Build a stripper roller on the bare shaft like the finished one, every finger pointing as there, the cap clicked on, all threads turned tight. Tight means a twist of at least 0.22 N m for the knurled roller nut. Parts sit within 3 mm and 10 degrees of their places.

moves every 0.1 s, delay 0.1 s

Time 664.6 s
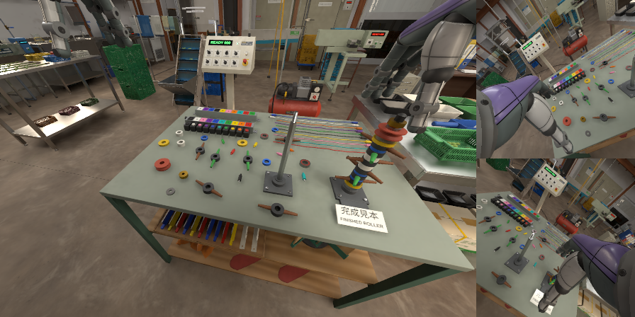C541 R557523307500600500514500599096t515488623i521606624m504606625r487607622e614506248 L447506324500600500486500401096t515512623i521394624m504394625r487393622e392504270 E508541

hold
R500503500e500506504 L500503500e501507504
R500509501e499518510 L500509501e504517511
R500517501e499530514 L500517502e506528516
R500523501499500500500e499535515 L500523502499500500500e506534517
R500528501e500537514 L500528500e505537516
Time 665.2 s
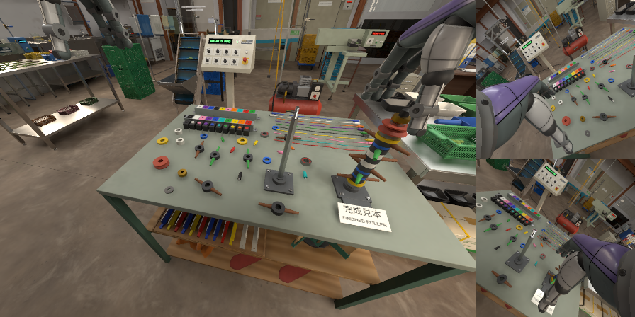C541 R557525306500600499514501599096t515488623i521606624m504606625r487607622e613511252 L446508323500600499486499401096t515512623i521394624m504394625r487393622e393509275 E508541

R500523500e500530510 L500523500e504530512
R500519500e500525508 L500520500e504525509
R500518500e499524508 L501518500e504523508
R500522500e499529509 L500522500e502525507
R500521500e499527509 L500520500e500522504
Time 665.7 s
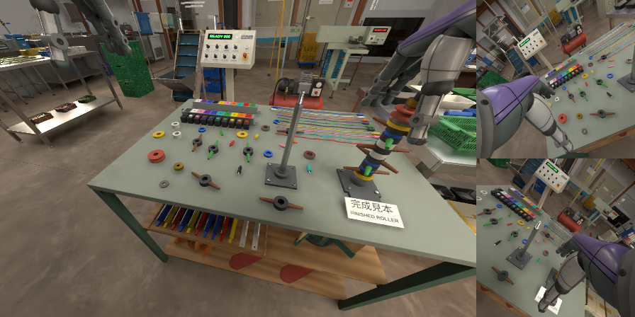C541 R557526304500600499514501599096t515488623i521606624m504606625r487607622e613517255 L446509321500600499486499401096t515512623i521394624m504394625r487393622e395514278 E508541

R500521500e499527508 L500521500e499520502
R500519499e498526509 L500519499e499519502
R500517499e497526511 L500517499e500519503
R500510499e496520511 L500509499501500500500e501513503
R500503499501500500500e496509507 L500503499
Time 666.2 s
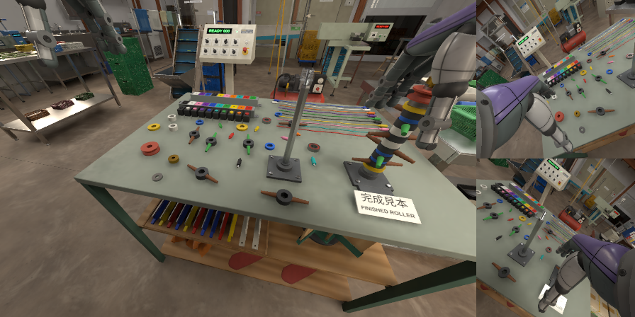C541 R556524300500600499514501599096t515488623i521606624m504606625r487607622e611519257 L446506318500600500486500401096t515512623i521394624m504394625r487393622e394512276 E508541

hold
hold
hold
hold
hold
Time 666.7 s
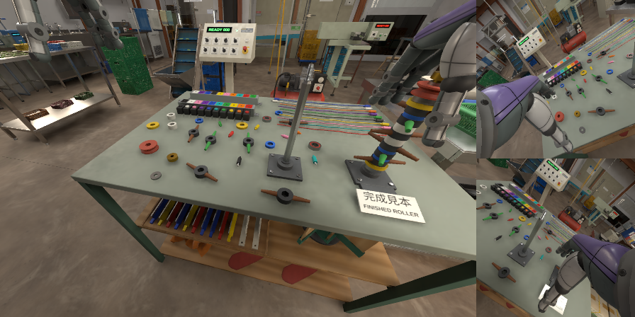C541 R556524300500600500514500599096t515488623i521606624m504606625r487607622e611519257 L446506318500600500486500401096t515512623i521394624m504394625r487393622e394513276 E508541

Ri498500500m500487500r500495501
Ri496500500m500461491r500472499
Ri495500500m501443468r501440477
R500500500m502452453r502441452
Ri498500500m502476459r505465451
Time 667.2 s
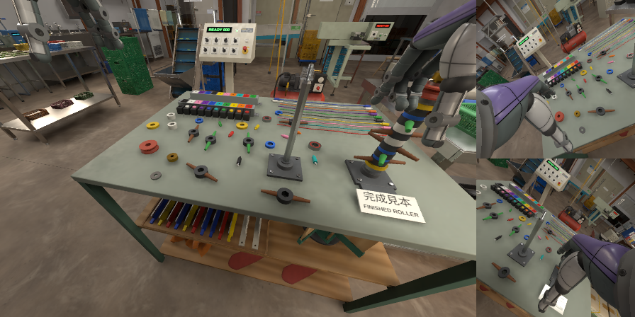C541 R556524300500600500514500599074t515488623i516605624m505550597r488549601e611519257 L446506318500600500486500401096t515512623i521394624m504394625r487393622e394513276 E508541

Rm501494478r502491466
Rr500499487
Rr500500494
Rm500500499
R499501500499500501500
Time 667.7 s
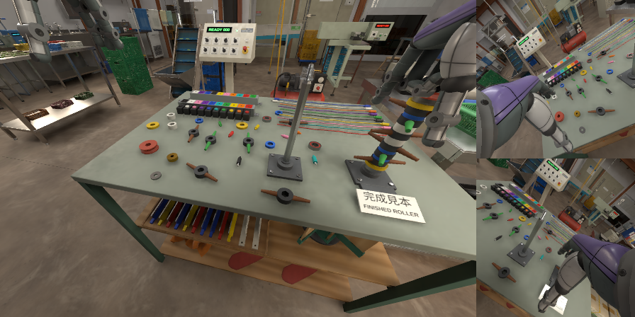C541 R556524300500600500514500599072t515488623i516605624m506544575r490540566e611519257 L446506318500600500486500401096t515512623i521394624m504394625r487393622e394513276 E508541

R497504500498499503500
R494506499497498505500
R491508498496497508500
R488510498495497511500
R486511496494497513500e505511495
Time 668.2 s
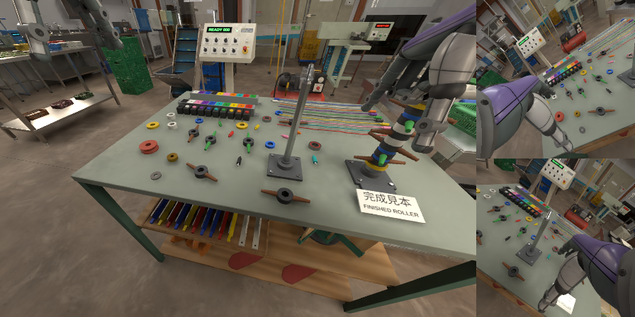C541 R552527300488599494510507599072t515488623i516605624m506544574r490540566e612523257 L446506318500600500486500401096t515512623i521394624m504394625r487393622e394513276 E508541

R484512495492497516500e506512493
R481511493490497519500e506514493
R479510491489497522500e506517492
R478506489487498525500e506516490
R476502488485499528500e507518488
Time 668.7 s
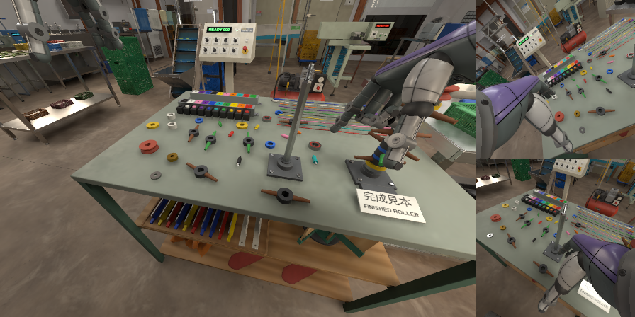C541 R540532294454585474498528596072t515488623i516605624m506544574r490540566e614530253 L446506318500600500486500401096t515512623i521394624m504394625r487393622e394513276 E508541

R477497488484501530500e507520487
R479492489481503533500e507521485
R483484492479505535500e507519483
R487477495476507538500e507518480
R494472501474509538500e506517480
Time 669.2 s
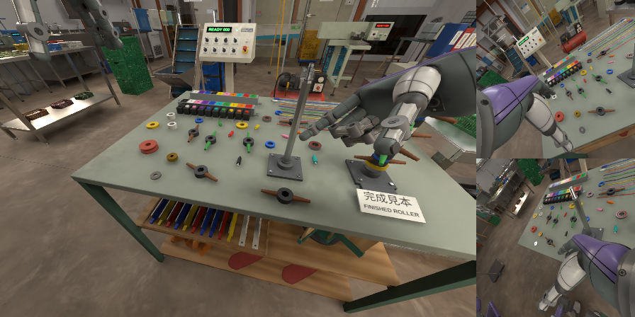C541 R528523288415530458478554582072t515488623i516605624m506544574r490540566e618540245 L446506318500600500486500401096t515512623i521394624m504394625r487393622e394512276 E508541

R503468508471511540500e506516477
R513468516469513539500
R523472524466515539500
R532480529464515538500
R538490530464514534500
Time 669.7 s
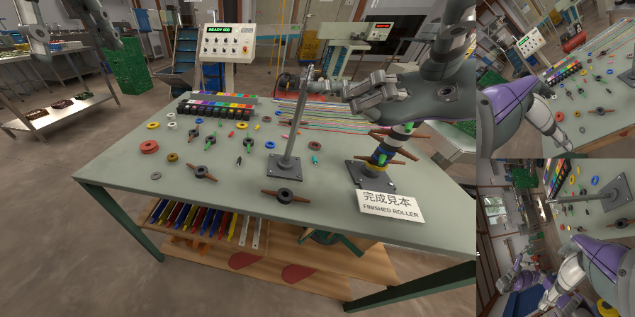C541 R536505299416447489449569552072t515488623i516605624m506544574r490540566e621548232 L446507318500600500486500401096t515512623i521394624m504394625r487393622e394513276 E508541

R539499528464511531500
R538506523464508529500
R533509516467505526500e503501476
R529506508470501526500e502501478
R525500501474498526500e501501480
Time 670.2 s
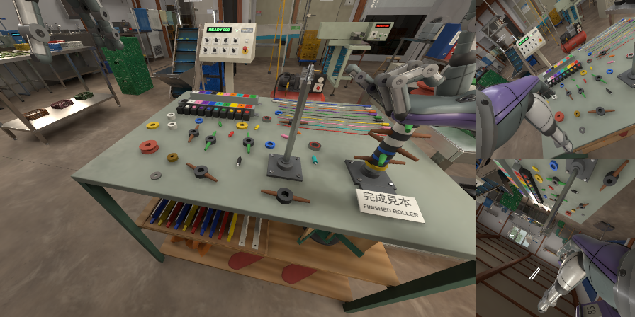C541 R558506312457422546417554515072t515488623i516605624m506544574r490540566e623548218 L446506318500600500486500401096t515512623i521394624m504394625r487393622e394513276 E508541

R522493496478496527500e501500481
R520486493481495528500e500500484
R520481490483494529500e500499483
R520478489484493529500e499500485
R520479489485492530500e499500485
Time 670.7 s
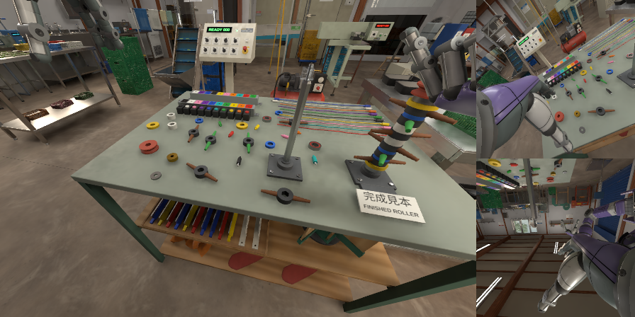C541 R569498309487428568401513495072t515488623i516605624m506544574r490540566e624547209 L446506318500600500486500401096t515512623i521394624m504394625r487393622e394513276 E508541

R519481489485491529500e499498485
R518483490485491528500e499496485
R515485491485491527500e499495486
R512488492485490526500e499494487
R509491493485489526500e499493488
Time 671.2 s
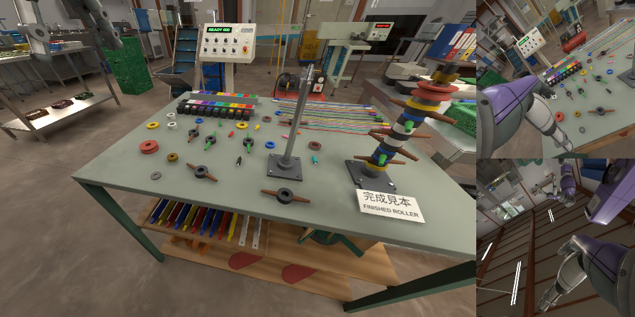C541 R579490305506449586410460483072t515488623i516605624m506544574r490540566e623545201 L446506318500600500486500401096t515512623i521394624m504394625r487393622e394513276 E508541

R508494495484489525500e499492488
R509499496481489525500e498493485
R513507496479490526500e496496481
R520517495475491527500e493501475
R529528491470492529500e488505466
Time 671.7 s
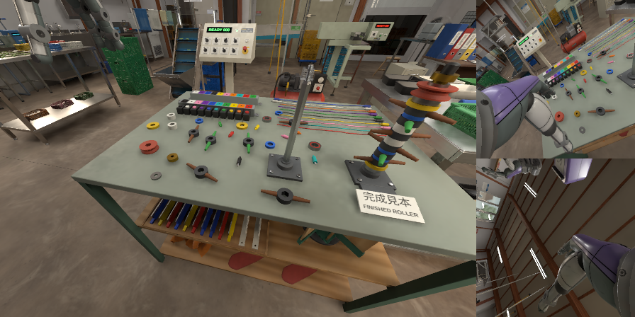C541 R585494304504488599443418492072t515488623i516605624m506544574r490540566e622542191 L446507318500600500486500401096t515512623i521394624m504394625r487393622e394513276 E508541

R535537483466495531500e482507457
R538542474466498531500e477507451
R534541467468500529500e474503453
R531538463470502528500e472499456
R526535458472504528500e469495458
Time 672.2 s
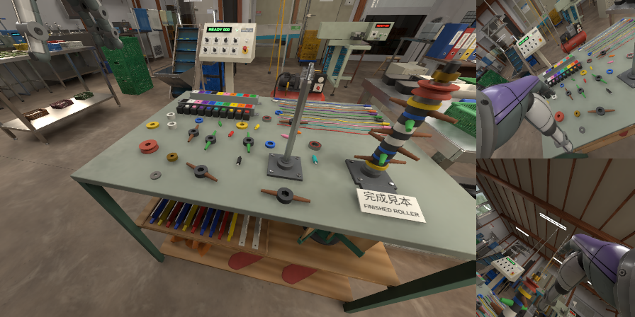C541 R603517289490546588493411545072t515488623i516605624m506544574r490540566e609545167 L446506318500600500486500401096t515512623i521394624m504394625r487393622e394512276 E508541

R518530456475505526500e469491463
R513526456476506525500e470490466
R509522456478507523500e469488471
R505517457480508521500e470485475
R501514458480509520500e470485476
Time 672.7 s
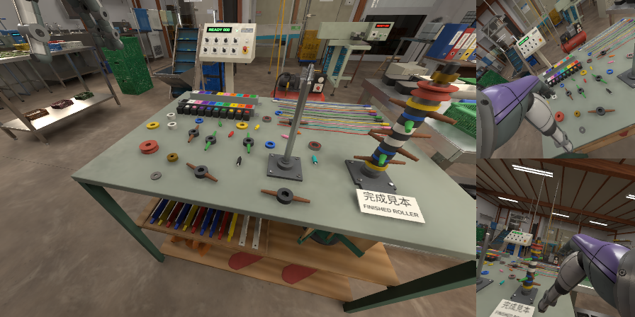C541 R609532262470571564539448576072t515488623i516605624m506544574r490540566e592540149 L446506318500600500486500401096t515512623i521394624m504394625r487393622e394513276 E508541

R498510461482509519500
R496507465485508517500
R495505467486508515500
R494503471487507513500e480487490
R494501476489506510500e484490493
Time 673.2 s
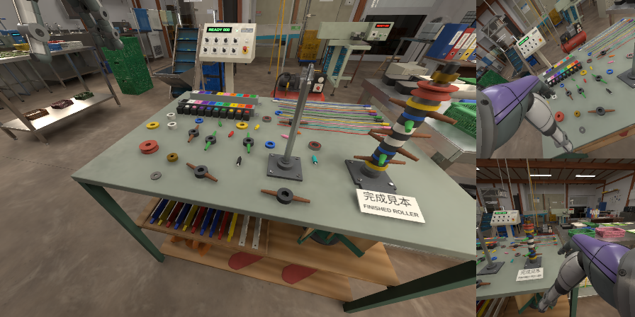C541 R606535245459576550559480578072t515488623i516605624m506544574r490540566e578532141 L446506318500600500486500401096t515512623i521394624m504394625r487393622e394513276 E508541

R495501479491506509500e485491494 L500500500
R495500482492506508500e486490495
R495500487494504506500e490491497
R496500491496503504500e493495498
R498500495497502502500
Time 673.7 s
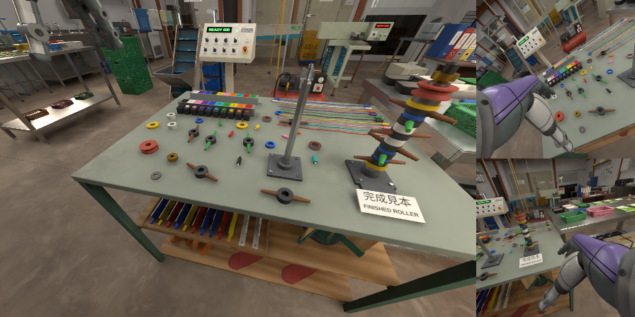C541 R603536236453576544568499573072t515488623i516605624m506544574r490540566e572528138 L446507318500600500486500401096t515512623i521394624m504394625r487393622e394513276 E508541

hold
R500500499
hold
hold
hold
E512499
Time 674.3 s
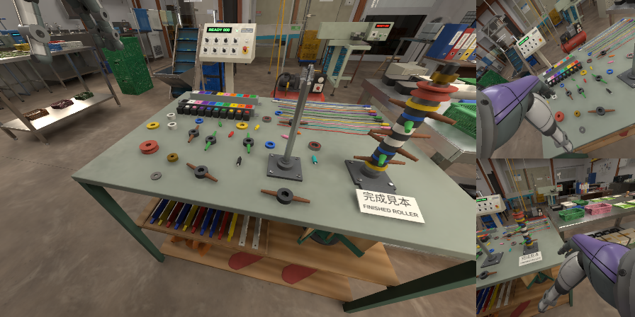C541 R603536235453577544568500573072t515488623i516605624m506544574r490540566e571527138 L446507318500600500486500401096t515512623i521394624m504394625r487393622e394513276 E508541

E537497
E572494
E603491
E624489
E627488
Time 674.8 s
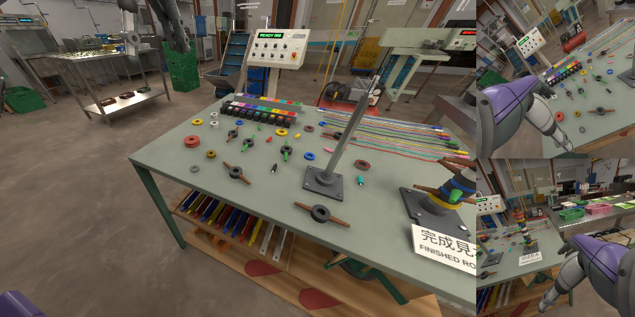C539 R599536197473577558590500543072t515488623i516605624m506544574r490540566e533528118 L483507331500600500451500413096t515512623i521394624m504394625r487393622e419514312 E530539

E614490
E585492
hold
hold
hold
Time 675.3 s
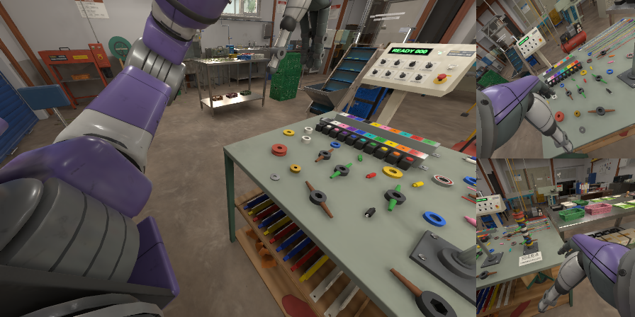C537 R577537158499577564600500501072t515488623i516605624m506544574r490540566e484529114 L527508329500600500419500441096t515512623i521394624m504394625r487393622e462514338 E554537

hold
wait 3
B500501501
B502503506
B504507513
B507511522
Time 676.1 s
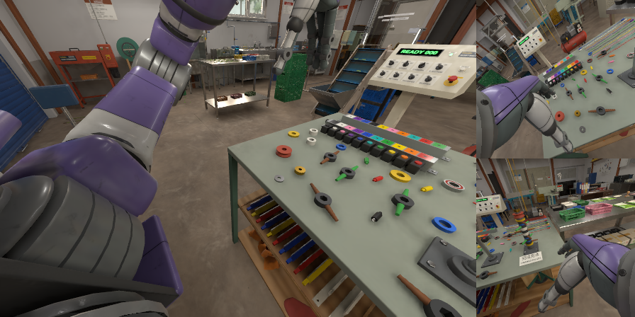C537 R576538158500577564600500500072t515488623i516605624m506544574r490540566e484529115 L528508329500600500419500442096t515512623i521394624m504394625r487393622e462514338 E555537

B509515530
R500500501 B512520538
B514523544
B515527551
B516529556
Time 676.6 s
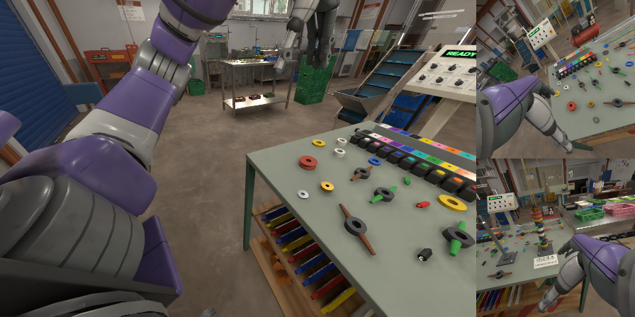C537 R576538158500577564600500501072t515488623i516605624m506544574r490540566e483529115 L528508329500600500419500442096t515512623i521394624m504394625r487393622e462514338 E555537

L499500500 B518532561
B519535565
B520537569
B521538573
B521539575
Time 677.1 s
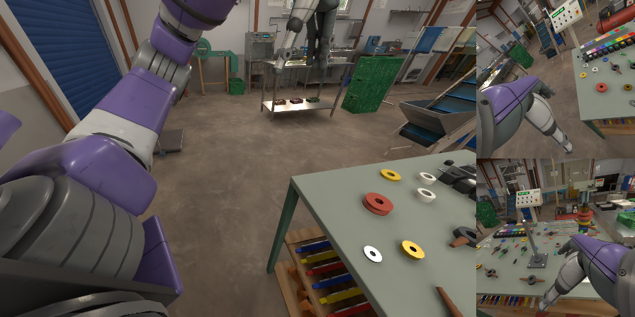C537 R576537158500577564600500501072t515488623i516605624m506544574r490540566e486529117 L528508329500600500419500442096t515512623i521394624m504394625r487393622e459514340 E555537

B522541577
B522541577
B521539575
R500500499501500500500 B521539574
B521538571
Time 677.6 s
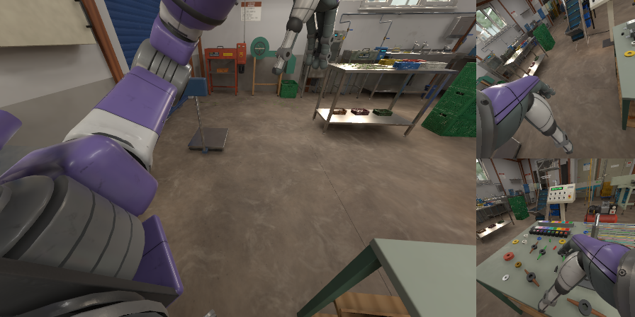C537 R576538158499577564600500501072t515488623i516605624m506544574r490540566e484529115 L528508329500600500419500442096t515512623i521394624m504394625r487393622e462515338 E555537

B520536568
B519534566
B517531560
B516529555
B514525548
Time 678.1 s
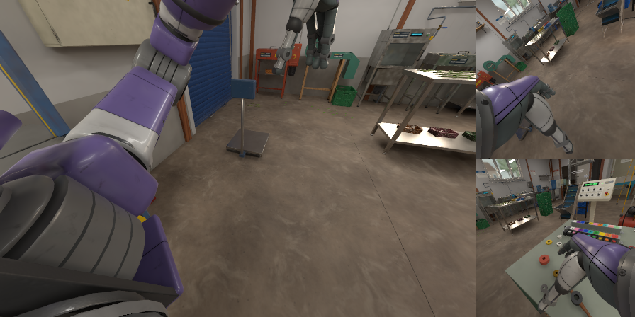C537 R576537158499577564600500501072t515488623i516605624m506544574r490540566e485529116 L528508329500600500419500442096t515512623i521394624m504394625r487393622e460514339 E555537

B513522543
B511518534
B508514527
B506510519
B503505511
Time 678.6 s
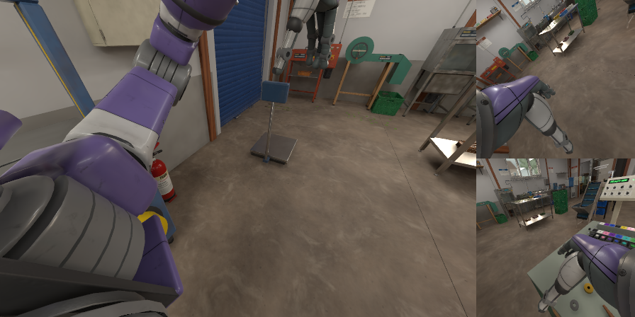C537 R576537158499577564600500501072t515488623i516605624m506544574r490540566e484529115 L528508329500600500419500442096t515512623i521394624m504394625r487393622e462514338 E555537

hold
R500500499
hold
hold
hold
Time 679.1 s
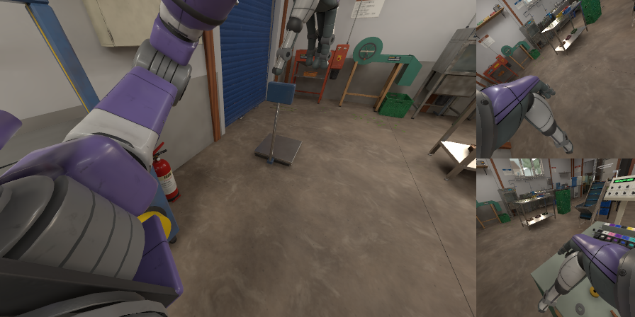C537 R576537158500576564600500501072t515488623i516605624m506544574r490540566e484529115 L528508329500600500419500442096t515512623i521394624m504394625r487393622e462515338 E555537

hold
hold
B502501498
B508503495
B514506490
B521509485
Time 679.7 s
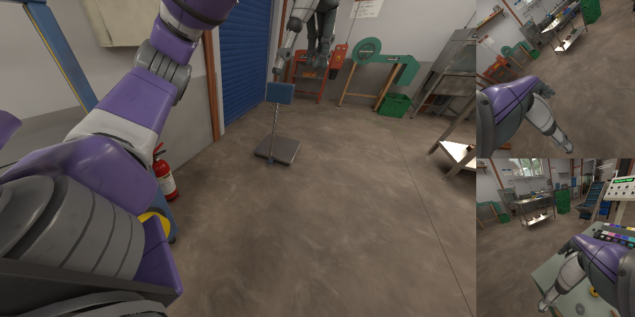C537 R576537158500576565600500501072t515488623i516605624m506544574r490540566e484529116 L528508329500600500419500442096t515512623i521394624m504394625r487393622e464515339 E555537

B528512480
B534514476
B539516473
B545518469
B550520465
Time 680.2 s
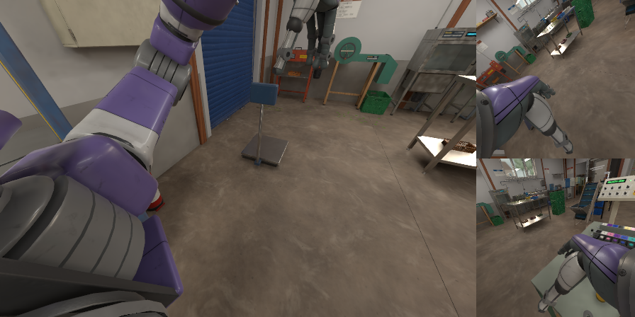C537 R576537158500576565600500501072t515488623i516605624m506544574r490540566e484529115 L528508329500600500419500442096t515512623i521394624m504394625r487393622e463515338 E555537

B555522461
B558523459
B560524458
B564525455
B565525454
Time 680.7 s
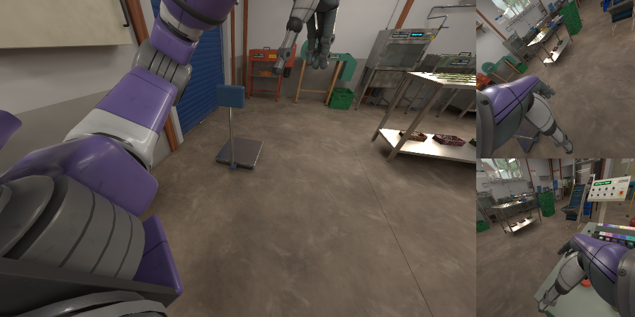C537 R576537158500576565600500500072t515488623i516605624m506544574r490540566e484529117 L528508329500600500419500442096t515512623i521394624m504394625r487393622e467514341 E555537

B568526452
B568526452
B568526453
B567526454
B568526453
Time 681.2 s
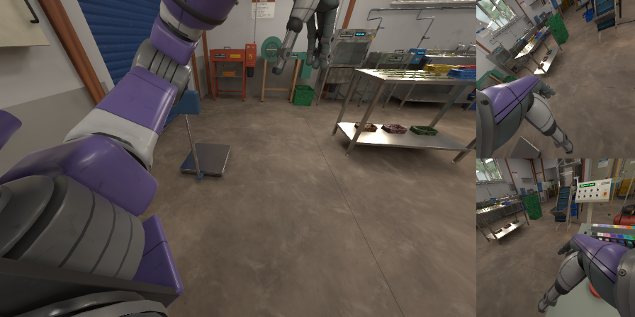C537 R576537158500576565600500501072t515488623i516605624m506544574r490540566e484529118 L528508329500600500419500442096t515512623i521394624m504394625r487393622e467514342 E555537

B565525454
B562525456
B558523459
B555522461
B551520464
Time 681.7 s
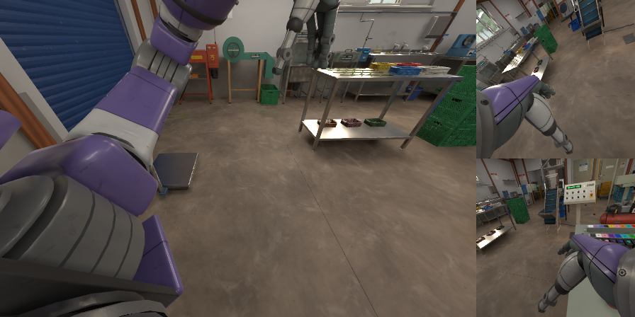C537 R576537158500576564600500501072t515488623i516605624m506544574r490540566e484529117 L528508329500600500419500442096t515512623i521394624m504394625r487393622e466514341 E555537

B546518468
B540516472
B535515475
B529512479
B523510483
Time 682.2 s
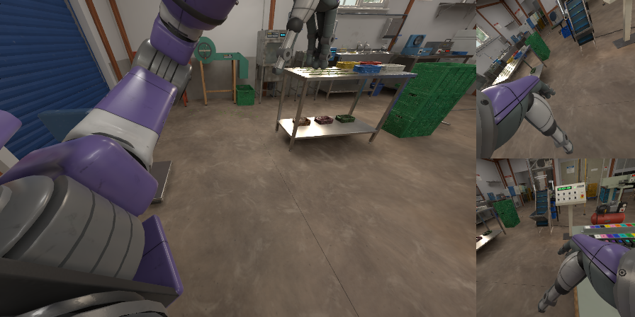C537 R576537158500577564600500501072t515488623i516605624m506544574r490540566e484529114 L528508329500600500419500442096t515512623i521394624m504394625r487393622e462514338 E555537

B517507488
B510504493
hold
hold
hold
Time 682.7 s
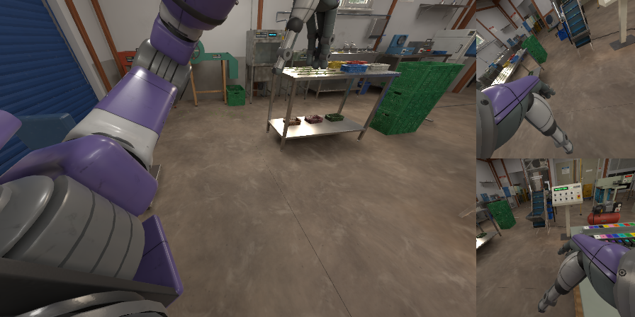C537 R576537158500576564600500501072t515488623i516605624m506544574r490540566e484529114 L528508329500600500419500442096t515512623i521394624m504394625r487393622e462514338 E555537

hold
hold
hold
B505499496
B513497489
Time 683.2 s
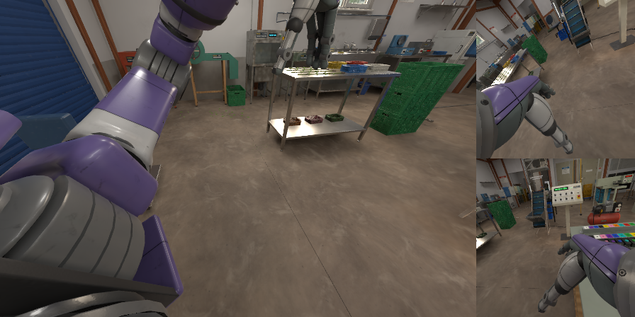C537 R576537158500576564600500501072t515488623i516605624m506544574r490540566e484529115 L528508329500600500419500442096t515512623i521394624m504394625r487393622e463515338 E555537

B523496481
B532494474
B540492467
B547490462
B552489457
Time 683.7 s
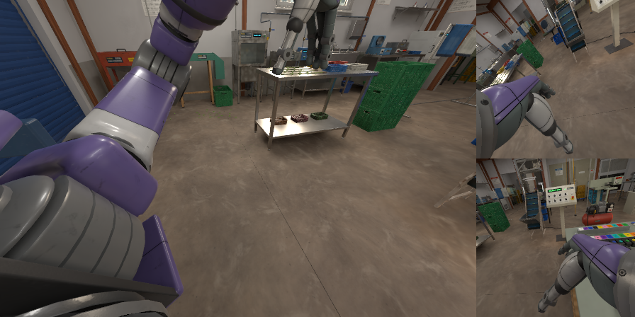C537 R576537158500576564600500500072t515488623i516605624m506544574r490540566e484529115 L528508329500600500419500442096t515512623i521394624m504394625r487393622e463515338 E555537

B558488452
B562487448
B567485444
B567485444
B570484442
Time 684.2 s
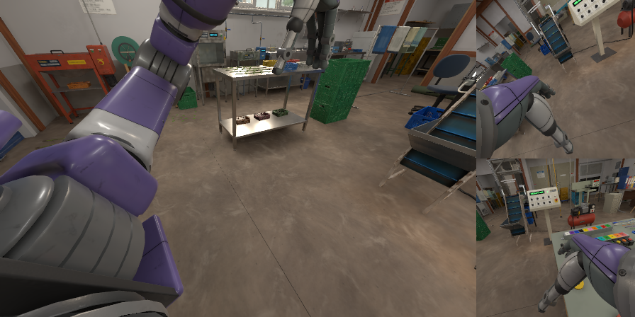C537 R576537158500576564600500501072t515488623i516605624m506544574r490540566e485529116 L528508329500600500419500442096t515512623i521394624m504394625r487393622e469514340 E555537

B568484443
B567485444
B564486447
B562487449
B557487452
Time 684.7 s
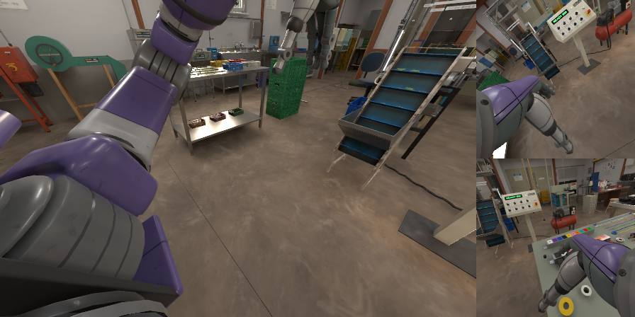C537 R576537158500576564600500501072t515488623i516605624m506544574r490540566e485529116 L528508329500600500419500442096t515512623i521394624m504394625r487393622e468514340 E555537

B550489458
B544491464
B536493470
B527495477
B519497484
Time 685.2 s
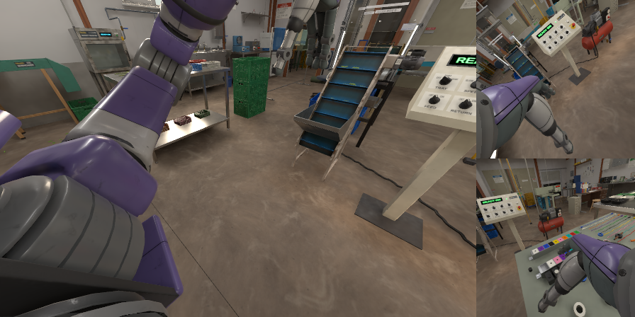C537 R576537158499577564600500501072t515488623i516605624m506544574r490540566e483529114 L528508329500600500419500442096t515512623i521394624m504394625r487393622e462514338 E555537

B510498492
hold
hold
B501500499
B503500497
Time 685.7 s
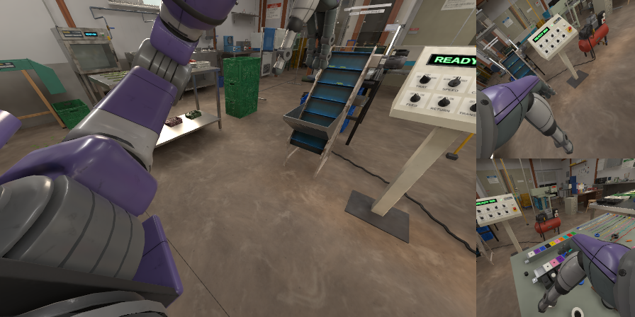C537 R576537158500576565600500501072t515488623i516605624m506544574r490540566e484529115 L528508329500600500419500442096t515512623i521394624m504394625r487393622e463515338 E555537

B505500497
B505499496
B506499496
B506499495
B507499494
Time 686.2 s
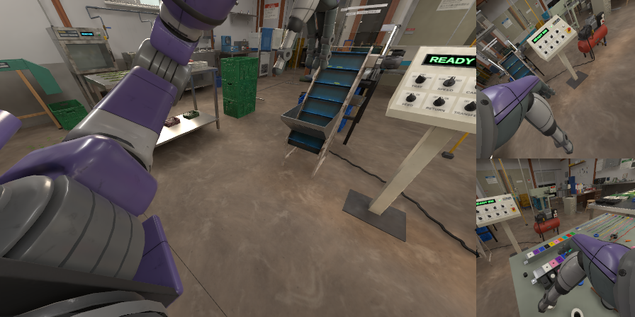C537 R576537158500576564600500501072t515488623i516605624m506544574r490540566e484529115 L528508329500600500419500442096t515512623i521394624m504394625r487393622e462514338 E555537

B508498493
B509498493
B509498493
B509499492
B509499492
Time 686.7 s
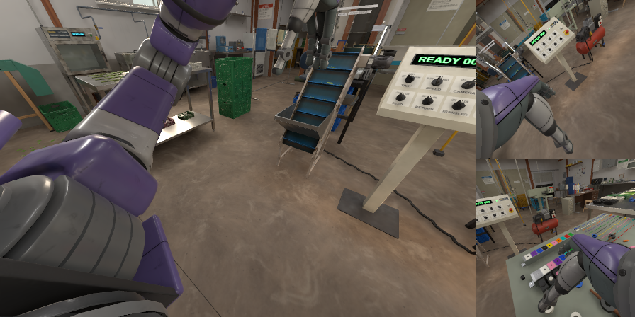C537 R576537158500576564600500501072t515488623i516605624m506544574r490540566e484529114 L528508329500600500419500442096t515512623i521394624m504394625r487393622e462514338 E555537

B510498492
B511498492
B511498491
B511498491
B511498491
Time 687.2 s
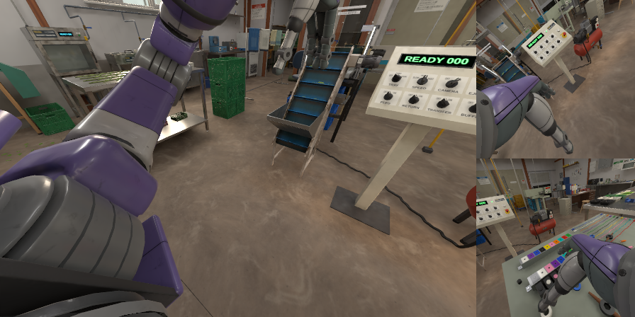C537 R576537158500576564600500501072t515488623i516605624m506544574r490540566e484529115 L528508329500600500419500442096t515512623i521394624m504394625r487393622e463514338 E555537

B511498491
B510498491
B510498491
B510498492
B510498492
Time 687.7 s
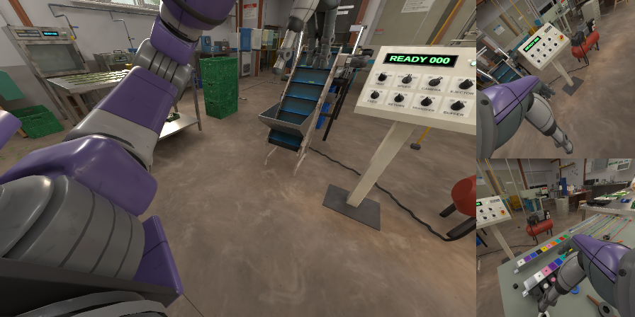C537 R576537158500576564600500501072t515488623i516605624m506544574r490540566e484529115 L528508329500600500419500442096t515512623i521394624m504394625r487393622e463514338 E555537

B509499493
B509499493
B508499493
B507498494
B507498494
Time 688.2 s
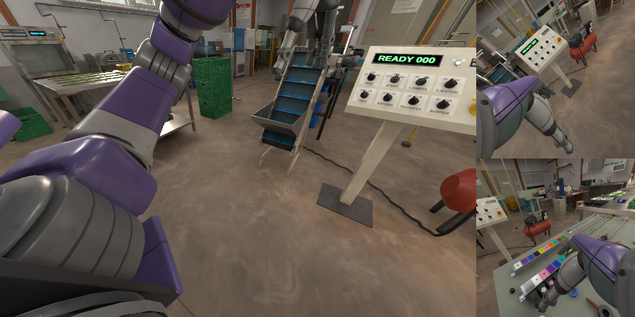C537 R576537158500576564600500501072t515488623i516605624m506544574r490540566e484529114 L528508329500600500419500442096t515512623i521394624m504394625r487393622e463514338 E555537

B506499495
B505500496
B504500497
B504499497
hold
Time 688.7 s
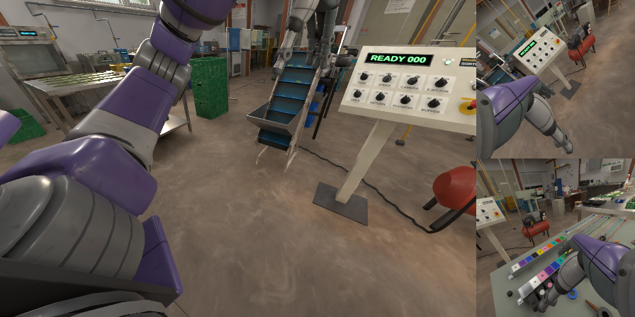C537 R576537158500576564600500501072t515488623i516605624m506544574r490540566e484529114 L528508329500600500419500442096t515512623i521394624m504394625r487393622e463514338 E555537

B502499498
hold
hold
hold
hold
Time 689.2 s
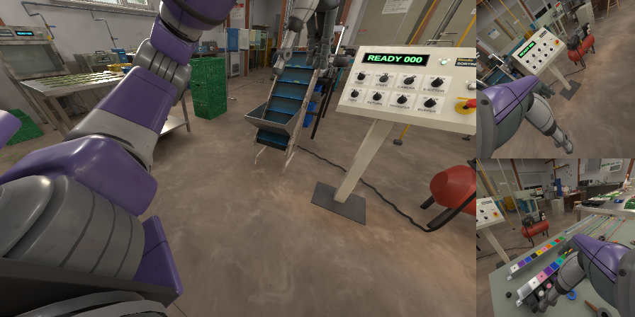C537 R576537158500576564600500501072t515488623i516605624m506544574r490540566e484529114 L528508329500600500419500442096t515512623i521394624m504394625r487393622e462514338 E555537

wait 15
E496500
E482500
E458500
E429500
E401500
E376500
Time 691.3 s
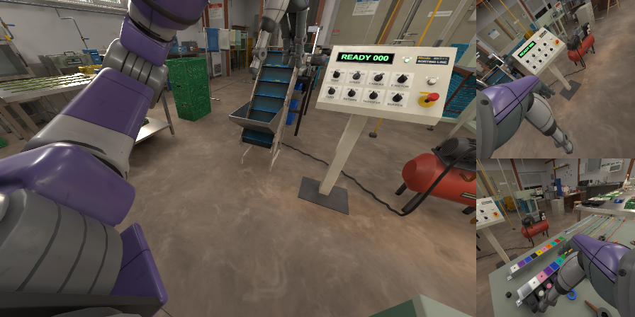C537 R588537174487576563598500520072t515488623i516605624m506544574r490540566e506529113 L508508332500600500431500428096t515512623i521394624m504394625r487393622e442514329 E544537

E355500
E340500
E330500
E326500
E329500
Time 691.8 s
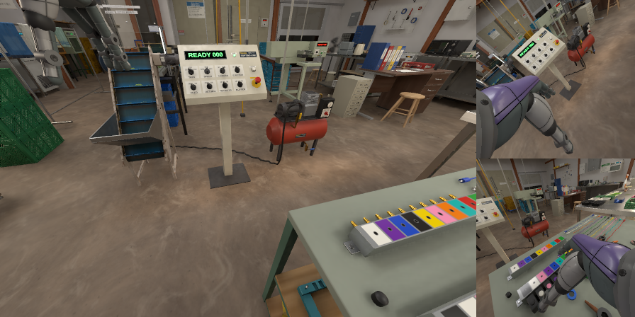C537 R600537253446576535554500584072t515488623i516605624m506544574r490540566e586529152 L430508305500600500505500400096t515512623i521394624m504394625r487393622e387514255 E498537

E338500
E353500
E374500
E398500
E426500
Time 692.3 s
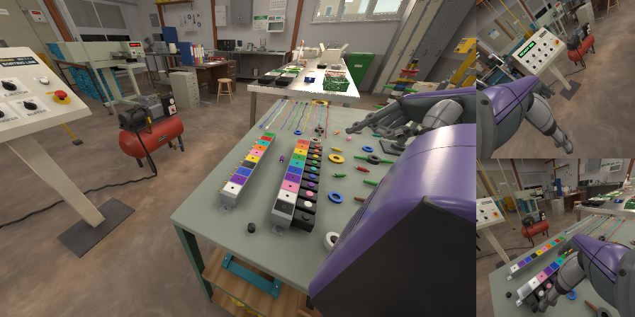C537 R551537317437576485476500597072t515488623i516605624m506544574r490540566e615529237 L396508230500600500575500434096t515512623i521394624m504394625r487393622e402514164 E451537

E457500
hold
hold
hold
hold
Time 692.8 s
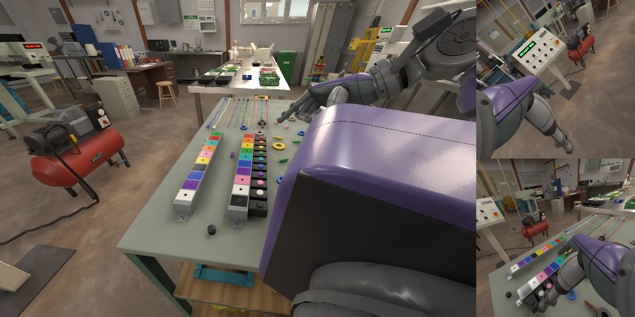C537 R532537325442576472457500590072t515488623i516605624m506544574r490540566e610529260 L397508209500600500587500451096t515512623i521394624m504394625r487393622e417514146 E440537

hold
hold
R501504503501502502500t500503501i500498501e500508498
R502508508502505504500t500508501i499492501e500519498
R505516516505509507500t500511501i499489501e499533493
R507522523507514510500t500511501i500488501e496538487
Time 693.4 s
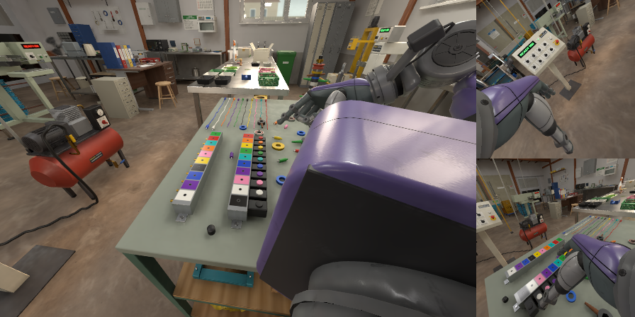C537 R532541329436574480464494593060t515495624i515598625m506544574r490540566e610537259 L397508209500600500587500451096t515512623i521394624m504394625r487393622e417514146 E440537

R508528528508517513500t500512500i500487500e493538482
R509532533509520514500t500512500i500487500
R512533540509522513500t500511500i500488500
R515532547507524511500t500504500i500495500
R518528552503525508500t500504500i500497500e500507512
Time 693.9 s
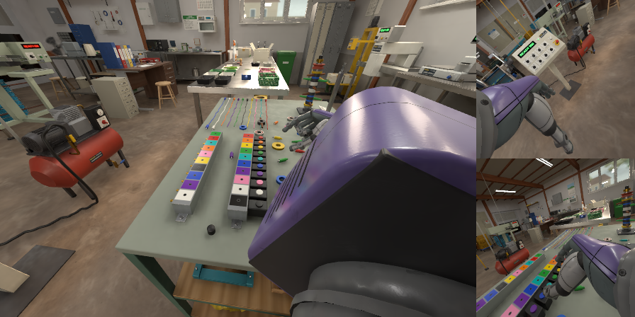C537 R537556350419557516503476597036t515511625i515580625m506544574r490540566e606554253 L397508209500600500587500451096t515512623i521394624m504394625r487393622e417514146 E440537

R520524555500525506500t500503500e498516524
R522520559497524503500e492530537
R523515560494523500500t500499500i500499500
R525511562492523498500t500504500i500494500m500500499r500500499
R525509561491523497500t500502500i500499500m500499500r500499500
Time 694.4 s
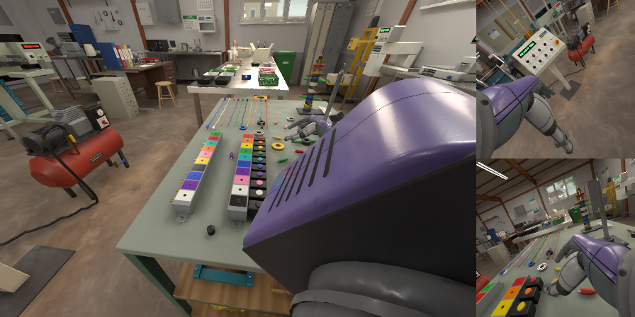C537 R549566382429555544543484589033t515513625i515578625m506544574r490540566e602566273 L397508209500600500587500451096t515512623i521394624m504394625r487393622e417514146 E440537

R525508562491523497500t500504500i500497500r500499500
R525507562491522497500t500500499i500503500m500500501r500500501e485495558
R525508562490522497500t500499500e484486558
R526508563490523497500t500499500e479481559
R525508563491523498500e474475559
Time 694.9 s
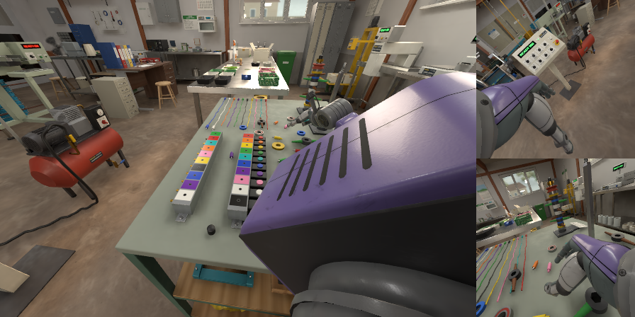C537 R562571415452567556573495568031t515515624i515579625m506543575r490540566e593563303 L397508209500600500587500451096t515512623i521394624m504394625r487393622e417514146 E440537

R524508562491523498500e469469558
R522507557492521497500e465464555
R519506550493518498500e462459549
R514503534496513498500
R510499521498509498500
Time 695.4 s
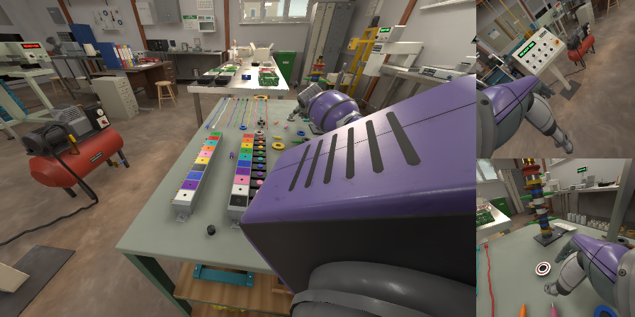C537 R573576442472576559591500542031t515515624i515579625m506544575r490540567e576545328 L397508209500600500587500451096t515512623i521394624m504394625r487393622e417514146 E440537

R506499510499505499500
hold
R501500500500501500500
hold
R500501501
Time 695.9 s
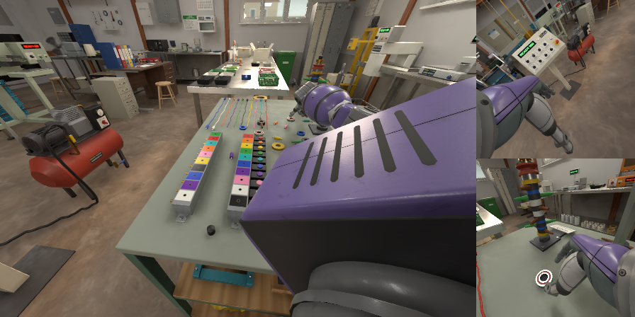C537 R574576445476577560593500538031t515515624i515579625m506544575r490540567e572542331 L397508209500600500587500451096t515512623i521394624m504394625r487393622e417514146 E440537

R498504503
R497508506
R495513510499500500500
R496516512
R499511511
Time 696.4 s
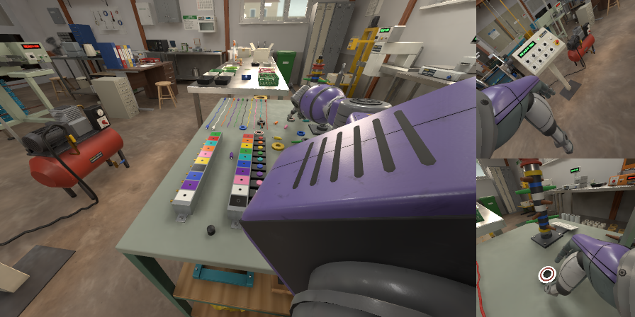C537 R572582449476577559593500538031t515515624i515579625m506544575r490540567e565534336 L397508209500600500587500451096t515512623i521394624m504394625r487393622e417514146 E440537

R499508509t500501500i500499500
R497506506t500505500i500495500
R497505503
Rt500505500i500495500
R500501500500500500500t500504500i500495500
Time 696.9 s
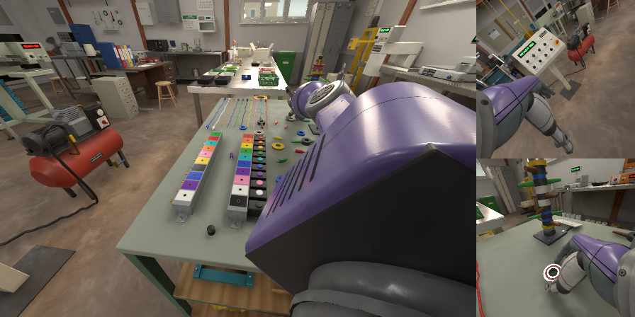C537 R572584452476577559593500538025t515519625i515574625m506544575r490540567e555532340 L397508209500600500587500451096t515512623i521394624m504394625r487393622e417514146 E440537

Rt500504500i500495500
Rt500499500i500499500
Rt500505499i500495499m500500499r500500499
R501496498t500511498i501490498m500500497r500500497
R502489496t501515497i502486497
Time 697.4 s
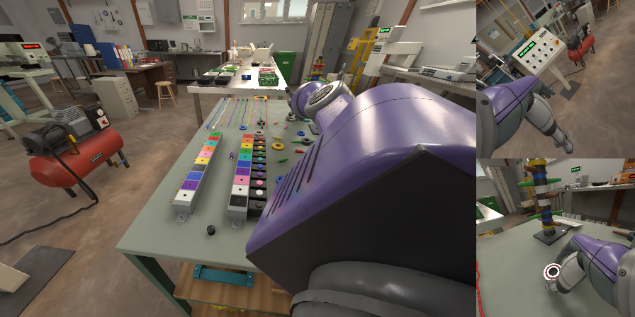C537 R572584451476577559593500538022t515521624i515572625m506544573r490540565e556532340 L397508209500600500587500451096t515512623i521394624m504394625r487393622e417514146 E440537

R502486493m500500497r500500497
R499487491t501515497i501485497m500500497r500500497
R495487492m500500497r500500497
R496484492m500500497r500500497
R499484491i502486497m500500497r500500497
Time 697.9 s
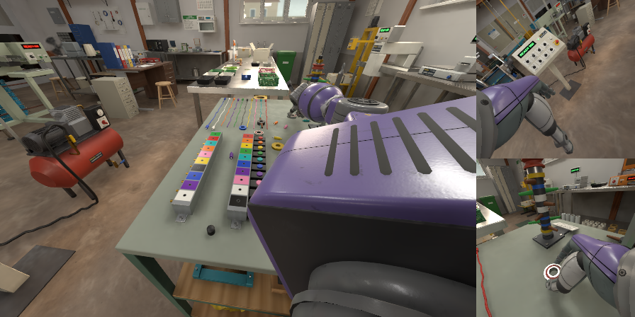C537 R571577447476577559593500538021t515522624i514571625m506544569r490540561e568540334 L397508209500600500587500451096t515512623i521394624m504394625r487393622e417514146 E440537

R496481483
R491473471m500500497r500501497
R489464459
R487459452m500500497
R485459451m500501498r500501499
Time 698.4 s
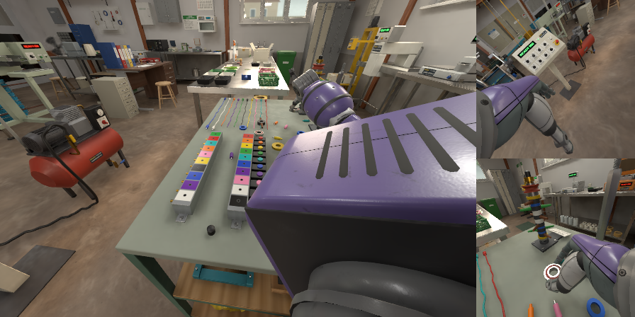C537 R567561430476577560593500537021t515522624i515571625m506544565r490541557e577553325 L397508209500600500587500451096t515512623i521394624m504394625r487393622e417514146 E440537

R485462454
R487471464
R490481475m500501499r500501499e504500497
R494489486e503497499
R496496495
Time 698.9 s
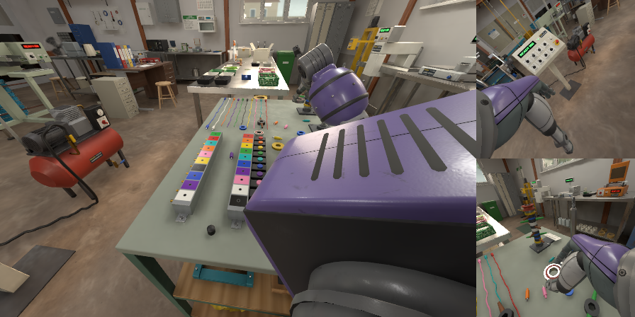C537 R562546413476577560593500537021t515522624i515571625m506545563r490543556e580556322 L397508209500600500587500451096t515512623i521394624m504394625r487393622e417514146 E440537

hold
hold
hold
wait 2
R500496500 L500497500
R501490500e493500503 L501490499e501492501
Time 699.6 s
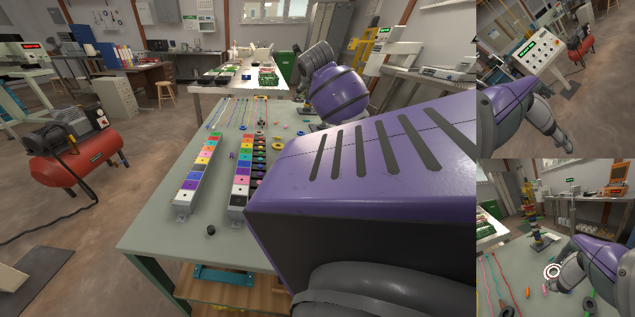C537 R562546413476577559593500538021t515522624i515571625m506545562r490543556e580556322 L397508209500600500587500451096t515512623i521394624m504394625r487393622e417514146 E440537

R501484500501500501500e488497504 L501483499e502485500
R500479500e489491504 L501478500e503480500
R500476500e490486505 L501476500e502479503
R500476500e491484505 L500476500500500501500e501479503
R500479500e493484503 L500479500e502481501
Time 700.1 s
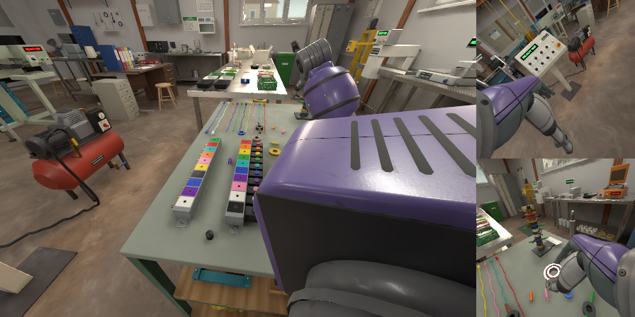C537 R560545414475576560593501538021t515522624i515571625m506545562r490543556e572560326 L395506210499600500587501451096t515512623i521394624m504394625r487393622e416514148 E440537

R500480500e494484502 L500480500e502481500
R500479500e494483503 L500479500e502479500
R500480500e494484502 L500480500e502480500
R500478500e493483503 L500478500e502479501
R499481499e494484502 L499481500e502481500
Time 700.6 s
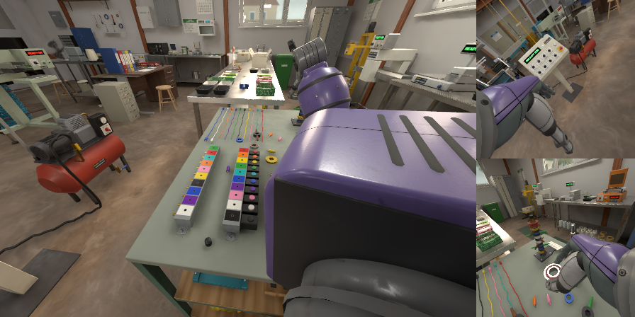C537 R557544415475576560593500538021t515522624i515571625m506545562r490543556e566564329 L393505212499600500587501451096t515512623i521394624m504394625r487393622e414515150 E440537

R500479500e494483502 L500479500e502480500
R500479500e493483502 L500480500e502480501
R500478500e492483502 L500479500e502480501
R499481500e490485502 L499481500e502481500
R500481500e488485502 L499481500e502481500
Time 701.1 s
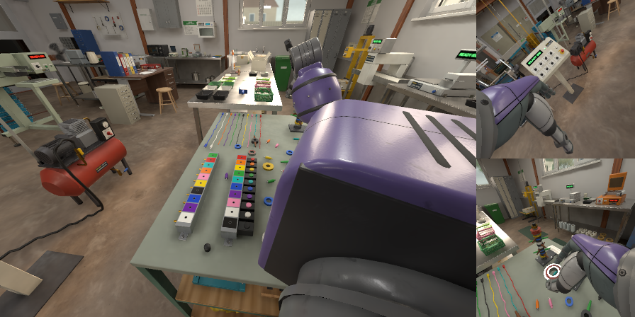C537 R555544416475576560593500538021t515522624i515571625m506545562r490543556e560565331 L391506213499600500587501451096t515512623i521394624m504394625r487393622e413514152 E440537

R500486500e488488500 L499486500500500499500e502483497
R499492500e487495501 L499494501
R499498500500500499500e489500502
hold
hold
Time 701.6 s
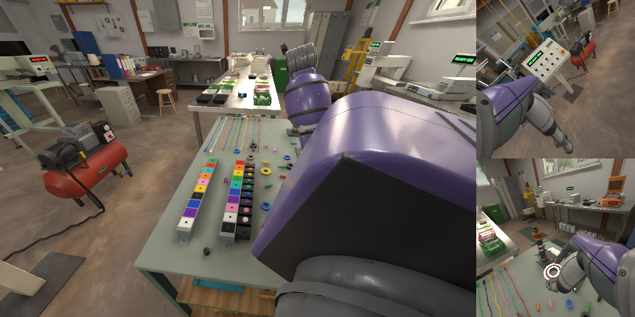C537 R554546417476576560593500538021t515522624i515571625m506545562r490543556e554568332 L389508214500600500587500451096t515512623i521394624m504394625r487393622e413515152 E440537

hold
hold
R497506501500502499500
R494516502501505496500
R491531502503510492500
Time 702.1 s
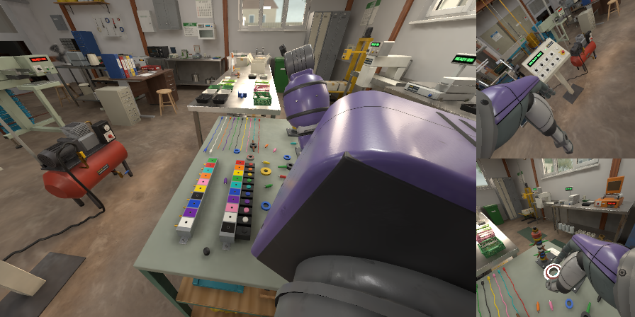C537 R553551418482577562594496533021t515522624i515571625m506545562r490543556e553570331 L389508214500600500587500451096t515512623i521394624m504394625r487393622e413515152 E440537

R492543501505512489500
R506550496505511486500
R526548489506507484500e518533466
R545531483505499486500e531527459
R557516478503493489500e537521456
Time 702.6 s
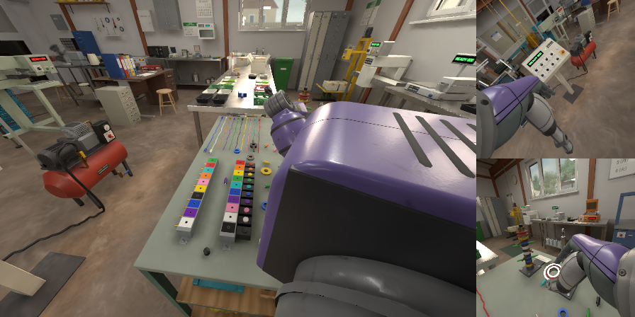C537 R562572414507572569594472521022t515522624i515571625m506545562r490543556e559586316 L389508214500600500587500451096t515512623i521394624m504394625r487393622e413515152 E440537

R563504476501490491500e538513455
R565500476501488491500e537507455
R563496477501488492500e535501457
R561494479500489494500e534494462
R556484489498491500500e532481481
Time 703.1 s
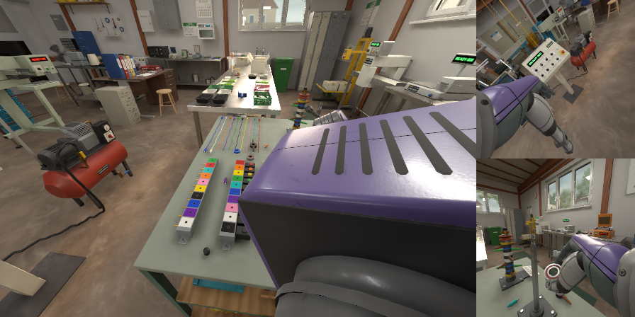C537 R596571402502570571582458539021t515522624i515571625m506545562r490543556e579588294 L389508214500600500587500451096t515512623i521394624m504394625r487393622e413515152 E440537

R547474500496493507500e528470502
R520467515494499514500e516464529
R493464528492504519500
R477467532491507520500
R473471530492508519500
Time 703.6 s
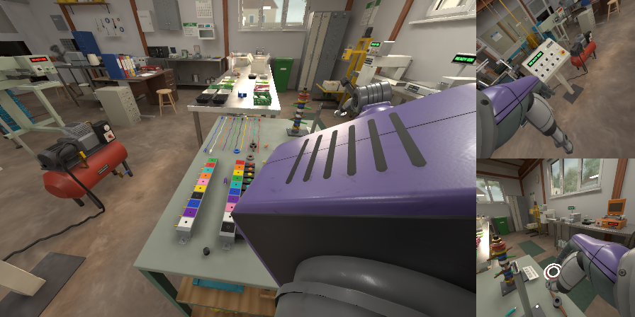C537 R602556411483576563589485543021t515522624i515571625m506545562r490543556e585569309 L389508214500600500587500451096t515512623i521394624m504394625r487393622e413515152 E440537

R480479521494506513500
R488487513496504508500
R495495506
R498498502
hold
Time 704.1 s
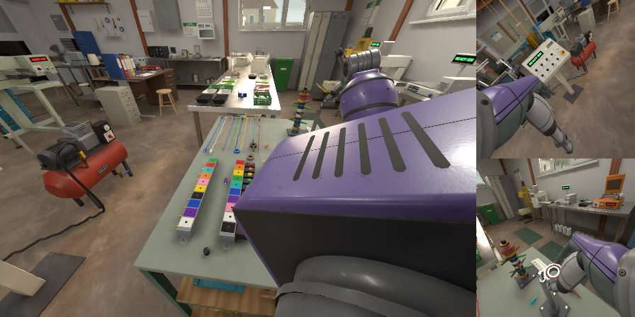C537 R596550417476577559593500538021t515522624i515571625m506545562r490543556e581560320 L389508214500600500587500451096t515512623i521394624m504394625r487393622e413515152 E440537

hold
R498500506
R495499514
R493499519501500501500
R492501519
R494507514
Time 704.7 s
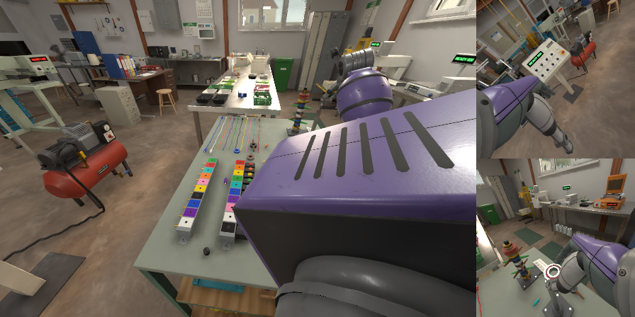C537 R594550423475576560593501538021t515522624i515571625m506545562r490543556e579556323 L389508214500600500587500451096t515512623i521394624m504394625r487393622e413515152 E440537

R497514507
R500520501
R501522500e504510492
R500521500
R500520500
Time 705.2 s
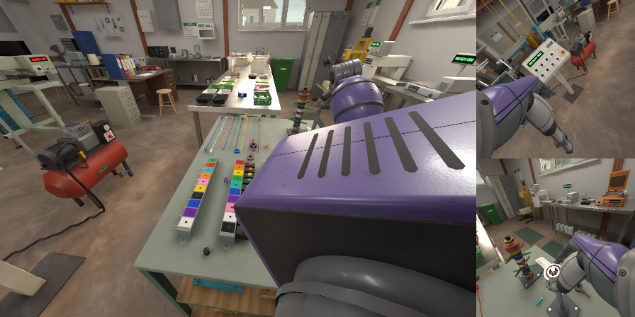C537 R593558426475576560593501537021t515522624i515571625m506545562r490543556e579560321 L389508214500600500587500451096t515512623i521394624m504394625r487393622e413515152 E440537

R500525500
R500534500
R500544500
R500549500e500518488
R500554500
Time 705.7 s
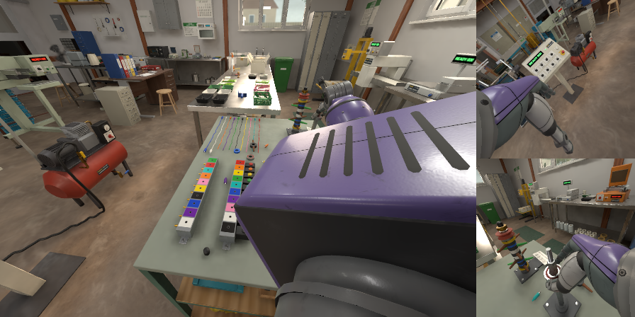C537 R592576426475576560593501537021t515522624i515571625m506545562r490543556e579568316 L389508214500600500587500451096t515512623i521394624m504394625r487393622e413515152 E440537

R500554499
R500552500
R500550500
R500545499
R499534500
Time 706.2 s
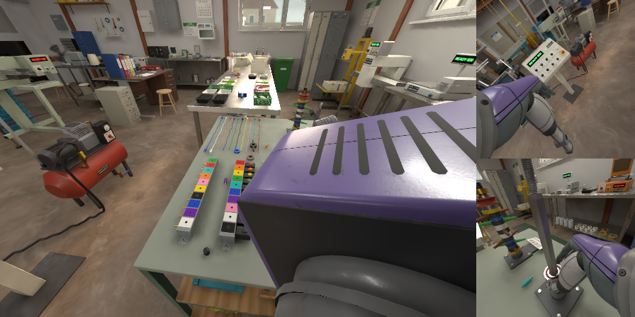C537 R592605426475576560593501538021t515522624i515571625m506545562r490543556e575577313 L389508214500600500587500451096t515512623i521394624m504394625r487393622e413515152 E440537

R500524500
R500513500
R500507499
R500502500
hold
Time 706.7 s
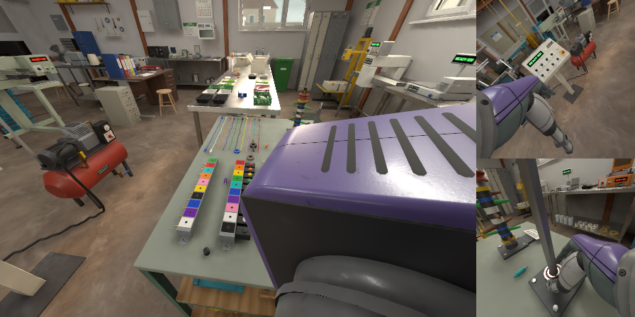C537 R592614426475576560593501538021t515522624i515571625m506545562r490543556e573579312 L389508214500600500587500451096t515512623i521394624m504394625r487393622e413515152 E440537

R500499500
hold
Rt501510499i501493499m500500501
Rt500496502i500506502m500499503r500500502
Rt501483502i500523501m500499506r500499505
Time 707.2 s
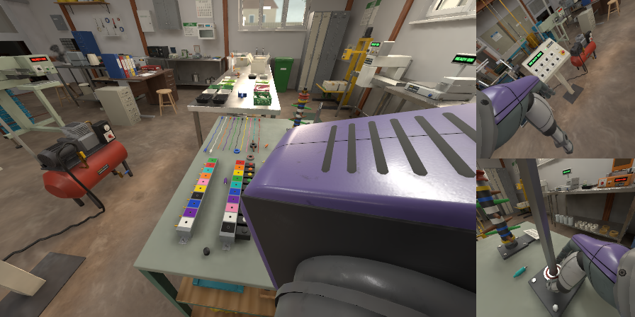C537 R592614426475576560593501538022t515521625i515573626m506545564r490543556e573579312 L389508214500600500587500451096t515512623i521394624m504394625r487393622e413515152 E440537

Rt500471499i500529499m500498508r500497507
Rt501474498m500500506r500499506
Rt500482497i501514497m500500506r500499505
Rt500490498m500500504r500500504
Rr500499503
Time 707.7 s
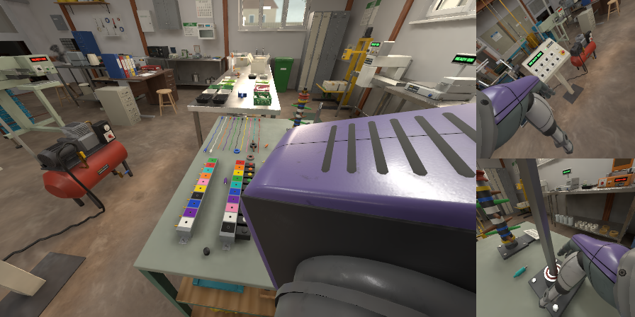C537 R592614426475576560593501538069t515490624i515604624m506544573r490541565e573579312 L389508214500600500587500451096t515512623i521394624m504394625r487393622e413515152 E440537

hold
R500499499i500501500
R502494495e507498495
R504488490
R503483485
R499482481499499500500t500507502i500497501
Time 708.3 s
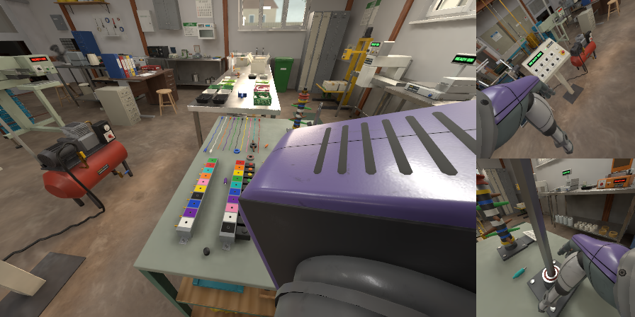C537 R593611423475576560593501537071t515488623i515604624m506543574r490540566e577579308 L389508214500600500587500451096t515512623i521394624m504394625r487393622e413515152 E440537

R489488479499497500500t500513501i500492501
R477497478499495500500t500516500i500488501
R463505475498494499500t500512497i500490500
R452508470497492499500t500509493e501516475
R444510466497490499500t500505493i500493490e500515474
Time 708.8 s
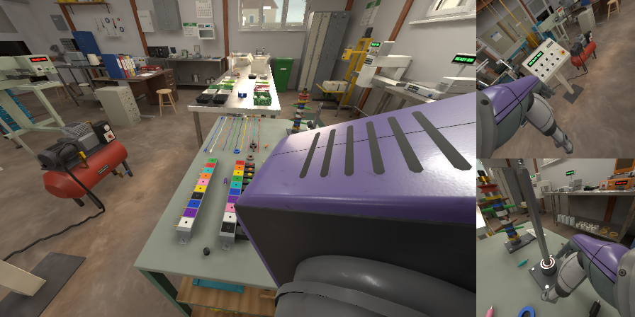C537 R581608410472578556590501544047t515505623i516591626m506543574r490540566e579586297 L389508214500600500587500451096t515512623i521394624m504394625r487393622e413515152 E440537

R441510465497489499500i500491486e498514475
R439511466497487499500t500504492i500496492e497512479
R439512468497485499500t500504493i500498493e497509483
R444512474497484498500t500505497i500498501m500500499r500500499e499505489
R449512479497483497500t500501498i500498497m500500499r500501500
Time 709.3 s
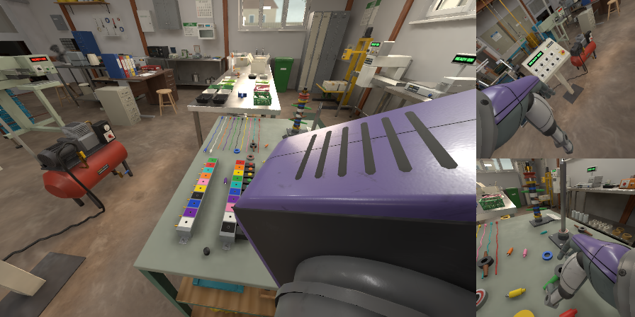C537 R547614391462582543576500565035t516513611i516581613m506544574r490540566e578592286 L389508214500600500587500451096t515512623i521394624m504394625r487393622e413515152 E440537

R464509487498486497500m499500500r500501500
R478505494499490499500m500500501r500500501
R490502498499494500500
Rr500499500
hold
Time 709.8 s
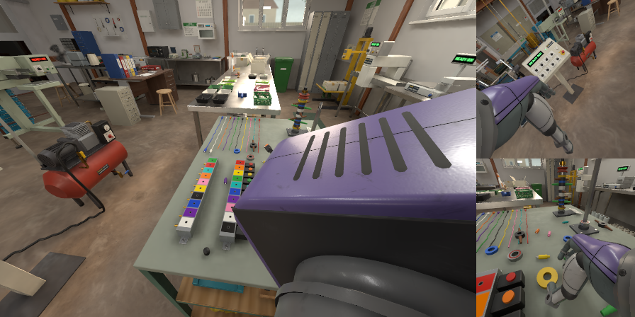C537 R536616387458584535565500576034t516513610i516581612m506544575r490540567e578591286 L389508214500600500587500451096t515512623i521394624m504394625r487393622e413515152 E440537

hold
R499505502
R496510504
R493515506
R491518508
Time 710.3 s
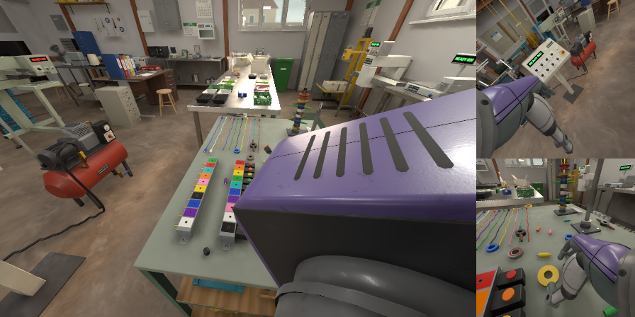C537 R535619388458584535565500576034t516513610i516581612m506544575r490540566e576593287 L389508214500600500587500451096t515512623i521394624m504394625r487393622e413515152 E440537

R492516507
R494511504t500503497i500498496
R497507503t501505496i501496496
R498505502i501496497
R499503501t501504498i501496499
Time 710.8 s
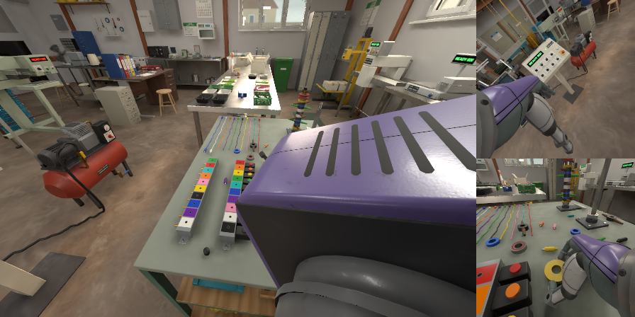C537 R532626391458584535565500576029t516516607i516578608m506543575r490540566e573595289 L389508214500600500587500451096t515512623i521394624m504394625r487393622e413515152 E440537

Rt500501500i500499500
Rt500502500m500500498r500501498
Rt499501500m500500497r500500497
Rt500503499i500497499m500500497
Rm500500497r500500497
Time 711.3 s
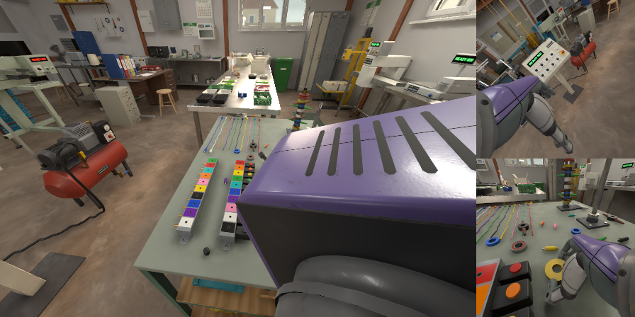C537 R532626391458584535565500576028t516517607i516578608m506544572r490540564e572595289 L389508214500600500587500451096t515512623i521394624m504394625r487393622e413515152 E440537

R500500500
R500493500
R502484500e506494505
R508473502500501500500e511490507
R517465504e513486508
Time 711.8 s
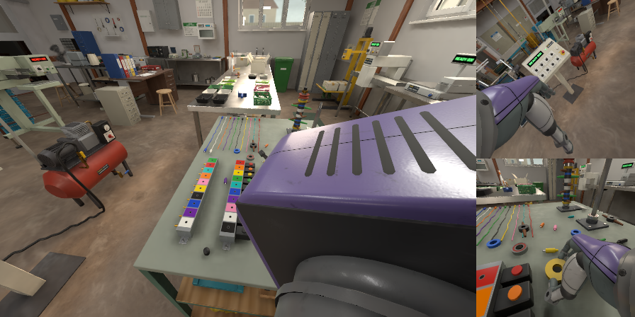C537 R532622391458584535565500576027t517518607i516577608m506544570r490540562e575593290 L389508214500600500587500451096t515512623i521394624m504394625r487393622e413515152 E440537

R528459508500502500500e516483508
R538457510500503500500
R544453513499504500500
R546451515499504500500
R548450518500505500500
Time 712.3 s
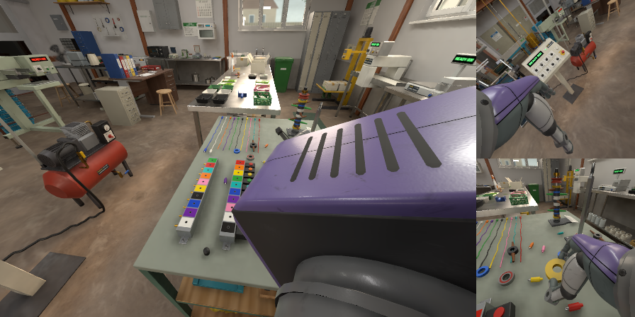C537 R553596397460584537569501572027t517518607i516577608m506544570r490540562e583582296 L389508214500600500587500451096t515512623i521394624m504394625r487393622e413515152 E440537

R548452519500505499500
R548453522500505499500e509472521
R548454524500505500500e507470523
R548454525501505500500
R547457525501505499500
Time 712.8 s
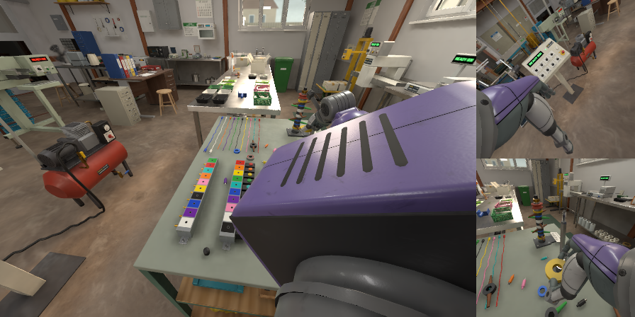C537 R576573408463584540575501567027t517518607i516577608m506544570r490540562e587568308 L389508214500600500587500451096t515512623i521394624m504394625r487393622e413515152 E440537

R544460525501505499500
R540464523501505499500
R529475516501504499500
R518485510501503499500
R509493505
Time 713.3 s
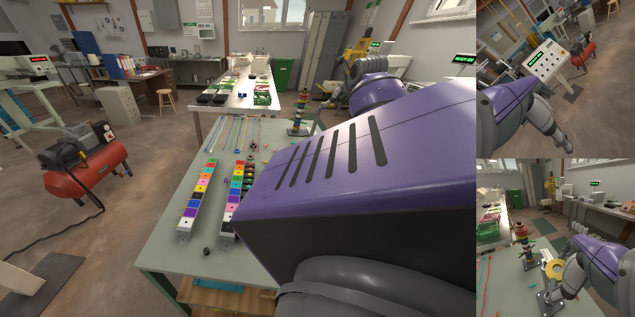C537 R596555419466584543579501562027t517518607i516577608m506544570r490540562e584554319 L389508214500600500587500451096t515512623i521394624m504394625r487393622e413515152 E440537

R503498502500501499500
hold
hold
R496500505
R491500511
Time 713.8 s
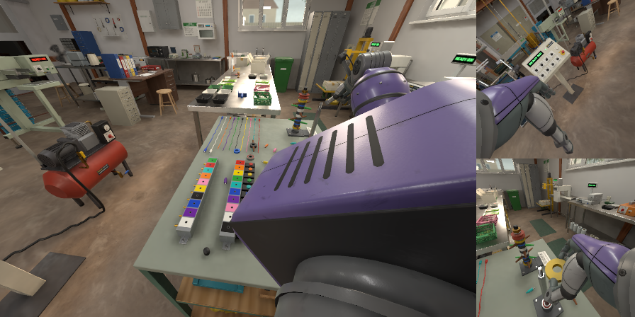C537 R597554420467584543580500561027t517518607i516577608m506544570r490540562e584552320 L389508214500600500587500451096t515512623i521394624m504394625r487393622e413515152 E440537

R487500516
R486501518
R489505513501500501500
R494511507
R499519502
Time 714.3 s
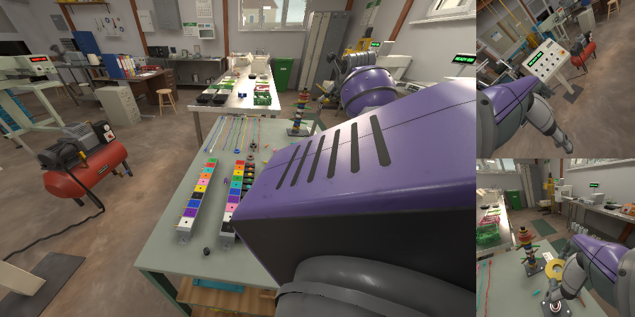C537 R591555427466583544580500561027t517518607i516577608m506544570r490540562e581550323 L389508214500600500587500451096t515512623i521394624m504394625r487393622e413515152 E440537

R500523500
R500522500e505507493
R499518500
R500522500
R500530500
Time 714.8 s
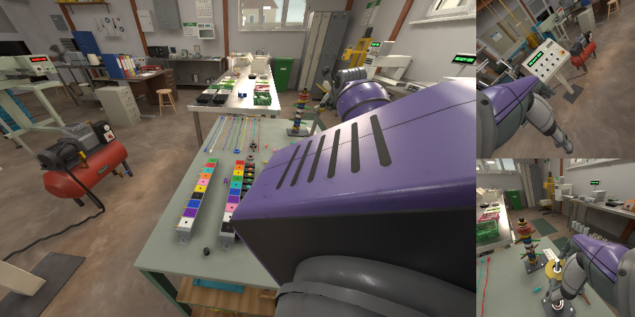C537 R591567427466583544580500561027t517518607i516577608m506544570r490540562e582555320 L389508214500600500587500451096t515512623i521394624m504394625r487393622e413515152 E440537

R501540500
R501548500
R500551499
R500552499
R500553500
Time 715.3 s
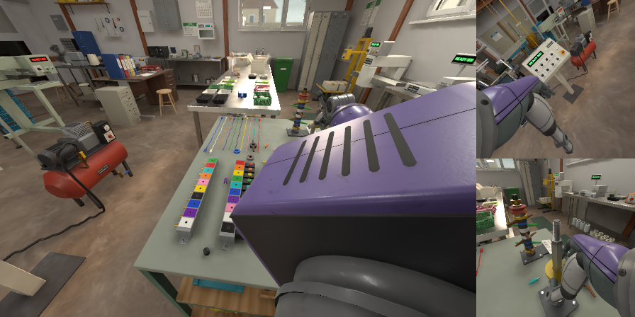C537 R591590427466583544579500561027t517518607i516577608m506544570r490540562e581564316 L389508214500600500587500451096t515512623i521394624m504394625r487393622e413515152 E440537

R500550500
R500543500
R500534500e495506501
R500522500e497503502
R501514499
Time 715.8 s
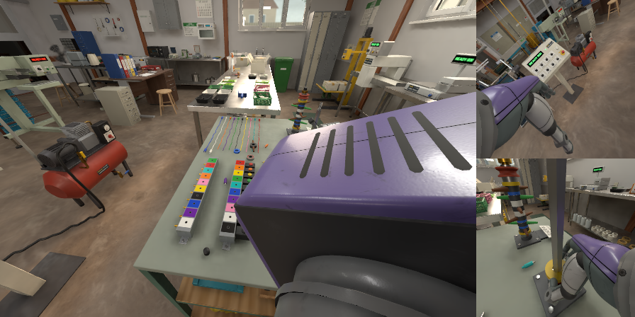C537 R591613427466583544579500561027t517518607i516577608m506544570r490540562e578570316 L389508214500600500587500451096t515512623i521394624m504394625r487393622e413515152 E440537

R500506500
R500503500
hold
hold
Rt499502500r500501500
Rt500500503i500501505
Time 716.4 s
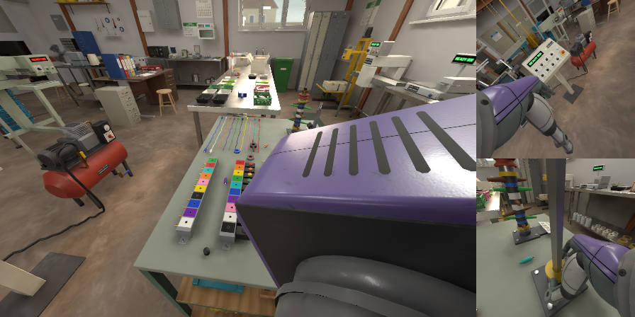C537 R591615427466583544580500561027t517518607i516577608m506544570r490540562e577570317 L389508214500600500587500451096t515512623i521394624m504394625r487393622e413515152 E440537

Rt499494512i498511514m500500501
Rt499483517i498522516m500500503r500499502
Rt500473513i500526509m500500504r500499504
Rt500477505i501516502m500500504r500499504
Rt500486500i501506500m500500502
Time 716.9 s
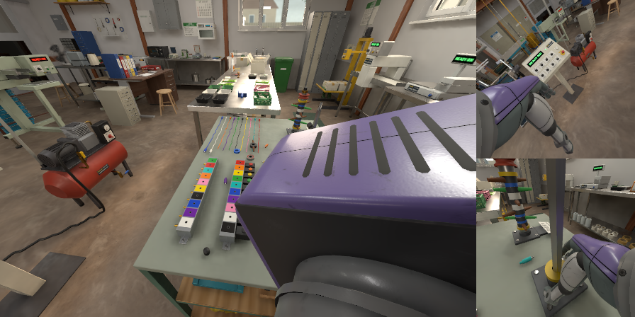C537 R591615427466583544580500561061t516497624i514603624m506544573r490540564e577570317 L389508214500600500587500451096t515512623i521394624m504394625r487393622e413515152 E440537

Rt499495499
Rt499498499
R500500500
R500499499t500499500
R502494497
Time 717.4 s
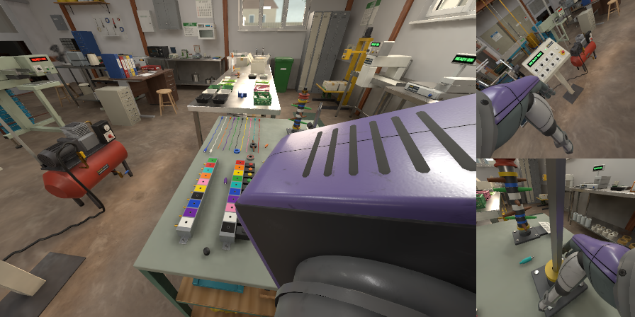C537 R591615427466583544580500561071t515488623i515605624m506543574r490540566e577570316 L389508214500600500587500451096t515512623i521394624m504394625r487393622e413515152 E440537

R505488494
R507482488
R506478482500501500500t500508502i500497501
R500482476501502501500t500513502i500492502
R492488471501504502500t500516501i500489501
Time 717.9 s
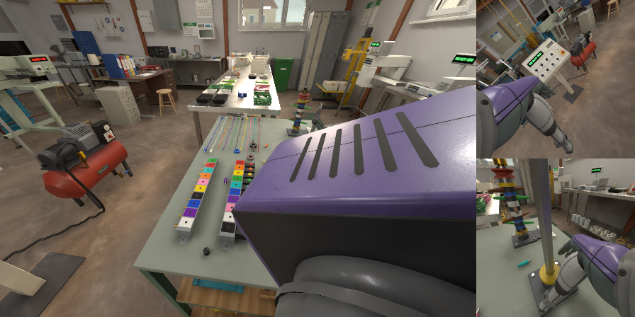C537 R593607421467583545580500560067t515491624i515604624m506543574r490540566e584572308 L389508214500600500587500451096t515512623i521394624m504394625r487393622e413515152 E440537

R479494468502506502500i500488501
R467498470502507503500t500509500i500489500
R456503483501505504500t500510500i500489500
R451507501500503504500t500507500i500490500e486511507
R449510517498502504500i500491500
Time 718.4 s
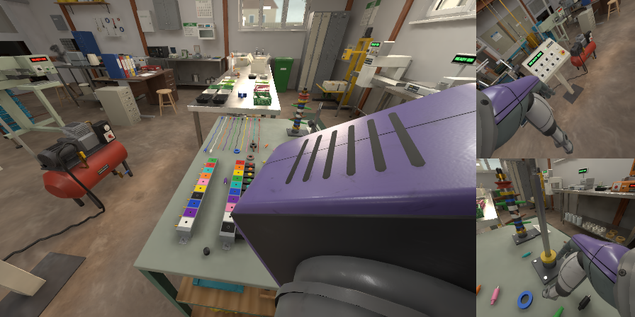C537 R578605409467580550586502552039t515510625i515585626m506544574r490540566e582582299 L389508214500600500587500451096t515512623i521394624m504394625r487393622e413515152 E440537

R450511526498500503500t500503500i500496500
R447511532499499502500i500497500
R446511533500499501500t500503500
R445509534502499500500t500501500i500496500e466493535
R444508535504499500500t500502499i500496499m500500498r500500498e462492533
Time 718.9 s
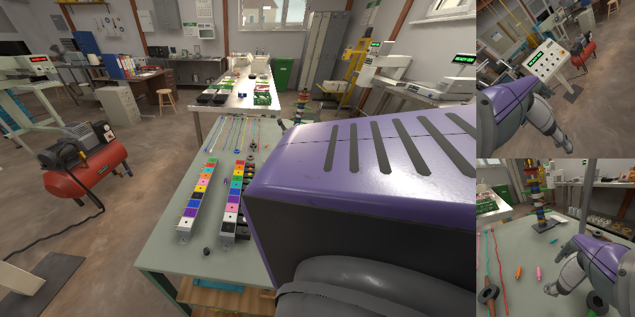C537 R547611425465579549586506551031t515514625i515578626m506544574r490540566e566581317 L389508214500600500587500451096t515512623i521394624m504394625r487393622e413515152 E440537

R449506532505499499500t500501500i500500499m500500501r500500501
R456504527505499498500i500502500m500500501r500500501
R469503518503499498500m500500501r500500501
R480501512502499499500
R491501505
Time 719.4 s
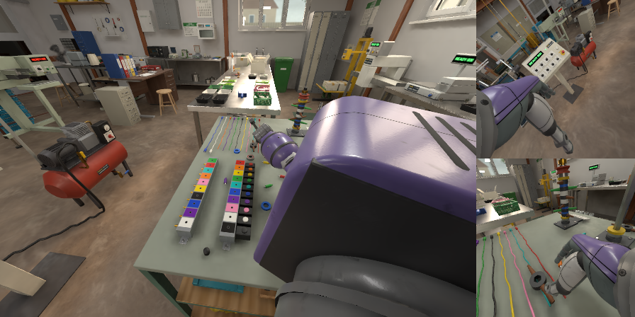C537 R528613437466577554585501553030t515515625i515578625m506543574r490540566e548578327 L389508214500600500587500451096t515512623i521394624m504394625r487393622e413515152 E440537

hold
hold
R500500500
hold
R498504503
R496508506
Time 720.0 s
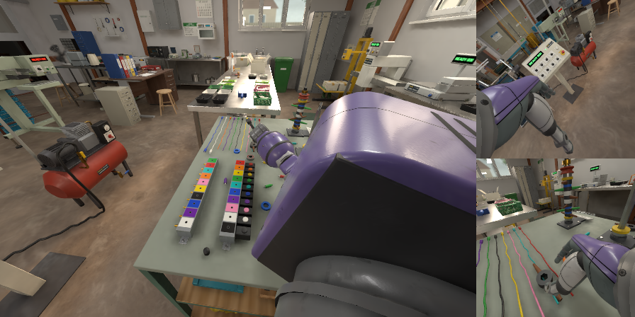C537 R526613438466577554585500553030t515515625i515578626m506544574r490540566e547578328 L389508214500600500587500451096t515512623i521394624m504394625r487393622e413515152 E440537

R494515510
R492518512
R493516510
R495510507501500500500t500503500i500497500
R498505504t500506500i500495500
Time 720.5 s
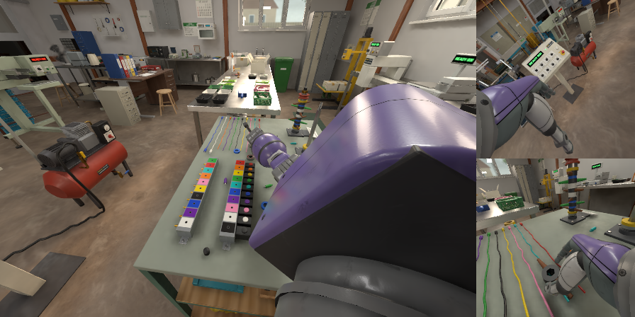C537 R523621443466577554585500553030t515515625i515578626m506544574r490540566e537575332 L389508214500600500587500451096t515512623i521394624m504394625r487393622e413515152 E440537

R499502502i500495500
Rt500505500i500494500
Rt500505500i500494500
Rt500501500i500498500
Rt500506499i501494499m500500499r500500499
R500499500t501512497i502488497m500500497r500500497
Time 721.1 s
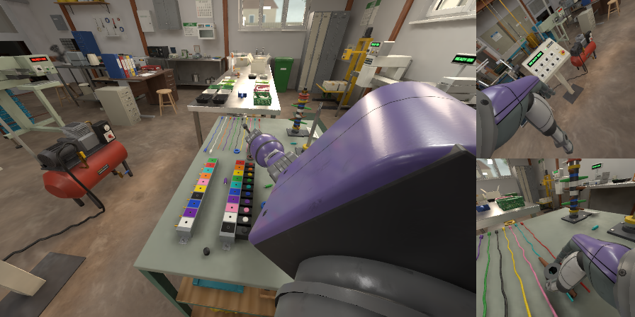C537 R523622444466576555585500553022t515521625i515572626m506543574r490540566e536575332 L389508214500600500587500451096t515512623i521394624m504394625r487393622e413515152 E440537

R500492500t501515496i502486496
R501484499m500500497r500500497
R507475495501499501500t501516497i501485497m500500497r500500497
R513468489501499503500m500500497
R522463481502498505500m500500497r500500497
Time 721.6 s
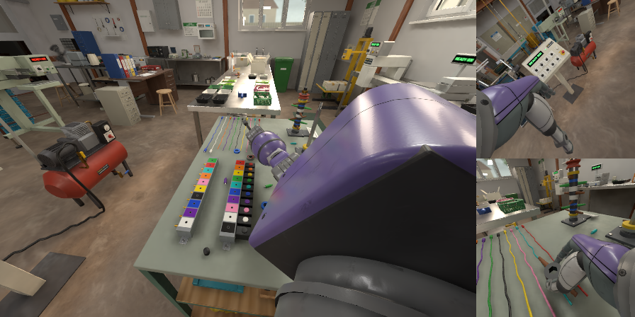C537 R525614443465575555584500554020t515522624i515571625m506544570r490540562e544576330 L389508214500600500587500451096t515512623i521394624m504394625r487393622e413515152 E440537

R530458475504498506500
R536455470505497507500m500500497r500501497
R539452468504497508500
R540450467504497509500e539503471
R539452468505497509500i502484496m500501497r500501498e531503473
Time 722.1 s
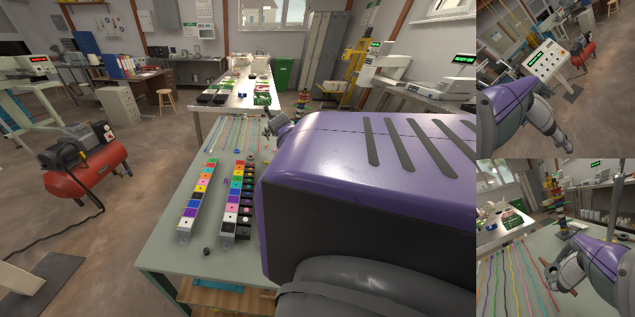C537 R541590428453566558582507557020t515522624i515572626m506544566r490541558e569579316 L389508214500600500587500451096t515512623i521394624m504394625r487393622e413515152 E440537

R540452469505497508500
R543451470504498507500
R546454475502500504500m500501499r500501499
R551456481500502500500
R556461491497504495500
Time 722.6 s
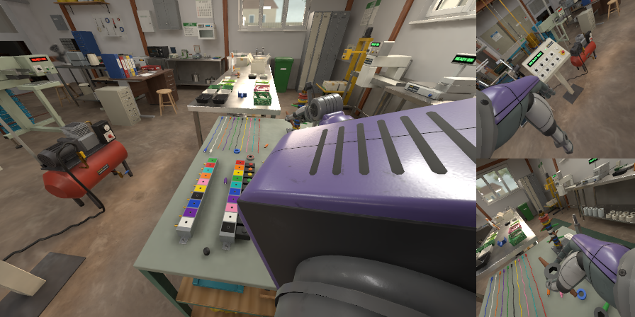C537 R564564413445557561579512560021t515522624i515571625m506545563r490542556e579577308 L389508214500600500587500451096t515512623i521394624m504394625r487393622e413515152 E440537

R560466501494507491500e516466513
R557474510491509488500e512461518
R550482515490510486500e507461520
R535491514493508488500
R522496510496506492500
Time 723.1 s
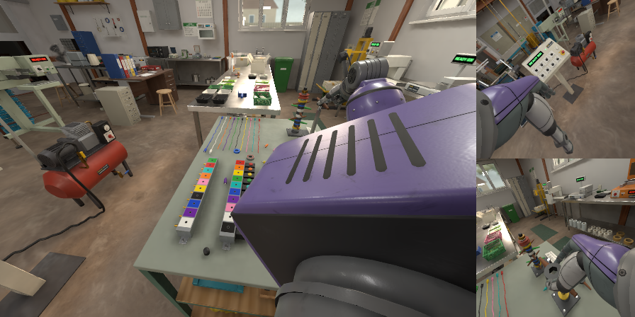C537 R592550416465573558587503549021t515522624i515571625m506545563r490543556e584559316 L389508214500600500587500451096t515512623i521394624m504394625r487393622e413515152 E440537

R511499506498503496500
hold
hold
hold
R497500506500501500500
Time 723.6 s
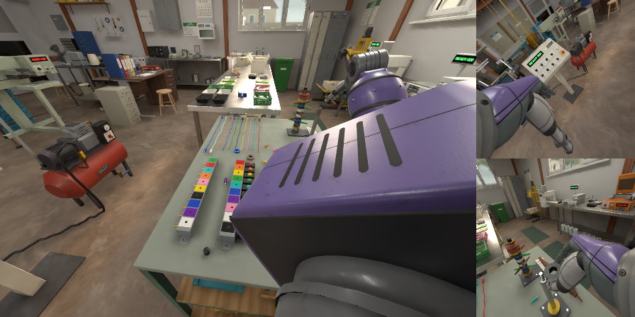C537 R597549418471576557589500546021t515522624i515571625m506545563r490543556e584557317 L389508214500600500587500451096t515512623i521394624m504394625r487393622e413515152 E440537

R493500513
R490500518500501500500
R490503518500502500500
R494511511
R497518504
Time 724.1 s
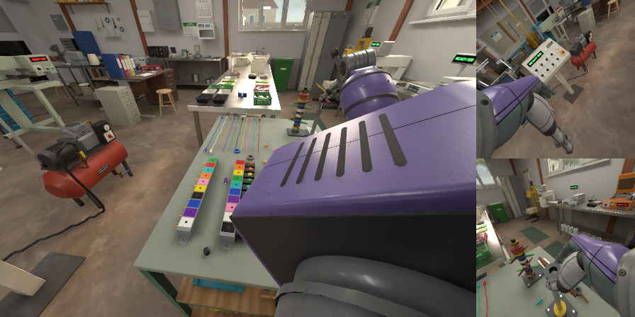C537 R593550425472577558590500544021t515522624i515571625m506545563r490543556e581554322 L389508214500600500587500451096t515512623i521394624m504394625r487393622e413515152 E440537

R500523500
R500521500
R500521500
R500522500e503508493
R500532500e503511491
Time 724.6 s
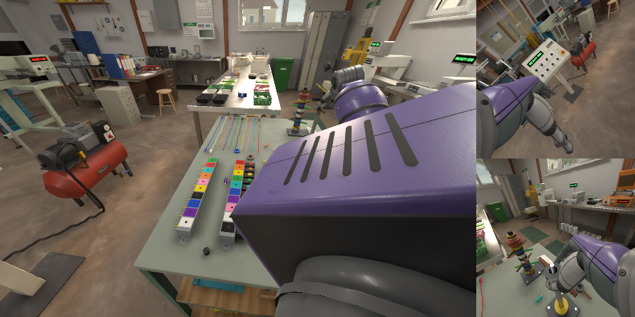C537 R592562426472577558590500544021t515522624i515571625m506545563r490543556e582559318 L389508214500600500587500451096t515512623i521394624m504394625r487393622e413515152 E440537

R500543500e502516489
R500551500
R500554499
R500554500
R500554500
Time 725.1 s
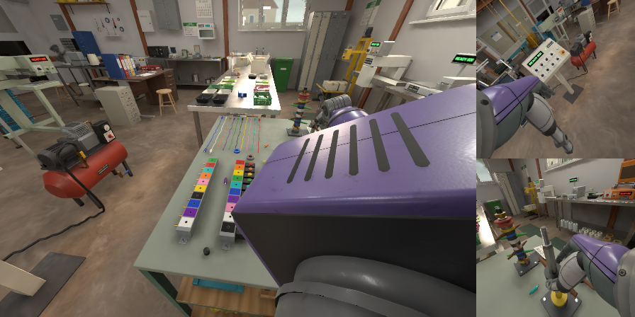C537 R592587426472577558590500544021t515522624i515571625m506545563r490543556e581569313 L389508214500600500587500451096t515512623i521394624m504394625r487393622e413515152 E440537

R500548500
R500539499
R500526499e498504499
R500517500e499501500
R500507500e499501500
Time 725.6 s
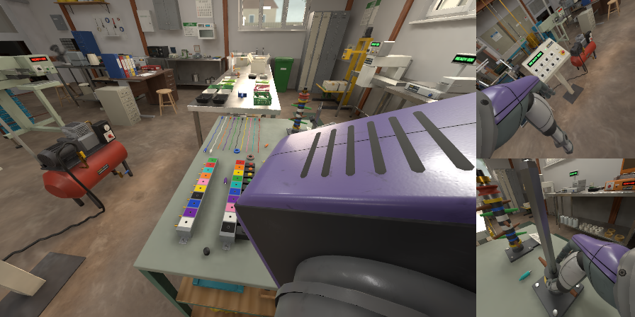C537 R592608426472576558590500544021t515522624i515571625m506545563r490543556e579574311 L389508214500600500587500451096t515512623i521394624m504394625r487393622e413515152 E440537

hold
hold
Ri502485497
Rt501510498i501492499m500500501
Rt500496502i500505502m500499503r500500502
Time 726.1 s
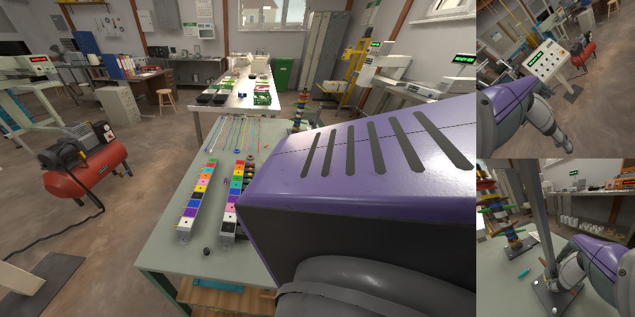C537 R592609426472576558590500544021t515522624i515572626m506545563r490543556e578575311 L389508214500600500587500451096t515512623i521394624m504394625r487393622e413515152 E440537

Rt501482502i500522501m500499506r500499505
Rt500469499i500528499m500498508r500498508
Rt501474498i501524497m500499508r500498508
Rt500482497i501515497m500500506
Rt500491498r500499503
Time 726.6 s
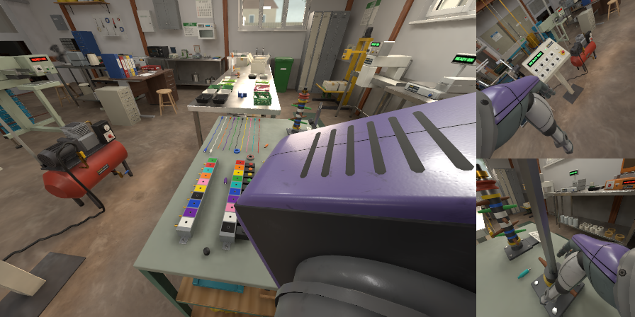C537 R592609426472576558590500544065t516492624i515602625m506543573r490540565e578575311 L389508214500600500587500451096t515512623i521394624m504394625r487393622e413515152 E440537

Ri500504499
Rr500500501
hold
R501499499
R502495496
R504490492
R505483486
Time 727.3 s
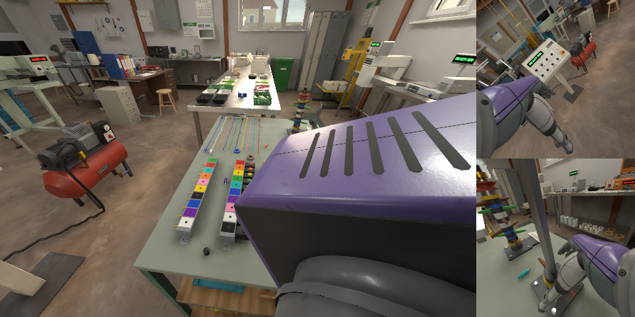C537 R593607425472577558590500544072t515488623i515606624m506544574r490540566e580575310 L389508214500600500587500451096t515512623i521394624m504394625r487393622e413515152 E440537

R503479482500501499500t500503501i500498501
R493481480500502498500t500508502i500492502
R481486479499503496500t500511501i500489501
R468491477499504495500t500512501i500488501
R457496476498504494500t500510498i500489494e496512490
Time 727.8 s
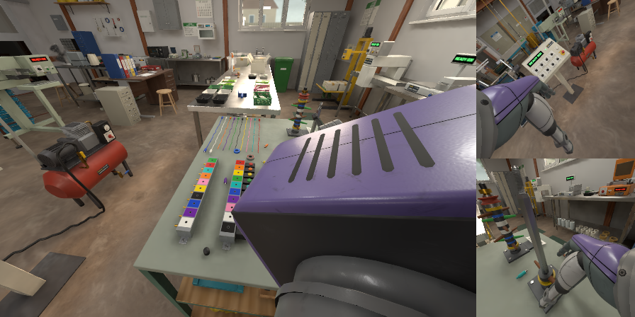C537 R589598414477578558591496540058t515497625i515596626m506544574r490540566e583579301 L389508214500600500587500451096t515512623i521394624m504394625r487393622e413515152 E440537

R453511483496502495500t500509493i500488487e493509498
R455527493495499498500t500511487i501488483
R466538505494496502500t500511484i501490487
R480540513494494504500t500510488i500496494
R492530514496495503500t500505493i500497498
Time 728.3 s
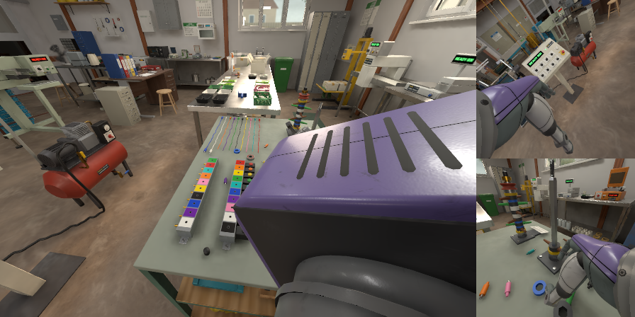C537 R569610410480583552591496541031t516514611i516577608m506544574r490540566e577583303 L389508214500600500587500451096t515512623i521394624m504394625r487393622e413515152 E440537

R497519510498496502500t500503498
R499509504499498502500i500497500r500500499
Rt500503499i500495499m500500497r500500497
R500500500t501501500i500500501m500499500r500500499
Rm500500501r500500501
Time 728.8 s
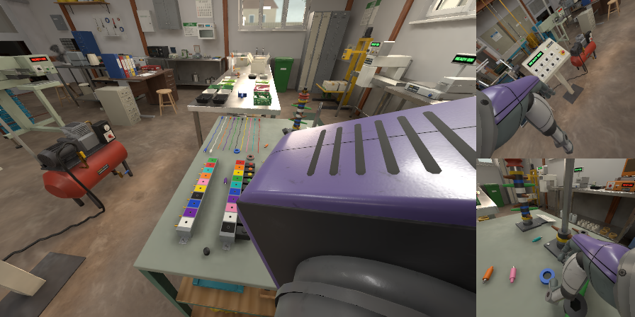C537 R567617413475584549589500545023t516520606i517572607m506544573r490540564e575584305 L389508214500600500587500451096t515512623i521394624m504394625r487393622e413515152 E440537

R500501501t500499500
R499504503i500501500
R497509505
R495515509e494499508
R494519512
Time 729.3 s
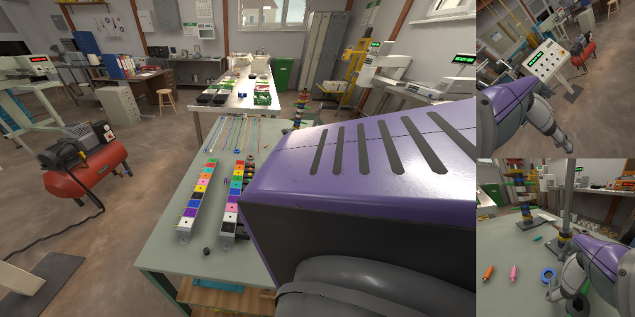C537 R566621415475584549589500545025t516519606i516575608m506544575r490540566e574584307 L389508214500600500587500451096t515512623i521394624m504394625r487393622e413515152 E440537

R495516510
R496512506t500502500i500497500
R498506503t501504500i501495500
R499503502t501504500i501495500
Ri501495500
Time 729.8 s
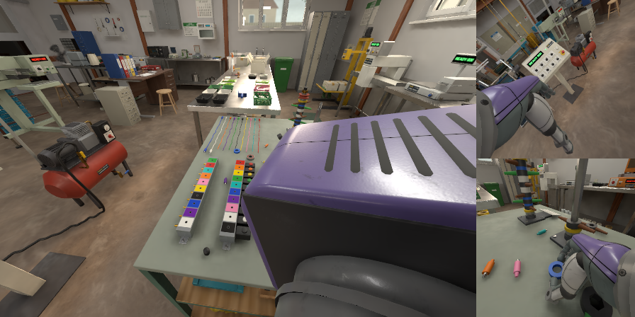C537 R564626419475584549589500545021t516521606i517571608m506544574r490540566e570584310 L389508214500600500587500451096t515512623i521394624m504394625r487393622e413515152 E440537

Ri500495500
Rt500497500i500499499
Rt499499500i500499499m500500498r500500498
Rm500500497r500500497
Rt500503500i500497500m500500497
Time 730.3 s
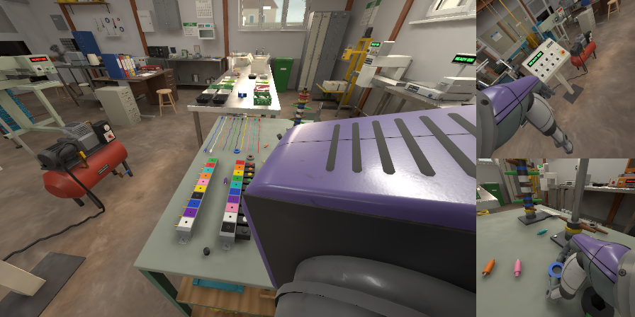C537 R564626419475584549589500545020t517521606i517569607m506544573r490540565e570584310 L389508214500600500587500451096t515512623i521394624m504394625r487393622e413515152 E440537

R500499500m500500497r500500497
R501493500r500501498
R501485500
R504475498501501499500i501497499
R509468495502504499500
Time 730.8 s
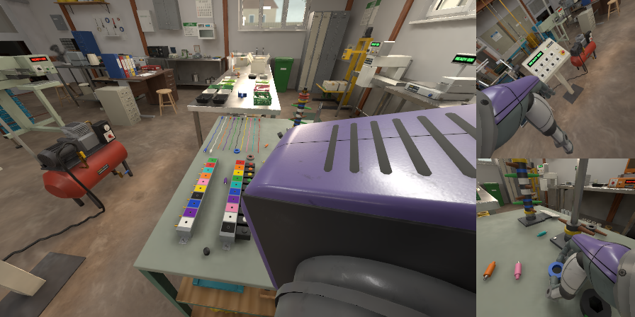C537 R565620418476584549589500545018t517523607i517568608m506544570r490541562e572583310 L389508214500600500587500451096t515512623i521394624m504394625r487393622e413515152 E440537

R517460493503506499500
R523456492503508499500e514491495
R527450493503507498500e515487498
R529445496503505499500e514484501
R529442499501502500500e512480507
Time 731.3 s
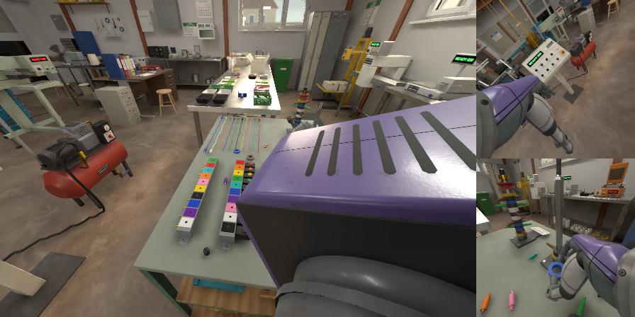C537 R576598415483581556594496535018t517523607i518568608m506544570r490541562e579577308 L389508214500600500587500451096t515512623i521394624m504394625r487393622e413515152 E440537

R528441503499499500500e510476512
R527440506498496500500e508472516
R526441509497494501500e504468520
R523447510497494501500e500468521
R519454509497494501500e498469519
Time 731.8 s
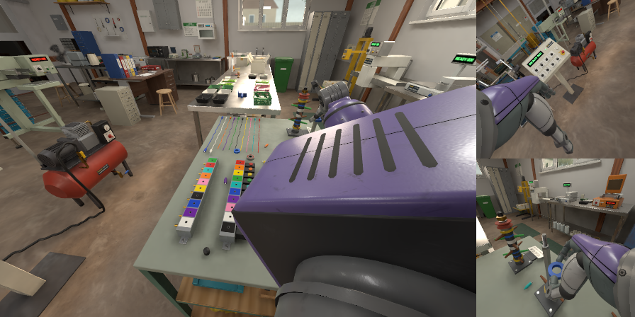C537 R591564418478583552591499541018t517523607i518568608m506544570r490541562e582562317 L389508214500600500587500451096t515512623i521394624m504394625r487393622e413515152 E440537

R513467507498495500500
R508481504499497500500
R504491502
hold
hold
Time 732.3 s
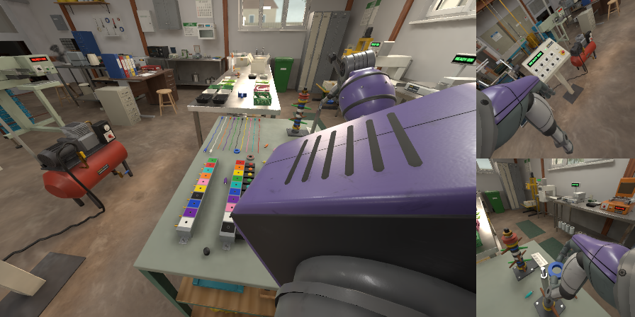C537 R595554420475584548589500546018t517523607i518568608m506544570r490541562e581555322 L389508214500600500587500451096t515512623i521394624m504394625r487393622e413515152 E440537

R500500500
R500500501
R497500506
R494500513
R492501517499500500500
R492503517
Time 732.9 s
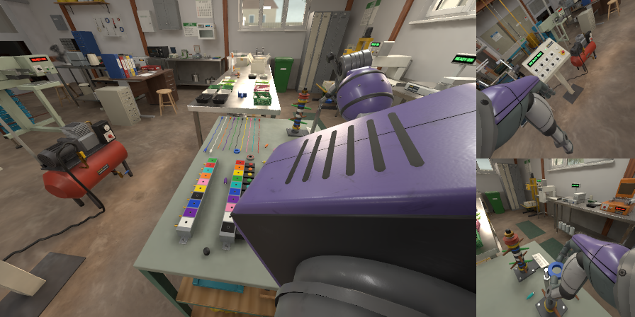C537 R593554425475584548589500546018t517523607i518568608m506544570r490541562e579552324 L389508214500600500587500451096t515512623i521394624m504394625r487393622e413515152 E440537

R495510511
R498518504
R500522500
R500521500
R500519500
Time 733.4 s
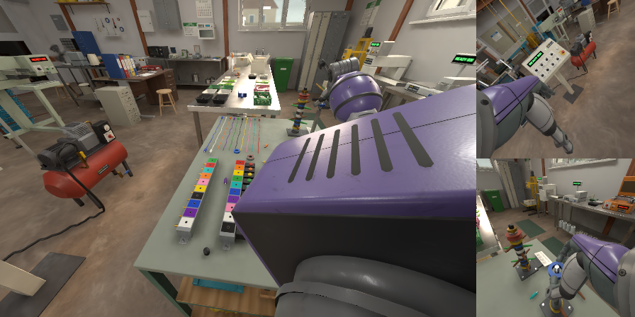C537 R592563428475584548589500546018t517523607i518568608m506544570r490541562e578554324 L389508214500600500587500451096t515512623i521394624m504394625r487393622e413515152 E440537

R500520500
R500528500e504510493
R500538500
R501548500
R500552500
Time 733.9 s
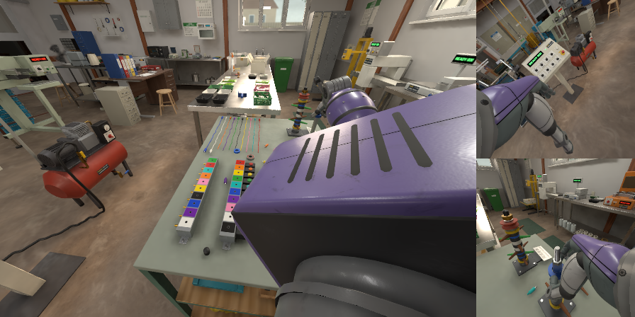C537 R592577428475584548589500546018t517523607i518568608m506544570r490541562e580560320 L389508214500600500587500451096t515512623i521394624m504394625r487393622e413515152 E440537

R500554499
R500551500
R500544500
R500534500e496507498
R500524499
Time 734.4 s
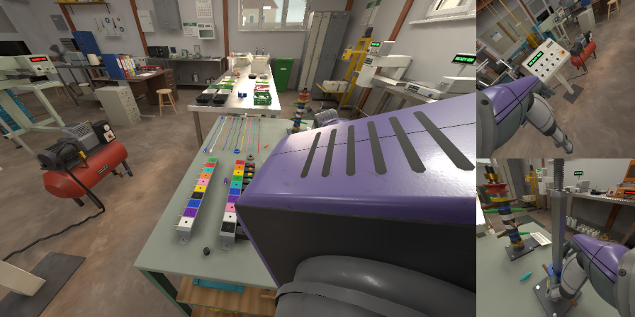C537 R592603428475584548589500546018t517523607i518568608m506544570r490541562e577569318 L389508214500600500587500451096t515512623i521394624m504394625r487393622e413515152 E440537

R501515499
R501507500
R500502500
hold
hold
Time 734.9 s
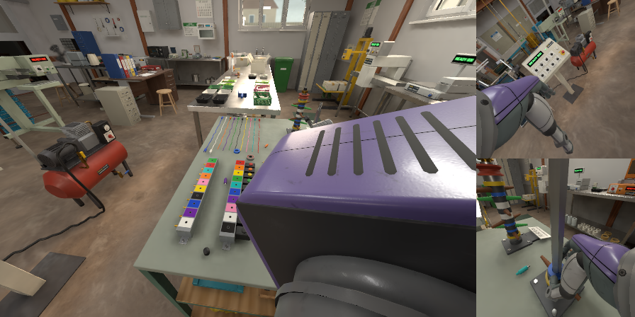C537 R592609428475584548589500546018t517523607i518568608m506544570r490541562e576570318 L389508214500600500587500451096t515512623i521394624m504394625r487393622e413515152 E440537

Ri500497499
Rt501499504i499501505
Rt500491512i497513514m500500501
Rt500479516i497529516m500500503r500499502
Rt498471512i497536511m500500504r500499504
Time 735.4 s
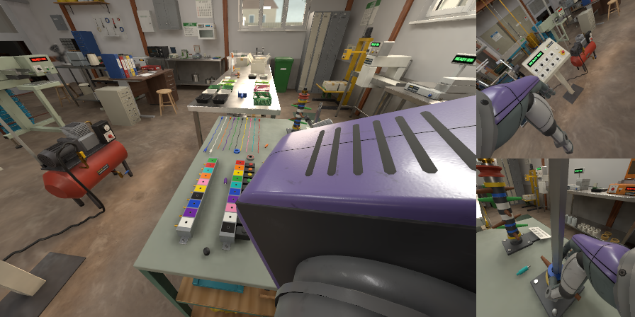C537 R591608428475584549589500546024t517518615i516571617m506544570r490541562e576570318 L389508214500600500587500451096t515512623i521394624m504394625r487393622e413515152 E440537

Rt499475505i500525502m500500504r500499504
Rt500485500
Rt499495500i501503500
Rt499498500
Rt499498500
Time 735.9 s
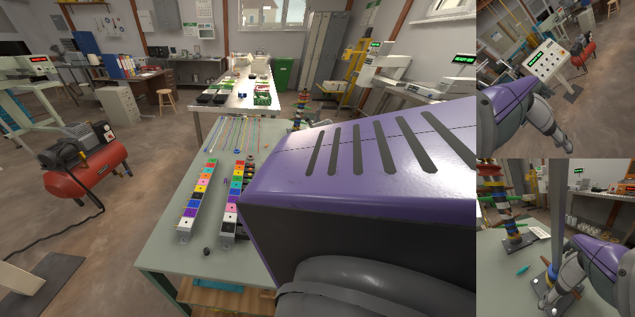C537 R592609428475584548589500546071t516489623i515606624m506544575r490540566e576570318 L389508214500600500587500451096t515512623i521394624m504394625r487393622e413515152 E440537

R500499500
R502493496
R504487492
R505482486500499500500
R504481481500498501500t500508502i500497501
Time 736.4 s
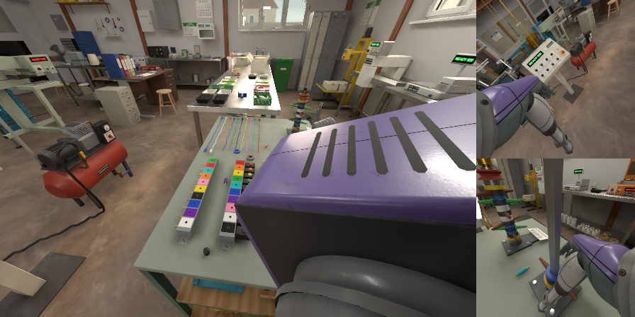C537 R593605426475584548589500546071t515487623i515604624m506544575r490540566e579570314 L389508214500600500587500451096t515512623i521394624m504394625r487393622e413515152 E440537

R499488474501495501500t500514502i500492501
R493498467501491501500t500516501i500488501
R486507457501486502500t500512500i500489500
R481512447502482503500t499510500i500490500e518519443
R479514441503481503500t499511500i500490500e516515436
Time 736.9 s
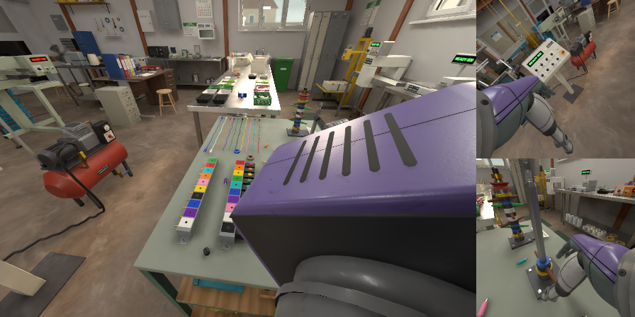C537 R588603404464582544578501562046t515506625i515589626m506544575r490540566e588578293 L389508214500600500587500451096t515512623i521394624m504394625r487393622e413515152 E440537

R477515438503480503500t500506500i500489500e513509435
R476515437502479503500t500504500i500497500e509504435
R476515438502479503500t500502500i500496500e507497439
R478514442502480504500e505492444
R480512449502482504500t500503500
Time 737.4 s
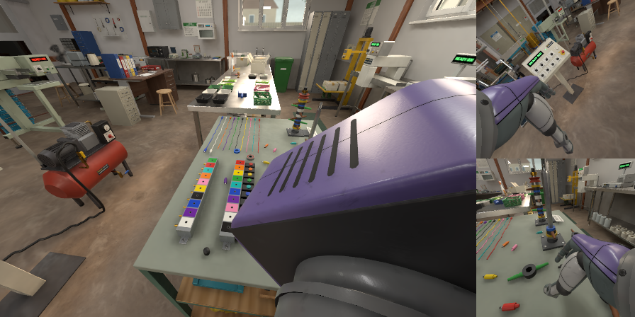C537 R576610374448579533554500584034t515513625i515580626m506544575r490540566e593580260 L389508214500600500587500451096t515512623i521394624m504394625r487393622e413515152 E440537

R486509464502487503500i500496499m500500499r500500499
R491506477501492502500t500501500i500499500m499500500r500500501
R495504489500495501500t500501500m499500500r500500501
Rm500500501r500500501
Ri500501500m501500500
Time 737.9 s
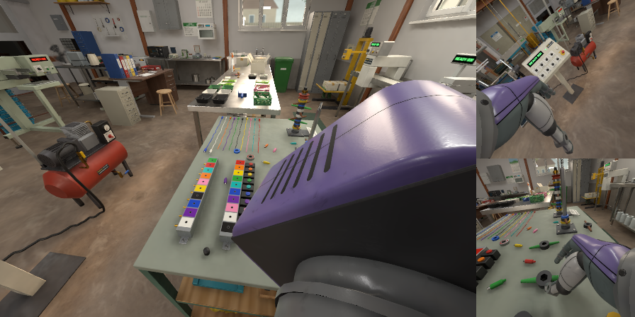C537 R571613360441577525539500592030t515515625i515578626m506544574r490540567e593577250 L389508214500600500587500451096t515512623i521394624m504394625r487393622e413515152 E440537

hold
R500501500
R497504501
R494508503
R489514505
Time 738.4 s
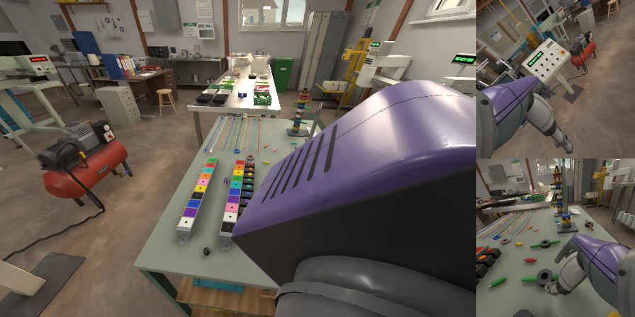C537 R569616361441577525539500592030t515516625i515578626m507544574r490540567e592578251 L389508214500600500587500451096t515512623i521394624m504394625r487393622e413515152 E440537

R486518506
R488516506
R492511504t500503500i500497500
R495506502t500505500i500495500
Rt500505500i500495500
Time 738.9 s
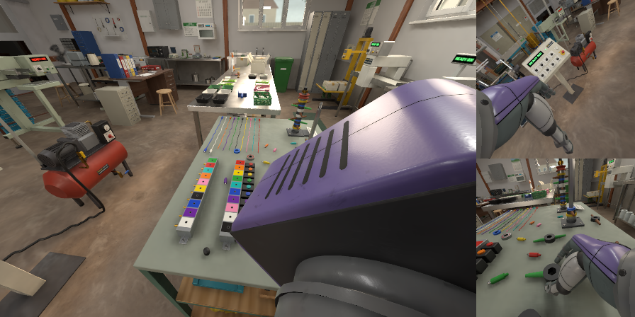C537 R564622363441577525539500592027t515518625i515576626m507544574r490540567e589583253 L389508214500600500587500451096t515512623i521394624m504394625r487393622e413515152 E440537

R500501500t500505500i500494500
Rt500505500i500494500
Rt500501500i500499500
R500500500t500506499i500494499m499500499r500500499
R500499500t500509498i501492498m500500497r500500497
R500493500t500507498i501493498
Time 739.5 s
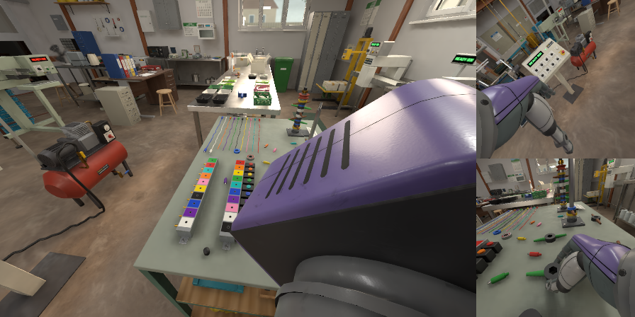C537 R564622363441577525539500592022t515521625i515572626m506544573r490540565e589583253 L389508214500600500587500451096t515512623i521394624m504394625r487393622e413515152 E440537

R501484501500501500500t500508499i501492499m500500497r500500497
R504475506500502500500t500508499m500500497r500500497
R507469513500504500500m500500497r500500497
R513464522500506500500
R518460530500508500500m500500497r500501497
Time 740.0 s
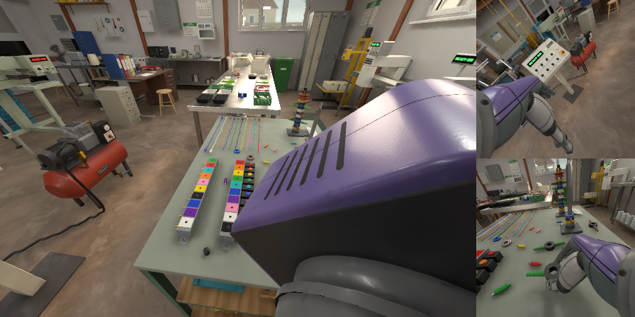C537 R567610367442577527543500590021t515521625i515572626m507544569r490540561e593580258 L389508214500600500587500451096t515512623i521394624m504394625r487393622e413515152 E440537

R522458536500511500500
R524454539500512500500
R525451541500512500500t501509498i501491498m500501498r500501499
R525451542500512500500t501508498i501492498
R524451542501513499500t501509498i501491498r500501499
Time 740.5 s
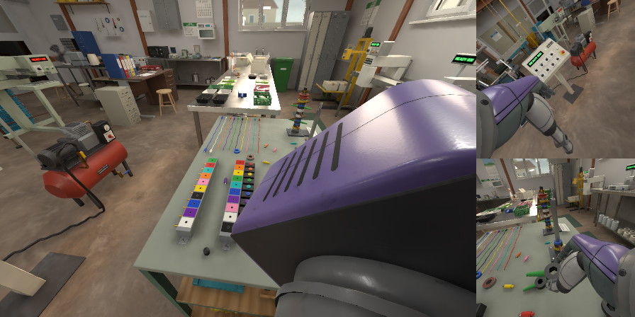C537 R579586387448577538560501580021t515521625i515571626m507544566r490542558e598570279 L389508214500600500587500451096t515512623i521394624m504394625r487393622e413515152 E440537

R524452541501513499500t501511498i501489498m500500499r500501498
R524452540500512500500t501512498i501488498m500500498
R524452540500512500500t501514497i501487497
R522456537501511499500t501515497i502485497
R520461533501510499500t501516497i502485496
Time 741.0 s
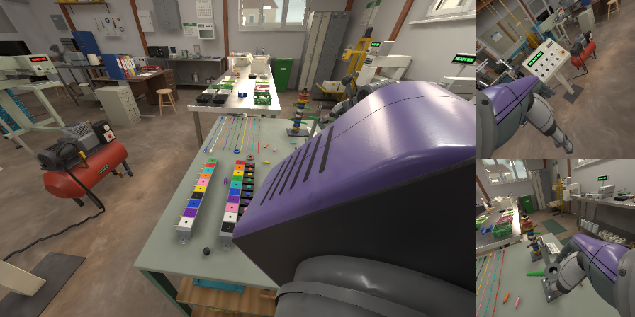C537 R592560409457576548576501566021t515522624i515571625m507545563r490543556e596555303 L389508214500600500587500451096t515512623i521394624m504394625r487393622e413515152 E440537

R515473524500508499500
R509484514500505499500
R505492507
R502498502t501514497i502487497
Rt500509499i501492499r500501499
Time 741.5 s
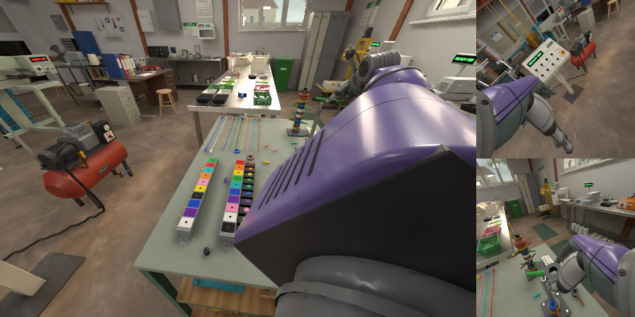C537 R598550419462577552581500558021t515522624i515571625m507545563r490543556e592548311 L389508214500600500587500451096t515512623i521394624m504394625r487393622e413515152 E440537

Rt500508499i501493499r499500500
R499500501m500500501r500500501
R496500505
R493500511500498500500m500500502
R490500516500497500500
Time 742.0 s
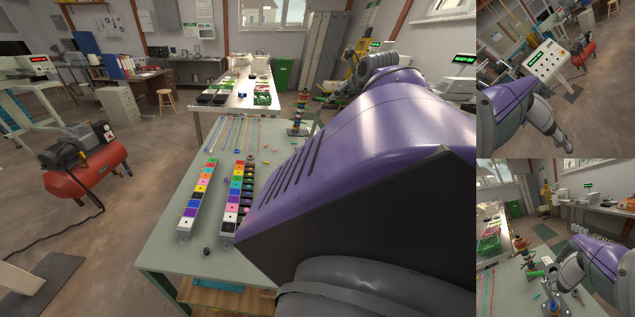C537 R596550421462577552581500559022t514521625i515571626m507545564r490543557e591547313 L389508214500600500587500451096t515512623i521394624m504394625r487393622e413515152 E440537

R488501517501497499500
R491508512501498499500
R496515505500499500500
R500521501e503505495
R501522500e504506493
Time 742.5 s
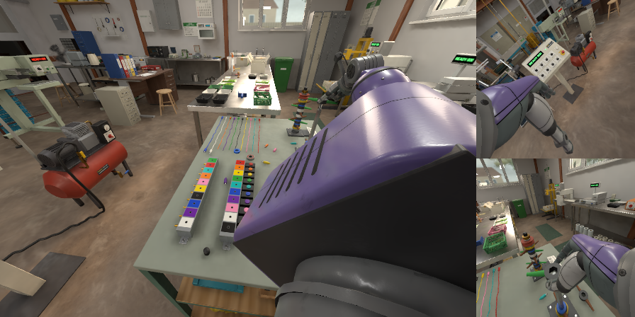C537 R592556426461577551579500562022t514521625i515571626m507545565r490543557e589547316 L389508214500600500587500451096t515512623i521394624m504394625r487393622e413515152 E440537

R500520500e503506494
R500519500
R500525500
R500534500
R500544500
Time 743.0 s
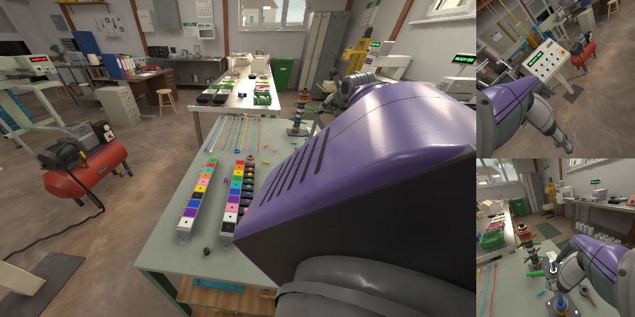C537 R592567426461577551579499562022t514521625i515572626m507545565r490543557e590552313 L389508214500600500587500451096t515512623i521394624m504394625r487393622e413515152 E440537

R500550500
R500552499
R500551499e497515496
R501545500r500499501e496511498
R500534500t501509498i501490498
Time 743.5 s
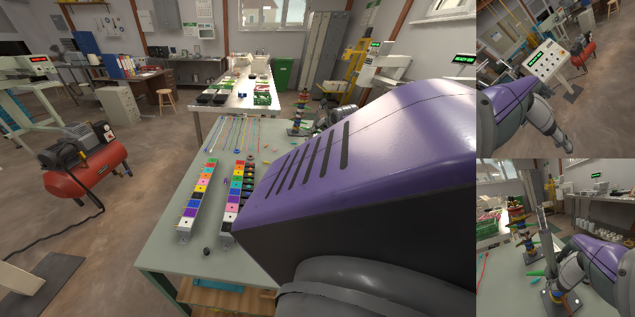C537 R593593426461577551579499562022t514522625i515572626m507545565r490543557e589560311 L389508214500600500587500451096t515512623i521394624m504394625r487393622e413515152 E440537

R500523500t501511498i501489498m500500499r500500499
R500515499t501508499i501492499
R500507499r500500499
Rt501507499r500500501
Rm500500501
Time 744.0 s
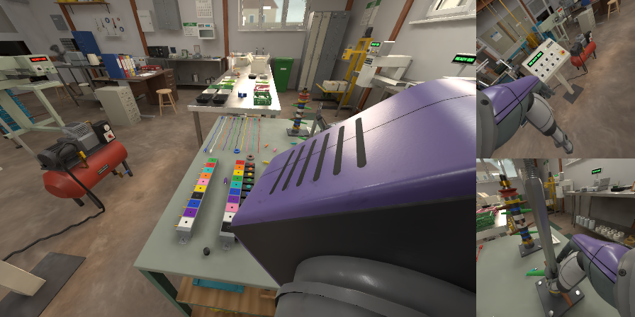C537 R592603426461577551579499562022t515522625i515572626m507545564r490542557e587563311 L389508214500600500587500451096t515512623i521394624m504394625r487393622e413515152 E440537

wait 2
Rt500503500i501498500
Rt500491501i500509501m500499503r500499501
Rt500480501i500524500m500499505r500498504
Rt499469498i500529498m500499508r500498507
Rt500475498r500498507
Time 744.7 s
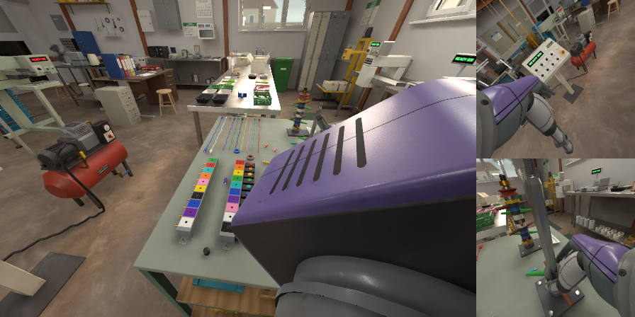C537 R593603426461577551579499562041t515509626i515587627m507544569r490541560e587563311 L389508214500600500587500451096t515512623i521394624m504394625r487393622e413515152 E440537

Rt500484497i500511498m500500504r500500505
Ri500506499r500500502
hold
hold
hold
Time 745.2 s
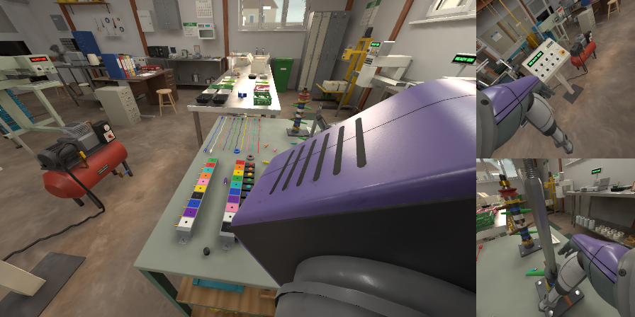C537 R593603426461577551579499562071t515488623i515604624m507544574r490540566e587563311 L389508214500600500587500451096t515512623i521394624m504394625r487393622e413515152 E440537

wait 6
R500499500
R503494497
R506488492
R507483486500501500500
R505481482501503500500t500508502i500497501
R496488479502507500500t500513501i500492501
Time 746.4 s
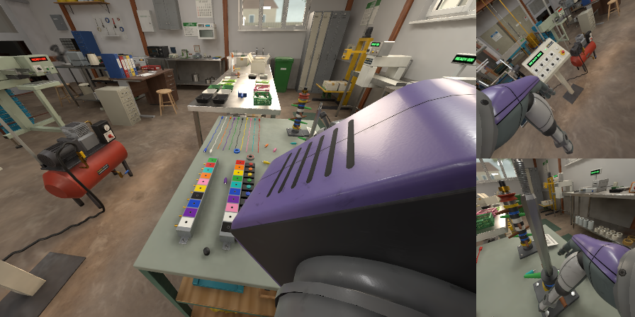C537 R595596421462576552580499560069t515489623i515603624m507544574r490540566e591562305 L389508214500600500587500451096t515512623i521394624m504394625r487393622e413515152 E440537

R485497478503511500500t500515500i500488501
R470504474505516500500t500512496i500490500
R457508470506519500500t500510490
R445510474505518499500t501512484i500494491e480533493
R437512483504513499500t501509486i500490484e477524507
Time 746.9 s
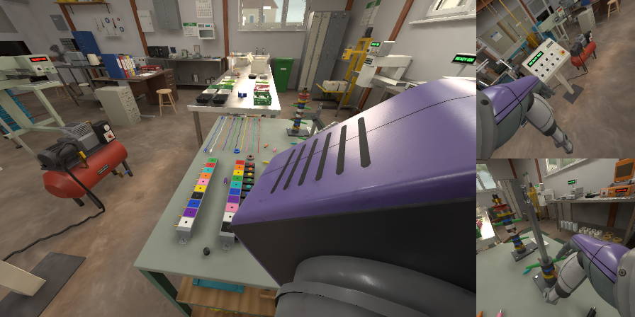C537 R582597408477572566593495537043t515509618i515590625m507544574r490540566e587578295 L389508214500600500587500451096t515512623i521394624m504394625r487393622e413515152 E440537

R432514495501506499500i501489483e475516519
R432516506498499499500t500504496i501492489e474508528
R436516516495493499500t500503499i501497496e475500533
R437517522493488499500t500502500i500501500e475495536
R441516525493486499500t500505499i500497499m500500499r500500499e474492535
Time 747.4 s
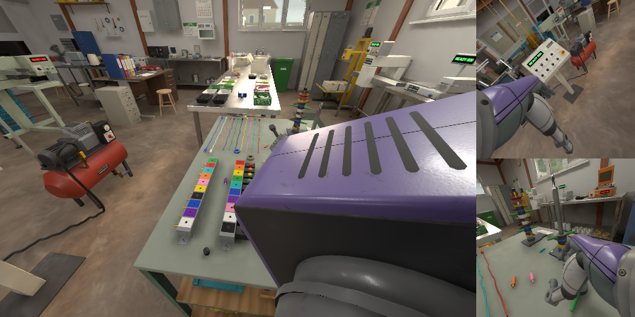C537 R547605409481573565593493535027t516518606i516576608m507544574r490540566e574582310 L389508214500600500587500451096t515512623i521394624m504394625r487393622e413515152 E440537

R440515527493486499500t500501500i500498500m499500500r499500500e470491534
R440515527493485499500t500502500i500496499m500500499r500500499e465491533
R440516527493485499500t500498500i500500501m500500501r500500501e460492530
R445514525493486500500i500501500e458494525
R453512522494488500500e460495519
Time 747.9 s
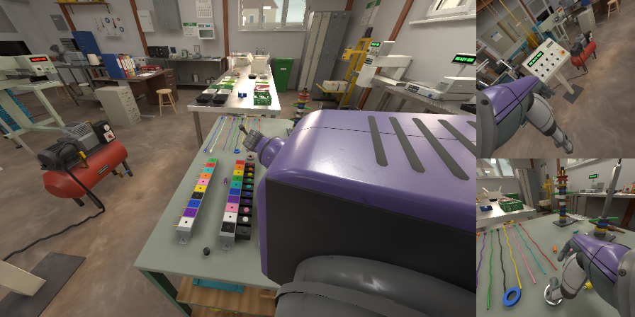C537 R515613423468581549581497558024t516520606i516574608m506544574r490540566e554578326 L389508214500600500587500451096t515512623i521394624m504394625r487393622e413515152 E440537

R465509516496491500500
R478506509498494500500
R490503504499497500500
hold
hold
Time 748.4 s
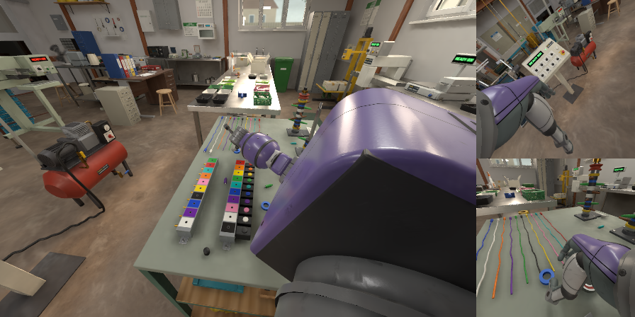C537 R501617428464584541574500567025t516519606i516575607m506544574r490540566e544577330 L389508214500600500587500451096t515512623i521394624m504394625r487393622e413515152 E440537

hold
hold
R498504502
R496510504
R493516507
R492519510
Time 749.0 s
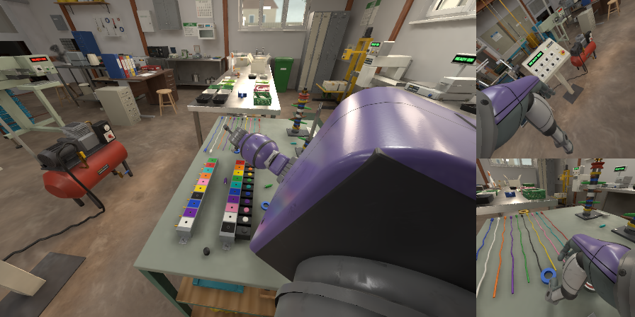C537 R500620429463584540574500567026t516519606i516575607m506544574r490540566e540577330 L389508214500600500587500451096t515512623i521394624m504394625r487393622e413515152 E440537

R492517509
R495511505t500501500i500497500
R497506502t501504500i501495500
R499503501
Ri501495500
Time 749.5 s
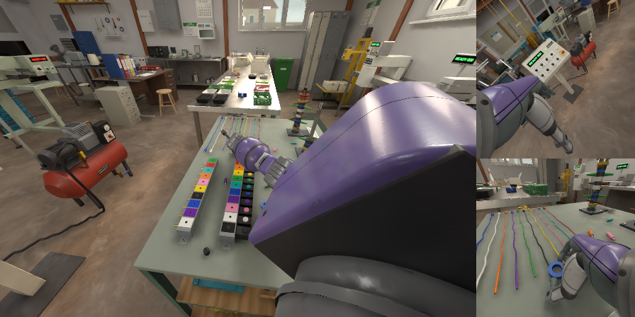C537 R497626433463584541574500567022t516521606i517572607m506544574r490540566e533577331 L389508214500600500587500451096t515512623i521394624m504394625r487393622e413515152 E440537

Rt500502500i500495500
Rt499498500i499499500r500500499
Rt499499500i500500499m500500498r500500498
Rt500502499i501498499m500500497r500500497
Rt500503500m500500497r500500497
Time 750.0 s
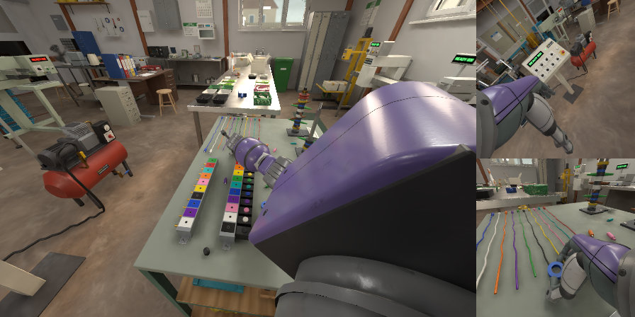C537 R497626433463584541574500567021t517521606i517570607m506544573r490540565e533577331 L389508214500600500587500451096t515512623i521394624m504394625r487393622e413515152 E440537

R500499500m500500497
R501492500t500501500i500498500r500501498
R502484500
R509477498500501501500m500500499
R518474494500501503500
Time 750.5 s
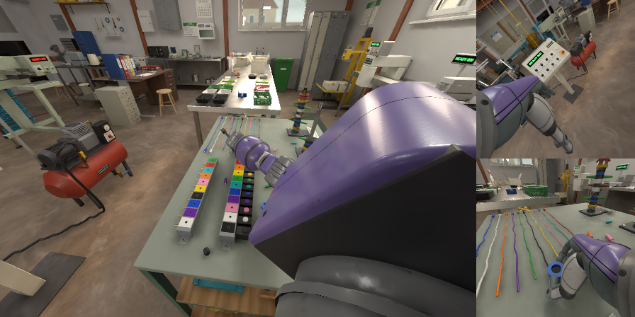C537 R498622432463584541574500567019t517522606i517569608m506544570r490541562e537577331 L389508214500600500587500451096t515512623i521394624m504394625r487393622e413515152 E440537

R531472490501502505500
R541471487502503506500e554492491
R550468484503504507500
R554465482503504508500
R557463482503504508500
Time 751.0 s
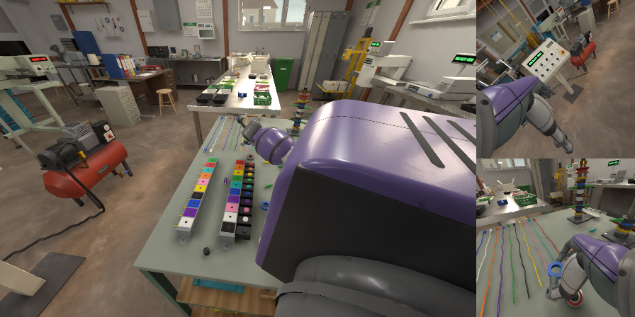C537 R518605426458578546578505563019t517522606i517569608m506544569r490541562e564573324 L389508214500600500587500451096t515512623i521394624m504394625r487393622e413515152 E440537

R559462481503504508500
R559463481502504508500
R560464482502504508500
R560465483503505508500e520504475
R560464484503504506500e518499479
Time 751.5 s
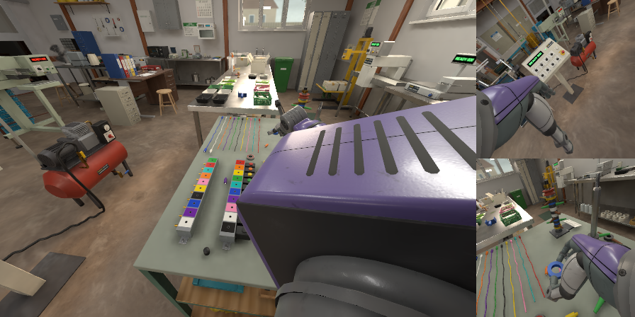C537 R549585416450569553580514558019t517522606i517569608m506544569r490541562e579576309 L389508214500600500587500451096t515512623i521394624m504394625r487393622e413515152 E440537

R560463488501502503500e516492488
R559463494499500499500e514484498
R558462503498497494500e513472509
R556462511496495488500
R551465518494493484500
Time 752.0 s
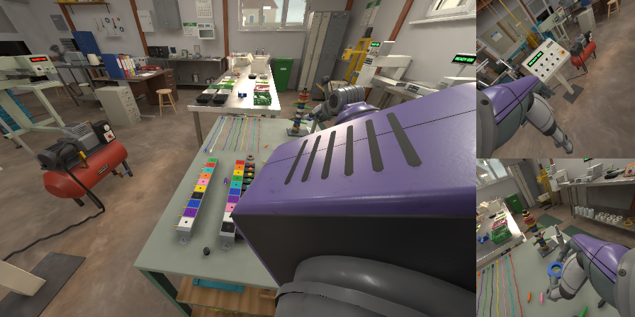C537 R583563414452572551580512559019t517522606i517569608m506544569r490541562e587565310 L389508214500600500587500451096t515512623i521394624m504394625r487393622e413515152 E440537

R540472521494492483500
R526481517496493486500
R515490511497496490500
R507496506
R502499502500500498500
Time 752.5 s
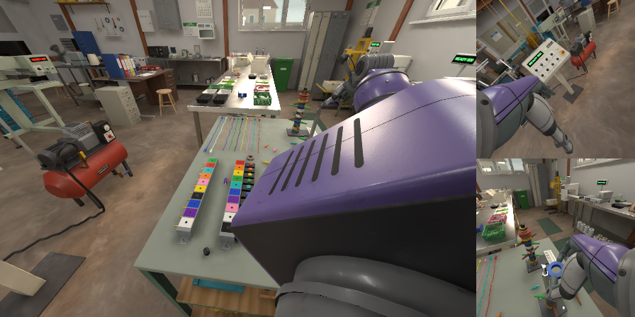C537 R597554421463584540574501567019t517522606i517569608m506544569r490541562e585550320 L389508214500600500587500451096t515512623i521394624m504394625r487393622e413515152 E440537

hold
hold
R496500506
R491500512
R488502514500500501500
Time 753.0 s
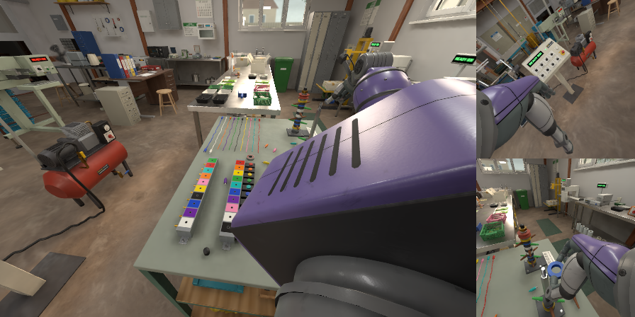C537 R595554423463584540574500567019t517522606i517569608m506544569r490541562e584549321 L389508214500600500587500451096t515512623i521394624m504394625r487393622e413515152 E440537

R488505513
R493513508
R497521503
R500524500
R500520500
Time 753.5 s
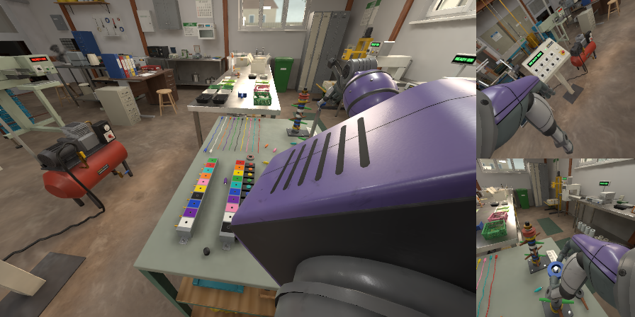C537 R592562427463584540574501567019t517522606i517569608m506544569r490541562e583550322 L389508214500600500587500451096t515512623i521394624m504394625r487393622e413515152 E440537

R500521500
R500524500
R500535500e504511492
R500545500
R501552499
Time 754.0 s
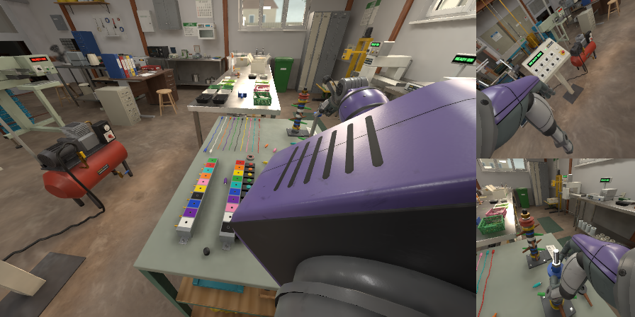C537 R592576427463584540574501567019t517522606i517569608m506544569r490541562e584556318 L389508214500600500587500451096t515512623i521394624m504394625r487393622e413515152 E440537

R500554499500500501500
R500546500
R500538500
R500527499
R500517499
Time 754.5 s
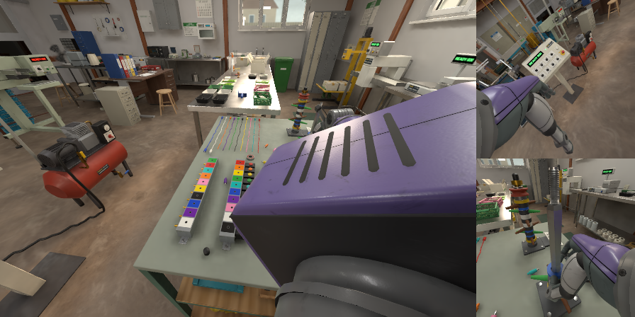C537 R592601427462583540574501567019t517523606i517569608m506544569r490541562e581564316 L389508214500600500587500451096t515512623i521394624m504394625r487393622e413515152 E440537

R500508500
hold
hold
hold
Rt500500501i500499502
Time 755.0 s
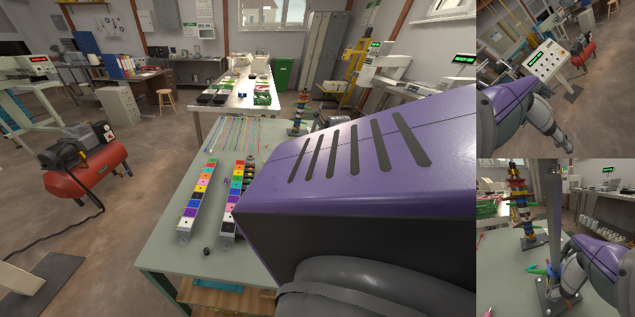C537 R592603427462583540574501567019t517523606i517569608m506544569r490541562e581565316 L389508214500600500587500451096t515512623i521394624m504394625r487393622e413515152 E440537

Rt501496508i498506510m500500501
Rt499485516i497521517m500500502r500500501
Rt495474516i497531515m500500504r500499503
Rt498473510i500528507m500500504r500499504
Rt500480502
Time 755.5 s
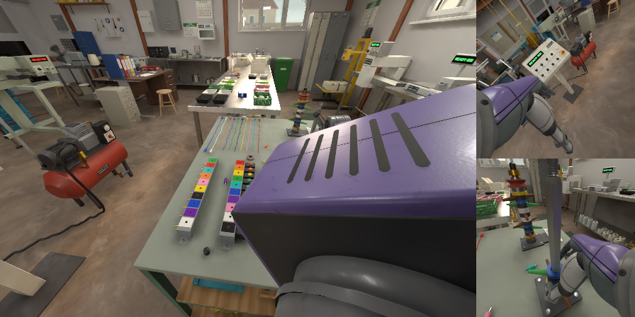C537 R592603427462583540574501567051t515503624i514595626m506544572r490541564e581565316 L389508214500600500587500451096t515512623i521394624m504394625r487393622e413515152 E440537

Rt501491499i501506498
Rt500495499
Ri500503499
hold
hold
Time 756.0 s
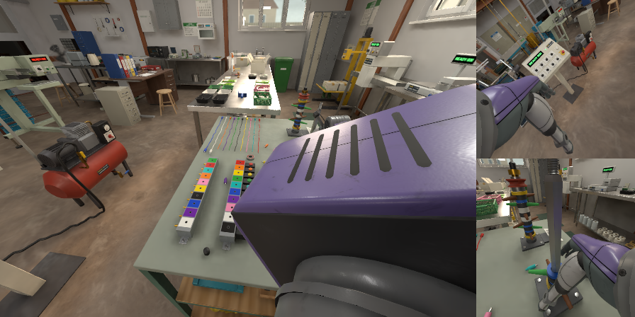C537 R592603427462583540574501567070t515488623i515603625m506544574r490540566e581565316 L389508214500600500587500451096t515512623i521394624m504394625r487393622e413515152 E440537

R503495497
R505488494
R509478491
R511470489t500507502i500497501
R508461491t500513502i500492502
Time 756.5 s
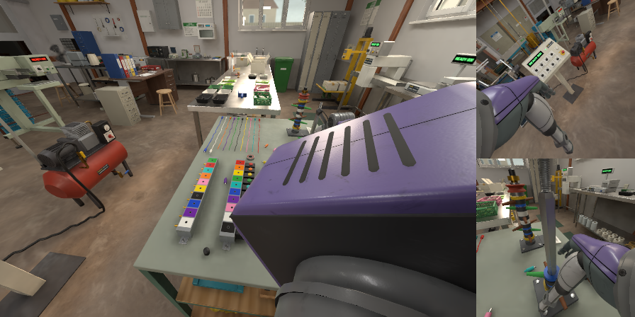C537 R594596425462583540574501567072t515488623i515605624m506544574r490540566e585564313 L389508214500600500587500451096t515512623i521394624m504394625r487393622e413515152 E440537

R503455496t500516501i500489501
R500447499i500488501e506479505
R500441500t500508499i500489499e504474508
R500438500t500510500i500488500
R500440500t500508500i500488500
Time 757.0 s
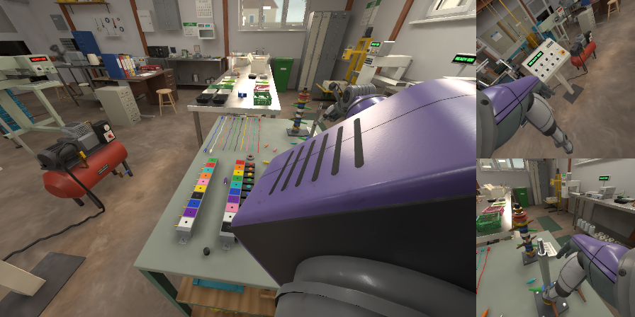C537 R596569423462583540574501567045t515506624i515588625m506544574r490540566e587553316 L389508214500600500587500451096t515512623i521394624m504394625r487393622e413515152 E440537

R499446500t500506500i500494500
R499454501t500503500i500495500
R500467501t500503500
R500482500t500501500i500497500
R501492500t500502500i500496500m500500498r500500498
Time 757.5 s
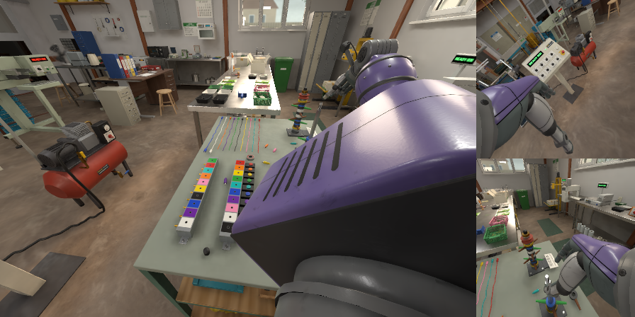C537 R596544423462583540574502567031t515515624i515578625m506544574r490540566e583543323 L389508214500600500587500451096t515512623i521394624m504394625r487393622e413515152 E440537

Rt500501500i500499500m500500501r500500501
Ri500501500m500500501r500500501
R500500500m500500501
L500499500
R500495500e495500504 L501494500e501495500
R501486500e488497510 L501484499e501487501
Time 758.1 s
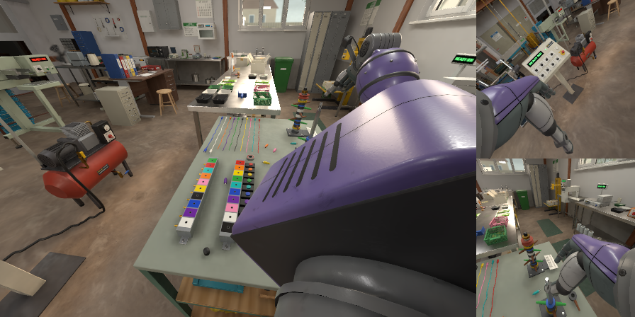C537 R596543423462583540574501567030t515515624i515578625m506544574r490540566e582543324 L389507214500600500587500451096t515512623i521394624m504394625r487393622e413515152 E440537

R500478500501500501500e484491513 L501476499500500501500e502480503
R499475500e484486512 L501475500e502478503
R500477500e486483510 L500478500e502480502
R500484500499500499500e488485507 L499485500e502483499
R499493501e489492506 L498495501500500499500e502491497
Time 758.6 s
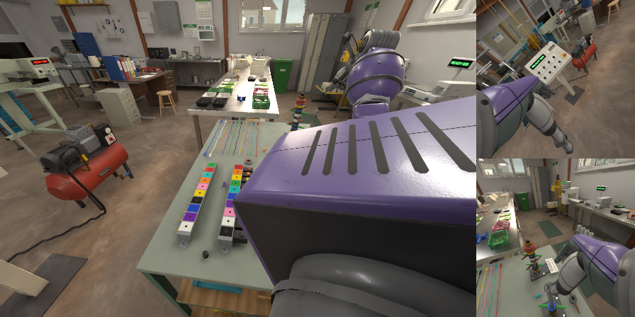C537 R594542424461583541574501567030t515515624i515578625m506544574r490540566e572546331 L387506215499600500587501451096t515512623i521394624m504394625r487393622e411514154 E440537

Re492498504 L498502501
R500502500
hold
hold
hold
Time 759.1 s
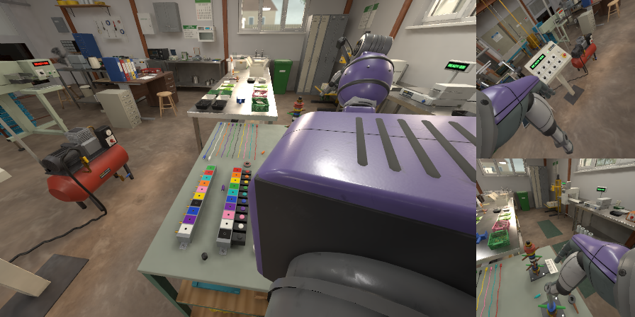C537 R592545425462583540574501567030t515515624i515578625m506544574r490540566e569549332 L386509216500600500587500451096t515512623i521394624m504394625r487393622e411516154 E440537

L500499500 B495497498
B484492495
R502500500500500500500 B470486491
B457481487
B449477484
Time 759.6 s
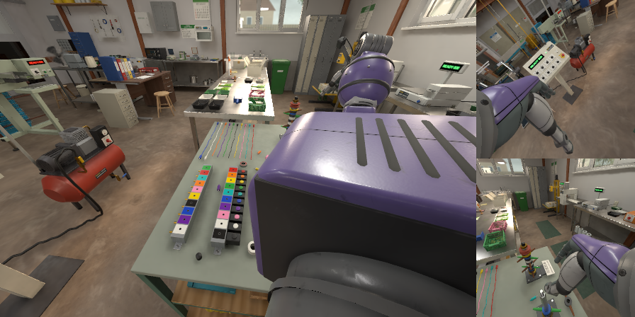C537 R593544425463584540574501567030t515515624i515578625m506544574r490540566e570548332 L386509216500600500587500451096t515512623i521394624m504394625r487393622e411516154 E440537

B446476482
B446476482
R499500500 B450477484
B456480486
B467485489
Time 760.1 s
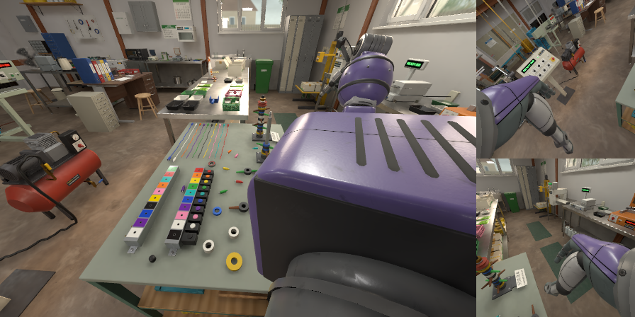C537 R592545425462583540574501567030t515515624i515578625m506544574r490540566e568549332 L386508216500600500587500451096t515512623i521394624m504394625r487393622e410516154 E440537

B480491493
hold
hold
hold
hold
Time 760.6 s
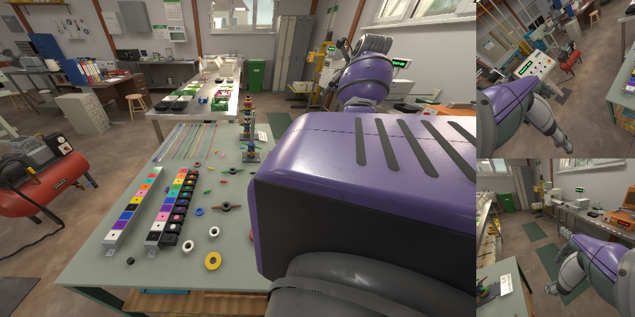C537 R592544425462583540574501567030t515515624i515578625m506544574r490540566e569548332 L386509216500600500587500451096t515512623i521394624m504394625r487393622e411516154 E440537

hold
hold
hold
R494504496501502500500
R489510490501505499500
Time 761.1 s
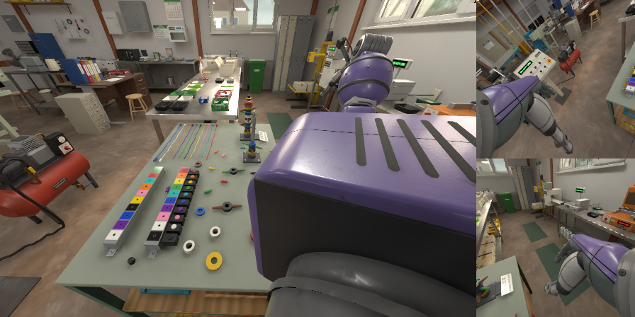C537 R592544425462583541574501567030t515515624i515578625m506544574r490540566e569550332 L386509216500600500587500451096t515512623i521394624m504394625r487393622e411516154 E440537

R478519481502509498500
R468526474504512498500
R459534467505515498500
R453537463505517498500
R451539461506519498500
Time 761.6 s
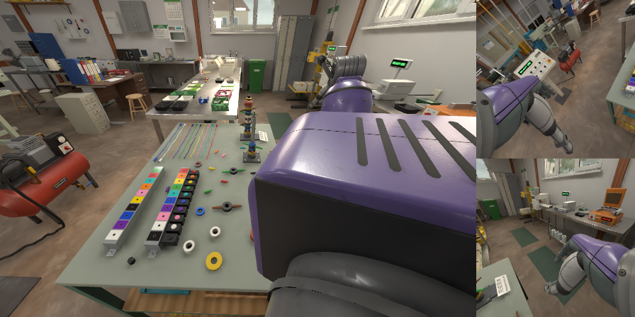C537 R577557412476581553587494549030t515515624i515578625m506544574r490540566e565578320 L386509216500600500587500451096t515512623i521394624m504394625r487393622e411516154 E440537

R452539462506518498500e485541469
R452539463505516498500e485534471
R454539463504514499500e483528473
R454539463503510499500e483526472
R454540462502506500500e476528468
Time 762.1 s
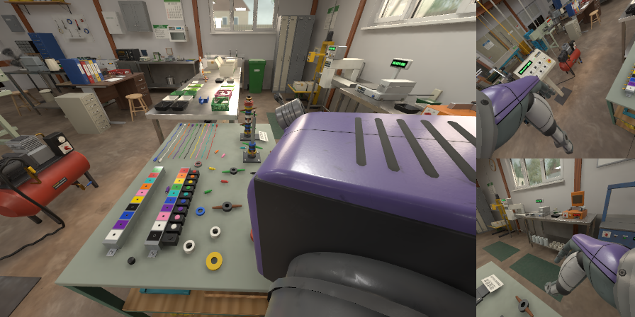C537 R553578392496575566597487520030t515515624i515578625m506544574r490540566e556597304 L386509216500600500587500451096t515512623i521394624m504394625r487393622e411516154 E440537

R455539463501500501500e463532459
R455538464500495501500e466528453
R456538464499489501500e486518451
R458538464498484502500e509509454
R459538465497479503500e531499463
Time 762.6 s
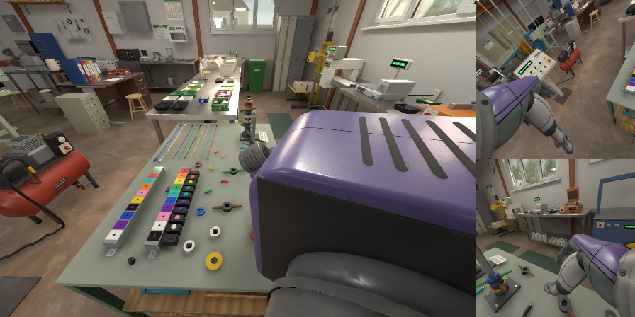C537 R526600370488575565594488531030t515515624i515578625m506544574r490540566e547608280 L386509216500600500587500451096t515512623i521394624m504394625r487393622e411516154 E440537

R459538465496476504500e542491471
R458539464496475504500e546484480
R458539464496474504500e539483485
R462536469496476503500e527488487
R466532472496479503500e517491489
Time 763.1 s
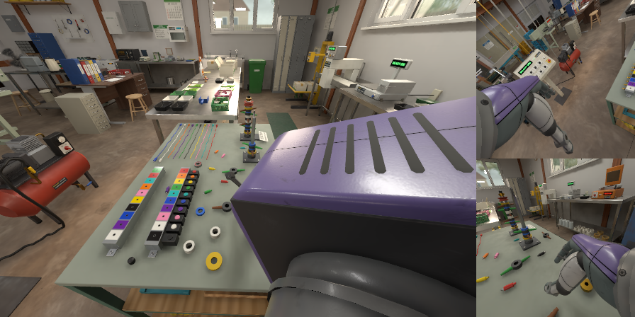C537 R505618352460577550575496566030t515515624i515578625m506544574r490540566e566602269 L386509216500600500587500451096t515512623i521394624m504394625r487393622e411516154 E440537

R476522481497485502500e511494494
R486514488498490501500e507496497
R494507494499495501500e504498499
R498502499e502499501
hold
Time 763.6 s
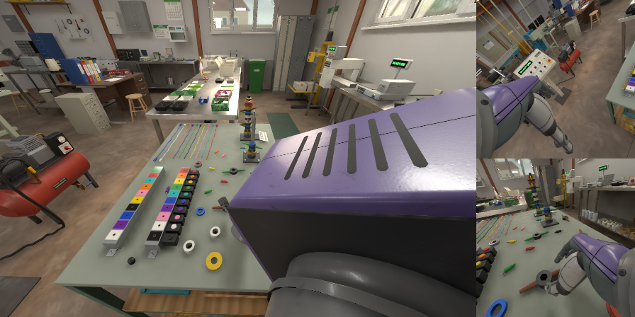C537 R495627344449577539561500580030t515515624i515578625m506544574r490540566e569601267 L386509216500600500587500451096t515512623i521394624m504394625r487393622e411516154 E440537

R500500501
R500501500
R498504502
R495508504
R491514508
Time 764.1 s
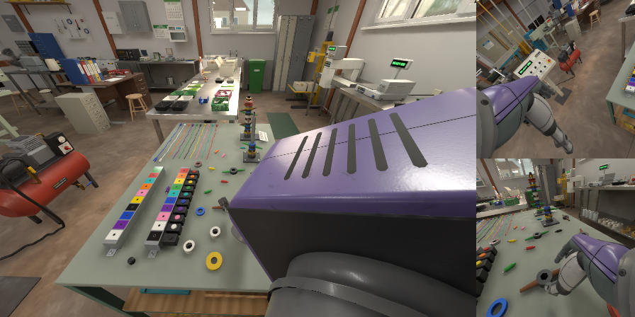C537 R495628345449577539561500580030t515515624i515578625m506544574r490540566e568601267 L386509216500600500587500451096t515512623i521394624m504394625r487393622e411516154 E440537

R489518510
R489516508
R493511505t500503500i500498500
R497506502t500505500i500495500
R498502501t500505500
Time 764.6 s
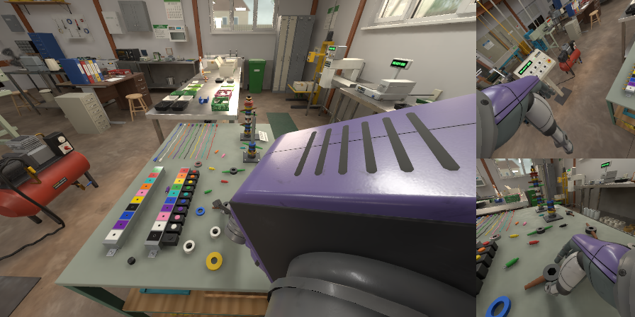C537 R490635349449577539561500580029t515517624i515577625m506544574r490540566e563604269 L386509216500600500587500451096t515512623i521394624m504394625r487393622e411516154 E440537

Rt500505500i500495500
Rt500504500i500495500
Rt500499500i499500500
R501501500t500505499i500495499m500500499r500500499
Rt500511498i501490498m500500497r500500497
Rt501515497i502486497
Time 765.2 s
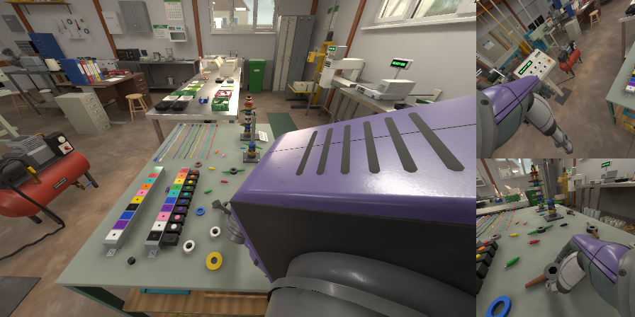C537 R490635349449577539561500580022t516521624i515572625m506544573r490540565e563604269 L386509216500600500587500451096t515512623i521394624m504394625r487393622e411516154 E440537

Rt500512498i501489498m500500497r500500497
R500499500t500513498i501488498m500500497r500500497
R500493500t500513497m500500497e502499505
R500486502i501487497m500500497r500500497
R502478507501499500500
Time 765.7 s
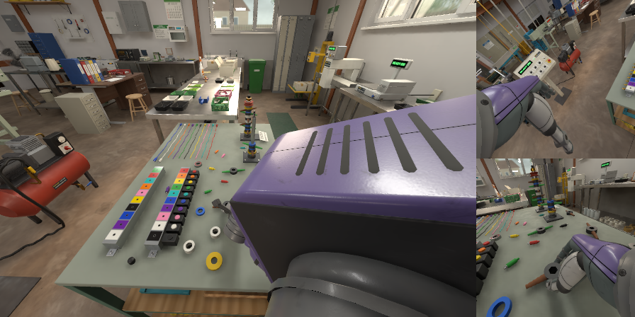C537 R490632349449577539561500580021t515522624i515572625m506544568r490540560e563604270 L386509216500600500587500451096t515512623i521394624m504394625r487393622e411516154 E440537

R506472513500498500500t501513498i502486497m500500497r500501497
R511471523500497500500t501514497m500500497r500501497e512490525
R516471534500495500500m500500497
R520469542500494500500t501515497i502486497m500501497r500501498
R522464547500493500500e520476539
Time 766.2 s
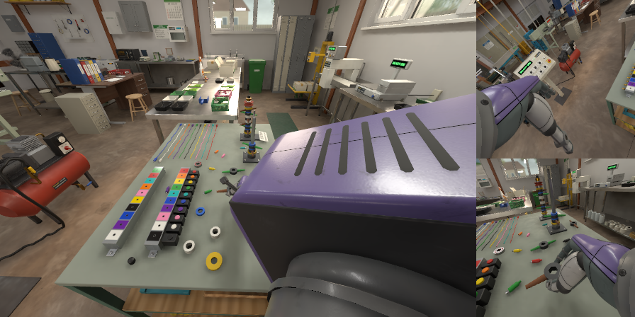C537 R496618363446577535555500584021t515522624i515571625m507544564r490541557e570598284 L386509216500600500587500451096t515512623i521394624m504394625r487393622e411516154 E440537

R523461550500493500500e520472540
R524462550500493500500e518470537
R524462550500493500500e514470534
R523463548500494500500e511470532
R523462549501494500500
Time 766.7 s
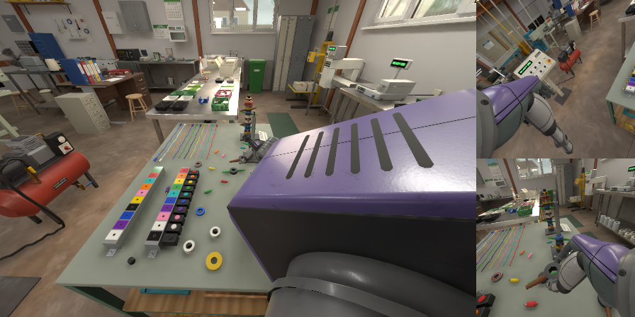C537 R509597389442577528544500590021t515522624i515571625m507545563r490542556e578582303 L386509216500600500587500451096t515512623i521394624m504394625r487393622e411516154 E440537

R523462549501493500500
R523461550500493500500
R523463549500494500500
R523463549500494500500
R523464548500494500500
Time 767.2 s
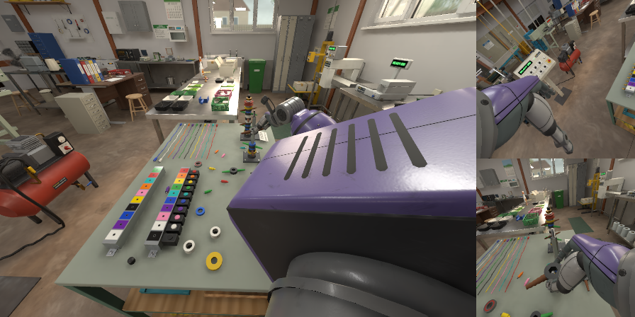C537 R522575418439577519530501595021t515522624i515571625m507545563r490542556e577565320 L386508216500600500587500451096t515512623i521394624m504394625r487393622e411516154 E440537

R521466545501494500500
R518472538501495500500
R513481526500497499500
R509488516500499499500
R504495507
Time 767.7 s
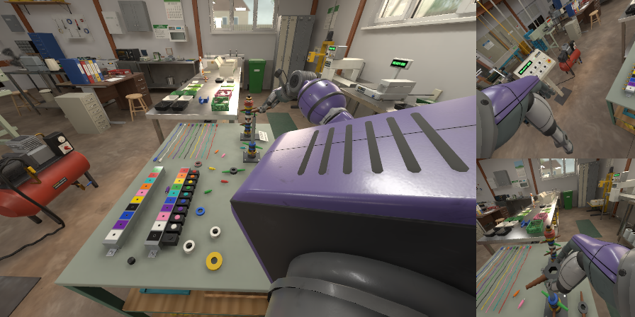C537 R529563433438577515524500597021t515522624i515571625m507545563r490542556e570549332 L386509216500600500587500451096t515512623i521394624m504394625r487393622e411516154 E440537

R501499502501500500500
hold
hold
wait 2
R500501500
hold
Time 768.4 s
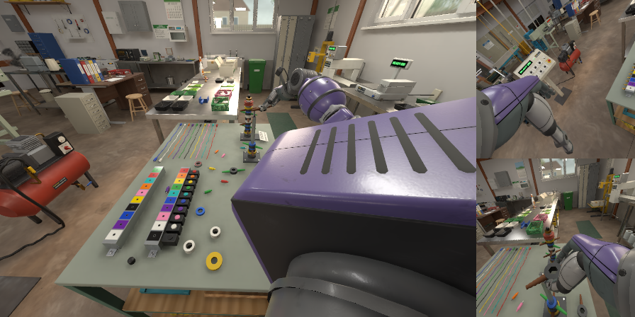C537 R529563434438577516524499597021t515522624i515571625m507545563r490542556e570549332 L386508216500600500587500451096t515512623i521394624m504394625r487393622e411516154 E440537

R499501500
hold
R500500500
Rt502514497r500501499
R497500501499500500500
R489500503499501500500
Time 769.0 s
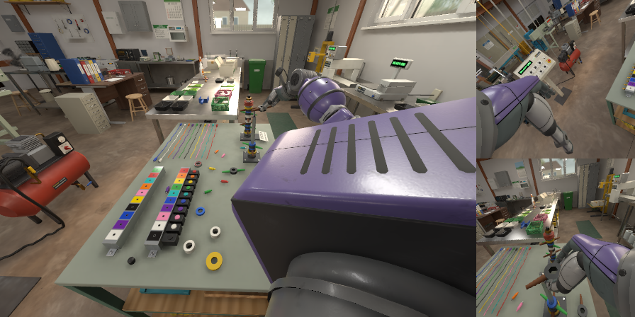C537 R528563434438577515524500597021t515522624i515571625m507545563r490543555e569549332 L386508216500600500587500451096t515512623i521394624m504394625r487393622e411516154 E440537

R483500504500502500500
R480501504500502500500
R484506504
R491514502499501500500e500495500
R498521500
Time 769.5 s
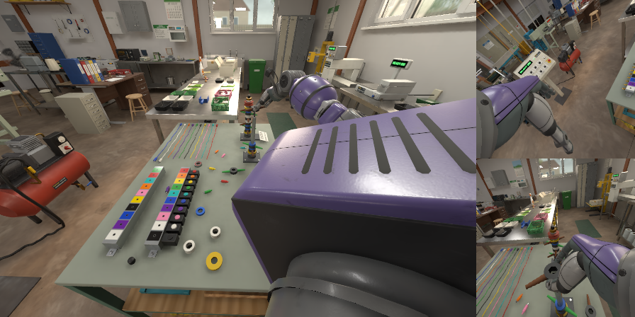C537 R521566436438577516526501596021t515522624i515571625m507545563r490543555e568545334 L386509216500600500587500451096t515512623i521394624m504394625r487393622e411516154 E440537

R500522500
R500521500
R500520500
R500525500
R500536500
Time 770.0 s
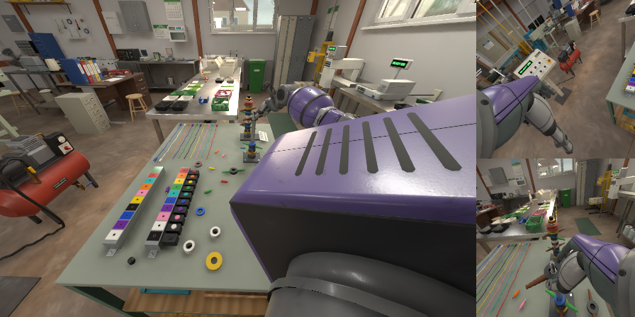C537 R520579436438577516527501596021t515522624i515571625m507545563r490543555e568548333 L386509216500600500587500451096t515512623i521394624m504394625r487393622e411516154 E440537

R500545500
R501553500
R501551500
R501545500
R500533500
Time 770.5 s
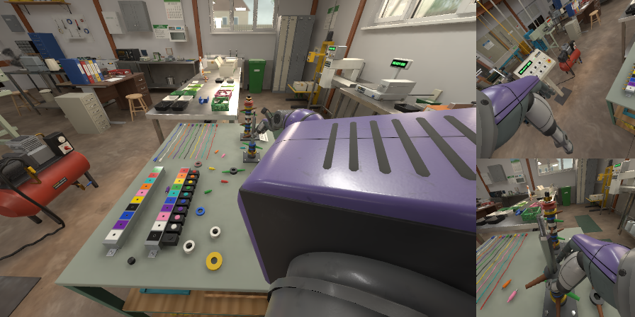C537 R521606436438577516526501596021t515522624i515571625m507545563r490543555e564556333 L386509216500600500587500451096t515512623i521394624m504394625r487393622e411516154 E440537

R500522500
R500512500t501507499i501493499
Rt501500500i500499500
R500502500t500499500i500501500
Rt500498500i500502500
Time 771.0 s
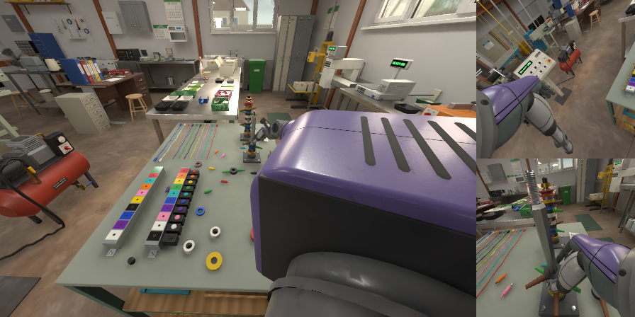C537 R520610436438577516526501596023t515520624i515573626m507545563r490543555e562560333 L386509216500600500587500451096t515512623i521394624m504394625r487393622e411516154 E440537

Rt500498500i500502500
Rt500497500i500502500
Rt500496500i500504500m500499504r500498504
Rm500498507r500499505
R500499500m500499509r500499505
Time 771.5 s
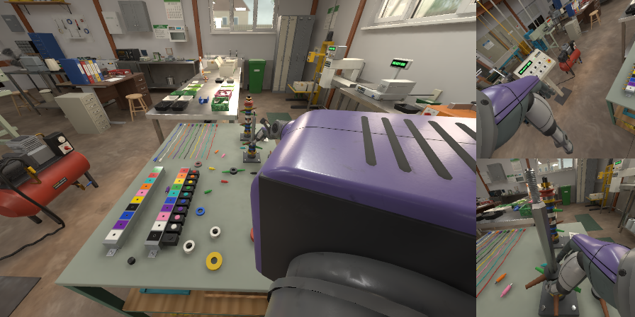C537 R520610436438577516527501596029t515516624i515577626m507543568r490542559e562560333 L386509216500600500587500451096t515512623i521394624m504394625r487393622e411516154 E440537

R500498500r500499506
Rm500501504r500499505
Rm500500502r500499505
Rm500500502
hold
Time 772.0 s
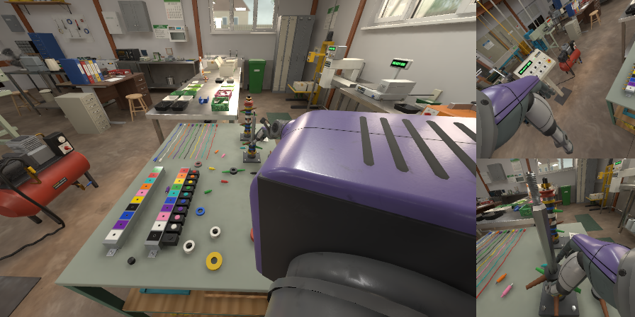C537 R520610436438577516527501596030t515516624i515578626m506543574r490540566e562560333 L386509216500600500587500451096t515512623i521394624m504394625r487393622e411516154 E440537

R501499500
R505495499
R510488498
R515480495500499501500
R518472493501497502500t500502500i500498500
R518466490501492504500t500505500i500495500m500500499r500500499
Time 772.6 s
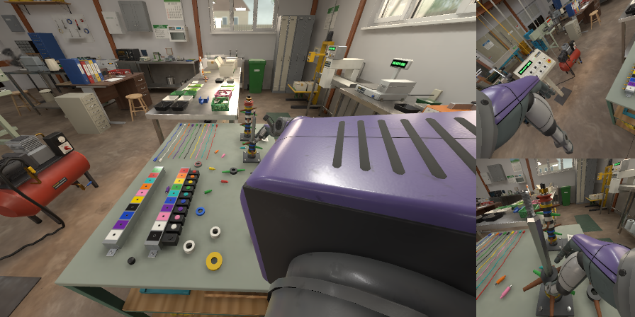C537 R526602434437576516525501597030t515516624i515578626m506543574r490540566e569556330 L386509216500600500587500451096t515512623i521394624m504394625r487393622e411516154 E440537

R514464485501488506500t500502500i500498500m499500500r500499500
R509465472501483508500r500499500
R504468460501480508500m500500501r500500501
R498482450499480506500e521514475
R491497444498483504500r500501500
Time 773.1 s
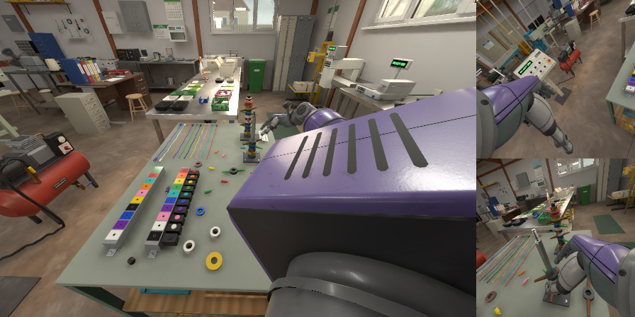C537 R530586420427569499499501600026t515518624i515576626m506543574r490540566e578561321 L386509216500600500587500451096t515512623i521394624m504394625r487393622e411516154 E440537

R485510442497486502500
R481517443496488500500
R479522443495488499500
R479524442495489500500e512514469
R478526440496489500500e512512467
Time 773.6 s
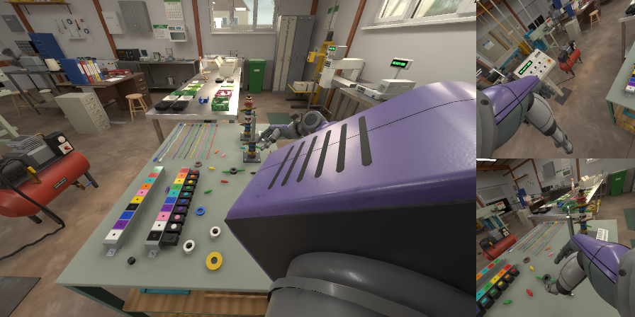C537 R522592388430568478475506597027t515518624i515576626m506543575r490540566e587570304 L386508216500600500587500451096t515512623i521394624m504394625r487393622e411516154 E440537

R476525440497490499500e510512468
R474526441497491498500e507512470
R473528443498493498500e505511470
R471528446501495499500e503510471
R468530446502496498500e502511471
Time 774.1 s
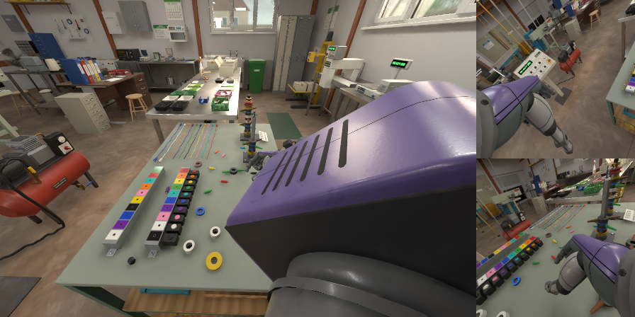C537 R510607357436569465462510592027t515518624i515576626m506543575r490540566e591576287 L386509216500600500587500451096t515512623i521394624m504394625r487393622e411516154 E440537

R467530448504498498500e497515472
R466530450506499497500e492520469
R466528455507501497500
R469524463506501498500
R478518474505501499500
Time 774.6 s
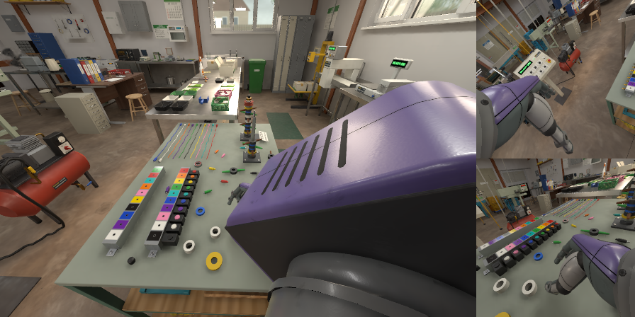C537 R492622331440575471461503592027t515518624i515576626m506543575r490540566e586587270 L386508216500600500587500451096t515512623i521394624m504394625r487393622e411516154 E440537

R487511485503501499500
R494506493
hold
R500500500
hold
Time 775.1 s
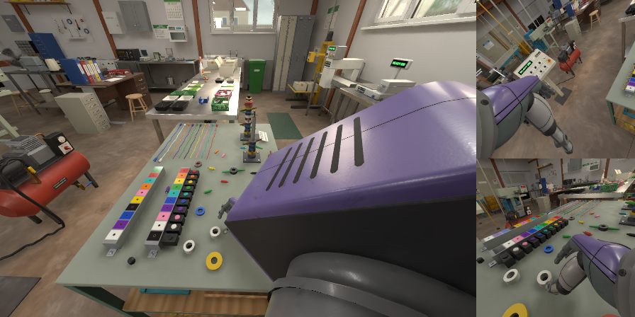C537 R487626325441576475461500592027t515518624i515576626m506543575r490540566e583590266 L386509216500600500587500451096t515512623i521394624m504394625r487393622e411516154 E440537

R500500500501500500500
R498504499
R494509497
R489515496
R487518495
R489515495
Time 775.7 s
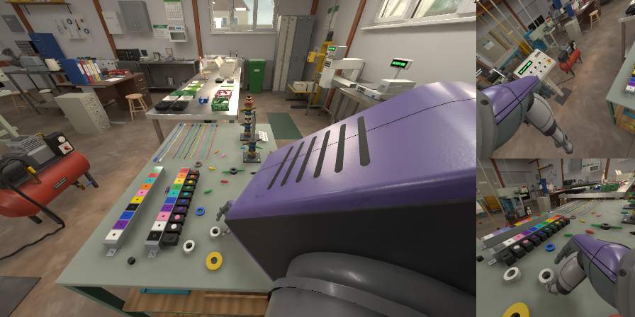C537 R484631324441577475461500592027t515518624i515576626m506543575r490540566e579594264 L386509216500600500587500451096t515512623i521394624m504394625r487393622e411516154 E440537

R492511496t500503500i500497500
R495506498t500505500i500494500
R498503500
Rt500504500i500494500
Rt500504500i500494500
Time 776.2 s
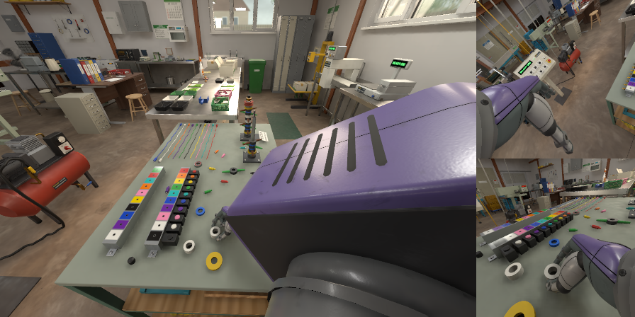C537 R481635323441577476461500592020t515522624i516570626m506543575r490540566e576596263 L386509216500600500587500451096t515512623i521394624m504394625r487393622e411516154 E440537

Rt500504500i500494500
Rt500503500i500496499m500500499
R500499500t501508498i501491497m500500497r500500498
R500492500t501514497i502487496r500500497
R501485501t501515496i502487496m500500497
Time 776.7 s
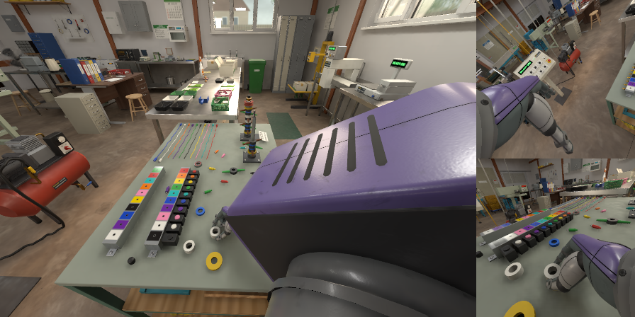C537 R481635323441577475461500592017t515523625i515567625m506543573r490541565e576596263 L386509216500600500587500451096t515512623i521394624m504394625r487393622e411516154 E440537

R504478507500501500500t501516496i502486496m500500497r500500497
R507475516500503500500m500500497r500500497
R512473528500506500500m500500497
R517474538500508500500m500500497r500500497
R521471547500510500500
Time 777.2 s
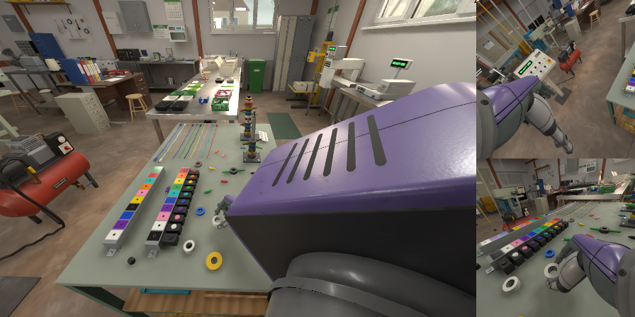C537 R486621334439577480469500595016t515524624i516567625m506544568r490541560e578594270 L386509216500600500587500451096t515512623i521394624m504394625r487393622e411516154 E440537

R523469552500511500500m500500497r500501497
R523468554500511500500
R524468555500511500500m500500497r500501498
R525467555500512500500
R524468554500512500500
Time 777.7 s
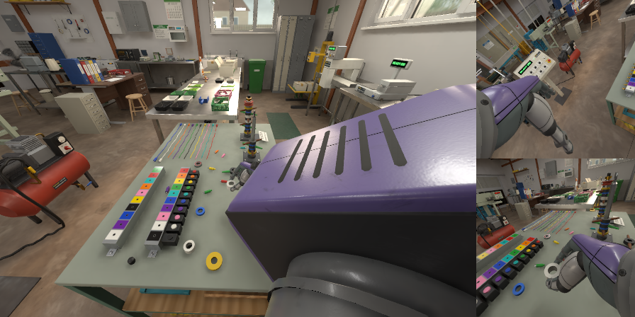C537 R497605360436576491487500599016t515524624i516567625m507544564r490542557e579590287 L386509216500600500587500451096t515512623i521394624m504394625r487393622e411516154 E440537

R524467555501512500500m500501499r500501499
R524467554501512499500
R525466555500512499500
R524467556500512500500
R524467556501512500500
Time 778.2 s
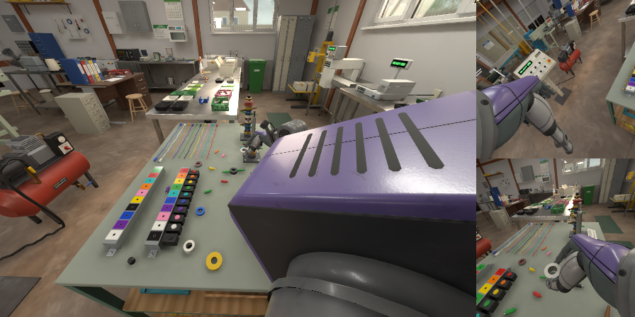C537 R510587390436577505508501600017t515524624i516567625m507545563r490543556e576581307 L386509216500600500587500451096t515512623i521394624m504394625r487393622e411516154 E440537

R524468554501512499500
R524467554501512499500
R524468554501512500500
R522471550500511500500
R519475544500510499500
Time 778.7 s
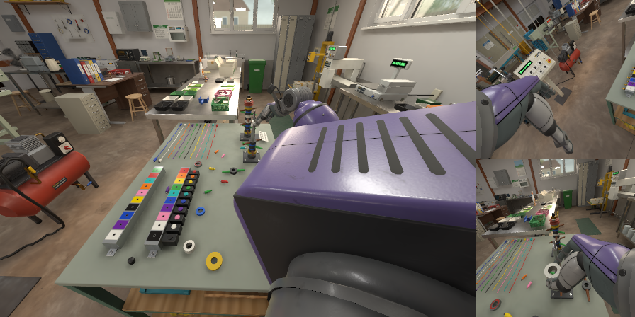C537 R523570420438576518529501596017t515524624i516567625m507545563r490543556e571564326 L386509216500600500587500451096t515512623i521394624m504394625r487393622e411516154 E440537

R513482532501508499500
R508489519501505499500
R504496509
hold
hold
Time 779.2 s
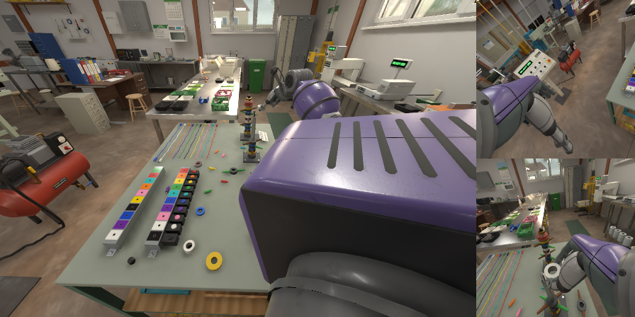C537 R528563432440577524538500593017t515524624i516567625m507545563r490543556e568555331 L386509216500600500587500451096t515512623i521394624m504394625r487393622e411516154 E440537

hold
hold
hold
R500501500
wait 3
R494500503
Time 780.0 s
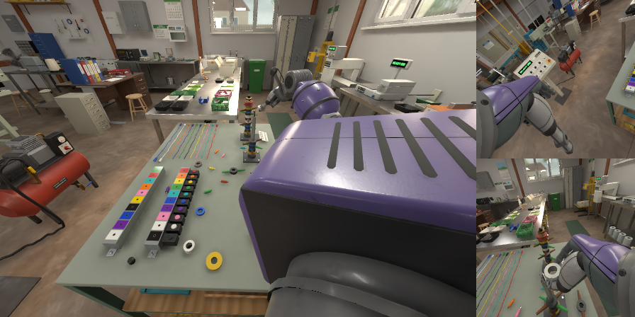C537 R528563432441577524538500593017t515524624i516567625m507545563r490543556e568556331 L386509216500600500587500451096t515512623i521394624m504394625r487393622e411516154 E440537

R487501506
R482501507499500500500
R482503507
R489509505
R496517502e501502499
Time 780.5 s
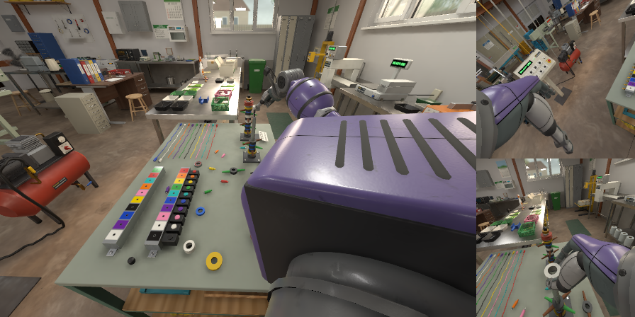C537 R521564435441577523537501593017t515524624i516567625m507545563r490543556e566551334 L386509216500600500587500451096t515512623i521394624m504394625r487393622e411516154 E440537

R500521500e503506497
R500521500
R500520500
R500519500
R500526500
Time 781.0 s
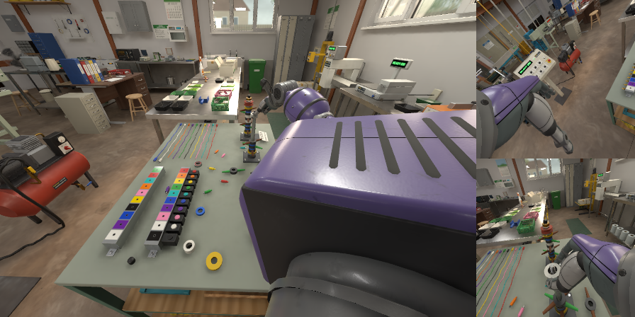C537 R521576436441577523538501593017t515524624i516567625m507545563r490543556e566555332 L386508216500600500587500451096t515512623i521394624m504394625r487393622e411516154 E440537

R500536500
R500545500
R500549500
R500545500
R500536500
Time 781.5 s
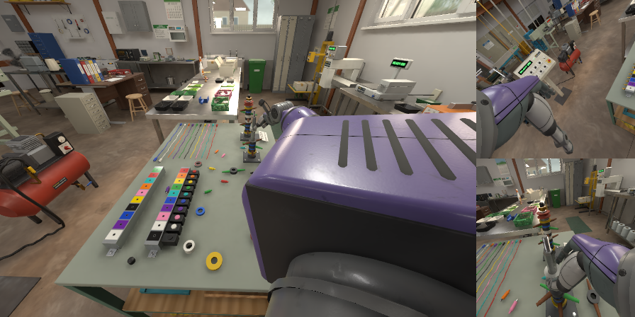C537 R521596436441577523537501593017t515524624i516567625m507545563r490543556e564563330 L386508216500600500587500451096t515512623i521394624m504394625r487393622e411516154 E440537

R500525500
R500515500t501511498i501489498
R500507500t500504499i500496499
Rt500499500i500501500
R501501500
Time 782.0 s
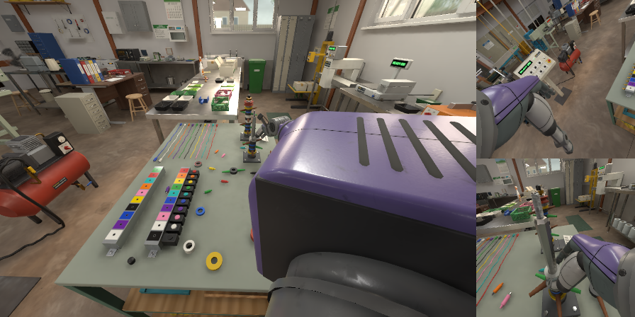C537 R521606436441577523537501593018t515523624i515568626m507545563r490543556e562566330 L386508216500600500587500451096t515512623i521394624m504394625r487393622e411516154 E440537

Rt500498500i500502500
R500500500t500498500i500502500
Rt500494500i500507500m500500502r500499502
Rt500495500i500506500m500499506r500499505
Rt500497500m500498507r500498506
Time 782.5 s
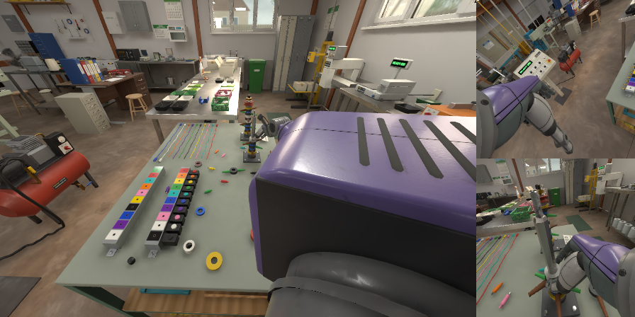C537 R521606436441577523538501593025t515519624i516573626m507544564r490542557e562566329 L386508216500600500587500451096t515512623i521394624m504394625r487393622e411516154 E440537

Rm500499507r500498506
R500499500m500500505r500499505
Rm500501504
Rr500500502
hold
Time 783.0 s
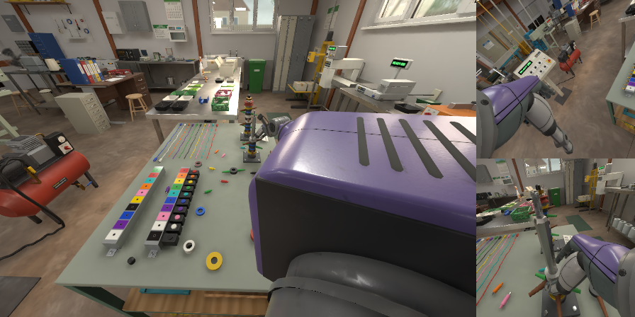C537 R521606436441577523538501593027t515517624i515576626m507543573r490540565e562566329 L386508216500600500587500451096t515512623i521394624m504394625r487393622e411516154 E440537

Rr500500501
R502497499
R506493498
R511488496
R515484493500501500500
R517489491499503500500t500498500i500502500
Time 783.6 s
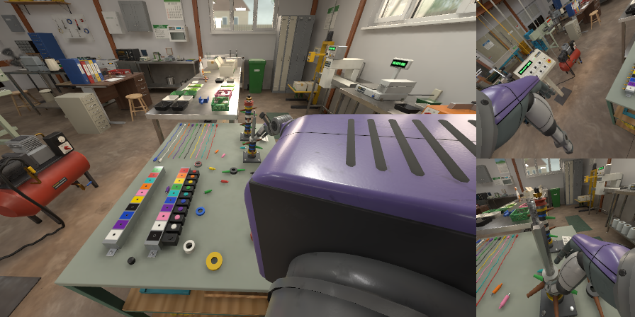C537 R524602434441577524538501593028t515517624i515576626m506544574r490540566e567565328 L386508216500600500587500451096t515512623i521394624m504394625r487393622e411516154 E440537

R516503488498507500500e514503489
R516518487498511499500e510511486
R518528486498516499500
R520532488498520499500
R523534489499523499500
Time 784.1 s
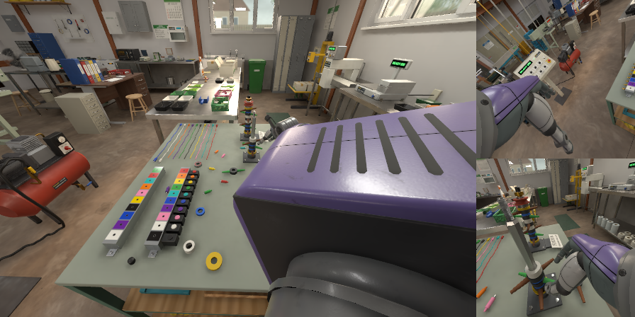C537 R534609428447578533556503583030t515515624i515578626m506544574r490540566e571573320 L386509216500600500587500451096t515512623i521394624m504394625r487393622e411516154 E440537

R524531493501524499500
R525528497502525500500
R523523501503524500500
R520519502503521499500
R515513502502517499500
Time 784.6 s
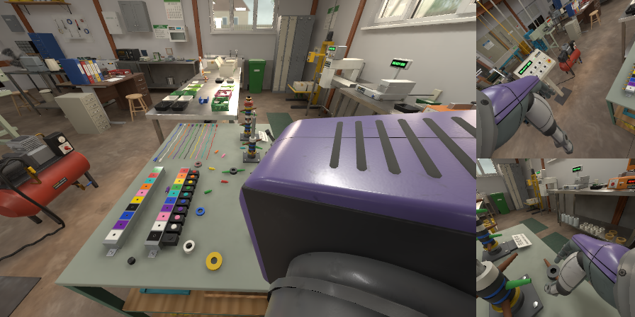C537 R547624427466577554586501552030t515515624i515578626m506544574r490540566e562585316 L386509216500600500587500451096t515512623i521394624m504394625r487393622e411516154 E440537

R510508502501511499500
R506505501501506499500
hold
hold
hold
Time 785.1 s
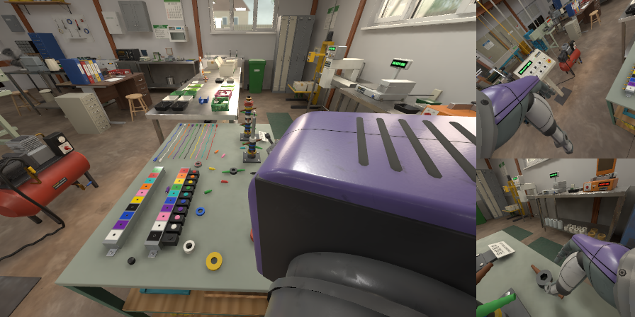C537 R551627428475577559592499539030t515515624i515578626m506544574r490540566e559586316 L386509216500600500587500451096t515512623i521394624m504394625r487393622e411516154 E440537

R498503504
R497508507
R495515511
R494519514
R495516513
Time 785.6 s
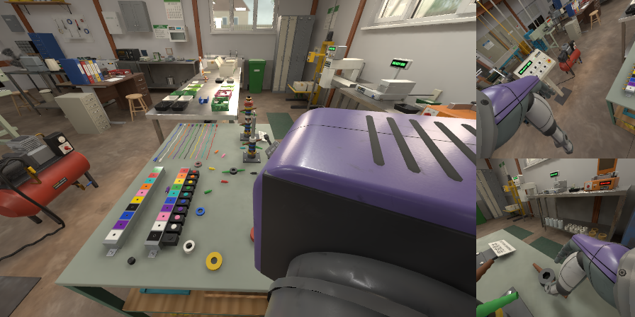C537 R549632432475577559592500539030t515515624i515578626m506544574r490540566e553585321 L386509216500600500587500451096t515512623i521394624m504394625r487393622e411516154 E440537

R497510508t500503500i500497500
R498505504t500506500i500495500
hold
Rt500505500i500495500
R500500500t500504500i500495500
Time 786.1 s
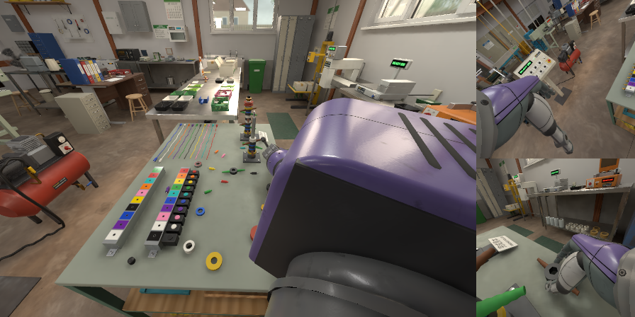C537 R548635435475577559592499539023t515520624i515573626m507544574r490540566e549584323 L386509216500600500587500451096t515512623i521394624m504394625r487393622e411516154 E440537

Rt500501500i500498500
Rt500506499i500494499m500500499r500500499
R500499500t501511497i501489497m500500497r500500497
R500494500t501514497i501486497
R500487500m500500497r500500497e509497500
R498475500500501501500t501515497i502485497m500500497r500500497
R494465500m500500497
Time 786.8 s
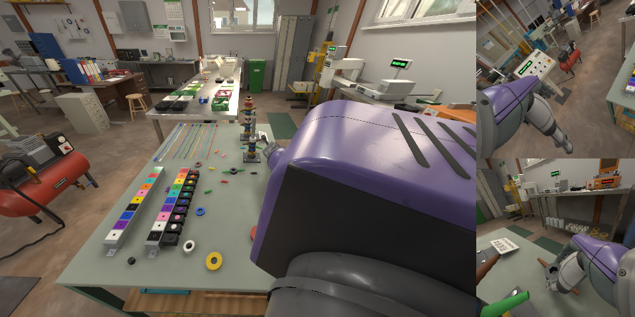C537 R548630435475576560592500539021t515522624i515571625m507544570r490540562e552583323 L386509216500600500587500451096t515512623i521394624m504394625r487393622e411516154 E440537

R489453500500502500500m500500497r500500497
R484446500500503500500
R481443500500503500500m500500497r500501497
R480441499500502500500e499484513
R480441497e500482514
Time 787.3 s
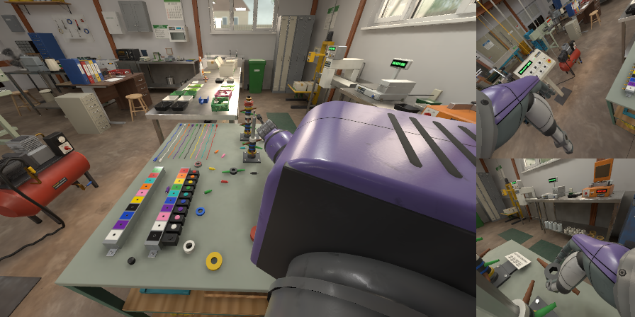C537 R539598434478576561594500534021t515521624i516571626m507544565r490541558e553578326 L386509216500600500587500451096t515512623i521394624m504394625r487393622e411516154 E440537

R479442495499499500500m500501497r500501498
R478442493499497500500
R478444491500495500500
R479452489500494500500
R482460489500494500500e501485508
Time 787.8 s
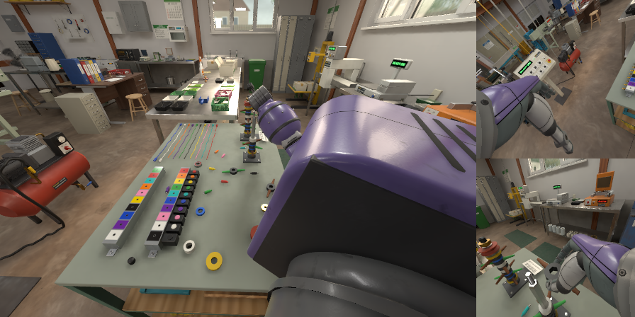C537 R528572430475577559592500540021t515521624i516571626m507545563r490542556e552569333 L386509216500600500587500451096t515512623i521394624m504394625r487393622e411516154 E440537

R487472492500495500500e502488506
R492483495500496500500
R496493498
hold
R500500500
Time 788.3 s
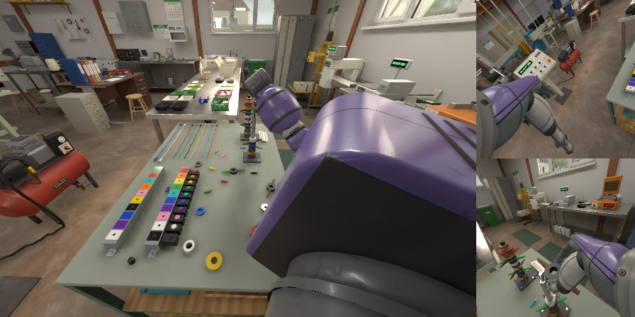C537 R524563427471577558589500545021t515521624i516571626m507545563r490542556e552565334 L386509216500600500587500451096t515512623i521394624m504394625r487393622e411516154 E440537

hold
R500500501
R496500507
R492500514
R490501518
R491503519
R494511512
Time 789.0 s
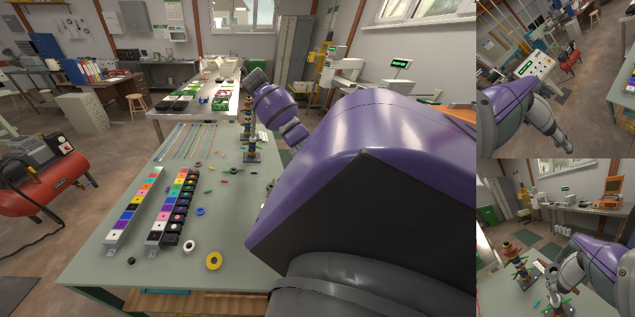C537 R521563433471577557589500545021t515521624i516571626m507545563r490542556e548561337 L386509216500600500587500451096t515512623i521394624m504394625r487393622e411516154 E440537

R498519504500500501500
R500523500
R500521500500500500500
R500521500e503507496
R500524500
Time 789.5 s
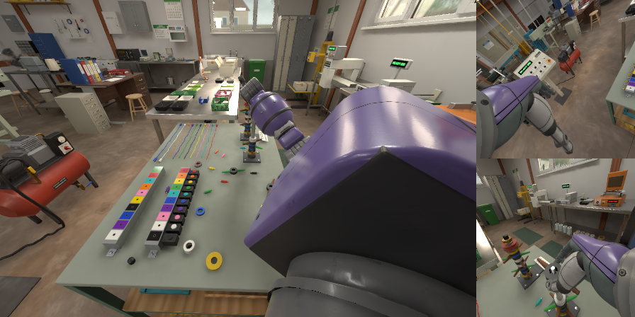C537 R520574435471577557589500545021t515521624i516571626m507545563r490542556e547566336 L386509216500600500587500451096t515512623i521394624m504394625r487393622e411516154 E440537

R500534500
R500545500
R500547500
R500543500
R500529500
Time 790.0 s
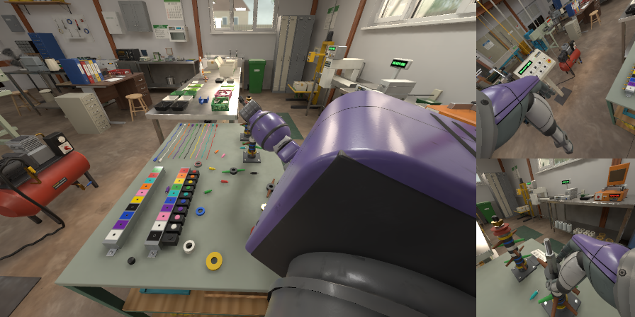C537 R520594435471577557589500545021t515522624i516571626m507545563r490542556e547574331 L386509216500600500587500451096t515512623i521394624m504394625r487393622e411516154 E440537

R500519499t502511498i501489498r500501500e500504497
R500509500t500504499i500496499e501500499
Rt500499500i500501500r500499500
Rt500499500i500501500r500499500
Rt500498500i500502500
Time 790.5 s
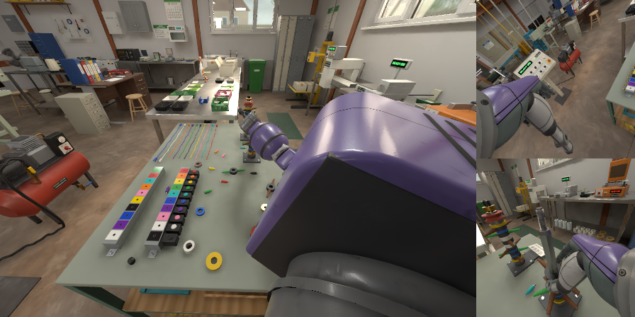C537 R520602435471577557589500545023t515520624i515572626m507545563r490542556e546576330 L386509216500600500587500451096t515512623i521394624m504394625r487393622e411516154 E440537

R500500500t500498500i500502500
Rt500495500i500506500m500500502r500500502
Rt500496500i500505500m500499506r500499505
Rt500498500m500498507r500498506
R500499499m500499507r500499506
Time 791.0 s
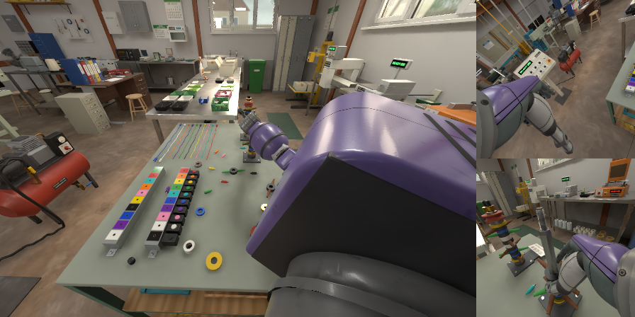C537 R520602435471577557589500545030t515516624i515578626m507544568r490541560e546576330 L386509216500600500587500451096t515512623i521394624m504394625r487393622e411516154 E440537

R502494496m500500506r500500505
R504489491
R506484485r500500502
R505482479t500502500i500498500
R499490474501500500500t500504500i500495499
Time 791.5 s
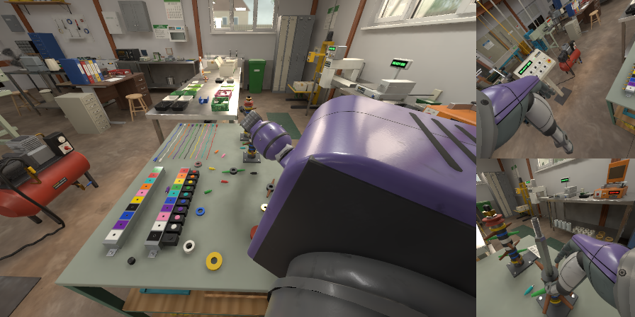C537 R522595429471577557589500545030t515516624i515578626m507544574r490540566e552577328 L386509216500600500587500451096t515512623i521394624m504394625r487393622e411516154 E440537

R492501468501499500500t500502500i500498500
R486510459502498501500t500504500i500496500e513520478
R481515451502498501500t500499500i500501500e513522474
R477518444502498501500e510525470
R475519441503497501500e507524468
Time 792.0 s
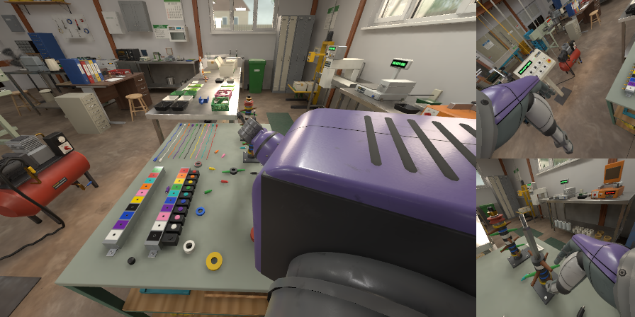C537 R515598409469574559588499547025t515519624i515574625m507544574r490540566e559587315 L386509216500600500587500451096t515512623i521394624m504394625r487393622e411516154 E440537

R475519440503497501500e507522467
R475520439502495501500e506519468
R474520439501493501500e506516469
R473519440501491500500e506512471
R473517442500490500500e506509474
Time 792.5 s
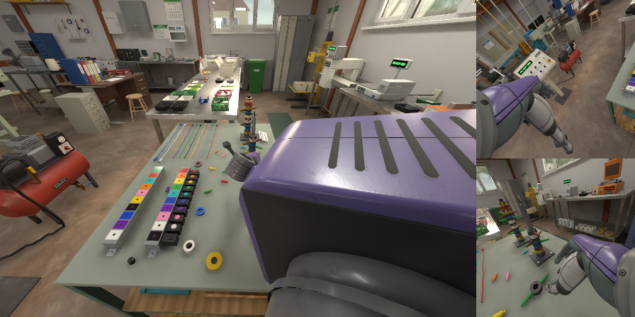C537 R502608377462571559584499555027t515517624i515576625m507544574r490540566e563596299 L386509216500600500587500451096t515512623i521394624m504394625r487393622e411516154 E440537

R472518441499488500500e507507475
R472517441499485499500e508505478
R472516443499483499500e508503481
R471516444498482499500e506502484
R470515443497481498500e504502487
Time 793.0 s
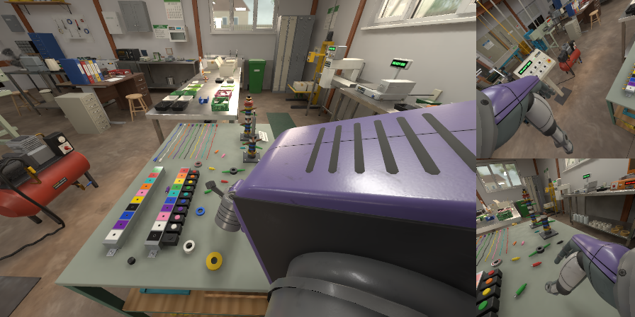C537 R487617345450572547567498574027t515517624i515576625m507544574r490540566e566599287 L386509216500600500587500451096t515512623i521394624m504394625r487393622e411516154 E440537

R471515443497480498500e502502488
R471515443498480498500e500504489
R473514448498482498500e497505490
R476512456498484499500e495504492
R483509468498488499500e497503495
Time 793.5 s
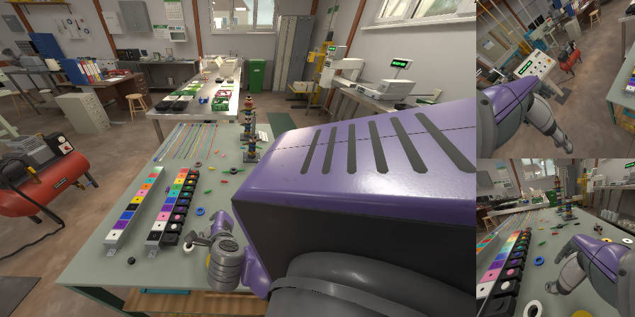C537 R471625313440576524536499593027t515517624i515576625m507544574r490540566e565601281 L386509216500600500587500451096t515512623i521394624m504394625r487393622e411516154 E440537

R490506480499493500500e498502497
R495502491499496500500
hold
hold
hold
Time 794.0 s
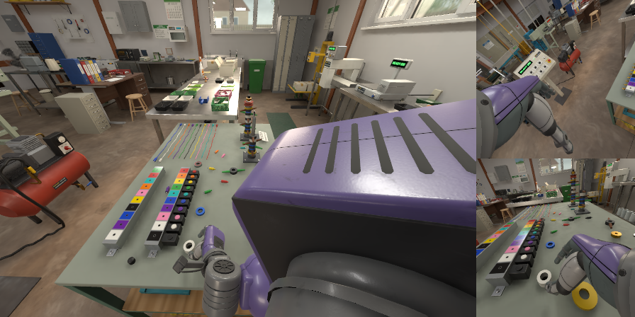C537 R468626307439577519529500596027t515517624i515576625m507544574r490540566e564602281 L386509216500600500587500451096t515512623i521394624m504394625r487393622e411516154 E440537

R497504501
R493509503
R489515504
R486518505
R488516504
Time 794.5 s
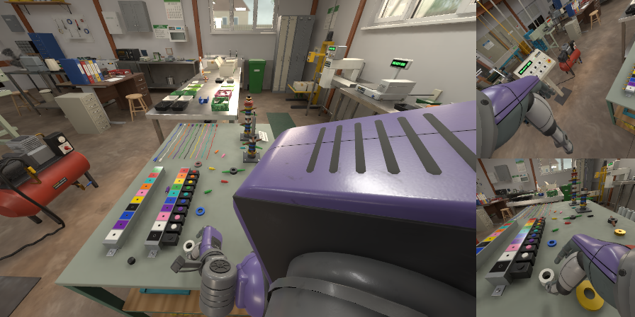C537 R464632309439577519529500596027t515517624i515576625m507544574r490540566e561604280 L386509216500600500587500451096t515512623i521394624m504394625r487393622e411516154 E440537

R492510503t500503500i500498500
R496505501t500505500i500496500
R498502500i500496500
R499501500t500504500i500496500
Rt500504500i500496500
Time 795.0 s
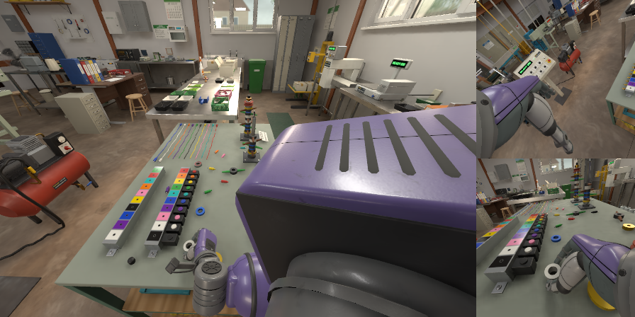C537 R461635310439577519529500596021t515522624i515572625m507544574r490540566e558605280 L386509216500600500587500451096t515512623i521394624m504394625r487393622e411516154 E440537

Ri500496500
Rt500504500i500496500
Rt500502500i500498500
Rt501507498i501493498m500500499r500500499
R500499500t501513497i502488497m500500497r500500497
R501493500t501513497i502487497
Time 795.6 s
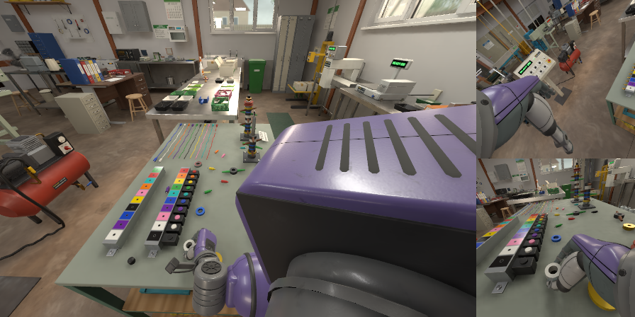C537 R461635310439577519529500596016t515525624i516569625m507544572r490540564e558605280 L386509216500600500587500451096t515512623i521394624m504394625r487393622e411516154 E440537

R501485502501501500500t501514497i501487497m500500497r500500497e499500504
R504478508501503500500m500500497r500500497e499499506
R508476515501505500500m500500497e500498507
R515477526501508501500i502487497m500500497r500500497e503497508
R521478537502512501500e504497510
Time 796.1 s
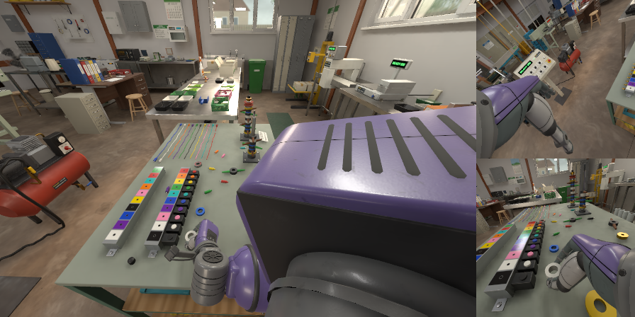C537 R466623319440576526538499592016t515525624i515568625m507544567r490540560e559604283 L386509216500600500587500451096t515512623i521394624m504394625r487393622e411516154 E440537

R526476547503515501500m500500497r500501497e503496512
R529473553504517501500e502495515
R530473554504517501500e500494516
R530472555503516500500m500501498r500501499e499494518
R530471556503514500500e501491521
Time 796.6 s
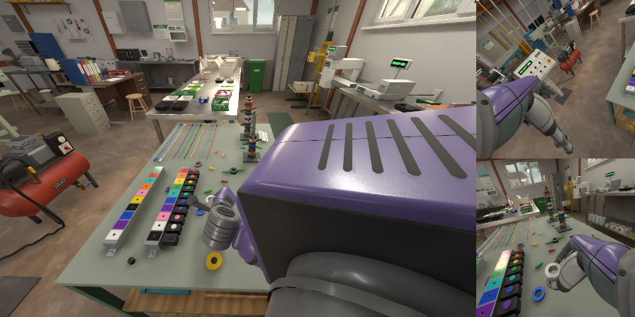C537 R480610345448573545561495579016t515525624i516568625m507544565r490541557e560601291 L386509216500600500587500451096t515512623i521394624m504394625r487393622e411516154 E440537

R530471556502510500500e505488523
R531472555501506500500m500501499r500501499e509485523
R532470556501503500500e512482523
R531470555500499500500e515480522
R532469557499496500500e516477521
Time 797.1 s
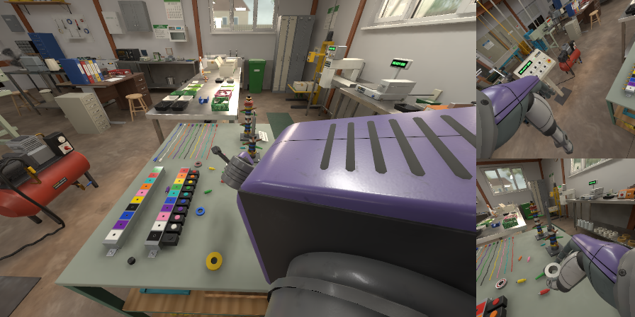C537 R497595375452572550568494573017t515525624i516568625m507546563r490543556e565592303 L386509216500600500587500451096t515512623i521394624m504394625r487393622e411516154 E440537

R532469558499493499500e516475520
R531469556499491499500e514474520
R532469556498489499500e511472522
R532469556498489499500e507470524
R532468557498489499500e503467527
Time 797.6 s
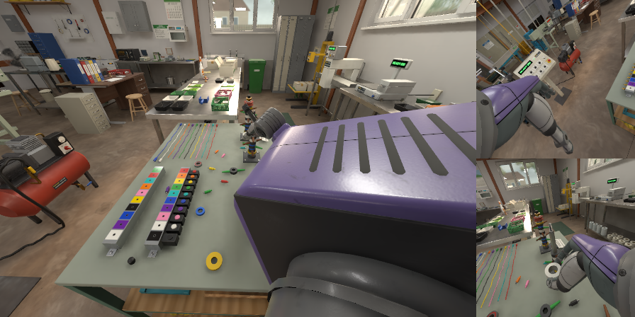C537 R515576408445575537553497585017t515525624i516568625m507546563r490543556e571578315 L386509216500600501587500451096t515512623i521394624m504394625r487393622e411516154 E440537

R532469558498489499500e499463529
R529473552498490499500e495462528
R526475547499491499500e493461526
R519482534499494500500
R512489521500497500500
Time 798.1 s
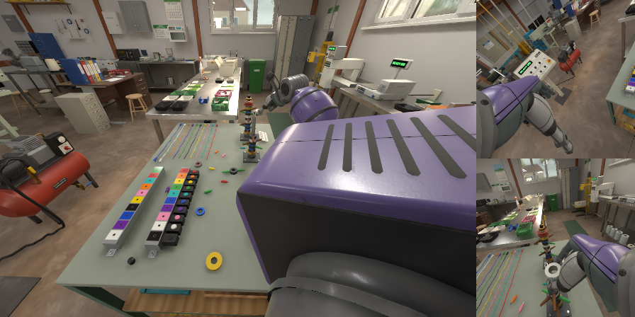C537 R527564430440576525539500592017t515525624i516568625m507546563r490543556e569558329 L386509216500600500587500451096t515512623i521394624m504394625r487393622e411516154 E440537

R506496510500499499500
hold
hold
hold
hold
R500501500
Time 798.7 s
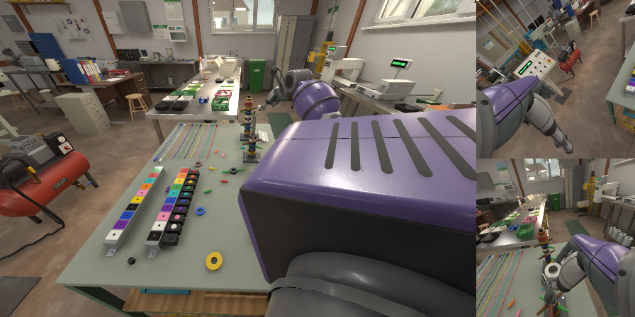C537 R528563433440576524538500593017t515525624i516568625m507546563r490543556e568555331 L386509216500600500587500451096t515512623i521394624m504394625r487393622e411516154 E440537

R500502500
hold
hold
hold
R493500502
R486501505
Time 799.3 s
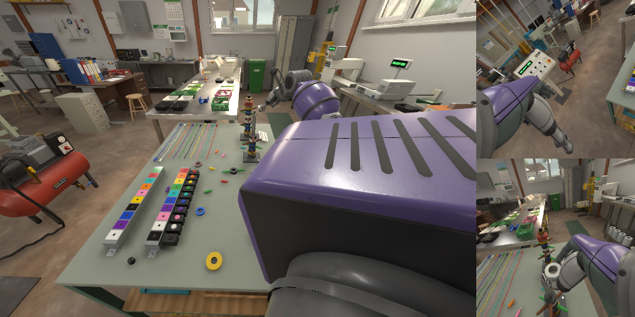C537 R528563433440577524538500593017t515525624i516568625m507546563r490543556e568555331 L386509216500600500587500451096t515512623i521394624m504394625r487393622e411516154 E440537

R482501507
R482503507499500500500
R489510504
R496518502
R500523500
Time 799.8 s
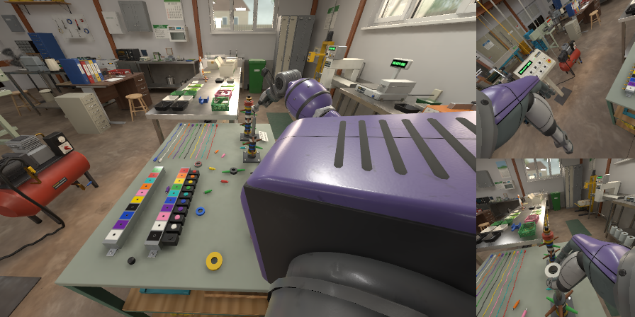C537 R520566435441577524538501593017t515525624i516568625m507546563r490543556e566552333 L386509216500600500587500451096t515512623i521394624m504394625r487393622e411516154 E440537

R500521500
R500520500
R500521500
R500530500e501509496
R500539500
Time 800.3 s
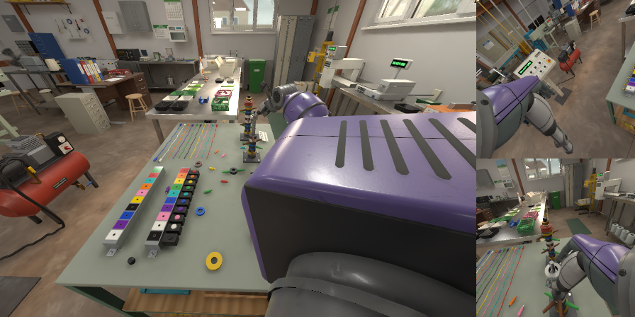C537 R520578435440577524538501593017t515525624i516568625m507546563r490543556e566557331 L386509216500600500587500451096t515512623i521394624m504394625r487393622e411516154 E440537

R500542500
R500536500
R500527500
R500516500t501510498i501490498
R500508500t500503499i500497499
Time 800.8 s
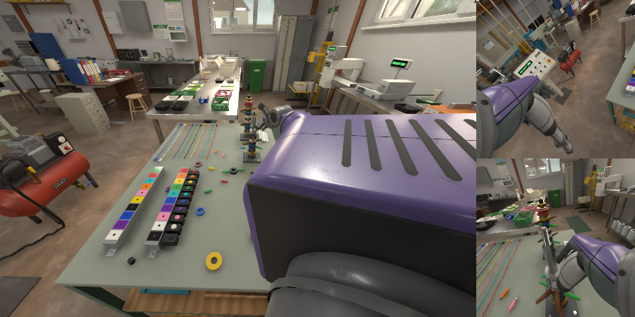C537 R520596435440577524538501593017t515525624i516568625m507546563r490543556e564563330 L386509216500600500587500451096t515512623i521394624m504394625r487393622e411516154 E440537

R500503500t500499500i500501500
Rt500499500i500501500
Rt500498500i500502500
Rt500498500i500502500
Rt500494500i500505500m500499502r500499502
Rm500499505r500499505
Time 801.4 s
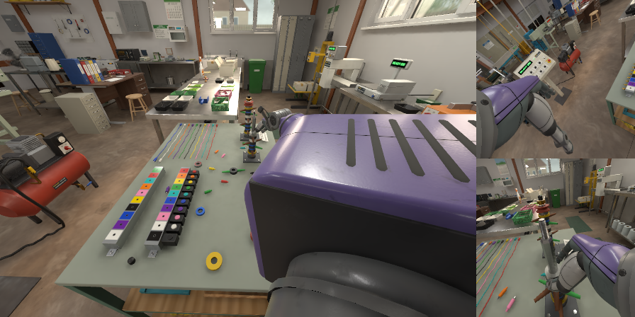C537 R520598436440577524538501593022t515521624i515572625m507545563r490543556e564564330 L386509216500600500587500451096t515512623i521394624m504394625r487393622e411516154 E440537

Rm500500506r500499505
Rm499500506r500499505
Ri500501500m499500505r500499505
R501499500m500499505r500499505
hold
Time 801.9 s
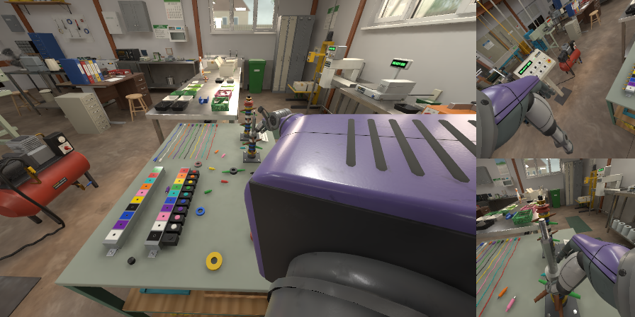C537 R520598436440577524538501593028t515517624i515576625m506544572r490541564e564564330 L386509216500600500587500451096t515512623i521394624m504394625r487393622e411516154 E440537

Rm500499502
hold
R502497499
R505492498
R510488495
R515484492500499500500
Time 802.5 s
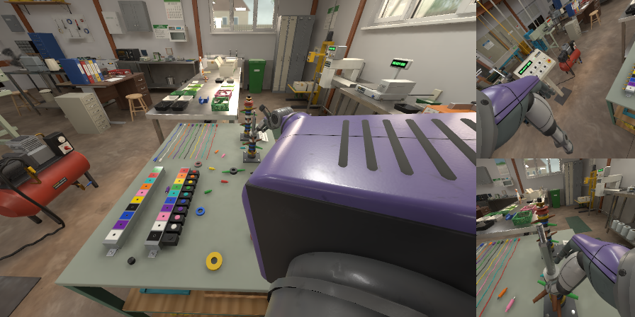C537 R524594434440577524538501593027t515517624i515576625m506543574r490541566e566563329 L386509216500600500587500451096t515512623i521394624m504394625r487393622e411516154 E440537

R515489487500498501500t500498500i500502500
R512500483499496501500
R508516476498493501500
R503528470498491502500
R496538465498490502500
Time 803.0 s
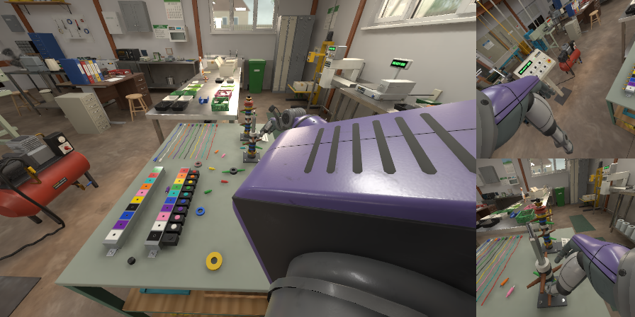C537 R528600421436576515527503596030t515516624i515578625m506543574r490541566e573570320 L386509216500600500587500451096t515512623i521394624m504394625r487393622e411516154 E440537

R486542464499489501500e508522475
R474544465500490501500e503521479
R463543470501492500500
R458537478502495499500
R457530485502497499500
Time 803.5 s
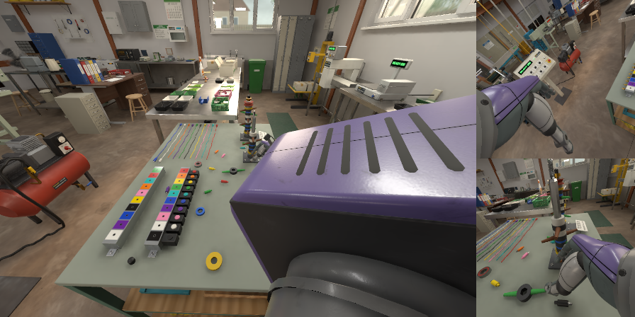C537 R513620406435576508514502599030t515516624i515578625m506543574r490541566e573582310 L386509216500600500587500451096t515512623i521394624m504394625r487393622e411516154 E440537

R465521490502498499500
R475514494
R487507498501500499500
hold
hold
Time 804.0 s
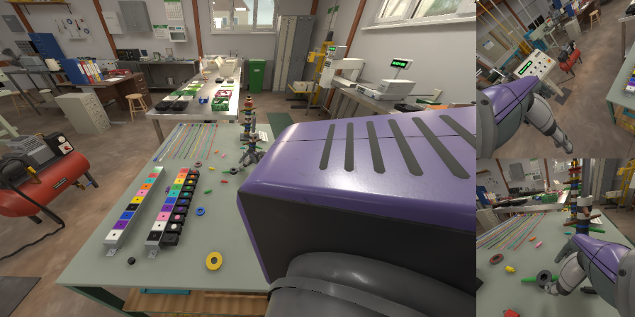C537 R502627404436577508513500599030t515516624i515578625m506543574r490541566e566587310 L386509216500600500587500451096t515512623i521394624m504394625r487393622e411516154 E440537

hold
R500500500
R500501500
R497504500
R493508501
R488514502
R486518502
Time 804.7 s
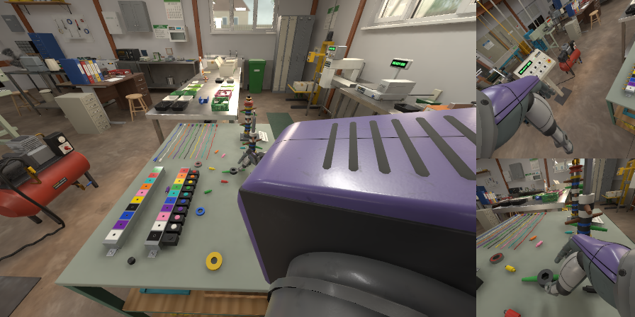C537 R500629404436577508513500599030t515516624i515578625m506543574r490541566e564589310 L386509216500600500587500451096t515512623i521394624m504394625r487393622e411516154 E440537

R488516501
R491511501t501503500i500498500
R495506501t501505500i500495500
Rt500505500
R500501500t500504500i500495500
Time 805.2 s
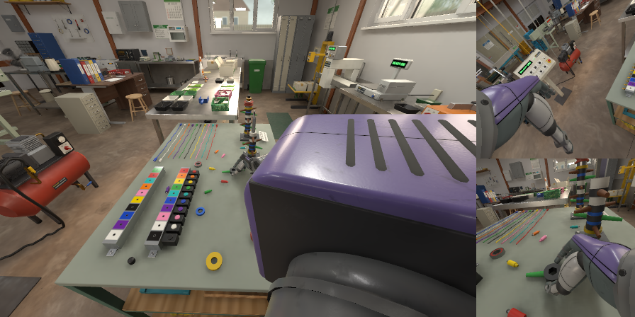C537 R495635405436577508513500599024t515519624i515574625m506543574r490541566e559591311 L386509216500600500587500451096t515512623i521394624m504394625r487393622e411516154 E440537

Rt500504500i500495500
R500500500t499500500
Rt500504499i500496499
Rt501509498i501491498m500500497r500500497
Rt501515497i501487497
R500499500m500500497r500500497
R500492500t501514497i502486497m500500497r500500497
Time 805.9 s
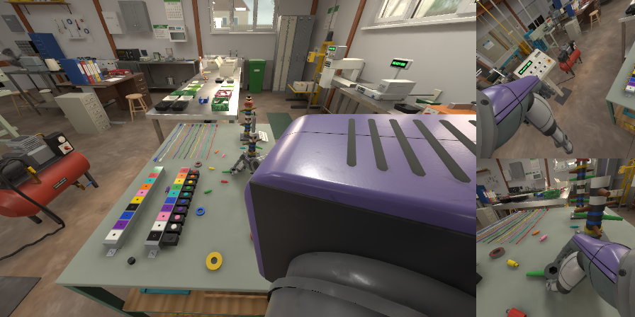C537 R495635405436577508513500599021t515522624i515571625m506543571r490541563e559591311 L386509216500600500587500451096t515512623i521394624m504394625r487393622e411516154 E440537

R501484500500501500500i502486497m500500497r500500497
R503475502500504501500m500500497
R507468503501508501500m500500497r500500497
R513462506502515502500
R518457510502520502500m500500497r500501497
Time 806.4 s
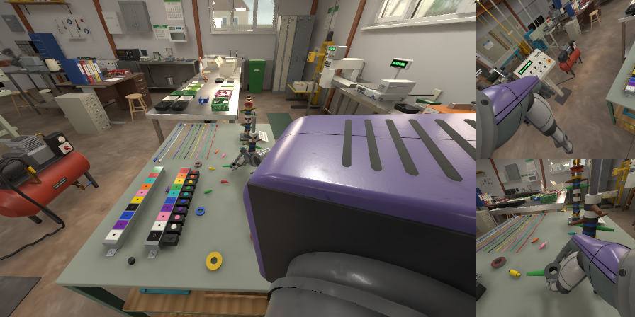C537 R498621406437575518525499597020t515522624i515571625m506543566r490541559e560592309 L386509216500600500587500451096t515512623i521394624m504394625r487393622e411516154 E440537

R523450514501522502500
R526444518501523501500
R528442520500521500500m500501498r500501499
R528440522499517500500e496479528
R529439524499515500500e500470533
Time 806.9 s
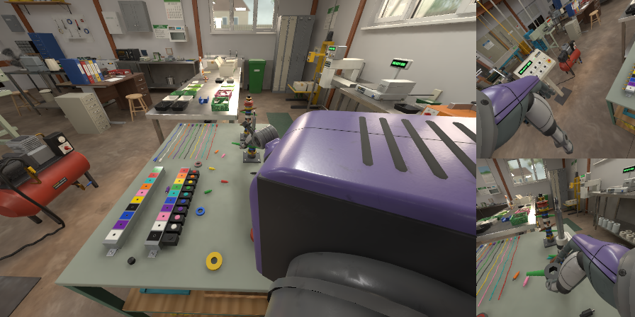C537 R511595415445574539557499582021t515522624i515571625m506544564r490542557e556588316 L386509216500600500587500451096t515512623i521394624m504394625r487393622e411516154 E440537

R528442523498513499500
R526446522498510498500
R522453519498508498500
R516466514499506499500
R510479509499504500500
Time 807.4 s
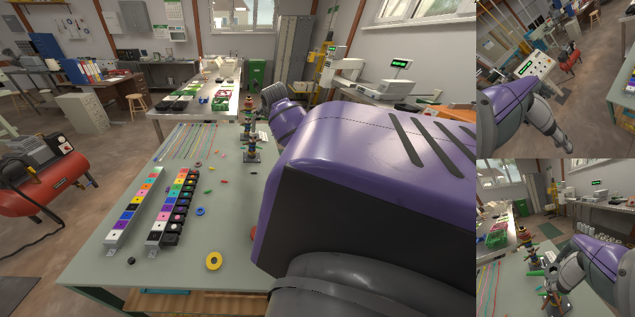C537 R525567427455576547572500569021t515522624i515571625m506544563r490542556e555571330 L386509216500600500587500451096t515512623i521394624m504394625r487393622e411516154 E440537

R504491504500502500500
hold
hold
hold
R495500505
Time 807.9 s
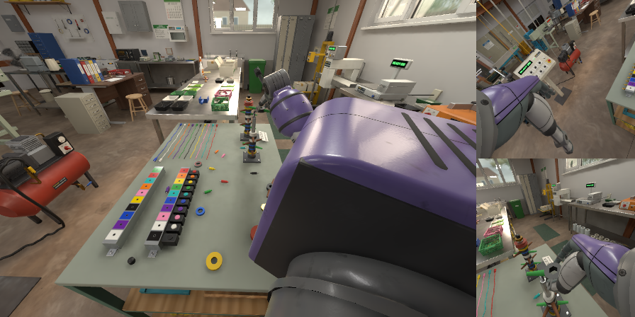C537 R526563429457576548574500567021t515522624i515571625m506544563r490542556e555569331 L386509216500600500587500451096t515512623i521394624m504394625r487393622e411516154 E440537

R490500510500499500500
R486500514501498500500
R486502514501497500500
R491507510
R496514504e500502499
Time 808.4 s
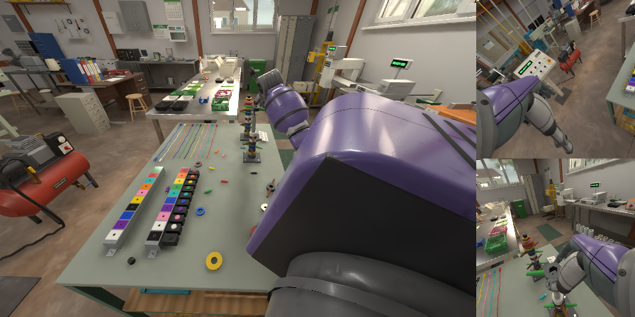C537 R520565435455576547572499570021t515522624i515571625m506544563r490542556e552565334 L386509216500600500587500451096t515512623i521394624m504394625r487393622e411516154 E440537

R498521501
R500523500
R500520500
R500519500
R500525500
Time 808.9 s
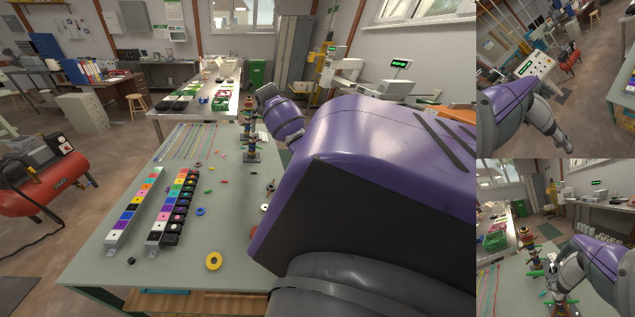C537 R520575435455576547572499570021t515522624i515571625m506544563r490542556e552570332 L386509216500600500587500451096t515512623i521394624m504394625r487393622e411516154 E440537

R500533500
R500534500
R500531499
R500523499
R500515500
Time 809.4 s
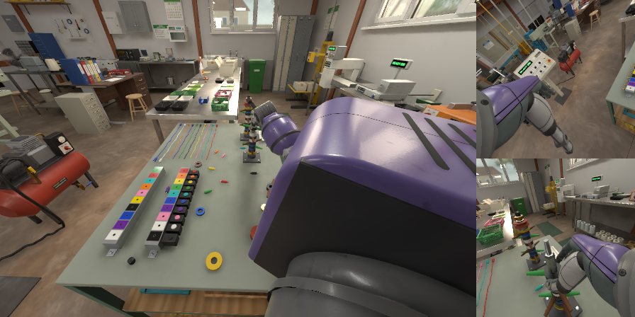C537 R520591435455576547572499570021t516522624i515571625m506544563r490542556e551577327 L386509216500600500587500451096t515512623i521394624m504394625r487393622e411516154 E440537

R500507500
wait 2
Rm500501500r500501499
R500500500t500509499i500493499
Rt500495502i500507502m500500503r500500501
Rt500480502i500523501m500500506r500498505
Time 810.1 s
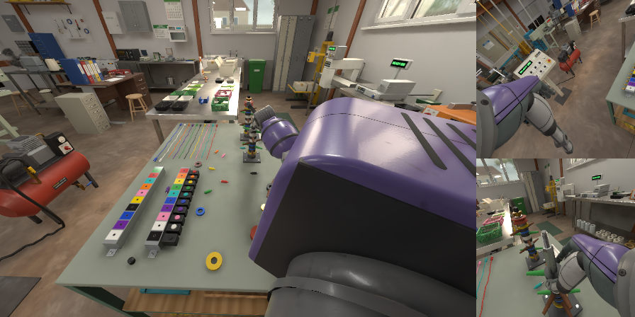C537 R520593435455576547572499570022t515522624i515573626m506545563r490543556e551578327 L386509216500600500587500451096t515512623i521394624m504394625r487393622e411516154 E440537

Rt500470500i500528499m500497508r500499506
Ri500523498m500499508r500498508
Rt500483497i500512498
Rt500492498i500507498m500501503r500499504
hold
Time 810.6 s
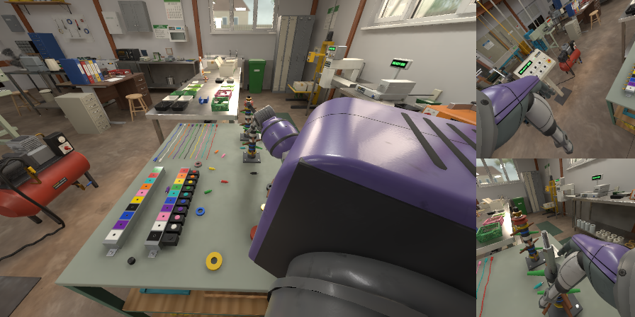C537 R520593435455576547572499570070t515489623i515604624m506544574r490540565e551578327 L386509216500600500587500451096t515512623i521394624m504394625r487393622e411516154 E440537

Rm500500501
R500499499
R503495497
R506490493
R509484488e513499496
R508482483500501500500t500507501i500497501
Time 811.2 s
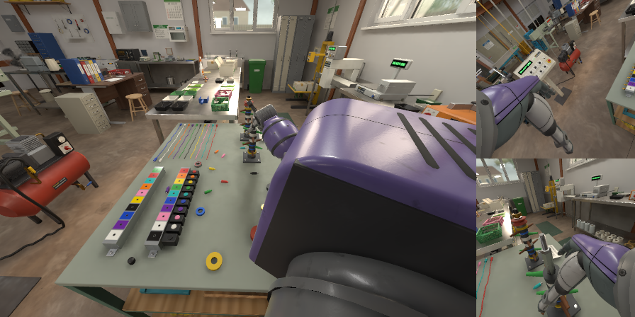C537 R522590433455576547572499570071t515488623i515604624m506544574r490540566e554578326 L386509216500600500587500451096t515512623i521394624m504394625r487393622e411516154 E440537

R500487479500502500500t500513501i500492501
R491496474501503499500t500515500i500488501
R480504467502505499500t500512496i500490500
R472509459502506499500t499511490
R468512453502506499500t500512484i500494491e493522481
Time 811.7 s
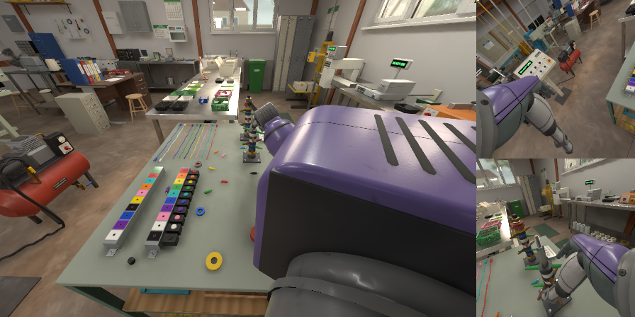C537 R518587419459575552576497565047t516505622i515590626m506544574r490540566e554586319 L386509216500600500587500451096t515512623i521394624m504394625r487393622e411516154 E440537

R465516449501505499500t500510486i500490484e493521480
R464519448500502498500t500504492i501489483e492520480
R464522448t500504497i501492489e491519479
R465525449499497498500i501497496e493518478
R465528450498494498500t500501499i500501500e494516478
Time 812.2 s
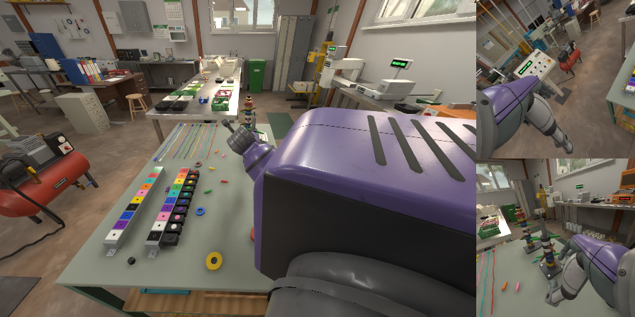C537 R500596392464575555579494561028t516517607i516576608m506544574r490540566e551597307 L386509216500600500587500451096t515512623i521394624m504394625r487393622e411516154 E440537

R467530453497492498500t501504499i501497499m500500498r500500499e497514478
R468532454496490499500t500501500i500498500m500500499r500499500e498512478
R469533455495489499500t500503500i500496499m500500499r500500499e500510478
R469533456495488499500t500499500i499500500m500500501r500500501e500509479
R469534456495487498500i500501500e499508480
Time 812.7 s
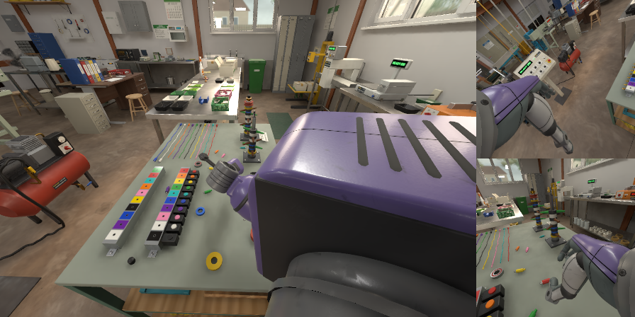C537 R483612366458579544568495573024t516520607i516574607m506544573r490540565e550603296 L386509216500600500587500451096t515512623i521394624m504394625r487393622e411516154 E440537

R469534455495487498500e498508481
R473529460496489499500e497507484
R477526466497491499500e497506487
R484519477498494499500
R490511486498496500500
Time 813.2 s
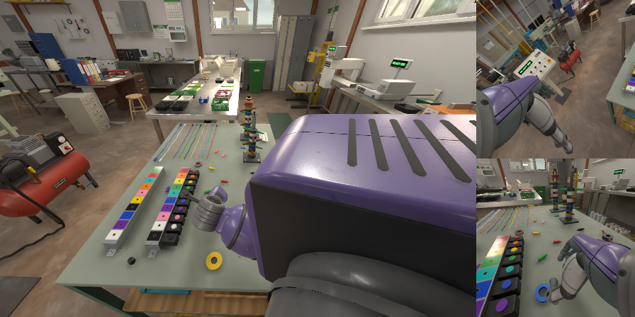C537 R468629344453583529551499586025t516519606i516575607m506544574r490540566e548606288 L386509216500600500587500451096t515512623i521394624m504394625r487393622e411516154 E440537

R495505493
R499502498499499500500
R500500500
hold
hold
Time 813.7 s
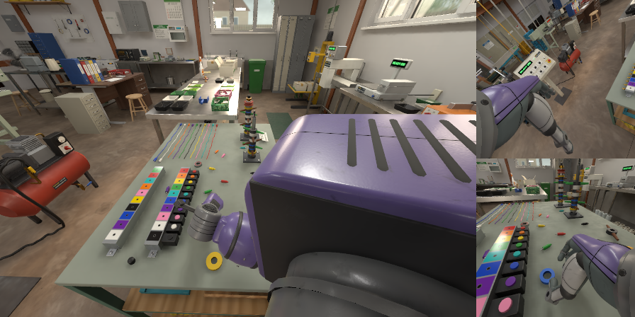C537 R467630342453584527550500587025t516519606i516575607m506544574r490540566e548607287 L386509216500600500587500451096t515512623i521394624m504394625r487393622e411516154 E440537

hold
R498504502
R495509503
R491516505
R489520506
R490517505
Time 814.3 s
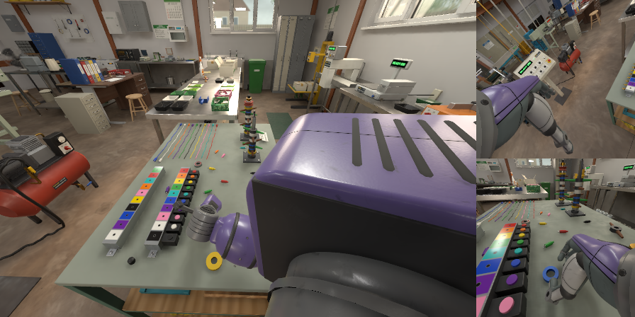C537 R463636344453584527550500587025t516519606i516575607m506544574r490540566e545607287 L386509216500600500587500451096t515512623i521394624m504394625r487393622e411516154 E440537

R493511503t500502500i500497500
R496506502t501505500i501495500
R498503501
R500501501i501495500
Ri500495500
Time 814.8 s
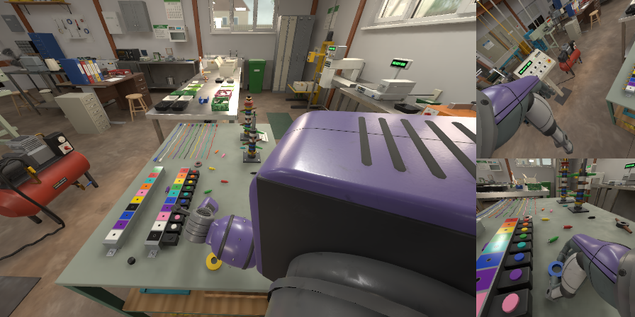C537 R461640345453584527550500587019t517523606i517570607m506544574r490540566e543608286 L386509216500600500587500451096t515512623i521394624m504394625r487393622e411516154 E440537

Rt500499500i499500500
Ri500499500m500500499r500500499
Rm500500497r500500497
Rt500501499i501497499
R500499500m500500497r500500497
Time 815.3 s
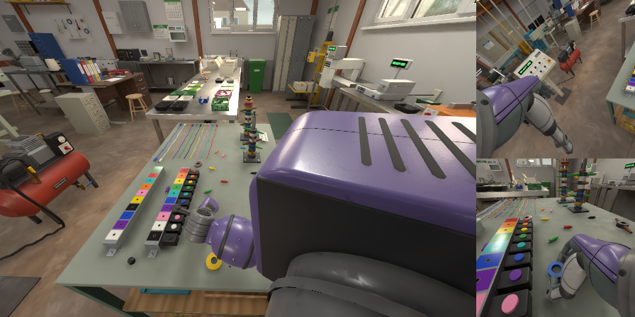C537 R461640345453584527550500587019t517522606i517568607m506544571r490540564e543608286 L386509216500600500587500451096t515512623i521394624m504394625r487393622e411516154 E440537

R500493500r500501498e501498504
R501486501t500501500i500498500e501498506
R504479506m500500499e502497508
R509475512e505496511
R515474521e510493515
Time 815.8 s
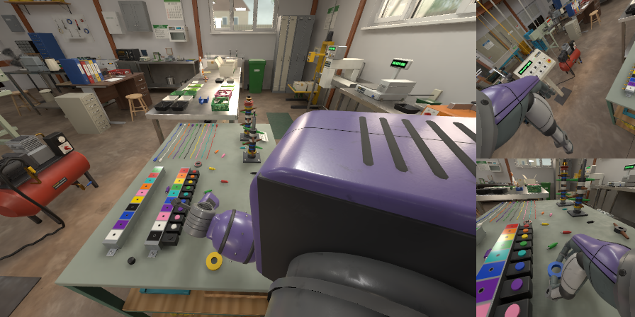C537 R463631348452584527550500587018t517523606i517568608m506544570r490541562e544607290 L386509216500600500587500451096t515512623i521394624m504394625r487393622e411516154 E440537

R522474529e515490519
R528471537e519486522
R532468543e520483524
R534466546e520481525
R533468544e518481523
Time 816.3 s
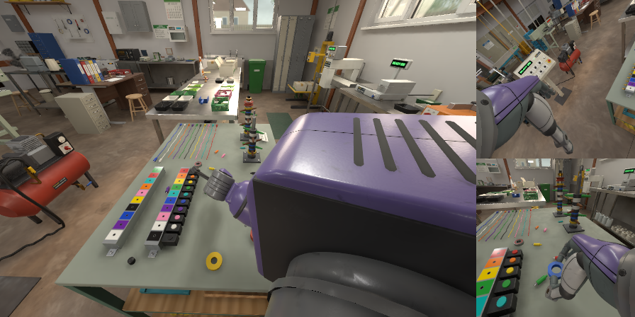C537 R480614370452584527550500587018t517523606i517568608m506544569r490541562e554599302 L386509216500600500587500451096t515512623i521394624m504394625r487393622e411516154 E440537

R533466545e517479523
R533467544e515479521
R534466546501500499500e513478521
R533467545e510479520
R533466545e508478521
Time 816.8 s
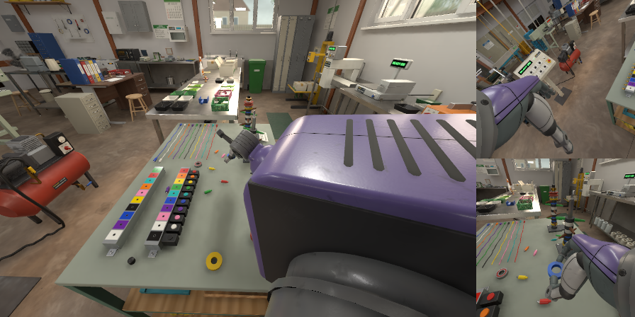C537 R496598392453584527549500587018t517523606i517568608m506544569r490541562e561587313 L386509216500600500587500451096t515512623i521394624m504394625r487393622e411516154 E440537

R534466545e506477521
R534465545e504475521
R534466545e502473521
R533467545e500470522
R532468544e499468522
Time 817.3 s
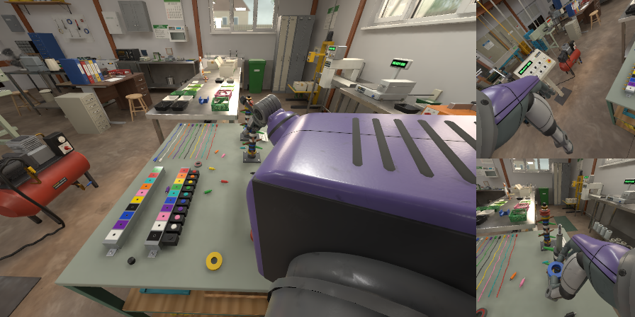C537 R514579416453584527549500587018t517523606i517568608m506544569r490541562e563573325 L386509216500600500587500451096t515512623i521394624m504394625r487393622e411516154 E440537

R530470539e499468520
R526475533
R518482524
R511489515
R506495507
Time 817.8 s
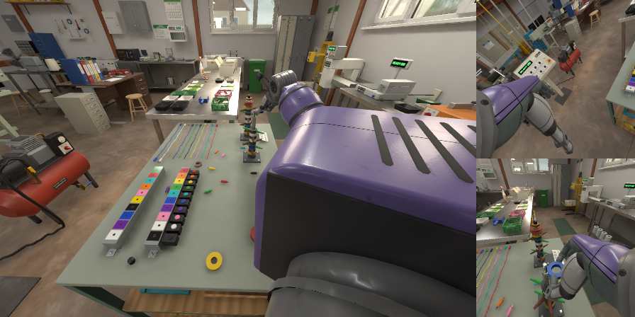C537 R525567432453584527549500587018t517523606i517568608m506544569r490541562e562559333 L386508216500600500587500451096t515512623i521394624m504394625r487393622e411516154 E440537

hold
hold
hold
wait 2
R493500505500500501500
R486501509
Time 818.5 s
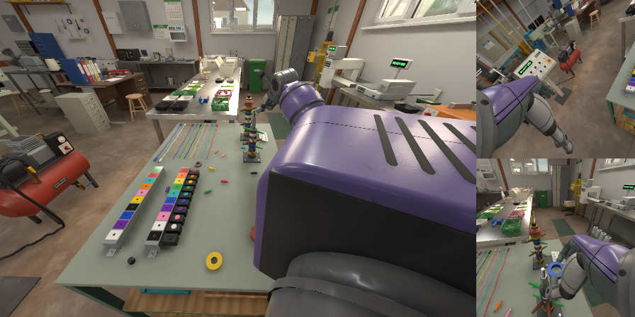C537 R525567433453584527549500587018t517523606i517568608m506544569r490541562e561558334 L386508216500600500587500451096t515512623i521394624m504394625r487393622e411516154 E440537

R484502510
R485505509
R491513505
R497520502
R500523500
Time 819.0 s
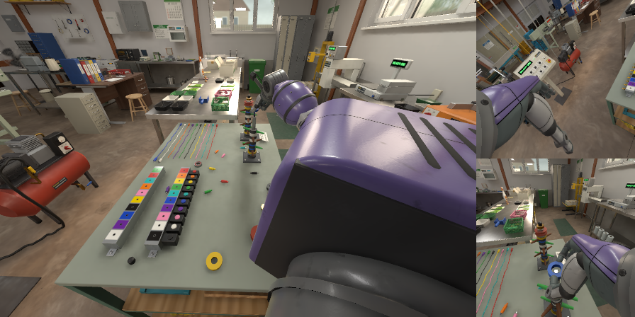C537 R519571436452584527549500587018t517523606i517568608m506544569r490541562e559556336 L386509216500600500587500451096t515512623i521394624m504394625r487393622e411516154 E440537

R500521500
R500521500
R500524500
R500528500
R500531500
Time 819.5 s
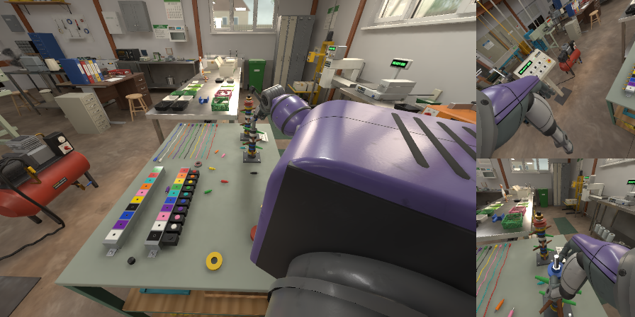C537 R519583437452584527549500587018t517523606i517568608m506544569r490541562e558562333 L386508216500600500587500451096t515512623i521394624m504394625r487393622e411516154 E440537

R500526500
R500517499
R501507500
R500502500e502497500
hold
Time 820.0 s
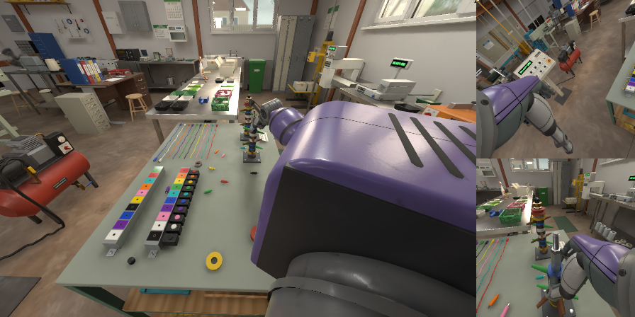C537 R519593437452584527549500587018t517523606i517568608m506544569r490541562e558565332 L386509216500600500587500451096t515512623i521394624m504394625r487393622e411516154 E440537

hold
hold
Rt501499502i499502505
Rt501493512i497514515m500500501
Rt498478517i497528516m500500503r500499502
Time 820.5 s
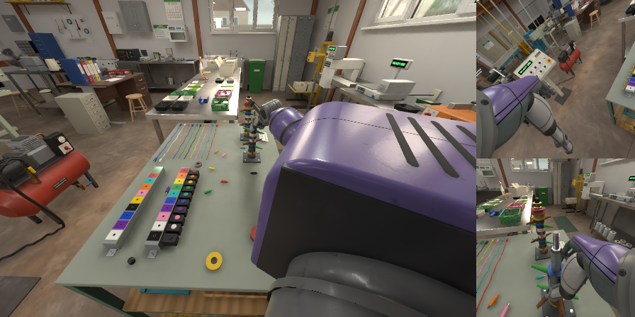C537 R519593437452583527549500587019t518522608i517569610m506544569r490541562e558565332 L386509216500600500587500451096t515512623i521394624m504394625r487393622e411516154 E440537

Rt497469514i497536511m500500504r500499503
Rt499475506i501523502m500500504r500499504
Rt500486500
Rt499494499i501502500
Rt499497499
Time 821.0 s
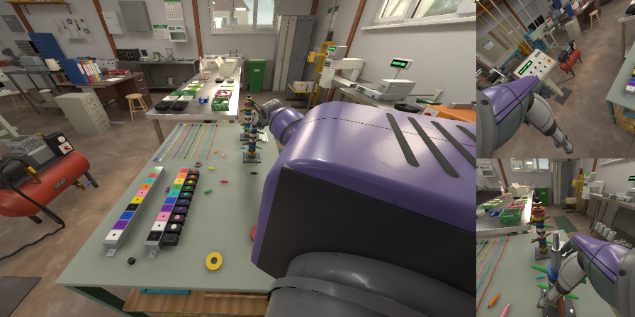C537 R519593437452584527549500587069t516490624i515605624m506544574r490540566e558565332 L386509216500600500587500451096t515512623i521394624m504394625r487393622e411516154 E440537

hold
R501499500
R504494498i500502499
R507489496
R511484493500499500500
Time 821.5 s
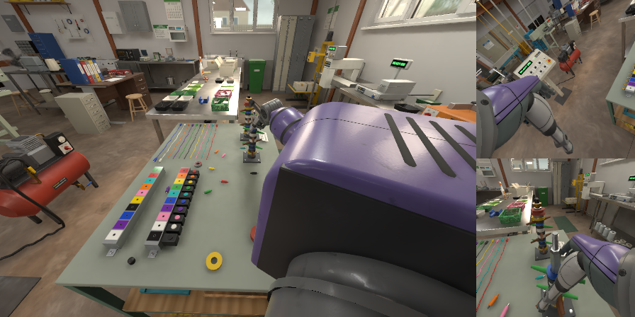C537 R520592436452584527550500587070t515488623i515603625m506544574r490540566e559565332 L386509216500600500587500451096t515512623i521394624m504394625r487393622e411516154 E440537

R514483490500498500500t500506502i500498501
R514494486500494501500t500511501i500492500
R514509482500490502500t500515501i500489500
R517524477501486502500i500490500
R519533472501482502500t500510500i500490500
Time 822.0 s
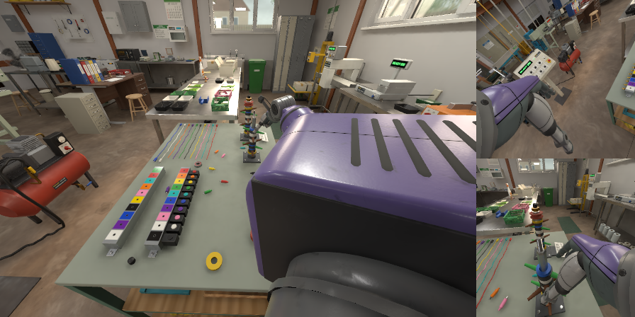C537 R528591427447582521537500593050t515502625i515591625m506544574r490540566e567571324 L386509216500600500587500451096t515512623i521394624m504394625r487393622e411516154 E440537

R521540464501478503500t500512500i500488500
R521541460502476503500t500507500i500494500
R521542456501475503500t500504500m500500499r500500499
R518538455500475503500t500499500i500498500m500499500r499500500
R516536452499473503500t500503500i500496500m500500501r499500500
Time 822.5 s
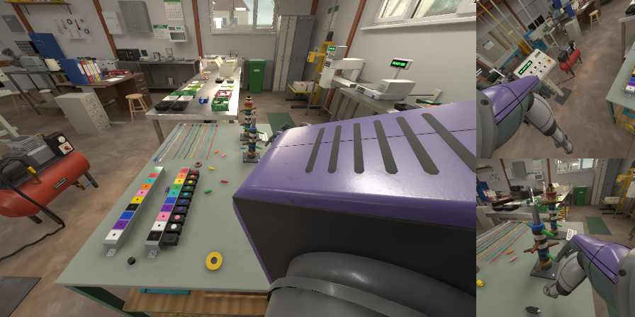C537 R538611407439579500499499600036t515511625i515582626m506544574r490540566e575582308 L386509216500600500587500451096t515512623i521394624m504394625r487393622e411516154 E440537

R514532452499474503500m500500501r500500501
R512528454499476502500t500504500r501500500
R509522460499479501500t500503500i500496500m500500499r501500499
R505515472499485501500t500501500i500500499r501500500
R502509483499491501500i500501500r499500500
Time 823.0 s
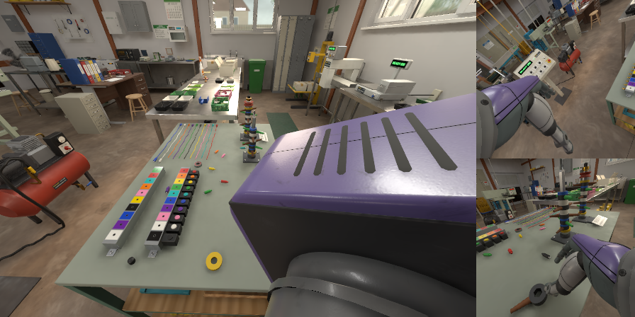C537 R544625383442577474459499591030t515515625i515576626m506543574r490540566e577585301 L386509216500600500587500451096t515512623i521394624m504394625r487393622e411516154 E440537

R501504492499495500500r500500501
R501502497
hold
hold
R496504499
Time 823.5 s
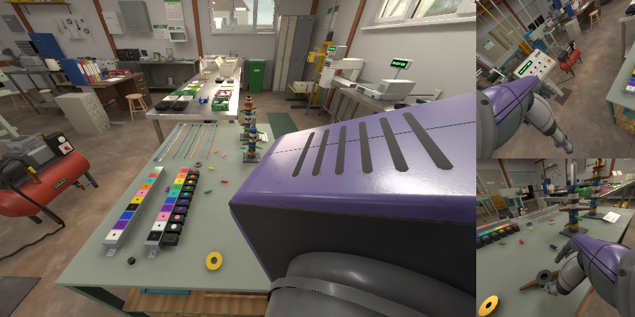C537 R545627380443577470453500588031t515515625i515578626m506543574r490540566e577585301 L386509216500600500587500451096t515512623i521394624m504394625r487393622e411516154 E440537

R493509497
R489515495
R487518493
R489515494
R492511496t500503500i500497500
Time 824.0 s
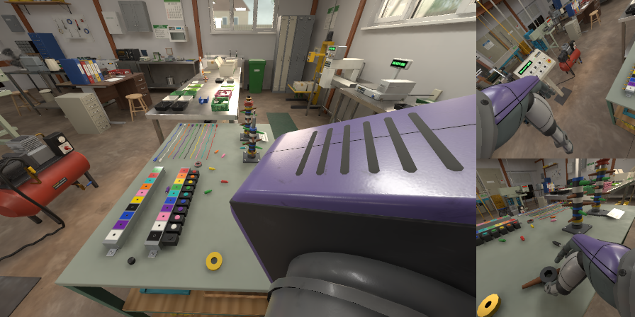C537 R540634377443577470453500588031t515515625i515578626m506543574r490540566e574589298 L386509216500600500587500451096t515512623i521394624m504394625r487393622e411516154 E440537

R496505498t500505500i500494500
R498502499t500505500
Rt500505500i500494500
Rt500505500i500494500
Rt499500500i500498500
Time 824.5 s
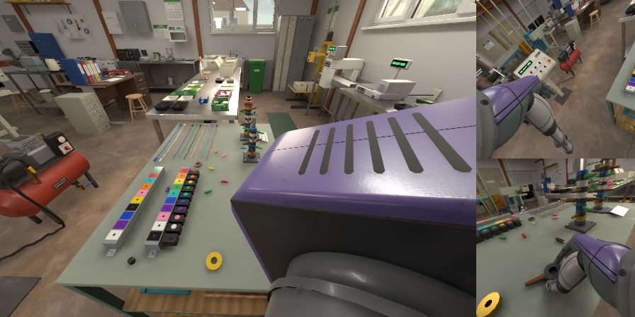C537 R539635376443577470453500588023t515520625i515573626m506543574r490540566e574590298 L386509216500600500587500451096t515512623i521394624m504394625r487393622e411516154 E440537

R500501500t500505499i501494499r500500499
R500500500t500511497i501489497m500500497r500500497
R500493500t501515496i502485496
R500485501m500500497r500500497
R499476506500502500500t501515497i501485497m500500497r500500497
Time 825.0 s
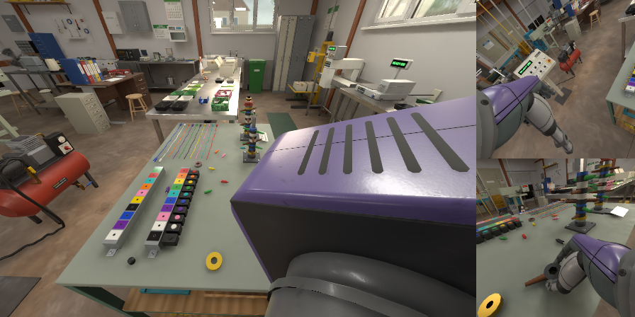C537 R539632376443577470453500588021t515521624i516570625m506543571r490540563e575589298 L386509216500600500587500451096t515512623i521394624m504394625r487393622e411516154 E440537

R499469512500504500500m500500497
R497463522500507500500m500500497r500500497
R495461531500510500500
R494457538500512500500m500500497r500500497
R494453542500514500500
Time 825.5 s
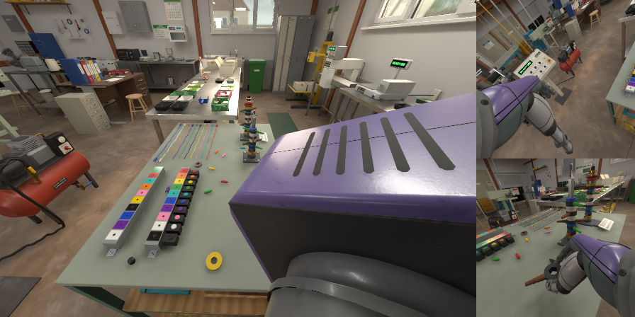C537 R536613390440577479467500594021t515521624i514570626m506543567r490540559e577583304 L386509216500600500587500451096t515512623i521394624m504394625r487393622e411516154 E440537

R493451543500514500500m500500497r500501498
R493451542500514500500
R493451542500514500500
R493450544501515500500m500501499r499501499
R493451543501515500500
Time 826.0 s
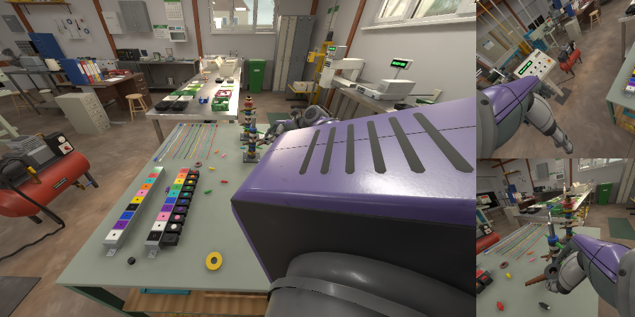C537 R532584416436577497495500600021t515521624i514570626m506544564r490542557e574569320 L386509216500600500587500451096t515512623i521394624m504394625r487393622e411516154 E440537

R493453541500514500500
R493455538500513500500m500501499r500501499
R495462533500512500500
R497473524501509500500
R498483515501505500500
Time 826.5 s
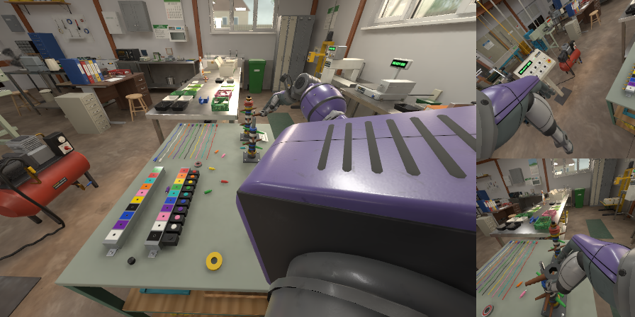C537 R530564433436576510515500599022t515521624i514570626m506545563r490543556e568550333 L386509216500600500587500451096t515512623i521394624m504394625r487393622e411516154 E440537

R499494507
R499498502500501500500
R500500500
hold
R499500500
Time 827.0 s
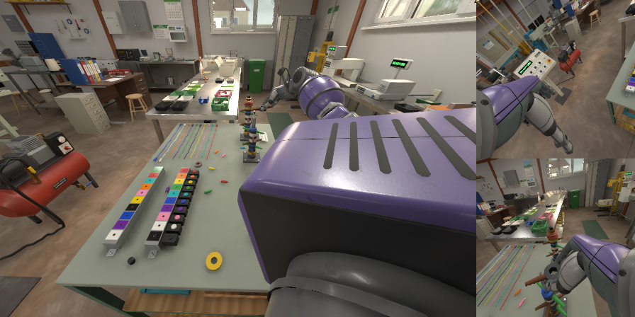C537 R529563434436576510516500599022t515521624i514570626m506545563r490543556e567548334 L386509216500600500587500451096t515512623i521394624m504394625r487393622e411516154 E440537

R493501501500499500500
R485500503500498499500
R480500504500498499500
R479502504501498500500
R486510502500498500500
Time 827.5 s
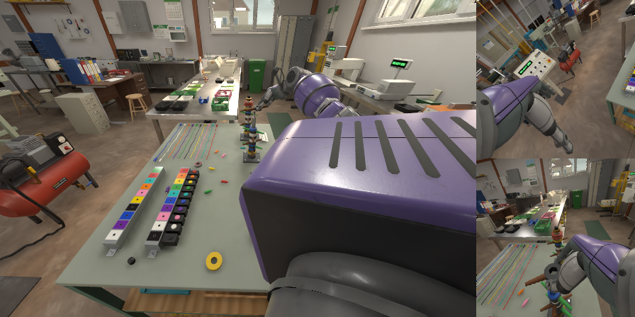C537 R522564436437577509513500599022t515521624i514570626m506545563r490543556e565544336 L386509216500600500587500451096t515512623i521394624m504394625r487393622e411516154 E440537

R495518501
R500522500e502505498
R500523500
R500521500
R500520500
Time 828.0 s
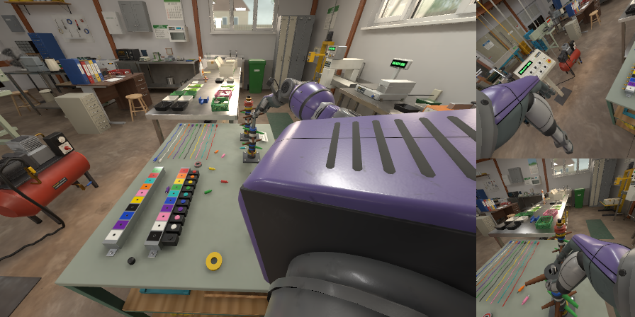C537 R520574436437577508512500599022t515521624i514570626m506545563r490543556e565546335 L386509216500600500587500451096t515512623i521394624m504394625r487393622e411516154 E440537

R500525500
R500528500t500515497i503485496
R500524500
R500516500
hold
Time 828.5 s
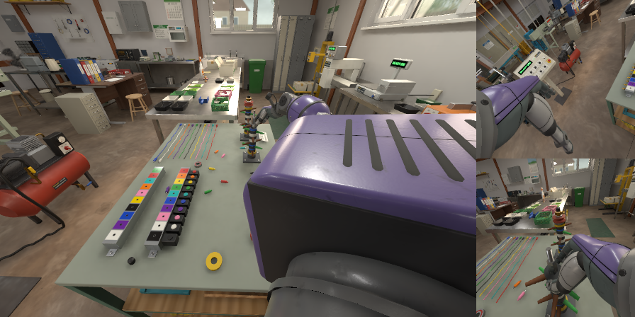C537 R520586436437577508512500599022t514521624i515570625m506545563r490543556e564551335 L386509216500600500587500451096t515512623i521394624m504394625r487393622e411516154 E440537

R499502500
hold
R500500500
hold
Rt501510499i501492499m500500501
Rt501497502i500506502m500499503r500500501
Rt501482502i500523501m500498507r500499505
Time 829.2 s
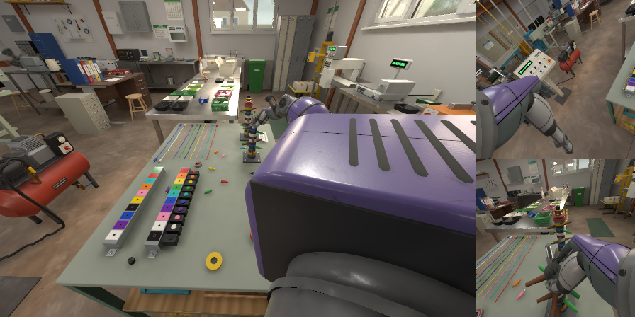C537 R520587436437577508512500599023t514520625i515572626m506545564r490543556e564551335 L386509216500600500587500451096t515512623i521394624m504394625r487393622e411516154 E440537

Rt500471499i500530499m500499507
Rt501475498m500500506r500499505
Rt501483497i500514497m500500506r500499505
Rt501491498i500507498m500500504r500499505
Rt500495499
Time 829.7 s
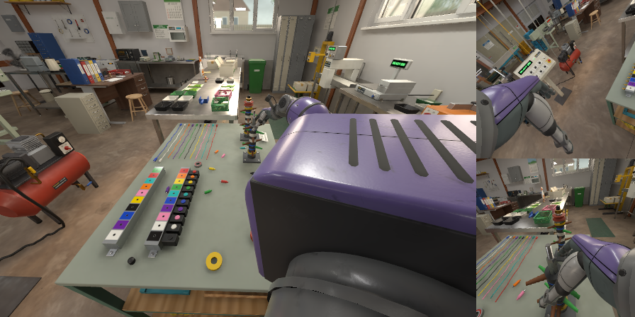C537 R520587436437577508512500599068t515490623i515604624m506543574r490541564e564551335 L386509216500600500587500451096t515512623i521394624m504394625r487393622e411516154 E440537

hold
hold
R505494499
R510488498
R515483495
R516482490500499501500t500503501i500497501
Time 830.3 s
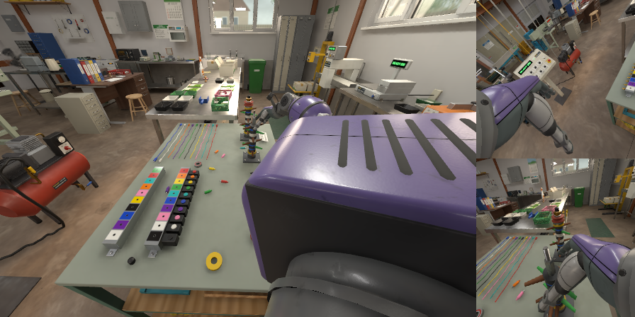C537 R524583435437577508512500599072t515488623i515606624m506544574r490541566e566550334 L386509216500600500587500451096t515512623i521394624m504394625r487393622e411516154 E440537

R512489481500498502500t500508502i500492502
R507497470500496502500t500511501i500489501
R504505457500494503500t500512501i500488501
R502508446500493504500t500510498i500488494
R502510436500493505500t500509493i500488487e527536453
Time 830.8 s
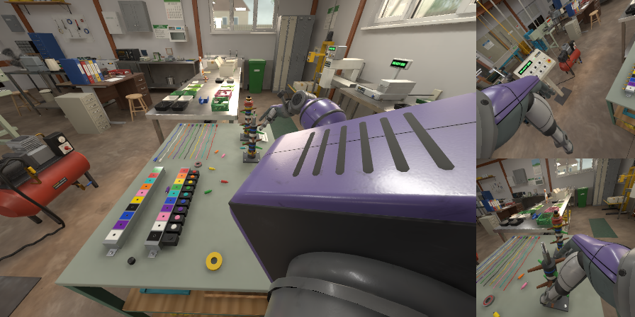C537 R528581416433574503505500600050t515502625i515590625m506544574r490541566e577565320 L386509216500600500587500451096t515512623i521394624m504394625r487393622e411516154 E440537

R502510432499492505500t500511486i500494491
R501511432499491505500t500504493i500497492
R499512433499490505500t500503493i500498496
R496515432499489504500t500502498i500497498
R492517433500488503500t500506497i501495499m500500498r500500498
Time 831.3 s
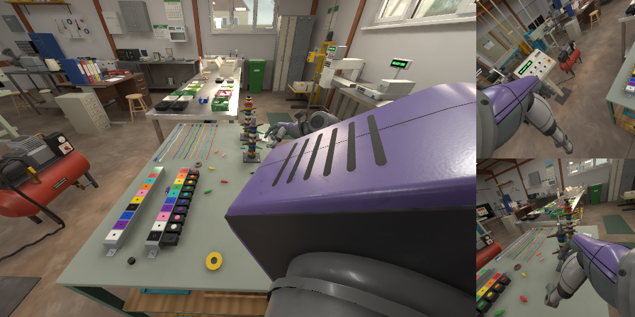C537 R529587380428569493490500600035t516512613i515581612m506544574r490541566e587580292 L386509216500600500587500451096t515512623i521394624m504394625r487393622e411516154 E440537

R486520436500487502500t500501497i500500499m500500501r500499500
R479523438500485501500m500500501
R473527441501483499500m500500501r500500501
R469529445502483497500
R464531448502482496500
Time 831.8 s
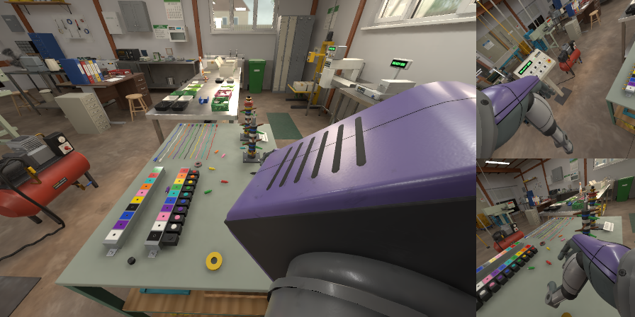C537 R520598351432570479468498595034t516513610i515580611m506544575r490540566e586587269 L386509216500600500587500451096t515512623i521394624m504394625r487393622e411516154 E440537

R461533451503482495500
R460534453503481495500
R460534453503481494500
R460533453503482494500
R460533454503482494500e487512496
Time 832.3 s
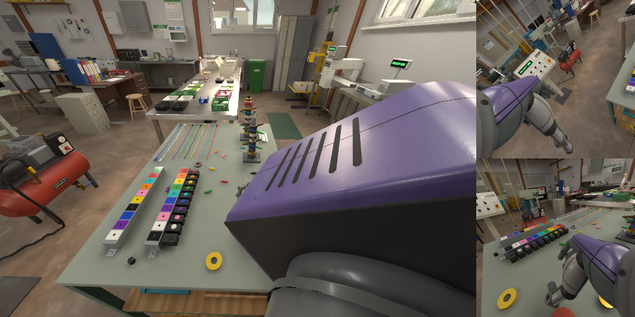C537 R500616324450578463439498579034t516513610i515581611m506544574r490540566e582590263 L386509216500600500587500451096t515512623i521394624m504394625r487393622e411516154 E440537

R465529459503484495500
R469526463503486496500
R478518474502490497500
R486511484501494498500
R494506493501497499500
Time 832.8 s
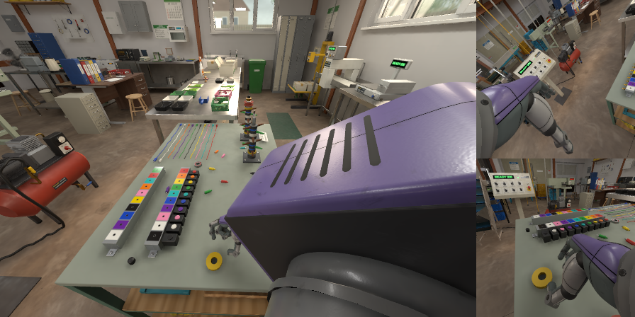C537 R485630304466584457421500561034t516513610i515581611m506544574r490540566e576595262 L386509216500600500587500451096t515512623i521394624m504394625r487393622e411516154 E440537

R498502498
hold
hold
R499504498
R497508496e502499503
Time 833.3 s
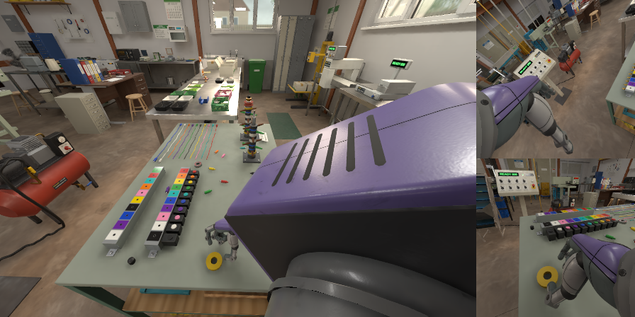C537 R484631303467584457420499560034t516513610i515581611m506544574r490540566e576596262 L386509216500600500587500451096t515512623i521394624m504394625r487393622e411516154 E440537

R495514493e504498505
R493518491
R494515492
R496511494500500500500t500503497i500497497
R497507496t501505497i501495497e500499502
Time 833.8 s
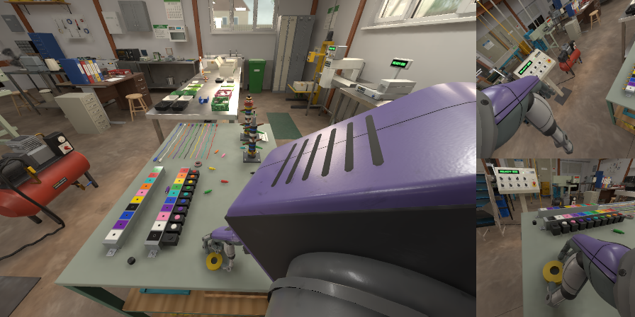C537 R481639299467584457420500560032t516514609i516579609m506544574r490540566e576596261 L386508216500600500587500451096t515512623i521394624m504394625r487393622e411516154 E440537

R498505498e503498505
Rt501504499i501496499e502498504
Rt500501499i500498499
Rt499502499i500498499m500500498r500500498
Rm500500497r500500497
Rt500503499i501497499m500500497
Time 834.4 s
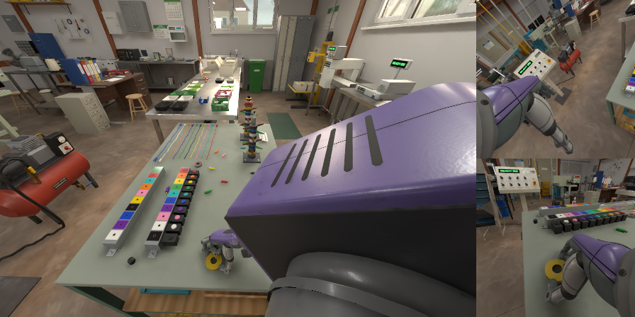C537 R481640299467584457420499560028t516517607i516576608m506544573r490540565e577595263 L386509216500600500587500451096t515512623i521394624m504394625r487393622e411516154 E440537

Rm500500498r500500498
R500500500
R500494500
R501486501
R503479507500502500500
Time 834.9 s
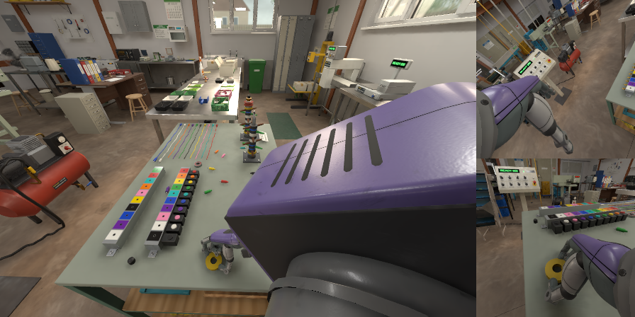C537 R481638299467584457420500560027t517518606i517576607m506544570r490540562e577595263 L386509216500600500587500451096t515512623i521394624m504394625r487393622e411516154 E440537

R505476514500504500500
R509478525499506500500
R513480535499509500500
R517477545500512500500
R519474552500514500500e501499517
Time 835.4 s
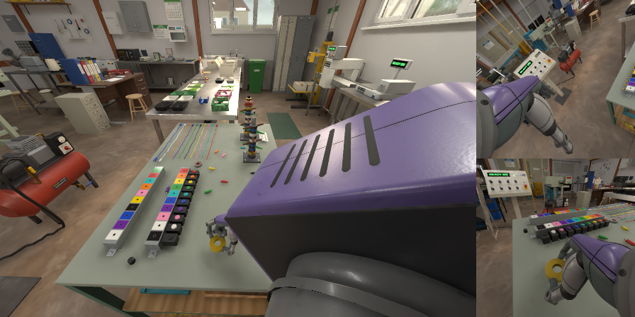C537 R486625314461584462430500571027t517518606i517576607m506544570r490540562e580593269 L386509216500600500587500451096t515512623i521394624m504394625r487393622e411516154 E440537

R520473556500515500500
R520473556500515500500
R521473555500515500500
R521473555501515500500
R521473556501515500500
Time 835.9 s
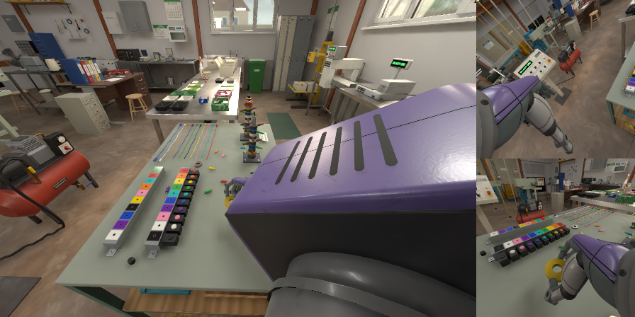C537 R496611342453584472449500586027t517518606i517576607m506544570r490540562e580591282 L386509216500600500587500451096t515512623i521394624m504394625r487393622e411516154 E440537

R520473556500515500500
R521473556500515499500
R521473556501515499500
R520473556501515500500
R520473556500515500500
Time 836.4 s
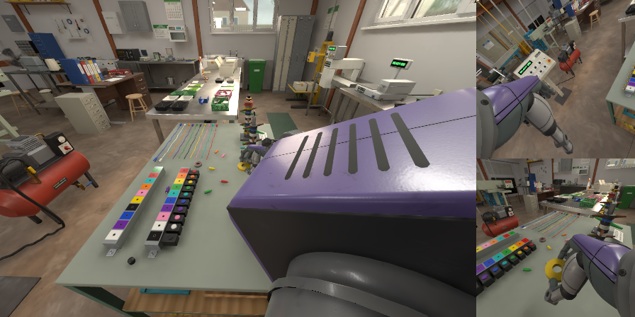C537 R508595376447584487477500597027t517518606i517576607m506544570r490540562e577585300 L386509216500600500587500451096t515512623i521394624m504394625r487393622e411516154 E440537

R520473555500515500500
R520472557501516499500
R520473556501516499500
R520474554501515499500
R520473555501515500500
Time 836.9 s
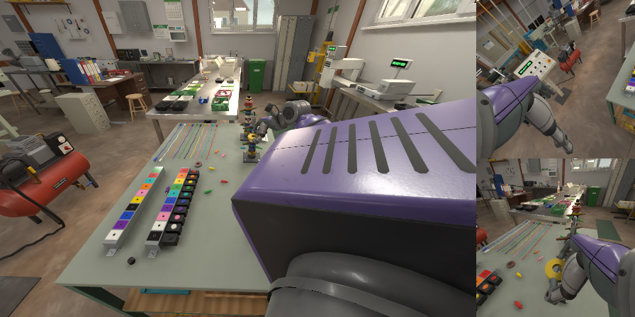C537 R517582403445584501502501600027t517518606i517576607m506544570r490540562e573572319 L386509216500600500587500451096t515512623i521394624m504394625r487393622e411516154 E440537

R519474554501515500500
R517476551501514499500
R515479545500512499500
R511485532500509499500
R508491519501506499500
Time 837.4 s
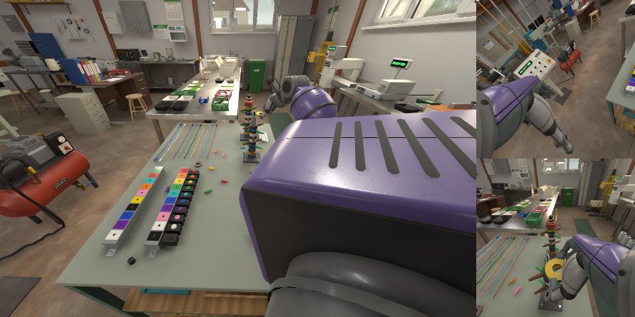C537 R527568431447584514527501596027t517518606i517576607m506544570r490540562e566554332 L386509216500600500587500451096t515512623i521394624m504394625r487393622e411516154 E440537

R504497508
hold
hold
hold
hold
R499501500
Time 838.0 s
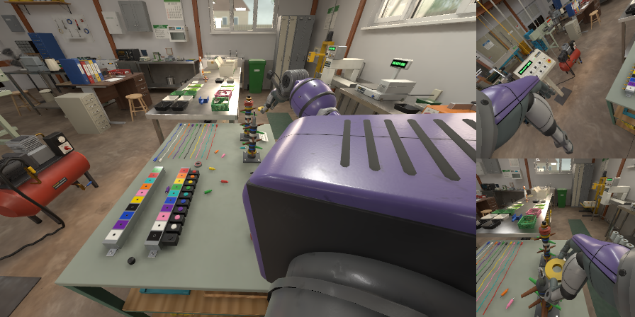C537 R528567433448584516529500596027t517518606i517576607m506544570r490540562e566552333 L386509216500600500587500451096t515512623i521394624m504394625r487393622e411516154 E440537

hold
hold
hold
R493500502
R486500504
R479500506
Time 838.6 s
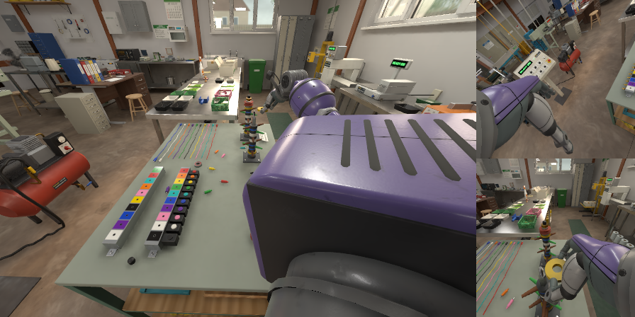C537 R526568434448584516529500596027t517518606i517576607m506544570r490540562e565550334 L386509216500600500587500451096t515512623i521394624m504394625r487393622e411516154 E440537

R478502506499500499500
R485506505
R493512503
R498519501
R499523500
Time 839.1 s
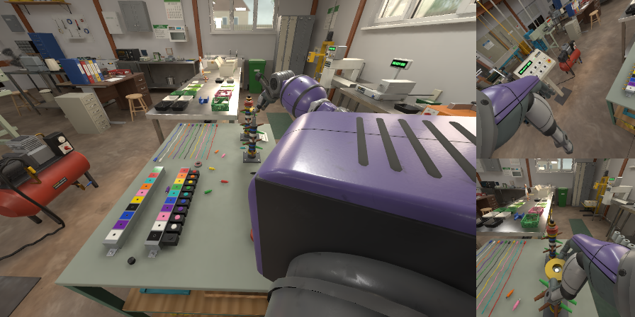C537 R518573436449585515529501596027t517518606i517576607m506544570r490540562e563546336 L386509216500600500587500451096t515512623i521394624m504394625r487393622e411516154 E440537

R500522500
R500518500e501506498
R500519500e501505498
R500520500e500507498
R500519500e500506498
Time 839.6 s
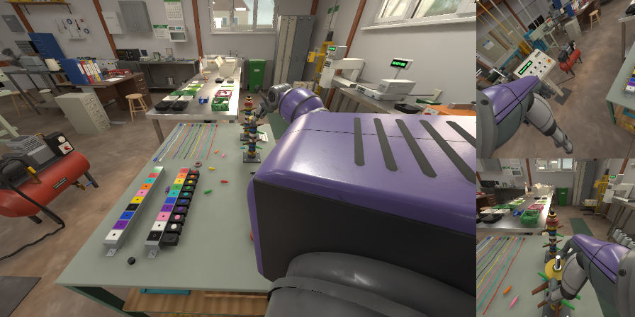C537 R518583436449585515529501596027t517518606i517576607m506544570r490540562e563550335 L386509216500600500587500451096t515512623i521394624m504394625r487393622e411516154 E440537

R500513500
R500507499
hold
R500500500
hold
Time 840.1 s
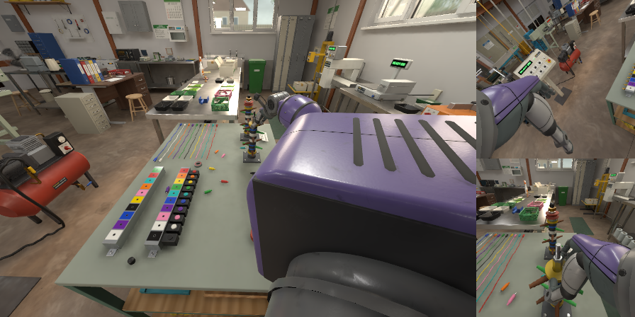C537 R518587436449584515529501596027t517518606i517576607m506544570r490540562e563552335 L386509216500600500587500451096t515512623i521394624m504394625r487393622e411516154 E440537

Rt500501500i500497500m500500499r500501499
Rt501500503i499500506
Rt501493512i498511514m500500501r501500500
Rt497483517i498523516m500500503r500499502
Rt498473513i500526509m500500504r500499504
Rt498477505m500499503
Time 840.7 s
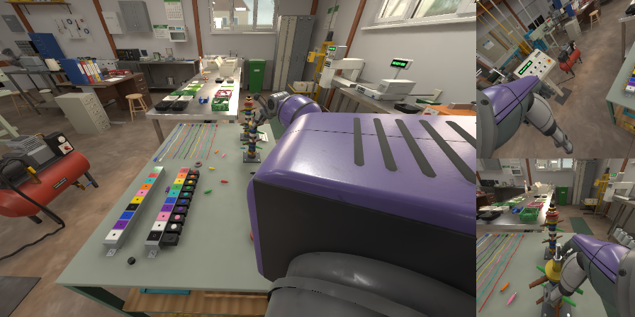C537 R518587436449584515529500596061t515497624i515602624m506544572r490540564e563552335 L386509216500600500587500451096t515512623i521394624m504394625r487393622e411516154 E440537

Rt501486500i501506500m500500502r500500503
Rt500495499i500502500m500500502
hold
hold
hold
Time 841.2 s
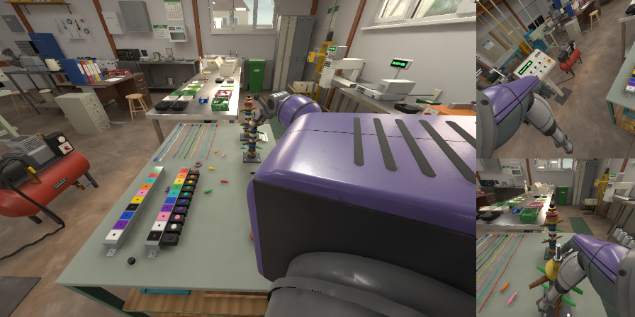C537 R518587436449585515529500596071t515488623i515606624m506543574r490540566e563551335 L386509216500600500587500451096t515512623i521394624m504394625r487393622e411516154 E440537

R504495499m500501501
R508488497
R511480494
R513477489500499500500t500503501i500498501
R512482479499498500500t500508501i500492501m500499499
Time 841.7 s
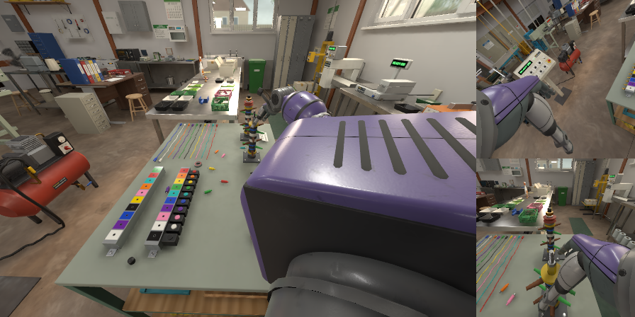C537 R523579432449584515528501596070t515489624i515604624m506544575r490540566e567553333 L386509216500600500587500451096t515512623i521394624m504394625r487393622e411516154 E440537

R508489469498496500500t500512501i500489501
R506493456497494499500t500512501i500488501
R502495445496493499500t500511500i500487500
R492502440497492500500t500511500i500487500
R479510444498491502500t500510500i500488500
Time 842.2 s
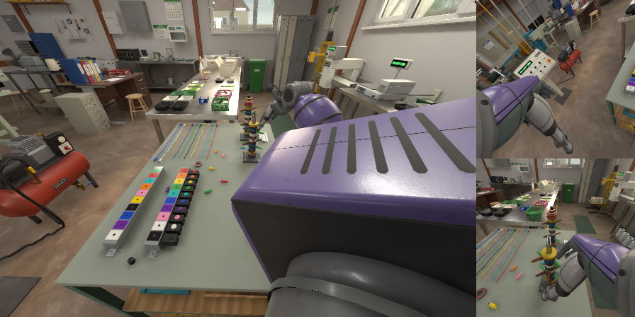C537 R524576409448585507519504598044t515506625i515586625m506543574r490540566e575567320 L386509216500600500587500451096t515512623i521394624m504394625r487393622e411516154 E440537

R462522460500492503500t500504500i500495500
R449531478502493504500t500503500i500497500e496516491
R443535495504495505500t500503500
R441536505505496505500
R442535511505497505500t500503500
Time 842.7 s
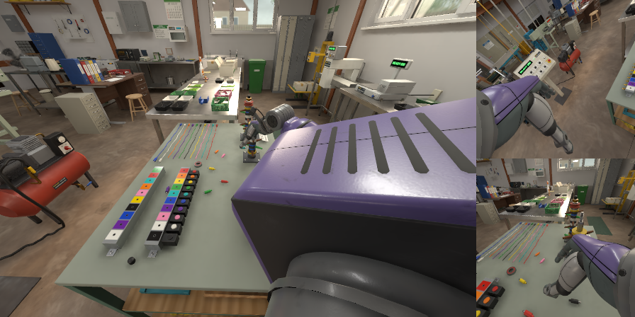C537 R496593399442581506508499600033t515513625i515579625m506543574r490540566e571577317 L386509216500600500587500451096t515512623i521394624m504394625r487393622e411516154 E440537

R442536512506498506500i500496500m500500499r500500499
R443538513505500506500i500499500m500501500r500500499
R444539515504503505500t500503500i500497500
R445541518502506503500t500501500i500502500m500500501r500500501
R448540519500509502500r500500501
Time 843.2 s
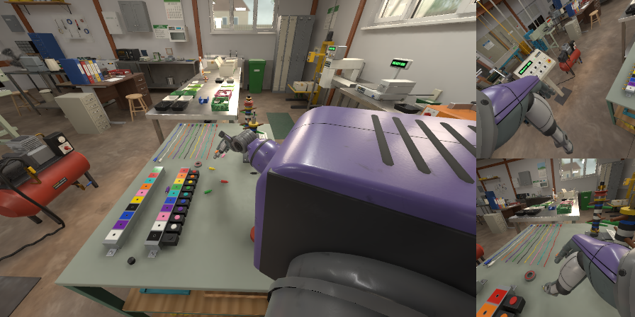C537 R470611407436576512511494599030t515516625i515577625m506544574r490540566e549586321 L386509216500600500587500451096t515512623i521394624m504394625r487393622e411516154 E440537

R453539520498513502500i500502500
R462534519496515501500
R473526514496513500500t500499500
R485514508497509499500
R494506504
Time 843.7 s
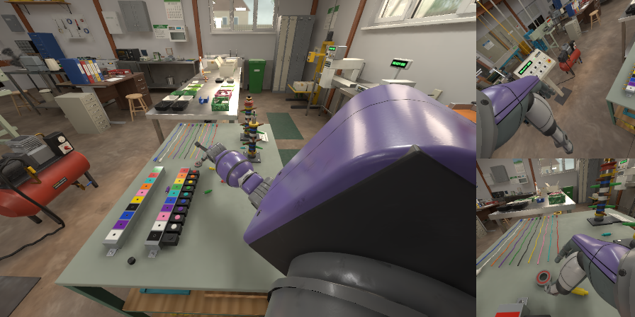C537 R453627416439577521533500594031t515515625i515579625m506543574r490540566e520589321 L386509216500600500587500451096t515512623i521394624m504394625r487393622e411516154 E440537

R499502501500502500500
R500501500
hold
R499500501
R497504501
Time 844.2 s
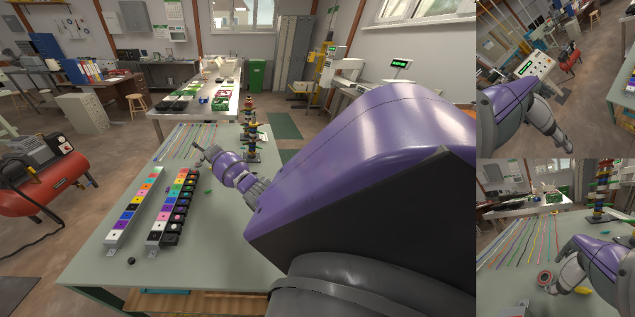C537 R452627416439576522534500594031t515515625i515579625m506543574r490540566e518589321 L386509216500600500587500451096t515512623i521394624m504394625r487393622e411516154 E440537

R494508502
R489514504
R486517506
R487516504
R492510503t500503500i500497500
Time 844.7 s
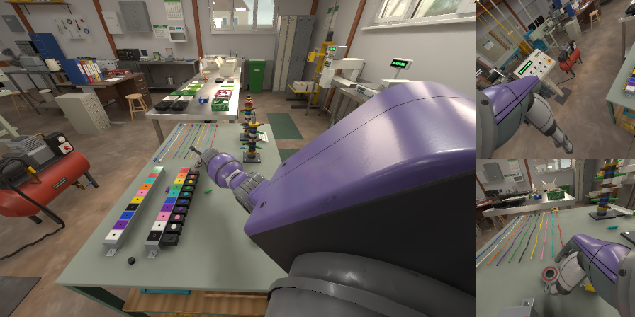C537 R447634418439576522534500594031t515515625i515579625m506543574r490540566e510585323 L386509216500600500587500451096t515512623i521394624m504394625r487393622e411516154 E440537

R496505502t500505500i500495500
R498502500t500506500
Rt500505500i500495500
R500501500t500505500i500495500
Rt499500500i500499500
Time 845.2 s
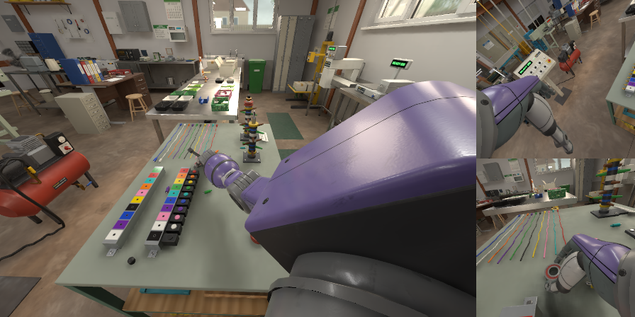C537 R446635418439576522534500594024t516519625i515574625m506543574r490540566e507583323 L386509216500600500587500451096t515512623i521394624m504394625r487393622e411516154 E440537

Rt499506499i500495499m500500499r500500499
Rt500512497i501490498m500500497r500500497
Rt500516496i501486497
R500499500m500500497r500500497
R500493500t499510498i501490498m500500497r500500497
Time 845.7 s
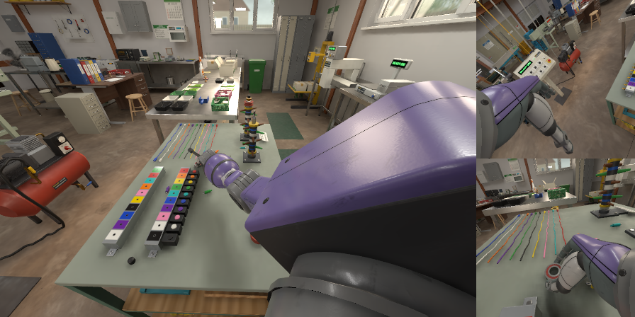C537 R446635418439577522534500594021t515522624i515573625m506543571r490540563e507583323 L386509216500600500587500451096t515512623i521394624m504394625r487393622e411516154 E440537

R502484500t500505499i501493499m500500497
R508475499500501500500m500500497r500500497
R518469497500503500500t501506499m500500497r500500497
R530467495501506500500t501508499i501492499m500500497
R541464493501508500500t501510499i501491499m500500497r500501498
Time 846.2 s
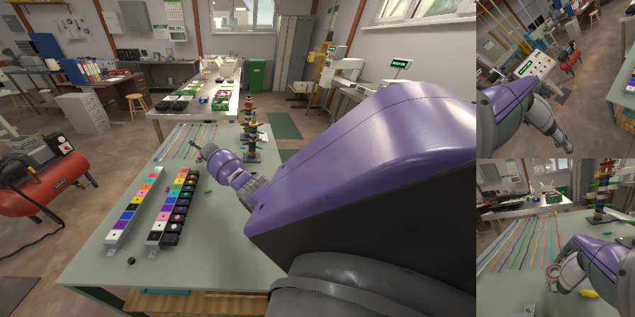C537 R456621416441577526540499592022t515521624i515572625m506544566r490540559e518588321 L386509216500600500587500451096t515512623i521394624m504394625r487393622e411516154 E440537

R550461492501509500500t500511498i501489498r500501498
R553458491500510501500t501513498i502488498m500501498e542505496
R556456491500510500500t501514497i502486497m500501498r500501498
R555457492501510500500
R556457496501508500500t501514497m500501499r500501499
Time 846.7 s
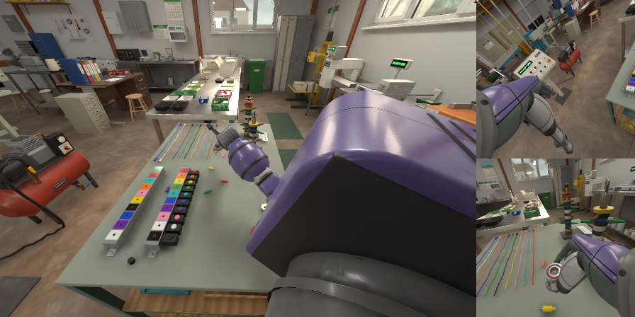C537 R484598412446576537555498583022t515522624i516572625m506545563r490542556e538591318 L386509216500600500587500451096t515512623i521394624m504394625r487393622e411516154 E440537

R556457500500506500500i501486497
R556456507r500501500
R556457515499499500500
R555457523499494500500
R551460529499490500500
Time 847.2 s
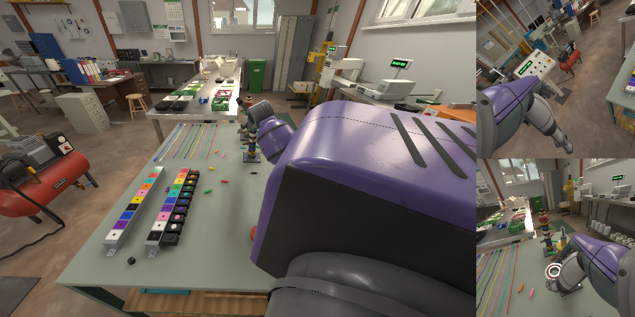C537 R511578418446576536555499583022t515522624i515572625m506545563r490543556e553582323 L386509216500600500587500451096t515512623i521394624m504394625r487393622e411516154 E440537

R545465532499488499500
R539469533499488499500
R527478525500491500500
R517487516500494500500
R508495507500497500500
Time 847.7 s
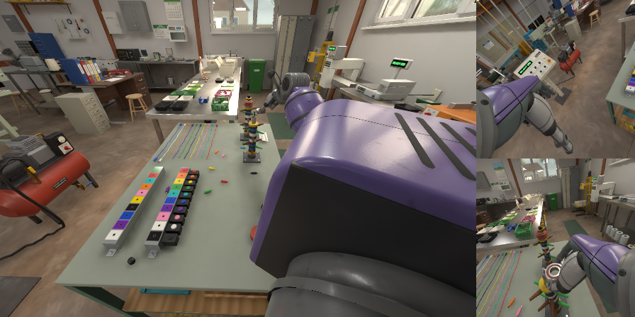C537 R528564432441577524538500592022t515522624i515572625m506545563r490543556e558565332 L386509216500600500587500451096t515512623i521394624m504394625r487393622e411516154 E440537

hold
R500500501
hold
R500500500
R499500500
R493500503
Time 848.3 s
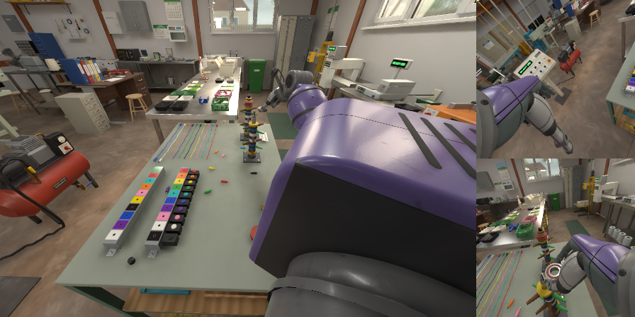C537 R529563432440577524538500593022t515522624i515572625m506545563r490543556e558564333 L386509216500600500587500451096t515512623i521394624m504394625r487393622e411516154 E440537

R485500505e499493503
R480500507
R480502507500500499500
R486509505
R494518502
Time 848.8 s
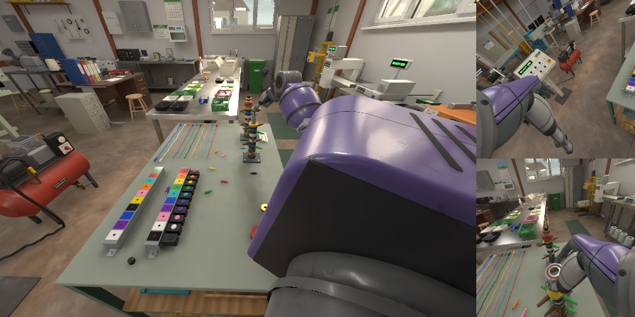C537 R520566436441577524538500593022t515522624i515572625m506545563r490543556e556561335 L386509216500600500587500451096t515512623i521394624m504394625r487393622e411516154 E440537

R498523500
R500522500
R500521500
R500520500
R500517500
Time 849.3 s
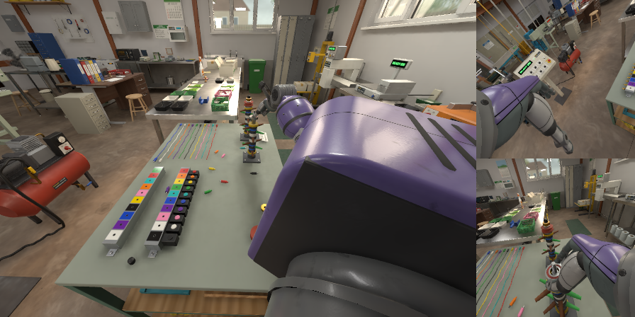C537 R520577436441577524538500593022t515522624i515572625m506545563r490543556e555567332 L386509216500600500587500451096t515512623i521394624m504394625r487393622e411516154 E440537

R500514500t501510498i501489498
R500509500t500503500i500496500
Rt500499500i500501500
R500500500t500499500i500501500
Rt500498500i500502500
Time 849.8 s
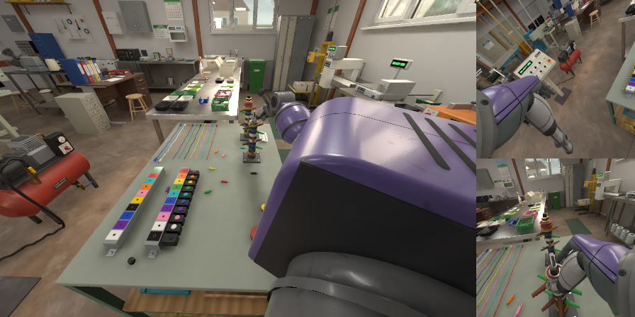C537 R520581436441577524538500593025t515520624i515574626m506545563r490543556e555569331 L386509216500600500587500451096t515512623i521394624m504394625r487393622e411516154 E440537

Rt500498500i500502500
Rt500495500i500505500m500499502r500499501
Rt500496500m500499505r500499505
Rm500500506r500497507
R501499500m500500506r500498507
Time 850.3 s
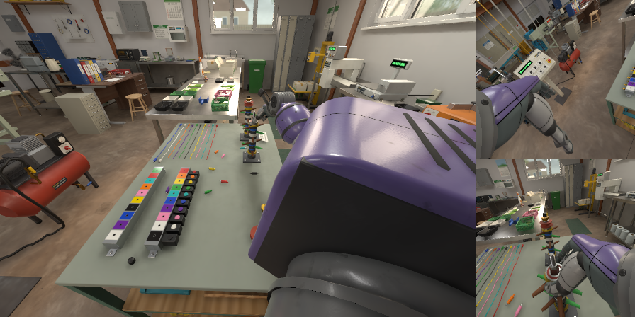C537 R520581436441577524538500593031t515515624i514579625m506544567r490542560e555569331 L386509216500600500587500451096t515512623i521394624m504394625r487393622e411516154 E440537

Rm500500506r500499505
Rm500499505r500500503
hold
Rr500500501
hold
R502497499
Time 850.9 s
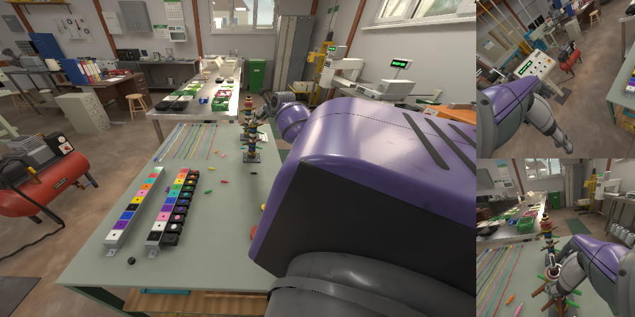C537 R520581436441577524538500593031t515515624i514579625m506544574r490540566e555569331 L386509216500600500587500451096t515512623i521394624m504394625r487393622e411516154 E440537

R506492498
R511486494
R515483490501499500500
R513487485502498500500t500494500i500505500
R508499478502498500500t500492500i500508500
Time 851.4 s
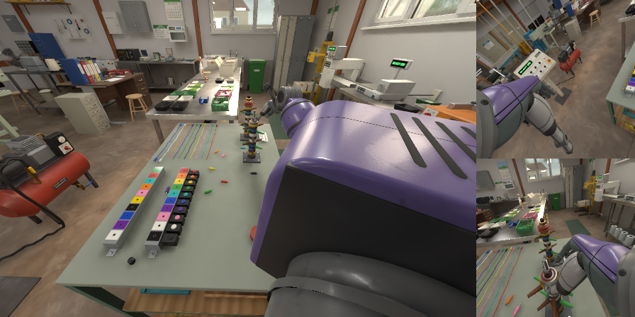C537 R526574430441576525536498593035t515512624i514581626m506544574r490540566e558570329 L386509216500600500587500451096t515512623i521394624m504394625r487393622e411516154 E440537

R504512468503497500500
R502521458505495501500
R501526450506494501500
R500529444507493500500
R500532440507492500500
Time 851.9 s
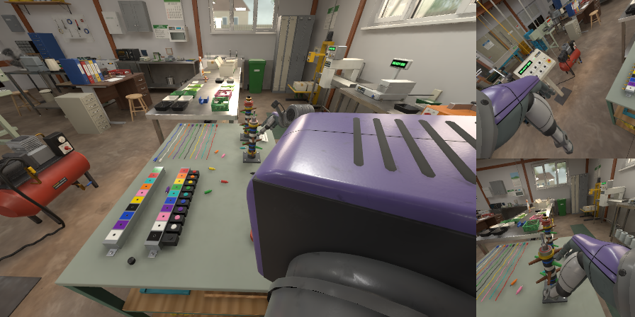C537 R527585408438574527529489595043t515507624i514587625m506544574r490540566e563591308 L386509216500600500587500451096t515512623i521394624m504394625r487393622e411516154 E440537

R500532439505491500500
R499532440503488500500
R499531442502486500500
R499531441500484500500
R498530442499482499500
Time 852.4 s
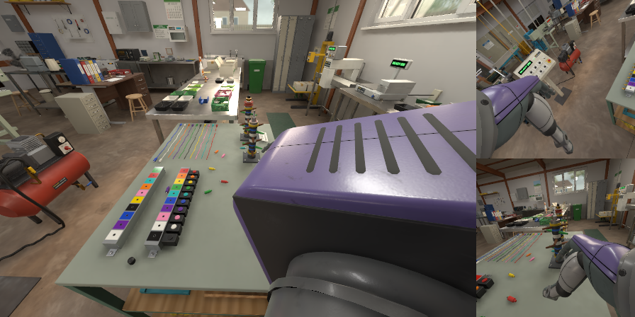C537 R527601377434573518508483598043t515507624i514587625m506544574r490540566e568600276 L386509216500600500587500451096t515512623i521394624m504394625r487393622e411516154 E440537

R497531441497479498500
R497531441495477498500
R496531442493475498500
R496531443493474497500e513489478
R496529446493475497500e509491483
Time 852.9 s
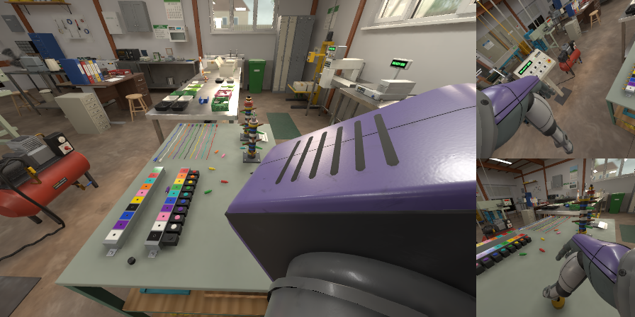C537 R526617344438577485467491594043t515507624i514587625m506544574r490540566e577595257 L386509216500600500587500451096t515512623i521394624m504394625r487393622e411516154 E440537

R496526451493478498500
R497520462495482499500
R497514474497488499500
R498508486498493499500
R499503494
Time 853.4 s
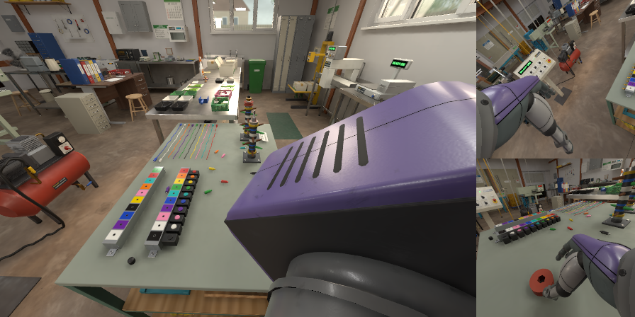C537 R525626326447577464443499582043t515507624i514587625m506544574r490540566e579592252 L386509216500600500587500451096t515512623i521394624m504394625r487393622e411516154 E440537

hold
hold
R497504498
R494509496
R490515493e498501496
R488518492e502497496
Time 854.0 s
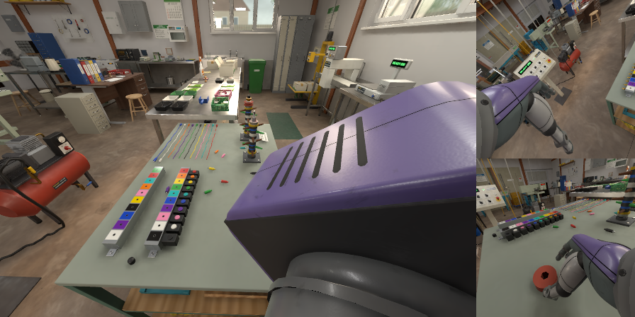C537 R522630324447577463442500582043t515507624i514587625m506544574r490540566e578592251 L386509216500600500587500451096t515512623i521394624m504394625r487393622e411516154 E440537

R490515493e504496497
R493510495t500504500i500498500e504496499
R496506497t500506500i500496500e505496501
Rt500506500e505495502
R500501500t500499500i500495500
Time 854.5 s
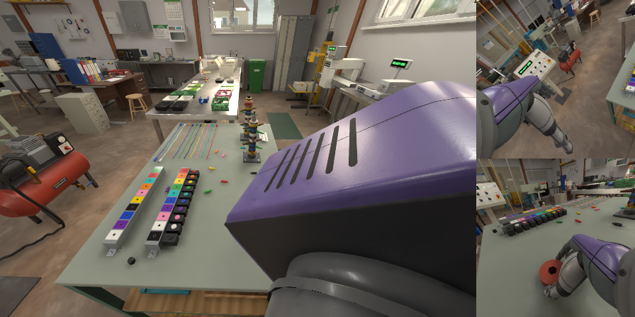C537 R519635321447577463442500582037t515512624i514584625m506544574r490540566e581590250 L386509216500600500587500451096t515512623i521394624m504394625r487393622e411516154 E440537

Rt500498500i500495500
hold
R500500500t501505500i501497500
Rt501511499i501492499m500500497r500500497
Rt501516498i502487498
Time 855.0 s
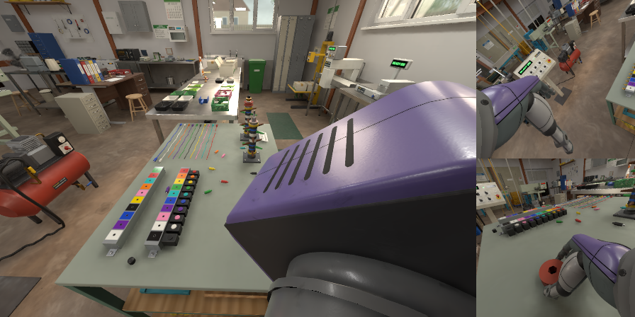C537 R519635321447577463442500582036t515511624i515580626m506544574r490540566e581590250 L386509216500600500587500451096t515512623i521394624m504394625r487393622e411516154 E440537

R500499500m500500497r500500497
R500493500t501516498i502485498m500500497r500500497e509492503
R500486501i501484498m500500497e518484506
R501478506500502500500m500500497r500500497e524478512
R502474513500505500500m500500497r500501497e524477515
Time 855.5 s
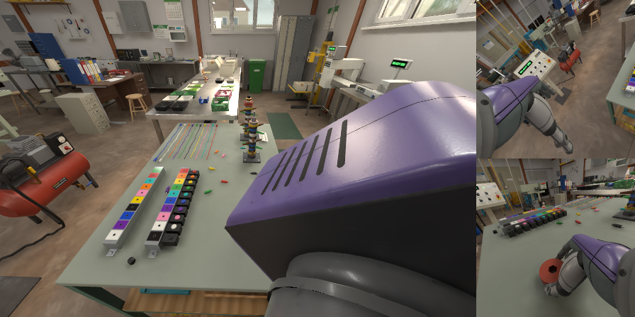C537 R519632322447577463442500582033t515513624i515579625m506544569r490540561e587584253 L386509216500600500587500451096t515512623i521394624m504394625r487393622e411517154 E440537

R503474524499509500500e517483517
R504475533500512501500i501485498m500500497r500501497e507493519
R505472544500515501500e504498522
R506469550500518500500e503499526
R506467554500519500500i502485498m500501498r500501499
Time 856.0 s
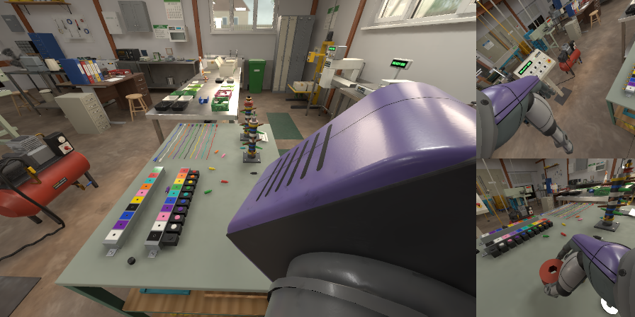C537 R521617339441576474460500592033t515513624i514579625m506544565r490542557e593579264 L386509216500600500587500451096t515512623i521394624m504394625r487393622e411516154 E440537

R506466556501520500500
R506466556500520500500
R506467553500519500500
R506465554501520500500
R506467553501520500500
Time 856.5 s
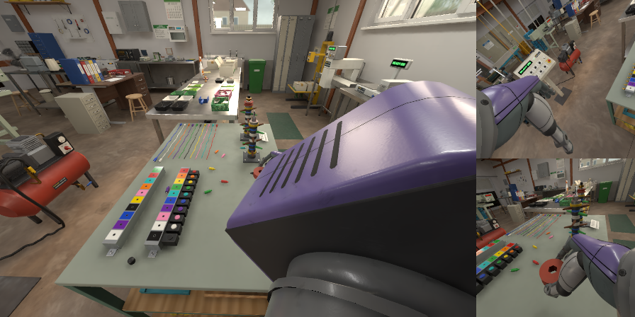C537 R524599369436576496495500600034t515513624i515579625m506545563r490543556e592577284 L386509216500600500587500451096t515512623i521394624m504394625r487393622e411516154 E440537

R506466555500520500500
R505467554500520499500
R505466554500520499500
R505467554500520500500
R505467554500520500500
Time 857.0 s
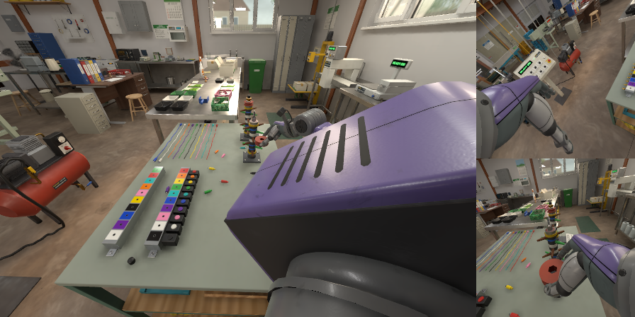C537 R526581399438576519530500595034t515513624i515579625m506545563r490543556e584571308 L386509216500600500587500451096t515512623i521394624m504394625r487393622e411516154 E440537

R505467554500519499500
R505470549501518499500
R504475542501516499500
R503483530500511499500
R502490518500507500500
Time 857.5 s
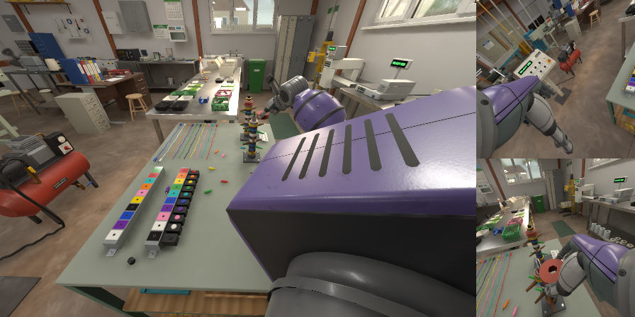C537 R529565425448576538558500581034t515513624i515579625m506545563r490543556e574555327 L386509216500600500587500451096t515512623i521394624m504394625r487393622e411516154 E440537

R501496508
R501499502
R500500500500500499500
hold
R499500500
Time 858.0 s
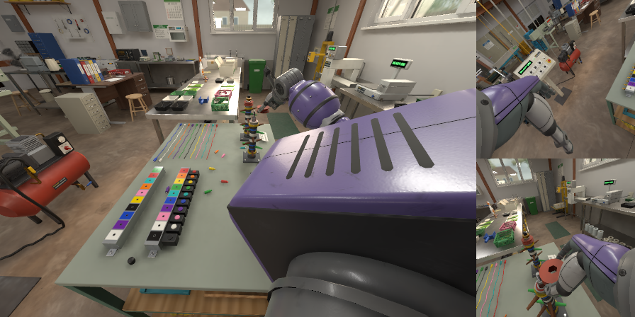C537 R529563429449577540562500579034t515513624i515579625m506545563r490543556e573554328 L386509216500600500587500451096t515512623i521394624m504394625r487393622e411516154 E440537

R495501503500501500500t502515499
R489500508
R482500513501502500500
R479501514
R485505511
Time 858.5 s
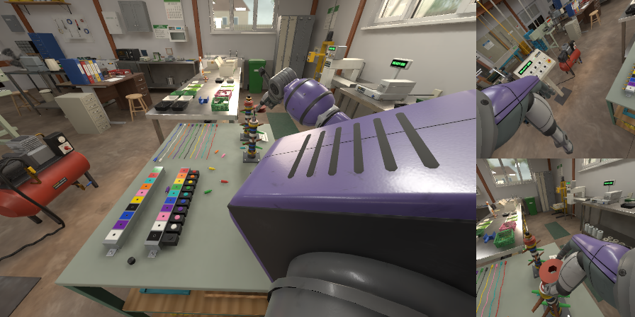C537 R524563433450576541563499577034t515513625i515579625m506545563r490543556e570547332 L386509216500600500587500451096t515512623i521394624m504394625r487393622e411516154 E440537

R492510506500501500500
R497518502e501496500
R499523500
R500521500
R501517500
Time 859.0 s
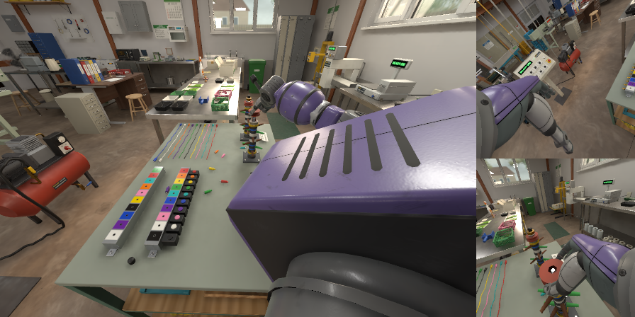C537 R520573435451576542564499577034t515513625i515579625m506545563r490543556e569546333 L386509216500600500587500451096t515512623i521394624m504394625r487393622e411516154 E440537

R501514499
R500512499
R500507500
hold
R500500500
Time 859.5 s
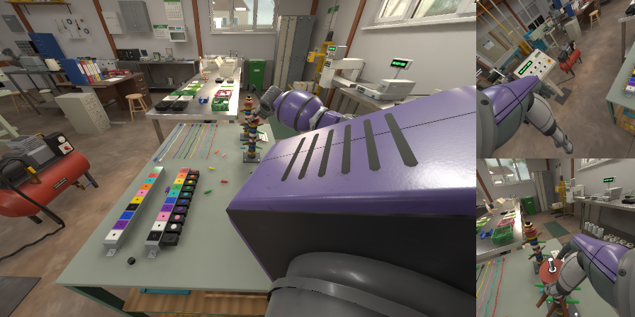C537 R520578435451576542564499577034t515513625i515579625m506545563r490543556e569547332 L386509216500600500587500451096t515512623i521394624m504394625r487393622e411516154 E440537

hold
Rt502515498i501485498r500501500
Rt502511499i501491500
Rt501499502i500502502m500499503r500500501
Rt500486501i500516501m500499507r500498504
Rt500479499i500521499m500499509r500499505
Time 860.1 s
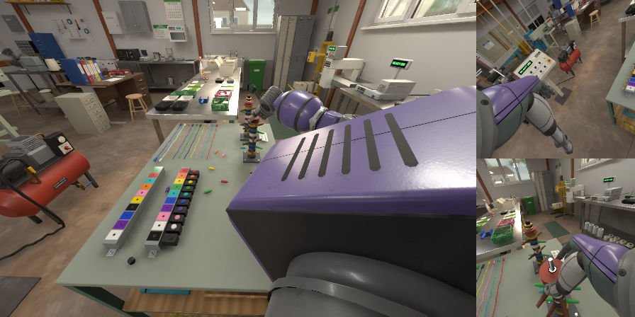C537 R520577435451576542564499577045t516506626i515589627m506544567r490542558e569547333 L386509216500600500587500451096t515512623i521394624m504394625r487393622e411516154 E440537

Ri501518498m500500509r500498507
Rt499486497i500512497m500500505r500498507
Ri500506498r500499505
hold
hold
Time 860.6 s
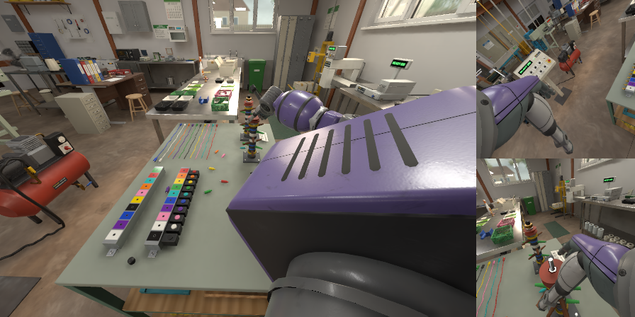C537 R520578435451576542564499577070t515488623i515604624m506543574r490541566e569547333 L386509216500600500587500451096t515512623i521394624m504394625r487393622e411516154 E440537

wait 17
R501499499
R504494497
R508488493
R512483488500499500500
R516483483499497500500t500508502i500497501
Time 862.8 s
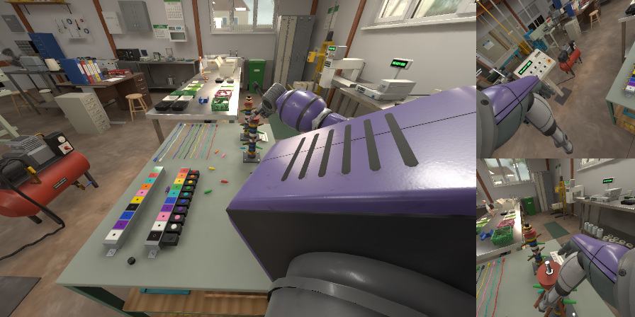C537 R524573432451576542564499577070t515488623i515604624m506543574r490541566e572550330 L386509216500600500587500451096t515512623i521394624m504394625r487393622e411516154 E440537

R518491477497492500500t500513501i500492501
R519500472495487500500t500515500i500488501
R522508463493481500500t500512496i500490500
R525513455492477499500t500510490e522520469
R528518448492474499500t501512484i500494491
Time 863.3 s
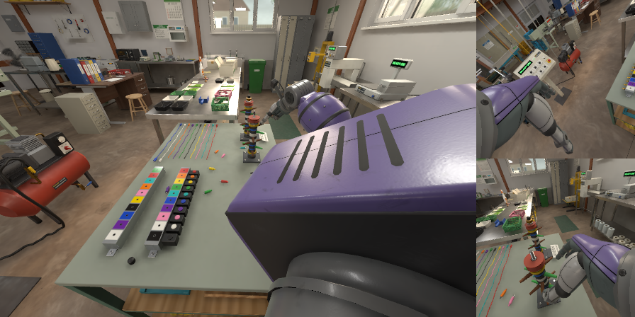C537 R535574414443580520541507591045t515507621i515590626m506543574r490541566e581562318 L386509216500600500587500451096t515512623i521394624m504394625r487393622e411516154 E440537

R527521446492474499500t501509486i500490484
R524528445494477499500t501511491i501489483
R520534444496480499500t500504496i501491489
R516540444498484499500t500504499i500497496
R512544446500487499500t500503500i500497499
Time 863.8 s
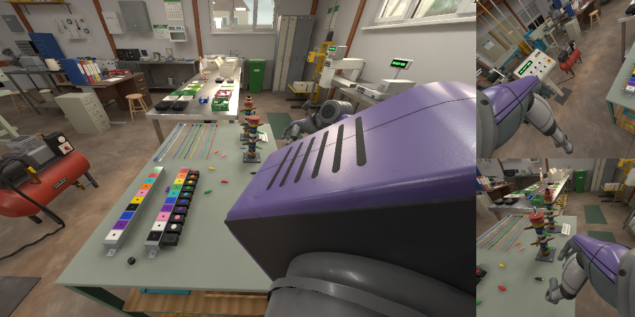C537 R547589384443582491504514599025t516519606i516575608m506543574r490541566e589574296 L386509216500600500587500451096t515512623i521394624m504394625r487393622e411516154 E440537

R508548449502491499500t500500501
R506551451504494500500t500502499i500496499m500500499r500500499
R504552452505496500500t500501500i500497500m499500500r500499500
R503551453505497500500t500501499i500497499r500500499
R503548456505497499500t500499500i500499500m500500501r500500501
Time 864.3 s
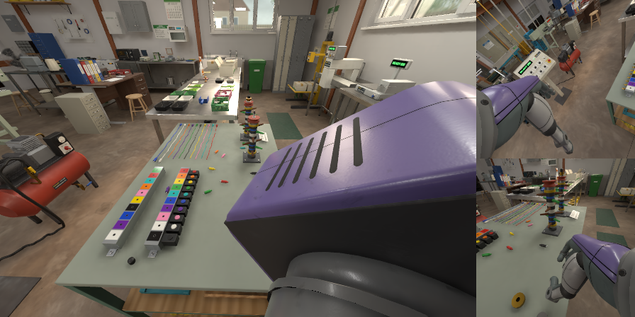C537 R550616357445583492494506600021t516522606i517572607m506543574r490540566e585588264 L386509216500600500587500451096t515512623i521394624m504394625r487393622e411516154 E440537

R503541463505497499500t501500500i500498500r500501500
R502530474503498500500i500500501r500500501
R501520483502499500500t500501500
R501509492
hold
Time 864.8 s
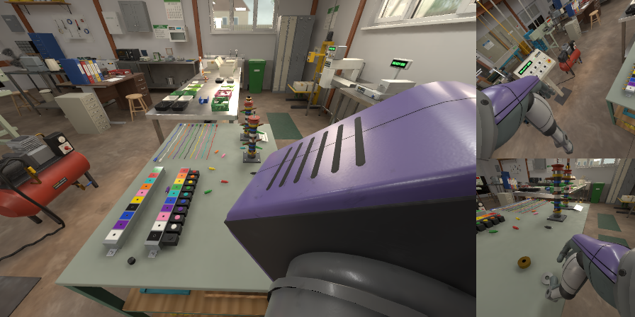C537 R551630345446584495491499600020t517522606i517571608m506543574r490540566e579591249 L386509216500600500587500451096t515512623i521394624m504394625r487393622e411516154 E440537

hold
hold
R497504500
R494509500
R489515500
R487519499
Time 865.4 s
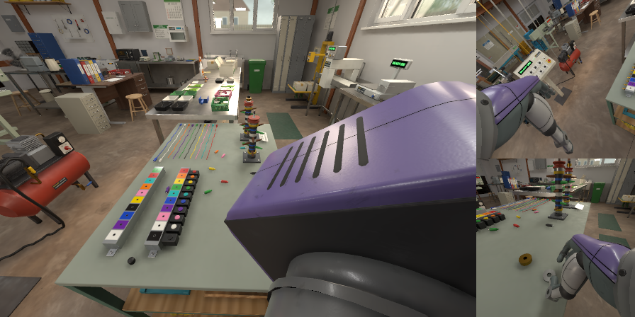C537 R548635344446584495491500600020t516522606i517571608m506543574r490540567e577592249 L386509216500600500587500451096t515512623i521394624m504394625r487393622e411516154 E440537

R489517499
R493511499t500502500i500497500
R496506500t501505500i501495500
R498503500
Ri501495500
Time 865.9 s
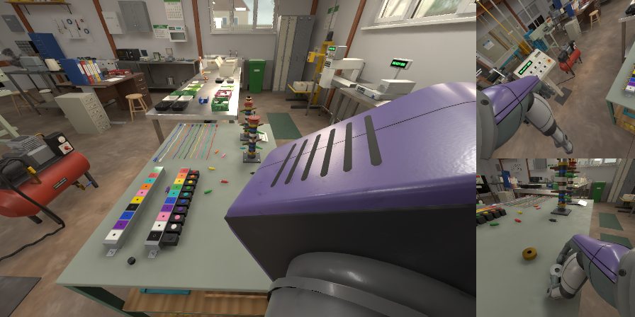C537 R545640344446584495491500600014t517526606i518567608m506543574r490540567e574595249 L386509216500600500587500451096t515512623i521394624m504394625r487393622e411516154 E440537

Rt500502500i500496500
Rt499501499i500496498m500500499r500500499
Rt500506497i501493496m500500497r500500497
Rt500507497i501492496
Rt501508497i502491496m500500497r500500497
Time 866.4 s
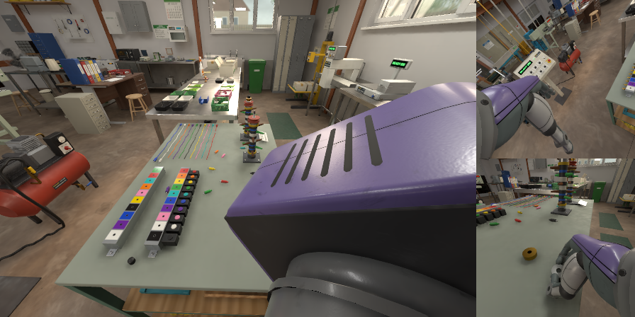C537 R545640344446584495491500600005t517531604i519559605m506543572r490540564e574595249 L386509216500600500587500451096t515512623i521394624m504394625r487393622e411516154 E440537

Rt501506499i501494499m500500497r500500497
Rt501505500m500500497r500500497
R500499500t500497503i499507504m500500502r500500504
R500498500t499495503m500501504
R500498500r500500504
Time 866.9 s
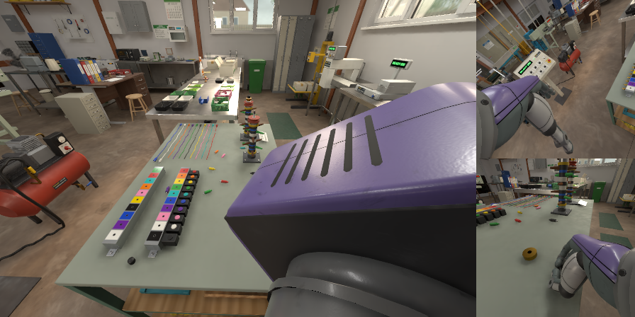C537 R545639344446584495491500600006t518532606i518562607m506544572r490540566e574595249 L386509216500600500587500451096t515512623i521394624m504394625r487393622e411516154 E440537

Ri499502501m500500503
hold
Rt500495501i499505500
Rt499491501i499508500
hold
hold
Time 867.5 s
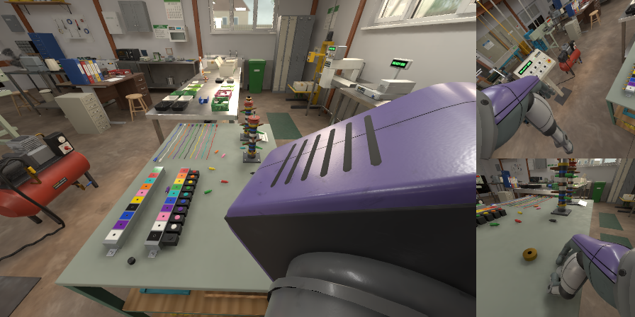C537 R545639344446584495491500600016t517525607i517569608m506543574r490540566e574594249 L386509216500600500587500451096t515512623i521394624m504394625r487393622e411516154 E440537

Rt500499499
hold
R500497500t500500499
R500491500500501499500
R501488500500503498500
R503490499499506496500
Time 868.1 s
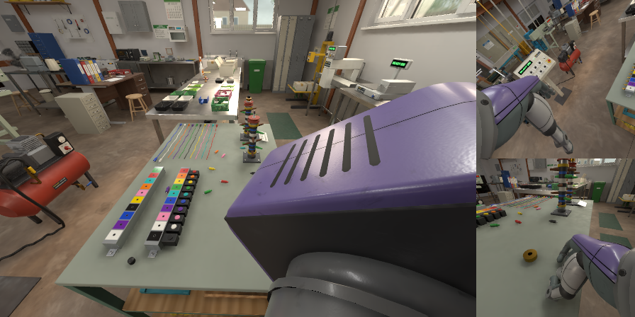C537 R545637344447585496492500600020t517522606i517571608m506543574r490540566e575594248 L386509216500600500587500451096t515512623i521394624m504394625r487393622e411516154 E440537

R504493499499509494500
R504495499499511493500e501496491
R504497499499511493500e505494492
R505497499499511493500e504494494
R505497499499512493500e502496495
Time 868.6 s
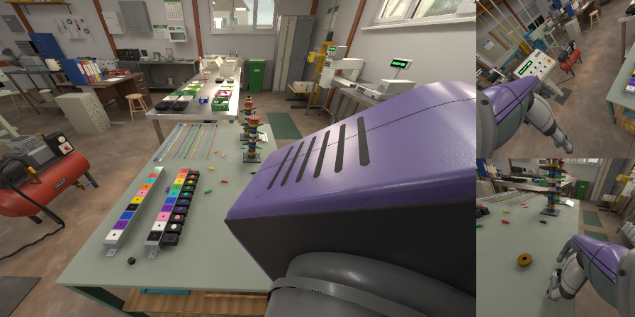C537 R548634344457590503510502600020t517522606i517571608m506543574r490540566e576592244 L386509216500600500587500451096t515512623i521394624m504394625r487393622e411516154 E440537

R505496499499512492500e501498497
R505497499498512492500e500500499
R505496500499512492500e499501501
R504497500499510493500e499501502
R503498500499508494500e500501502
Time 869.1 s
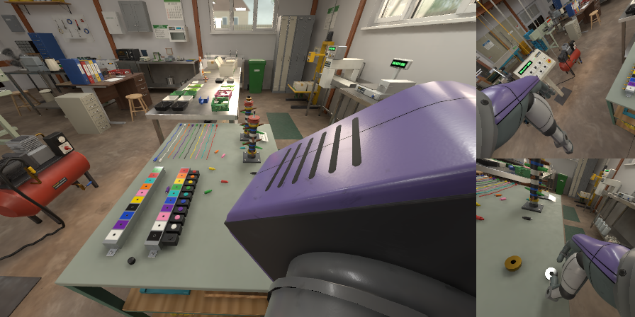C537 R551632344472596509533501594020t517522606i517571608m506543574r490540566e576591243 L386509216500600500587500451096t515512623i521394624m504394625r487393622e411516154 E440537

R502498500499506496500
hold
hold
hold
R498509501e505497501
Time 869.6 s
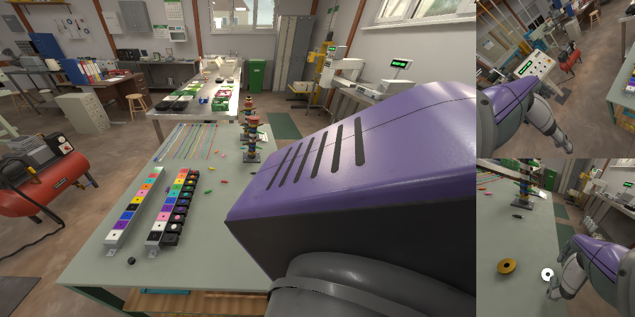C537 R552631344476597510538500592020t517522606i517571608m506543574r490540566e575592244 L386509216500600500587500451096t515512623i521394624m504394625r487393622e411516154 E440537

R496517502e508495504
R495520502e508495505
R495518502t500503500i500497500e508496505
R497511501t501505500i501495500e507496504
R499504500i501495500e507495503
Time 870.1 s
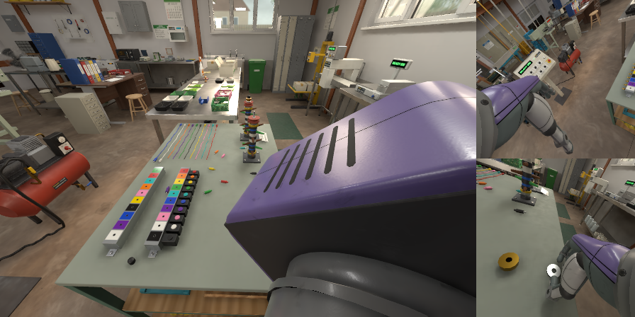C537 R550640345476597509538500593018t517523606i517570608m506543574r490540566e579590246 L386509216500600500587500451096t515512623i521394624m504394625r487393622e411516154 E440537

Ri501495500e504497502
R500501500t500502500i500496500
Rt499499499i500497498
Rt500506497i501492496m500500497r500500498
R500500500t501513495i503487493r500500497
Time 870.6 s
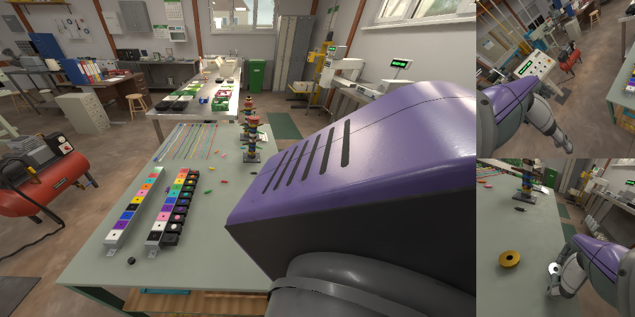C537 R550640345476597510538500593013t517526606i518565607m506543574r490540566e580589247 L386509216500600500587500451096t515512623i521394624m504394625r487393622e411516154 E440537

R500495500m500500497e505496501
R500490501t501514494i502485493m500500497r500500497e509493504
R499482504500501500500t501513494i501486494m500500497r500500497e509494507
R497476509501503500500t501512495i502487495m500500497e506498512
R494474517500505501500t500511495i502488495m500500497r500500497e501505521
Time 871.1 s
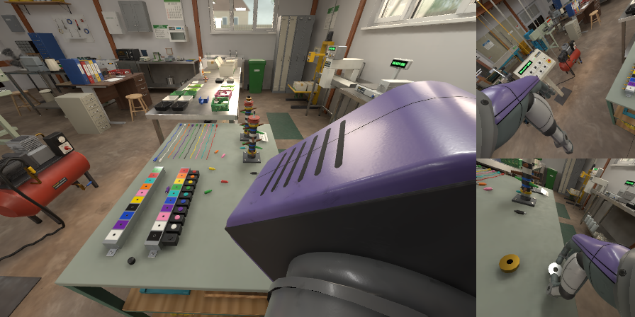C537 R550634346476597510539500592012t518527607i517565608m506543569r490540561e583587250 L386509216500600500587500451096t515512623i521394624m504394625r487393622e411516154 E440537

R492474527500508502500t500510495i502489495m500500497e496512533
R488470539500512502500t500509495i501491495m500500497r500501497e490517550
R486466547501515502500t500508496i502491496m500500497e485516563
R484463551501516503500t500507496i502492496r500501498
R484462553501515503500m500501498r500501498
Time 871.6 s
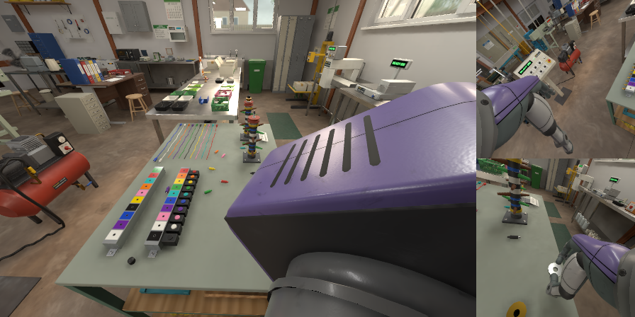C537 R543616368475595517559502581012t518527607i518565609m506544564r490541557e577594277 L386509216500600500587500451096t515512623i521394624m504394625r487393622e411516154 E440537

R484462552500513502500t500506497i501492496
R485461553500510501500m500501499r500501499
R486461553501506500500r500501500
R486461553
R486461553500498499500e487462553
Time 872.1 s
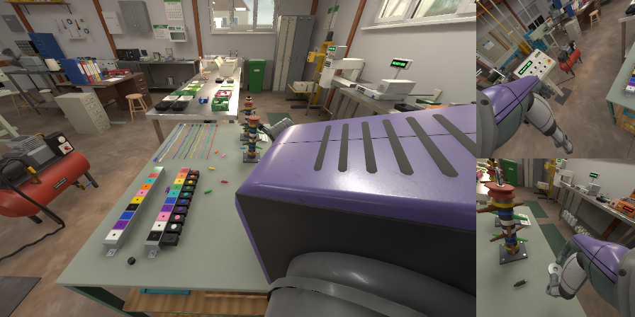C537 R536598393475595521571503570013t518527607i517565609m506545563r490543556e565586312 L386509216500600500587500451096t515512623i521394624m504394625r487393622e411516154 E440537

R487460553500493498500
R488460552500488498500
R488461552500485497500
R488464548500484497500
R490469541500485498500
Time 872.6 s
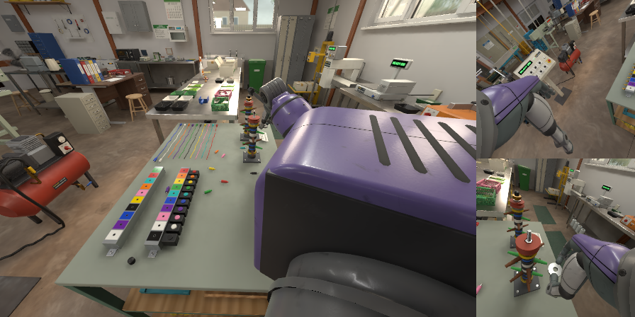C537 R529576421477596515558501582013t518527607i517565609m506545563r490543556e559558335 L386509216500600500587500451096t515512623i521394624m504394625r487393622e411516154 E440537

R493478529500489498500
R496487518501494499500
R497495510501496500500
R498500504501498500500
hold
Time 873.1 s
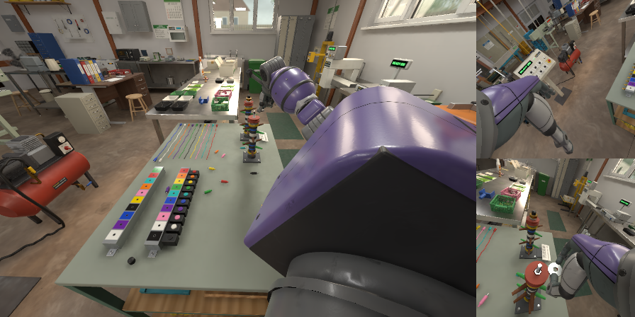C537 R527567432477597511546500589013t518527607i517565609m506545563r490543556e556546339 L386509216500600500587500451096t515512623i521394624m504394625r487393622e411516154 E440537

hold
hold
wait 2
R499501500
hold
hold
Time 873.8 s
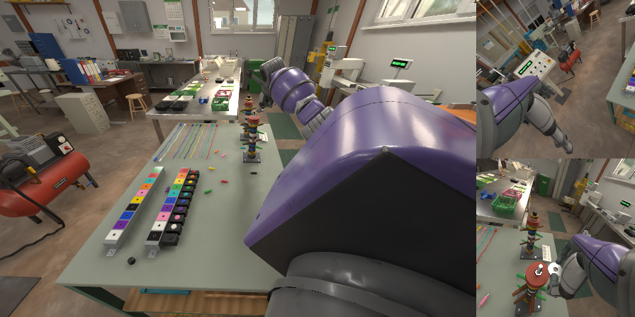C537 R527568432477597512546500589013t518527607i517565609m506545563r490543556e556546339 L386509216500600500587500451096t515512623i521394624m504394625r487393622e411516154 E440537

hold
R494500503
R487499506500500501500
R484499508t499506497
R485499508
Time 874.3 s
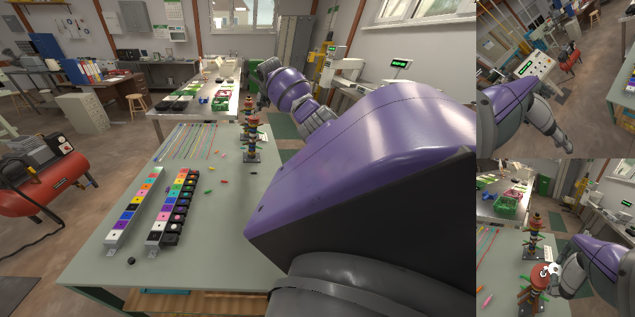C537 R522568435476596512546500589013t518527607i517565609m506545563r490543556e551546341 L386509216500600500587500451096t515512623i521394624m504394625r487393622e411516154 E440537

R491502505
R496504502501500500500
R500506500
R501506500
R500504500
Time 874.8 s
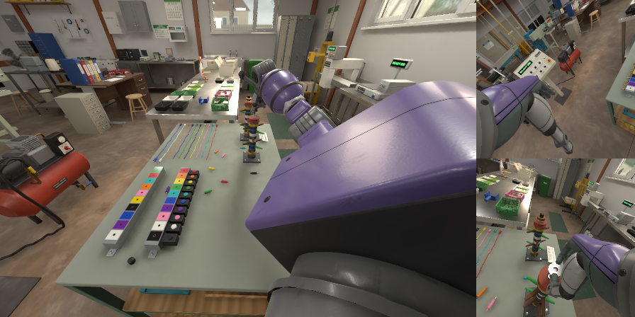C537 R520570436476596513546500589013t517527607i517565609m506545563r490543556e549547341 L386509216500600500587500451096t515512623i521394624m504394625r487393622e411516154 E440537

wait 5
R501499500
hold
hold
R501505500
R501511500
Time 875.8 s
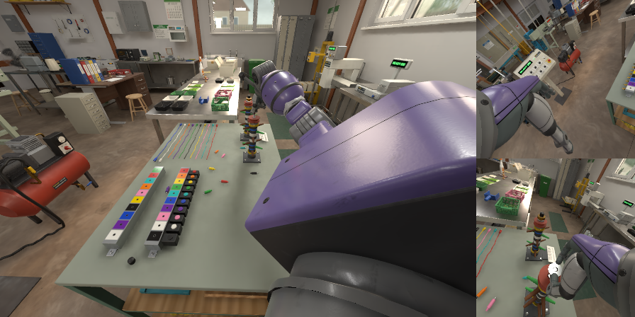C537 R520570436476596513546500589013t517527607i517565609m506545563r490543556e549547341 L386509216500600500587500451096t515512623i521394624m504394625r487393622e411516154 E440537

R500515499
R500515499t499504498i501494498
R500510500t500501499i501498499
Rt500499500i500501500
R500501500t500498500
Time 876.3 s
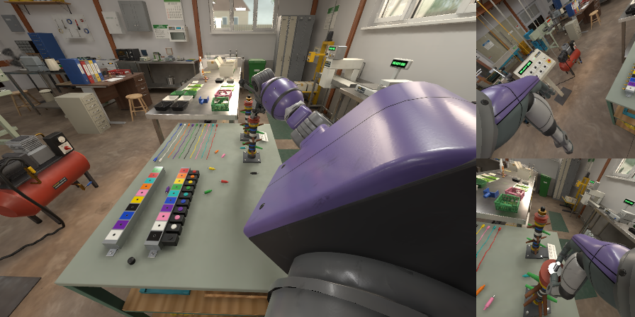C537 R520576436476596513546500589013t518527607i518565609m506545563r490543556e550549340 L386509216500600500587500451096t515512623i521394624m504394625r487393622e411516154 E440537

Rt499497500i499502500
Rt499497500i499503500
Rt499495500i499507500m500500502r500499502
Rt500497500i500505500m500499506r500499505
Ri500503499r500499505
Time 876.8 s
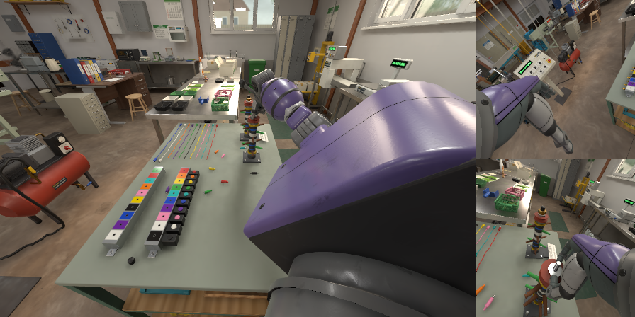C537 R520577436476596513546500589021t517521607i517571609m506544565r490542558e550549340 L386509216500600500587500451096t515512623i521394624m504394625r487393622e411516154 E440537

R500499500m500500506r500499505
R501495499t500501499m500500506r500499505
R503490498r500499504
R505482498r500499503
R506476497m500500501
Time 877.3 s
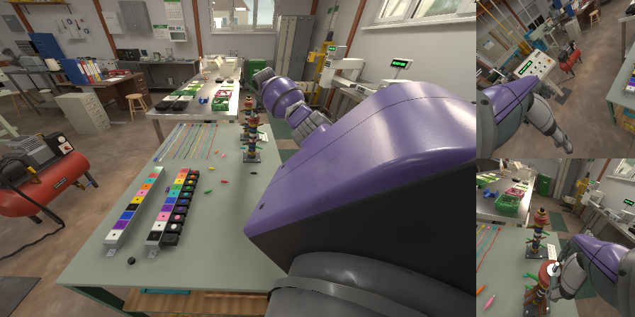C537 R521572435476596513546500589021t517522606i517572608m506544573r490541565e551548341 L386509216500600500587500451096t515512623i521394624m504394625r487393622e411516154 E440537

R505479497
R504486498
R502493499
hold
hold
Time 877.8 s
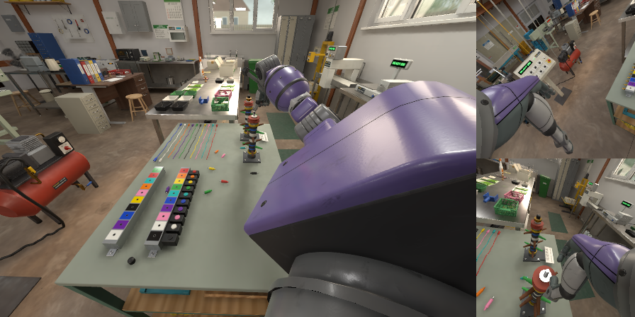C537 R523566434476596513546500589021t517522606i517572608m506544574r490540566e552545341 L386509216500600500587500451096t515512623i521394624m504394625r487393622e411516154 E440537

hold
Rt500499501i499501502
Rt501495509i498508510
Rt501483517i498520517
Rt499474516i499527513
Rt500473508i501521506
Rt499481501
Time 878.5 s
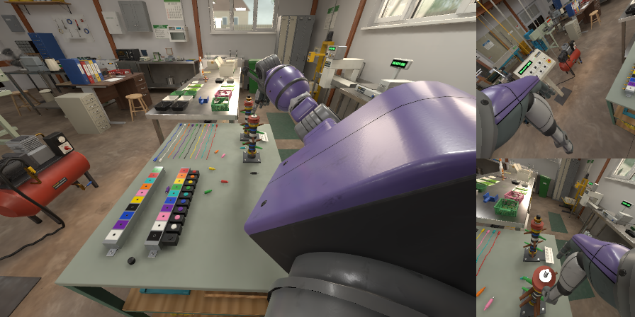C537 R523566434476596513546500589059t517497624i515599624m506544574r490540566e552545341 L386509216500600500587500451096t515512623i521394624m504394625r487393622e411516154 E440537

Rt498491499i500506499
Rt498496499i500504499
hold
Ri500501500
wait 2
R502505494t500509501i500497501e513497496
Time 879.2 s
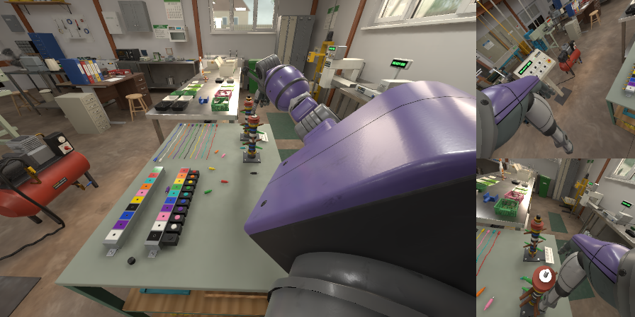C537 R523566434476596513546500589072t515488623i515606624m506544574r490540566e552545341 L386509216500600500587500451096t515512623i521394624m504394625r487393622e411516154 E440537

R504509487t500514502i500491502e522499493
R505512481499500500500t500517501i500489501e521511490
R506515479t500514501i500488501
R508516477t500512500i500488500
R510518474t500513500i500488500
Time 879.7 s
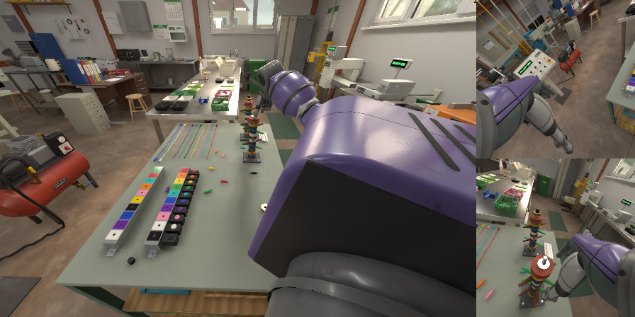C537 R525571426476596512546500589046t515507625i515592625m506544574r490540566e561554335 L386509216500600500587500451096t515512623i521394624m504394625r487393622e411516154 E440537

R513527462499500500500t500506500i500489500
R516535450t500504500i500489500
R517539443499498502500t500502500i500495500
R515539443500496504500i500495500
R513541442500494506500t500503500e517544438
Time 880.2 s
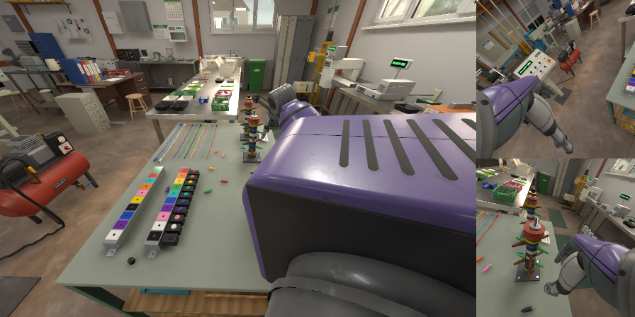C537 R533589399473596512543501590029t515516625i515577626m506544574r490540566e569581314 L386509216500600500587500451096t515512623i521394624m504394625r487393622e411516154 E440537

R509542442501493508500i500496500
R506542442502491510500t501509498i501490498m500500498r500500498
R503544441503488512500t500501500i499500500m500500501r500500501
R501541443504487513500r500500501
R500541444504486514500i499506501
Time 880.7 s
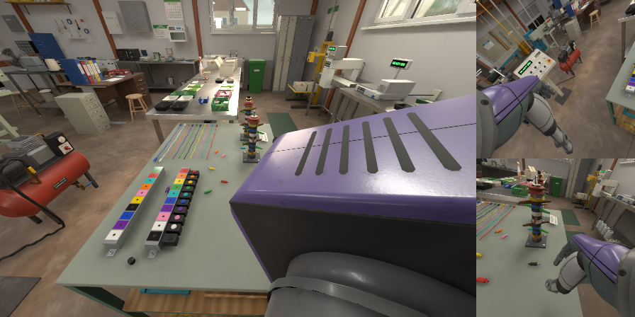C537 R536612368454588510526503596023t515520624i515573625m506544574r490540566e573598273 L386509216500600500587500451096t515512623i521394624m504394625r487393622e411516154 E440537

R500539447504487514500i500502500
R500532456504489513500
R501524468503492510500
R501515481501495506500e506490479
R500507491e507493492
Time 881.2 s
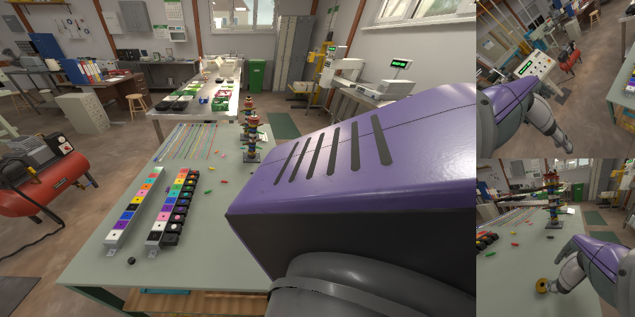C537 R536625349437577506510500600025t515519625i515575625m506544575r490540566e573595247 L386509216500600500587500451096t515512623i521394624m504394625r487393622e411516154 E440537

R500502497500499501500e504497498
R499500500
hold
hold
R500501500
R497504500e501499501
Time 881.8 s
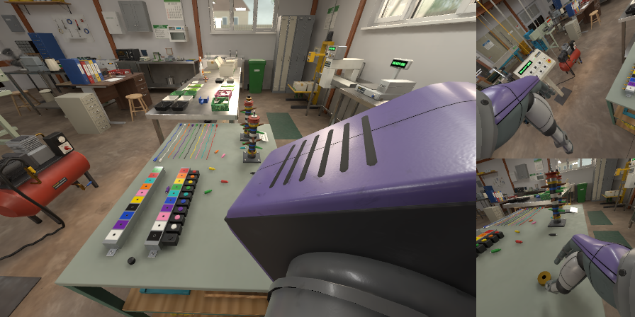C537 R536626347436577505508500600025t515519625i515575625m506544575r490540566e574594246 L386509216500600500587500451096t515512623i521394624m504394625r487393622e411516154 E440537

R493508501e502499502
R488514501e502499503
R485518501e502500504
R487516501e502500504
R491511501t500504500i500497500e503499504
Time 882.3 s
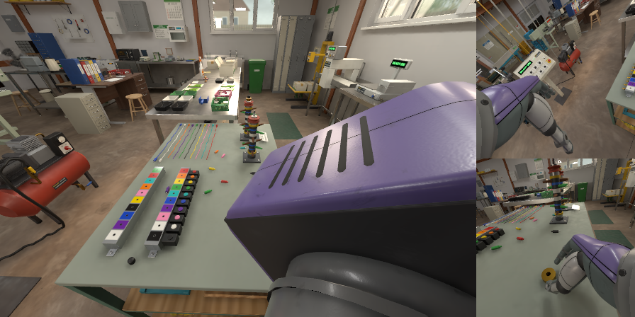C537 R530633347436576505508500600025t515519625i515575625m506544575r490540566e575594248 L386509216500600500587500451096t515512623i521394624m504394625r487393622e411516154 E440537

R495506500t500506500i500495500e505497503
Rt500506500i500495500e506496502
Rt500505500i500495500
Rt500505500i500495500
Rt500502500i500495500
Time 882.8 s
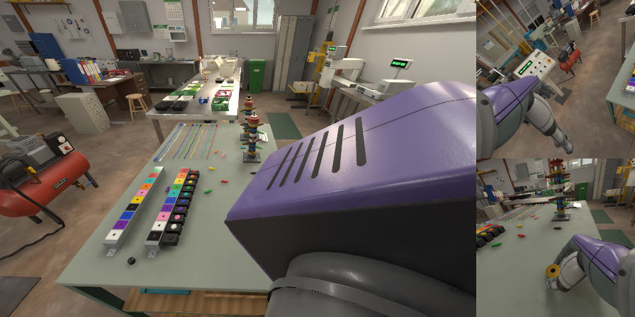C537 R529635347436577505508500600016t515525625i515569626m506544575r490540566e577592249 L386509216500600500587500451096t515512623i521394624m504394625r487393622e411516154 E440537

Rt500504499i500497499m500500499
R500499500t500509498i501492498m500500497r500500498
R500493500t501515496i502487496r500500497e508494502
R500484502t501515496i502486496m500500497e516488506
R501476509500501500500t502515496i502485496m500500497r500500497e522484514
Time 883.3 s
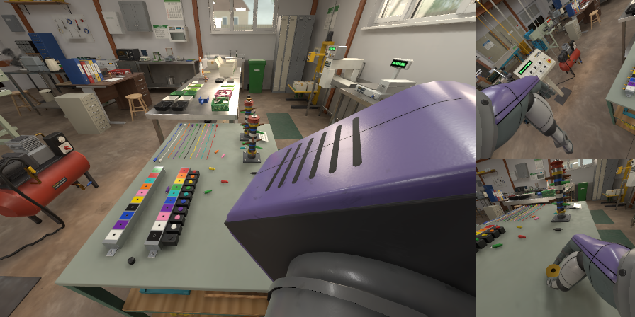C537 R529632348436577505508500600014t515527624i515568625m507544572r490540564e580590250 L386509216500600500587500451096t515512623i521394624m504394625r487393622e411516154 E440537

R500471517m500500497r500500497e523483523
R500467530500502500500m500500497e517489534
R500466541t501515496m500500497r500500497
R500463550500503500500
R500460554500503500500m500500497r500501497
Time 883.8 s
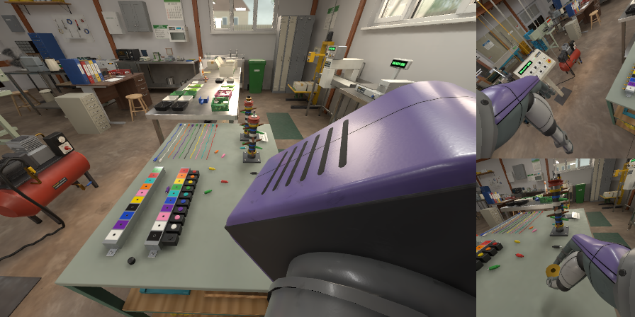C537 R529612368436577508512500599014t515527624i515568625m507544567r490540559e588585269 L386509216500600500587500451096t515512623i521394624m504394625r487393622e411516154 E440537

R500458555500504500500
R500458555500504500500m500500497r500501498
R500458555501504500500
R500458555501503500500m500501498r500501498
R500458555500503500500
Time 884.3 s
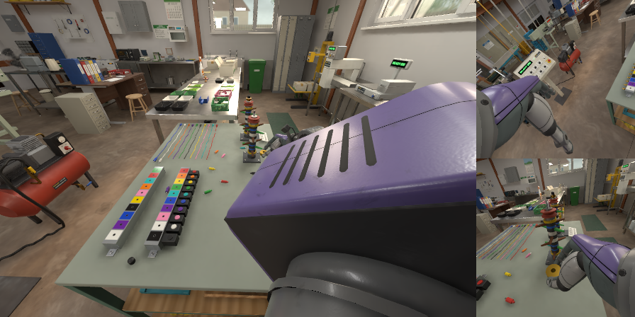C537 R529592395436576511517500599014t515527624i515568625m507544564r490542557e585577299 L386509216500600500587500451096t515512623i521394624m504394625r487393622e411516154 E440537

R500458555500504499500
R500459554501504499500
R500460553501504500500
R500462551501503500500
R500467546501503499500
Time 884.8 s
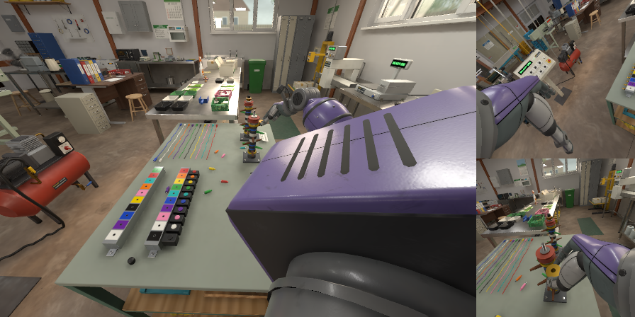C537 R528568427437576514523501597015t515527624i515568625m507545563r490542556e575558325 L386509216500600500587500451096t515512623i521394624m504394625r487393622e411516154 E440537

R500477532501503499500
R501486518
R501495509
R501499503
hold
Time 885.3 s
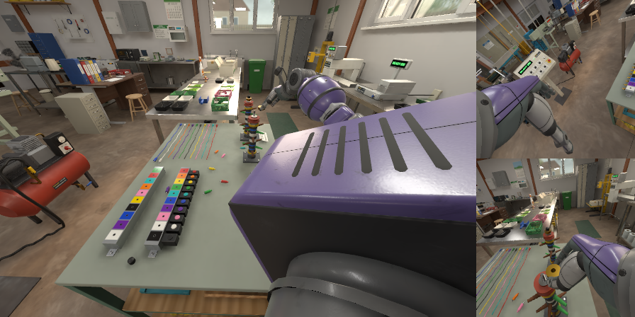C537 R528563434438577516525500597015t515527624i515568625m507545563r490542556e570547332 L386509216500600500587500451096t515512623i521394624m504394625r487393622e411516154 E440537

hold
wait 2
R500501500
hold
R500501500
hold
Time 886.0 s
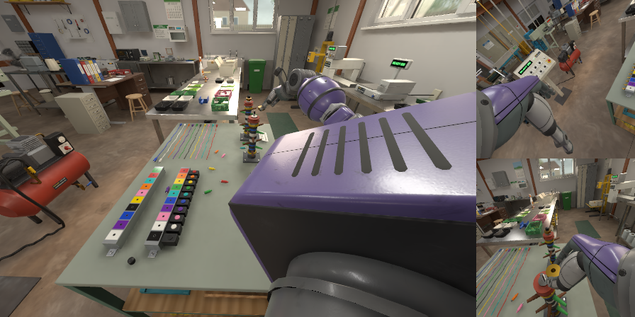C537 R528563434438577516525500597015t515527624i515568625m507545563r490542556e570548332 L386509216500600500587500451096t515512623i521394624m504394625r487393622e411516154 E440537

hold
hold
R496499500
R491499501
R486499503
R484500503
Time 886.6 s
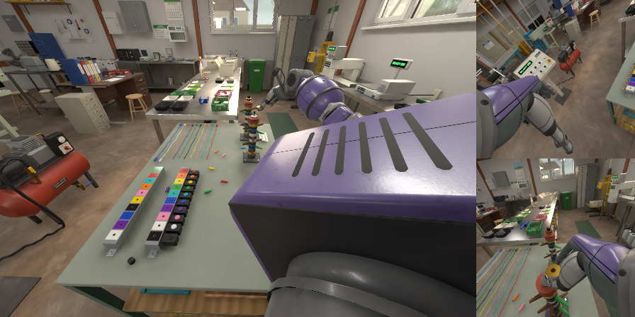C537 R525563435438577517525500597015t515527624i515568625m507545563r490542556e569546333 L386509216500600500587500451096t515512623i521394624m504394625r487393622e411516154 E440537

R486499502500500501500
R489499502
R494503501
R498506500
R500509500
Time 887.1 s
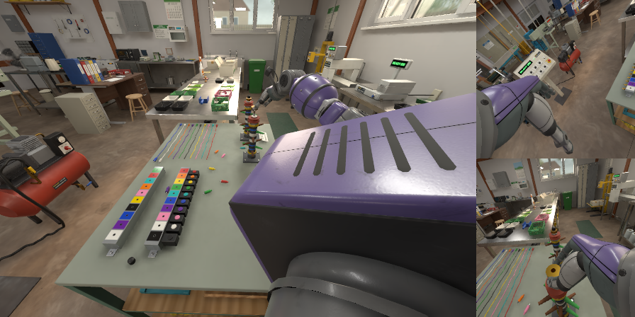C537 R520564435437576517525500597015t515527624i515568625m507545563r490542556e568545334 L386509216500600500587500451096t515512623i521394624m504394625r487393622e411516154 E440537

R501511500
R501513500
R500512500e503499498
R500507500e502498499
hold
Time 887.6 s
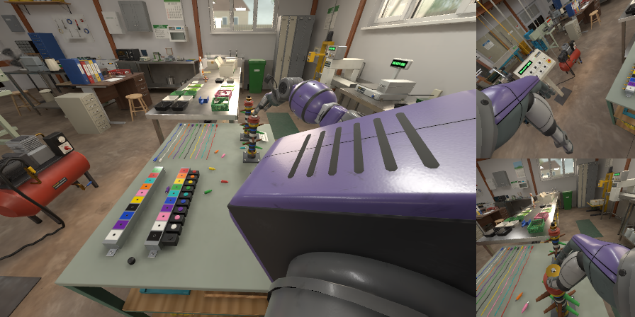C537 R520570435437576517525500597014t515527624i515568625m507545563r490542556e569545333 L386509216500600500587500451096t515512623i521394624m504394625r487393622e411516154 E440537

hold
R500501498500508500500t502517495i503482495r500501500
R499501497499518500500t503523493i504477493
R498501497499526500500t503523492i504476492
R497501497500531500500i503475491
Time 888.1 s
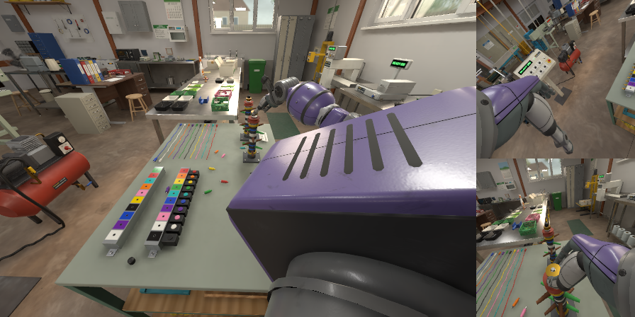C537 R520570435444576533552501586014t516528624i517568625m507545563r490543556e570547332 L386509216500600500587500451096t515512623i521394624m504394625r487393622e411516154 E440537

R497501497500533499500
R496500498500533499500
R496500498500534500500
R496500498500534500500
R497500499500534500500
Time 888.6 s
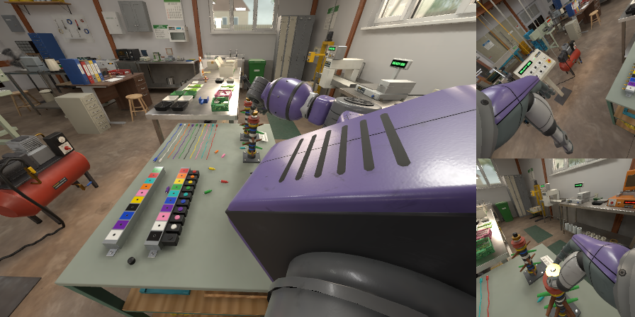C537 R520570435470576557588500547014t515527624i516568625m507545563r490543556e561533338 L386509216500600500587500451096t515512623i521394624m504394625r487393622e411516154 E440537

R497500499500535500500e443458517
R497500500499534500500
R496500500499533500500t503525492i503478492
R496500500500528500500
R497500501499520499500t503519495i502483495
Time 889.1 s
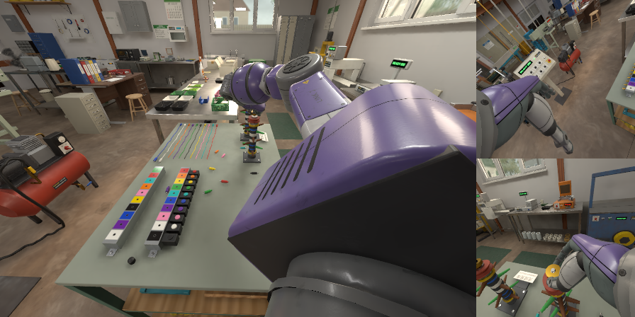C537 R519570435507576565599500489014t515526624i516567625m507545563r490543556e528521344 L386509216500600500587500451096t515512623i521394624m504394625r487393622e411516154 E440537

R501499501495500500500t501506499i500494499
R505499501491481501500t500499500i499500500
R507499502487466500500t499498500i500500499
R506499504484458498500t500498500i501501500
R503499505483454495500t499499499i501503500
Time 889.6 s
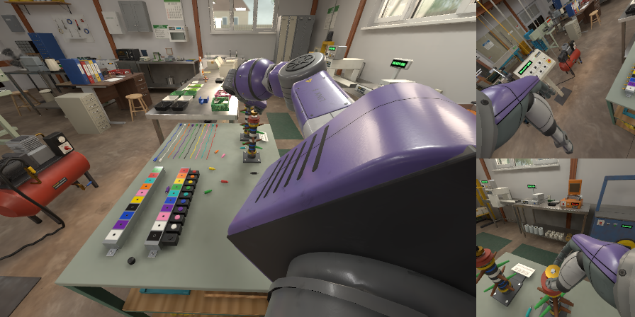C537 R520569435488587548597500525019t516522625i516568625m507545563r490543556e542520343 L386509216500600500587500451096t515512623i521394624m504394625r487393622e411516154 E440537

R502499505484452492500t499499499i500504500
R501499504486452490500
R500499504488452488500t500498500i500501500m500500502r500499502
R498499504490453486500m500499505r500499505
R497499504492452483500t500499501i500500501m500500506r500497506
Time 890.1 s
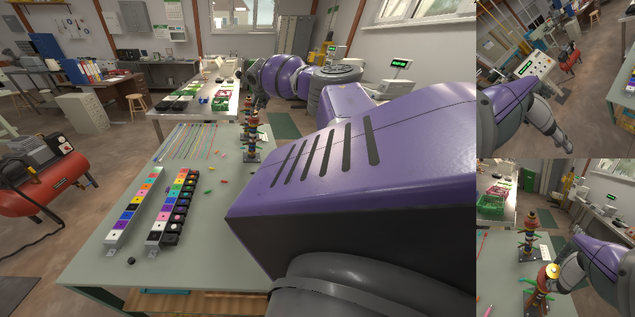C537 R520570436485599505535500594022t515520624i516571625m507544566r490542559e551523341 L386509216500600500587500451096t515512623i521394624m504394625r487393622e411516154 E440537

R496499502496453482500i499501500m500500506r500498507
R496499501499453482500i499501500m500500506r500499505
R497500499502453482500r500500504
R497500498506453482500m499499503
R498501497509453483500
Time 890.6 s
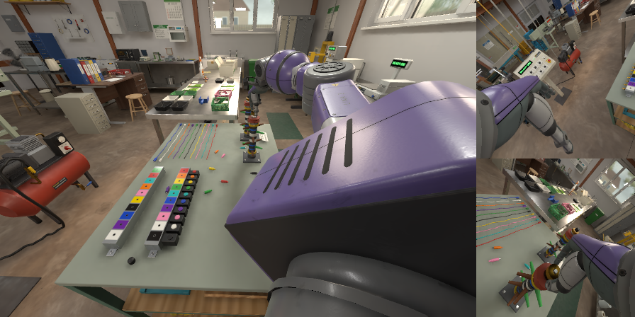C537 R519569436515598509452499588023t515520625i515572625m506544573r490540566e550523342 L386509216500600500587500451096t515512623i521394624m504394625r487393622e411516154 E440537

R499501496510454485500m500500501
R500501496513453487500m500500501
R501502495515453489500
R502502495517455492500
R503502496517458495500t500503499i500499500
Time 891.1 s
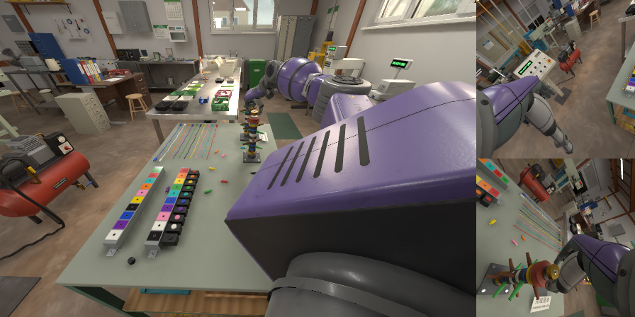C537 R519569435510587548402499522023t515520625i515573625m506543574r490540566e558530339 L386509216500600500587500451096t515512623i521394624m504394625r487393622e411516154 E440537

R504502497515463497500t500506499i500496500
R504502498512469499500t500506500
R502500499508480500500i500496500
R500499500t500500501i500496500
Rt500505499i501494499m500500499
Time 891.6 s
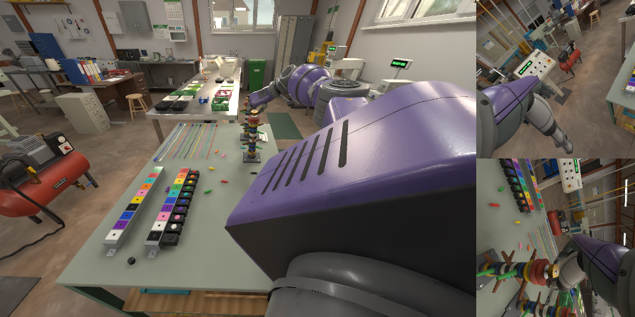C537 R520570435490578561401500484017t516525625i515569625m506543574r490540566e557530340 L386509216500600500587500451096t515512623i521394624m504394625r487393622e411516154 E440537

Rt501515496i502486497m500500497r500500497
Rt502524492i503479493
R498500501495510500500i503478493m500500497r500500497
R497499501490523499500t501525492i503477492m500500497r500500497
R496498503487534501500m500500497r500500497
R496498504485540503500t503525492m500500497
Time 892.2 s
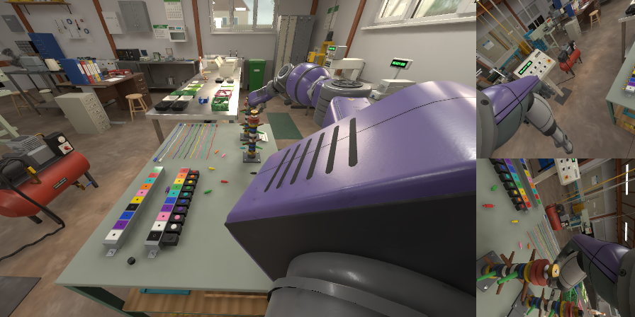C537 R519570435503584554400500506014t515526624i516567625m506543570r490540562e559530339 L386509216500600500587500451096t515512623i521394624m504394625r487393622e411516154 E440537

R497498505484545506500m500500497r500501497
R498498506483549510500e483487506
R500498506484552513500m500500497r500501497
R502499505487552516500
R503499504490553519500
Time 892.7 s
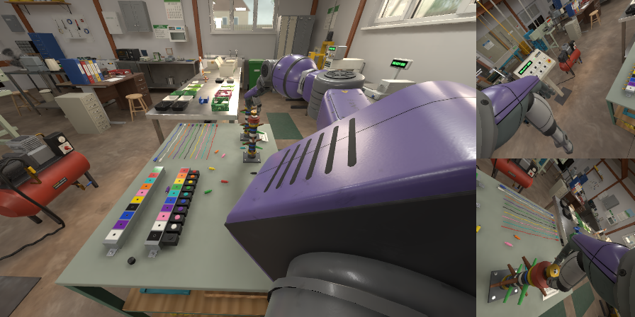C537 R519570436519597514440500580014t515526624i516567625m506544565r490541558e550523342 L386509216500600500587500451096t515512623i521394624m504394625r487393622e411516154 E440537

R504499503494553521500m500501498r500501499
R505499501498552521500
R505500499501552521500
R504500498505550520500
R503501497509550518500
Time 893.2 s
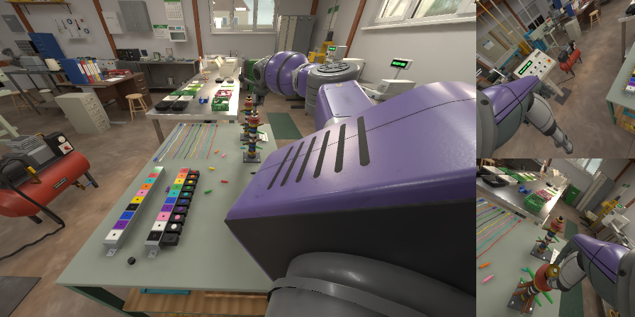C537 R520569436483598508539500592014t515526624i516567625m506545563r490542556e552522341 L386509216500600500587500451096t515512623i521394624m504394625r487393622e411516154 E440537

R502501496512551516500
R501501495515551514500e490498503
R500501495518552512500
R498501495520552508500
R497501496520550504500
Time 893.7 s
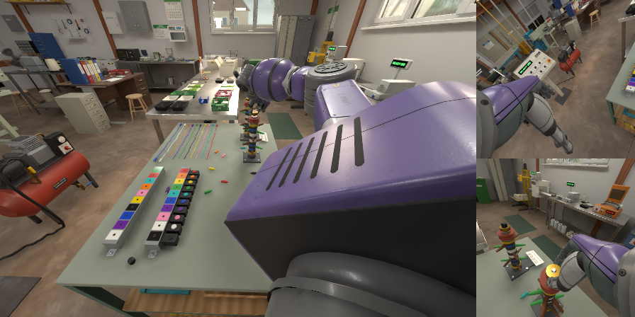C537 R520570435485586548595499531014t515526624i516566625m506545563r490542556e542520343 L386509216500600500587500451096t515512623i521394624m504394625r487393622e411516154 E440537

R497501497517543501500t504525492i502480494r500501499
R497501498511528500500t503517495i501487496
R501500499500501500500t501504499i501497499r500499500
R505498501490477501500t500499500i501500500r500499501
R507498503484460500500t500498500i501501500
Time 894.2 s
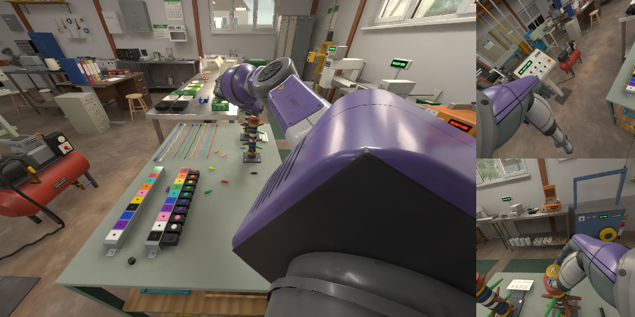C537 R520570435504579562600499495017t515523625i515567625m506544563r490542556e531520344 L386509216500600500587500451096t515512623i521394624m504394625r487393622e411516154 E440537

R505498504480450497500t500499500i501502500
R502499504480447493500t499500499i500503500
R500499505481446490500t499499499i500503500
R499499505484447487500t499499499
R498499505488448485500t500498500m500499503r500499502
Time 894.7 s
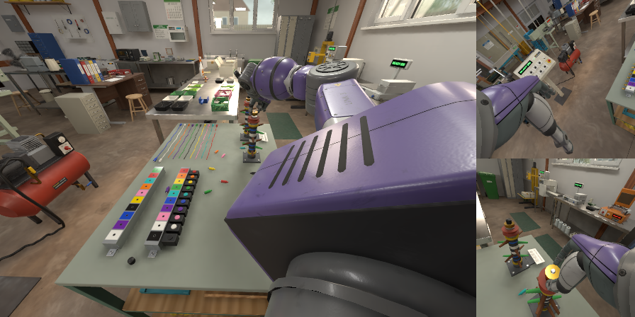C537 R520570436478595523571500571021t515521624i516570625m506544563r490542557e551522341 L386509216500600500587500451096t515512623i521394624m504394625r487393622e411516154 E440537

R496499504492449483500t500499500i499501500m500500506r500499505
R496499503495449481500t500500501i499502500m500498507r500499505
R496499501499449480500t500501500m500500506r500499506
R496500499502448479500m500500505r500499505
R496500498506447479500
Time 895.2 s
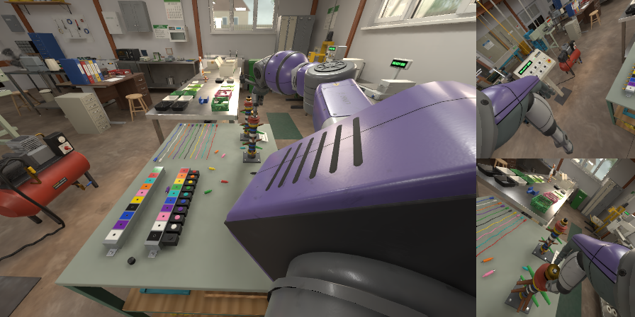C537 R519570436507600502475499597023t515520624i515573625m506543571r490540564e549522342 L386509216500600500587500451096t515512623i521394624m504394625r487393622e411516154 E440537

R497501497510447481500
R499501495513447484500m500500502r500500501
R501501494516448486500
R502501495518451490500m500500501
R503502496517455494500i500501500
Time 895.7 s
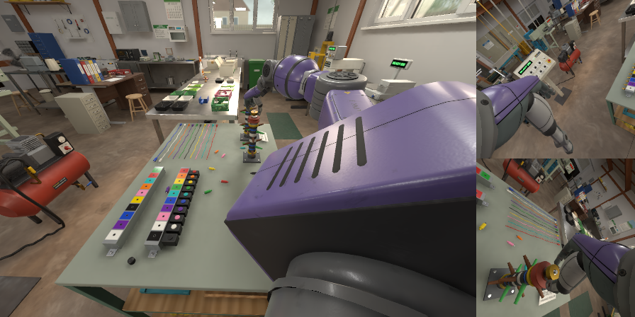C537 R519570435517591537410499544022t515521624i515573625m506543574r490540566e558529340 L386509216500600500587500451096t515512623i521394624m504394625r487393622e411516154 E440537

R504503496516458496500t500504500i500495500
R504503497514464498500i500491500
R502501499510475500500t500504500
R500499500505489500500t500504500i500501500
Rt500501500i500498500
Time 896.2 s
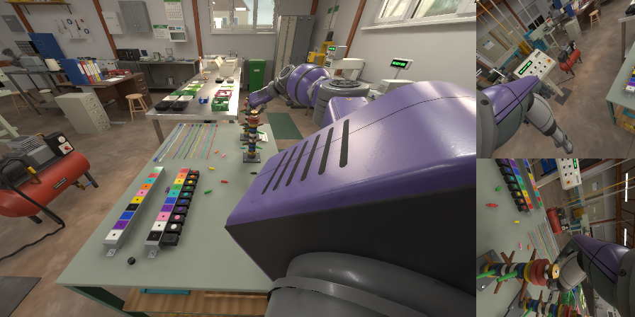C537 R519570435490579561401500485017t515523624i515568626m506543574r490540566e556529340 L386509216500600500587500451096t515512623i521394624m504394625r487393622e411516154 E440537

Rt501510498i502489497m500500498r500500498
Rt501518495i503479494m500500497r500500497
Rt502523493i504476492m500500497
R500500500499503500500t501523493m500500497r500500497
R499500500494514500500t501524493i503477492m500500497r500500497
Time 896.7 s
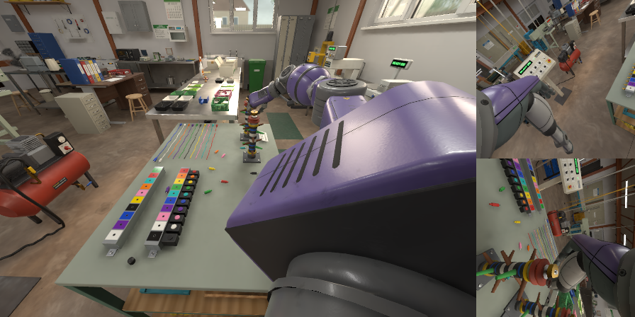C537 R519570435491579561401500485015t516525624i516566625m506543571r490540563e556529340 L386509216500600500587500451096t515512623i521394624m504394625r487393622e411516154 E440537

R498499501489526500500i503477492m500500497
R497498503486536502500t503524493m500500497r500500497
R497498504484542503500
R498498505483546507500m500500497r500501497
R499498505483550511500e482487506
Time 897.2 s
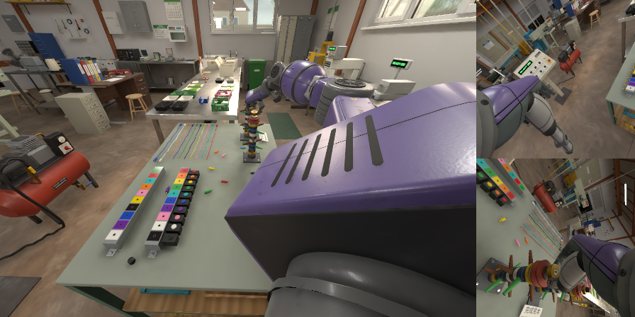C537 R519570435517591538409500541014t514526624i515566625m507543567r490540559e556527340 L386509216500600500587500451096t515512623i521394624m504394625r487393622e411516154 E440537

R501498505485552514500m500500497r500501498
R502499505487554517500
R504499503491553519500t504522493i503478493m500501498r500501499
R504499502495553520500
R505500500499552521500
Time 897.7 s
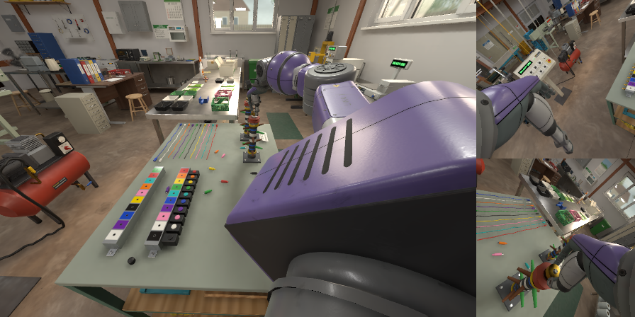C537 R520570436502600500491500600014t515526624i515566625m507544563r490542556e549522342 L386509216500600500587500451096t515512623i521394624m504394625r487393622e411516154 E440537

R504500499503550520500m500501499r500501499
R504501498506550519500
R503501496510550518500t503521494i504479493
R501501495513552517500t502520494i503480494
R500501495516551514500t502520494
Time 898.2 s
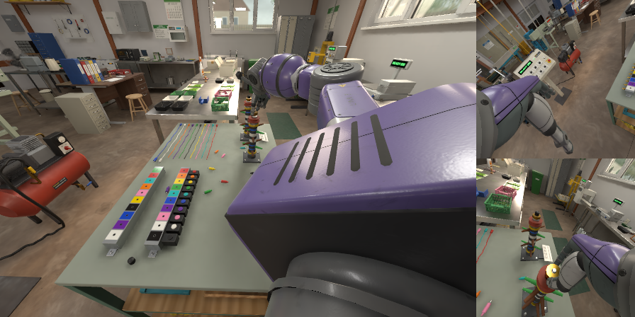C537 R520570436477595522567499574015t515526624i515566625m507545562r490543556e552522341 L386509216500600500587500451096t515512623i521394624m504394625r487393622e411516154 E440537

R498502495519552510500e469492507
R497502496520553507500e448492509
R496502497519548503500t503520494i503482494
R496501498516541500500t504519495i503483495
R498501499508520500500t502510498i501491498
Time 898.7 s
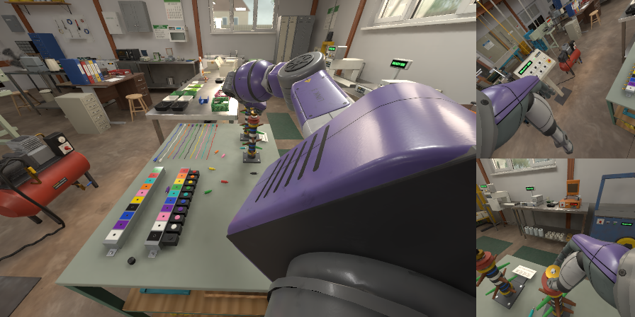C537 R520570435506577563600499491015t514525624i515565625m507545562r490543556e525521344 L386509216500600500587500451096t515512623i521394624m504394625r487393622e411517154 E440537

R502500500497493501500t501500500i500499500
R505498502488471501500t500498500i500500499
R506498504482456499500t500498500i500501500
R504499505480449496500t499499500i500502500
R501499505480447493500t499499499i500503500
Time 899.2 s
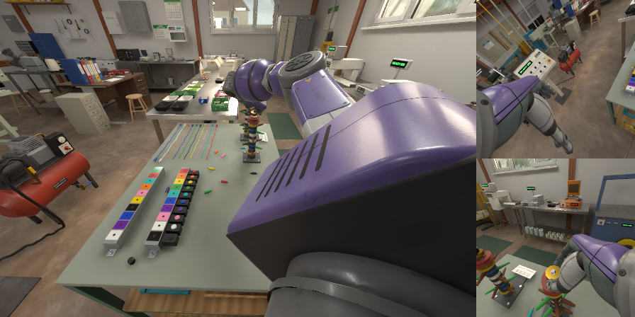C537 R520570436484588544593499536021t515520625i515568626m507545562r490543556e545520342 L386509216500600500587500451096t515512623i521394624m504394625r487393622e411517154 E440537

R500499505483448489500t499498500i500505500m500499504r500499504
R499498505486448486500t500499500m500498507r500499505
R498499504489449484500t501500500m500499508r500499506
R497499504492449482500m500499507r500499506
R496499502496450481500t501501500m500500505r500499505
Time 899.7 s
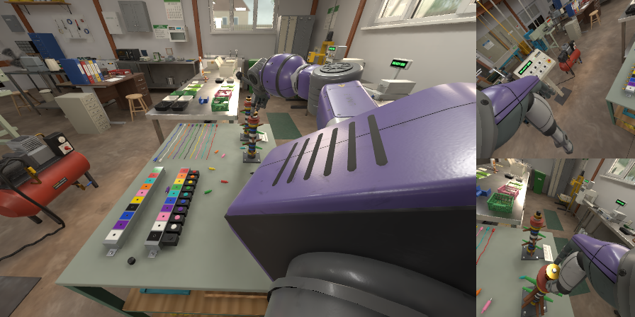C537 R520570436485599505534500594023t514520624i515572626m507543570r490542561e550522341 L386509216500600500587500451096t515512623i521394624m504394625r487393622e411517154 E440537

R496499501500449480500m500500502r500499504
R496500499504447479500m500500502
R497501498508447479500
R498501496511447481500
R499501495514448484500
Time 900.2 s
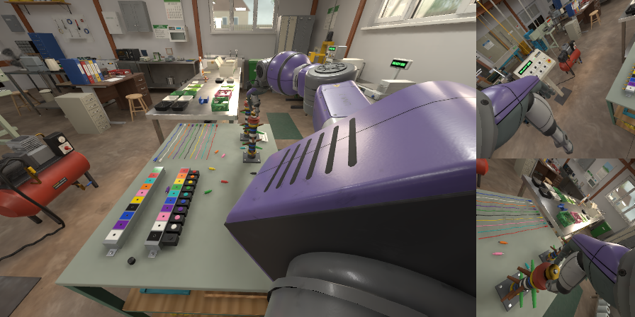C537 R519570436517598513444499583022t515520624i515573626m507543574r490541566e552524341 L386509216500600500587500451096t515512623i521394624m504394625r487393622e411516154 E440537

R501501495516448487500
R503502495517452491500
R503502495517456495500t500502500i500497500
R504502496515461497500t500505500i500494500
R504502498513466499500
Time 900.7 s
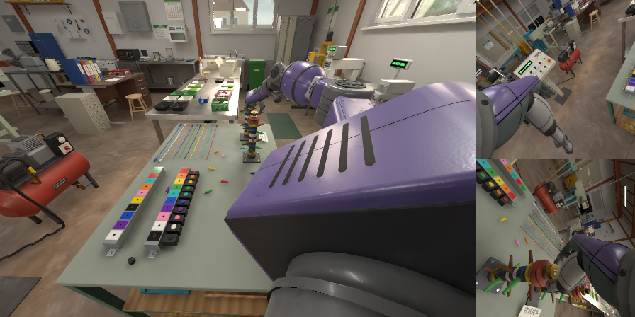C537 R519570435504584553400499509021t515521624i515572626m507543574r490541566e559530339 L386509216500600500587500451096t515512623i521394624m504394625r487393622e411516154 E440537

R502501499509479500500t500504500i500494500
R500500500504492500500t500504500i500499499
Rt500507499i501490498m499501499r500500499
Rt501516496i503482495m500500497r500500497
Rt501524492i504474491
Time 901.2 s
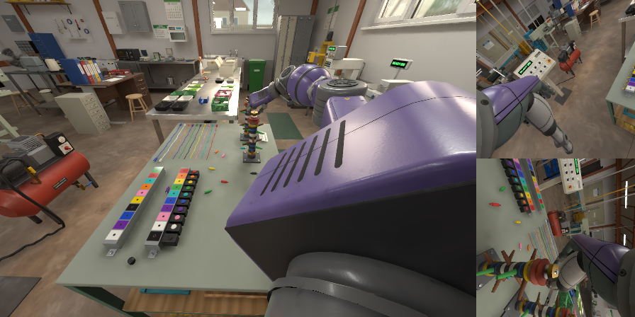C537 R519570435490578561401500484016t515525625i515568626m506543573r490541565e556529340 L386509216500600500587500451096t515512623i521394624m504394625r487393622e411517154 E440537

Rm500500497r500500497
R500500500498505500500t501525492i504475491m500500497r500500497
R498499501493517500500m500500497
R497498502488530500500t502524492m500500497r500500497
R497498503485539502500t503523493i504477492m500500497r500500497
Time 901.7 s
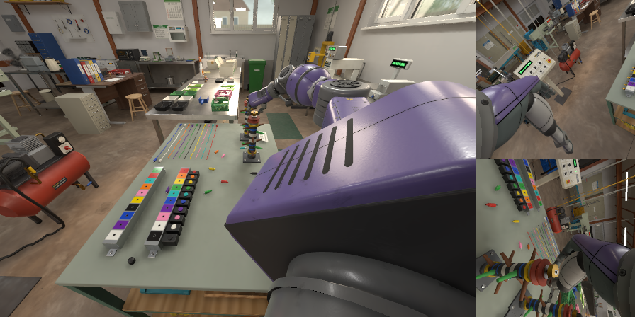C537 R519570435500583556400500501014t514526624i515566625m507543569r490541561e558530339 L386509216500600500587500451096t515512623i521394624m504394625r487393622e411516154 E440537

R497498504484543505500
R498498505483548508500t503521494i504478493m500500497r500501497e485487505
R500498506483551512500i504479493m500500497e479485505
R501498505485552515500t503520494e479487504
R502499504488553518500i502480494m500501498r500501499
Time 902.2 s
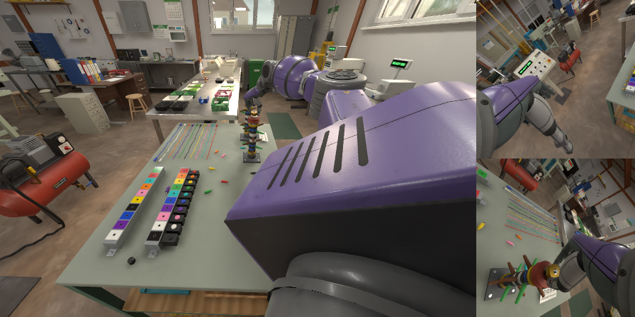C537 R519570436518598513442500581014t515526624i516566625m507543564r490542556e551524341 L386509216500600500587500451096t515512623i521394624m504394625r487393622e411516154 E440537

R503499503492553520500
R504499501496552520500t503522493i502479493r499501499
R505500500500551520500t503521494m500501500
R504500498504550520500t503520495i503480494
R504500497508550519500t503519495i503481494
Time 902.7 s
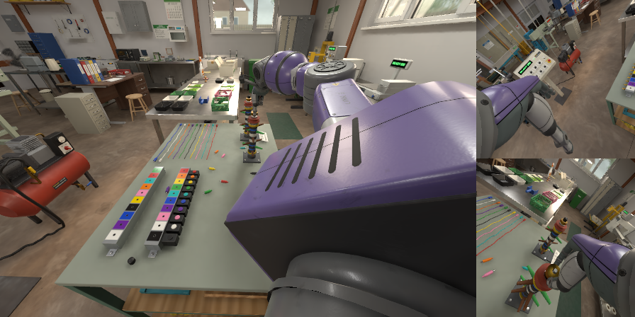C537 R520570436489599503524500597015t515526624i515566625m507545563r489543555e551522341 L386509216500600500587500451096t515512623i521394624m504394625r487393622e411516154 E440537

R503501496510548517500
R501501496513549515500i503482495
R499501495516550512500
R498501495519551509500t502518495i503483495
R497502496520551506500
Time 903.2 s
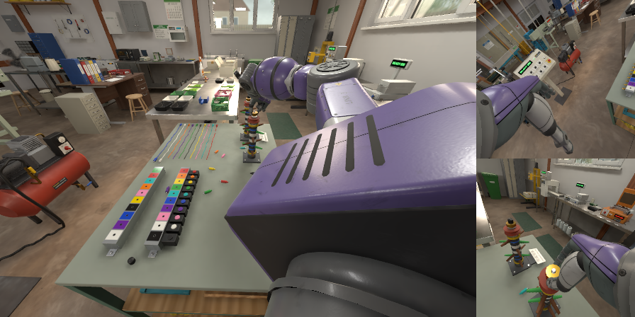C537 R520570435482589543591499541015t515525624i515566626m507545563r489543555e545519342 L386509216500600500587500451096t515512623i521394624m504394625r487393622e411516154 E440537

R496502497519547503500t503517495i502485495
R496502498516539500500t504516496i502487496
R498501499507518500500t502508499i501493499
R502499501496492501500t501500500i501500500
R506498502487469501500t500498500i501500500
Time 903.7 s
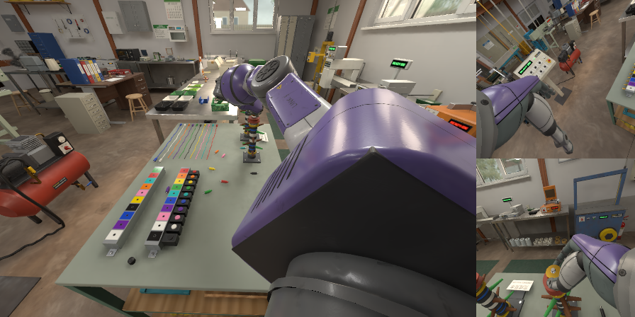C537 R520570435512575565599499483016t514525624i515567626m507545563r489543555e527520344 L386509216500600500587500451096t515512623i521394624m504394625r487393622e411516154 E440537

R506499504482455499500t500498500i500501500
R503499504479449496500t500499500i500502500
R501499504481449492500t499499500i500503500
R500499505483449489500t499498500i500505500m500499505r500498504
R499500505486450487500t500499500m500498507r501497506
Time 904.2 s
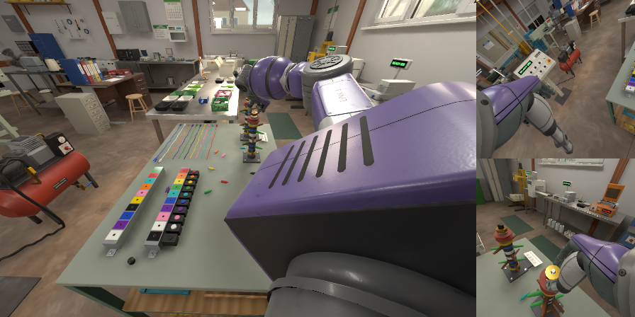C537 R520570436478593530579499561022t515520625i516569626m507545563r489543555e551521341 L386509216500600500587500451096t515512623i521394624m504394625r487393622e411517154 E440537

R498499505489451485500t500501500m500498507r501498508
R497499504492450482500m500500506
R496498502496449480500m500500504r500500504
R496499500500449480500m499501503r500500503
R496500499503447479500
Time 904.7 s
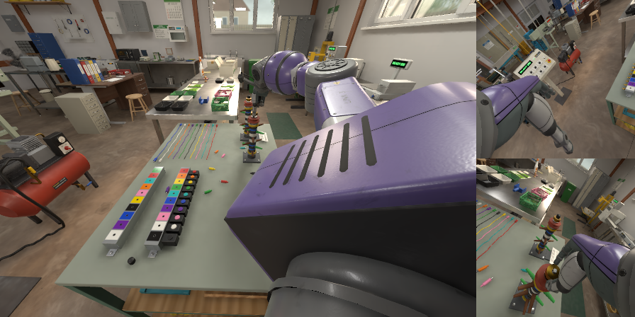C537 R519570436498600501500499600022t515521625i516573626m507543573r490540564e549521342 L386509216500600500587500451096t515512623i521394624m504394625r487393622e411516154 E440537

R497501498507448480500m500500501
R498501497510448482500m500500501
R499501495514447484500
R500501495516449487500
R502502495517452491500
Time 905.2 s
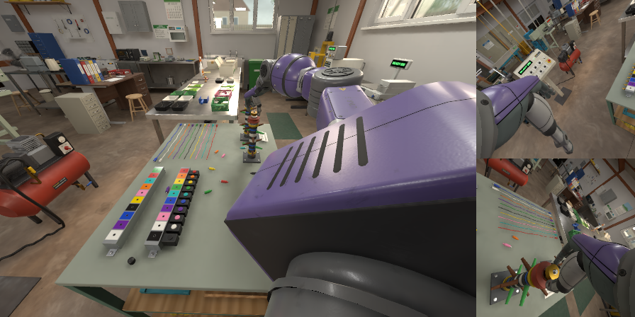C537 R519570436519594530418499557022t515521625i516573626m506544574r490540566e556527340 L386509216500600500587500451096t515512623i521394624m504394625r487393622e411516154 E440537

R504503496517454493500t500503500i499497500
R504503497516460496500t500506500i499493500
R504502497514466499500t500506500
R502500498509478500500t500506500i500494500
Rt500507498i501491497
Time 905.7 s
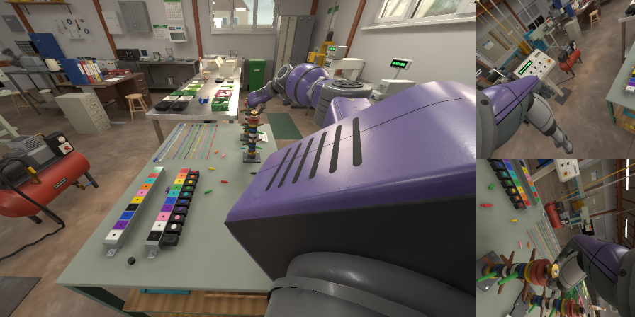C537 R520570435493580560401500488016t515525625i514569626m506544574r490540566e556529340 L386509216500600500587500451096t515512623i521394624m504394625r487393622e411516154 E440537

R499500500501498500500t501515496i503482495m500500497r500500497
Rt501518495i503481494
Rt501519494m500500497r500500497
Rt501520494i503481494m500500497r500500497
Rm500500497r500500497
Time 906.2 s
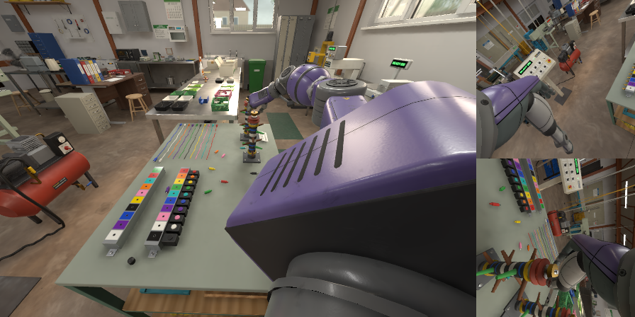C537 R519570435490578561401500484015t516526624i515567626m506544571r490540562e556529340 L386509216500600500587500451096t515512623i521394624m504394625r487393622e411516154 E440537

R500499499t501520494i503480493m500500497
R500498499m500500497r500500497
Rt501521494m500500497
Ri503479493m500500497r500501497
Rm500500497
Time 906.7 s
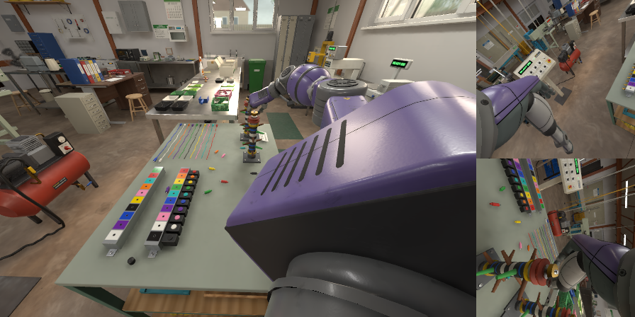C537 R519570435490578561401500484015t515525624i515566625m506544565r490541558e556529340 L386509216500600500587500451096t515512623i521394624m504394625r487393622e411516154 E440537

hold
R500498499498504500500i504480494m500501498r500501499
R498498500493516500500
R497497501488529500500
R497497502485538502500t502520494i502481494r500501499
R497497504484543504500
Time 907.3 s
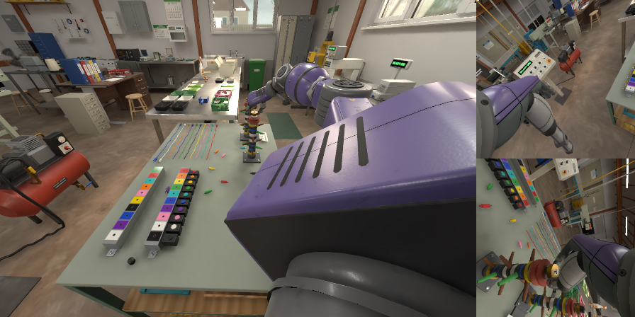C537 R519570435507586551401500513015t514526624i517567626m506545563r490542556e558529339 L386509216500600500587500451096t515512623i521394624m504394625r487393622e411516154 E440537

R498497504484547507500
R499497505483552511500t504518495i502482494e480486506
R501497505485553515500
R502498504488553517500
R504498503492553519500
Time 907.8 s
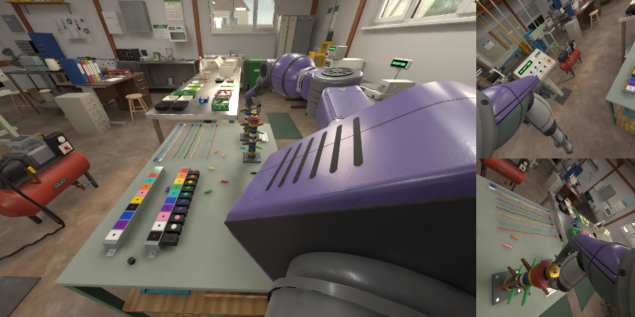C537 R519570436516598510448500586015t515526624i516567626m506545563r490543556e549522341 L386509216500600500587500451096t515512623i521394624m504394625r487393622e411516154 E440537

R504498502496552520500t503519495i502481494
R504499500500553521500
R504499498503551520500
R504500497507549518500
R503500496510549517500
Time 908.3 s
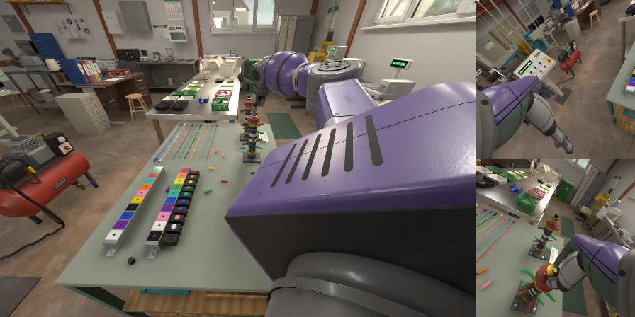C537 R520570436483598507540500592015t515526624i515566625m506545563r490543556e552522341 L386509216500600500587500451096t515512623i521394624m504394625r487393622e411516154 E440537

R501500495513548515500
R500501495515549512500
R499501495518551510500t502518495i503483495
R498501496520552506500
R497501497519547503500
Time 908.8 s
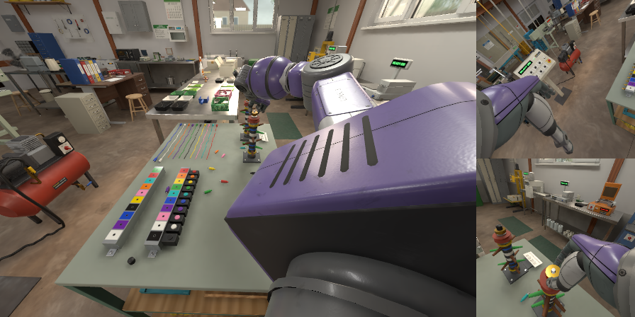C537 R520570435492583555599499516015t514525625i515565625m506545563r490543556e539517343 L386509216500600500587500451096t515512623i521394624m504394625r487393622e411516154 E440537

R496501498516540500500
R498501499508520500500t502509498i501492498
R502499500498494501500t501500500i500499500
R506498502488471501500t501498500i500500499
R506498503482456499500t500498500i500501500
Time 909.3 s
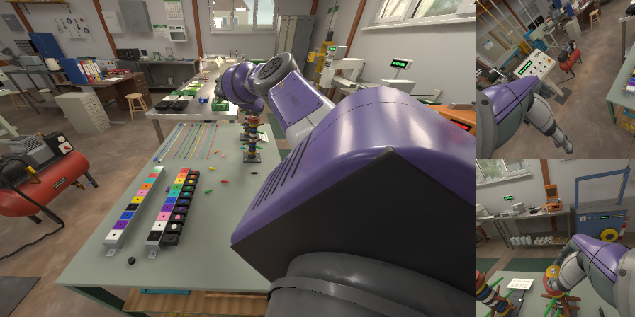C537 R520570435505578562600499493017t514523625i515567626m506545563r490543556e533518343 L386509216500600500587500451096t515512623i521394624m504394625r487393622e411516154 E440537

R503499504480450496500t500499500i500502500
R501499505481449493500t499499499i500503500
R500499505484450490500t499498500i500506500m500499504r500499504
R499499505486450487500t500499500i500505500m500498507r500498506
R499499504489451484500i500503500m500498508r500498508
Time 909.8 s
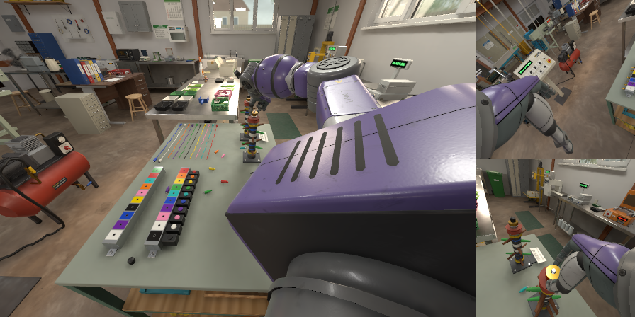C537 R520570436477595521568500574023t514520624i515571625m506544565r490542558e552521341 L386509216500600500587500451096t515512623i521394624m504394625r487393622e411516154 E440537

R498499503492451482500t501501500m500500506
R496499502495450481500m500501504r500500504
R496500501499448479500m500501503
R496500500503447479500t500501500r500500502
R497500498507448480500
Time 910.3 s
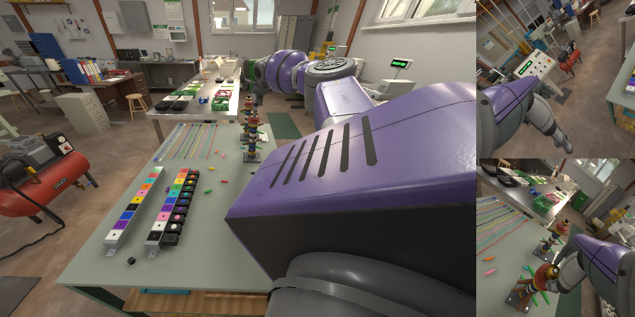C537 R519569436508600503473499596023t515520625i515573625m506544574r490541565e549521342 L386509216500600500587500451096t515512623i521394624m504394625r487393622e411516154 E440537

R498501497510447481500
R499501495513448484500
R500502495516449487500
R502502495518451490500
R503502496518454493500t500501500
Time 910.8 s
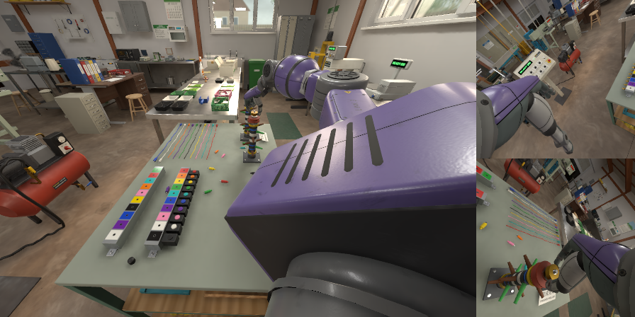C537 R519570435515590542406499535022t515521625i515573625m506544574r490540566e558529339 L386509216500600500587500451096t515512623i521394624m504394625r487393622e411516154 E440537

R504502496516459496500t500505500i500496500
R504502497514465499500
R502500499509477500500t500505500i500496500
R500499500504489500500t500502500i500496500
Rt500505499i501495499
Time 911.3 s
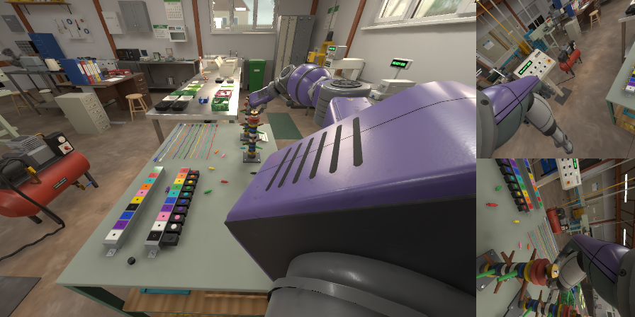C537 R520570435490579561401500484017t516524625i515570625m506544574r490540566e556529340 L386509216500600500587500451096t515512623i521394624m504394625r487393622e411516154 E440537

Rt500515496i502487497m500500498r500500497
R500500500500501500500t501524492i503479493m500500497
R499501500496509500500t501525492i503478493m500500497r500500497
R497500500491521499500t501525492i503477493m500500497r500500497
R496499502487533500500m500500497r500500497
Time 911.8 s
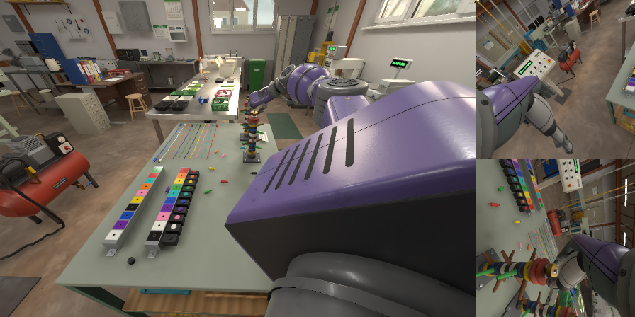C537 R519570435499582557400500498014t514526624i516567625m506544571r490541563e558530339 L386509216500600500587500451096t515512623i521394624m504394625r487393622e411516154 E440537

R496499504485540503500t504525492m500500497
R497499505484545506500i502479493m500500497r500500497
R498499505483549509500e484485505
R500499505483552512500t504524493i502481494m500500497r500501497e478486507
R502499505486553516500t504521494i502483495m500500497e480487505
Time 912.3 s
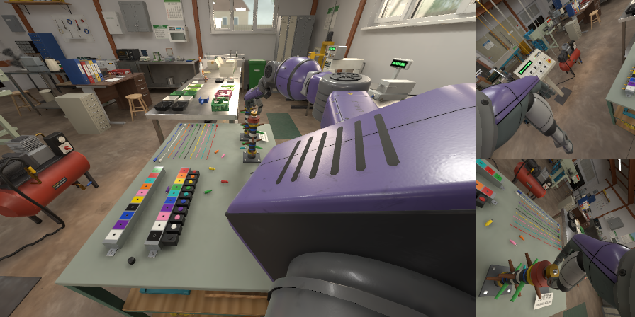C537 R519570436520595524424499566014t514526624i515567625m507544567r490541559e552524341 L386509216500600500587500451096t515512623i521394624m504394625r487393622e411516154 E440537

R503500505490553519500t504513497i502490498r500501498
R504500503494553520500t503511497i501492498m500501498r500501498
R504500501497553521500t503514497i502490498
R504501500501551521500t502516496i502487497m500501499r499501499
R504501499505551520500t502520494i502483495
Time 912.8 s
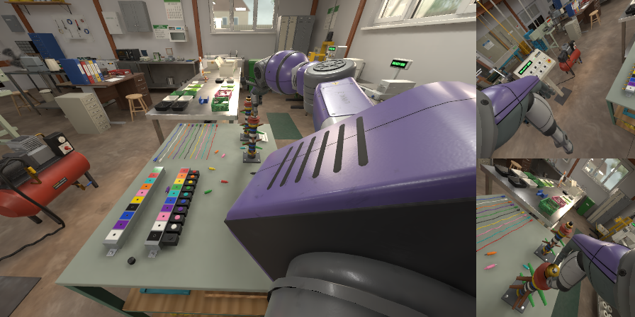C537 R520570436494600501511500599015t515526624i515568625m507545563r490542556e550521341 L386509216500600500587500451096t515512623i521394624m504394625r487393622e411516154 E440537

R503501497508549518500t502522493i502481494
R502501497511549517500t503525492i503479493
R501502496514549514500
R500502495517551511500t503524492i503481493
R498502496519551508500t504525492i502480493
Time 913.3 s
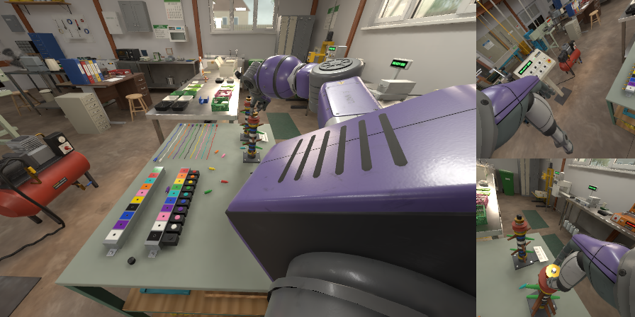C537 R520570435480590540589499545015t515526624i516566625m507545563r489543555e548519342 L386509216500600500587500451096t515512623i521394624m504394625r487393622e411516154 E440537

R497502496520552505500
R497502497518545502500
R497502498514534499500t504521494i503485495
R500501499504510500500t502508499i501494499
R503499501493484501500t501499500i500501500
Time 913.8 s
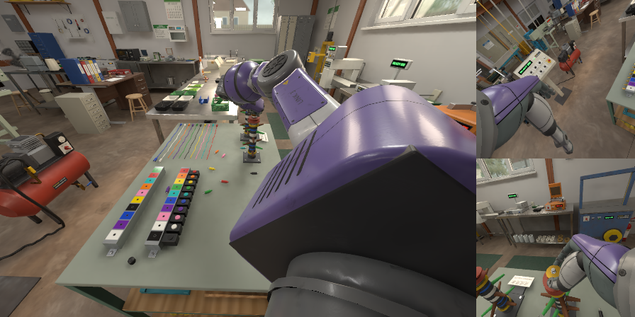C537 R520570435514574566598499481015t514526624i515567625m507545563r489543555e523520344 L386509216500600500587500451096t515512623i521394624m504394625r487393622e411516154 E440537

R507498502485464500500t500498500
R506499503480453498500t500499500i500501500
R502500504479449495500t499500499i500503500
R500500505481449492500t499499499i500504500
R500500505484449488500t499499499
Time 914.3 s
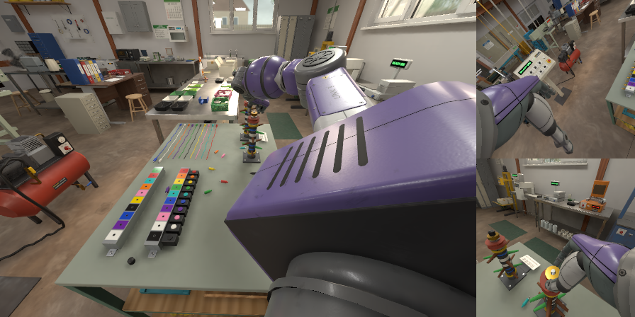C537 R520570436478592532582500558021t514521624i515569625m507545563r489543555e549519341 L386509216500600500587500451096t515512623i521394624m504394625r487393622e411516154 E440537

R499499505487450486500t500498500m500499502r500499502
R497499504490452485500t500499500i500501500m500499506r500499505
R496499503493451483500t500501500i500501500
R496499502497451481500t501501500m500500506r501499505
R496499500501450480500i500501500m500500506r501499505
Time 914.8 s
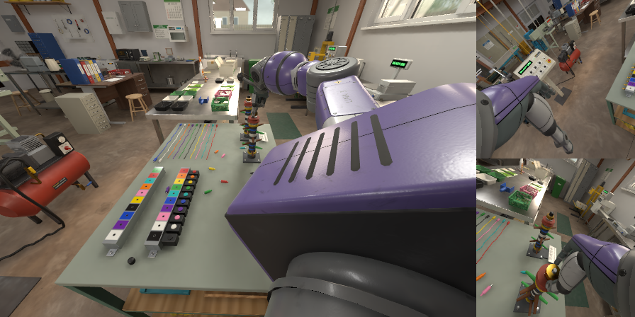C537 R520570436495600500505500600023t514520624i515572625m507544569r489541560e548520342 L386509216500600500587500451096t515512623i521394624m504394625r487393622e411516154 E440537

R496500499504448479500r501499505
R497501497507447480500m500500502
R498501496511447482500m500500501
R500501495515448485500r500500501
R501502495517449488500
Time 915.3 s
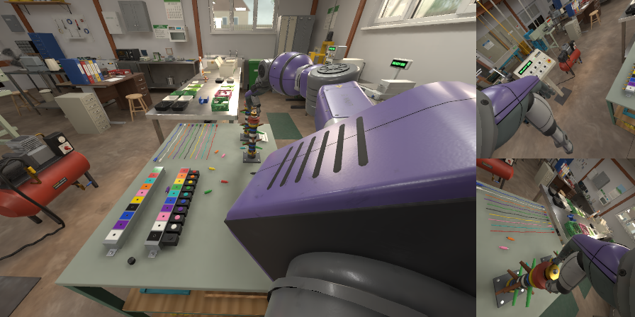C537 R519570436520596522427499568023t515520624i515572625m507544573r490540565e554525340 L386509216500600500587500451096t515512623i521394624m504394625r487393622e411516154 E440537

R502502495517453491500
R503502496517456494500t500503500i500499500
R504502497515461497500t500505500i500493500
R504502498513468499500i500492500
R502500499508480500500t500504500i500497500
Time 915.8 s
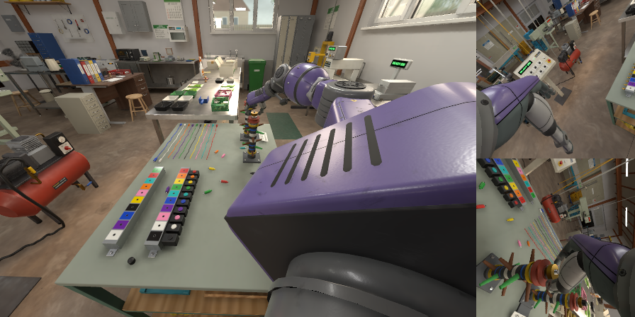C537 R519571435494580560400500490017t515524624i515569625m507543574r490540566e557530340 L386509216500600500587500451096t515512623i521394624m504394625r487393622e411516154 E440537

R500500500503493500500t500504500i500502500
Rt500507498i501492498r500500499
Rt501516496i503482496m500500497r500500497
R499500500499502500500i503483496
R498500500494513500500t500509498i501490498m500500497r500500497
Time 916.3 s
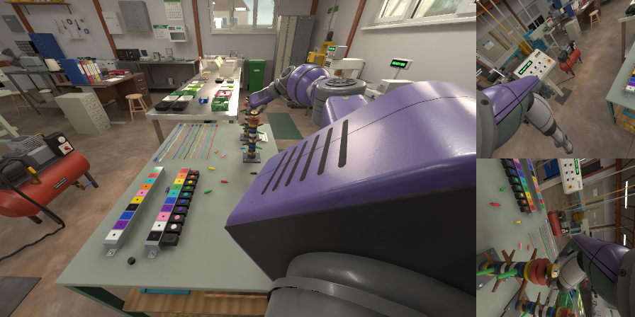C537 R519570435490579561401500484015t516526624i515567625m507544572r490541564e556529340 L386509216500600500587500451096t515512623i521394624m504394625r487393622e411516154 E440537

R497499501490525500500t500511497i501490497m500500497r500500497
R497499502487535501500t502513497i501489497m500500497
R497498504484542503500t503516496i502487496m500500497r500500497
R498498505483545507500t504518495i503484495m500500497r500500497
R499498505483549510500t504520494i503482494m500500497e481485506
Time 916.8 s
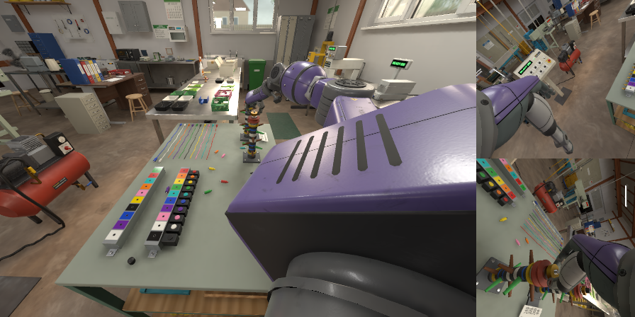C537 R519570435516591539408499540015t514525624i515567625m507544568r490541560e556527340 L386509216500600500587500451096t515512623i521394624m504394625r487393622e411516154 E440537

R501498505485551513500t504522493i503480493m500500497r500501497
R502499504487552516500t504523493i502478493m500500497
R503499503491553518500m500501498
R504499502494553520500t504522493r499501499
R505500501499552521500
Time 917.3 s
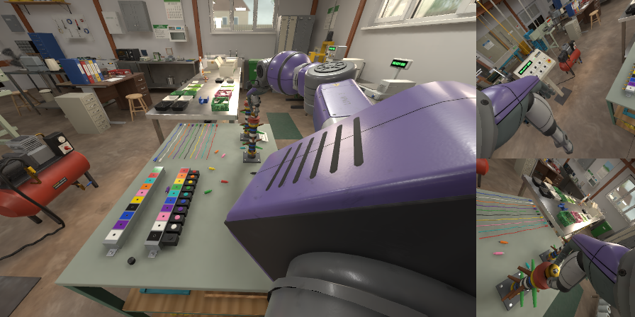C537 R519570436506600502479500598014t515526624i515567625m507544563r490542556e548521342 L386509216500600500587500451096t515512623i521394624m504394625r487393622e411516154 E440537

R504500499502550520500
R504500498506549519500
R503501497509548517500
R502501496512548516500
R501501496514549514500
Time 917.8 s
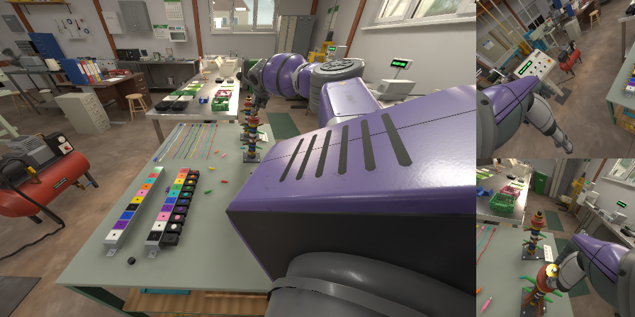C537 R520570436478596519563499577014t516526624i515566625m507545563r489542556e552521341 L386509216500600500587500451096t515512623i521394624m504394625r487393622e411516154 E440537

R499501495517551511500
R498501495519551507500
R497501496520549505500
R496501498517542502500
R497501498512530500500t502517496i503486496r500501500
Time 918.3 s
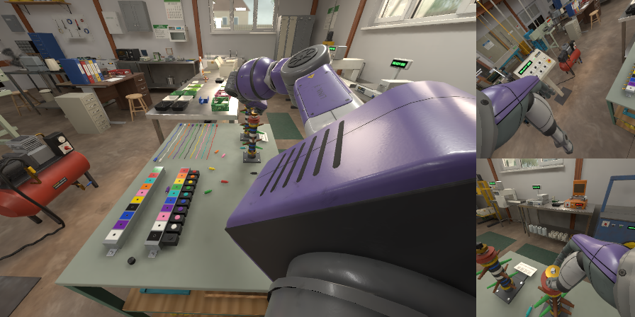C537 R520570435506577563600499491015t515525624i515565625m507545563r489542556e527518344 L386509216500600500587500451096t515512623i521394624m504394625r487393622e411516154 E440537

R500500500502505500500t502505499i501496499r500501500
R504499501491480501500t501499500i500501500r500499500
R506498503484461500500t501498500r500499500
R505499504481452498500t501499500i500502500
R502499504480448494500t500499500i500503500
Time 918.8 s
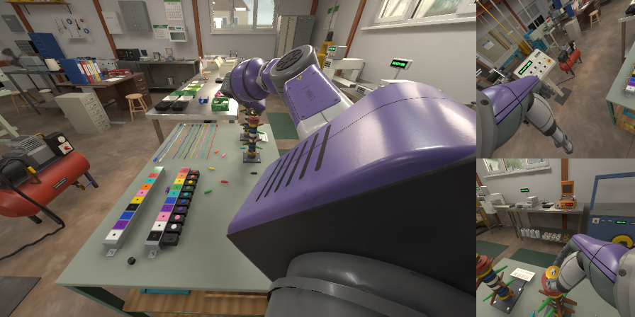C537 R520570435491584553598499519020t517521625i515567625m507545563r489542556e542517342 L386509216500600500587500451096t515512623i521394624m504394625r487393622e411516154 E440537

R500499505482449491500t499499499i500504500
R499499505485449488500t498499499
R498499505488451486500t499500500i500502500m500499504r500499504
R497499504491451484500i500502500m500499507r501498506
R496499503494453483500m500498507r501498506
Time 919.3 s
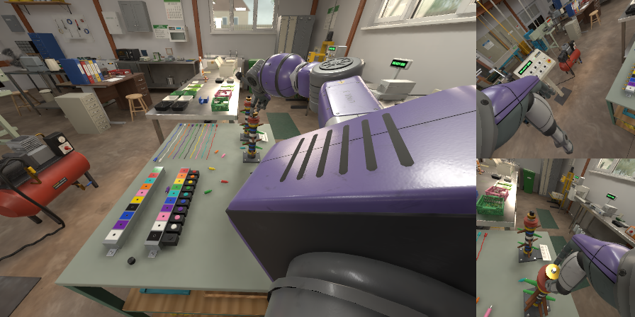C537 R520570436482598509544500590023t516520624i515571625m507544565r489541558e550520341 L386509216500600500587500451096t515512623i521394624m504394625r487393622e411516154 E440537

R496499501497451481500t499501500m499500506r500499506
R496500500501449479500m499500504
R497500499505447479500m500501503r500500503
R498501497508447480500
R499501496512447482500
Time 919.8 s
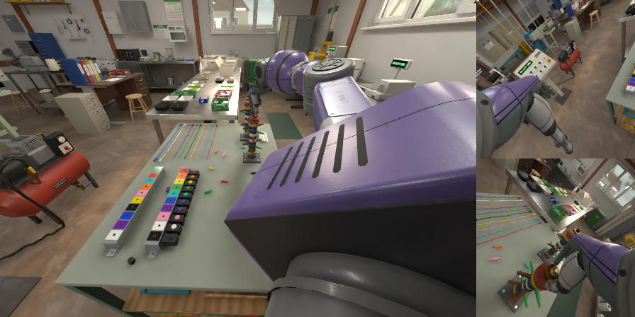C537 R519570436514599508455500589022t515521624i515573625m506543573r490540565e550522341 L386509216500600500587500451096t515512623i521394624m504394625r487393622e411516154 E440537

R499501495515448485500m500500501
R501502495517450489500
R502502495517452492500
R503502496516457495500t500504500i500497500
R504502497515463498500t500505500i500496500
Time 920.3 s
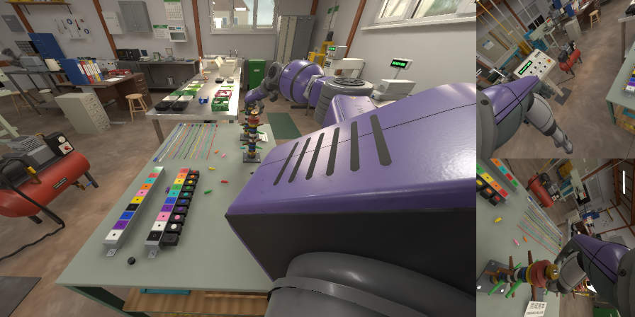C537 R519570435509586549402499518022t515521624i515573625m507543574r490540566e558530339 L386509216500600500587500451096t515512623i521394624m504394625r487393622e411516154 E440537

R504502498512471500500
R502500499507483500500t500504500i500496500
Rt500501500i500499500
Rt500509498i501490498m500500499r500501499
Rt501518495i503482495m500500497r500500497
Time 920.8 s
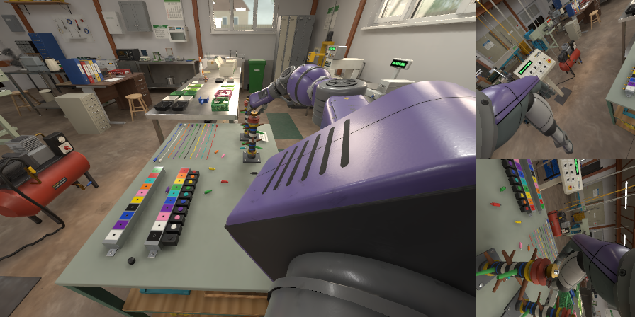C537 R520570435490578561401500484016t516525624i515569625m507543574r490540565e556529340 L386509216500600500587500451096t515512623i521394624m504394625r487393622e411516154 E440537

R499500500498504500500t501524492i503477492
R498500500493515500500i503478493m500500497r500500497
R497499501489527500500t502524493i503478493m500500497r500500497
R496498503486537501500m500500497
R496498504484542504500t504524492m500500497r500500497
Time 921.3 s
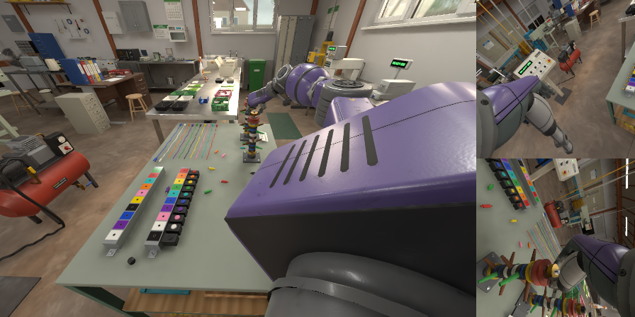C537 R519571435506585552401500511014t514526624i515567625m507543570r490540561e558529339 L386509216500600500587500451096t515512623i521394624m504394625r487393622e411516154 E440537

R498498505483547507500m500500497r500501497
R499498506483551511500
R501499505486552514500m500500497r500501498
R502499505489552517500
R503499504492553520500e489494503
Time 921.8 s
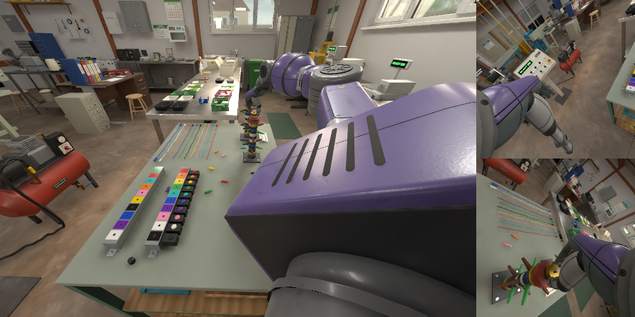C537 R519570436515599508455499589014t515527624i515567625m507544565r490541557e549521341 L386509216500600500587500451096t515512623i521394624m504394625r487393622e411516154 E440537

R504500502495553521500m500501498r500501499
R504500501499552521500
R504500499503549520500
R504501498506549519500
R503501497509548517500
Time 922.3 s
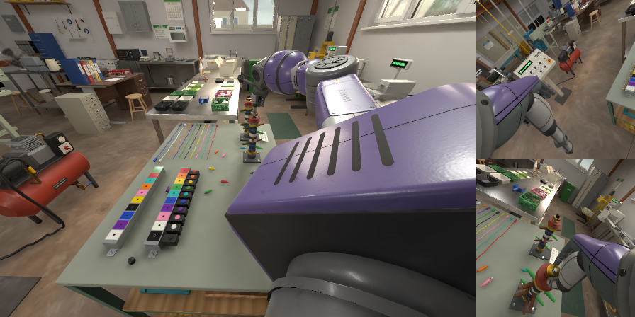C537 R520570436482598509544499590014t515526624i515567625m507544563r490542556e551520341 L386509216500600500587500451096t515512623i521394624m504394625r487393622e411516154 E440537

R502501496512549515500
R501502495515549513500
R499502495518550511500
R498502496520552507500
R497502496519549503500
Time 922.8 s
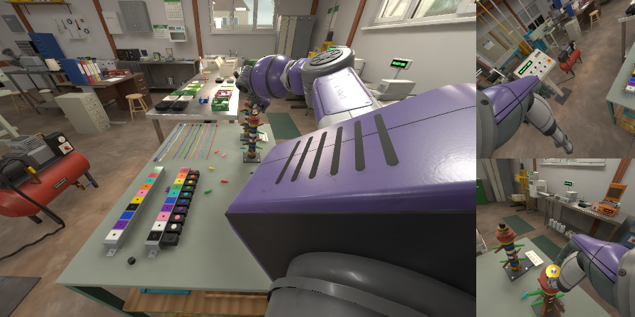C537 R520570435485586549596500530015t514526624i515566625m507544563r490542556e539516342 L386509216500600500587500451096t515512623i521394624m504394625r487393622e411516154 E440537

R496502497517542500500
R497502498510526500500t504516497i502488497
R501501499499499501500t501502500i500498500
R505499501489476501500t500499500i500500499
R507499503483459499500t500498500i500501500
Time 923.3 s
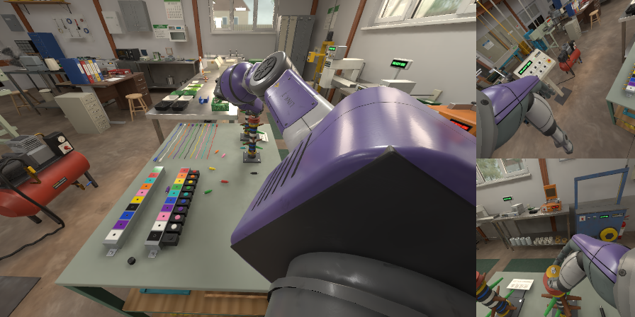C537 R520570435502579562600499497018t514523625i515567625m507544563r490542556e530517343 L386509216500600500587500451096t515512623i521394624m504394625r487393622e411516154 E440537

R505500504480450497500t500499499i501502500
R502500504480448493500t499500499i500503500
R500500504482449490500t498500499i500503500
R499500504485451487500
R498499504488451485500t500499500i500502500m500499503r500499503
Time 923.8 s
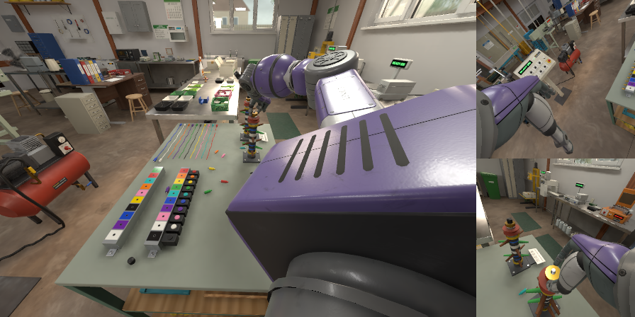C537 R520570436477595523570500571021t513521624i515570625m507544563r490542556e551519341 L386509216500600501587500451096t515512623i521394624m504394625r487393622e411516154 E440537

R497499504491452484500t501500500i500502500m500500506r500499505
R497500503494451482500m500500507r500499505
R496500501498450480500t502500501m500500506r500499506
R495500500502449479500m500500505r500499505
R496500498506449480500i500501500m499500504
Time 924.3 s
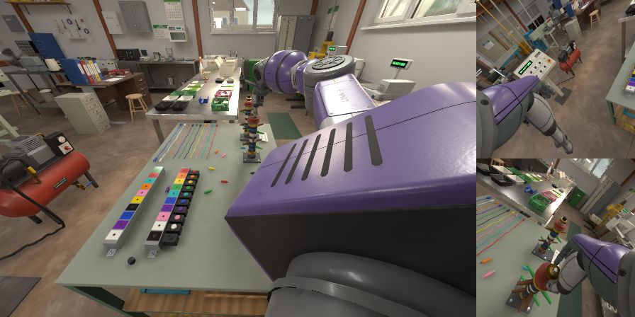C537 R519570436506600502479499598023t515520624i515572625m507544571r490540564e548520342 L386509216500600500587500451096t515512623i521394624m504394625r487393622e411516154 E440537

R498500497509447481500
R499501496512447483500t500501500r500500501
R500502495515447485500m500500501
R501502495517450489500
R503501495518454493500
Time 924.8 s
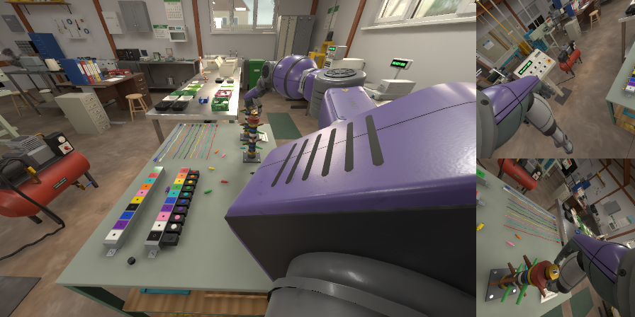C537 R519571436518592535412500548023t515521625i515573625m506544574r490540566e557528340 L386509216500600500587500451096t515512623i521394624m504394625r487393622e411516154 E440537

R504502496517457496500t500506500i500496501
R504502497514463498500i500491501
R502501498511472499500t500506499i500494500
R500500499506487500500t500505500
Rt500509498i501491498m500500499r500500499
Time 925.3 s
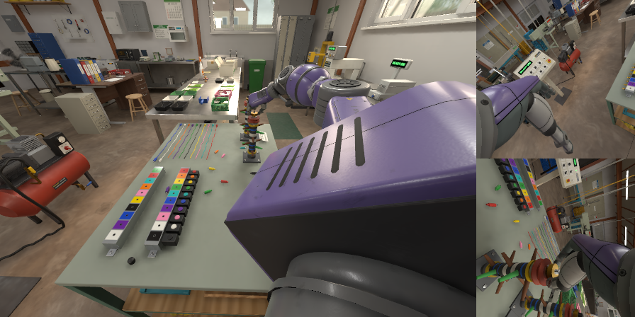C537 R520571435491579561401500485016t516525625i515569626m506544574r490540566e556529340 L386509216500600500587500451096t515512623i521394624m504394625r487393622e411516154 E440537

Rt501518495i502483495m500500497r500500497
Rt501526492i503476492
Rt501524492i503478492m500500497r500500497
R500499500499501500500m500500497r500500497
R499499501496509500500t501523493i504479493m500500497
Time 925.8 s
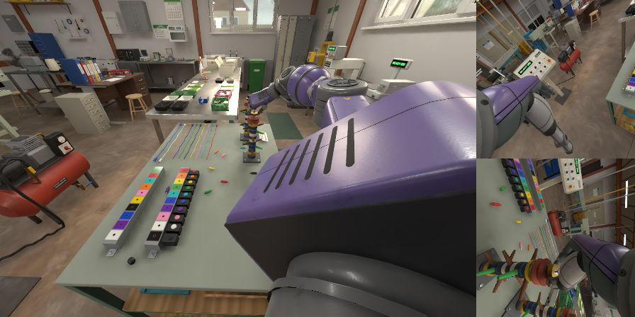C537 R520571435491579561401500485014t516526624i515567625m506544571r490540562e556529340 L386509216500600500587500451096t515512623i521394624m504394625r487393622e411516154 E440537

R497499501492520500500t501522493m500500497r500500497
R496498502488531501500m500500497r500500497
R496498504485538502500m500500497
R497498504484543505500m500500497r500501497
R498498504485543508500
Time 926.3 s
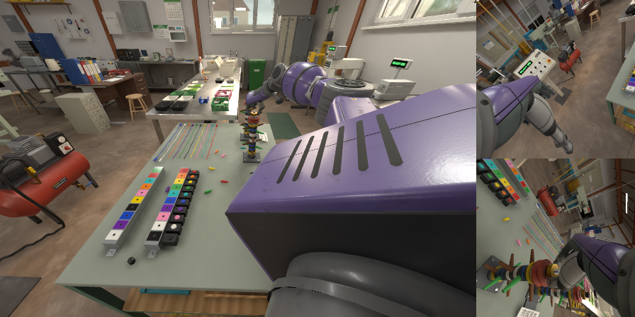C537 R519571435515589542406500533014t514526625i516567625m506544566r490540558e557527340 L386509216500600500587500451096t515512623i521394624m504394625r487393622e411516154 E440537

R500498505486543510500i502480494m500500497
R501498505487543512500t503522493m500501498r500501499
R501499504490544514500
R502499503492544515500
R503499502495544517500i502481494r499501500
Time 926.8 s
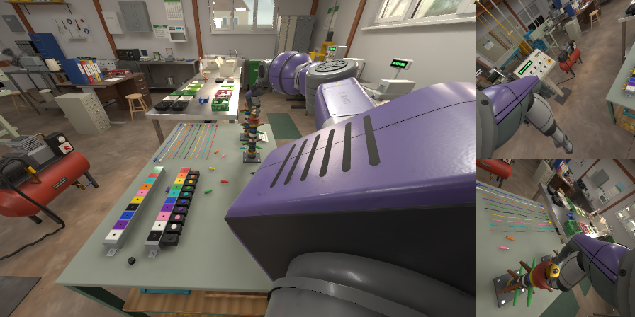C537 R519571436514599507458500591015t514526625i516566625m506545563r490542556e548520342 L386509216500600500587500451096t515512623i521394624m504394625r487393622e411516154 E440537

R504500501497543517500t503521494i502482494e501498499
R504500500500544518500
R504500499502543517500t503520494i502483495
R504500498505543516500t504520494
R503501497508543515500
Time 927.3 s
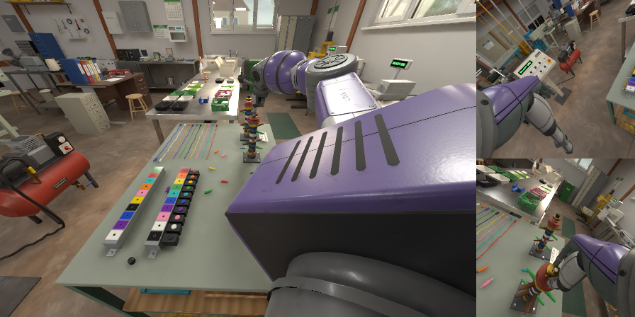C537 R520571436483598508542500591015t514526624i516566625m506545563r489543556e550519341 L386509216500600500587500451096t515512623i521394624m504394625r487393622e411516154 E440537

R502501496511544514500
R501501496513543513500
R500501496514543510500
R499502496515544508500t507520495
R499502496516544505500t509521494i502482494
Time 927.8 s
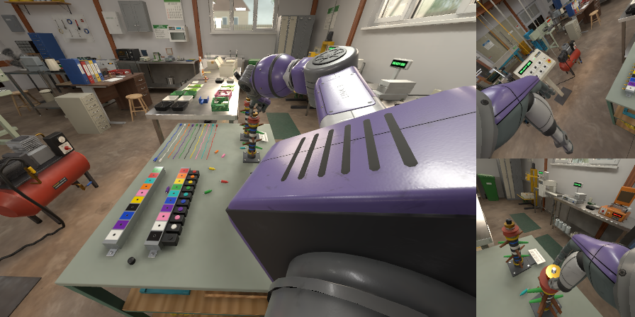C537 R520571435482589542591499541015t510526624i516567626m506545563r489543556e543515342 L386509216500600500587500451096t515512623i521394624m504394625r487393622e411516154 E440537

R498502497517543503500
R497502498516537501500t513522494
R496503502512529499500
R498503503507519499500t516521494i502483495
R500503503503508500500t518522494i502481494
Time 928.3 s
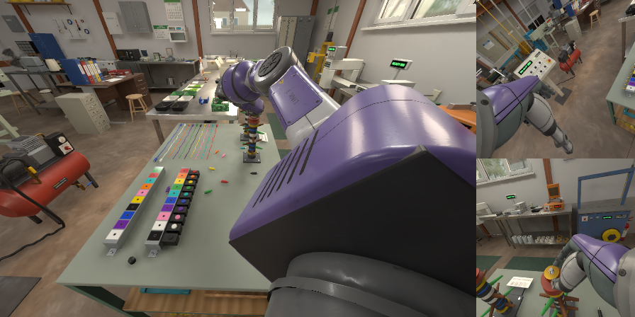C537 R519570434517573566597499476011t506530622i516567625m506545563r489543556e518521344 L386509216500600500587500451096t515512623i521394624m504394625r487393622e411516154 E440537

Rt519521494i503478492
Rt519520495i503478493
Rt512516496i502483495
Rt506506499i500494498
Rt499500500i499500500
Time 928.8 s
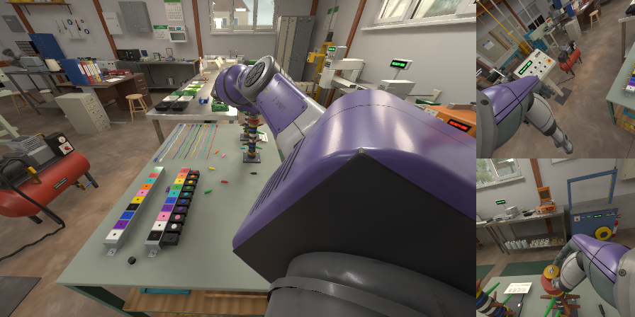C537 R519571434518573566597499475011t506530622i516567626m506545563r489543556e517522344 L386509216500600501587500451096t515512623i521394624m504394625r487393622e411516154 E440537

Rt501499500i500501500
Rt502498500i500502500
Rt503498500i500502500
Rt504495501i500505500m500500501r500500501
Rt509493502i500505500m500499505r500499505
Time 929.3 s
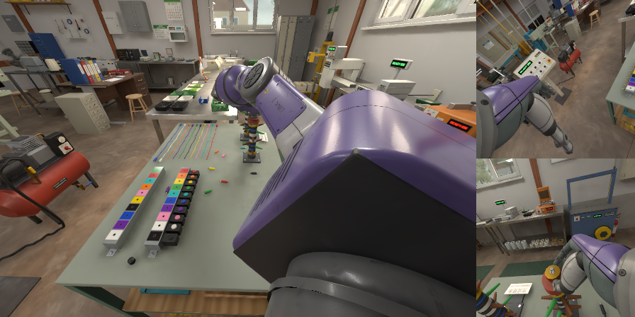C537 R520571435518573566597500474020t505524622i515572626m506545564r489543557e516522343 L386509216500600500587500451096t515512623i521394624m504394625r487393622e411516154 E440537

Rt511493502m500498507r501497506
Rt511494502m500498508r501498507
Rt504498501m500500506r500499505
R499497497t500501500
R498493494m500501502r500500502
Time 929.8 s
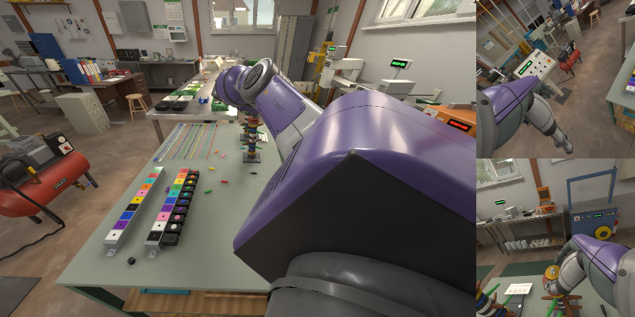C537 R520571434518573566597500474026t516518624i515574626m506543573r490540565e517522343 L386509216500600500587500451096t515512623i521394624m504394625r487393622e411516154 E440537

R497486488
R496482484m500500501
R496484485
R497489490
R498495495
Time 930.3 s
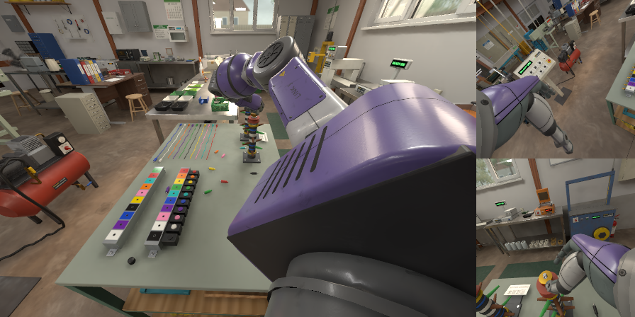C537 R518563428517573566597500475025t515519624i516575626m506544574r490540566e524513342 L386509216500600500587500451096t515512623i521394624m504394625r487393622e411516154 E440537

hold
R501500500
hold
R500500500
R497500500 B500500499
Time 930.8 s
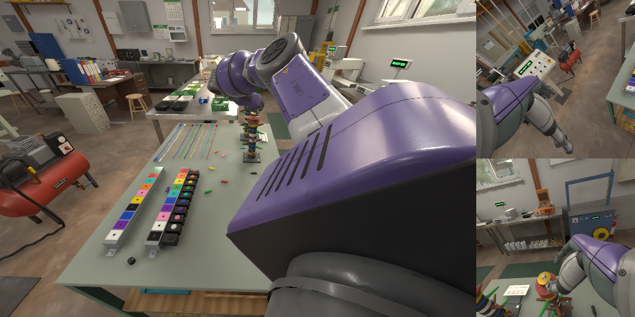C537 R518563427518573566597500474025t515519624i516575626m506544574r490540566e524512342 L386509216500600500587500451096t515512623i521394624m504394625r487393622e411516154 E440537

R492500500500499500500 B500500496
R488500500500498500500 B500500492
R484500500500498500500 B500500489
R480500499500497500500 B500500487
R476500499500496500500 B500500484
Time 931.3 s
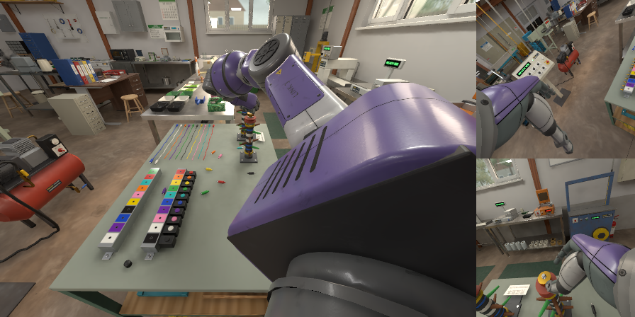C537 R511563427516573567597500478025t515519624i516575626m506544574r490540566e519513342 L386509216500600500587500451096t515512623i521394624m504394625r487393622e411516154 E440537

R473500499500496500500 B500500482
R470500498500496500500 B500500479
R468500497500496500500 B500500478
R468500497500495500500 B500500478
R466500496500495501500 B500500477
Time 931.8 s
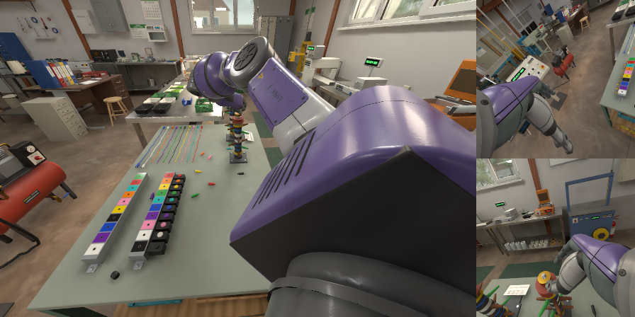C537 R495563426510573568599499485025t515519624i516575626m506544574r490540566e508514340 L386509216500600500587500451096t515512623i521394624m504394625r487393622e411516154 E440537

R467500496500495501500 B500500478
R468500495500495500500 B500500478
R470500495500496500500 B500500479
R473500495500497500500 B500500480
R476500495500497500500 B500500483
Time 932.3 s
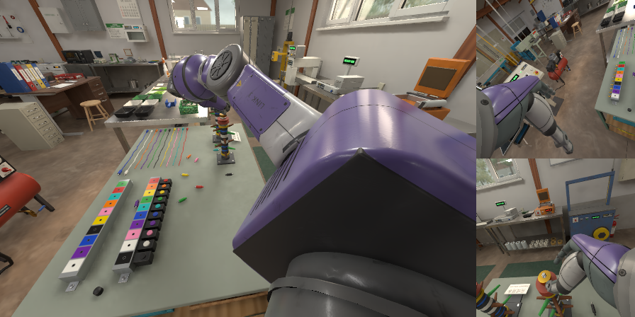C537 R476563423504573568600500494025t515519624i516575626m506544574r490540566e496518336 L386509216500600500587500451096t515512623i521394624m504394625r487393622e411516153 E440537

R479500496500497500500 B500500485
R481500496500497500500 B500500487
R486501497500498500500 B500500490
R491500498500498500500 B500500494
R496500499 B500500497
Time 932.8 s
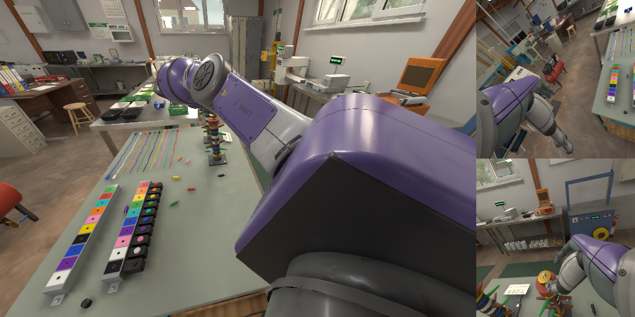C537 R469563421502573568600500498025t515519624i516575626m506544574r490540566e491520334 L386509216500600500587500451096t515512623i521394624m504394625r487393622e411516154 E440537

hold
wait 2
R500500500
Re504505503
Re506508505
Re507509505
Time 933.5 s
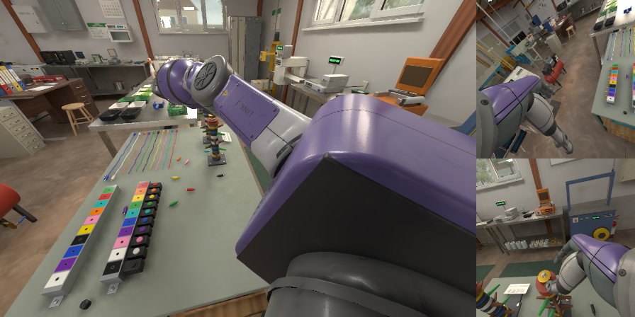C537 R468563421501573568600500498025t515519624i516575626m506544574r490540566e492522335 L386509216500600500587500451096t515512623i521394624m504394625r487393622e411516154 E440537

hold
Re504507503
Re504509503
Re504510503
Re504509502
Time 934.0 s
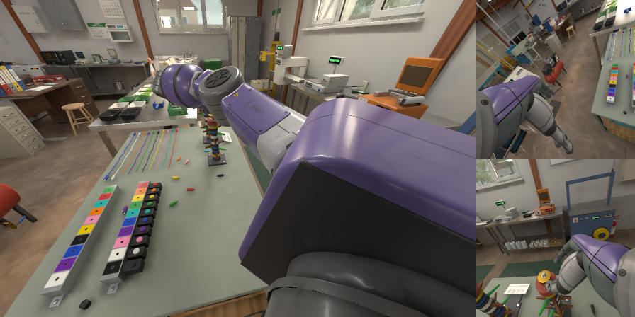C537 R468563421501573568600500498025t515519624i516575626m506544574r490540566e495526337 L386509216500600500587500451096t515512623i521394624m504394625r487393622e411516154 E440537

Re502510502
Re501510501
hold
Re501509501
Re500512501
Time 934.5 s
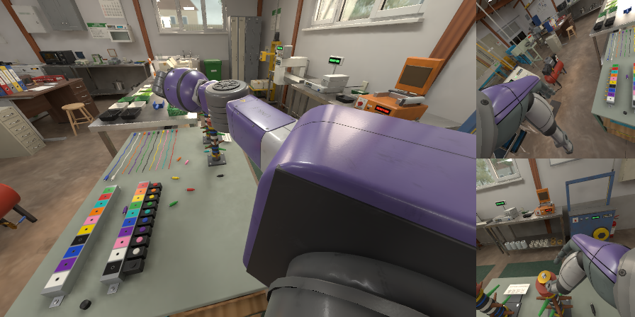C537 R468563421501573568600500498025t515519624i516575626m506544574r490540566e495531337 L386509216500600500587500451096t515512623i521394624m504394625r487393622e411517154 E440537

hold
hold
hold
hold
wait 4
R502498500500497500500t500503500i499496500
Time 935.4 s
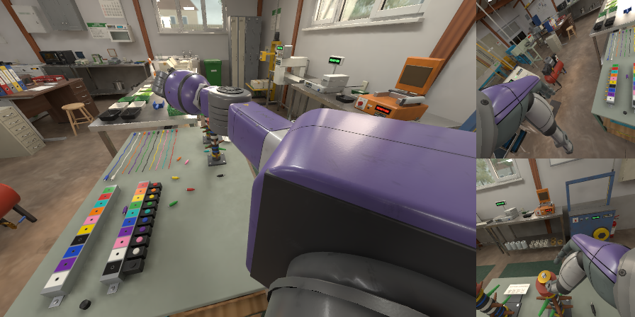C537 R468563421501573568600500498025t515519624i516575626m506544574r490540566e495532337 L386509216500600500587500451096t515512623i521394624m504394625r487393622e411516154 E440537

R506495499499493500500t500504500i499495500
R513491497498486500500i500495500e551492518
R518489495498480499500t500504500i500496500e563487517
R522488493497476499500t500501500i500497499e569487511
R523487492496473499500t501508499i501490498m500500499r500500499
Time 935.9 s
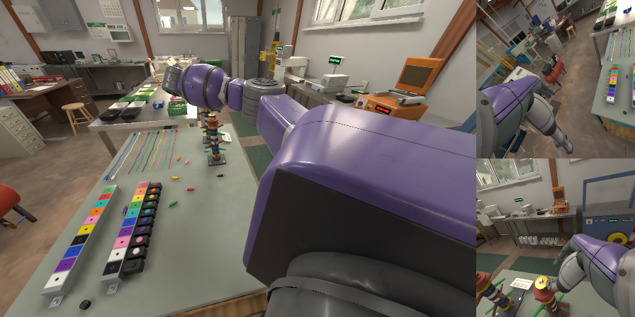C537 R475558419484575564597499526017t515524624i515569625m506544574r490540566e522528345 L386509216500600500587500451096t515512623i521394624m504394625r487393622e411517154 E440537

R523487491496472499500t500499500i500499500m500500501r500500501
R521487490497471500500t501505499i501494499m500500499r500500499
R516489487498471502500t499498501i499504501m500500501r500500501
R511493482499472504500t500500501
R504498475500473506500
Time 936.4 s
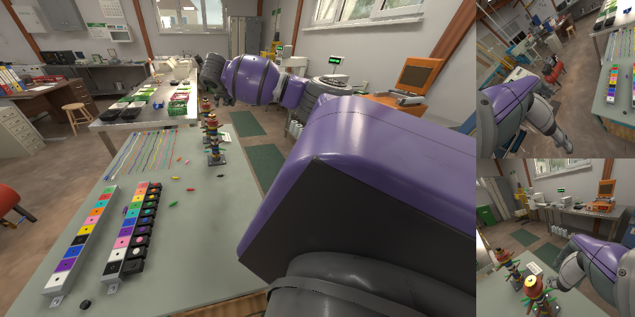C537 R483553412454577544571502571013t515526624i515566625m506543574r490540566e554530341 L386509216500600500587500451096t515512623i521394624m504394625r487393622e410517154 E440537

R498502470500474509500
R491507464500475512500
R485511459501476514500
R480514456501477516500
R476517454501477517500
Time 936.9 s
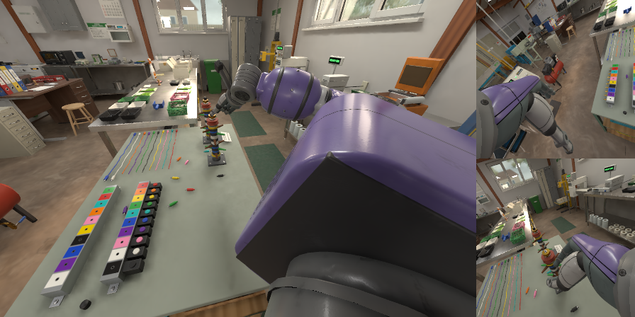C537 R476556391424562518531511595014t515526625i515567625m506544575r490540566e574537331 L386509216500600500587500451096t515512623i521394624m504394625r487393622e411517154 E440537

R475519454500477517500e519506485
R474520453500477517500e513503488
R474519453501478517500
R473519454501478516500
R471521452501478515500
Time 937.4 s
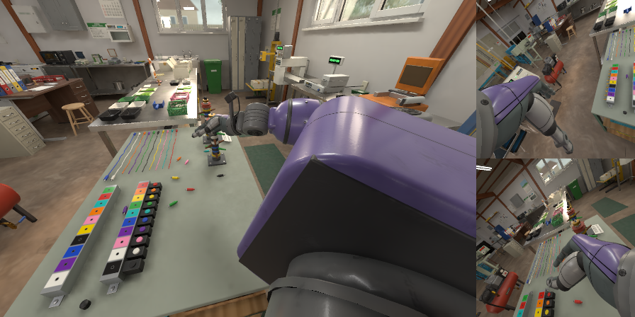C537 R461565362408534480482510598014t515526625i515567625m506544575r490540566e581541325 L386509216500600500587500451096t515512623i521394624m504394625r487393622e411516154 E440537

R471523451501479514500
R471524452501484509500e486527506
R472525453501489505500e483528506
R472527453501494502500e481531505
R474528455501499498500e477533504
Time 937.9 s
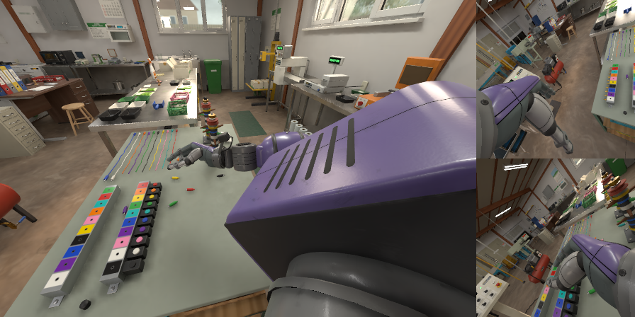C537 R446578335411523461461505592014t515526625i515567625m506544575r490540566e573556327 L386509216500600500587500451096t515512623i521394624m504394625r487393622e411516154 E440537

R474529456501504495500e473536502
R473532454501508491500e465547496
R472534452501511488500e456561485
R472537450502514485500e445571470
R471538448502516484500e435572455
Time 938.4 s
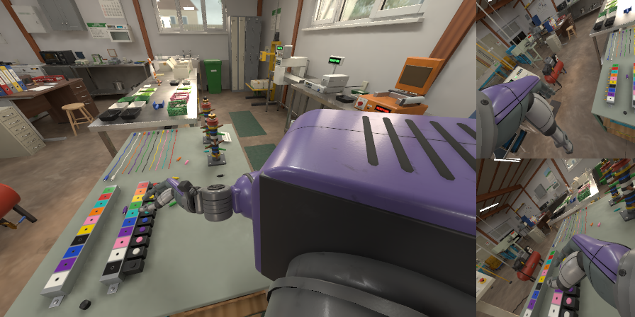C537 R432596310411541479481508598014t515526625i515567625m506544575r490540566e553585320 L386509216500600500587500451096t515512623i521394624m504394625r487393622e411517154 E440537

R469539446502516483500e428563443
R470539447502516482500e429547438
R469539446502516482500e430532434
R469537448502516483500e435518436
R471534451502515484500e441506440
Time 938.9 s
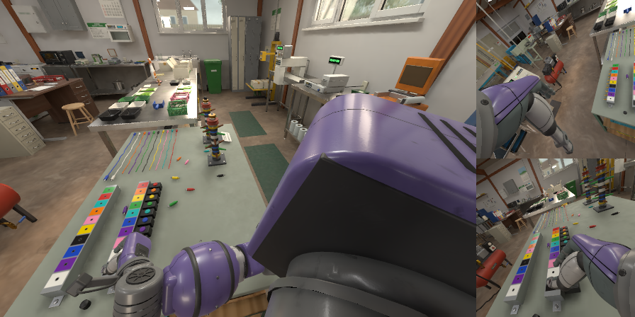C537 R417615286424565504509505599014t515526625i515567625m506544575r490540566e516608288 L386509216500600500587500451096t515512623i521394624m504394625r487393622e411516154 E440537

R475530457502512486500e451498449
R482521469501508490500e463493469
R490514482500505493500e475492487
R496506493e487495497
Re496498500
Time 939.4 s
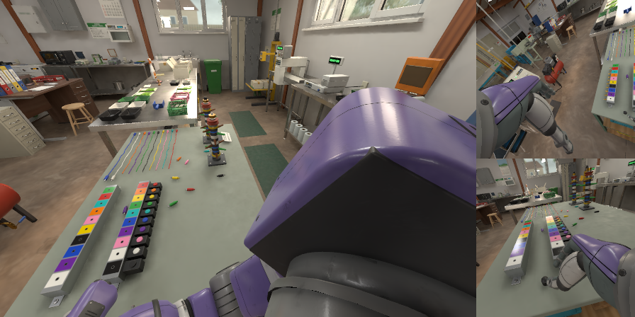C537 R410626272437576515524500597014t515526625i515567625m506544575r490540566e499605273 L386509216500600500587500451096t515512623i521394624m504394625r487393622e411516154 E440537

R500501500500500499500
hold
R500500500500500500500
hold
hold
R500501501
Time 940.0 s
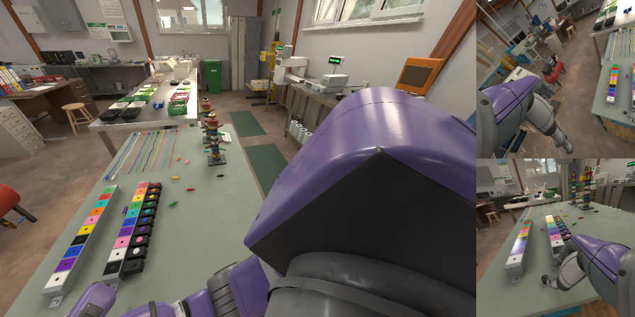C537 R409626272438577515524500597014t515526625i515567625m506544575r490540566e498605273 L386509216500600500587500451096t515512623i521394624m504394625r487393622e411517154 E440537

R500501502
hold
hold
hold
R497504500e497499503
R493509501e494497505
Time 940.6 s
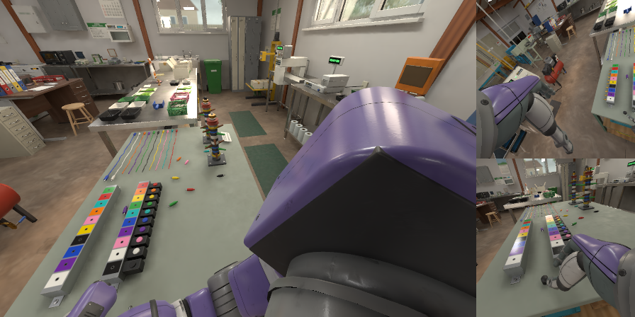C537 R409626272438577515524500597014t515526625i515567625m506544575r490540566e498605274 L386509216500600500587500451096t515512623i521394624m504394625r487393622e411517154 E440537

R489514503e490495507
R486518503e487493507
R488516503e488494506
R491510501t500504500i500497500e491495505
R495505501t500507500i500495500e494496505
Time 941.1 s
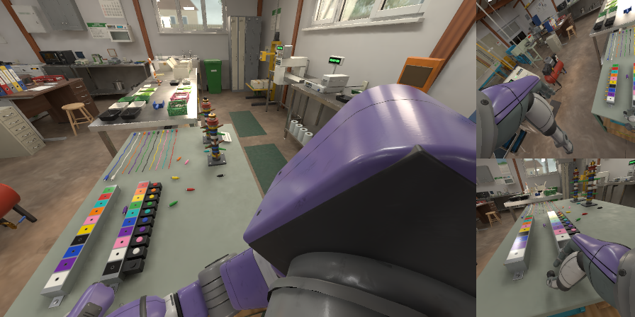C537 R404634274438577516524500597014t515526625i515567625m506544575r490540566e493602277 L386509216500600500587500451096t515512623i521394624m504394625r487393622e411516154 E440537

R498502501i500495500e496497505
Rt500506500i501494500e498498503
R500500500t500506500i501494500
Rt500504499i501496499m500500499r500500499
Rt500509497i501492497m500500497r500500497
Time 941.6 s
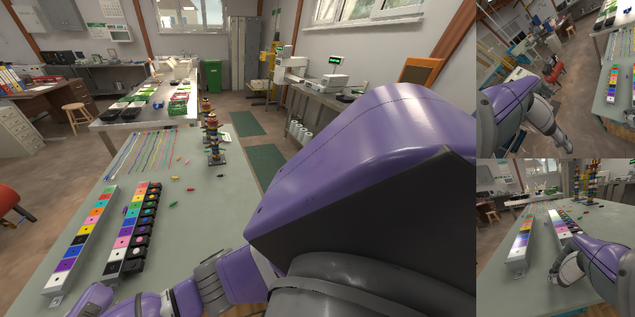C537 R403635274438577515524500597005t515533625i516562626m506544575r490540566e491601278 L386509216500600500587500451096t515512623i521394624m504394625r487393622e411517154 E440537

Rt501513495i502487495
Rm500500497r500500497
R500496500t501514496i502486496m500500497r500500497
R500488500t501514496m500500497
R502480505m500500497r500500497
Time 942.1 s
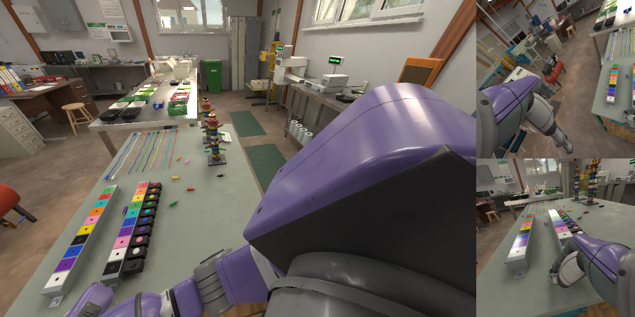C537 R403633274438577515524500597004t515534625i516561626m507544570r490540562e491601278 L386509216500600500587500451096t515512623i521394624m504394625r487393622e411517154 E440537

R505474513
R509471524499499500500m500500497r500501497e507498525
R514470536499498500500e513497535
R518467546499497500500e518496541
R521464552499497500500t502514495m500500497r500501498e521493543
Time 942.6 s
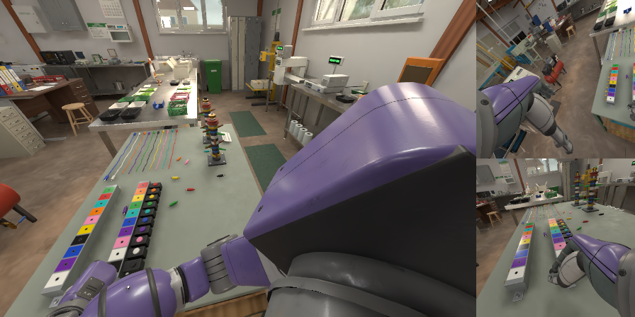C537 R408619286437577513522501598004t515533625i516561626m507544566r490541558e497600293 L386509216500600501587500451096t515512623i521394624m504394625r487393622e411517154 E440537

R522463554499497500500e522489543
R523461555499497499500e523486542
R522462554499498499500m500501498r500501499e523483539
R522461556499498500500e524480537
R523461557499497500500e526478536
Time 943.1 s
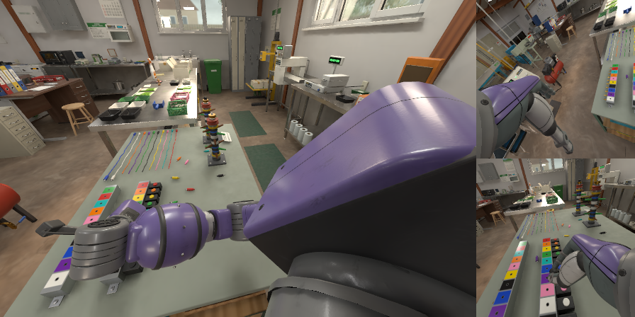C537 R420596318437577507516504599004t516534624i516561626m507545563r490543556e509592315 L386509216500600501587500451096t515512623i521394624m504394625r487393622e411517154 E440537

R524463556e527478533
R525465557499498500500e528476530
R526468559e531475527
R527473559e533476522
R529476560e534476518
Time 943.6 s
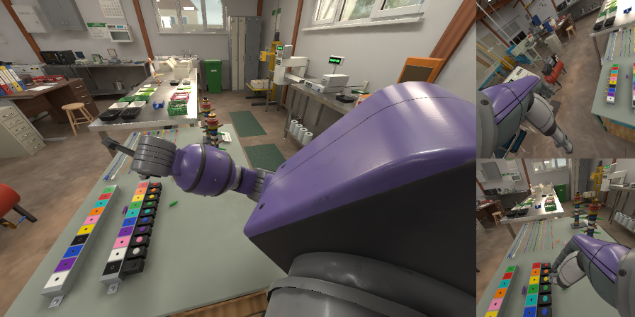C537 R432579346437578504513505599004t516534624i515561626m507545562r490543556e525579330 L386509216500600500587500451096t515512623i521394624m504394625r487393622e411516154 E440537

R531480561501501500500e535477515
R532485560501502500500e532479511
R532487561502503500500e530480507
R533489560502503500500e526482505
R534491561502504500500e521483504
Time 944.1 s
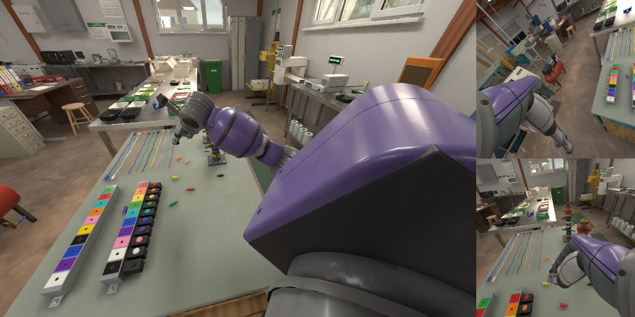C537 R449570379437577507515504599004t516534624i515561626m507545562r490543556e542568336 L386509216500600501587500451096t515512623i521394624m504394625r487393622e411517154 E440537

R534492561501504500500e515485504
R534490562502504501500e510484505
R534492562502503500500
R532491559502503500500
R529492553502503500500
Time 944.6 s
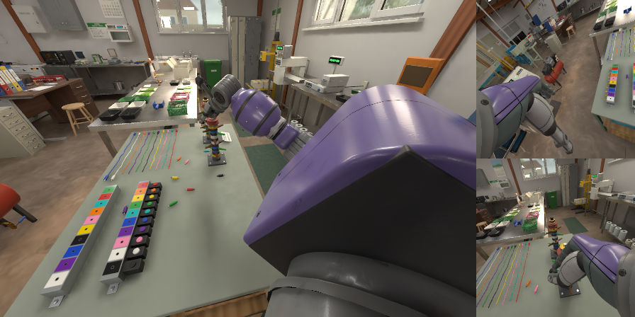C537 R469564415437577512521501598004t516534624i515561626m507545562r490543556e546559339 L386509216500600500587500451096t515512623i521394624m504394625r487393622e411516154 E440537

R523495542501503500500
R516496530501502500500
R507498515
R501500505501501500500
hold
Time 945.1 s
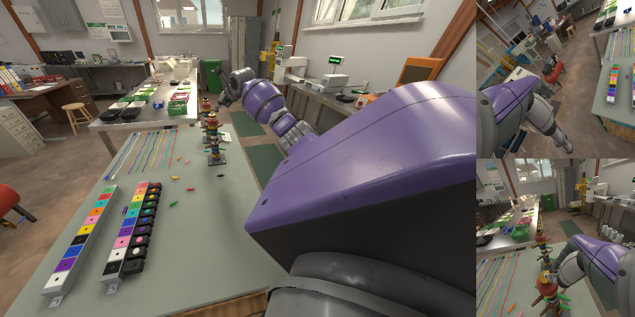C537 R476562429437577515523500597004t516534624i515561626m507545562r490543556e542556341 L386509216500600500587500451096t515512623i521394624m504394625r487393622e411516154 E440537

hold
hold
hold
hold
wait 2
R494501500
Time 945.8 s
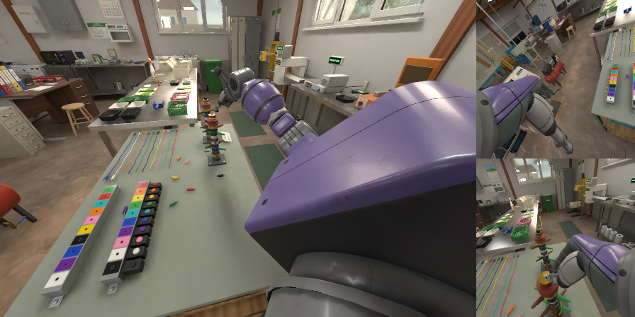C537 R476563429437576516524500597004t516534624i515561626m507545562r490543556e542556341 L386509216500600500587500451096t515512623i521394624m504394625r487393622e411516154 E440537

R488500501
R485500502
R487500503
R492503501
R498505501
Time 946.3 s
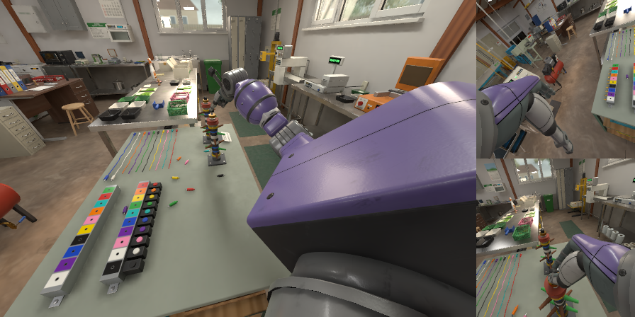C537 R470563429437576516524500597004t516534624i515561626m507545562r490543556e536556341 L386509216500600500587500451096t515512623i521394624m504394625r487393622e411516154 E440537

R500507500
R500509500t501510497i502489496
R500507500t500503499i500496499
Rt500499500i500501500
Rt500499500i500501500
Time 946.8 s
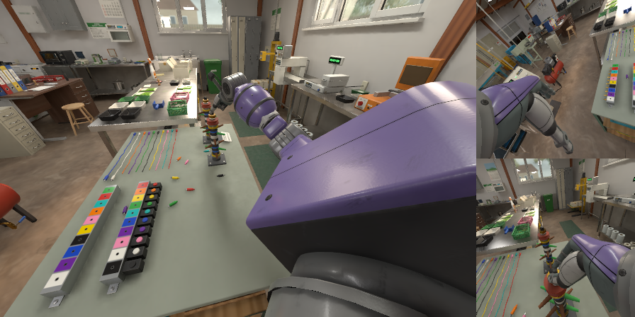C537 R470566430437576516524500597006t515533624i515562626m507545562r490543556e536557341 L386509216500600500587500451096t515512623i521394624m504394625r487393622e411516154 E440537

Rt500498500i500502500
Rt500498500i500502500
Rt500495500i499504500m500500502r500499502
Rt500496500r500499505
Ri500502500m500499507r500499505
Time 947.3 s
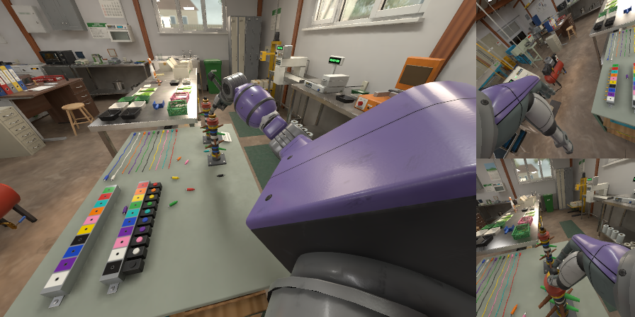C537 R470566430437576516524500597013t515528624i515567626m507545564r490542558e536558341 L386509216500600500587500451096t515512623i521394624m504394625r487393622e411516154 E440537

Rm500499504r500499505
R500497500i500499499m499499507r500499505
R500494501m499500505r500499505
R500493501m500500505r500499503
R499494501
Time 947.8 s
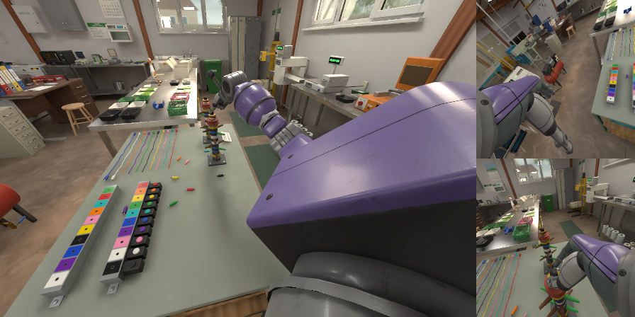C537 R470564430437576516524500597013t515527624i515567625m506543573r490540566e536557341 L386509216500600500587500451096t515512623i521394624m504394625r487393622e411516154 E440537

R499496500m500500502
R500498500
hold
Rt500503500i500498500
Rt500505500i500496500
hold
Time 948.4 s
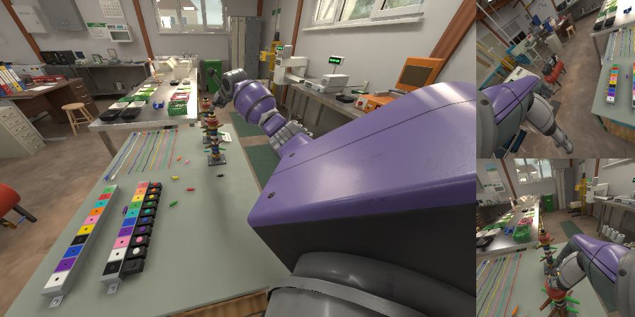C537 R470563430437576516524500597010t515529624i515565625m506543574r490540566e535556341 L386509216500600500587500451096t515512623i521394624m504394625r487393622e411516154 E440537

Rt500504500i501496500
Rt500504500i501496500
Rt499504500i500496500
Rt500504500i500496500
Rt500504500i500496500
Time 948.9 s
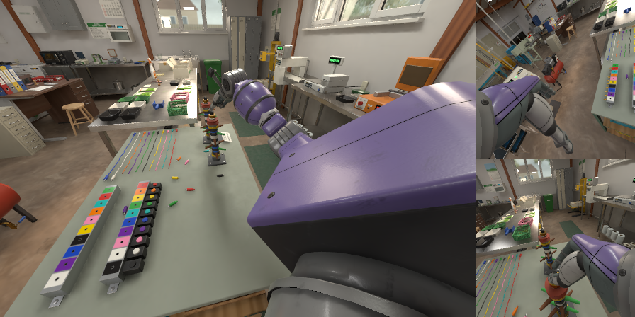C537 R470563430437576516524500597001t515536624i516559625m506543574r490540566e535556341 L386509216500600500587500451096t515512623i521394624m504394625r487393622e411516154 E440537

Rt500504500i500496500
Rt500504500i501496500
Rt500505500i501496500
Ri501496500
R500501500t500503500i500496500
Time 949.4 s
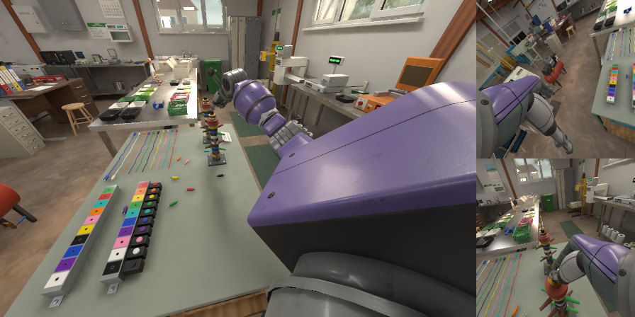C537 R470563430437576516524500597000t515541625i517555626m506543574r490540566e535556341 L386509216500600500587500451096t515512623i521394624m504394625r487393622e411516154 E440537

R500504500t501508497i501493497m500500499
R500508500t502519492i503482492m500500497r500500497
R500512500t501512496i502490496
R499517500499500499500t500509497i501492497m500500497r500500497
R499521500m500500497r500501498
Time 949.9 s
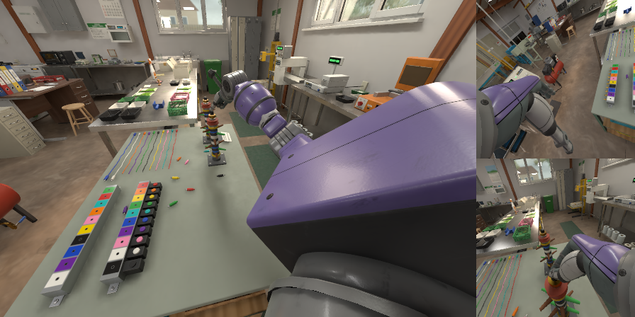C537 R470564430436575517524499597000t518542625i517553625m506544571r490540563e536557342 L386509216500600501587500451096t515512623i521394624m504394625r487393622e410517155 E440537

R499523501m500500498
R498524501
hold
hold
R498517501m500500501r500500501
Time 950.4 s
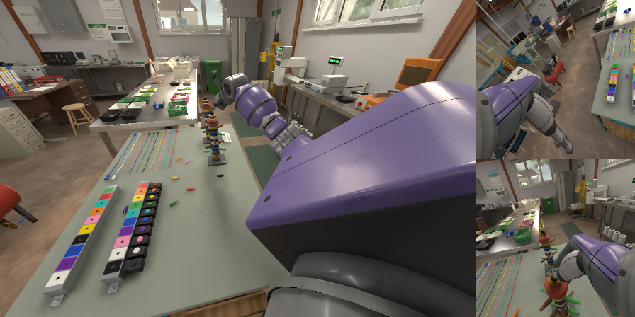C537 R470565431435574518524498597000t519542625i517553625m506544569r490541562e537558342 L386509216500600501587500451096t515512623i521394624m504394625r487393622e410517155 E440537

R498511501
R498506500
R498501500t497508497i500493498r500500499
R499500500t497503499i500498499r500499500
Rt498493500i500506500m500500502r500499502
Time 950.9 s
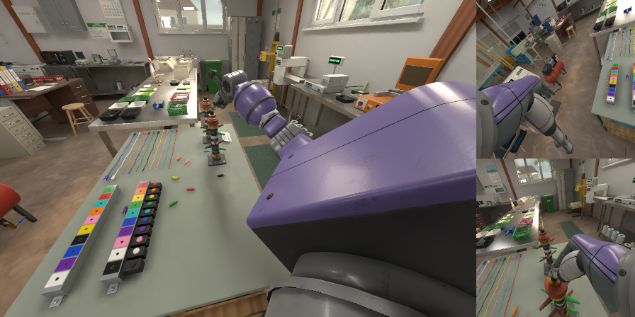C537 R470564430437576516524500597000t517542624i516553626m506544570r490541562e535557341 L386509216500600500587500451096t515512623i521394624m504394625r487393622e411516154 E440537

R500501500t498487500i499512500r500499504
Rt499487500m500500502
Rm500500502
Rt500496500i499503500m500500502
hold
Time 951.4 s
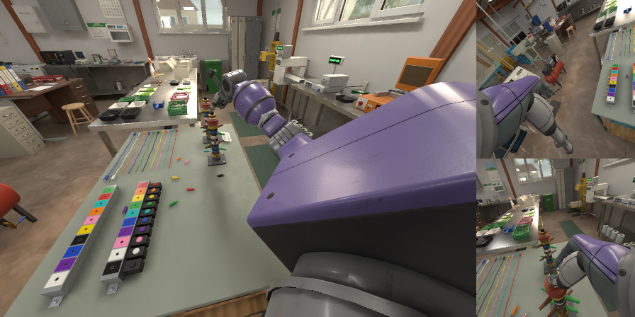C537 R470564430438577515524500597011t515528624i515565625m506544574r490540566e535557341 L386509216500600500587500451096t515512623i521394624m504394625r487393622e411516154 E440537

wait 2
R500501500
R500505500
R500510500t500504500i500497500
R500509500t500506500i501495500
Rt500506500
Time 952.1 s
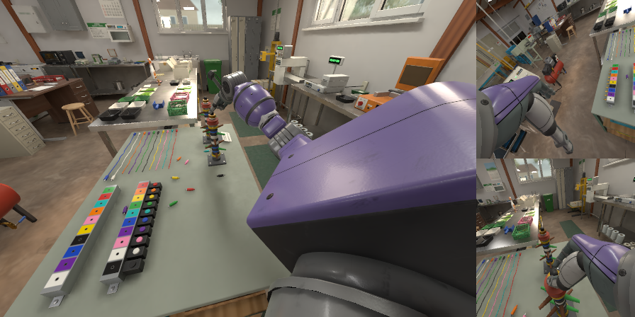C537 R470567430438577515524500597009t515530625i515564625m506544574r490540566e536558341 L386509216500600500587500451096t515512623i521394624m504394625r487393622e411516154 E440537

Rt500505500i501495500
Rt500503499i500497499
Rt501507497i501492497m500500498r500500499
Rt501511496i502488496m500500497r500500497
Rt501512496
R500499500m500500497r500500497
R500497500i501490497m500500497r500500497
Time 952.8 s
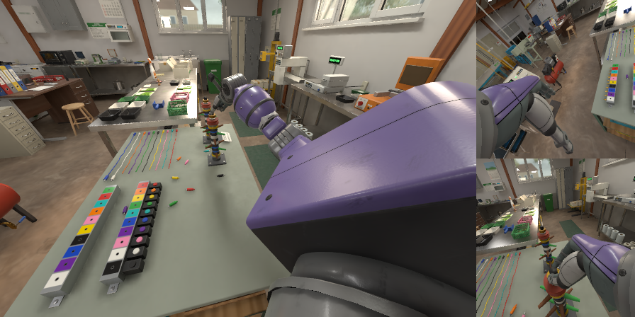C537 R470567430438577515524500597004t515533624i516561625m506544571r490540563e536558341 L386509216500600500587500451096t515512623i521394624m504394625r487393622e411516154 E440537

Rm500500497
Rm500500497r500500497
hold
Rm500500497r500501497
Rt501508498i501492498
Rt500503499i500497499m500500501r500500501
Rt500499500i500501500
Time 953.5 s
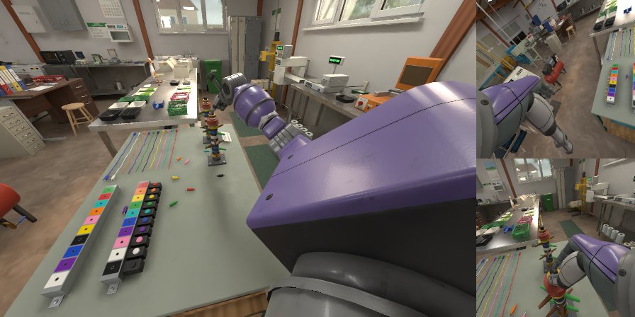C537 R470567430438577515524500597005t515533624i516561626m506544566r490541558e536558341 L386509216500600500587500451096t515512623i521394624m504394625r487393622e411516154 E440537

Rt500499500i500501500
Rt500498500i500502500
Rt501498500i500502500
Rt501495500i500506500m500500501r500500501
Rt501493500i500507500m500499503r500500504
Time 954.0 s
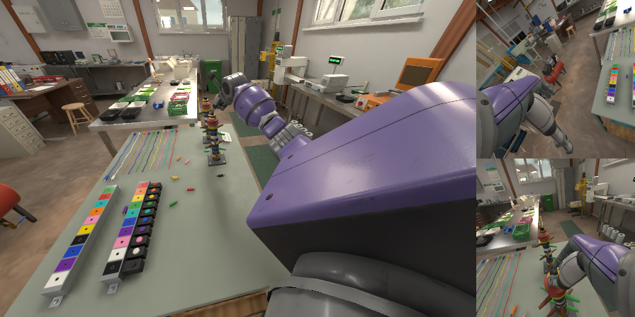C537 R470566430437576516524500597010t515529624i516565626m507544568r490540560e536558341 L386509216500600500587500451096t515512623i521394624m504394625r487393622e411516154 E440537

Rm500499504r500500505
Rm500500505
Rt500499500m500500502r500500503
Rm500500502
R500499500
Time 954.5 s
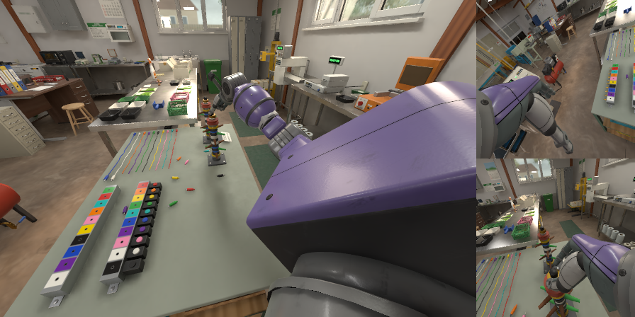C537 R470566430438577515524500597018t515523624i516570626m507543573r490540566e536558341 L386509216500600500587500451096t515512623i521394624m504394625r487393622e411516154 E440537

R504495499
R510489497e512493501
R520481495m500501501
R530476493t500497500i500503500
R540478490t500492500i500508500
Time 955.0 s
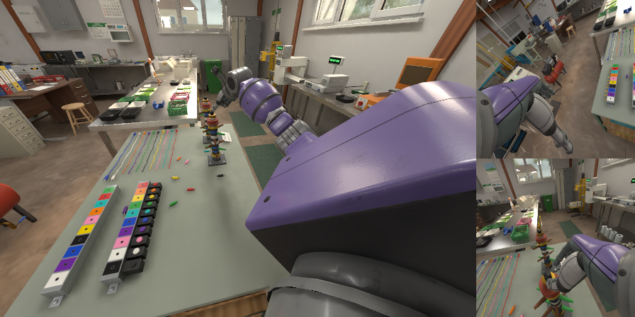C537 R478559428438576516524500597019t515523624i516571626m507544574r490540566e544554341 L386509216500600500587500451096t515512623i521394624m504394625r487393622e411516154 E440537

R545485488t500491500i500508500
R547487487e533503488
R547488488
R538492491
R524496495
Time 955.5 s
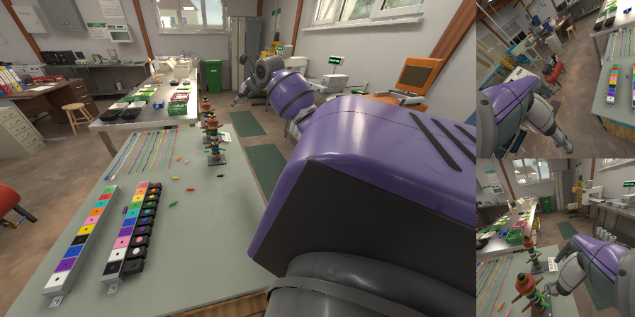C537 R502552422437576516524500597032t515514624i516579626m507544574r490540566e558556336 L386509216500600500587500451096t515512623i521394624m504394625r487393622e411517154 E440537

R511499498
R504500499
hold
hold
hold
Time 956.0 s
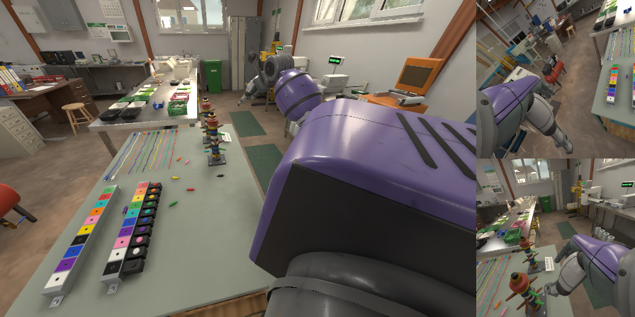C537 R504552421438577515524500597032t515514624i516579626m507544574r490540566e559558335 L386509216500600500587500451096t515512623i521394624m504394625r487393622e411517154 E440537

hold
hold
hold
hold
hold
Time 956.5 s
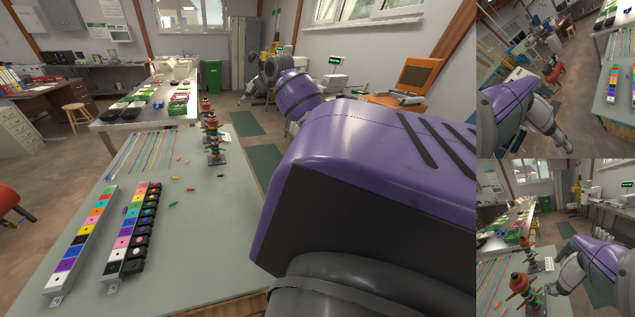C537 R504552421438577515524500597032t515514624i516579626m507544574r490540566e559558335 L386509216500600500587500451096t515512623i521394624m504394625r487393622e411517154 E440537

done
